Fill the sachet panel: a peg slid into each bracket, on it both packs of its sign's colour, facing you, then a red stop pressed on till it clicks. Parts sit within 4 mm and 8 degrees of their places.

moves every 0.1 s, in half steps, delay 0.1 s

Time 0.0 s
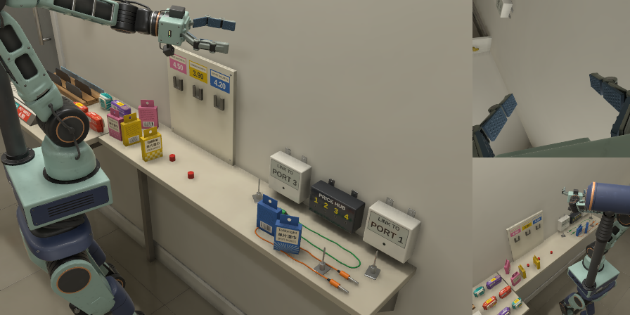C532 R498603563599512490510493599138e366565516

hold
R500502500
R500510500e500510500
R500522500e500524500
R500532500e500534500
R500538500e500538500
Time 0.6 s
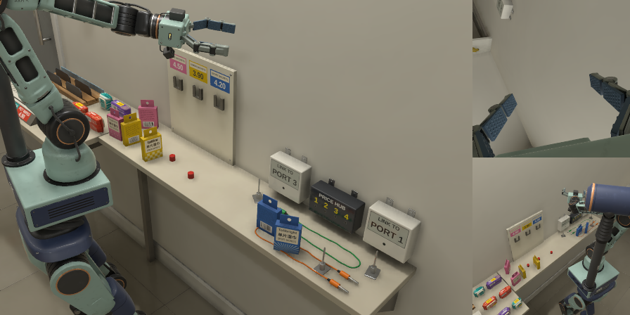C532 R498606563599513490510493599138e366570516

R500548500e502540502
R500550500e502540502
R500548500e502540502
R500540500e500540500
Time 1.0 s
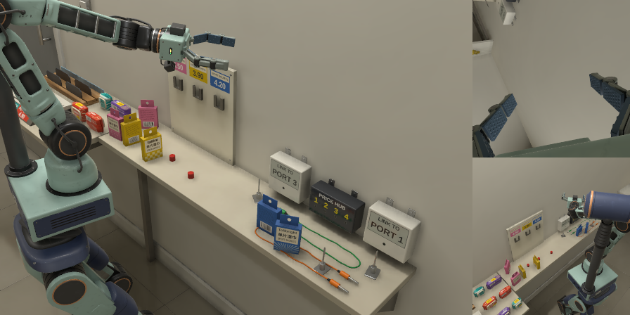C532 R498617563599512490510493599138e367579516

R500538500e500540500
R500540500e500540500
R500540500e500540500
R500540500e500540500
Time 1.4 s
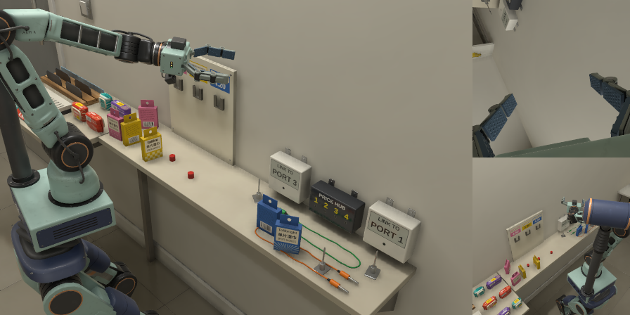C532 R498625563599512490510493599138e367587516

R500540500e500542500
R500540500e500540500
R500542500e500540500
R500538500e500540500
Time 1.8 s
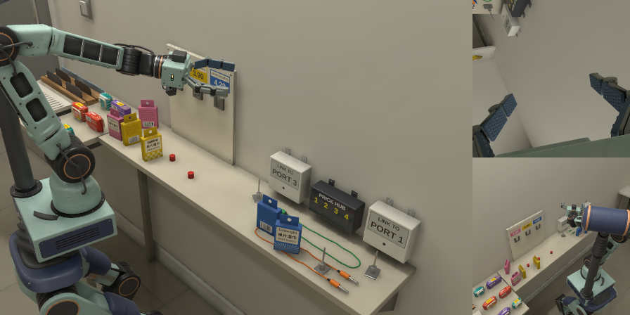C532 R498634563599512490510493599138e367596516

R500540500e500542500
R500540500e500540500
R500542500e500540500
R500538500e500540500
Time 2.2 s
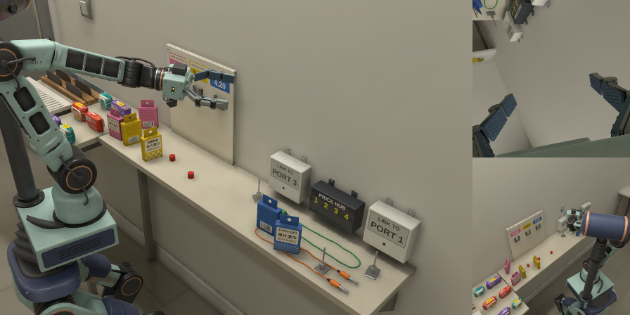C532 R498643563599512490510493599138e367605516

R500538500e500540498
R500538500e500540500
R500538500e498540500
R500534500e498542498
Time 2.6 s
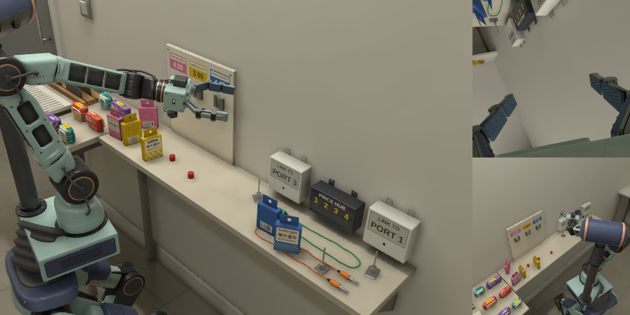C532 R498652563599512490510493599138e366614516

R500524500e496538496
R500512500e496524498
hold
hold
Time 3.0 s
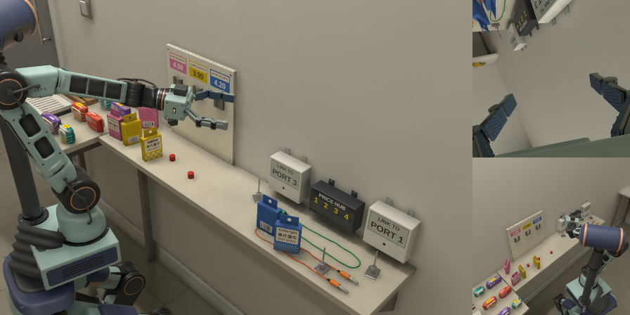C532 R498656563599512490510493599138e366620516

hold
hold
R500502500
hold
Re512498488
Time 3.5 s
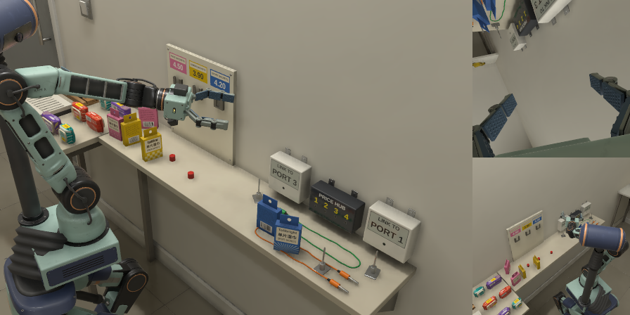C532 R498656563599512490510493599138e366619516

Re520498478
Re518500480
hold
hold
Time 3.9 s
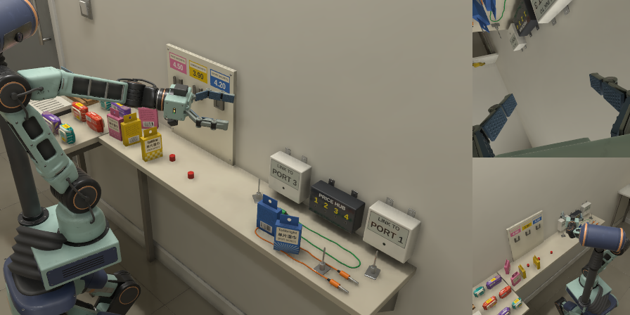C532 R498656563599513491510493599138e369619512

hold
hold
B495496505
B488489513
B479481521
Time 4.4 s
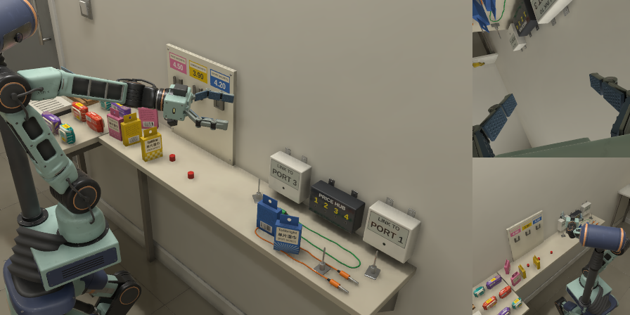C532 R496656562599513493508494599138e369619509

B472474528
B468469533
B466468535
B467468534
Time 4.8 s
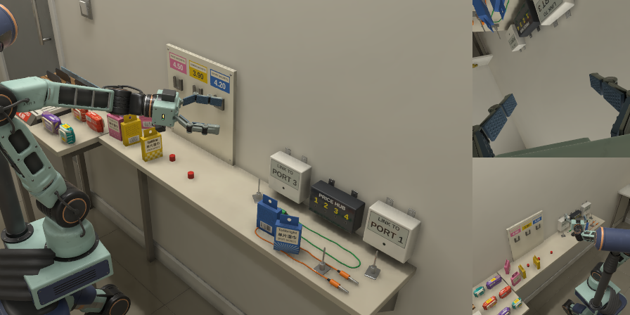C532 R489656555599513501499493600138e366619490

B468470533
B473474528
B481482520
B488489513
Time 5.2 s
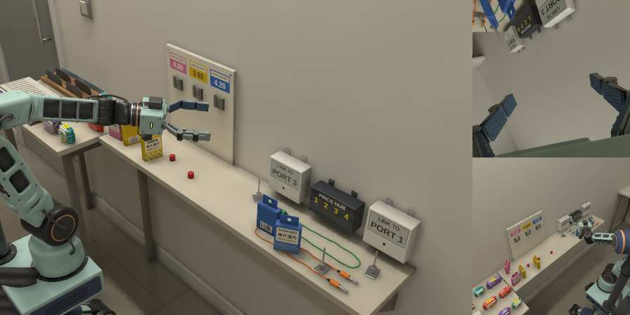C532 R483656548599513510491493599138e366619473

hold
hold
hold
hold
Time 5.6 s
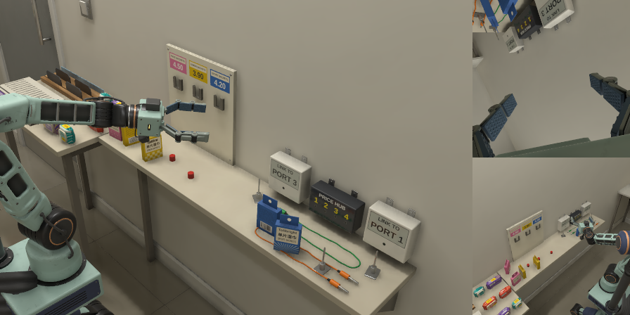C532 R482656547599513511490493599138e366619471

hold
R506502504500494504500
R516508508498486508493
R528526514494474516500
R538548520492462524477
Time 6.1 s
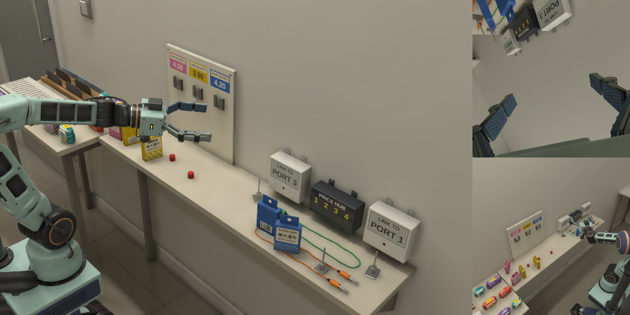C532 R486659549596519521480495598131e366620469

R546572524488452528500
R550592526484446528462
R542594522482450526500
R534588518482456524500
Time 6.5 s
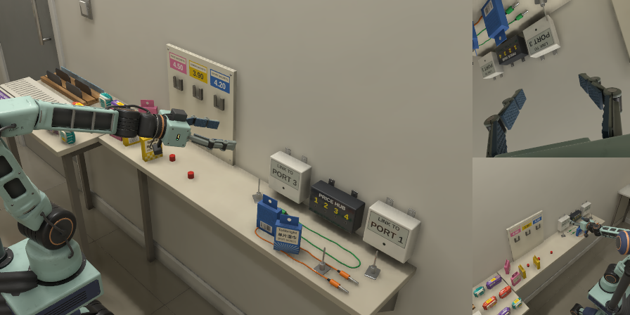C532 R495674554580538547450497587093e375618472

R528580516484460520479e578488540
R528572514484466516500e558484578
R524560512486470512500e544484618
R522554510486474510500e538492654
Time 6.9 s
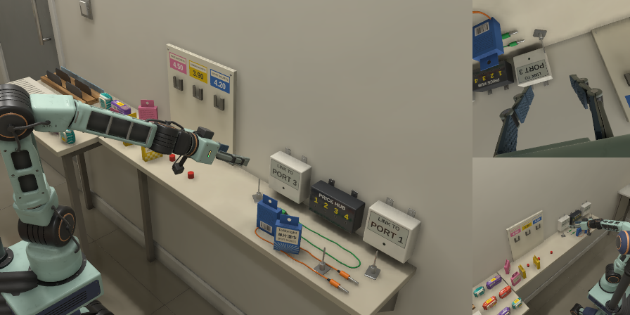C532 R502692558555556562426498567066e389615488

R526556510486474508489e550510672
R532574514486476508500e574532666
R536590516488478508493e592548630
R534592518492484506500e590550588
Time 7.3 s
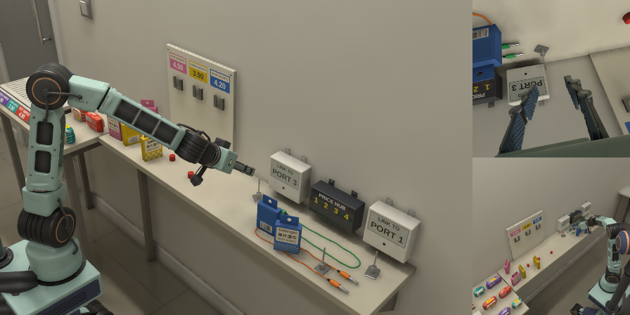C532 R508705560541565564416500554054e404621522

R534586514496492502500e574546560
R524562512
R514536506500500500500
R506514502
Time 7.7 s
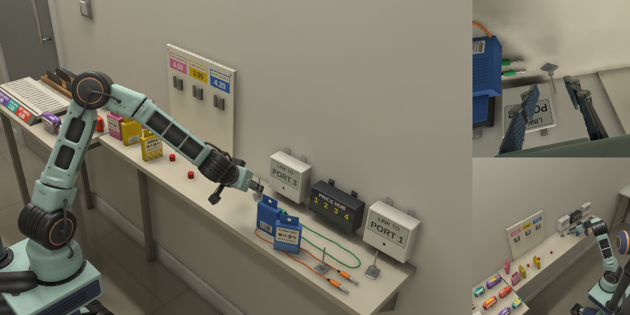C532 R514721563536567565412500548054e416628531

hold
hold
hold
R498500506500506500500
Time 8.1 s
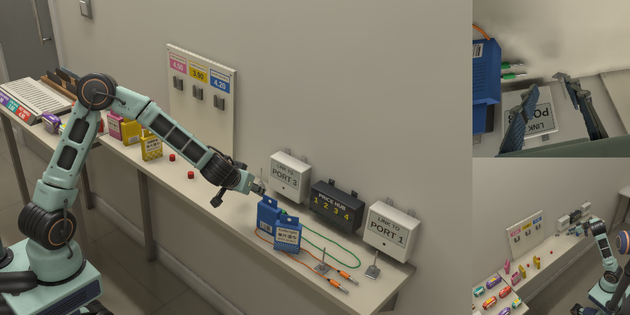C532 R515722563536567565413500549054e416629532

R496498514500516498500
R492494528502530498500
R490494536502546498500
R488494546500558498500
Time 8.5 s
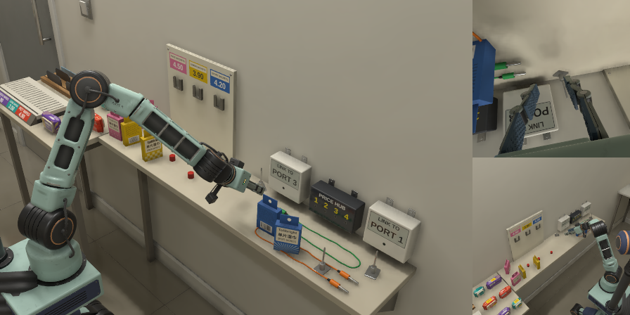C532 R514721568547566559422500563054e407625531

R486492554500566498500
R486492556500568496500
R486496556500570496500
R488496558500572496500
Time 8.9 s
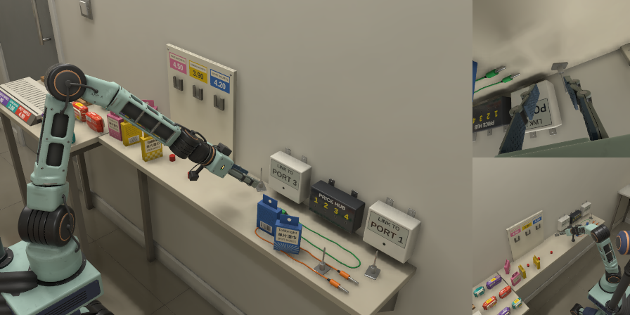C532 R511720579570565530461500592054e393624536

R490496558500570496500
R494500556500570496500
R498508550500568496500
R502514540498562496500
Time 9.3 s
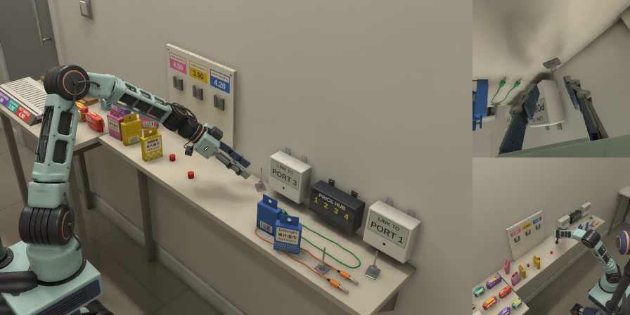C532 R508720593576563485520500598054e395636554

R506516528498552496500
R510512516500536498500
R510510506500520498500
R506504500500510498500
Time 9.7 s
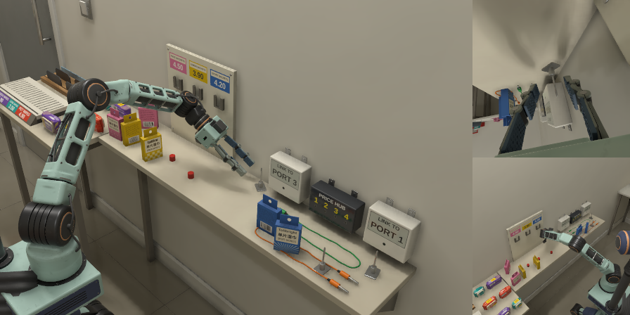C532 R509723598570562464546500589054e402651566

hold
hold
hold
hold
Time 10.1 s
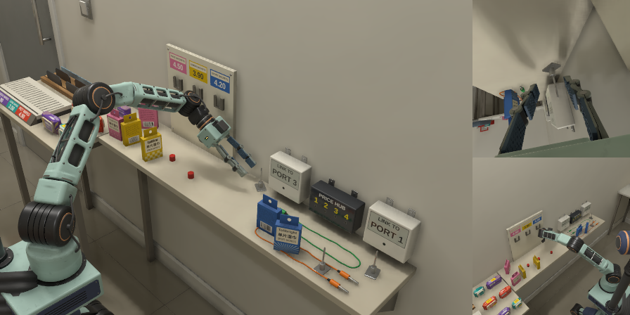C532 R510723598569562462549500587054e402652567

hold
R502498502
hold
R500500500
hold
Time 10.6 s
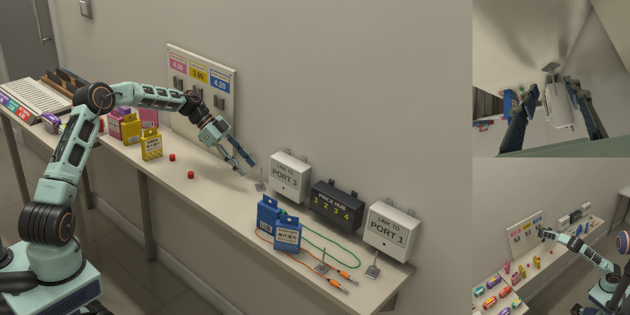C532 R510723598569561462548500587054e402652567

hold
R506504498500500500497
R512510496500500500490
R522520490502500502500
R530526486502500502496
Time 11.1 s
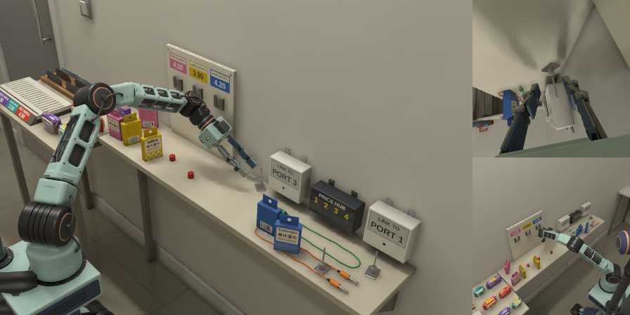C532 R512725597569562462548500588044e404653567

R534528484
R532530486
R528524486
R520518488
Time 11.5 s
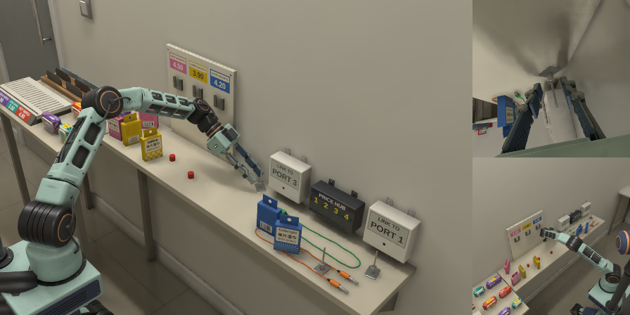C532 R519731594568562462549500587039e409656568

R512512492
R506506496
hold
R500500500
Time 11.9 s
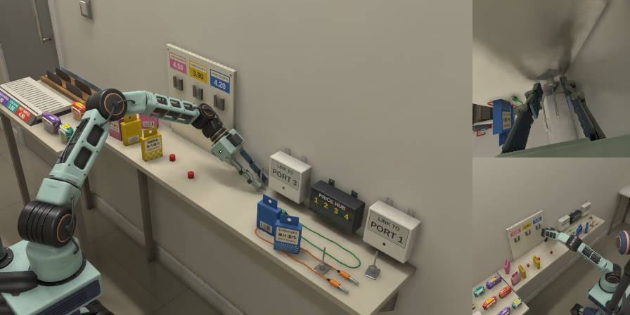C532 R521733592569562462548500587039e410657568

R500500500500500500460
hold
hold
hold
hold
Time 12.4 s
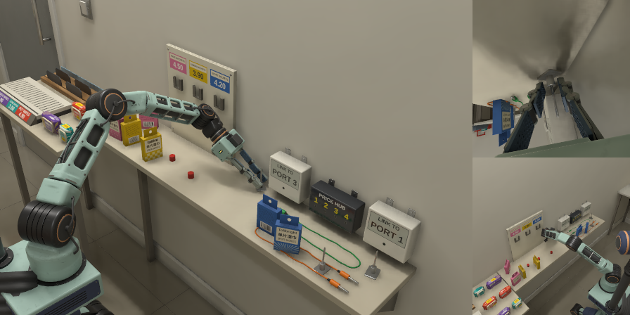C532 R521733592569562462548500587016e410657568

hold
hold
hold
hold
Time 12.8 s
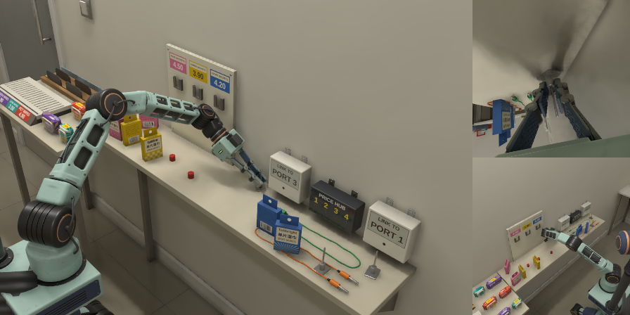C532 R521733592569562462548500587014e410657568

hold
R500494500
R498484500502502500500
R488472496508504496500
R474462494514508490500
R456448498524514484500
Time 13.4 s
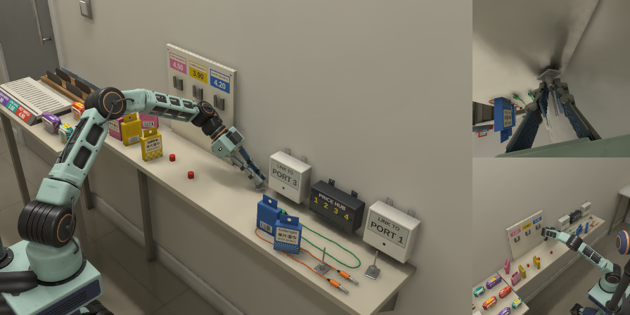C532 R518727592570562464551492586014e406652566

R440438504534520478500
R430430514544524474500
R426424526552526474500e416460476
R432422538554528474500
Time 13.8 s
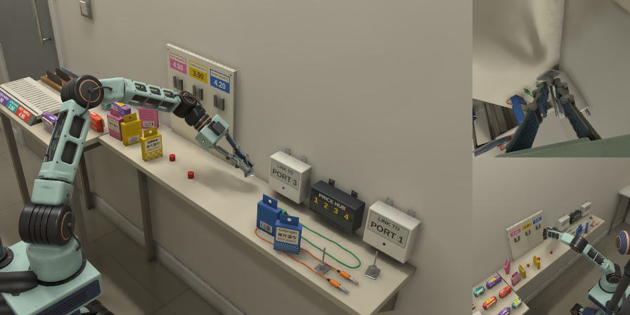C532 R506715594575560471559462571014e389641560

R436422546554528476500
R442420552556526478500
R442416556558524478500
R446418558560524480500
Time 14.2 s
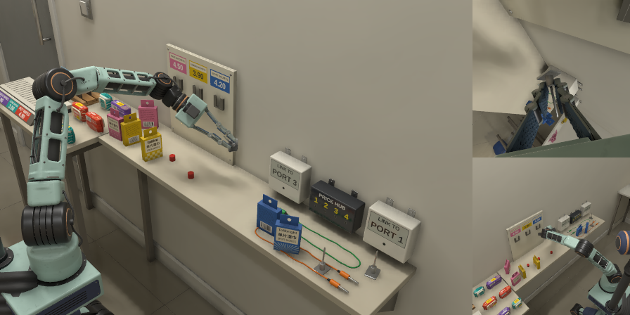C532 R492697604580557481560428535014e376637555

R450418562562524482500
R456418564562522486500
R462420568562522488500
R472434560554518490500
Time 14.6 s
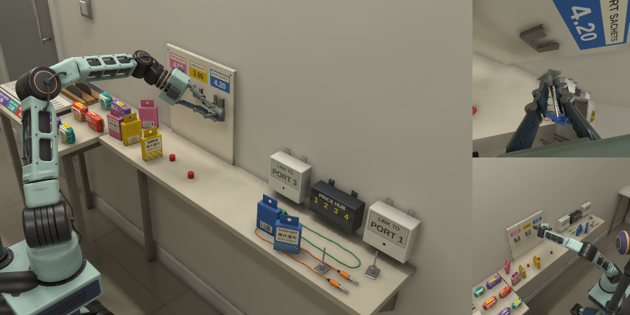C532 R481679618584554492552416487014e369636553

R484450552546514492500
R496466538534510494500
R502480526522506498500
hold
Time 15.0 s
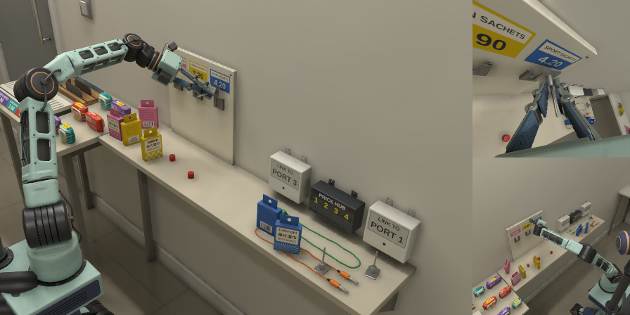C532 R478669628586551500546422457014e369638556

hold
R500500500
hold
hold
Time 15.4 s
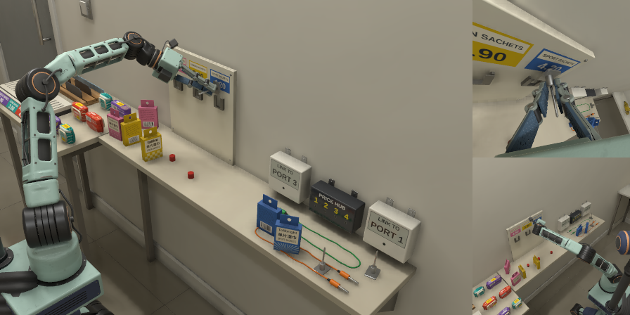C532 R478668629586551501546423455014e369638556

R504502502
R508504504502500498500
R510508506502498498500
R508514506
R506518506
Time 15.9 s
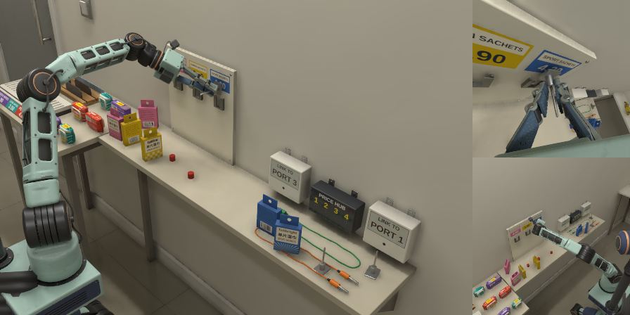C532 R480670629587550502545423454014e370639557

R504522504
R502526502502498498500
R500528500
R500532500e490510510
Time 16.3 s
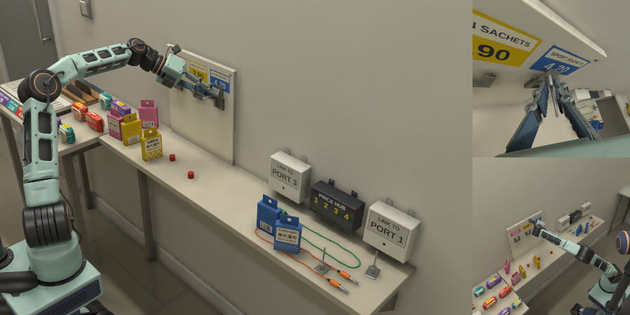C532 R480676630587549503545423454014e368640557

R502528500e492512512
R500522500
R500518500
R500512500
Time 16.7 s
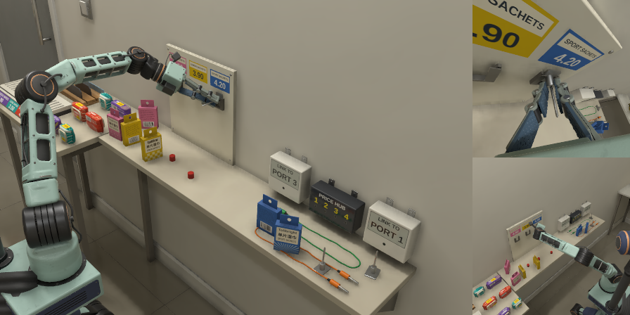C532 R481680630587549503545423454014e366642559

R500508500
hold
hold
R500502500498500502517
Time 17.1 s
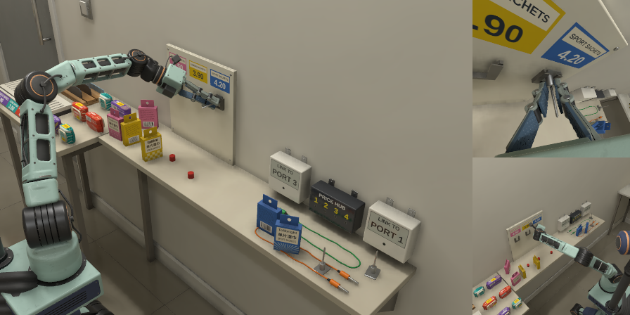C532 R481681630587549503545423454014e366642559

hold
hold
hold
hold
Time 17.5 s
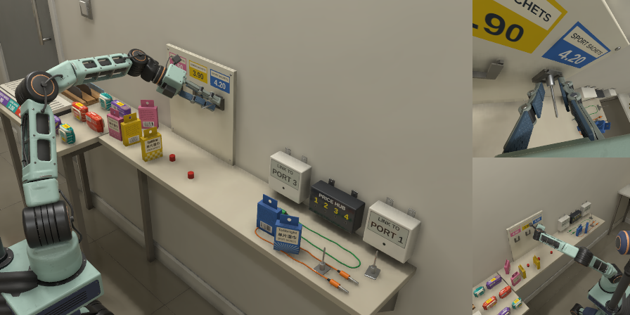C532 R481682630587550503545423455032e367642559

hold
R496498500
R490494500
R482488498500502500500
R474478494502504502500
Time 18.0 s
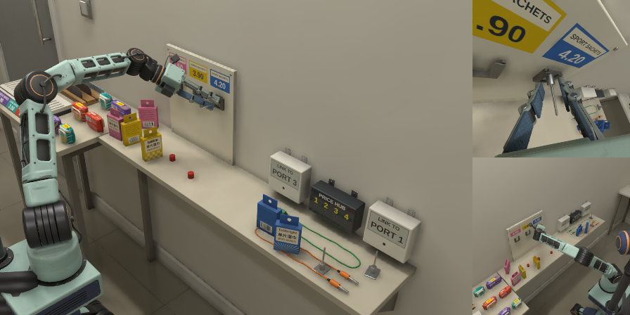C532 R478680630587550502545423454031e366641558

R472464486504512506500
R482450472506522512500
R500450452510534520500
R520452428516546526500
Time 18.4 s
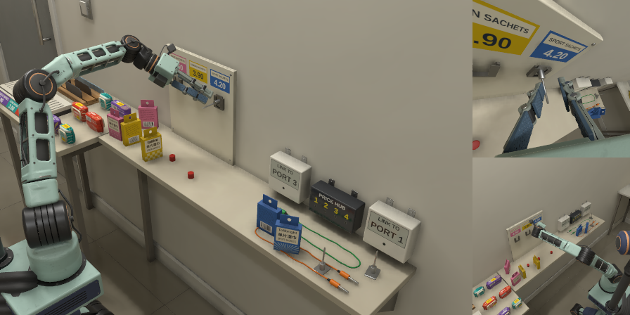C532 R475671624581558492544430444031e370639557

R534464410520552528500
R542480400522554526500
R544494394524558526504
R544506394524558524500
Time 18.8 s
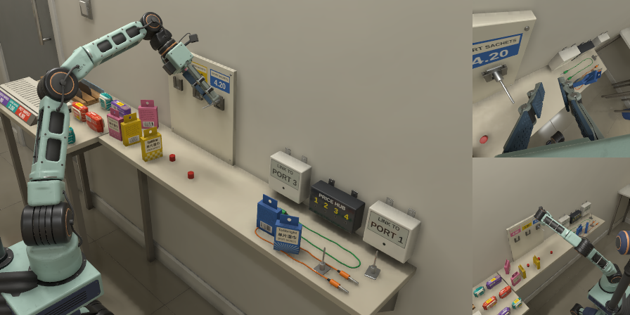C532 R483666603560575474528450418031e386638557

R546512392526560524506
R544516392526560522500
R544520396526558518503
R544524398528560516500e564498474
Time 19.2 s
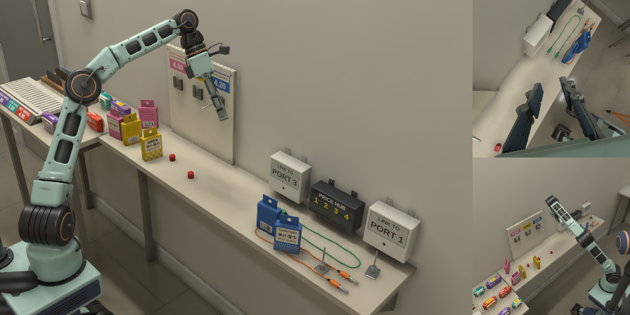C532 R493669580533589470494470405041e403637552

R544526396530562516500e566498470
R546528396530562516500
R546530398530562514505
R546532400530562510500
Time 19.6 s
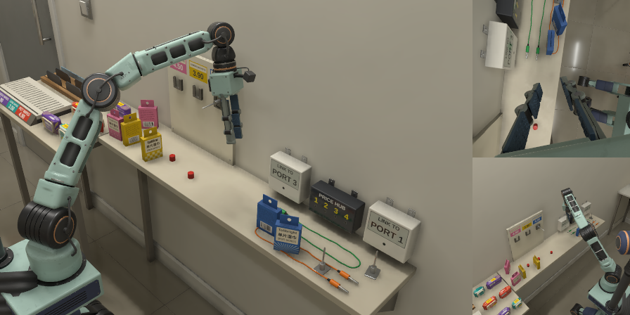C532 R504676554508598484447490416045e417636544

R546534402530562508503
R548534404530560508500
R550538406530560506500
R550540402532562504500e548506452
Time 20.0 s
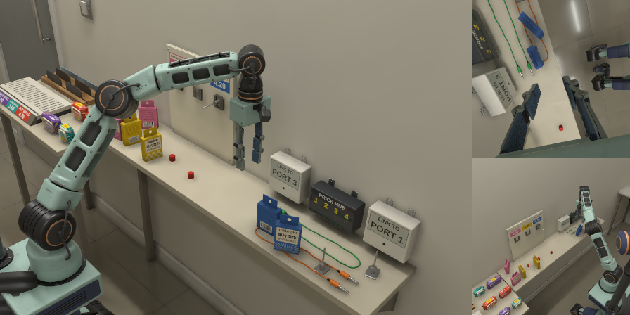C532 R513683536499600503418501443049e429636533

R550542406532562504504e544508452
R550542410532560502500e540508450
R552546408532562500500
R554548410532562498500
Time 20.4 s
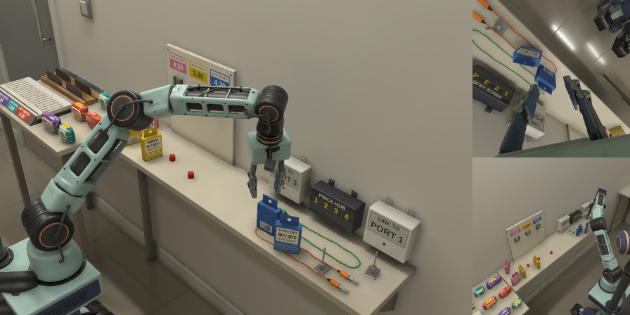C532 R524693515504596528401507488053e439639521

R556552414532562496500
R558554420532560496500
R560558424532560494500
R562566434530558492500e528520474
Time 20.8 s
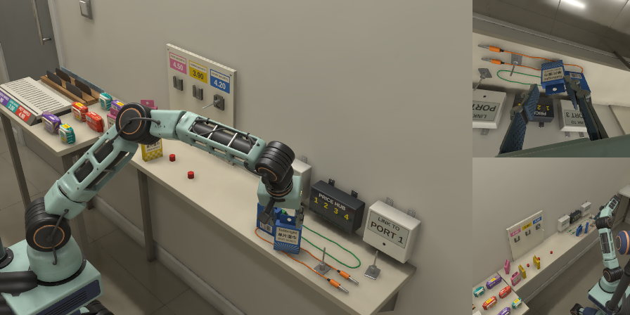C532 R538705497523586545407506535053e446642510

R560566448528556490500e524522484
R556562466526548490500e518518490
R546552482520538492500e514514496
R530536494510524494500e508508504
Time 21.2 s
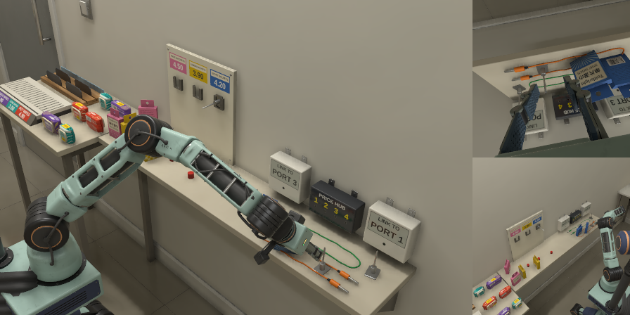C532 R550719488546574549427500569053e451647507

R514518502504512496500e502504508
R506508502
R502502502500502498500
hold
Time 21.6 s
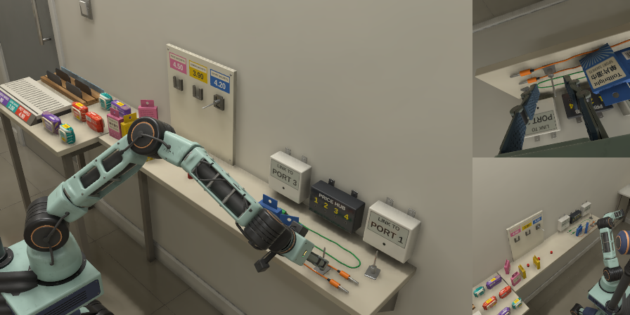C532 R552720488550572548430500572053e452647508

hold
R504506506
R508512510498500500491
R516524518
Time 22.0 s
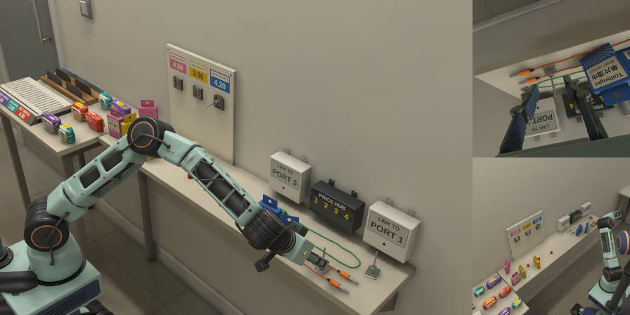C532 R553722489550572548431500572052e452648508

R524532522498500502487
R528536524
R524532522498500500500
R520526518
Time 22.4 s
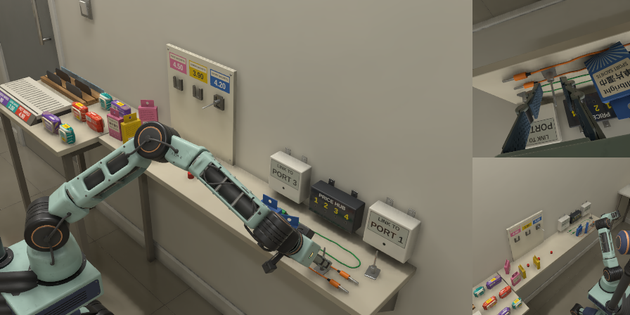C532 R559729495549573547430501572039e455652510

R516522514
R510516510
R504508504
hold
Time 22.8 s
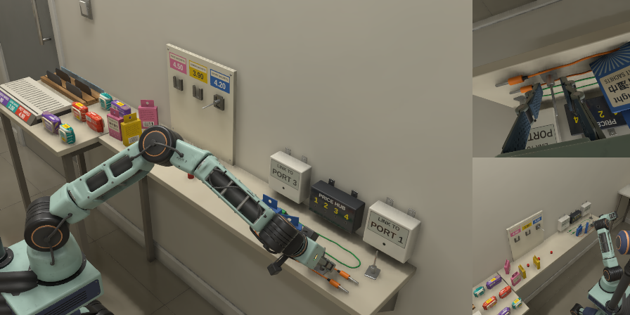C532 R560732497549573547430501572039e457655511

R500500500
R500500500500500500461
hold
hold
hold
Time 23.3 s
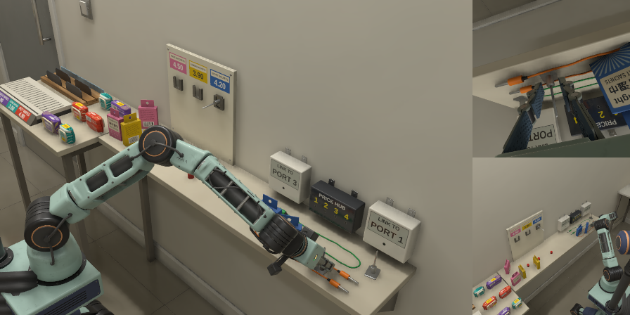C532 R560732497549573547430501572022e457655511

hold
hold
hold
hold
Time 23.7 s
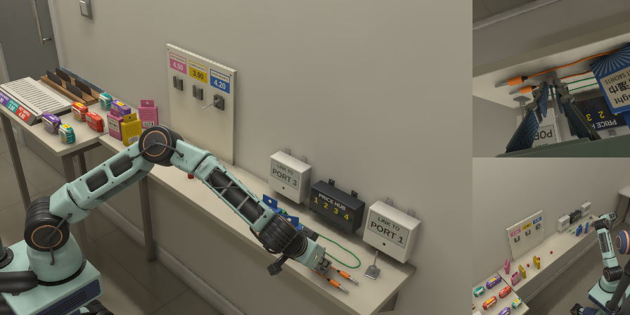C532 R560732497549573547430501572014e457655511

R500492500
R500482500
R498460504494496498500
R494440508490488496500e482480512
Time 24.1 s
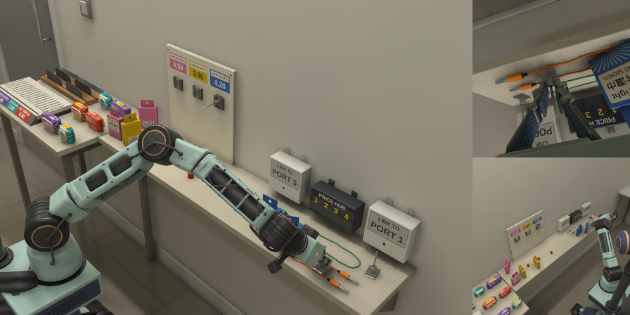C532 R560728497549574546430503571014e455653511

R490418516484480492500
R484408526476470490500
R476398538472464486500
R468404548472462486500
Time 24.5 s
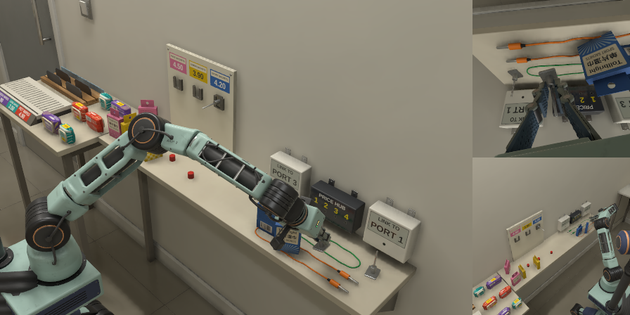C532 R556706504546578543416522550014e448645514

R460414558472460486500e452462532
R454422568472458488500
R450428578472458488500
R448434578474458488500
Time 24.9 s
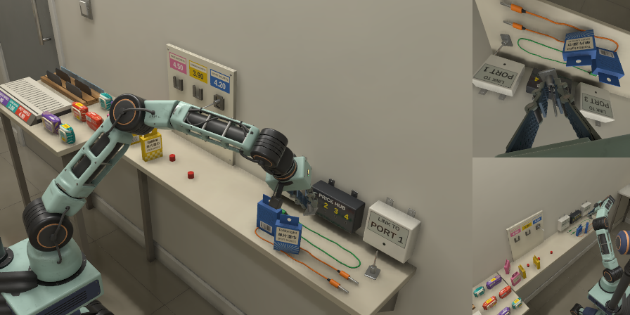C532 R547691517542582539409537520014e436636522

R444442582476456486500
R442448586476456486500e436470526
R440454588476458486500e436474524
R438456592476456486500e436474518
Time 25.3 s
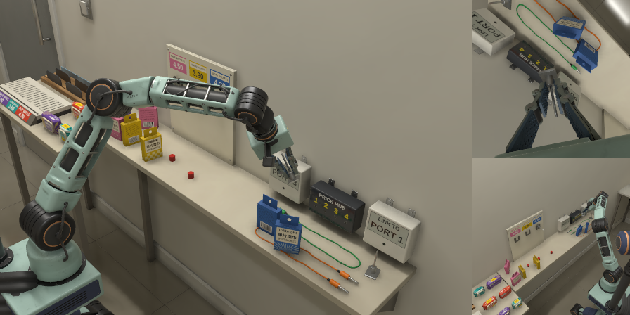C532 R534679536539585536414547482014e421629527

R438460588480456486500e440476510
R438464592480454486500
R438468594482456484500
R436470596482456482500
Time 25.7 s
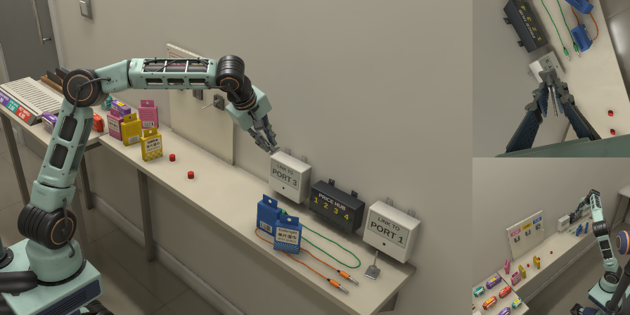C532 R520671556537586535432551448014e407624528

R436474592482456482500
R436476594484454482500
R436478598484456482500e456490496
R436480596486458480500e458492498
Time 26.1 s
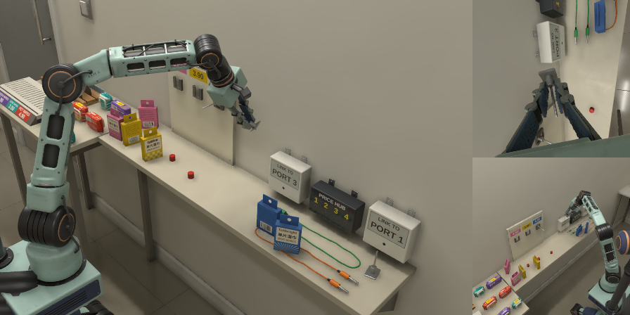C532 R504665579538585537465550421014e396621527

R434482598486456478500e460492494
R434484596486456476500e464494492
R436488594486458476500
R436490594486458474500
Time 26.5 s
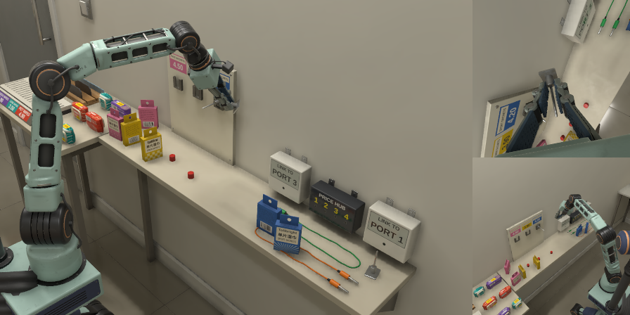C532 R490662600541582540502543410014e388619526

R434492598486458472500
R434494598488458472500
R436498596488460472500
R434502596486460468500e470510524
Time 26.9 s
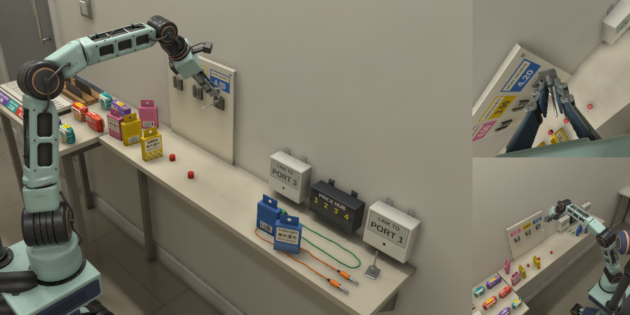C532 R477661619545578545535531411014e383620528

R436508594486462468500
R438514594486462468500
R448520580488466470500
R454526566490472474500
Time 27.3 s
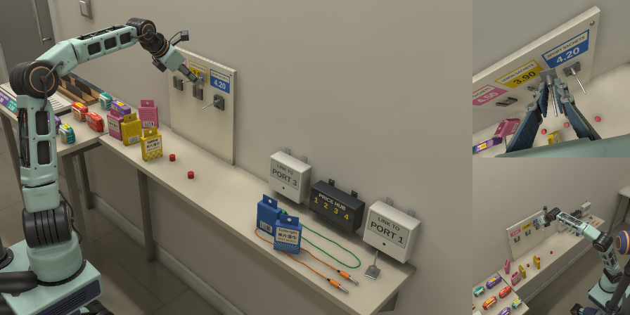C532 R464664639550571549563509423014e377623534

R468522544492480482500
R482518526496488490500
R494510510498494496500
hold
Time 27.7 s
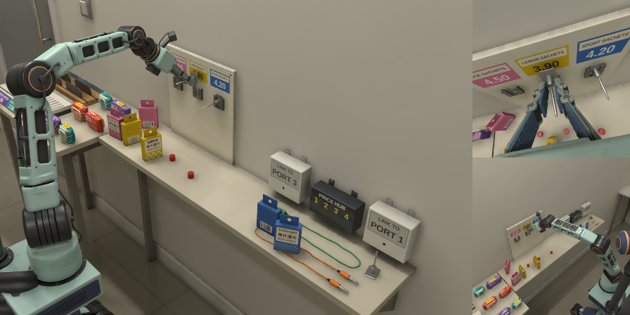C532 R459668646551568552571499430014e374624536

hold
hold
hold
R504500502
R508502506
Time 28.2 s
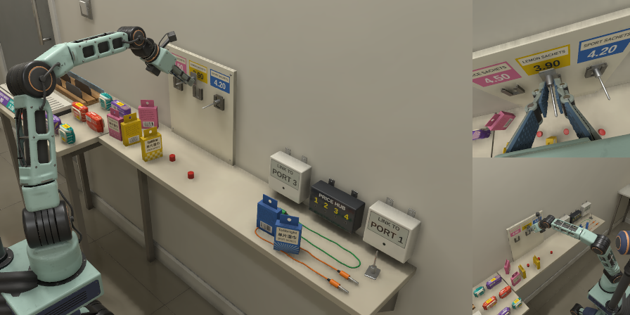C532 R459668646551569552571500430014e375624537

R514508510502502500500
R516512512
R512516510502500498500
R506518506
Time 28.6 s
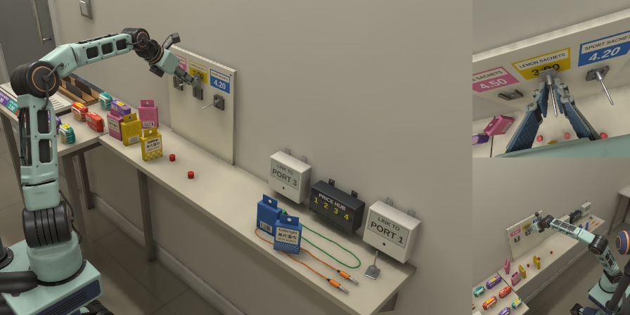C532 R462671648552568552571500429014e376626540

R502524502
R500528500
R500530502
R502532500
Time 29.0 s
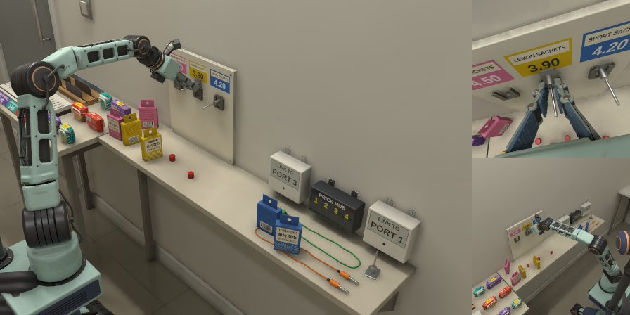C532 R462676649552568552571500430014e375626540

R500528500
R500522500
R500512500
R500506500
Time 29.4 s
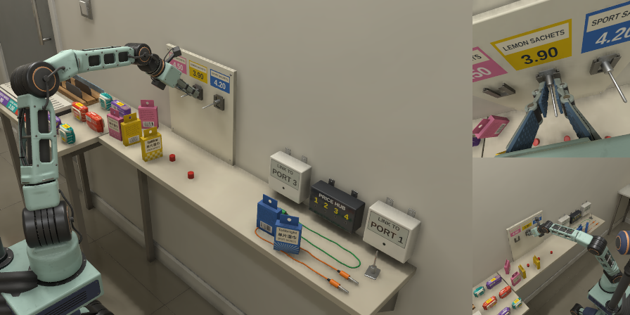C532 R462681649552567552571500429014e375627541

R500504500
hold
hold
R500504500498500502518
hold
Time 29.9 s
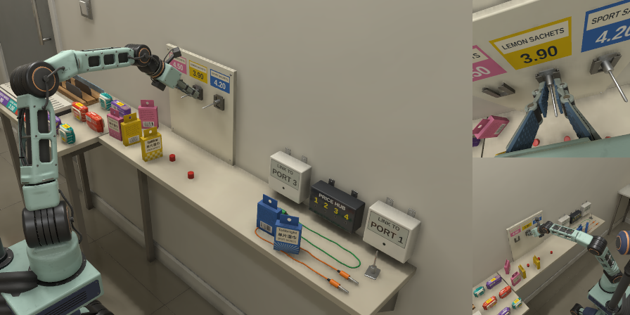C532 R462681649552567553571500429014e375626541

hold
hold
hold
hold
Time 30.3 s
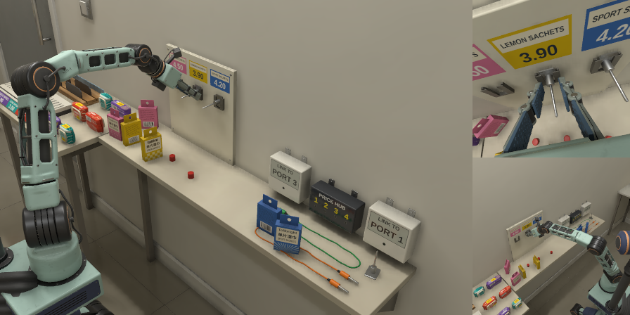C532 R462682649552568552571500429032e375627541

R498496498
R496492494
R490482488500502500500
R484472480502504502500
R488460468504508506500e488486472
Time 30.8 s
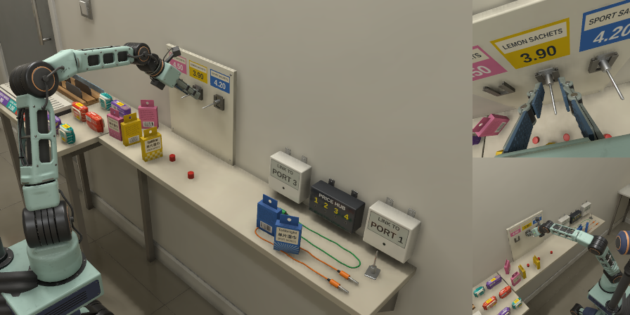C532 R460679647552568552570500429032e374625538

R502446456508516512500
R522444446510526520500
R544452434514534526500
R560468422516540530500
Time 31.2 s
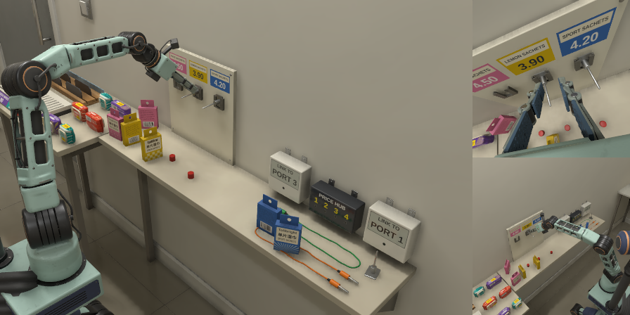C532 R463668636552570549558513420032e375622531

R570482412518544530500
R572496412518544530503
R572506412518544528500
R572512410518546526500e516498496
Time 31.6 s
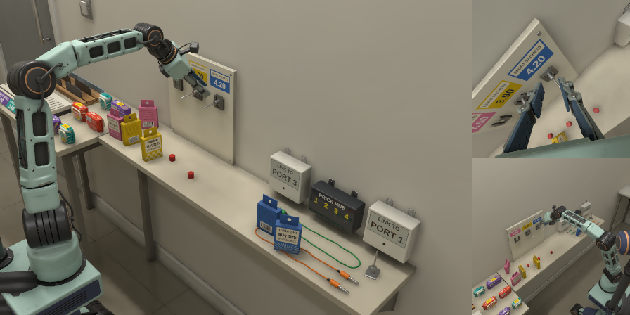C532 R478665617549576542524535409035e381620527

R572516408520548524500e516500500
R572520410520548524503e522500502
R574522410520546524500e526502506
R572524412520546522500
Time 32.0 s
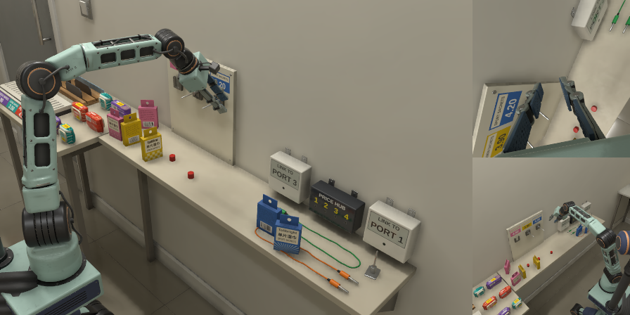C532 R494669597548579537484549415038e385620528

R570526412520548520503
R570528412520548518505
R570530412522548516500
R570532410524548516500
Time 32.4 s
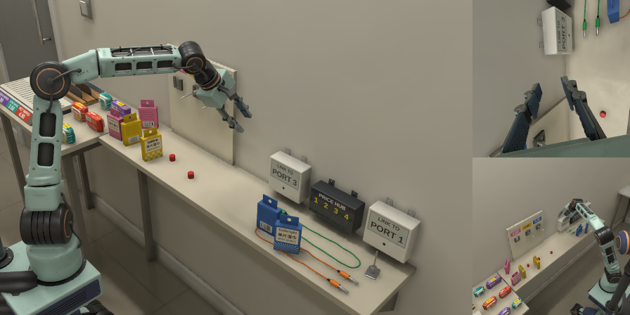C532 R509674578548581532448556436043e393621530

R568532414524546514500
R570532412524548512505e548518518
R570534414524548512500e550520518
R570536414526548510500e556520512
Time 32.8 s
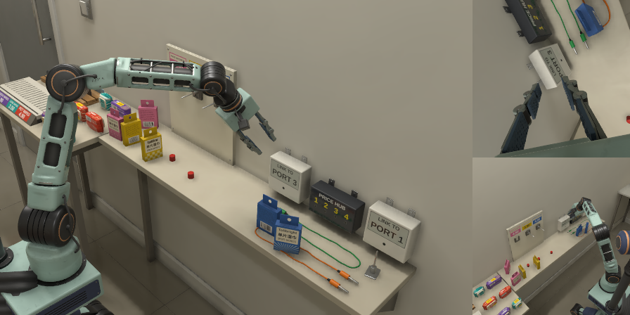C532 R525682559550581530424558470048e404625533

R570536414526546508500
R568536412528546508504
R566536416530546508500
R566538416530546506500
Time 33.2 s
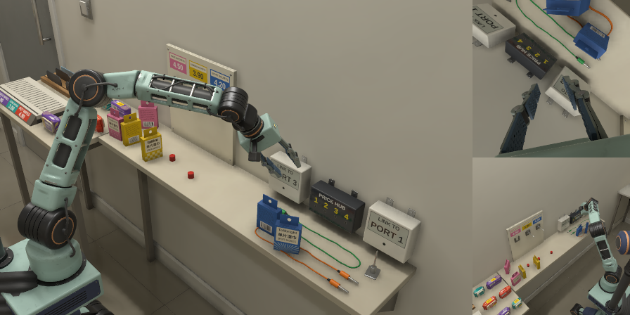C532 R540690540554579529416554511052e418630533

R568542416530546504500e564530492
R568544416532544504500e566534490
R568544416534546502500
R568546416534546502500
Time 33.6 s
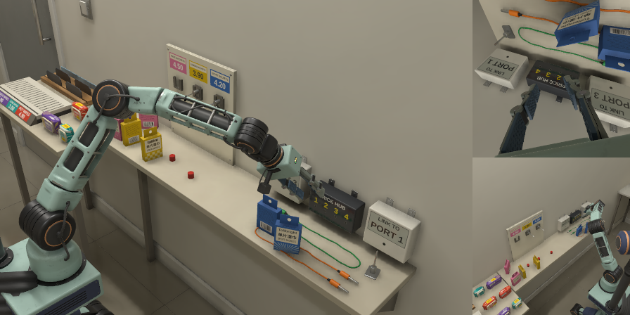C532 R555699521560575528425542551052e433637530

R566548418534544500500
R564550420536542500500
R562556420538542500500e562546464
R558556428536538498500e556548466
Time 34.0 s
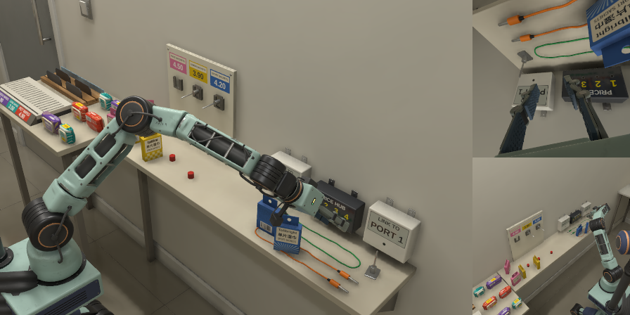C532 R570710503568569526447522582052e447646521

R548554442532534498500
R534544458524526498500
R522532476516516498500
R512518488508508498500
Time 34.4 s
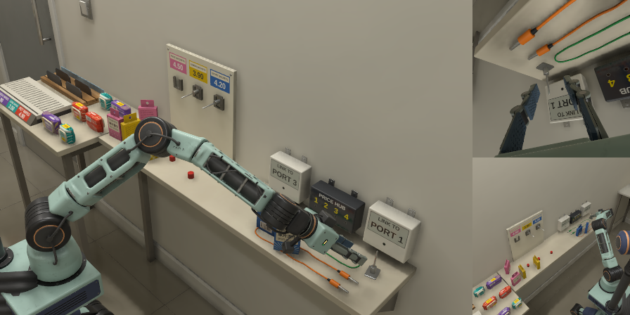C532 R580721491574562525468501595052e455654515

R504506496
R500500500500502500500
hold
hold
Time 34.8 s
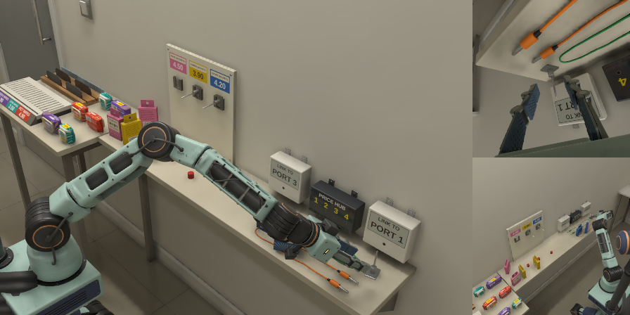C532 R580722490575562524469500595052e455654515

R506504502
R514512504500500500492
R526522508
R536528512500500500488
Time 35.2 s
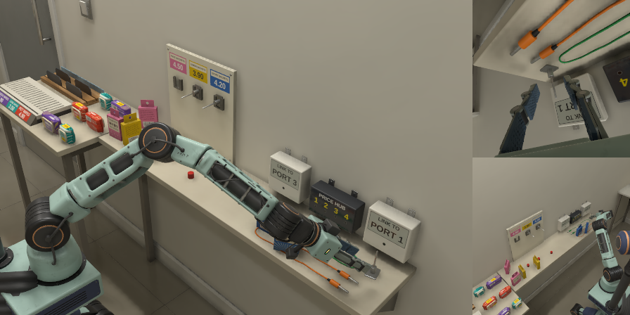C532 R583725491575562524469500595044e457657515

R540532514
R536530510
R530524508500500498500
R524518508
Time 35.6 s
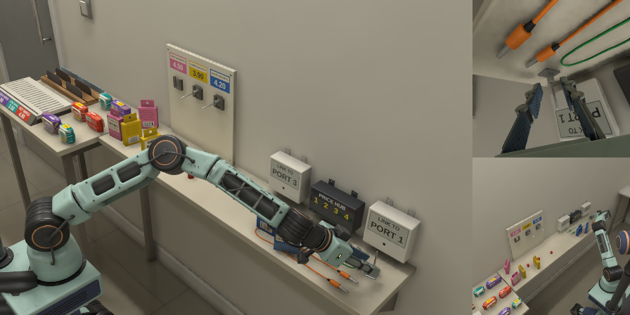C532 R591731493574562524469500595039e463665513

R516512506
R508508504
R502502502
hold
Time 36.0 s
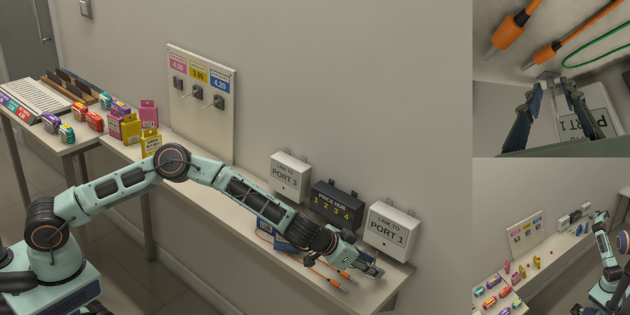C532 R594733495575562524469500595039e464668512

R500500500500500500461
hold
hold
hold
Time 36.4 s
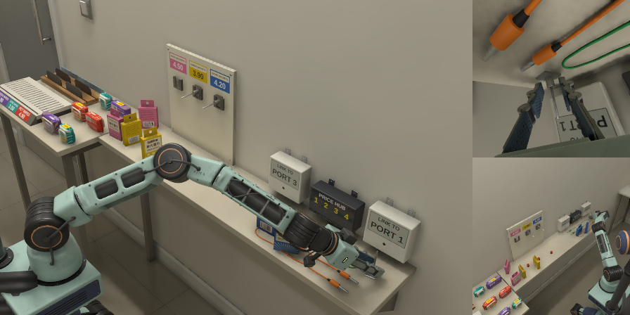C532 R594733495575562524469500595022e464668512

hold
hold
hold
hold
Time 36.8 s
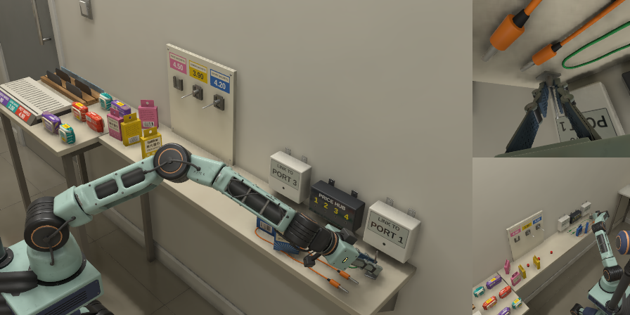C532 R594733495575562524469500595014e464668512

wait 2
R500492500
R500482500500498500500
R496460504496492498500e494488504
R492440508490486496500e488478504
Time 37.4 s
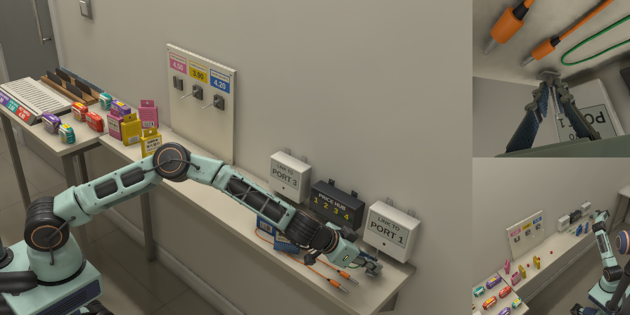C532 R593729495575562525467501594014e463667512

R484420520484476494500e482466500
R476406526480466492500e478458498
R464402538476460490500e472452504
R454410550472456486500
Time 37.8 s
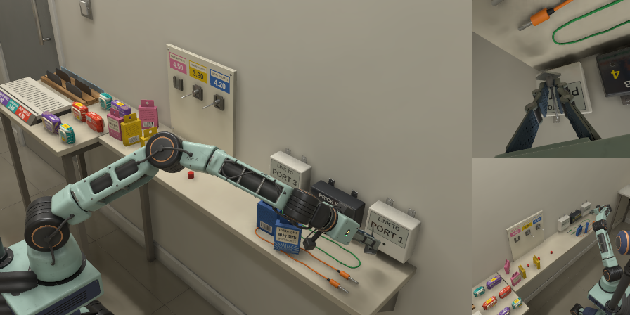C532 R588710500572561533447518583014e458657513

R444418562472454484500
R438428566474454486500
R434438572474452486500
R428444578474452484500e448452522
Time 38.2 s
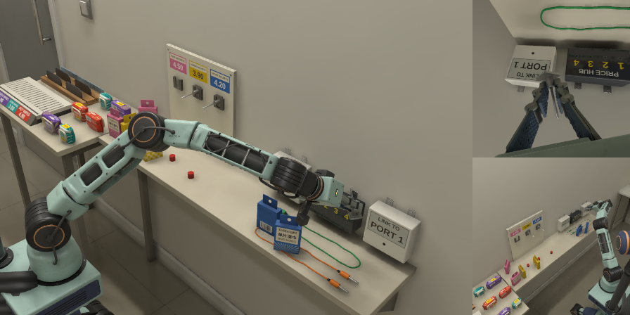C532 R574693515566561544426541554014e447645516

R426452580474454482500e444454526
R424456582476452480500e440454520
R422458582476452480500e440456514
R422464582478454480500e440460510
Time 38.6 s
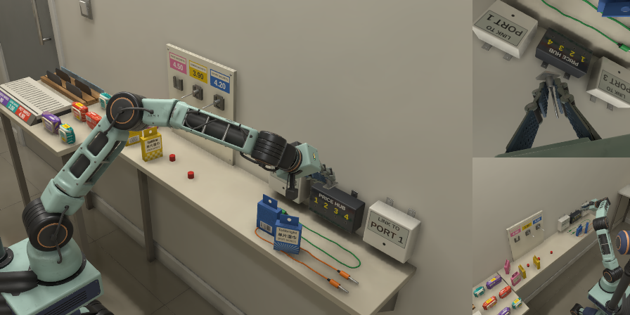C532 R558683532558561554422560517014e434634521

R424468584478454478500e442464506
R422470586480452478500e442466502
R422472584480454478500e444470498
R422476584482454476500e444472496
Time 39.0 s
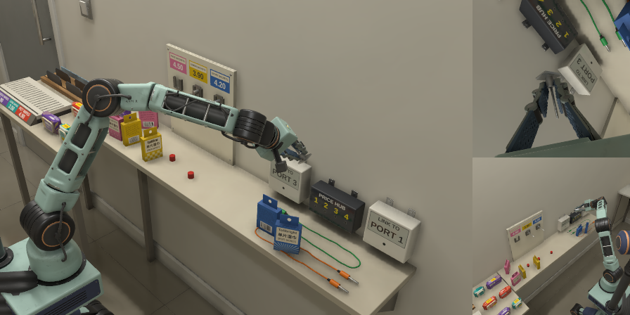C532 R538676553547561564437574477014e420626522

R420478586482454474500e446476494
R420478586484454474500
R420480586484454474500
R420482586486454474500
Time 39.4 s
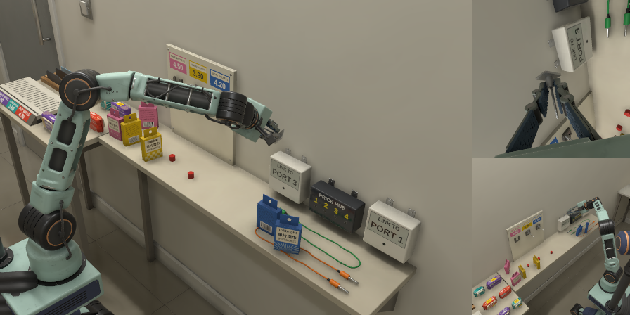C532 R523672570538561570462579452014e409621519

R420482586488454472500
R418484586488454472500
R420486586488454472500
R420488586490456472500
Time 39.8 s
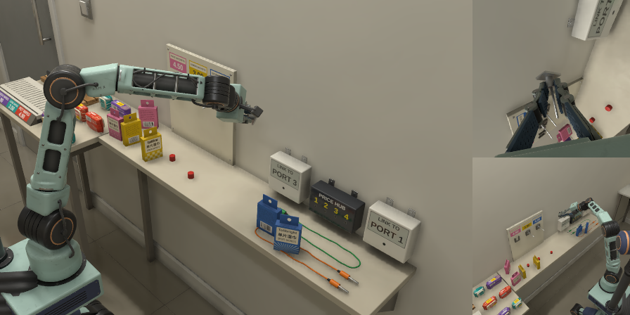C532 R505668588526561575499578437014e402619516

R420488588494458472500
R422490584494460474500
R418492586494462476500e482498508
R420492586498468478500e482500512
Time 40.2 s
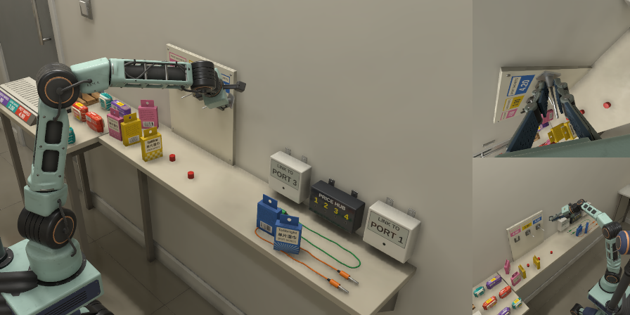C532 R485666610514561578537570439014e397618516

R420494588498472480500e484500510
R422494588498476484500
R422496588500484490500
R424498588500490494500
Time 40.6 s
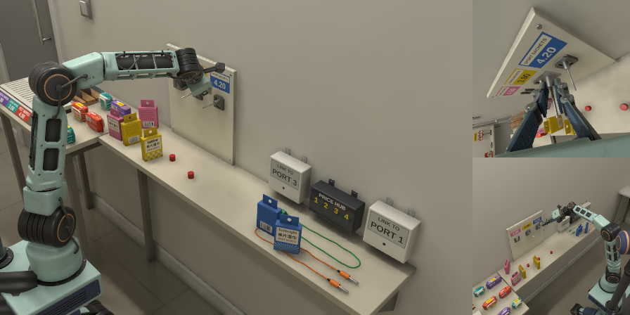C532 R470665627509560579552565445014e394618519

R420500590
R424500590
R426502590502500500500
R428506590
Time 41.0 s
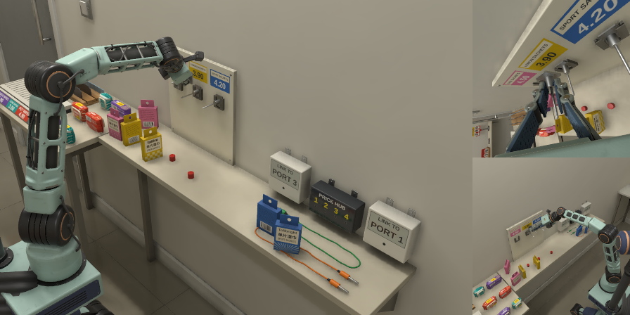C532 R453665647507561579554564446014e391619525

R438510582e480514544
R448510570e482516544
R464508552
R482506530
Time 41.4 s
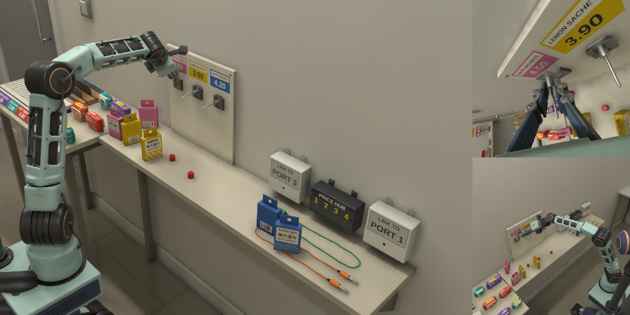C532 R441668663508561579554564446014e387623534

R494502512
hold
hold
hold
hold
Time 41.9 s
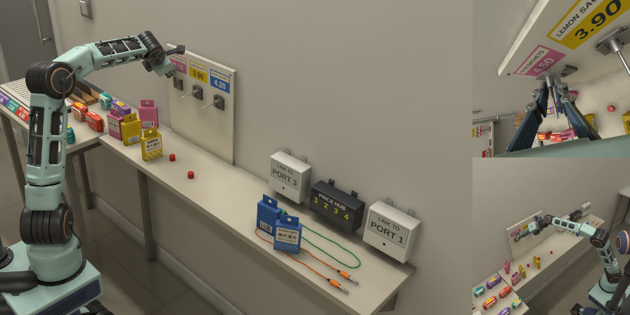C532 R440668664507560580554564446014e387623535

R504500504
R508502508
R512508512
R516510512502500498500
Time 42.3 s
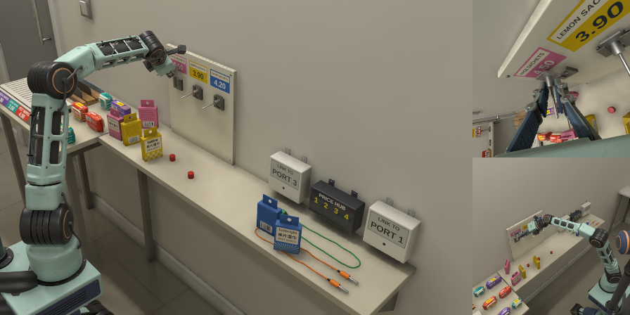C532 R442669666507560579554564446014e388624537

R512514510
R508518506502502500500
R504524504
R500528502
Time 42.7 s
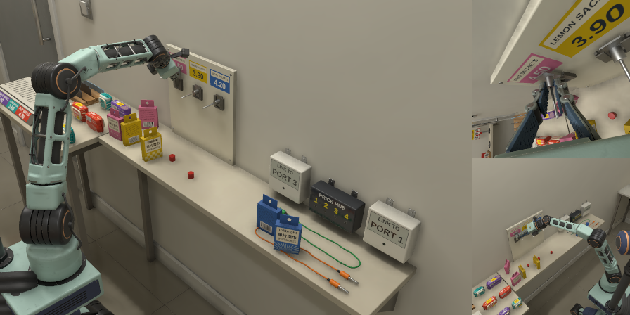C532 R444673668508559580554565447014e389625539

R500532500
R500534498
R500528498
R500520498
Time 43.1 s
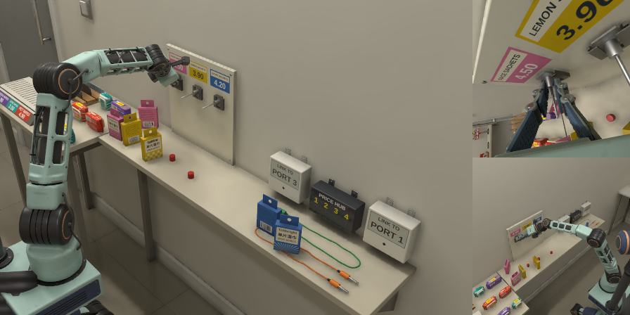C532 R444680668508559580554565447014e390625539

R500514498
R500510498
hold
hold
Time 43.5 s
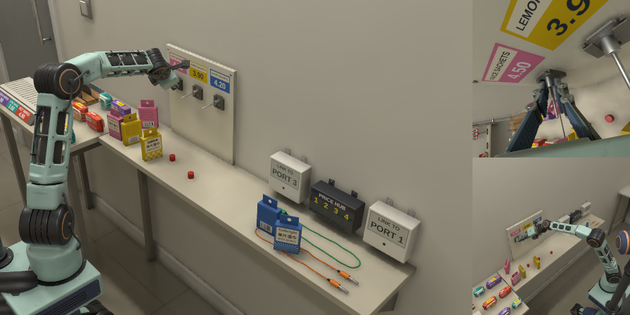C532 R444681668508559580555565447014e390626539

R500500500500500500500
hold
hold
hold
R500500500500500500517
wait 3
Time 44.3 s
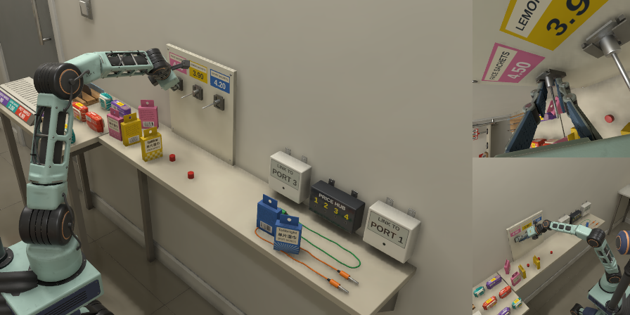C532 R444681668508559580555565447031e390626539

R500498498
R500496492
R498492482498500502500
R496482470498500504500
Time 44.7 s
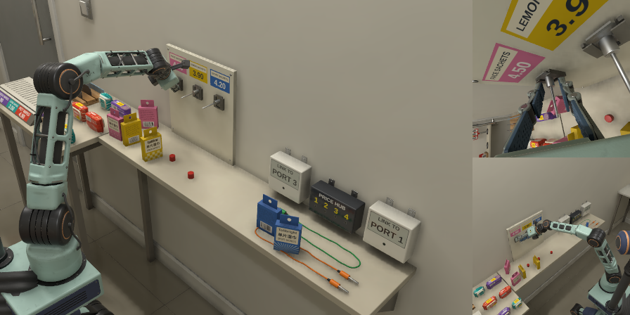C532 R444680666508559580554565447032e390625538

R492470460496504510500
R486460448494508522500
R478458442490514536509
R464462444484520550500
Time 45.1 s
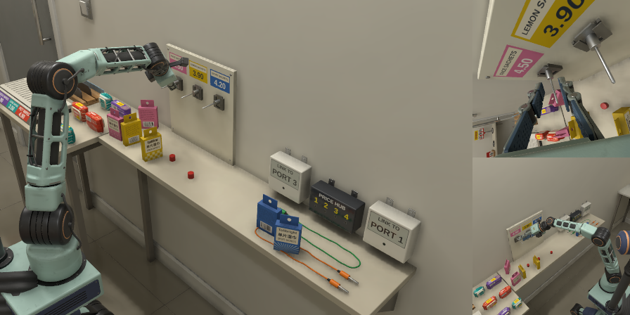C532 R441674657504562578544569442032e388621529

R446474458478526556525
R432494474472532558500
R426516492470534554525
R424540508466536552500
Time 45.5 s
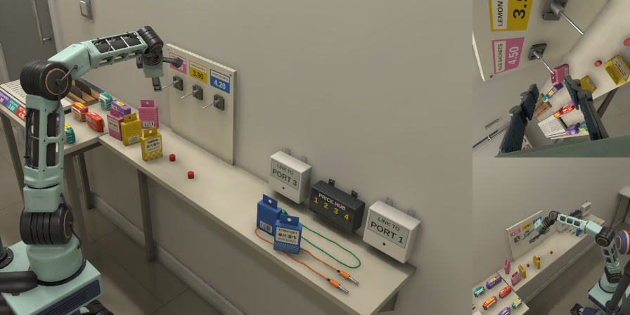C532 R429670648491574567500567426058e386621530

R430558518464540548528
R440574524464542542500
R450582522464544536514e482542574
R458592520460550534500
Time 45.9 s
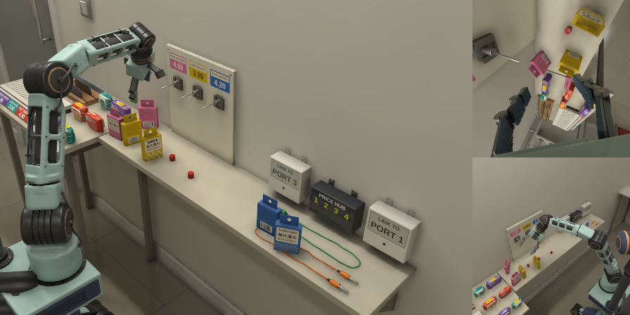C532 R413686653481586547452533419096e383628544

R470592516462550528500
R484584510468544520500
R490570506474538514500
R492546504482526506500
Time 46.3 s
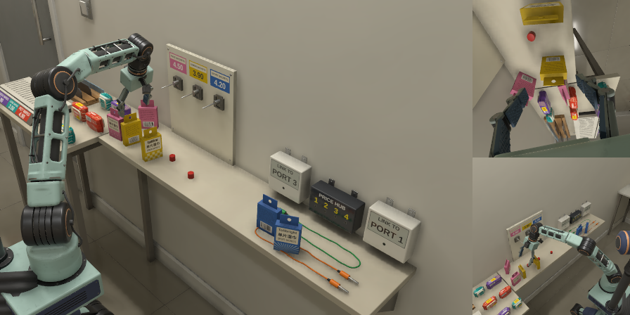C532 R409702655479592532426506433098e381638557

R496526500490514504500
R500508500496506502500
R502502500
hold
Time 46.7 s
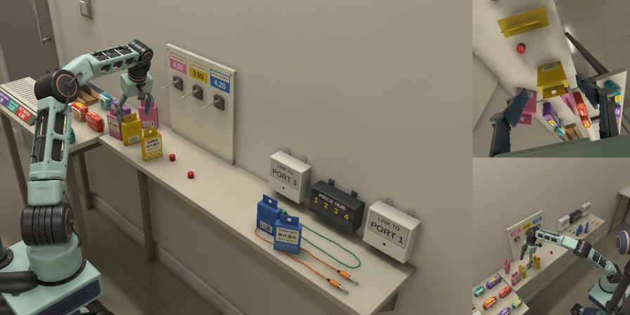C532 R408707656480594527419499441098e381640560

hold
hold
R498508502
R496518506500498500497
R492534510
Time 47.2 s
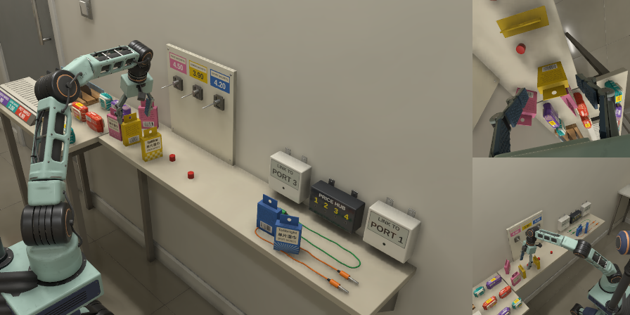C532 R408709656479594527420499441097e381641560

R490544514502500500494
R488548514
R490546512
R492538510
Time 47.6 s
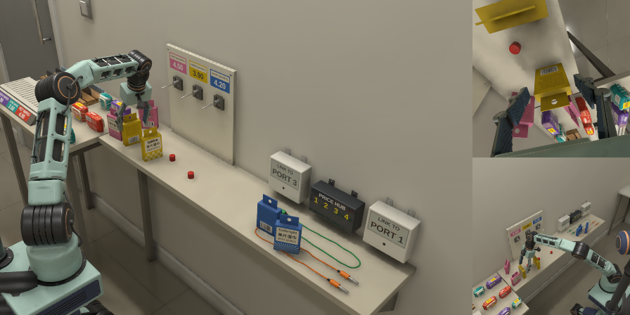C532 R405721659479594527420500440091e380644563

R492530510
R496520506
R498512504
hold
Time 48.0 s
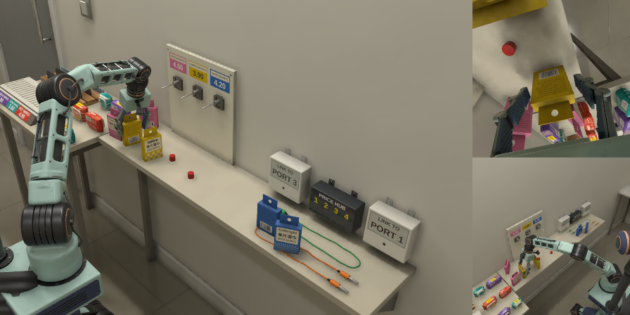C532 R404724661479594528420500440091e379645564

hold
R500498500500500500477
hold
hold
hold
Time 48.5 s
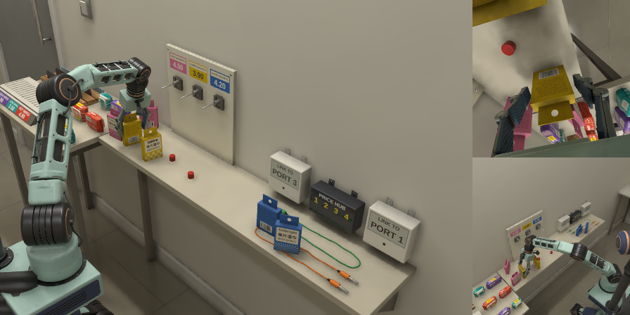C532 R404724661479594528420500440071e379645564

hold
hold
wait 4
R500502498
hold
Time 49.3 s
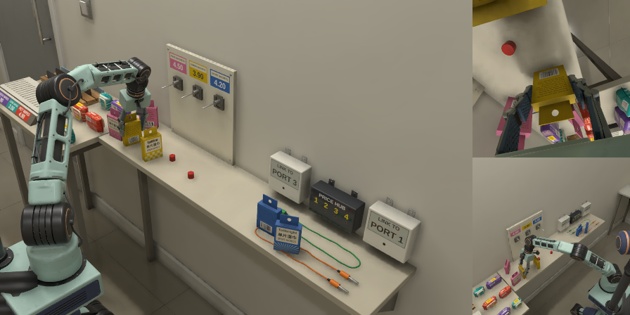C532 R404724661479594528420500440070e379645564

hold
hold
R500494500
R500484500e496500502
R502460498500498500500e500496498
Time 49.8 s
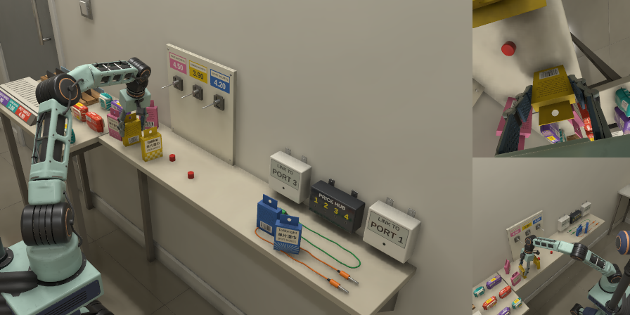C532 R404723660479594528420500441070e379645564

R502440496500494500500e508492492
R510416490500490500500e518486488
R518404482500488500500e526484488
R530400468500486500500e532482484
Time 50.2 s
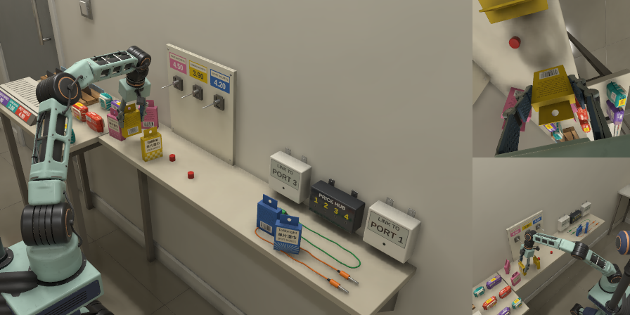C532 R406709659478594526423500436070e382642562

R540408456500482500500e536484482
R554422444500482502500e538480478
R564440432500482502500
R572460422500482500500
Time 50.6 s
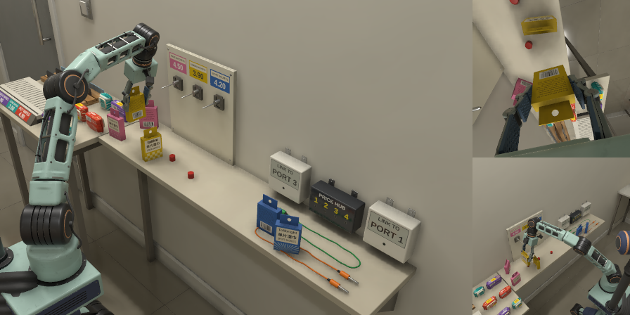C532 R418689646474594523433500426070e390637556

R574480416498482500500
R576496416498484500500
R580508414498484500500
R576518416500482500500
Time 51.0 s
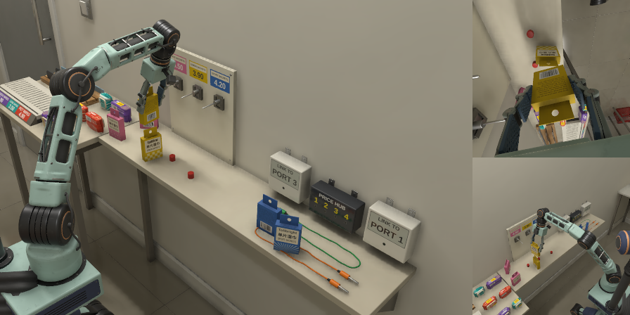C532 R432686630472594520441500419070e396632549

R576528416500482500500
R576532416498482500500e528498488
R574538418498482500500e530504494
R572546422498484500500e532506496
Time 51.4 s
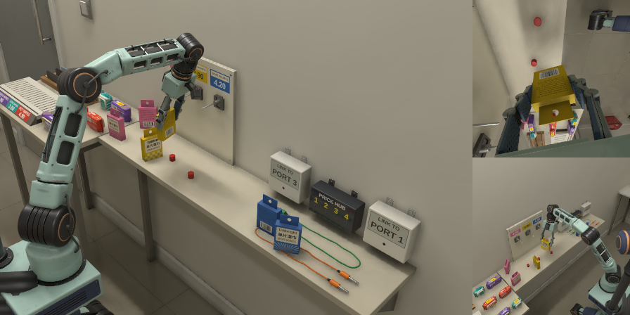C532 R449692611469594517453500412070e403631545

R572552420498484498500e536510496
R568558426500482498500e536512498
R562564432500482500500
R556570438498484500500
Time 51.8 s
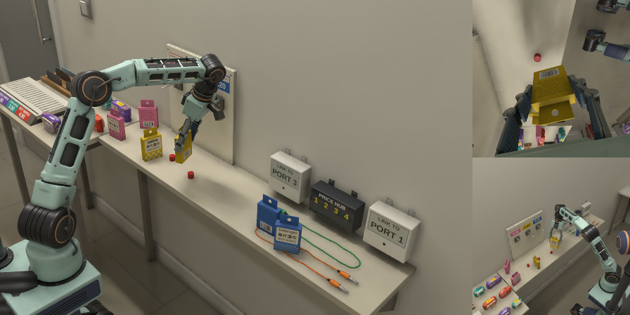C532 R466706593467594512467500406070e412634545

R544572452498488498500
R528566468500490498500
R518556480
R508538492
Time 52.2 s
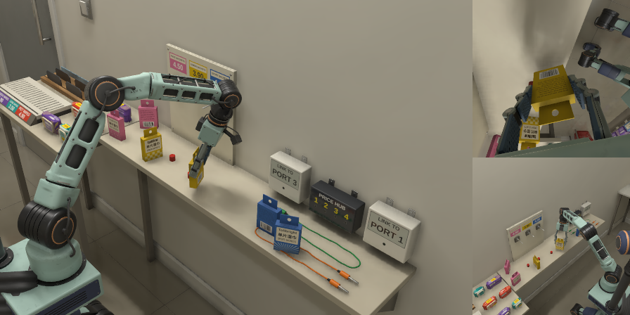C532 R473720585466594509474500403070e417638546

R502522498500498500500
R500512500
R500508500
hold
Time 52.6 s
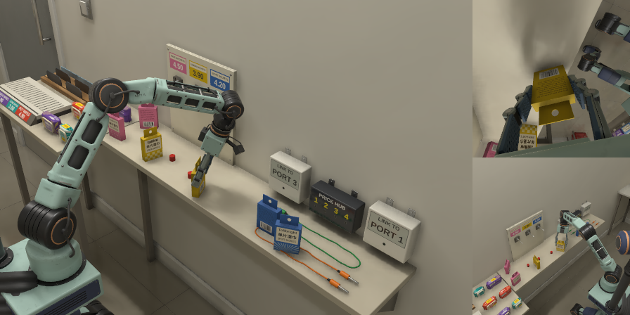C532 R474724585466594509475500403070e418639547

hold
R500500500
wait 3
R500500500500500500520
hold
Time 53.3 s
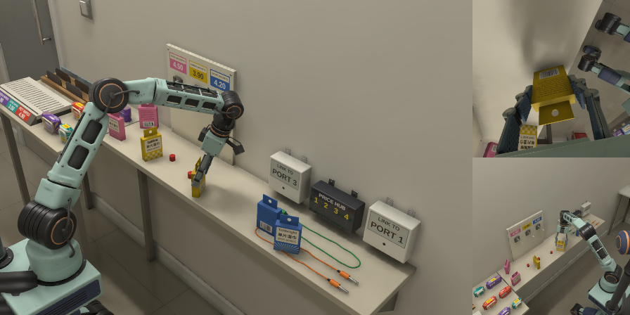C532 R474724585467594509475500403072e418639547

hold
hold
R500500500498500496500
R498502502496500490500
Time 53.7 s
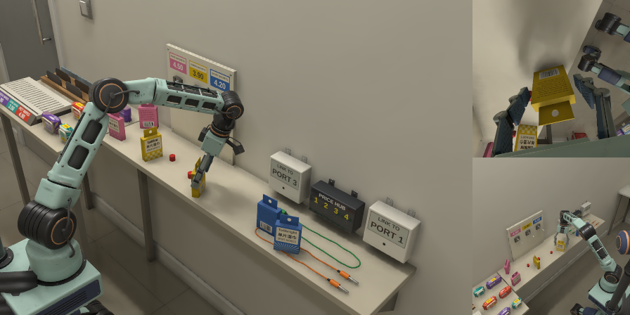C532 R474724585467594509475500403090e418638547

R494502502494500480500
R494500500490500464500
R492498500486500450500
R492498502484500444500
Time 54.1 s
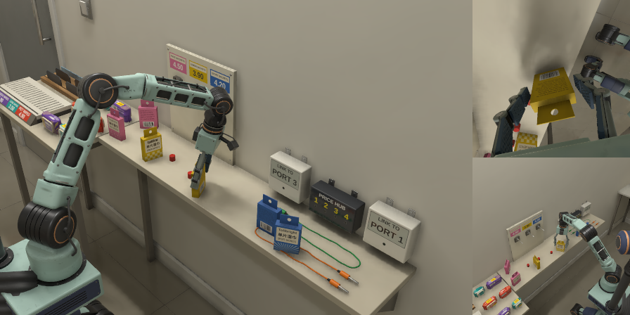C532 R473725585487599503474500403090e403631545

R492500502484500442500
R492500502484500442500
R492500502484498442500e394502508
R492502502484498442500
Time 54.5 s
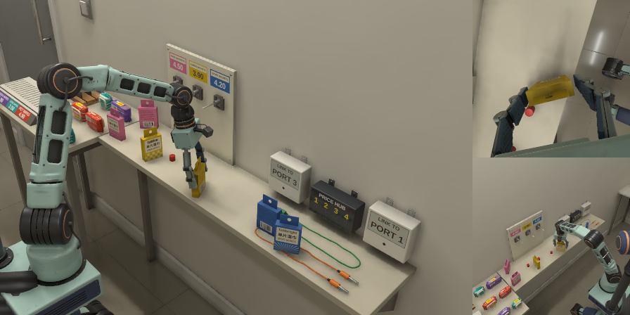C532 R471725585529595492474500403090e381628543

R490502504484500442500
R492500502484500444500
R492498502486500452500
R494498502490500466500
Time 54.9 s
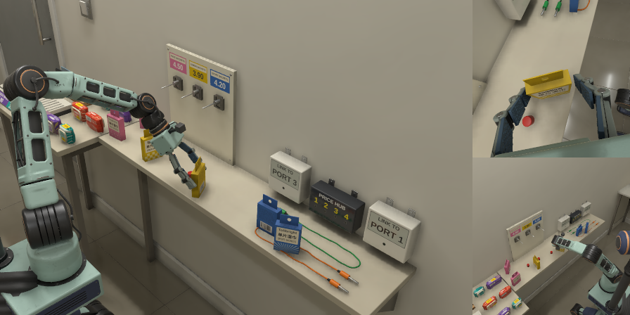C532 R469725586565574483475500403090e356639553

R498500500494500480478
hold
R500502500500500498500
hold
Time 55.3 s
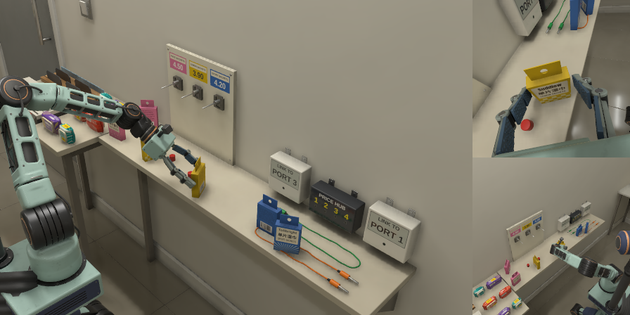C532 R469725586574564481475500403071e350645555

hold
hold
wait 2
R500494500
R500484500
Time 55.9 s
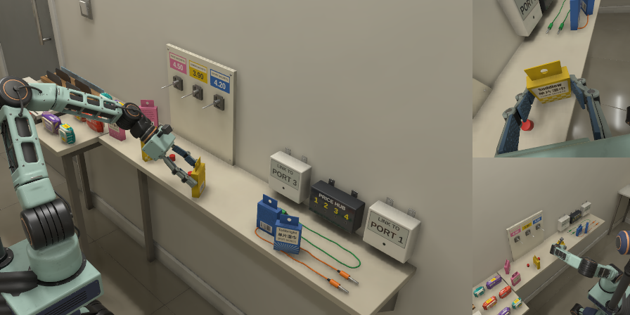C532 R468725586574564481474500403070e350645555

R496462506498500500500
R492446512496502502500
R484436522490508506500
R478434532482516512500
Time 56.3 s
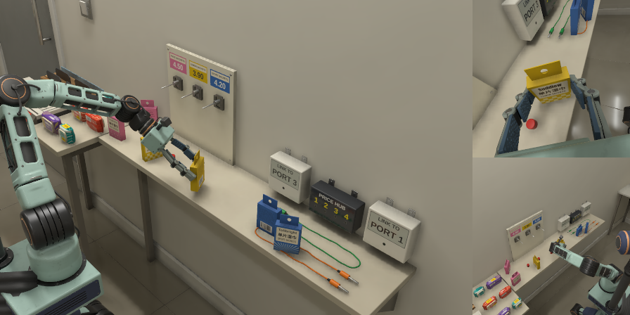C532 R467716588573565478473497404070e351641553

R472448536472524524500
R472462536466530536500
R474476534470528546500
R474484532478526552500
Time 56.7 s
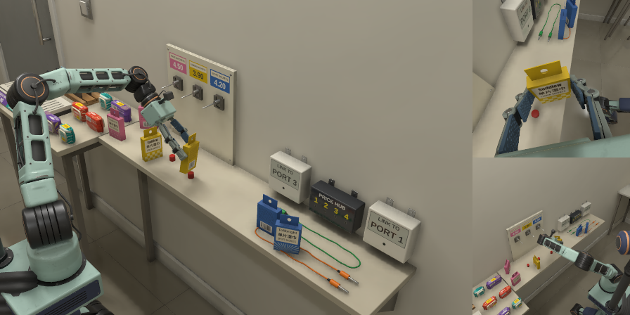C532 R460704596548572450459467415070e370648565

R480488524488520546500
R486494518498512534500
R488496514504506526500
R490498514504504524500
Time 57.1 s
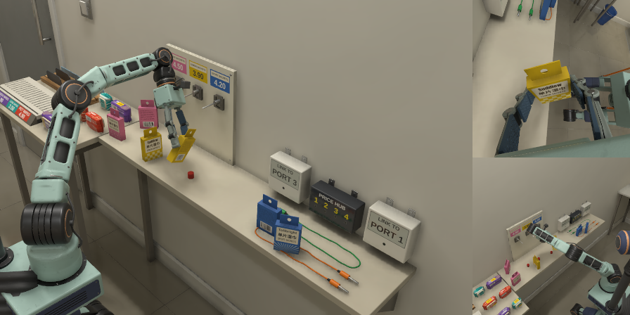C532 R456702601523579443462453420070e389654571

R492500512504506522500
R492500510504504520500e560496486
R486492520516500526500e568472466
R478486538536494540500e564466456
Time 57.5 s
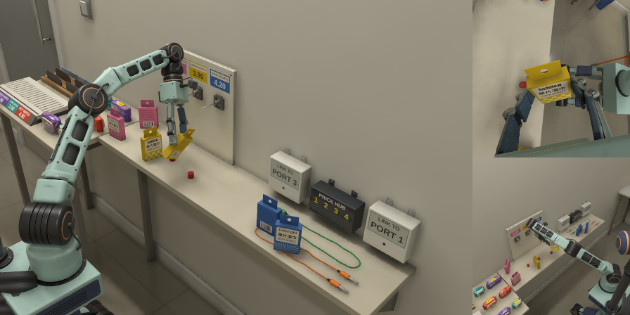C532 R454702603508583445468450419070e402653568

R472486546550484538500
R474490548558474524500
R474490544560466506500
R478494544558458490500
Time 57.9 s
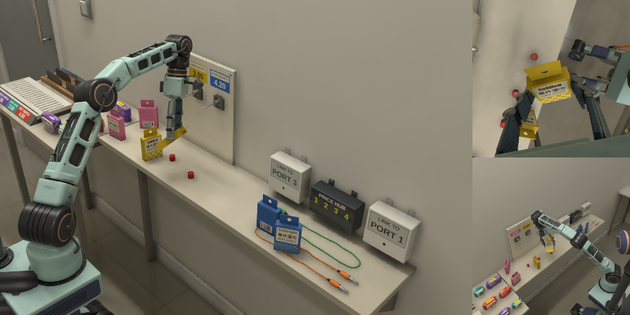C532 R449699613494598479490478403070e401638554

R482496540552454476500
R486496538546454466500
R490498536540456458500
R492500534534456450500
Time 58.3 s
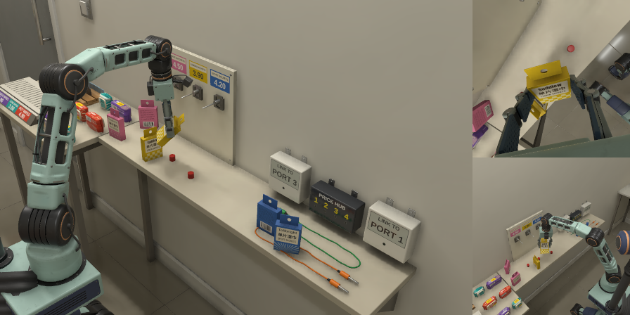C532 R445698622513598517524514404070e389622533

R496502532526458446500
R500504530522460442500
R502506528518464442500
R502506524512472448500
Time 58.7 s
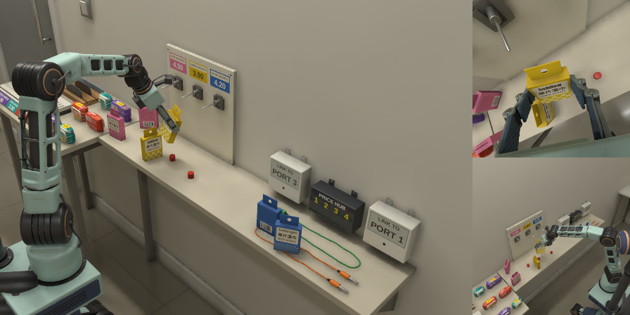C532 R445699628541580543558514420070e383617520

R502506518508478458500
R500504512504486474500
R502504506502494486500
hold
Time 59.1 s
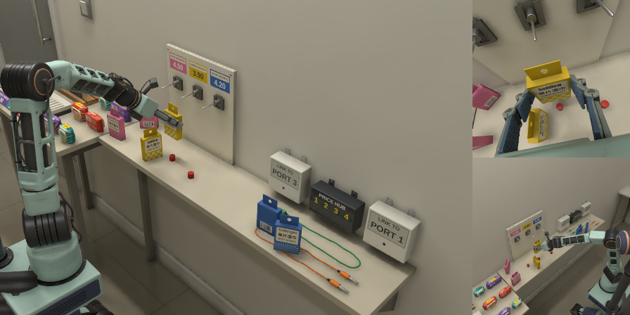C532 R445700632554565554571500429070e379617520

hold
hold
hold
R504494502
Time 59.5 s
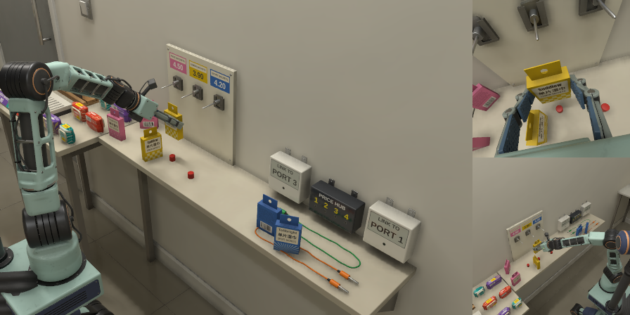C532 R445700632554564554571500429070e379617520

R506490504
R512482508
R516476514502500500500
R520476516
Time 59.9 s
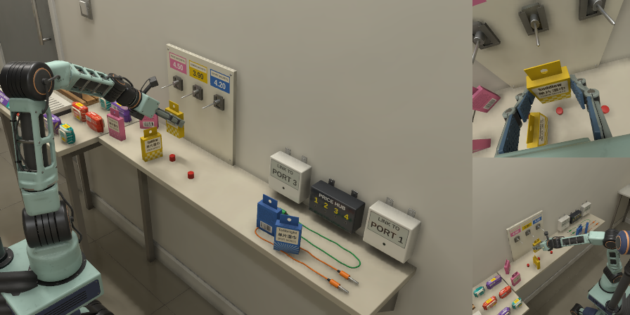C532 R447697633554564554571500429070e380618521

R520482516
R518488516500500498500
R518494516
R518498518
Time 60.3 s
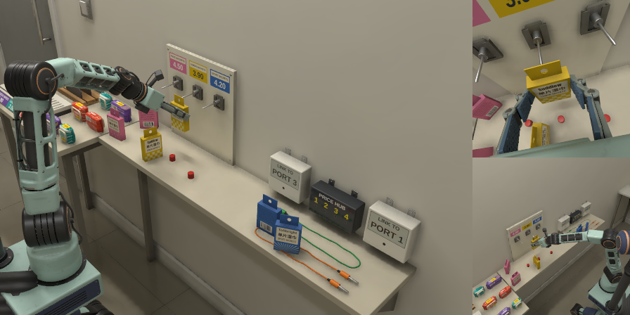C532 R451694637555564554571500429070e381619524

R522500520
R526498524
R528498528
R526500526
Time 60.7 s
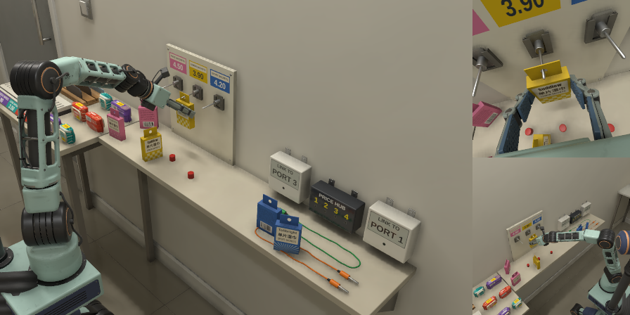C532 R457694643555564554570500429070e383621530

R522502522
R514502514502500500500
R506502506
R502500502
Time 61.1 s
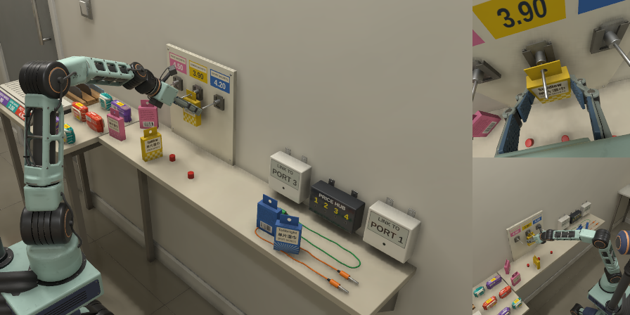C532 R461694646555563555570500429070e385622534

hold
hold
hold
R500500500500500500515
hold
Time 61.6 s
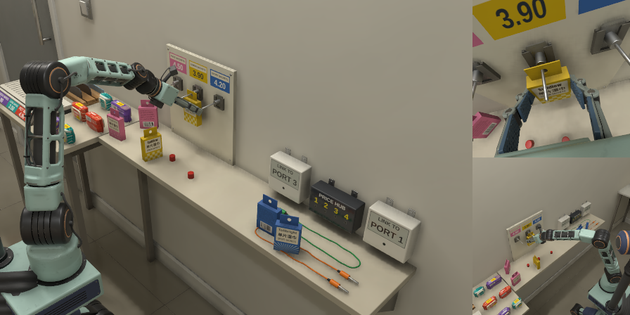C532 R461694646555563555570500429070e385622534

hold
hold
hold
hold
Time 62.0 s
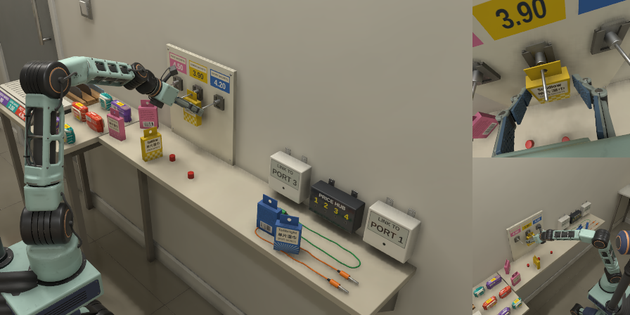C532 R461694646555563555570500429085e385622534

R498498498
R494494494
R488486488498500500500
R480478480
R474474474490500498500
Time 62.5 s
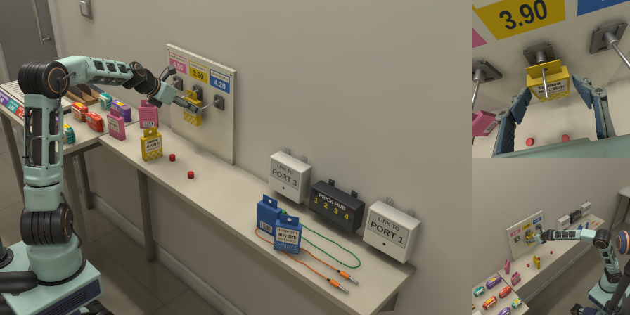C532 R458691644555564554571500429085e384621530

R472472470478498498500
R474478470462494498500
R478488468448490502500
R480500468440486508503
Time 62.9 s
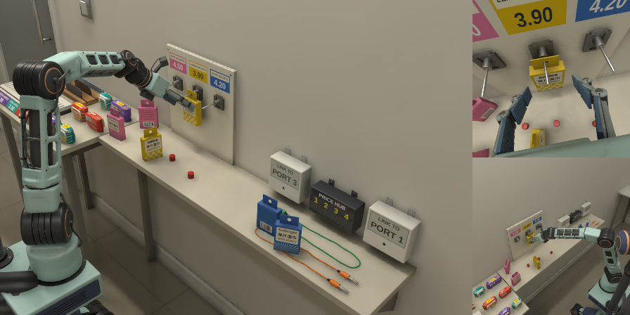C532 R452686637554575539573481435085e384620529

R480510468436478516500
R478518468440472526504
R480526468448468536500
R482530468458464544503
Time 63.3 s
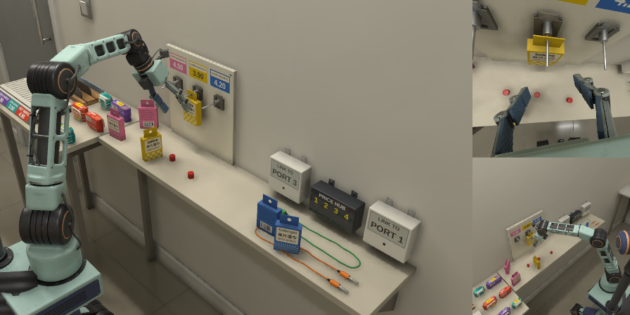C532 R448689630538592513586471458089e392627541

R484534470470460548500
R482536472484456552500
R484538476498456554500
R484538478514458552505
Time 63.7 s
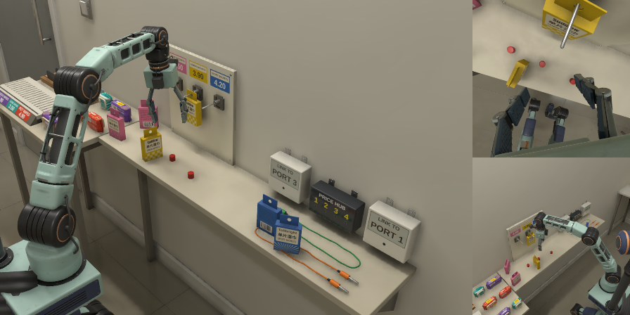C532 R444697624496600502600504496092e405632545

R484538482528458546500
R482536484542460540500e534482450
R482536490552464532500
R484536496558470522500
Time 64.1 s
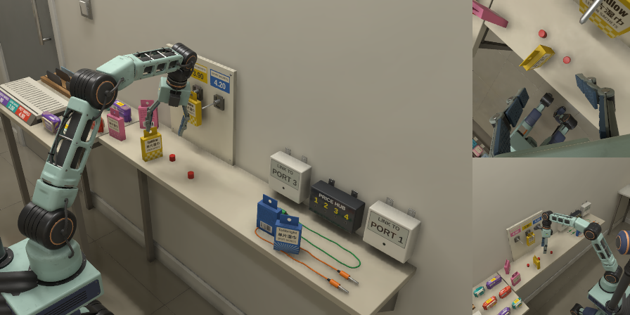C532 R440704621466592519592528527097e413629535

R486534500564474510500
R486530504564480502500
R486524506556486494500
R490518508542492492500
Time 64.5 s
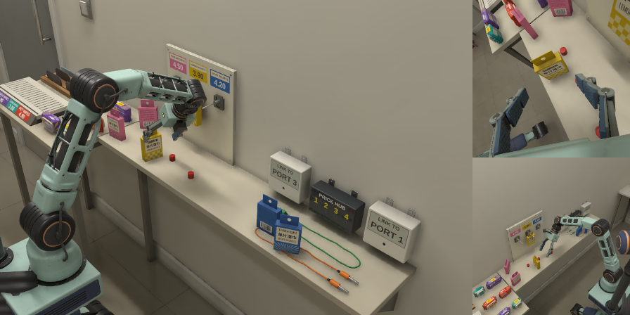C532 R437711621454573551583515554097e416625524

R494512506528496492500
R498506504516498496500
hold
hold
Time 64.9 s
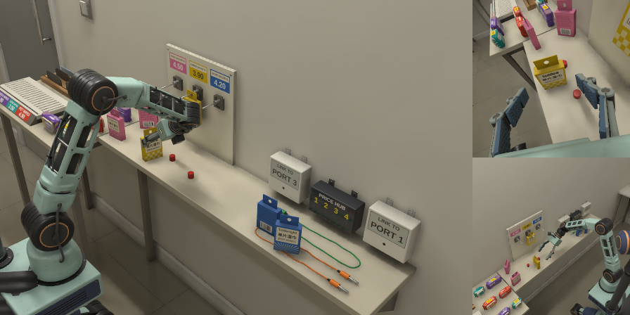C532 R436714622456564563582500558097e417625522

hold
R496506506
R492512512500500498497
R484522522
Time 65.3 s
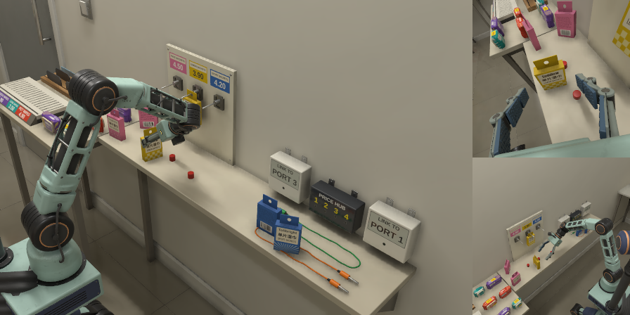C532 R435714623456564562582500558097e417625523

R478530530500500498494
R478534534
R478532534
R482526526
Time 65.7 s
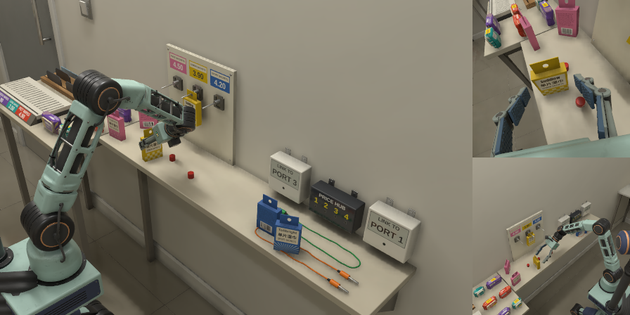C532 R431721630456565562581500558091e419628527

R484520520
R490512514
R496508508
hold
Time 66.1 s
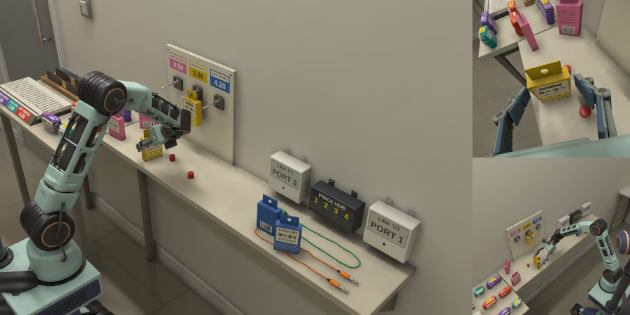C532 R428725634456565562582499558091e420629530

hold
R500500500500502500477
hold
hold
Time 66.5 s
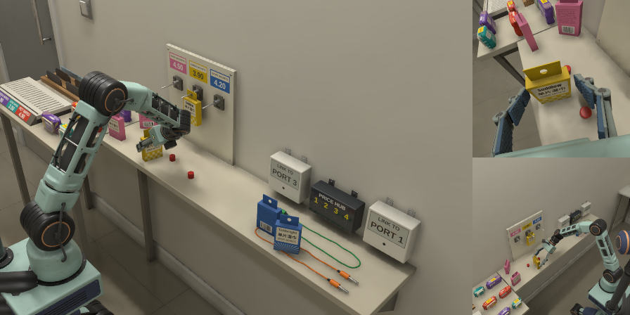C532 R428725634457565563582499557080e420629530

hold
hold
hold
hold
hold
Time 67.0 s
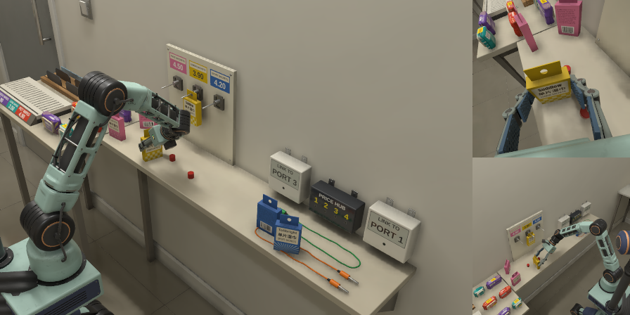C532 R428725634457565563582499557070e420629530

R500492500
R500484498
R500466498498502498500
R502450496496508498500
R502438492492520496500
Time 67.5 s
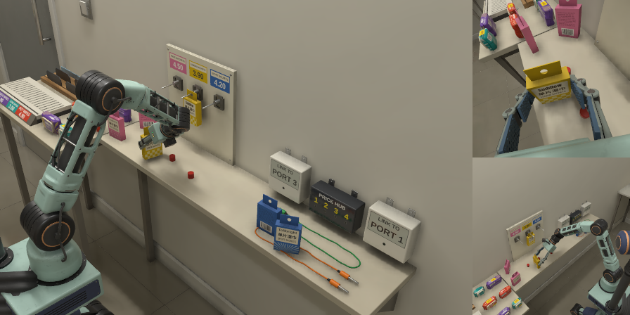C532 R428720634458566563583499556070e416626527

R506436486486532492500
R508444482480546490500
R512458480476556492500
R520466480480562496500
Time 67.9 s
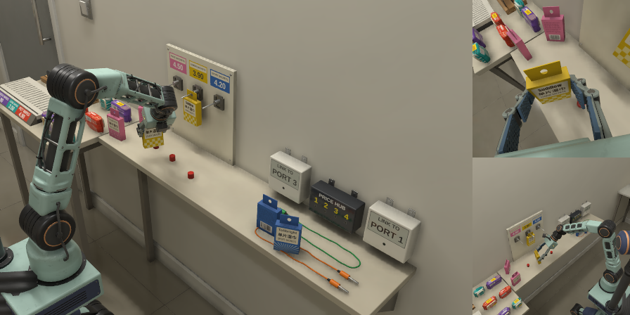C532 R429707630480575563595500530070e399618517

R528472484486566498500
R532480490496566498500
R534486498504564498500
R532490504510556498500e474498498
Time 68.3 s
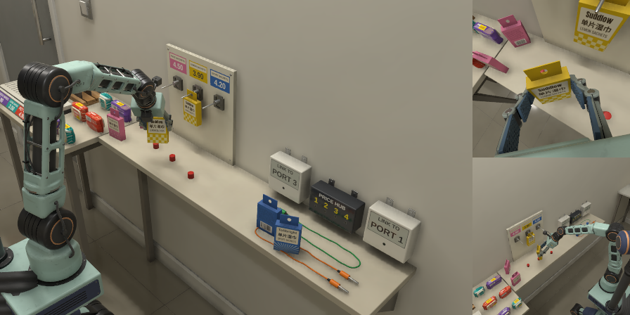C532 R437701627516579559597499476070e390616512

R528496510512546496500e476500508
R524496514514544494500e478502514
R524498514514542492500e476504520
R522500514514538490500e468506528
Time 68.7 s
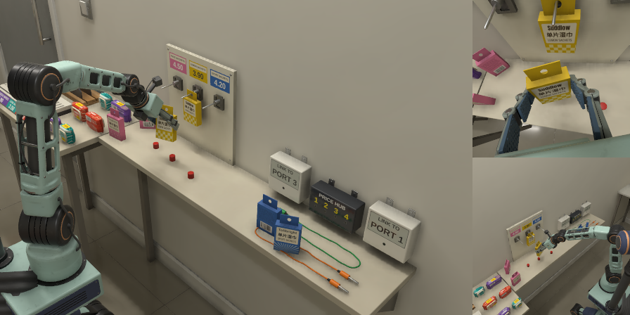C532 R442700629535573558586499449070e385616514

R518498514514534490500e464506532
R512498510512526492500
R510498506508516494500
R506498502502508496500
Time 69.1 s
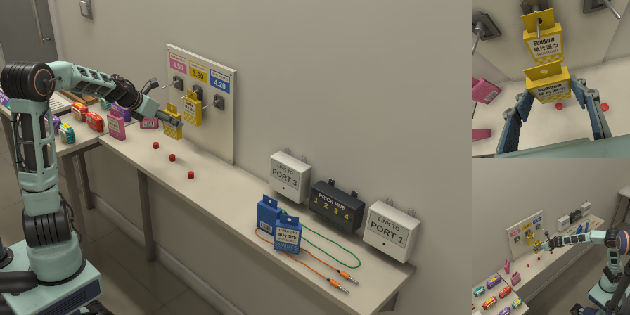C532 R445700632552565555572500431070e379617520

hold
R500500500
hold
R500500502
R502496504502500500500
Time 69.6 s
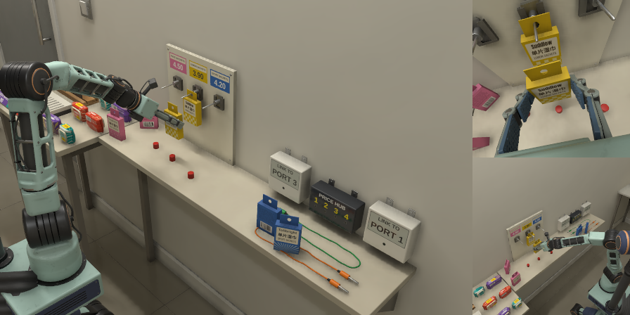C532 R446700632554564554571499429070e379618521

R506490506
R512482510
R516478514
R518480516502502498500
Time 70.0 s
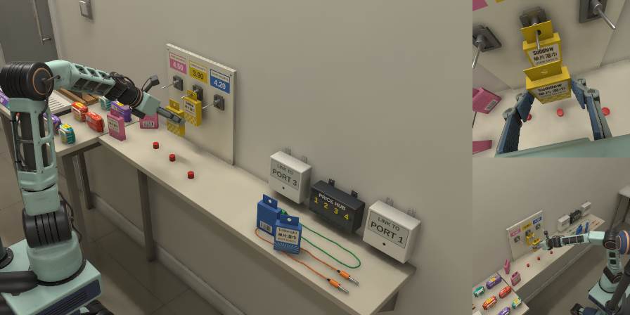C532 R448697634554564555571500429070e379618521

R518484516
R516490516
R516494514
R516498516
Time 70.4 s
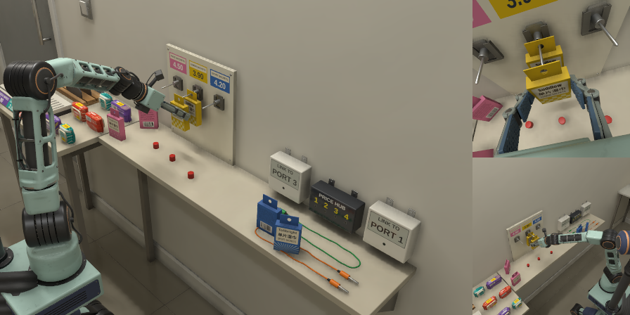C532 R452694638555563554570500429070e380619525

R516500518
R518500518
R516502514
R510502510
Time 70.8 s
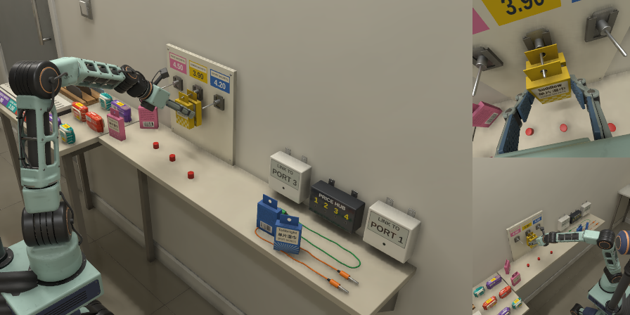C532 R455694641555563554570500429070e381620529

R506502504
R502500502
hold
hold
R498500500500500500515
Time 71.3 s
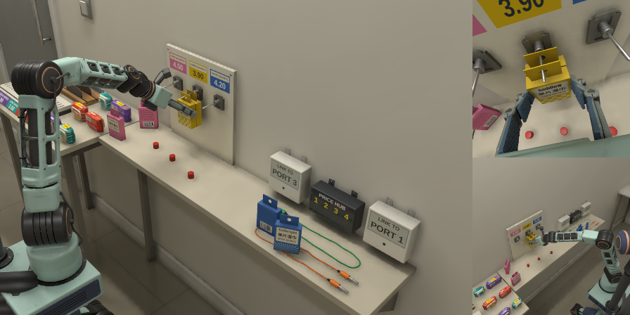C532 R456695642555563555570500429070e382621530

hold
R500500500
hold
hold
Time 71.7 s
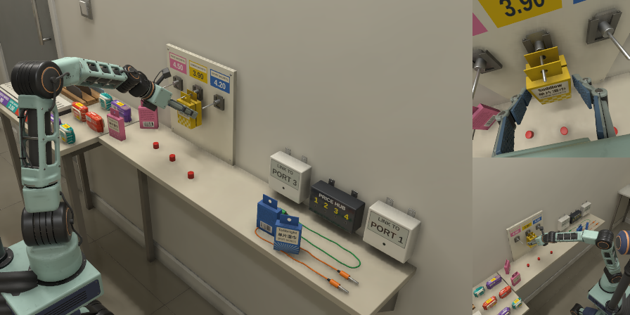C532 R456695642555563555570500429085e382621530

R496496498
R492492492
R486482484500500502500
R478472478502502504500
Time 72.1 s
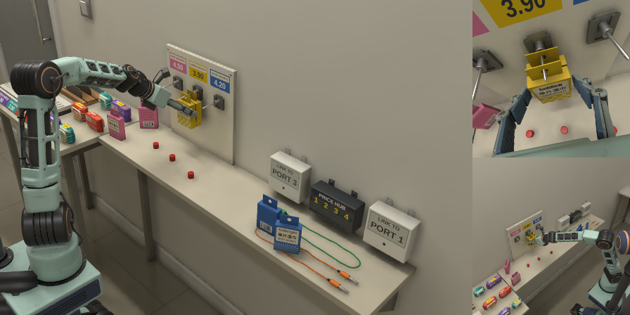C532 R454693640555563555570500429085e381619527

R468464478504506514500
R464460482508514524500
R466458494512524538500
R462460510514532552500
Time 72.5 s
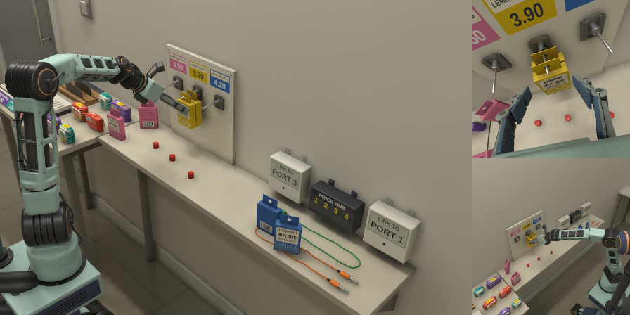C532 R448685636550568554564513424085e383617519

R462464524514538558500
R462468536514542558503
R462470542512546556500
R462474546508550554504
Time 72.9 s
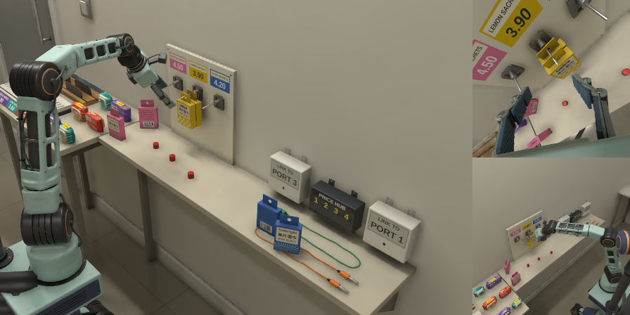C532 R439677642534580549527542413088e384620528

R464476550508554550500
R464482552508554546500
R464486554510558546500
R464492558510560544504
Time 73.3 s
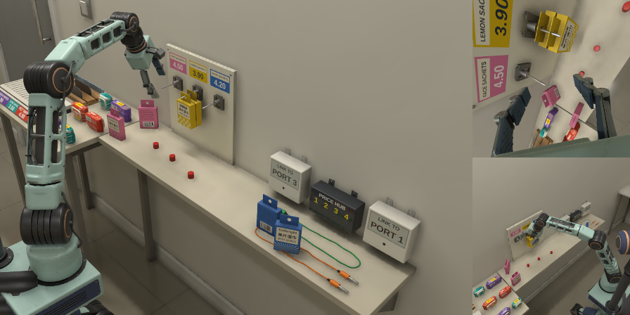C532 R431672653520588543473547416089e386629545

R466500558510558540500
R466508560512560540500
R468518556514560540500
R470528552516560538503
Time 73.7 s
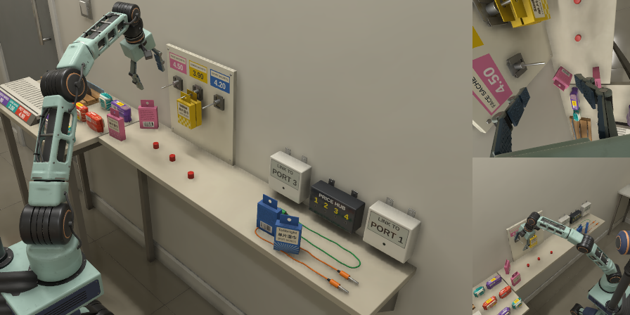C532 R423673666511590542426536443093e388639558

R472544550518560540500
R474558546518556540500
R480578538514550536500
R482594532512540530500
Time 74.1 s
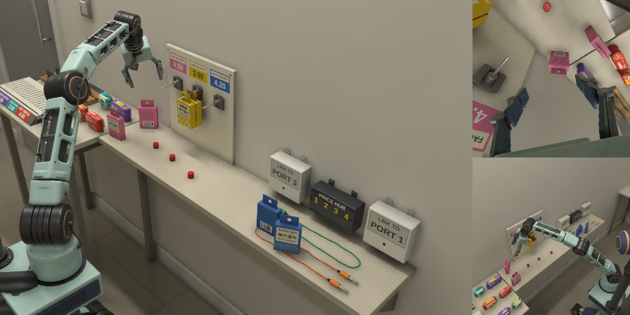C532 R417684676504587549402513485096e385641561

R486598524508526520500
R492592514504512512500e484510508
R494572508502504506500
R498546504
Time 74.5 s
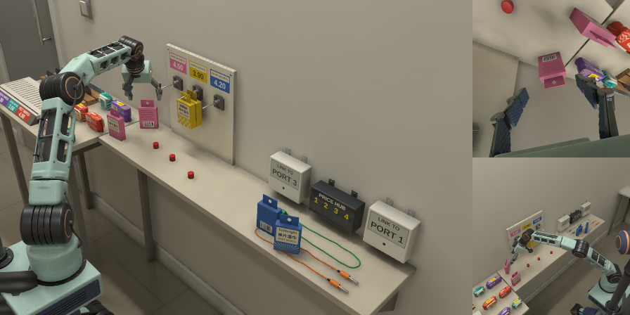C532 R414705681501585553400500502097e382643562

R498522502
hold
hold
hold
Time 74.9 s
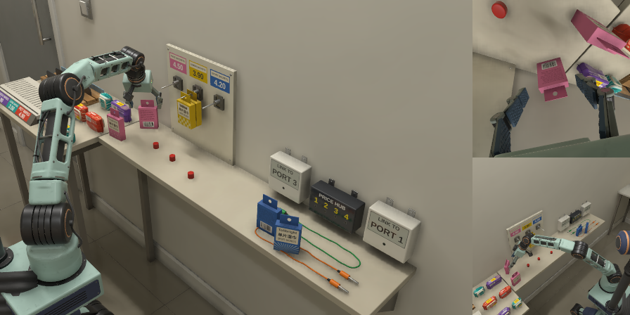C532 R414709681501585553400499502097e382644563

hold
R500506504
R500516510500502500497
R500532518
R498540524502502498495
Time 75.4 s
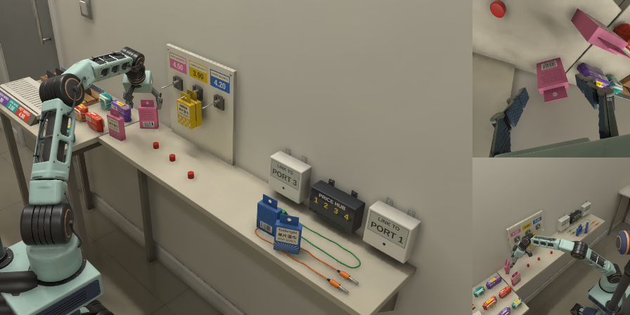C532 R414711683501585553400499503094e382646565

R500544528
R500542526500500500500
R502536522
R500526516
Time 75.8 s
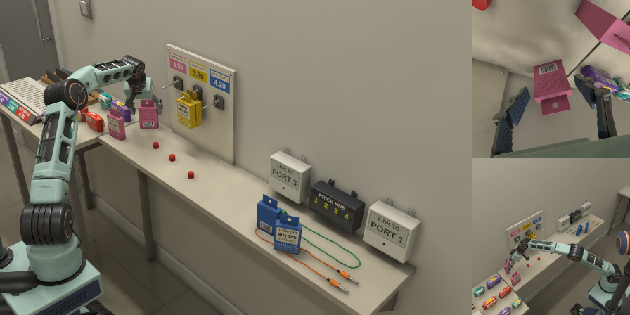C532 R414721689502585553400500503091e383653570

R500518512
R500510506
hold
hold
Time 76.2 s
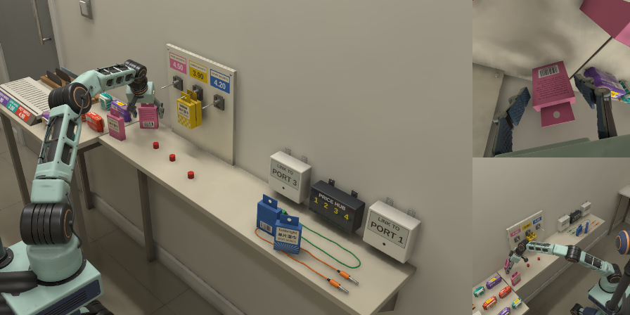C532 R414724691502585553400500503091e384655572

R500500500500500500477
hold
R500500500
hold
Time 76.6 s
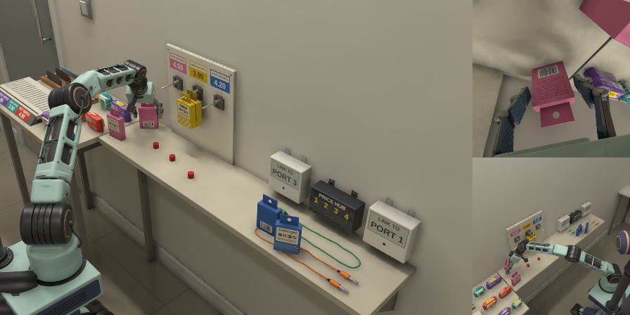C532 R414724691502585553400500503077e384655572

hold
hold
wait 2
R500492500
R500482498500500498500
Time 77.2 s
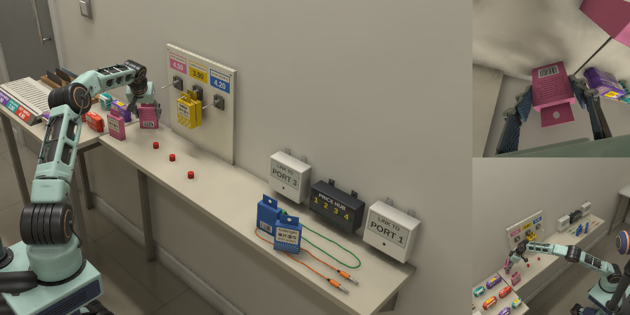C532 R414724691502585553400500503070e384655572

R502466486494496492500
R502454470488490486500
R506452442478484480500
R508458418468476474500
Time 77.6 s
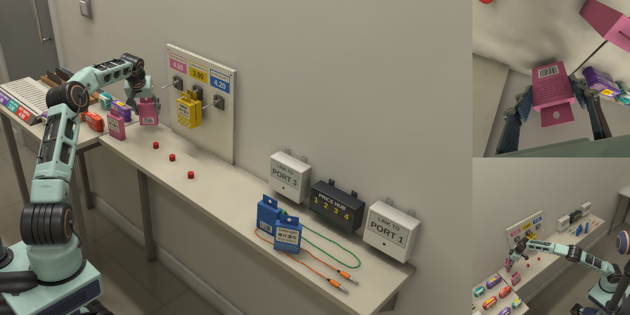C532 R414716686506588548400508498070e381651569

R510470396460468476500
R514484384456464482500
R518496380458462492500
R516502376458460500500
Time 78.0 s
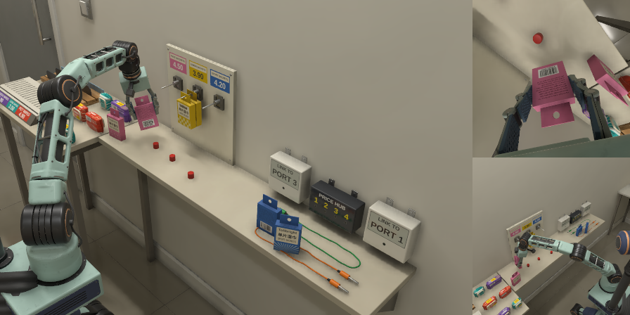C532 R417711663512596524407519470070e380644563

R520506376462458510500
R520510378468458520500
R526512380476458526500
R528512382484458532500
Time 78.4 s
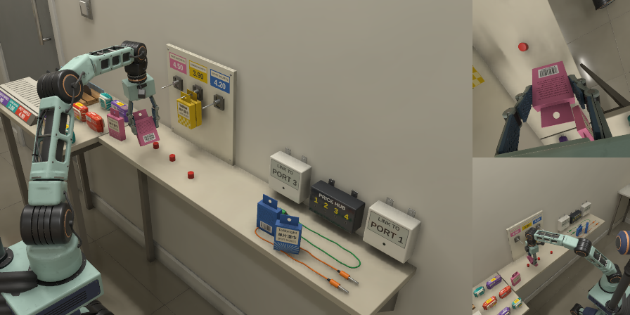C532 R421712637499600501420500440070e387636555

R536514384494458538500
R546516390504458540500
R560518408516460540500
R572518428524462538500
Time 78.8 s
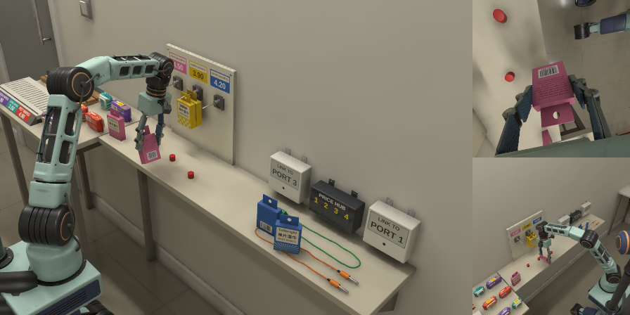C532 R430715613474596497446482418070e400631545

R580518462530466532500e580524498
R578520492534472526500e580538510
R560522510530480518500e566536512
R544524514522488510500
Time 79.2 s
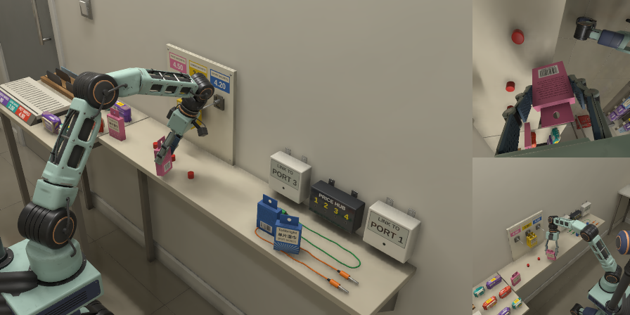C532 R447719606452587509470494405070e417637546

R520524512512494504500
R506520504
R500512500
R498506500
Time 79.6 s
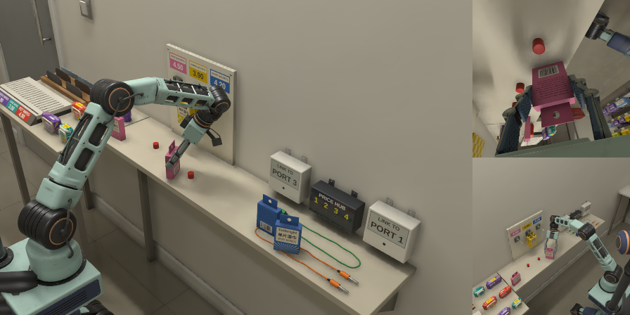C532 R451724608448585514475500403070e420640547

hold
hold
R500500500500500500519
hold
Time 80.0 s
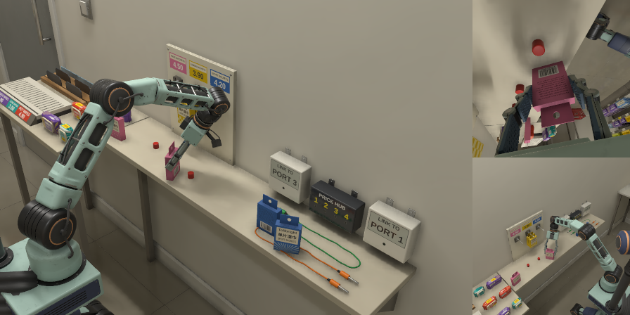C532 R451724608449585514474500403070e420640547

hold
hold
R500500500498500498500
R500502500498500492500
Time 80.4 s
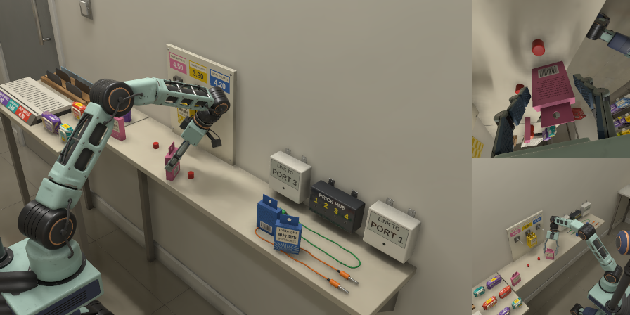C532 R451724608449585514474500403089e420640547

R498502502496500484500
R494500500490500468500
R494500502488500454500
R490498502486500448500
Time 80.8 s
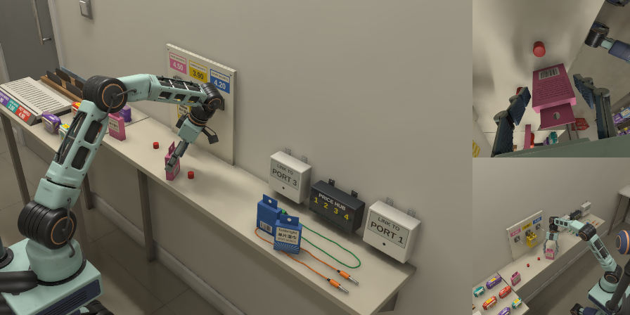C532 R450725609469595508474500403089e409634546

R492500500484500444500
R492500502484500442500
R492500502484498442500
R494500502484498442500
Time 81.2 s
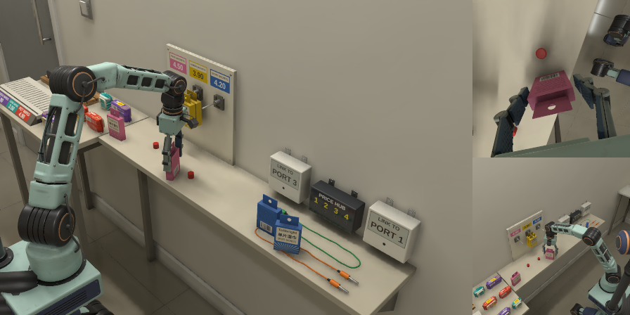C532 R448725609506600499474500403089e391628544

R492502502484500442500
R492502502484500444500
R492502504484500444500
R492502504484500444500
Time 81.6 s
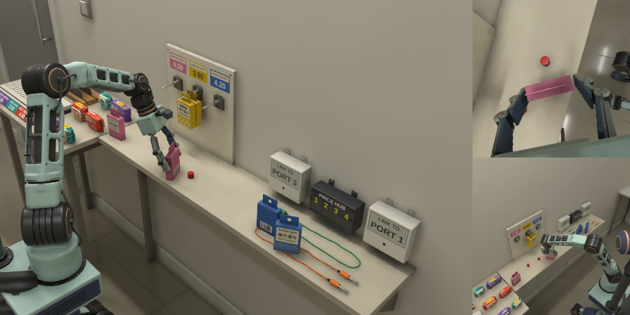C532 R446725609546588488474500403089e374631548

R492502502486500448500
R494500502490500460500
R496500500494500476479
R498502498496500490500
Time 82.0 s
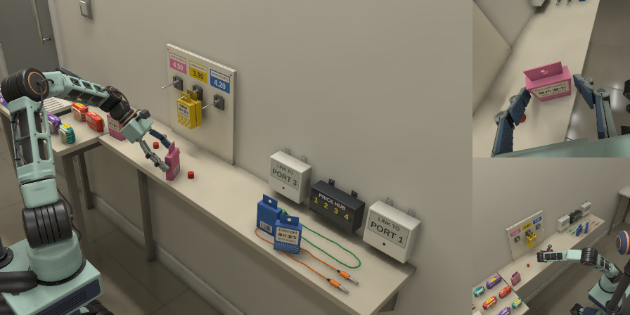C532 R445725610572566481474501403089e360639554

hold
hold
R500500500
hold
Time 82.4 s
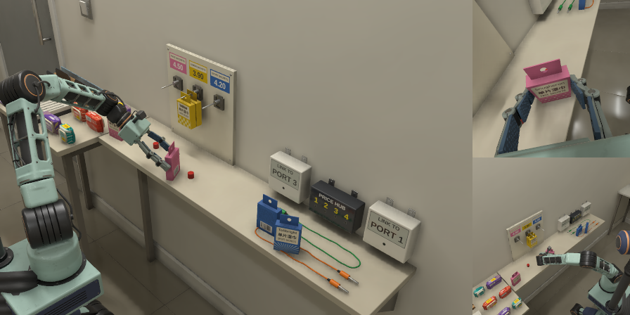C532 R445726610574564480474500403070e359639554

hold
hold
R500494500
R500486502
R498468506
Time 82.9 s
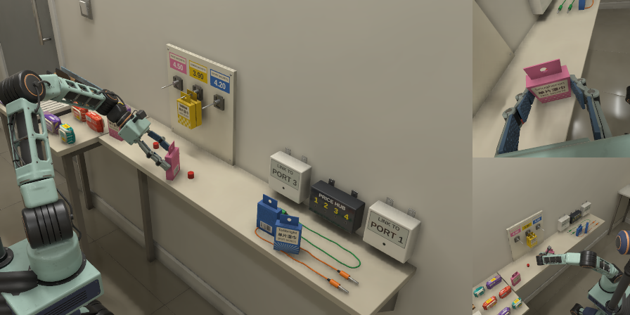C532 R445723610574564480474500403070e359639554

R494452512500496500500
R488440526500488500500
R482436542500480500500
R474440560500466498500
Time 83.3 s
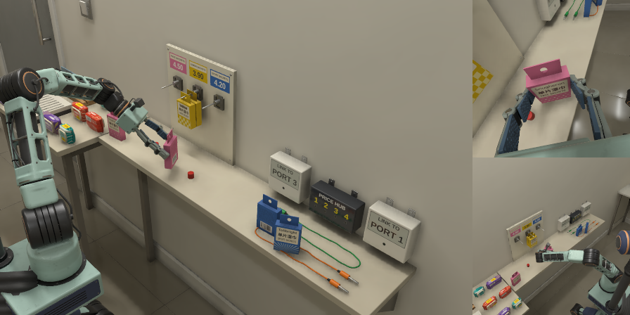C532 R442712615575565487483500402070e360634549

R468450570500452498500
R464464578500442500500
R464474582500436500500
R462482584500432500500
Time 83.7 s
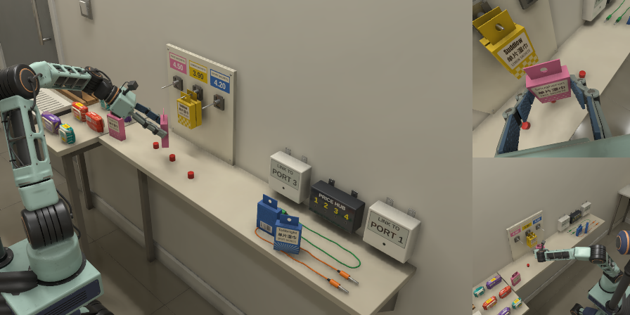C532 R435703632574564518524500403070e362628540

R462484580500434500500
R468490570502442500500
R472492562502450500500
R480496542500466500500
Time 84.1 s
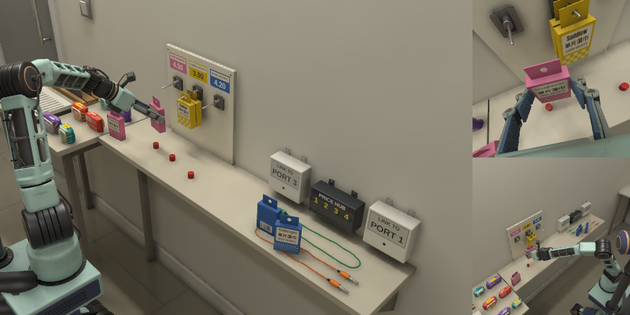C532 R428700648560564549563500423070e368624534

R488498526500478500500
R496500512
hold
R500500500
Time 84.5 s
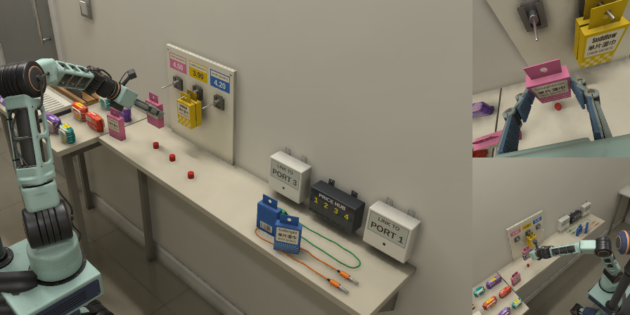C532 R426700651555564554571499429070e369623534

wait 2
R504496502
R506490504
R510482508502500500500
R514476514
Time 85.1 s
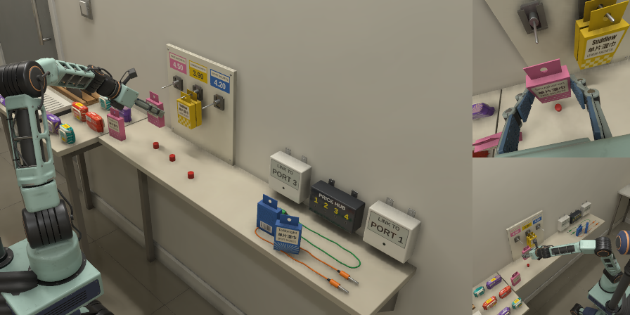C532 R427699652555563554570500429070e370623534

R518478516
R518484516
R516490516502500498500
R516496516
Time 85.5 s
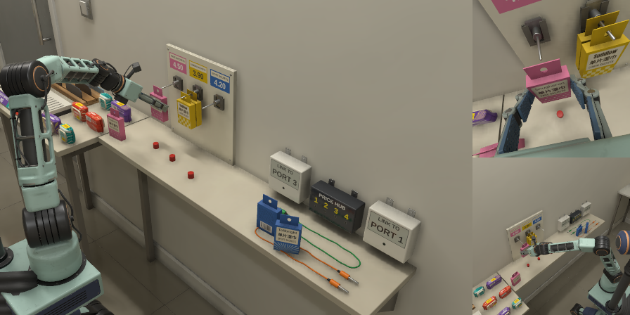C532 R431694655555563555570500429070e372624536

R518498520
R522500522
R526500524
R528500526
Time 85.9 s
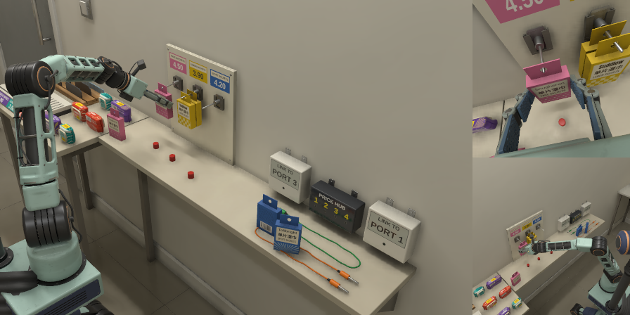C532 R435694660556562555570500429070e374626541

R524498526
R520502522
R514502514
R508502506
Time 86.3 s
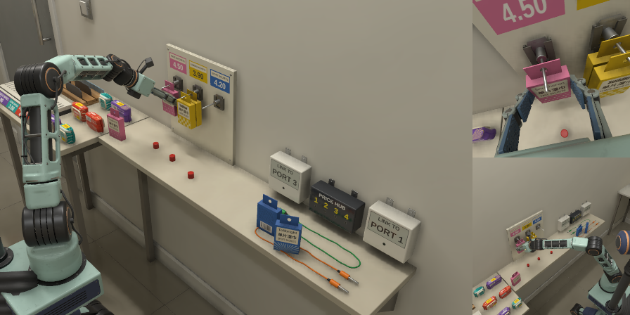C532 R440695665556562555570500429070e377629546

hold
hold
R500500500
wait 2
R502500502
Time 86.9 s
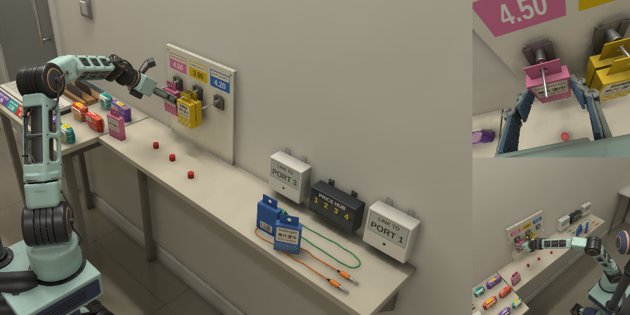C532 R440695665556562555570500429070e377629546

hold
R502500502
R500500500500500500515
R500500500
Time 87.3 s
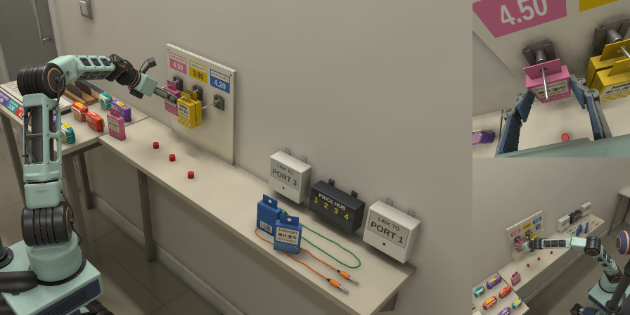C532 R441695666556562555570500429073e377629546

hold
hold
hold
R496496496
R492490492
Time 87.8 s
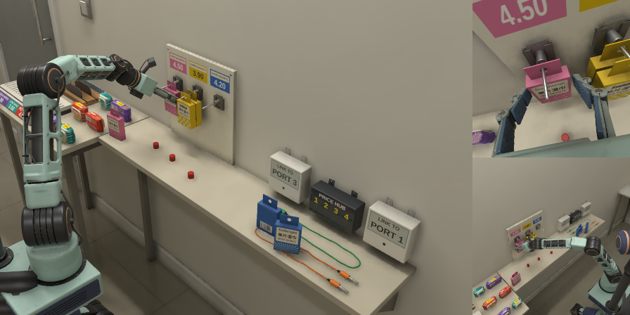C532 R440694665556562555570500429085e377629546

R482480484
R472474476498500502500
R454472468492498506500
R436476466488498512503
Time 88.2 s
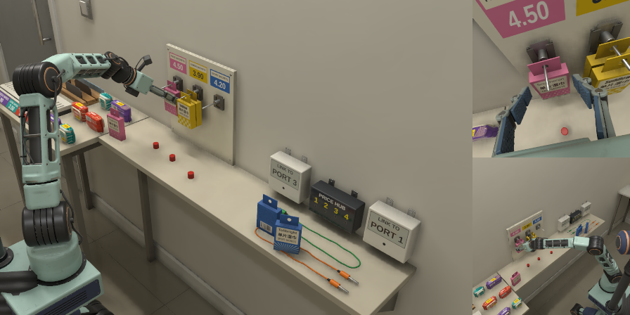C532 R436690661555563555571500429085e376625539

R418488470484498516500
R402502476480496520506
R394518484480494518500
R390528490484494514504
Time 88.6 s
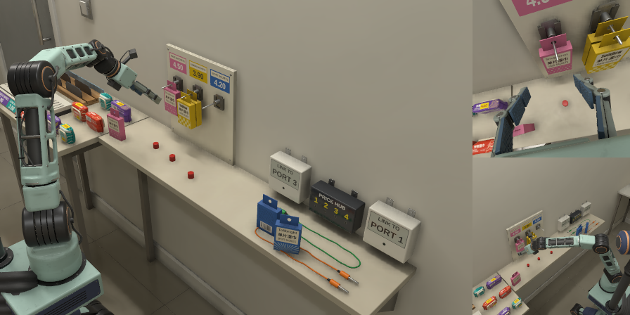C532 R417688655544576548573500431092e375624536

R390538498492496508500
R394544502498496502500
R398550506504494496500
R406554512512494490500
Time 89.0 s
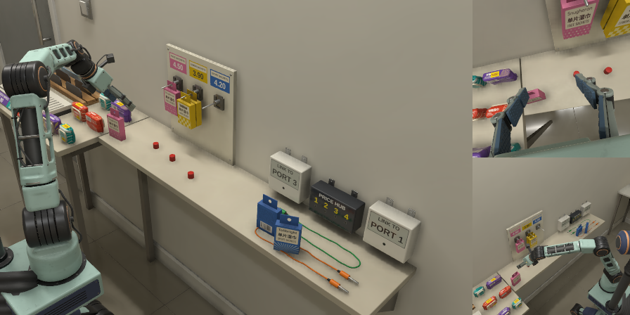C532 R393697655540580545575500434096e368625537

R424554516516494488500e440518504
R444550518514496488500e442522508
R466538518512498490500
R484526514508498494500
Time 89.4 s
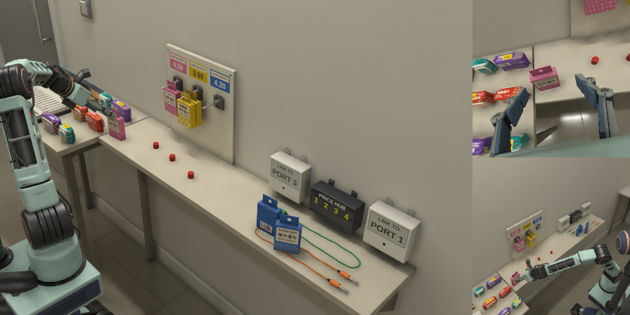C532 R378708658545571555577500437096e356629539

R494512506504498498500
hold
hold
hold
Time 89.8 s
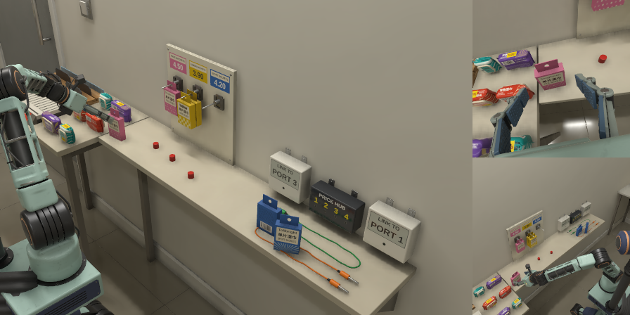C532 R376710660546568557578500437096e355630539

R504506504
R510514512
R516524522
R522530528502502500495
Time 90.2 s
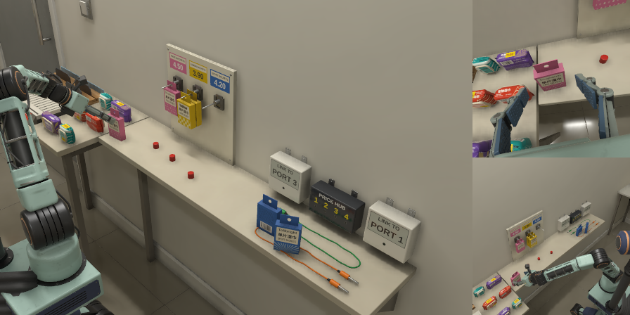C532 R378713662546568557578500437096e355632542

R526536530
R522534530500500500497
R518526524
R516522518
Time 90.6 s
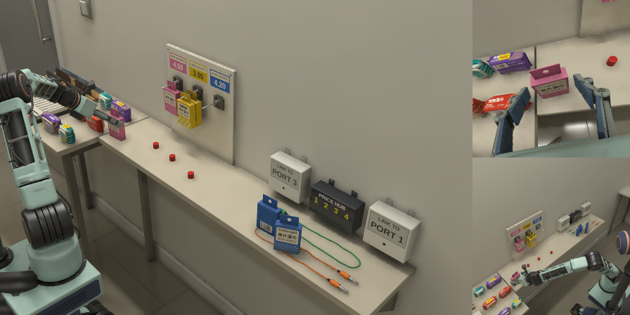C532 R383720668547568556577500436090e354637549

R510514512
R504508506
R502502502
hold
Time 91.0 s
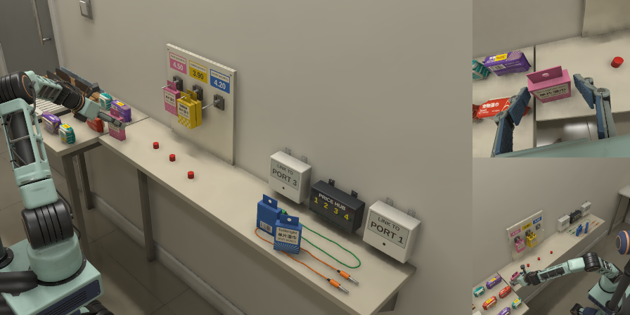C532 R385722670546568557577500437090e355638551

R500500500500500500478
hold
hold
hold
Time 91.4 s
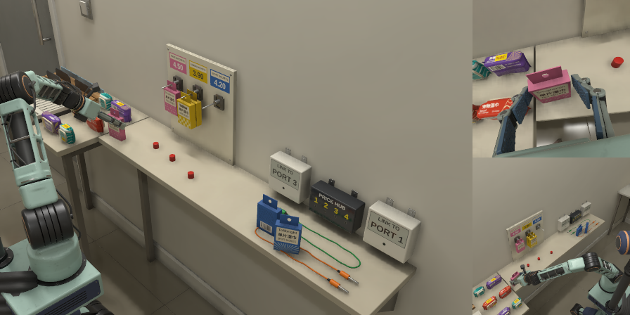C532 R385722670546568557577500437071e355638551

hold
hold
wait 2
R500494500
R502484500
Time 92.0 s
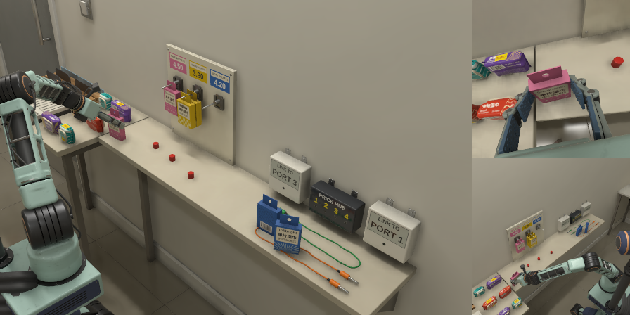C532 R385722670546568557577500437070e355638551

R508464496500502500500
R516446492
R532432486500502500500
R552430476500504500500
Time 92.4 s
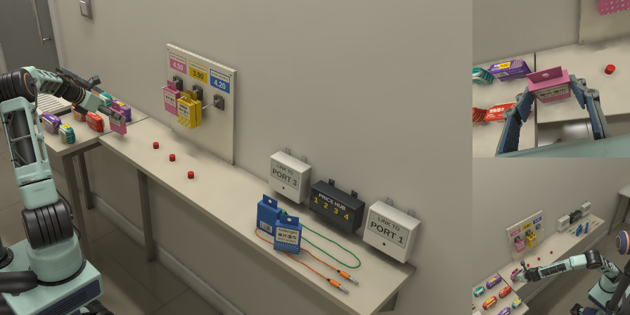C532 R389711668547568556576500436070e359634547

R574440466500506500500
R590450460500506500500
R598462456500506500500
R600472454500506500500
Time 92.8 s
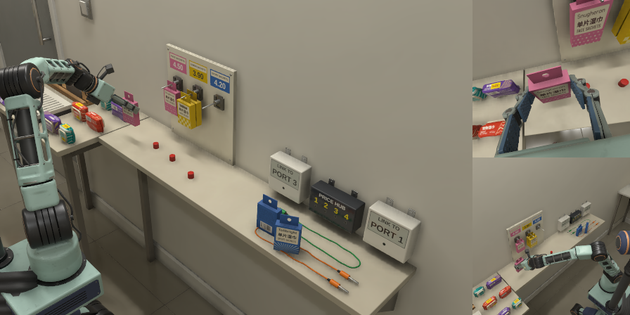C532 R407700660549568554574500432070e368626539

R590482458500506498500
R580488462500506498500
R552494476500504500500
R534496484
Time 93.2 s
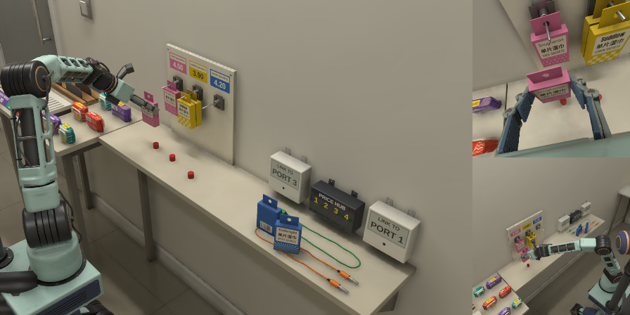C532 R424697652551568553571501430070e374623533

R514498494
R504498498500502498500
hold
hold
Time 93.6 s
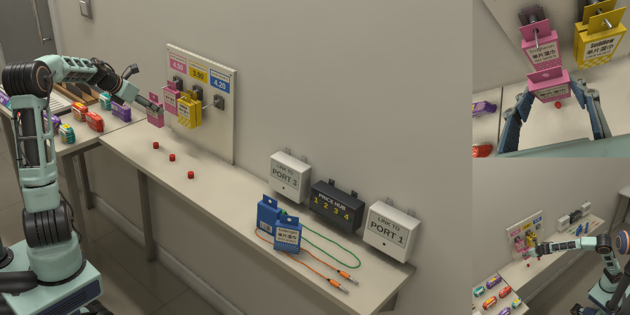C532 R426697651552568552571500429070e374622533

R504496502
R506492506
R510486512
R514482514
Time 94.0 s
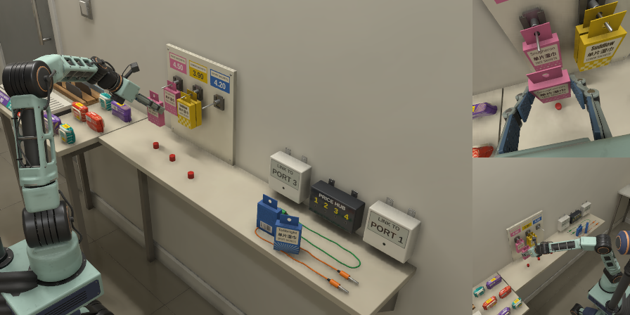C532 R427695653552567552571500429070e375623534

R516482516
R516484518
R516490516
R516496516
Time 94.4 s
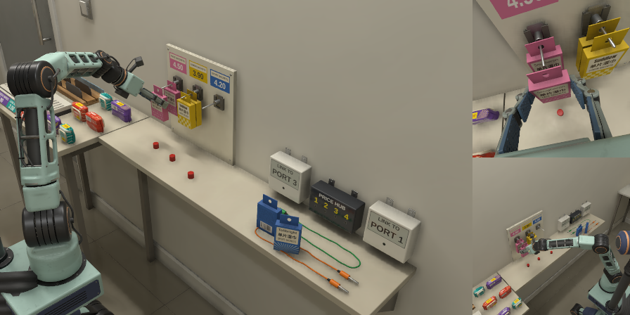C532 R431692656552568552571500429070e376624537

R516500516
R516500518
R518500516
R516502514
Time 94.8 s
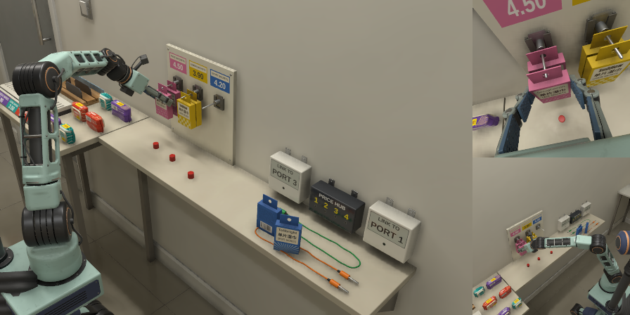C532 R435692660552568552570500429070e378626540

R510502510
R504500506
hold
R500502500
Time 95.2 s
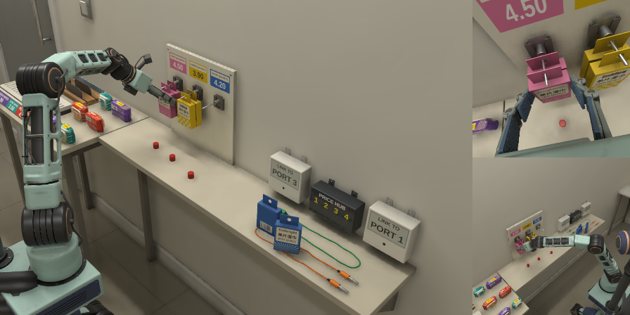C532 R436692661552568552571500429070e378627542

hold
R500500500
hold
R502500502
hold
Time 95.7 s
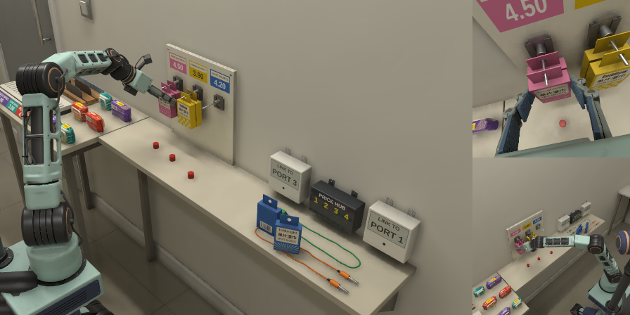C532 R436692661552567552571500429070e378627542

R502500502
R502500502498500502516
hold
R502500500500500500500
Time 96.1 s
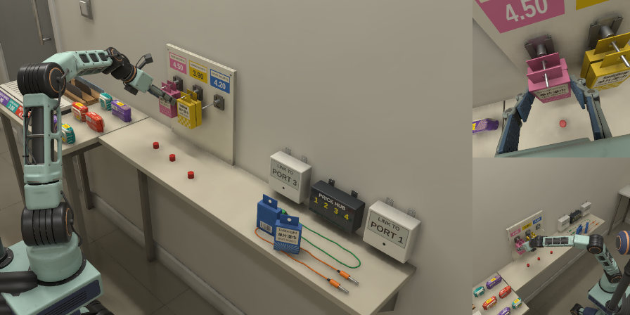C532 R437692662552568551571500429077e379627543

hold
R498500498
R496496496
R492488492
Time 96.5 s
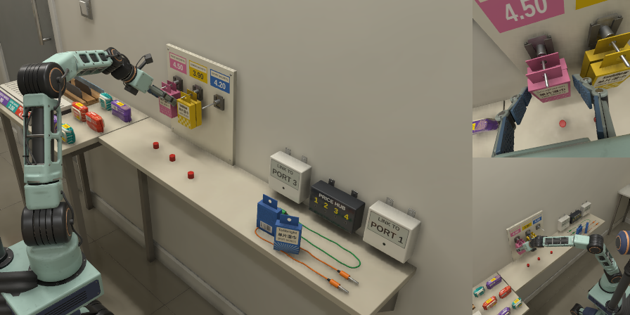C532 R436692661552568552571500429086e379627542

R486478482500502500500
R480468472500504500500
R476458456496514504500
R482452442494526506500
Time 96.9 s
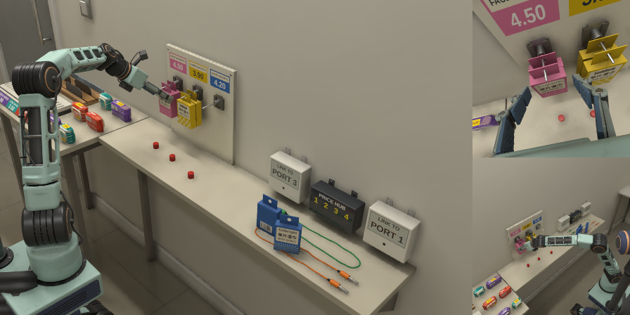C532 R432685655554569548567500426086e377624536

R496454426492538510500
R514458412492550512500
R534466404492558516500
R546476400492560518500
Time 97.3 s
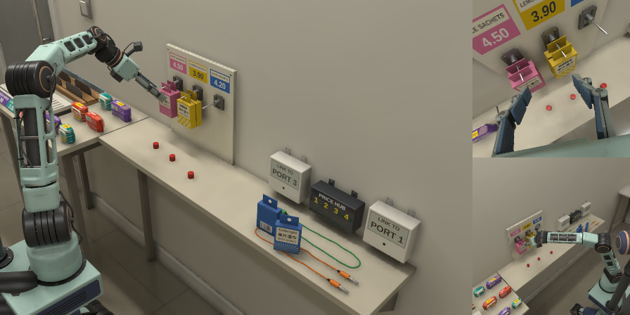C532 R434676636559576525538501407086e376622533

R558486398492562518500
R562492400494562518503
R566496404498560518500
R570498404500560520503
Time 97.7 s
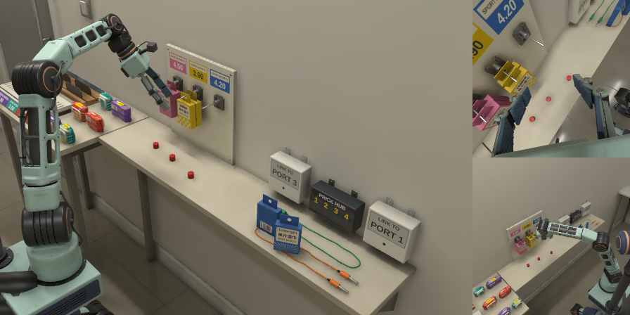C532 R447674615553585497493500400089e381623535

R572502406502562520500
R572506408504562518500
R572508408508560516500
R574508410510560514503
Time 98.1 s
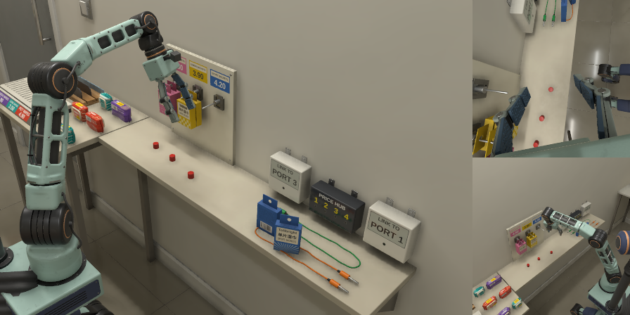C532 R463675594534592480449500414091e390625538

R574510414510560514500
R572514418512558514500
R576516416514558512500
R576518416514558508503
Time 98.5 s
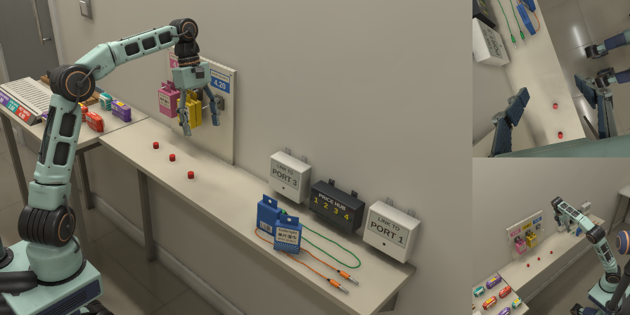C532 R479677576514597478417499445094e402627538

R578522418516560506500
R576524420518560506500e556516494
R576528420518558504500
R576532424518556500500
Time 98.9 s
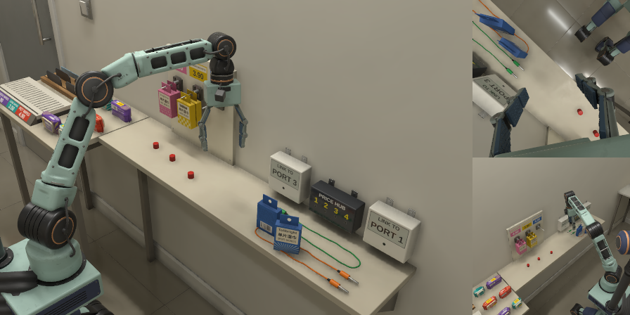C532 R496683558500599488401499487097e416631537

R578536424518558498500
R576542428518560496500
R574552434516560494500
R566558442516556492500
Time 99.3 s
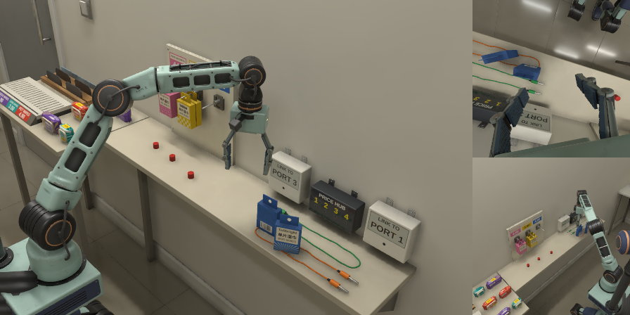C532 R513692542500600502405499533097e427634532

R556562454514552490500
R546560466512544490500
R528544482508530492500
R516528490504518496500
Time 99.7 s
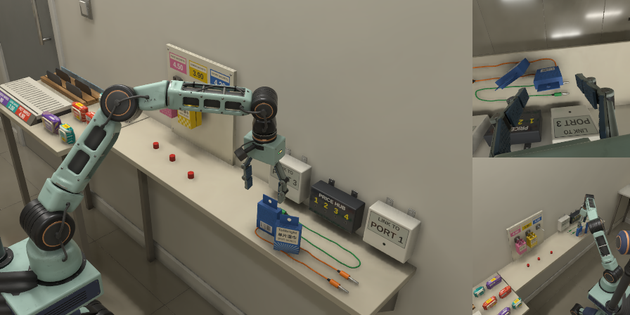C532 R524705534507599510421499562097e431636530

R506512498500508498500
hold
hold
hold
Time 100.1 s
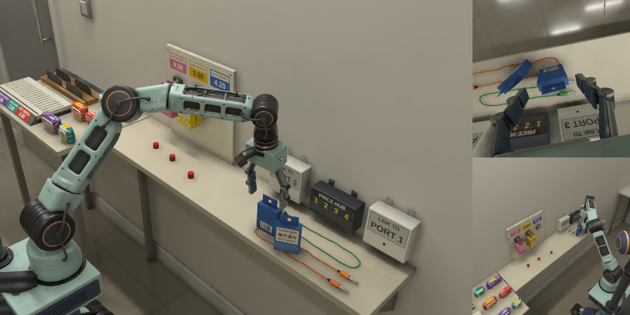C532 R524706534508599510424500564097e431637531

R500508502
R500520504500500500497
R502536506
R502548508502500498495
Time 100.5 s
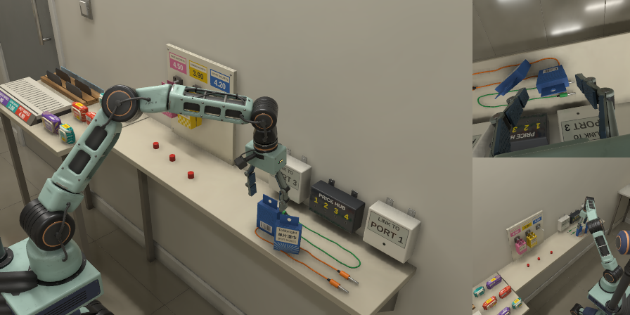C532 R525710535508599510424500564094e432637532

R502552508
R504548506500502500500
R504542504
R502534504
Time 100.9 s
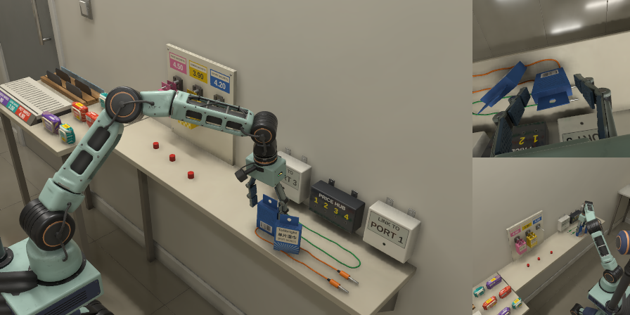C532 R525721536508599511424499565092e433639534

R502520502
R500510502500498500497
R500504500500500500497
hold
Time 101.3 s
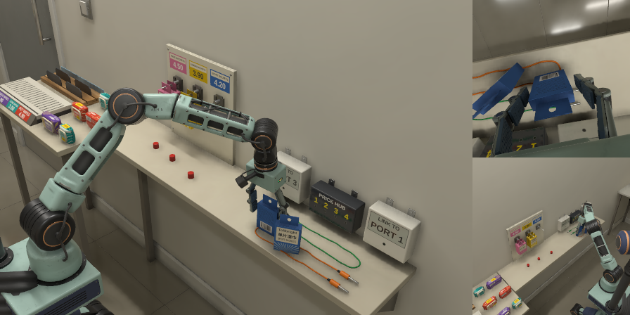C532 R526724536509599511424500565092e434640534

R500500500500500500500
R500498500500500500479
hold
hold
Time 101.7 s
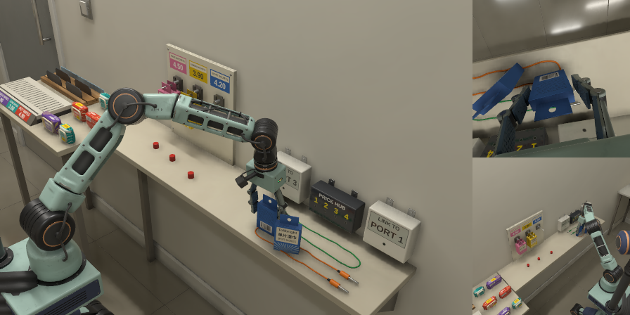C532 R526724536509599511424500565071e434640534

hold
hold
hold
R500494500
R500486500500498500500
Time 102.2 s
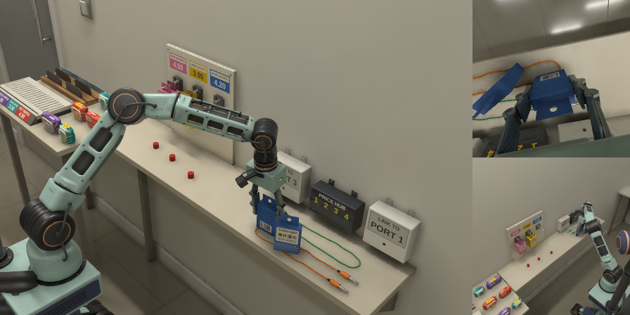C532 R526724536509599511424500565070e433640534

R500472500500488500500
R498464500500478500500
R496462500500462500500
R494462502500446500500
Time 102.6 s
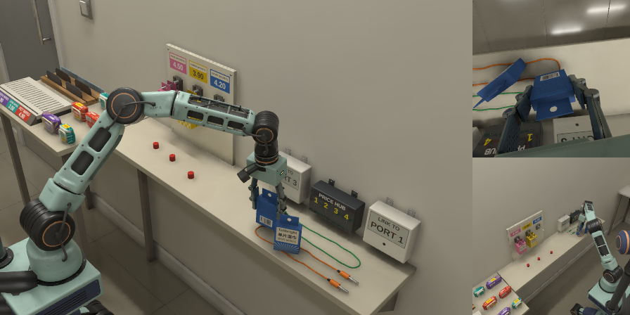C532 R525717536507599512414500551070e433638531

R490466504500434500500
R484472508502428500500
R482478512502426500500e506500490
R480484514500428500500e504502496
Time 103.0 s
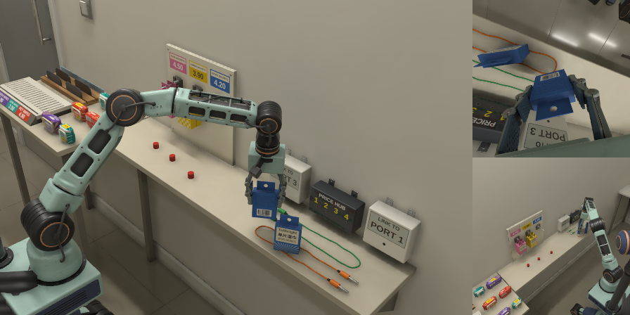C532 R522710538500599514400500501070e434637527

R476494520500428502500
R476500518500428502500
R478508516500426500500
R478516516502428500500
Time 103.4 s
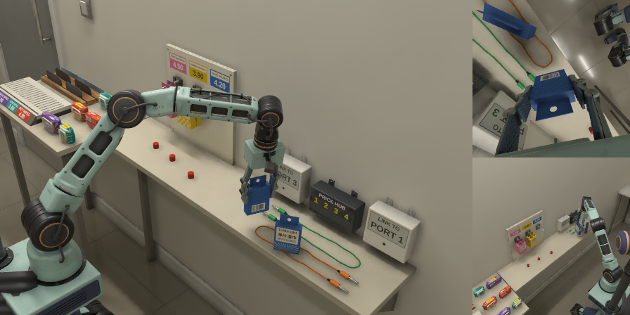C532 R517711542492599511418500443070e435637527

R480522514502426500500
R484526510500428500500
R490528508500436502500
R492532506500442502500
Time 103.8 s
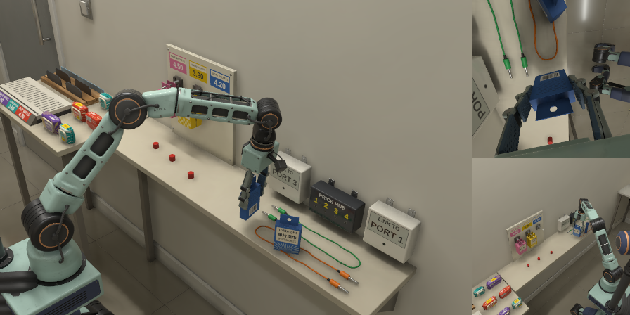C532 R513716544488599507453500412070e436638527

R496534502500458500500
R496532502500472500500
R498526500
R500522500
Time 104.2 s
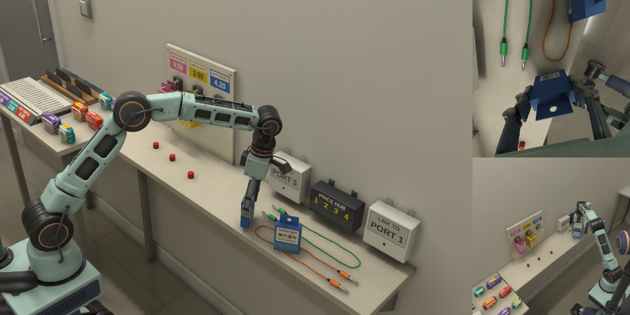C532 R513723544486599503474499403070e437640527

R500512500502500498500
R500506500
R500502500500500500500
hold
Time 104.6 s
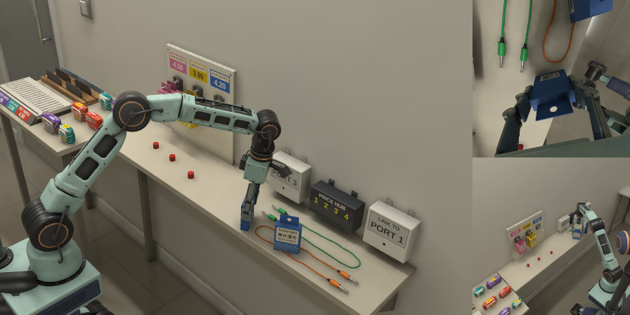C532 R513724544487599504474500403070e437640527

hold
hold
R500502500500500500519
hold
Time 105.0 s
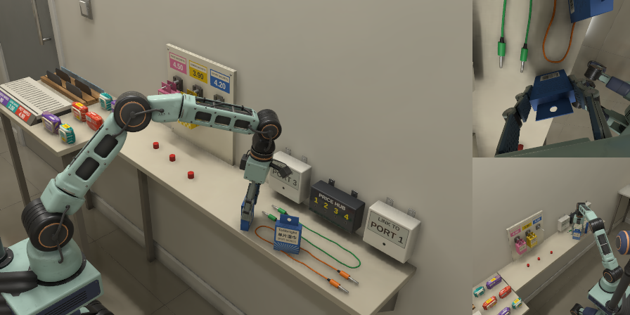C532 R513725544486599503474500403078e437640528

hold
hold
hold
hold
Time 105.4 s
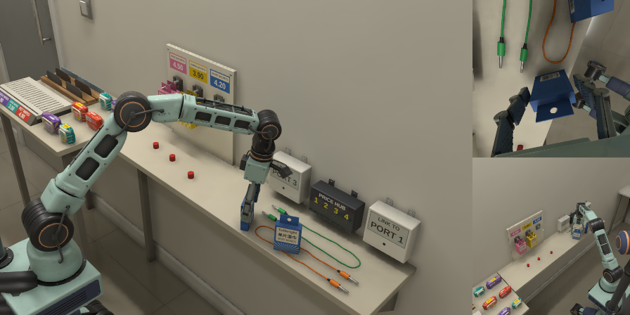C532 R513725544486599503474500403089e437640528

R500500500500500496500
R498500502498500488500
R494500502494500476500
R494498500488500460500
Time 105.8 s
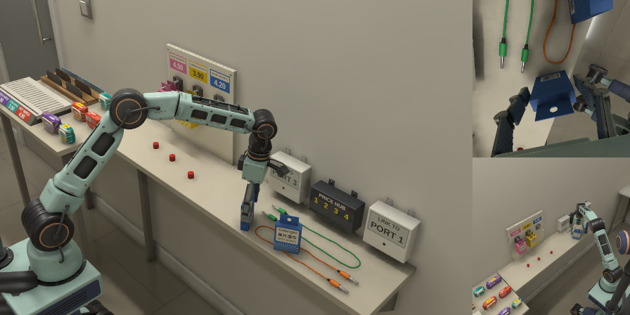C532 R512725545496600502474501403089e431635528

R492496500484500448500
R490496502484500442500
R492498500484500442500
R492500500482500442500
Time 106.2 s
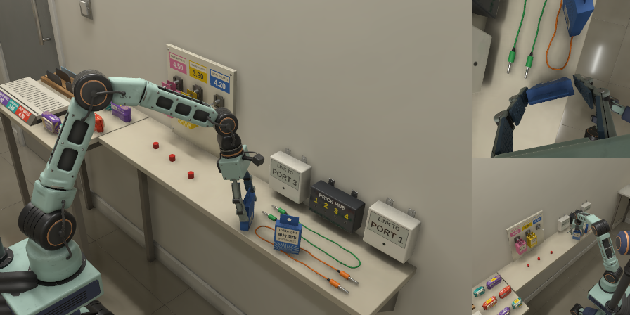C532 R511725545536593490474500403089e409624528

R492500504482500444500e418492532
R492502506484500446500e422508556
R492502504488500454500e426526578
R494500504492500468500e434536580
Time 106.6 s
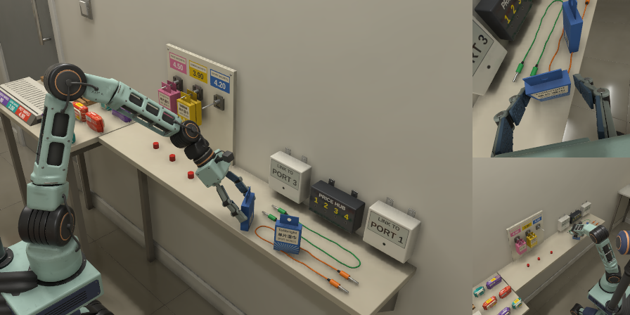C532 R509725545568571482474500403089e392625539

R498498502496500482479
R500498500498500492500
hold
hold
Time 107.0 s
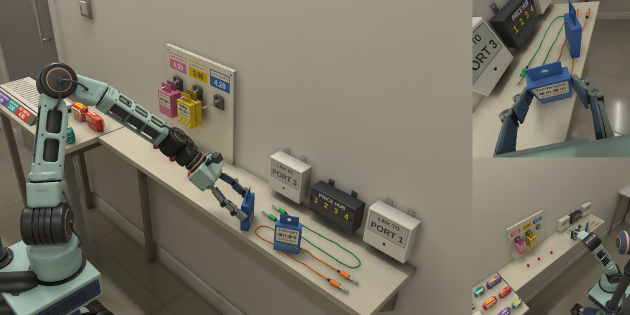C532 R509725546574564481474501403071e386630547

hold
hold
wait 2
R500494500
R500486500498500498500
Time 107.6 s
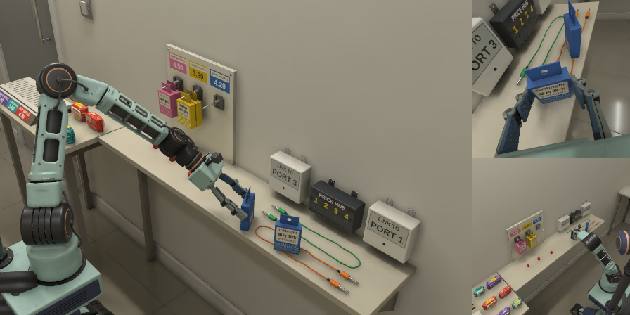C532 R508724546574564480474500403070e386629546

R496468506498496492500
R492456514496490486500
R484450526494484476500
R478448538494480468500
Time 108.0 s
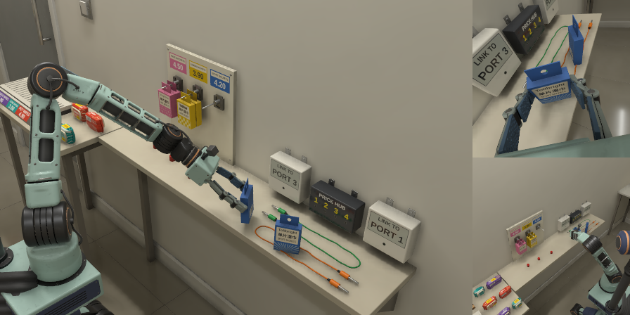C532 R507716548581556484481500402070e375632550

R472452548496476466500
R470464550498476468500
R468472552498476468500e402658574
R462472560498472470500
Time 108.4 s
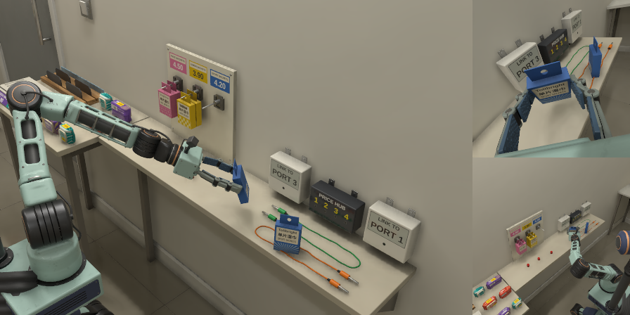C532 R500708560594534500500501400070e350662568

R452472576500468472500
R444478590502462478500
R440482594502460490500
R442486592498460504500e466476470
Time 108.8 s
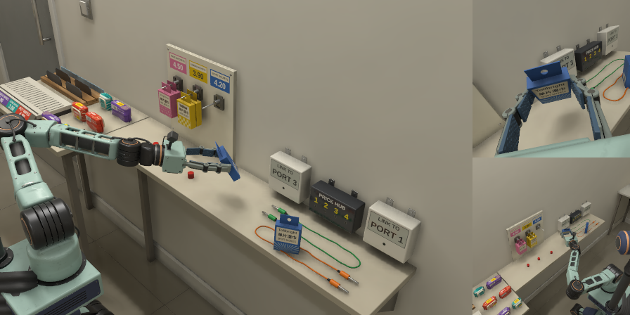C532 R488702578594519527527500404070e335682569

R440490592494460516500e482412452
R438494596488460528500e500368436
R440496592482462536500e520358428
R444500584476464538500e544358422
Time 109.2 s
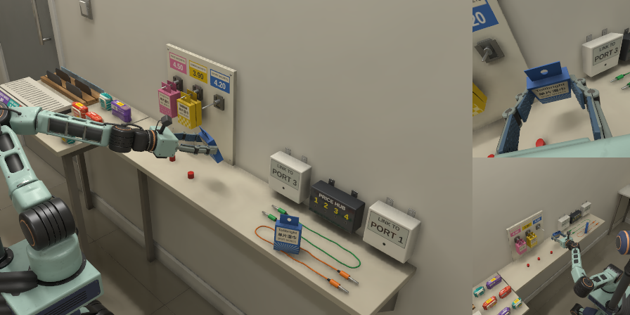C532 R473701601574542552557500418070e334658557

R450500570474468534500e560372424
R460496556476472530500e564400438
R474498536482482520500e544448470
R486500518488490510500e520484494
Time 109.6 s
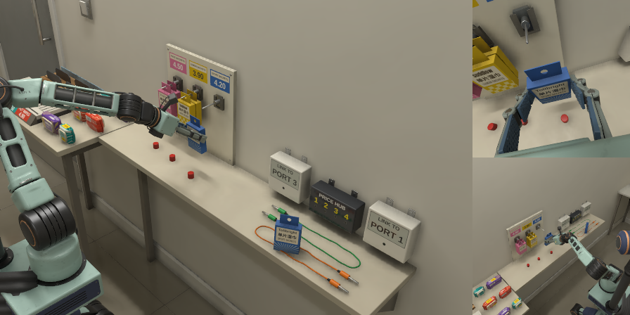C532 R466700611556562555569500428070e345638545

Re508496500
hold
hold
hold
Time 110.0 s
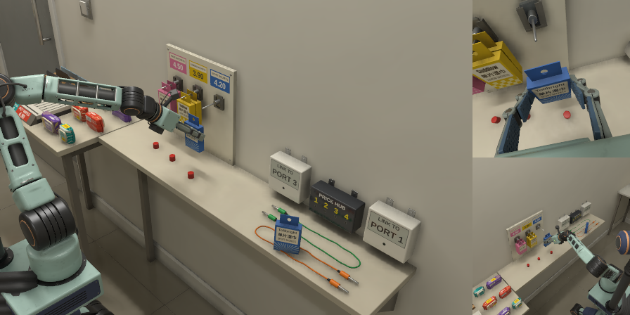C532 R465700612554564554571500429070e346638545

R502496504
R506490506
R512484512500500502500
R516476516
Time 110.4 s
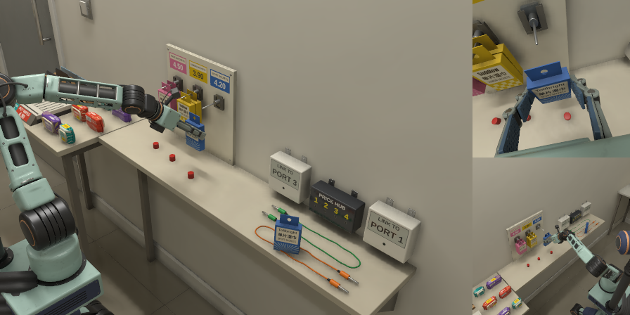C532 R466698614554564554571500429070e347638546

R518476518
R518480518
R518488518
R518494518
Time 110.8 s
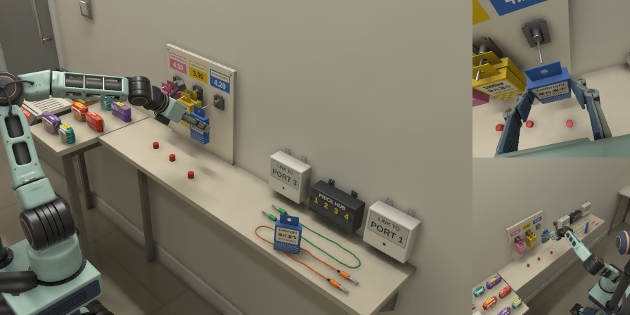C532 R470694618554565554571500429070e351638549

R518498518
R520498520
R524498524
R528500528
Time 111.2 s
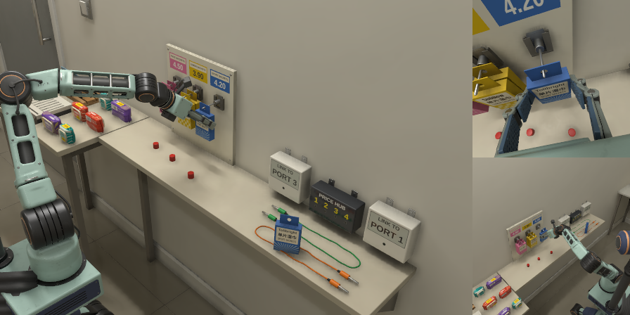C532 R475693622554565554571500429070e356640553

R528502526
R522502522
R514500514
R506502506
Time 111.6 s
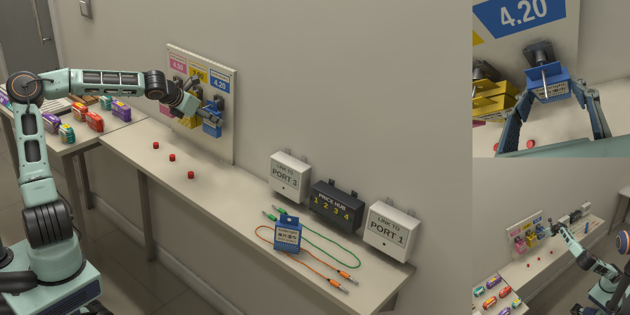C532 R480694627554565554571500429070e361642557

hold
R500502500
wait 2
R500502500500500500515
hold
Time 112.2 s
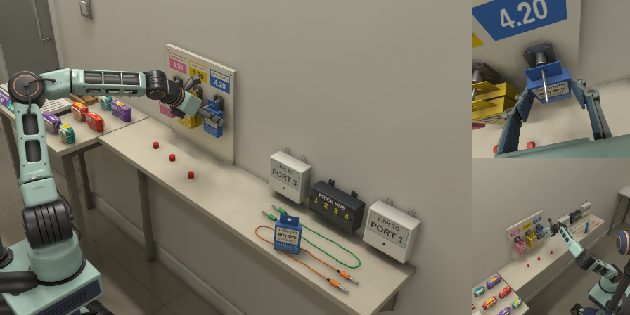C532 R480694627554564554571500429070e361642557

hold
hold
hold
hold
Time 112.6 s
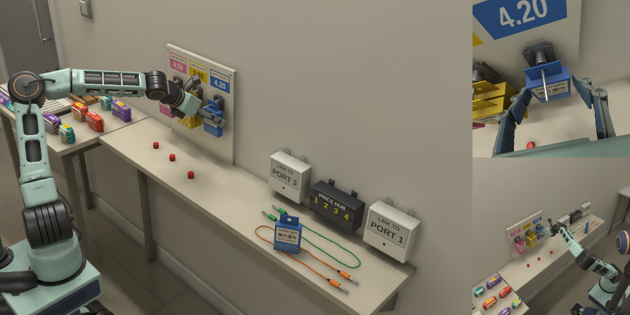C532 R480694627554564554571500429085e361642557

R498496498
R494492494
R488484486
R478476476496500500500
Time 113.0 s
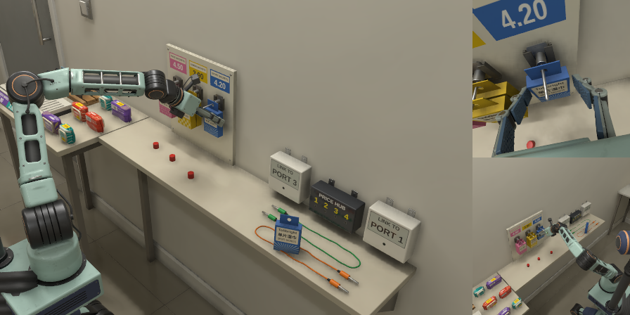C532 R479692626554564554571500429085e359641556

R474474460486502500500
R474478442472504498500
R484486424456504502500
R496496406442504510500
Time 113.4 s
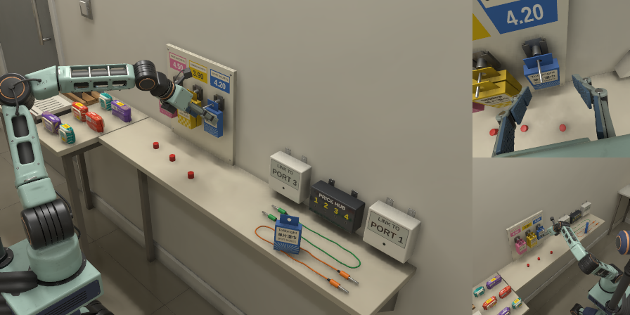C532 R473687611554576535570483430085e353643555

R514504388434504520500
R524508384438500532500
R530510382450494542503
R536510382464490552500
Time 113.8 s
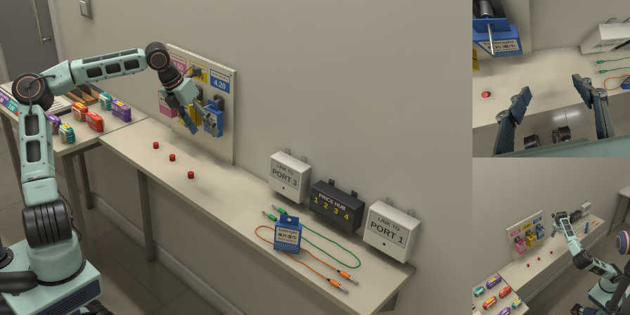C532 R477689589537593503575473440086e370643561

R540508386482488554504
R542508388500486554500
R542508392518484548500
R546510394532484540500
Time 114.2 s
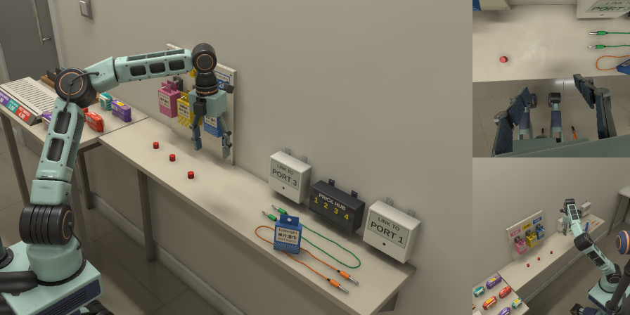C532 R486691565498600503587503451090e402637553

R548512394544486528504
R552512394554488514500
R556512394560490496500
R558512400560494478500
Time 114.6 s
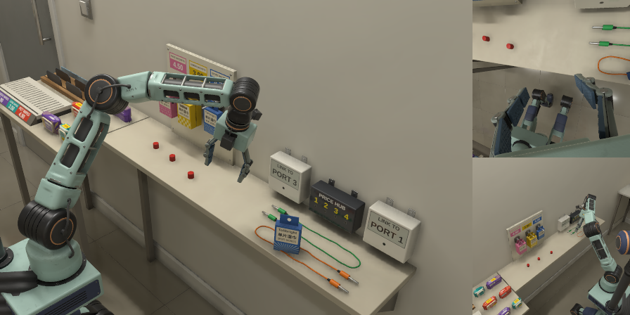C532 R498694542484591539590529467094e423633535

R560516398558498466503
R562518400546504458500
R566520400536506454500
R566522404524506460500
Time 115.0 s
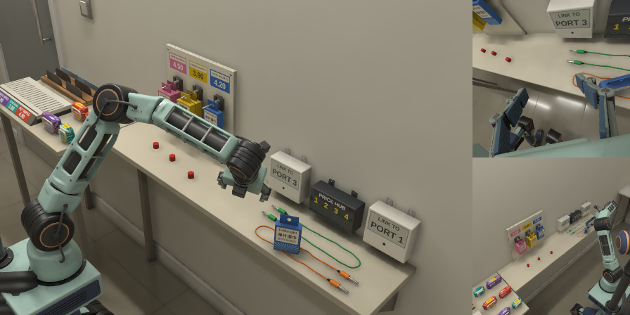C532 R511697520508571570596513476097e433632517

R570532408512506472500
R572542418506506484500
R570548434502504492500
R564552458
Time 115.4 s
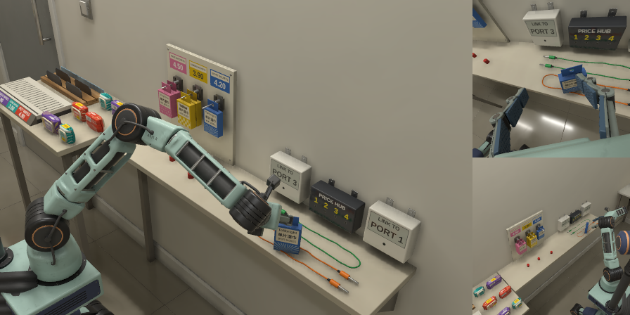C532 R527705502520564574596501473097e447642506

R550548482
R532536498
R518522506
hold
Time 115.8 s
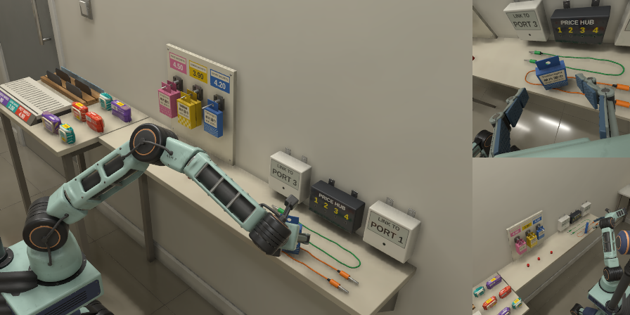C532 R535714500520564574596500473097e454650503

hold
hold
R502506506
R504512514500500500497e504508516
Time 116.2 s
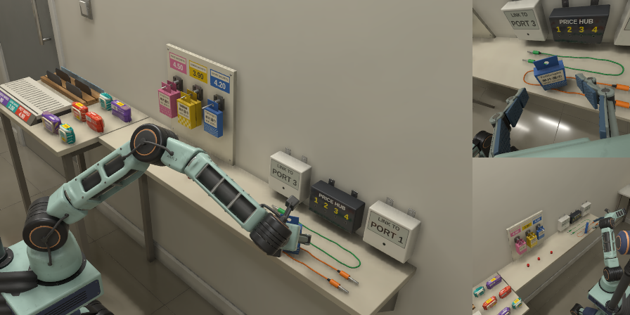C532 R535714501521564574596500473097e454650503

R508524528500500498500e504508524
R510532538498502498494
R512534540
R512532538
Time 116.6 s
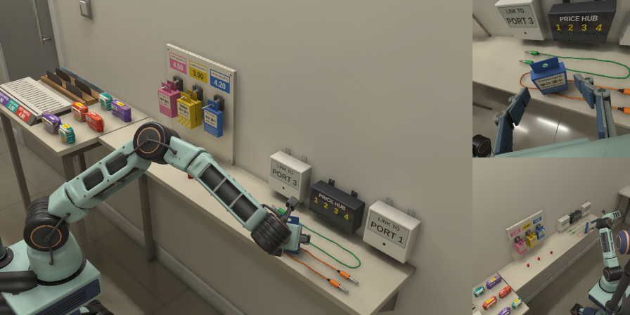C532 R537720508522565573596499472091e455651508

R510528530
R508522524
R504512514
R502506508
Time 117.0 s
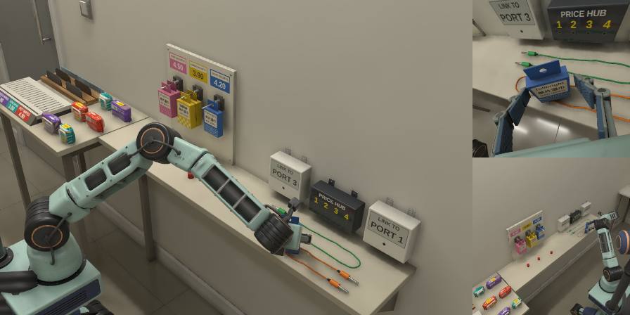C532 R539725514522565573596499472091e456653511

hold
hold
R500500500500500498477
hold
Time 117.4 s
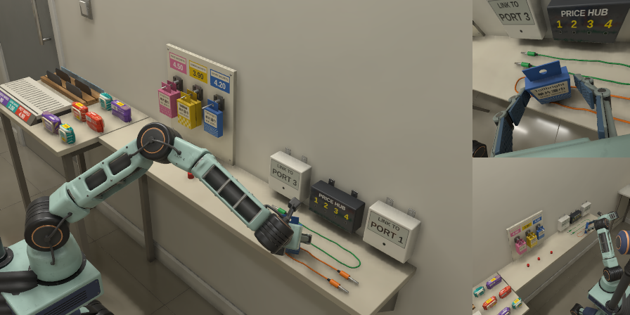C532 R539725514523564573596498472086e456653511

hold
hold
hold
hold
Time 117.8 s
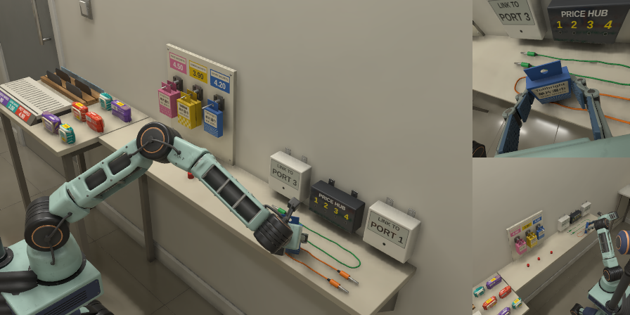C532 R539725514523564573596498472070e456653511

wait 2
R500494500
R498484500500500504500
R486470504496498510500
R472460512490496520500
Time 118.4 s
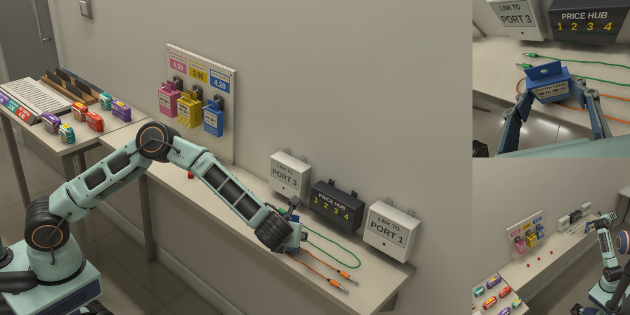C532 R538722514520566572596501472070e454652512

R452458528482494534500
R434460544472494544500
R422468560460496544500
R416474572452498540500
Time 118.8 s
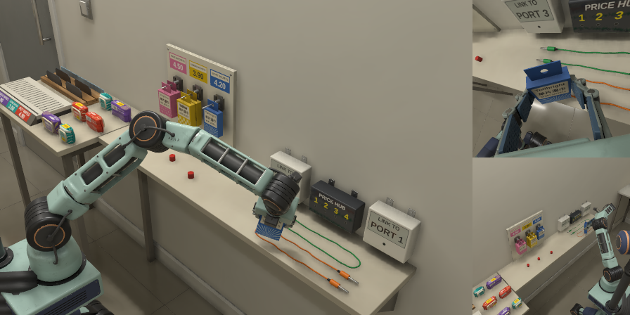C532 R524714523496582557593523473070e448647521

R416480578448502530500e436486598
R420484580448506518500e420488602
R418482586448508504500e396484604
R422484584452510492500e380482594
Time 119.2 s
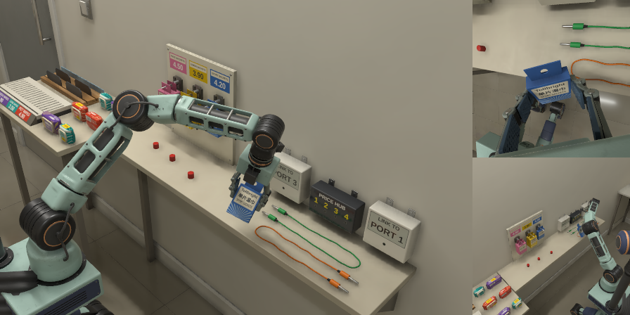C532 R506709541486596522588522458070e430643543

R426486582460510482500e366478574
R432486582468512474500
R434486582478512468500
R436488586486510464500
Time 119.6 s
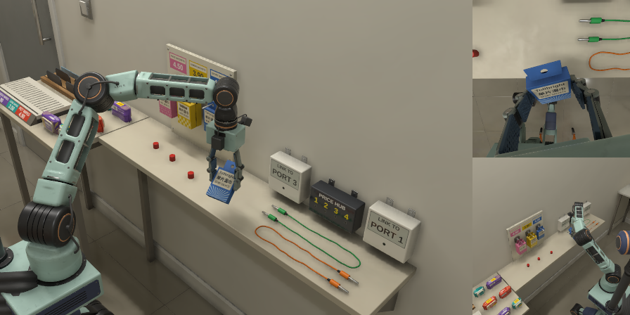C532 R491706559506600498585494447070e399640558

R436488588498510460500
R434488594508510456500
R436488598522508456500
R440488602534506460500
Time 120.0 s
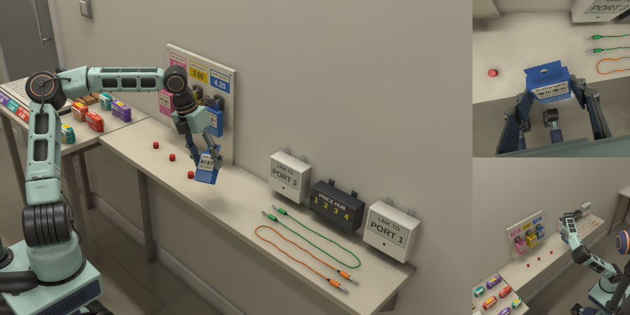C532 R477704579538592503574471439070e364645561

R444488606546502466500
R452488610554498474500e404504454
R464490604558496484500e442480446
R478490594558494492500e486450438
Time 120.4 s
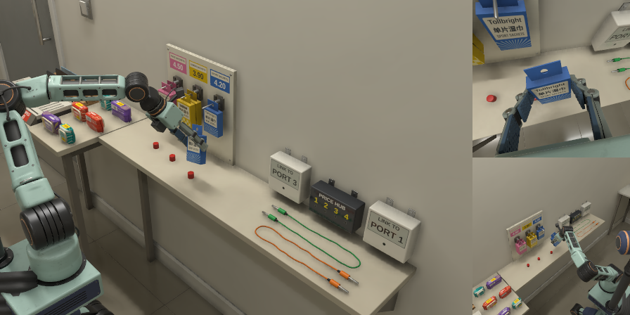C532 R466701602556575535568482429070e343647553

R490494570544494498500e516440442
R498496542528494502500e528452460
R500500522514496502500e520474480
R502500508506498502500e510488492
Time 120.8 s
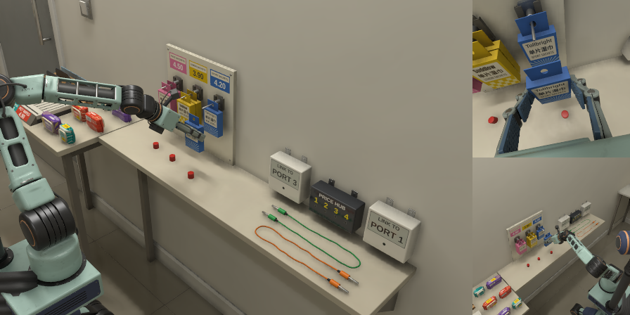C532 R465700612555564553570499429070e347637545

hold
hold
R502496504
R504492508
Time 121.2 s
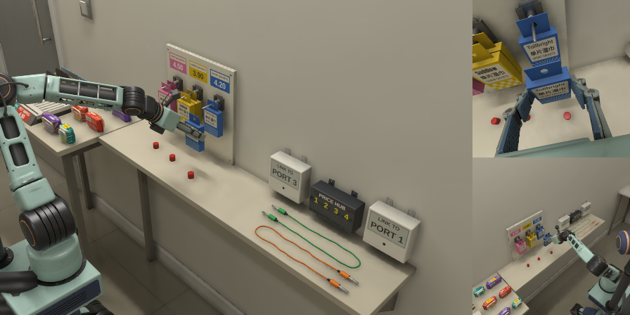C532 R466700613554564554571500429070e347637545

R510484512500498498500
R514478514
R518478514
R516482516502500500500
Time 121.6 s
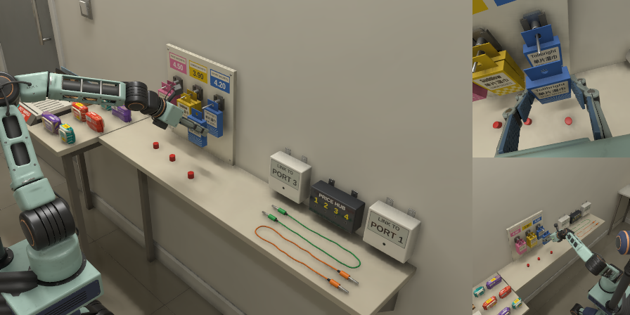C532 R469695616554564555571500430070e350637546

R516488516
R516494516
R518498518500498498500
R516500518
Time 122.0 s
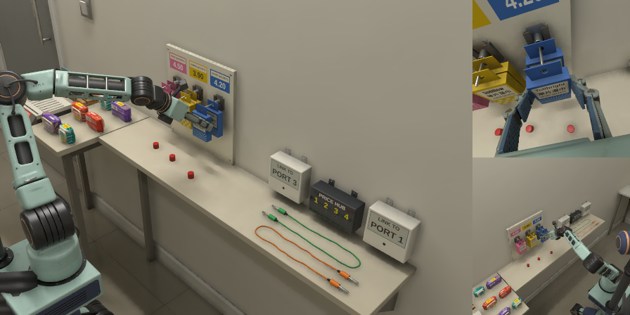C532 R472694620554563555571500430070e353638549

R516500516
R516502514
R510502512
R506502506
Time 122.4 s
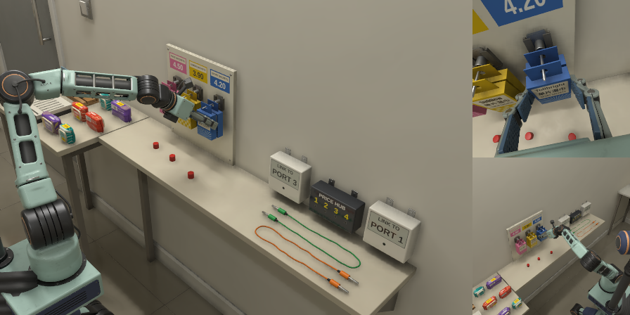C532 R475695623554563555572499430070e357639552

hold
hold
hold
R500500500500502500516
hold
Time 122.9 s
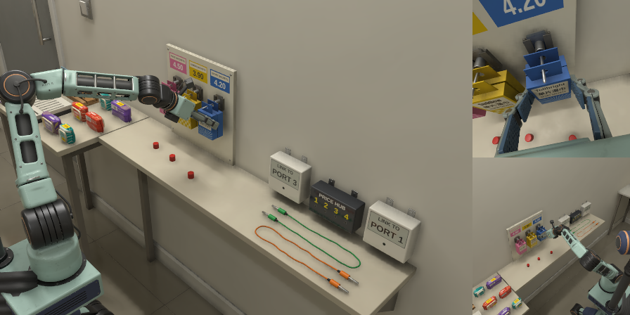C532 R476695623555563555571500430071e357639553

R500500502500500500500
R500500500
R498498498
R496494496
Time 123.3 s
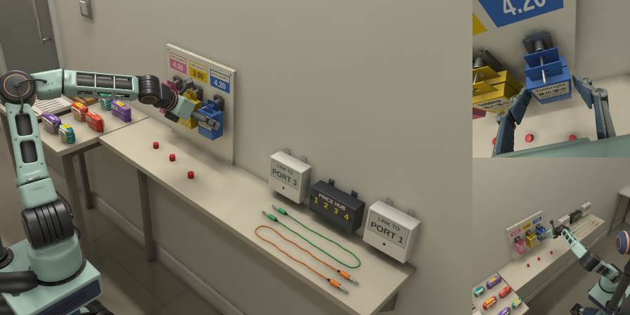C532 R475694623555563555571499430086e356639552

R492490492
R482484484
R472476478
R454474480
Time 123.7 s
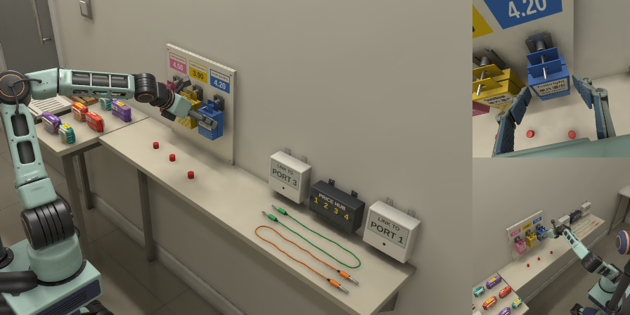C532 R472691620555563555571500430086e353638549

R438480486500498498497
R426494498498494490500
R424508510496492482494
R430516520492486470500
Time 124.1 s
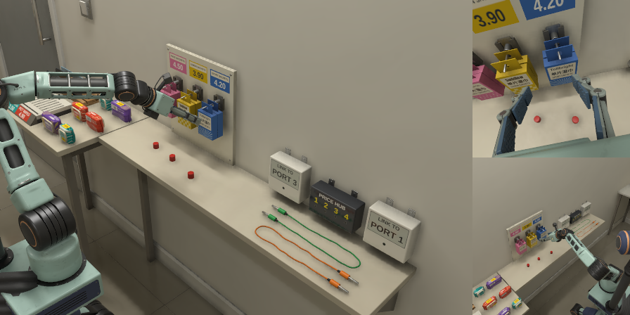C532 R456689619557560557574494433080e338641542

R440520522488480456497
R454520520484476446500
R466516516482478444500e440556496
R482510508488488464500e444574522
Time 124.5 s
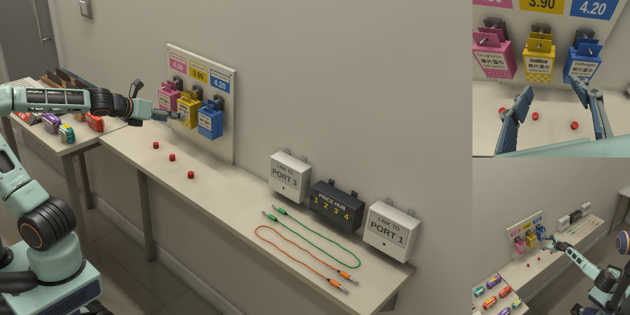C532 R445694623568541561573455449077e324649537

Re466560526
Re484540522
R496504502494498490497e474564526
R482510508484492470500e454608526
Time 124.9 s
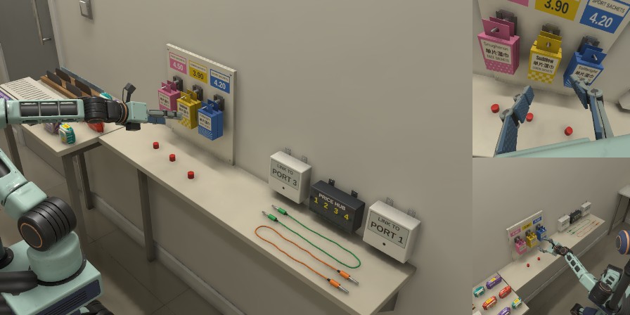C532 R444694624570537561570447452074e317662542

R474514514480488458500e450632522
R482508510486492470500e468604516
Re490560514
Re498546516
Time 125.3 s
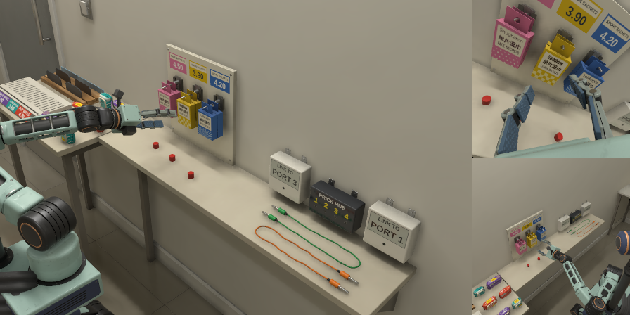C532 R441696626573530561562432460074e310684546

R494504504494498490497e494556510
R480512512480494466500e482598498
R468518518468492450494
R464520520460492446500e498672490
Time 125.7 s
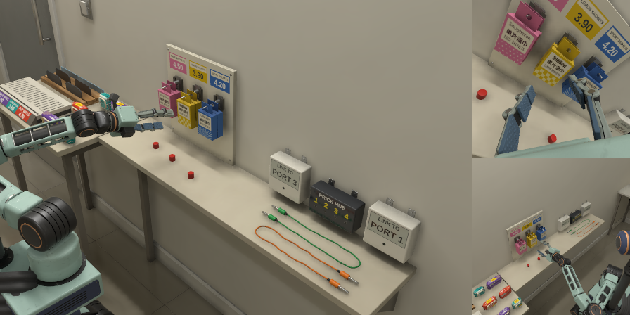C532 R435698629577521561542412477068e307702546

R466520518454494448497e522686496
R468524522450496452500e526634490
R468524520446496456500e520588486
R466526522442496460500e518560490
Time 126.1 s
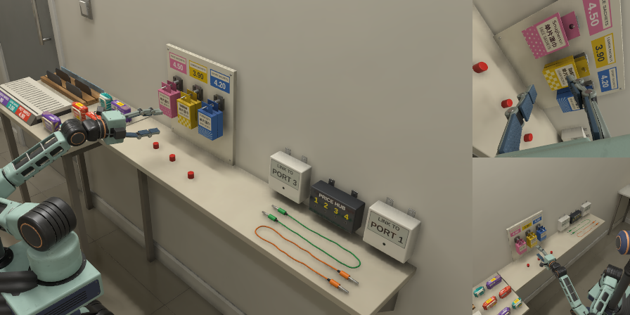C532 R428704633581515556507402516065e312734544

R466524522440496466496e508530494
R466526522438496472500
R466526522436494478500
R470528524434492482500e488456508
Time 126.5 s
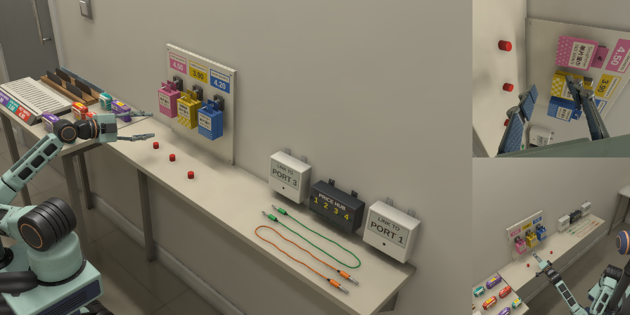C532 R421709637583522551488417554061e312736544

R472530524432490486500e484434512
R472530522434486492500e486424516
R472530524434482498500
R478532524434480500500
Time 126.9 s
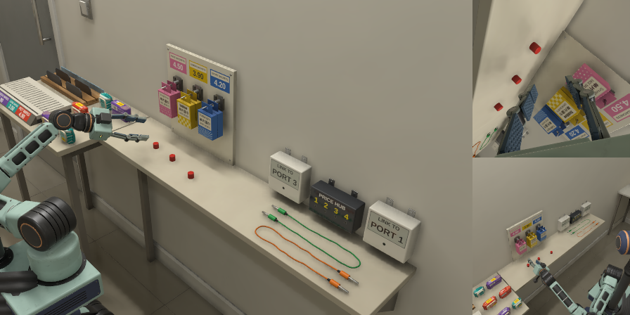C532 R415715643581540544475456586061e310721547

R484532522438478502500
R490530520444478506500
R494524516456482506500
R498516512472486504500
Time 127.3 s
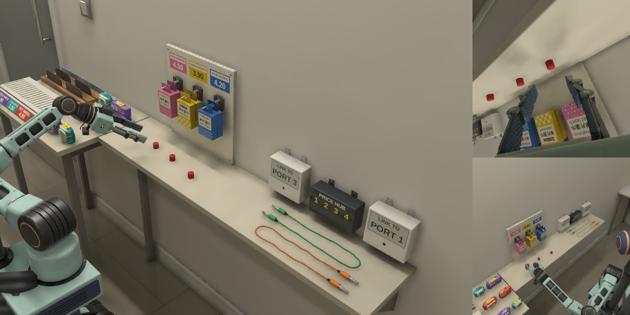C532 R412722647574558534462494592061e313707554

R500510506486490504500
R500504502494496502500
hold
hold
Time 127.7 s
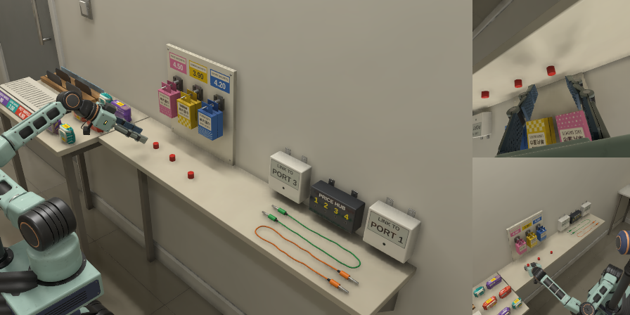C532 R412723648572561533458500591061e315704555

hold
R506506504500500500496
R512514508500500500490
R524524512500500502500
R530532518500500502495
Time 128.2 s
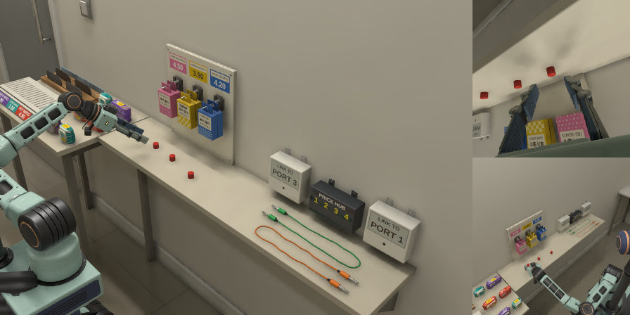C532 R414725649572562533458500591051e316705557

R534534520
R534534518
R530526514
R522522510
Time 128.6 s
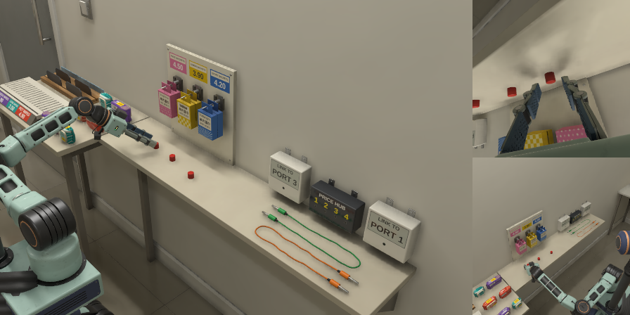C532 R423733653571562533458500591045e321707562

R514512506
R508506504
hold
hold
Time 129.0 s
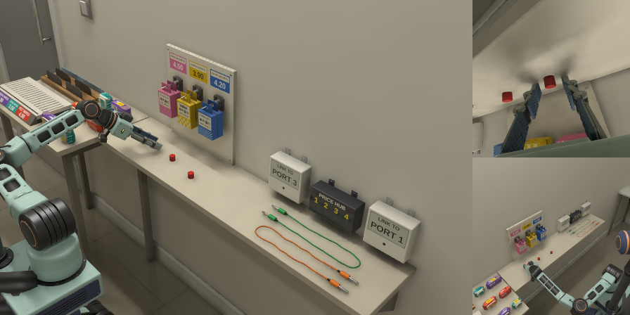C532 R425735654571562533458500591045e322708563

R500500500500500500460
R500500500500500500460
R500500500500500500460
R500500500500500500462
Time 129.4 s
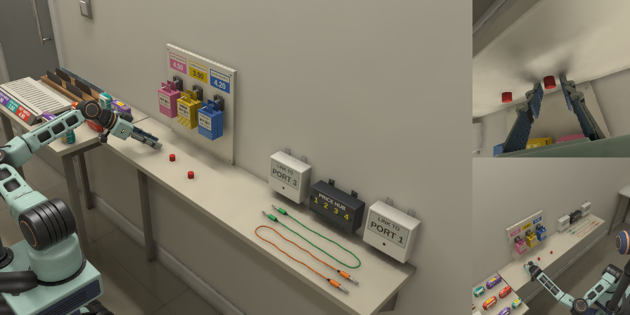C532 R425735654571562533458500591025e322708563

hold
hold
hold
hold
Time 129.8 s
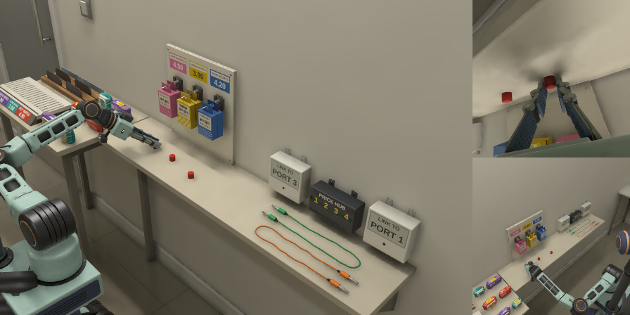C532 R425735654571562533458500591020e322708563

R500494500
R500484500500498500500e500498500
R500472500494492498500
R500464498484484494500
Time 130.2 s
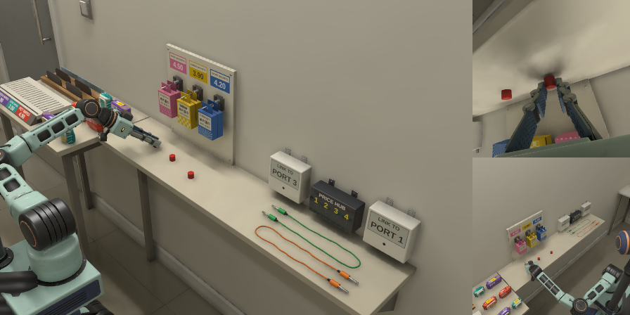C532 R425731654570562534454504589020e322706563

R498458498472474490500
R498456498464464486500
R496460496458456484500
R496462494454450482500
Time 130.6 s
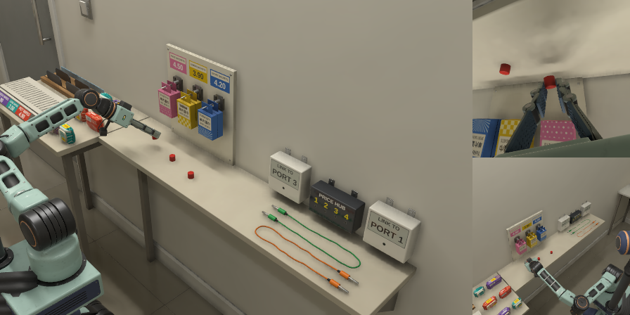C532 R424722654568564535436529571020e322696563

R494462494452448480500
R494462492452446478500
R494464492454446478500
R494466492456448478500
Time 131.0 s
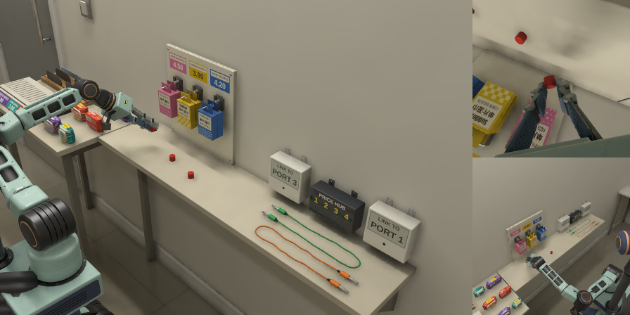C532 R423714652564566539423558526020e322683559

R494464492454448478500e504450484
R492464490454446478500
R494464490456446478500
R494464490456444476500
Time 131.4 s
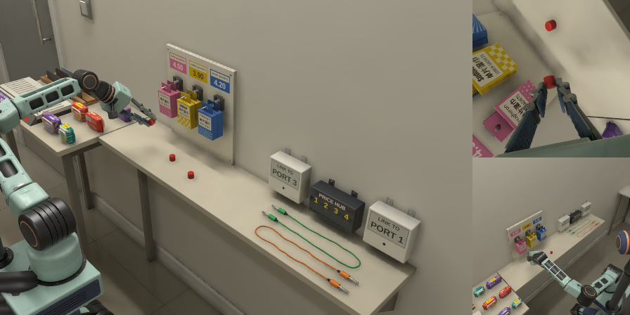C532 R422706650560569541435571474020e324670555

R494464492458446476500
R494464492458444476500
R496464492458444476500
R498464494460444476500
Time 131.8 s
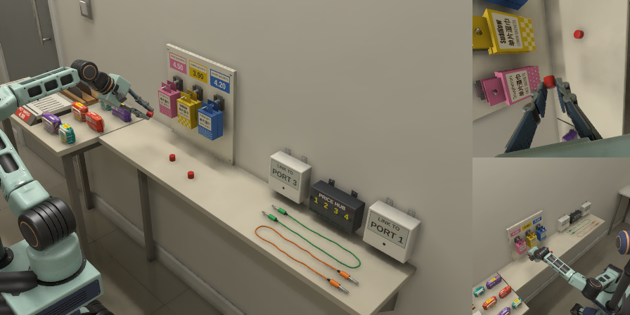C532 R421698648555572543469565431020e328657550

R500464496462444476500
R502462498462444476500
R506464502462444474500
R512468506462442474500
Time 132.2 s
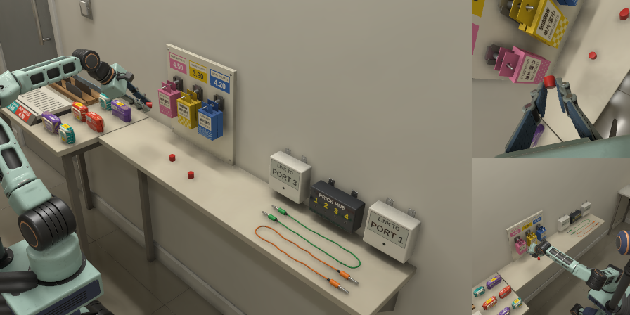C532 R421690648551574544515543411020e335646546

R516474512464442474500
R520480516466442474500e548470504
R520488518470448478500
R520492518474454480500
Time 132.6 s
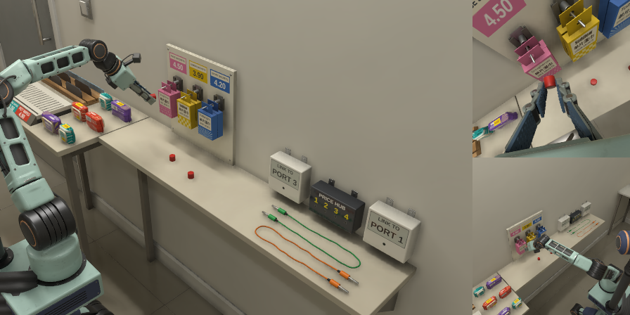C532 R425686651547576545557513419020e345639546

R514494514482468486500
R506496510490480490500
R502500504496490496500
R502500500
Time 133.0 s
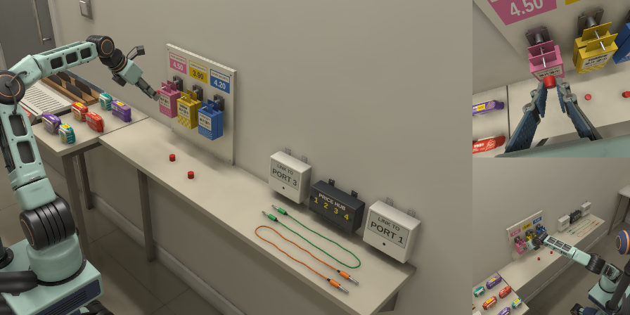C532 R427685653545577546571501429020e350637546

hold
hold
hold
R502496502498500500500
R502492504
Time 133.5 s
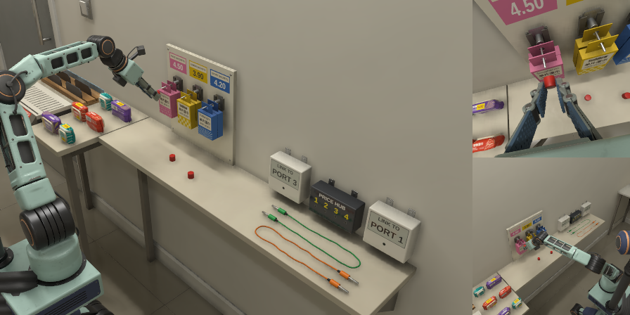C532 R427684653545577545571501430020e351637547

R504490504
R504490504
R504490504
R504492504500500502500
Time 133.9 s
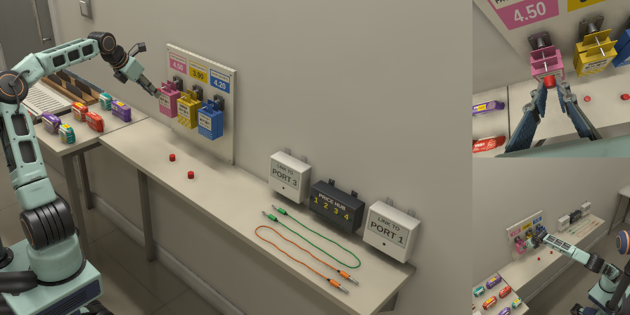C532 R428682654544577545571500429020e352637548

R504492504
R506494506
R508498508
R508500508
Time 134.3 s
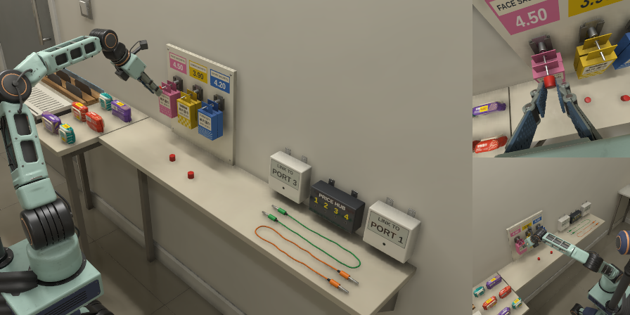C532 R430681655544578545571501430020e354637549

R508500508
R508500508
R508500508
R508498508
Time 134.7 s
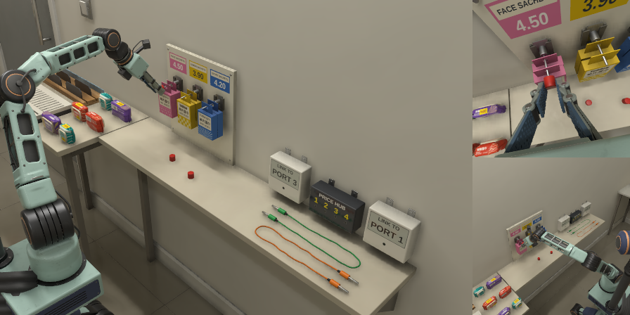C532 R431681657544578545571501430020e355638551

R508498508
R508500508
R510500510
R512500512
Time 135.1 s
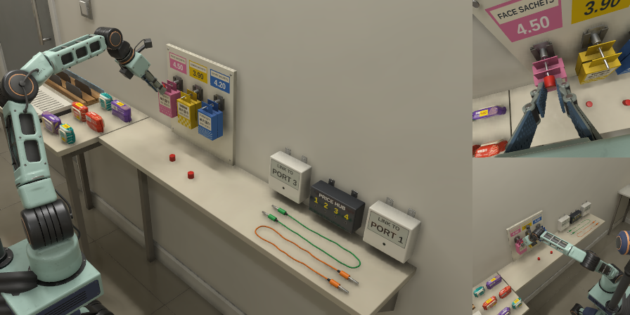C532 R432681658543578545571501430020e357639553

R516500516
R520500518
R522500520
R522502520
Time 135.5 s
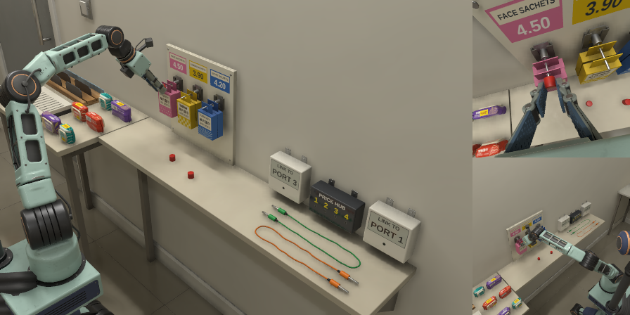C532 R432681658543579544571501430021e359640554

hold
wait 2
R516500512
R512500510
R510500506
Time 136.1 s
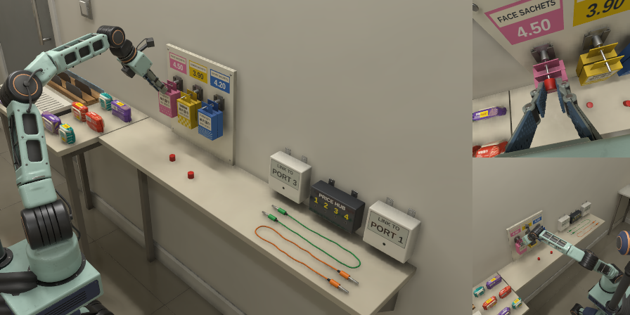C532 R433681659543579544571501430020e359640554

R506500502
R502500500
R500500498
hold
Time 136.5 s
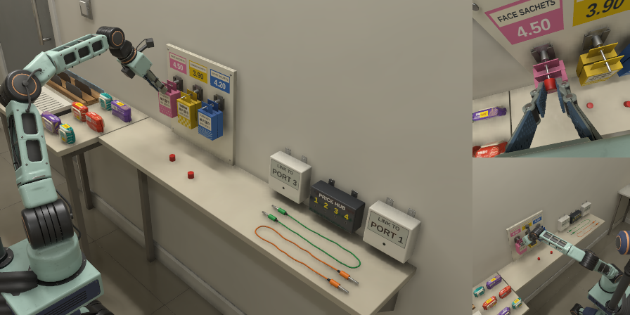C532 R433681659543578545571501430020e357639553

R500498498
R498498496
hold
R500500500
hold
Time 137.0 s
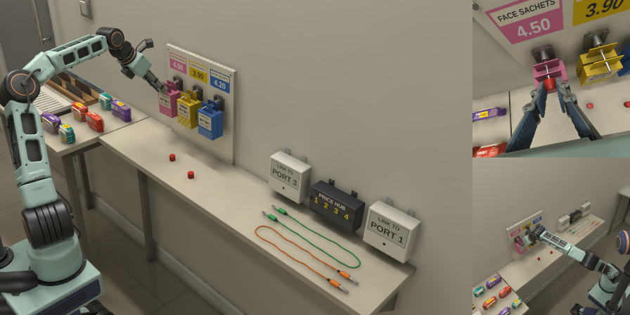C532 R433681659544578545571501430020e357639553

hold
R500498498
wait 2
R500498498500502500517
hold
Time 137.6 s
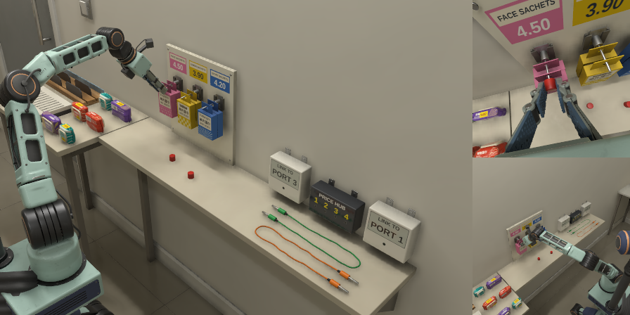C532 R433681659544578545571501430021e357639553

hold
hold
R498500500
R496496498
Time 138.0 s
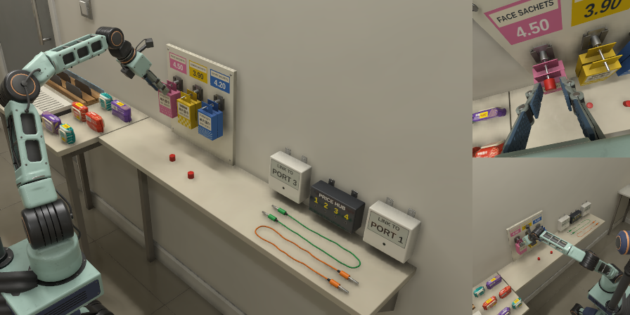C532 R433681658544578545571501429037e357639553

R492488494
R488476486502502500500
R486466478504508502500
R488462472508518508500
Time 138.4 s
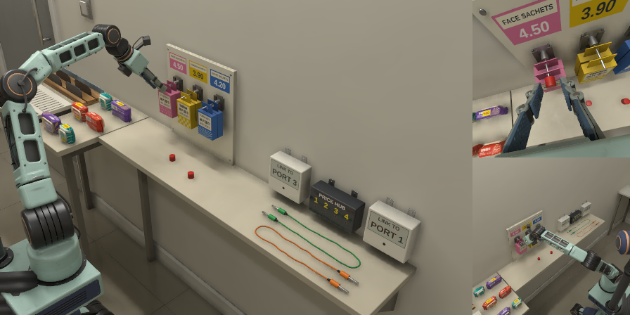C532 R431676655545577545569503427037e355637550

R492468466514530514500
R500484460522542520500
R508498454528552524503
R514514450532556526500
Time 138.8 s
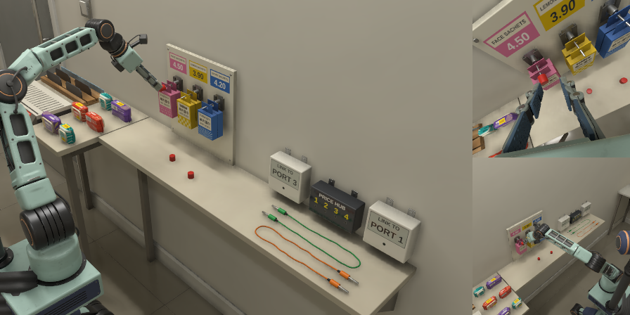C532 R431672645547577543538527411040e350636545

R514524450532558526500
R512530450532558526500
R512532454532558524505
R514536454532558524500
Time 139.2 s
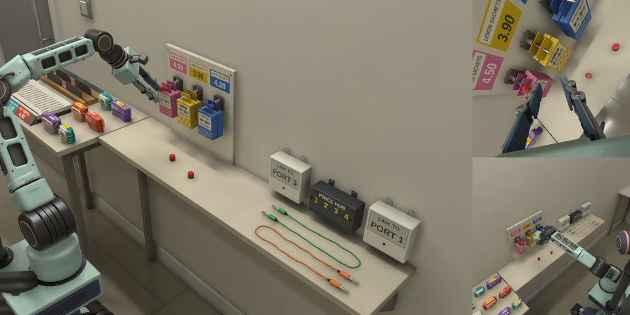C532 R433678636550576542496550414045e342638541

R514536456532556524503
R514538456534558526500e460534508
R514538456534556524503
R512540458534558524500
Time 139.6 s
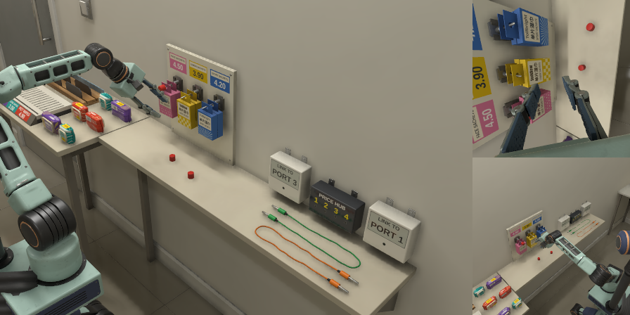C532 R437688625553575539448566445052e333644542

R514540456534558522503
R514542458536558522500
R514540460536556522503
R516540460536556522500
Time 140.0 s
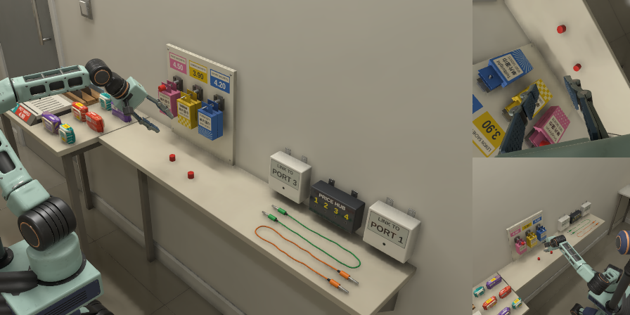C532 R440695617556574537424564487058e327652544

R516542462536556520500
R516542462538556520500
R516542462538554520500
R518544464538554520500
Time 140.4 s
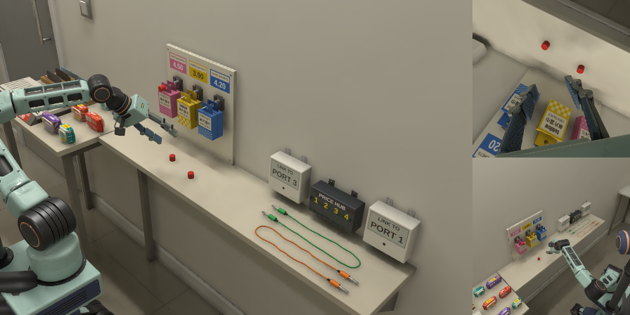C532 R443705609559573534420547537058e323660548

R518546466540556520500
R520546470538556518500
R520546472538554518500
R520542478536548516500
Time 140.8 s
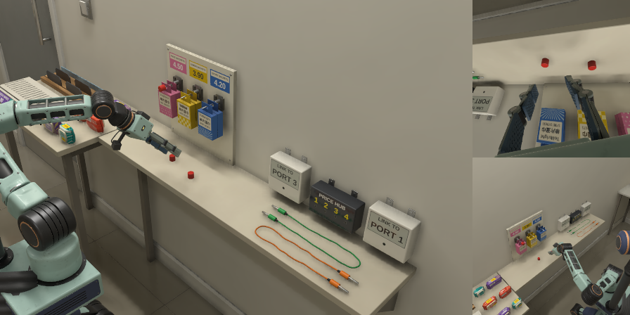C532 R448715602562572531439519577058e321669552

R518534484530540514500
R514524492520526508500
R510516496510516504500e502518512
R504506498504508502500e502512508
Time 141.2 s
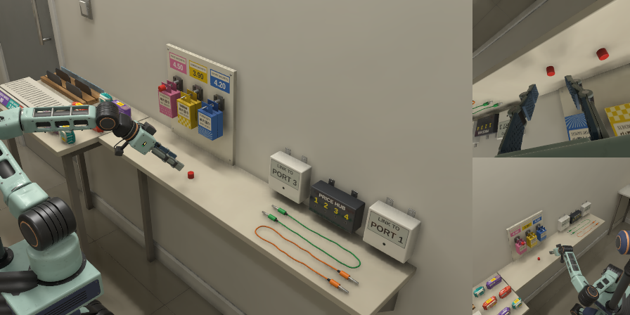C532 R451721600563572529458501591058e322673555

hold
hold
hold
R504506502
R510514506500498500492
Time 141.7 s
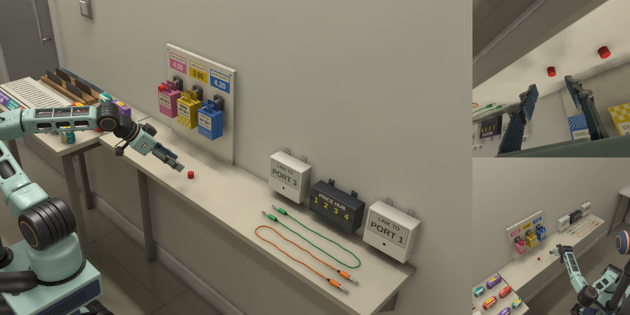C532 R451721600563572529459500591058e323673556

R520526512
R528536516500500502490
R532540518
R532538518500498500500
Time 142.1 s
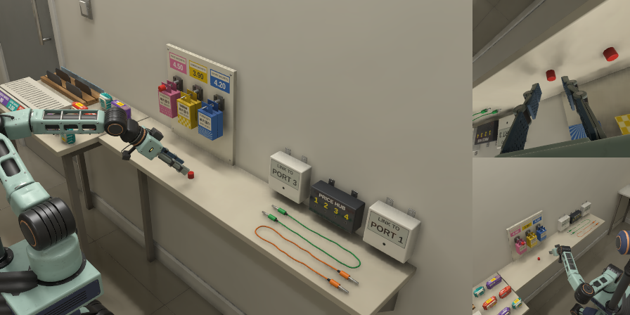C532 R457728603563572529458500591045e328674561

R526532514e524514526
R520524510
R512514506
R506508502
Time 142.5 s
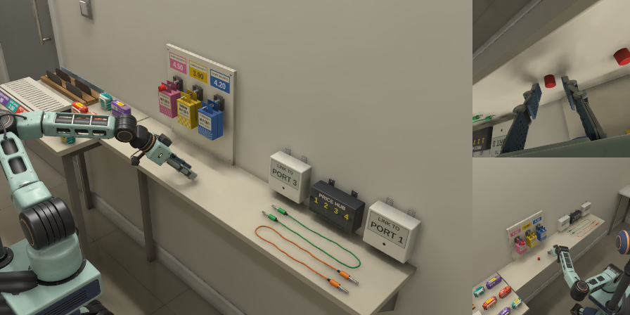C532 R462734605563572529457500591045e333676566

hold
R502500500
R500500500500500500460
R500500500500500500460
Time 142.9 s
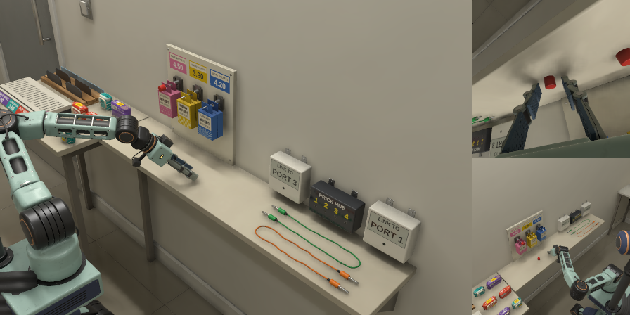C532 R462734606563572529457500590042e333676566

R500500500500500500460
R500500500500500500468
hold
hold
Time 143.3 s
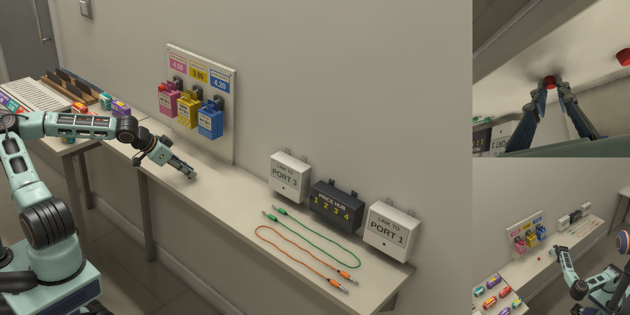C532 R462734606563572529457500590020e333676566

hold
hold
R500492500
R500484500500502500500
R500472500508508504500
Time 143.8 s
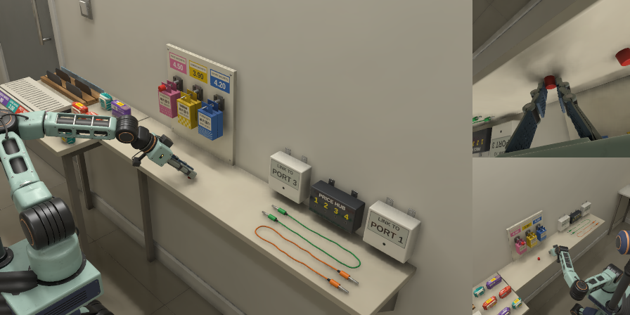C532 R462733605563572529458500591020e333675566

R500462502516516508500
R500456502528526512500
R502456502538538516500
R502458504546546522500e504488496
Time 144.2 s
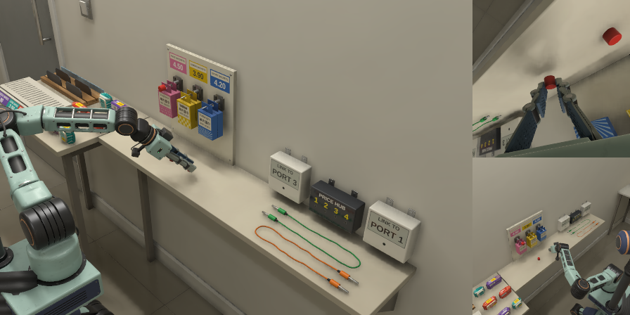C532 R462725606562572531473483595020e333671564

R502462506548548524500e504490498
R502462504550548526500e506486496
R504460504552548526500
R504460506550550526500
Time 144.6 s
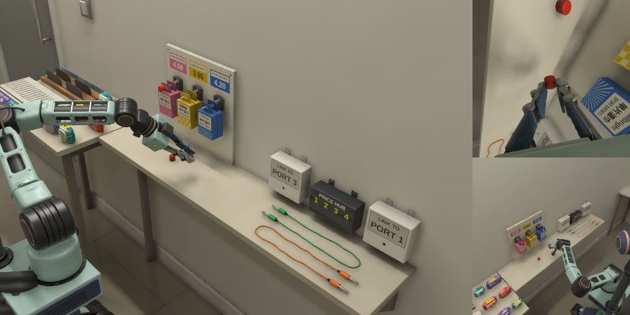C532 R462716607560571536513447584020e335668563

R504462508548550528500
R502462508548548530500
R504462508548548530500
R504462508548546530500
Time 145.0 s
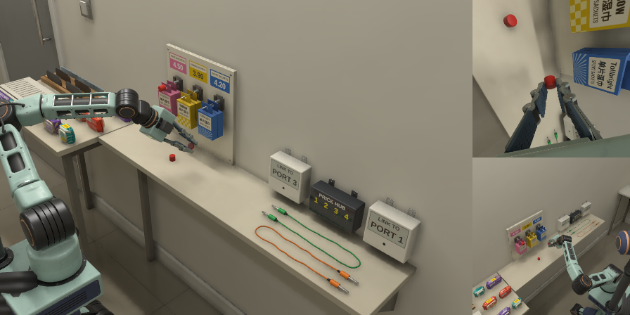C532 R463707608559571540552430548020e337664562

R504464510548546530500
R504462508548548532500
R504462510546548534500e514492504
R504462510546548536500
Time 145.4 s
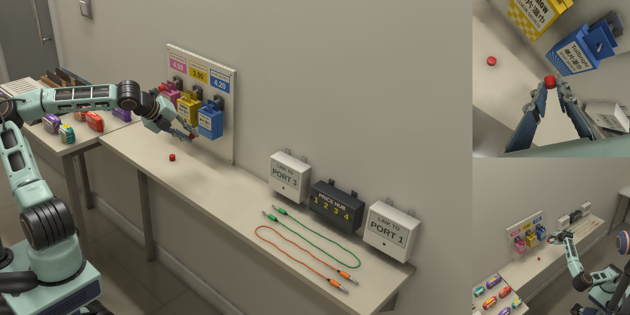C532 R464699610557569544578437500020e339661562

R504462510546548536500
R504464510546546536500
R506464510546546536500
R506466510540542534500
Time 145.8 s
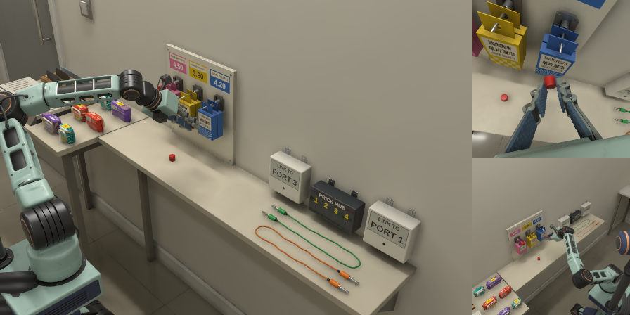C532 R465691612554569549582469453020e343658562

R504470510534536530500
R502480506524524520500
R502488504514514512500
R502494502506508506500
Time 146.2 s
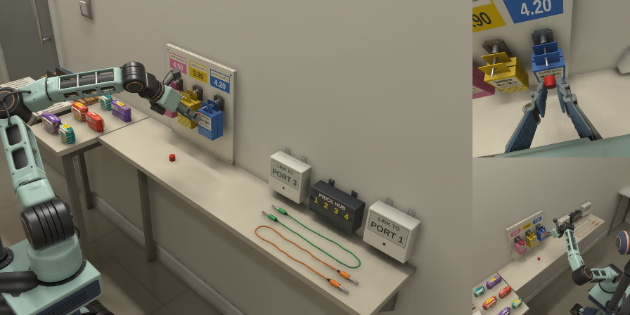C532 R466685614552568552572497431020e345656562

hold
hold
hold
R500496502
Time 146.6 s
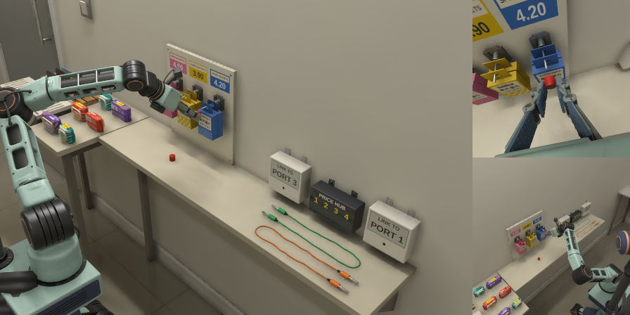C532 R466685614552568551570499429020e345656562

R502492502
R504490502500500502500
R504490504
R504490504
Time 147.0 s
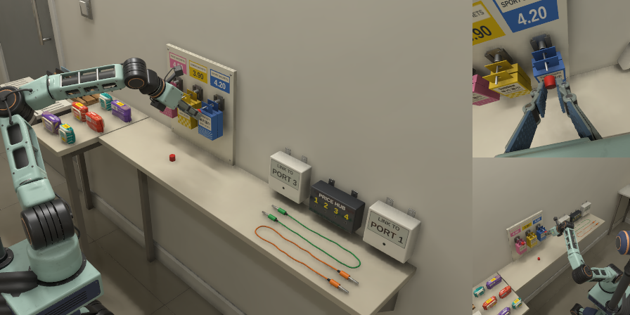C532 R467683615552569551571500429020e347655562

R504490504500502500500
R506492504
R508496506
R508498508
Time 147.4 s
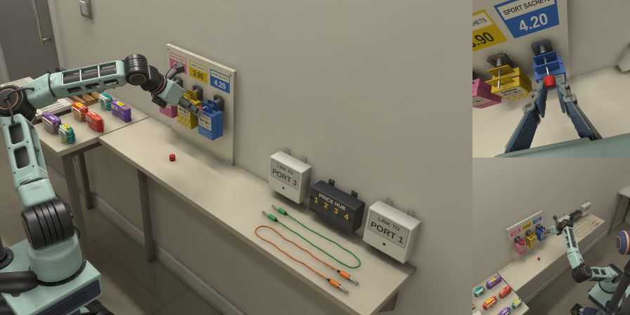C532 R468681616552569551570500428020e348655563

R508500508
R506500508
R508500508
R508500508
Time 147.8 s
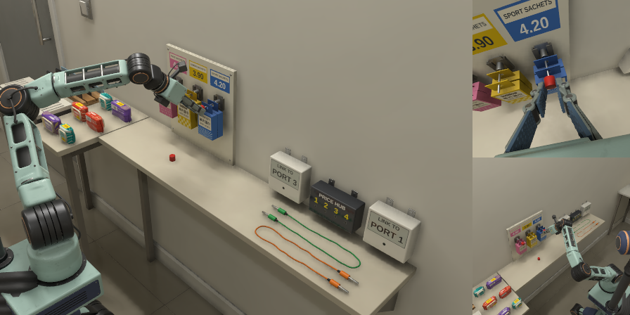C532 R469681617552569551570500428020e350655564

R508500508
R508498508
R508498508
R510500508
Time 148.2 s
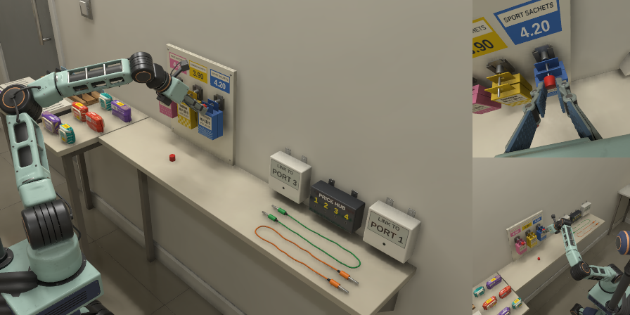C532 R471681619552569551570500429020e352655565

R514502512
R516502516
R520500518
R522502520
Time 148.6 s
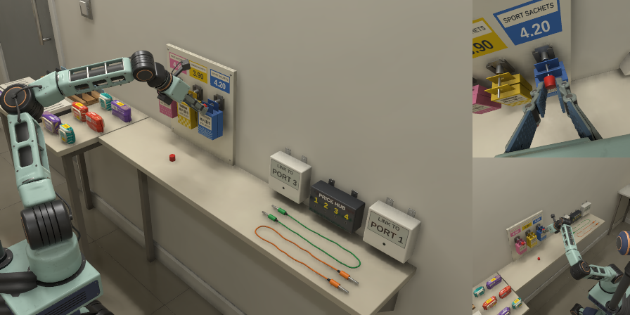C532 R471681619551570550570500429020e353654565

R520502520504500498500
hold
hold
hold
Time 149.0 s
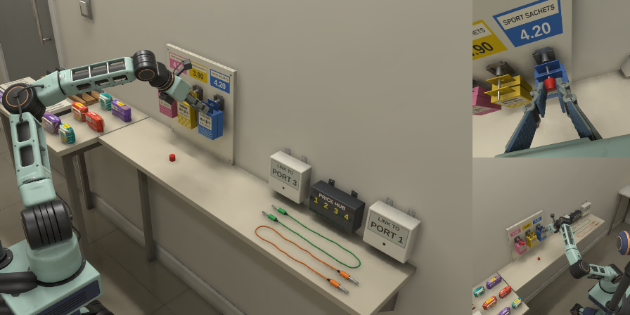C532 R472681620551570551570500429020e354654565

R512502510
R508502508
R506502504
R502502500
R500502498
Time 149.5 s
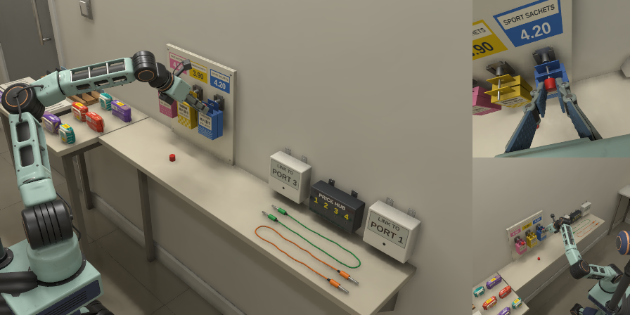C532 R472681620551569551571500429020e353654565

R498500498
R498500496
R498500496
R500500500
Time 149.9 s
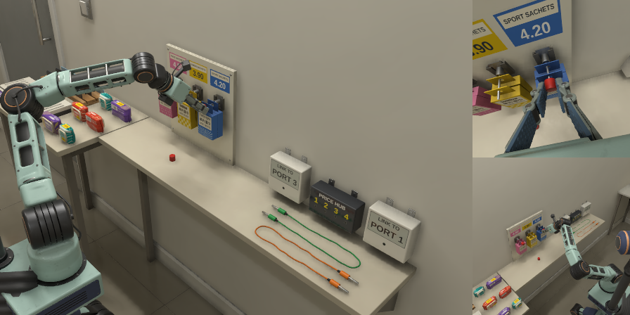C532 R472681620552568552570500429020e352654565

hold
hold
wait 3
R500500498500500500518
hold
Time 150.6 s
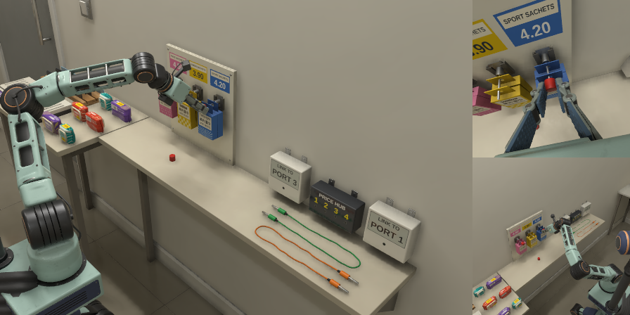C532 R472681620552568551570500429020e352654565

hold
hold
hold
hold
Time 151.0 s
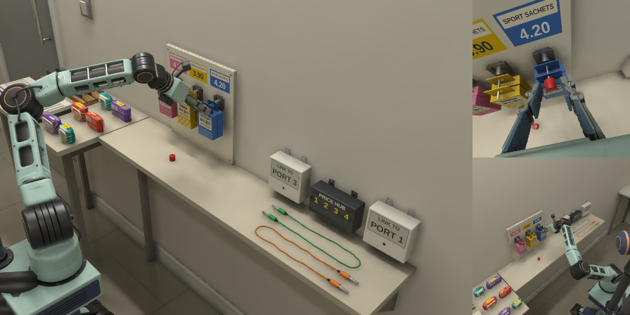C532 R472681619552568551570500429038e352654565

R498496498
R494492496
R488486488
R480476482498498498500
R474472476492490494500
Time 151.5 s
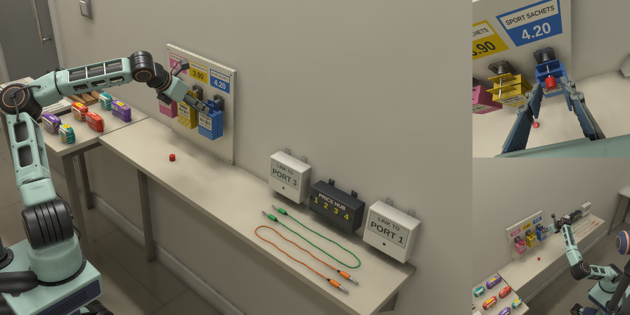C532 R470679617552568551570500429038e350653563

R466478478484480488500
R462488480478470478500
R460502486470462472500
R460516492464454468503
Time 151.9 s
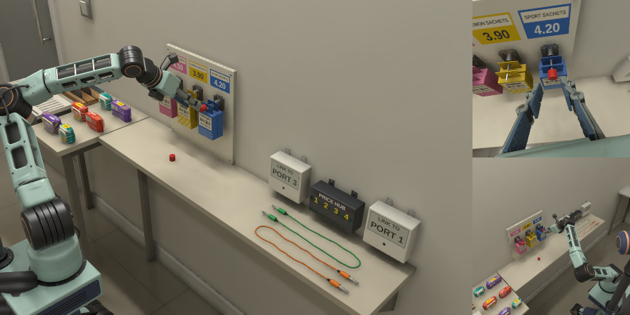C532 R462675613551569551581482444038e343652558

R462528498462452466500
R464532502464452466505
R466536504462450466500
R470536504462450466503
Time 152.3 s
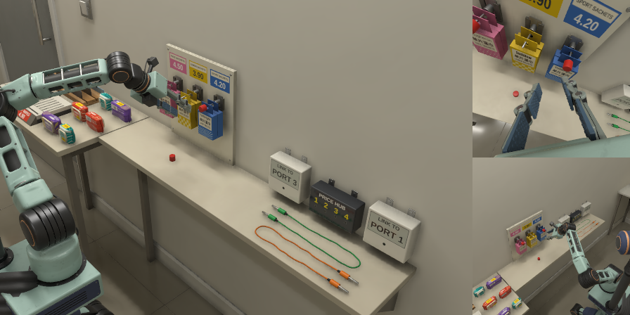C532 R453682613551570551583446491044e335653553

R470538506464450466500
R470540506462450466503
R470540506462450466500
R472540508464450466504
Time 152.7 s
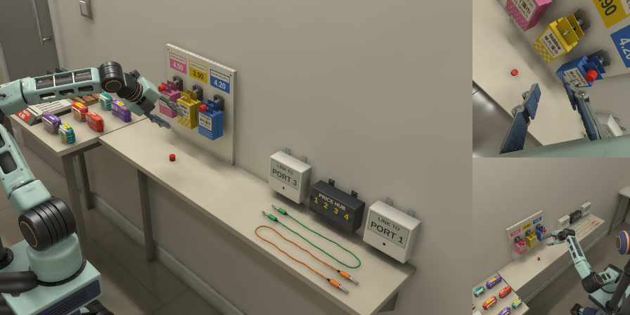C532 R447689614551570550565431531050e330654549

R474540508464450464500
R476540508464450466503
R474542510462448466500
R478542510464450466500
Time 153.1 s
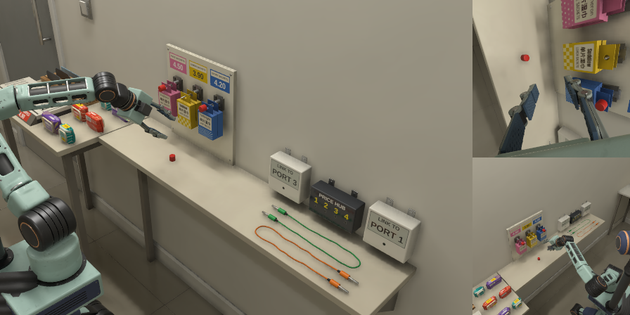C532 R441699616550571550526433569057e326654545

R478542510464450466500
R480544510464450466500e492504494
R482542512464450468500
R486544514464450468503
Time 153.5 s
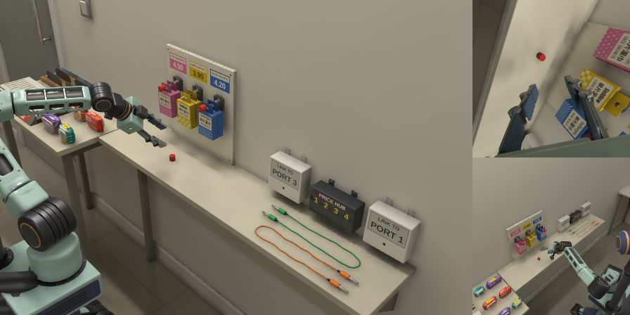C532 R437708618550571550480454586057e324655543

R490544514464448466500
R492542516466450468500
R496536514470458472500
R500526512478468478500
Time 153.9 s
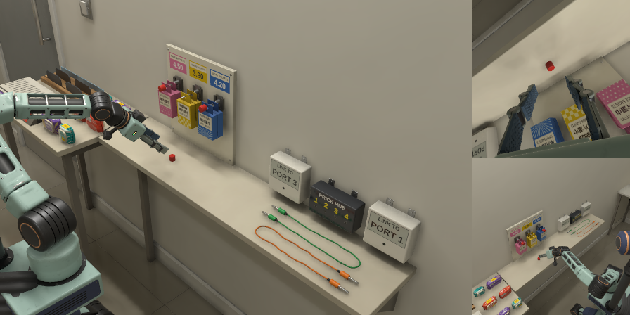C532 R435718622549572549441486579060e326653544

R500516508486478488500
R502508504492488494500
hold
hold
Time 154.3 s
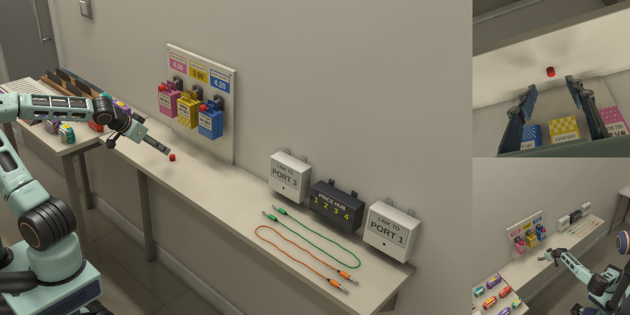C532 R435721623549572549429500571060e327652545

hold
hold
R504508504500500500497
R508516510500500500490
R516526518
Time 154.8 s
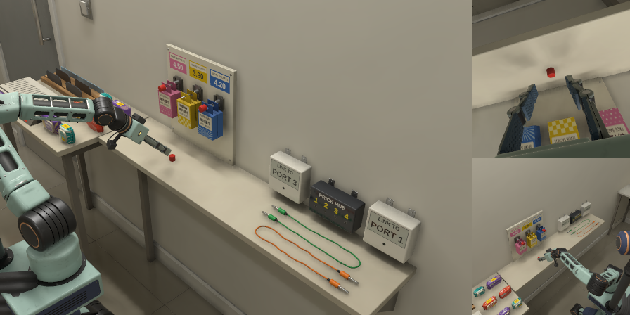C532 R436723625549572549429500571050e328653546

R522536524500500500494
R526540526
R524538524e520520536
R520530520
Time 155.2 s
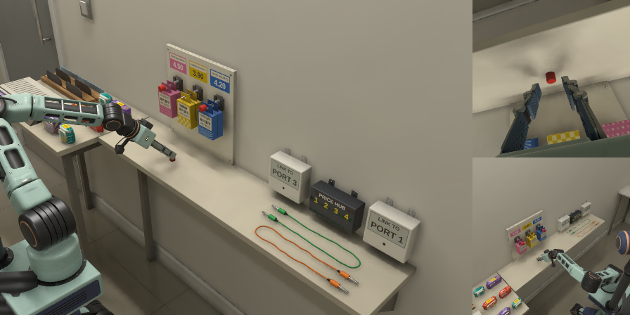C532 R441731630549572549429500571045e334656554

R514524516
R510514510
R506506506
R502502502
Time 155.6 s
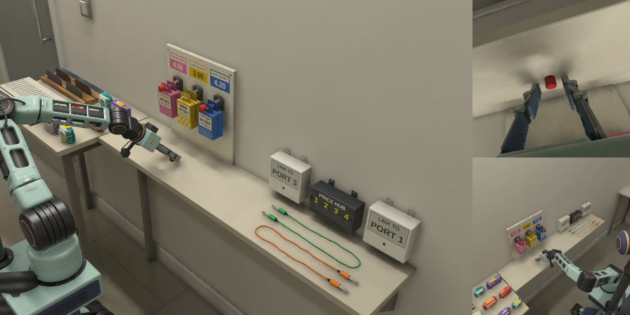C532 R443734632549572549429500571045e336658558

hold
R500500500500500498460
R500500500500500500460
R500500500500500500460
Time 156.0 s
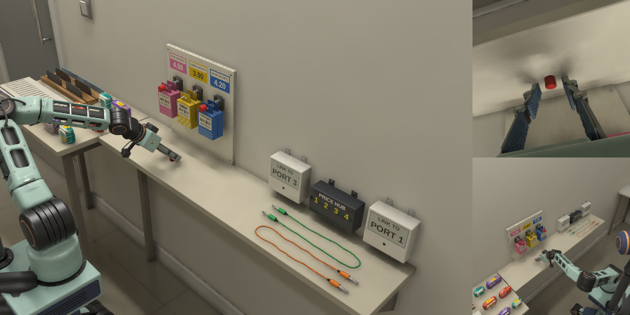C532 R443734632549572549429500571032e336658558

R500500500500500500462
hold
hold
hold
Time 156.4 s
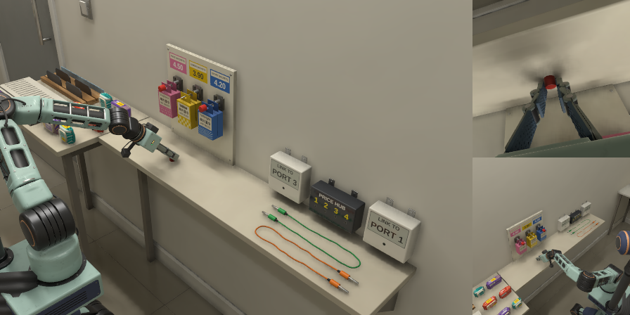C532 R443734632549572549429500571021e336658558

hold
R500494500
R500486500502502500500
R500474500506508504500
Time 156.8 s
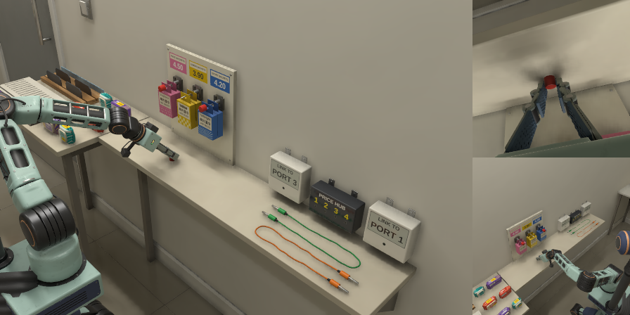C532 R443733632549572549430500571021e336657557

R500468500510516510500
R500464500518526518500
R500466500526536524500
R500470500532544528500
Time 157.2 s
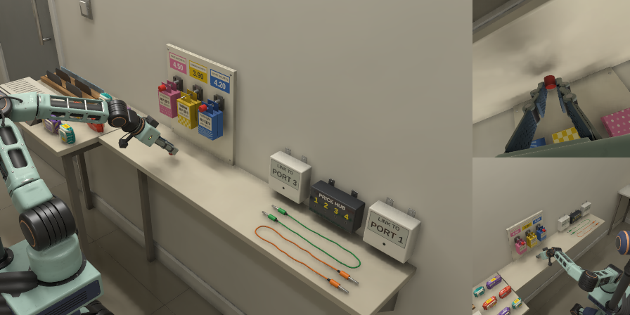C532 R443726632549572549445481582021e335655555

R500474502536550532500
R500476502536550534500
R502474500536550534500e490512502
R502474500538552534500
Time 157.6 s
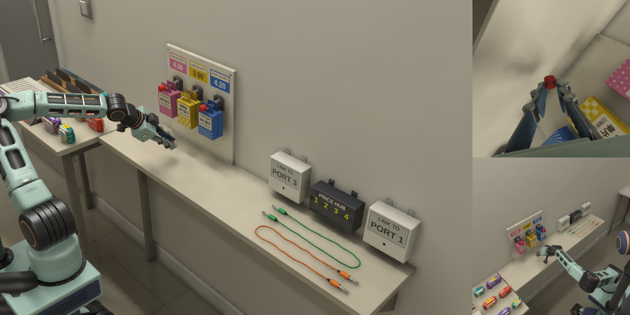C532 R444719632550571550493446584021e333657555

R500476500538550534500
R502474500538550534500
R500474500536552534500
R500474502536550534500
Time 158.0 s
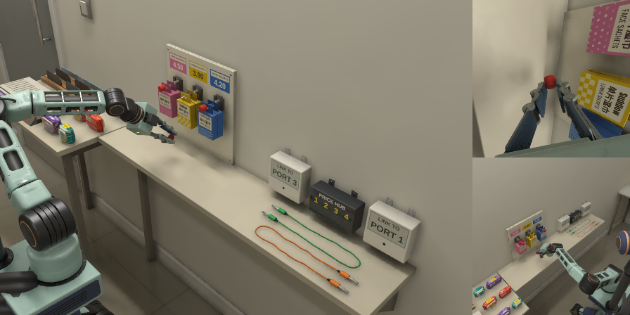C532 R444714632551570550532430564021e332658554

R500476502538550536500
R502476500538550534500
R502476500538550534500
R502474500538550534500
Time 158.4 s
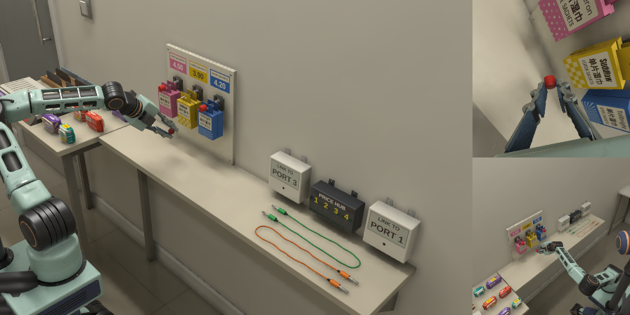C532 R444709632552569551569431524021e331660555

R502474502538550536500
R500474502538548536500
R502476500538548534500
R502474500538548534500
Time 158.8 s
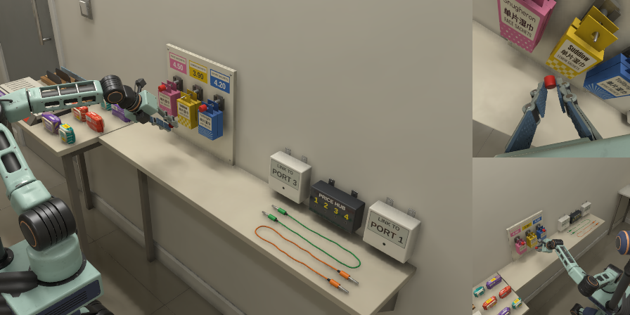C532 R444702632552568552585456471021e331661555

R502474502538548534500
R504466502538548534500
R506458502534542532500
R508450502528534526500
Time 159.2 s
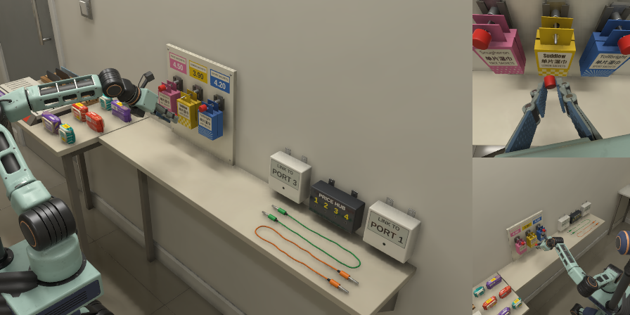C532 R445695633553567552578486439021e331661556

R508446502520524518500
R508454502512514510500
R508468502
R504486502
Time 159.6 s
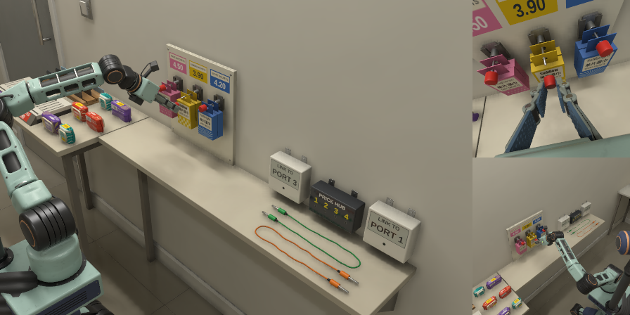C532 R447685633553567552571500429021e334659557

R500496500500500500500
R500500500
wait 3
R500498502
R502494502
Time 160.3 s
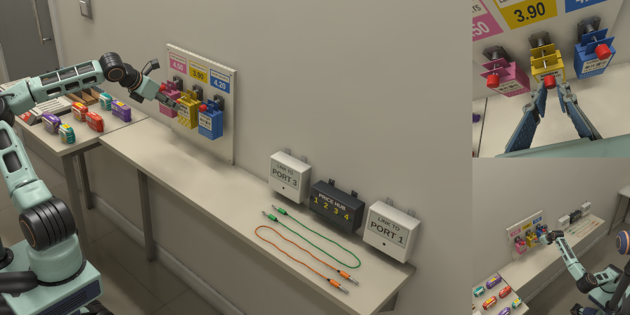C532 R447685633553567552571500429021e334659557

R502490504
R504490504
R504490504
R504490502500500502500
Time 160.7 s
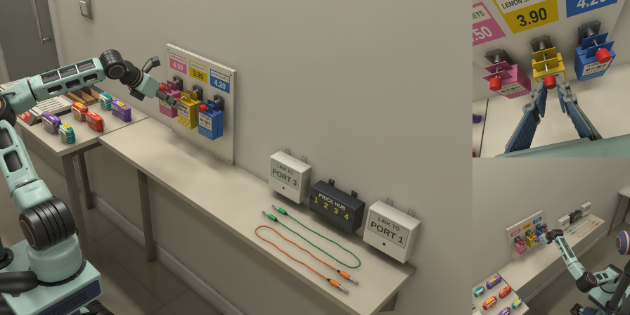C532 R447683634552567552571500429021e336658558

R504490504
R506494506
R506498508
R508500508
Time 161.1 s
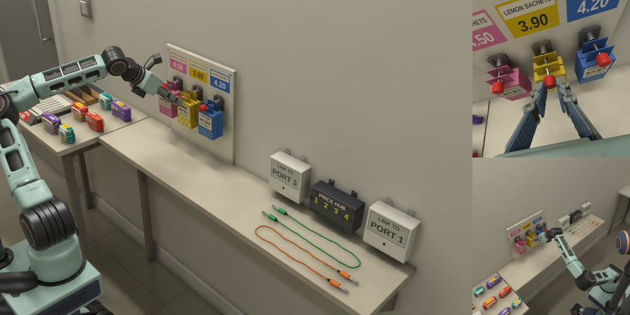C532 R448681635552568552571500429021e338657559

R508500508
R508500508
R508500508
R508500508
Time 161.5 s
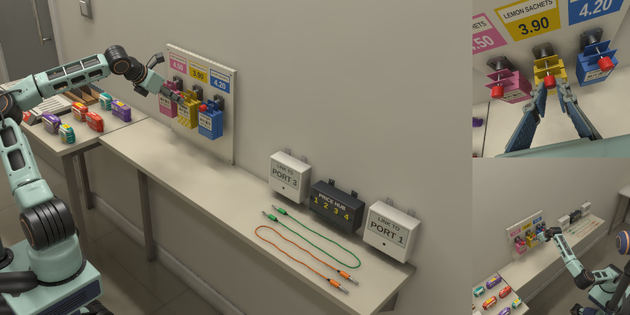C532 R450681637552568552571500429021e340657560

R508500508
R508498508
R510498508
R512502512
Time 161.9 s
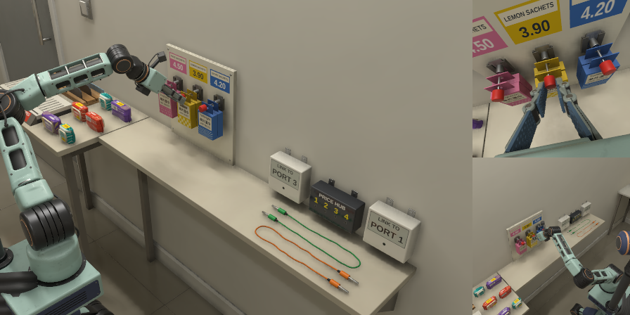C532 R451681638552568552571500429021e341657561

R516502514
R518502518
R522502522
hold
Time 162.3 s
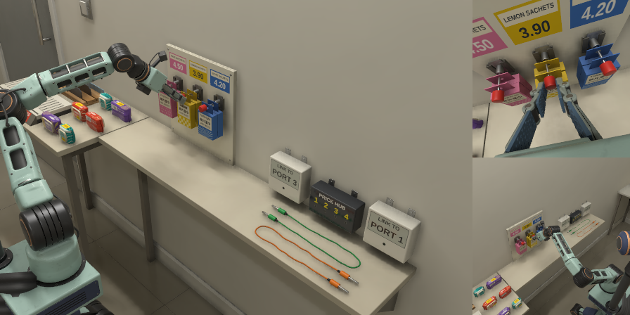C532 R452681639551569551571500429021e343657562

R518502516
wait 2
R514502514
R512502510
R508502506
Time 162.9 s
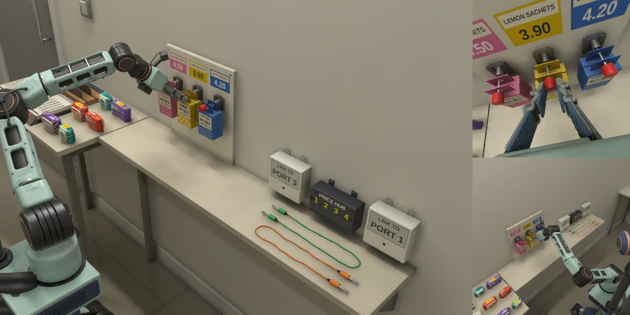C532 R452681639551569552571500429020e343657562

R504502504
R502502500502500498500
R500502498
R498500496
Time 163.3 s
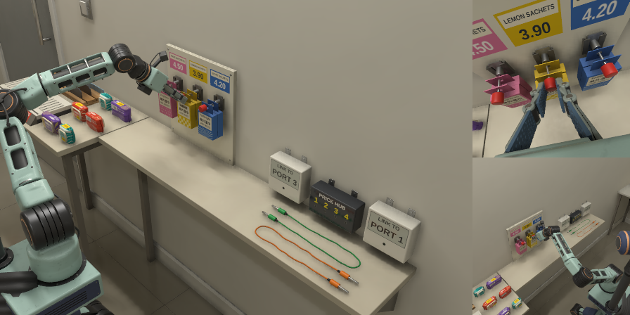C532 R452681639552568552571500429020e342657561

R498500496
R500500500500500500500
hold
hold
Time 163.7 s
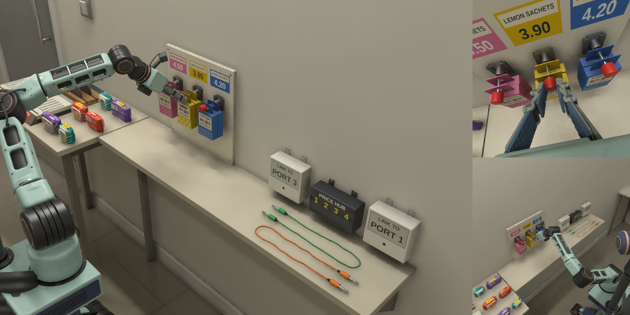C532 R452681639552567553571500430020e342657561

hold
hold
hold
R500500498500500500517
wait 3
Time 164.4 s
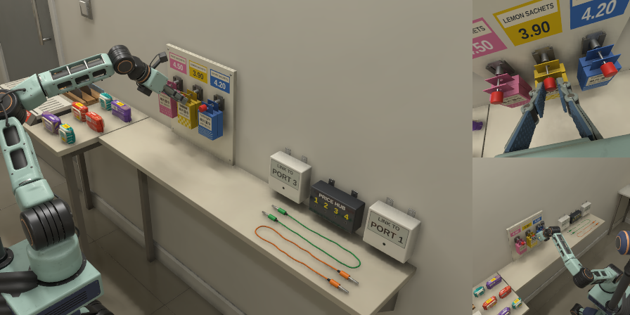C532 R452681639552567553571500429035e342657561

R498498500
R496494498
R492490492500500500506
R482480482
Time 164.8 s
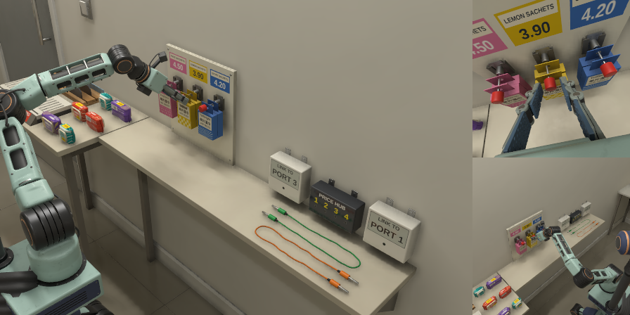C532 R452681638552567553571500430038e341657560

R472470472500500500539
R460462460
R452460452500500500540
R448462448500500500540
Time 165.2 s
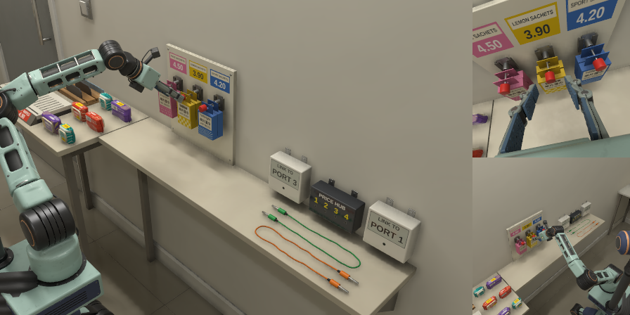C532 R444674631552567553571500430070e334655553

R452468452498500500540
R464478464498500500539
R476486478
R490494490
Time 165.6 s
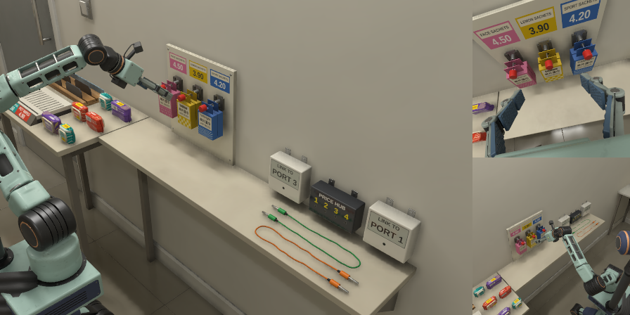C532 R435668622552567553571500430126e327655547

hold
R500500500
hold
hold
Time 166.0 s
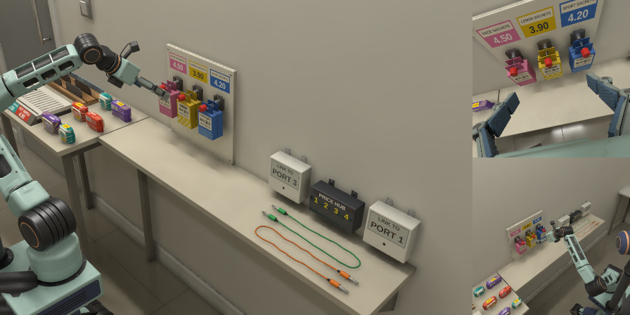C532 R434667621552567553571500430130e327655547

hold
hold
hold
hold
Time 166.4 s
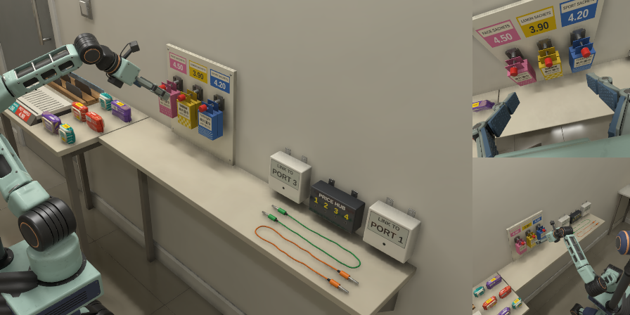C532 R434667621552567553571500430130e327655547

hold
hold
hold
hold
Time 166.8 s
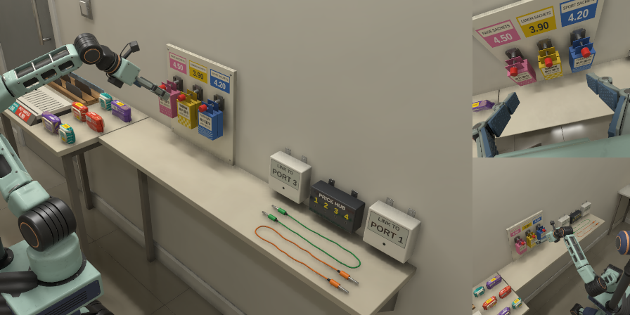C532 R434667621552567553571500430130e327655547

done
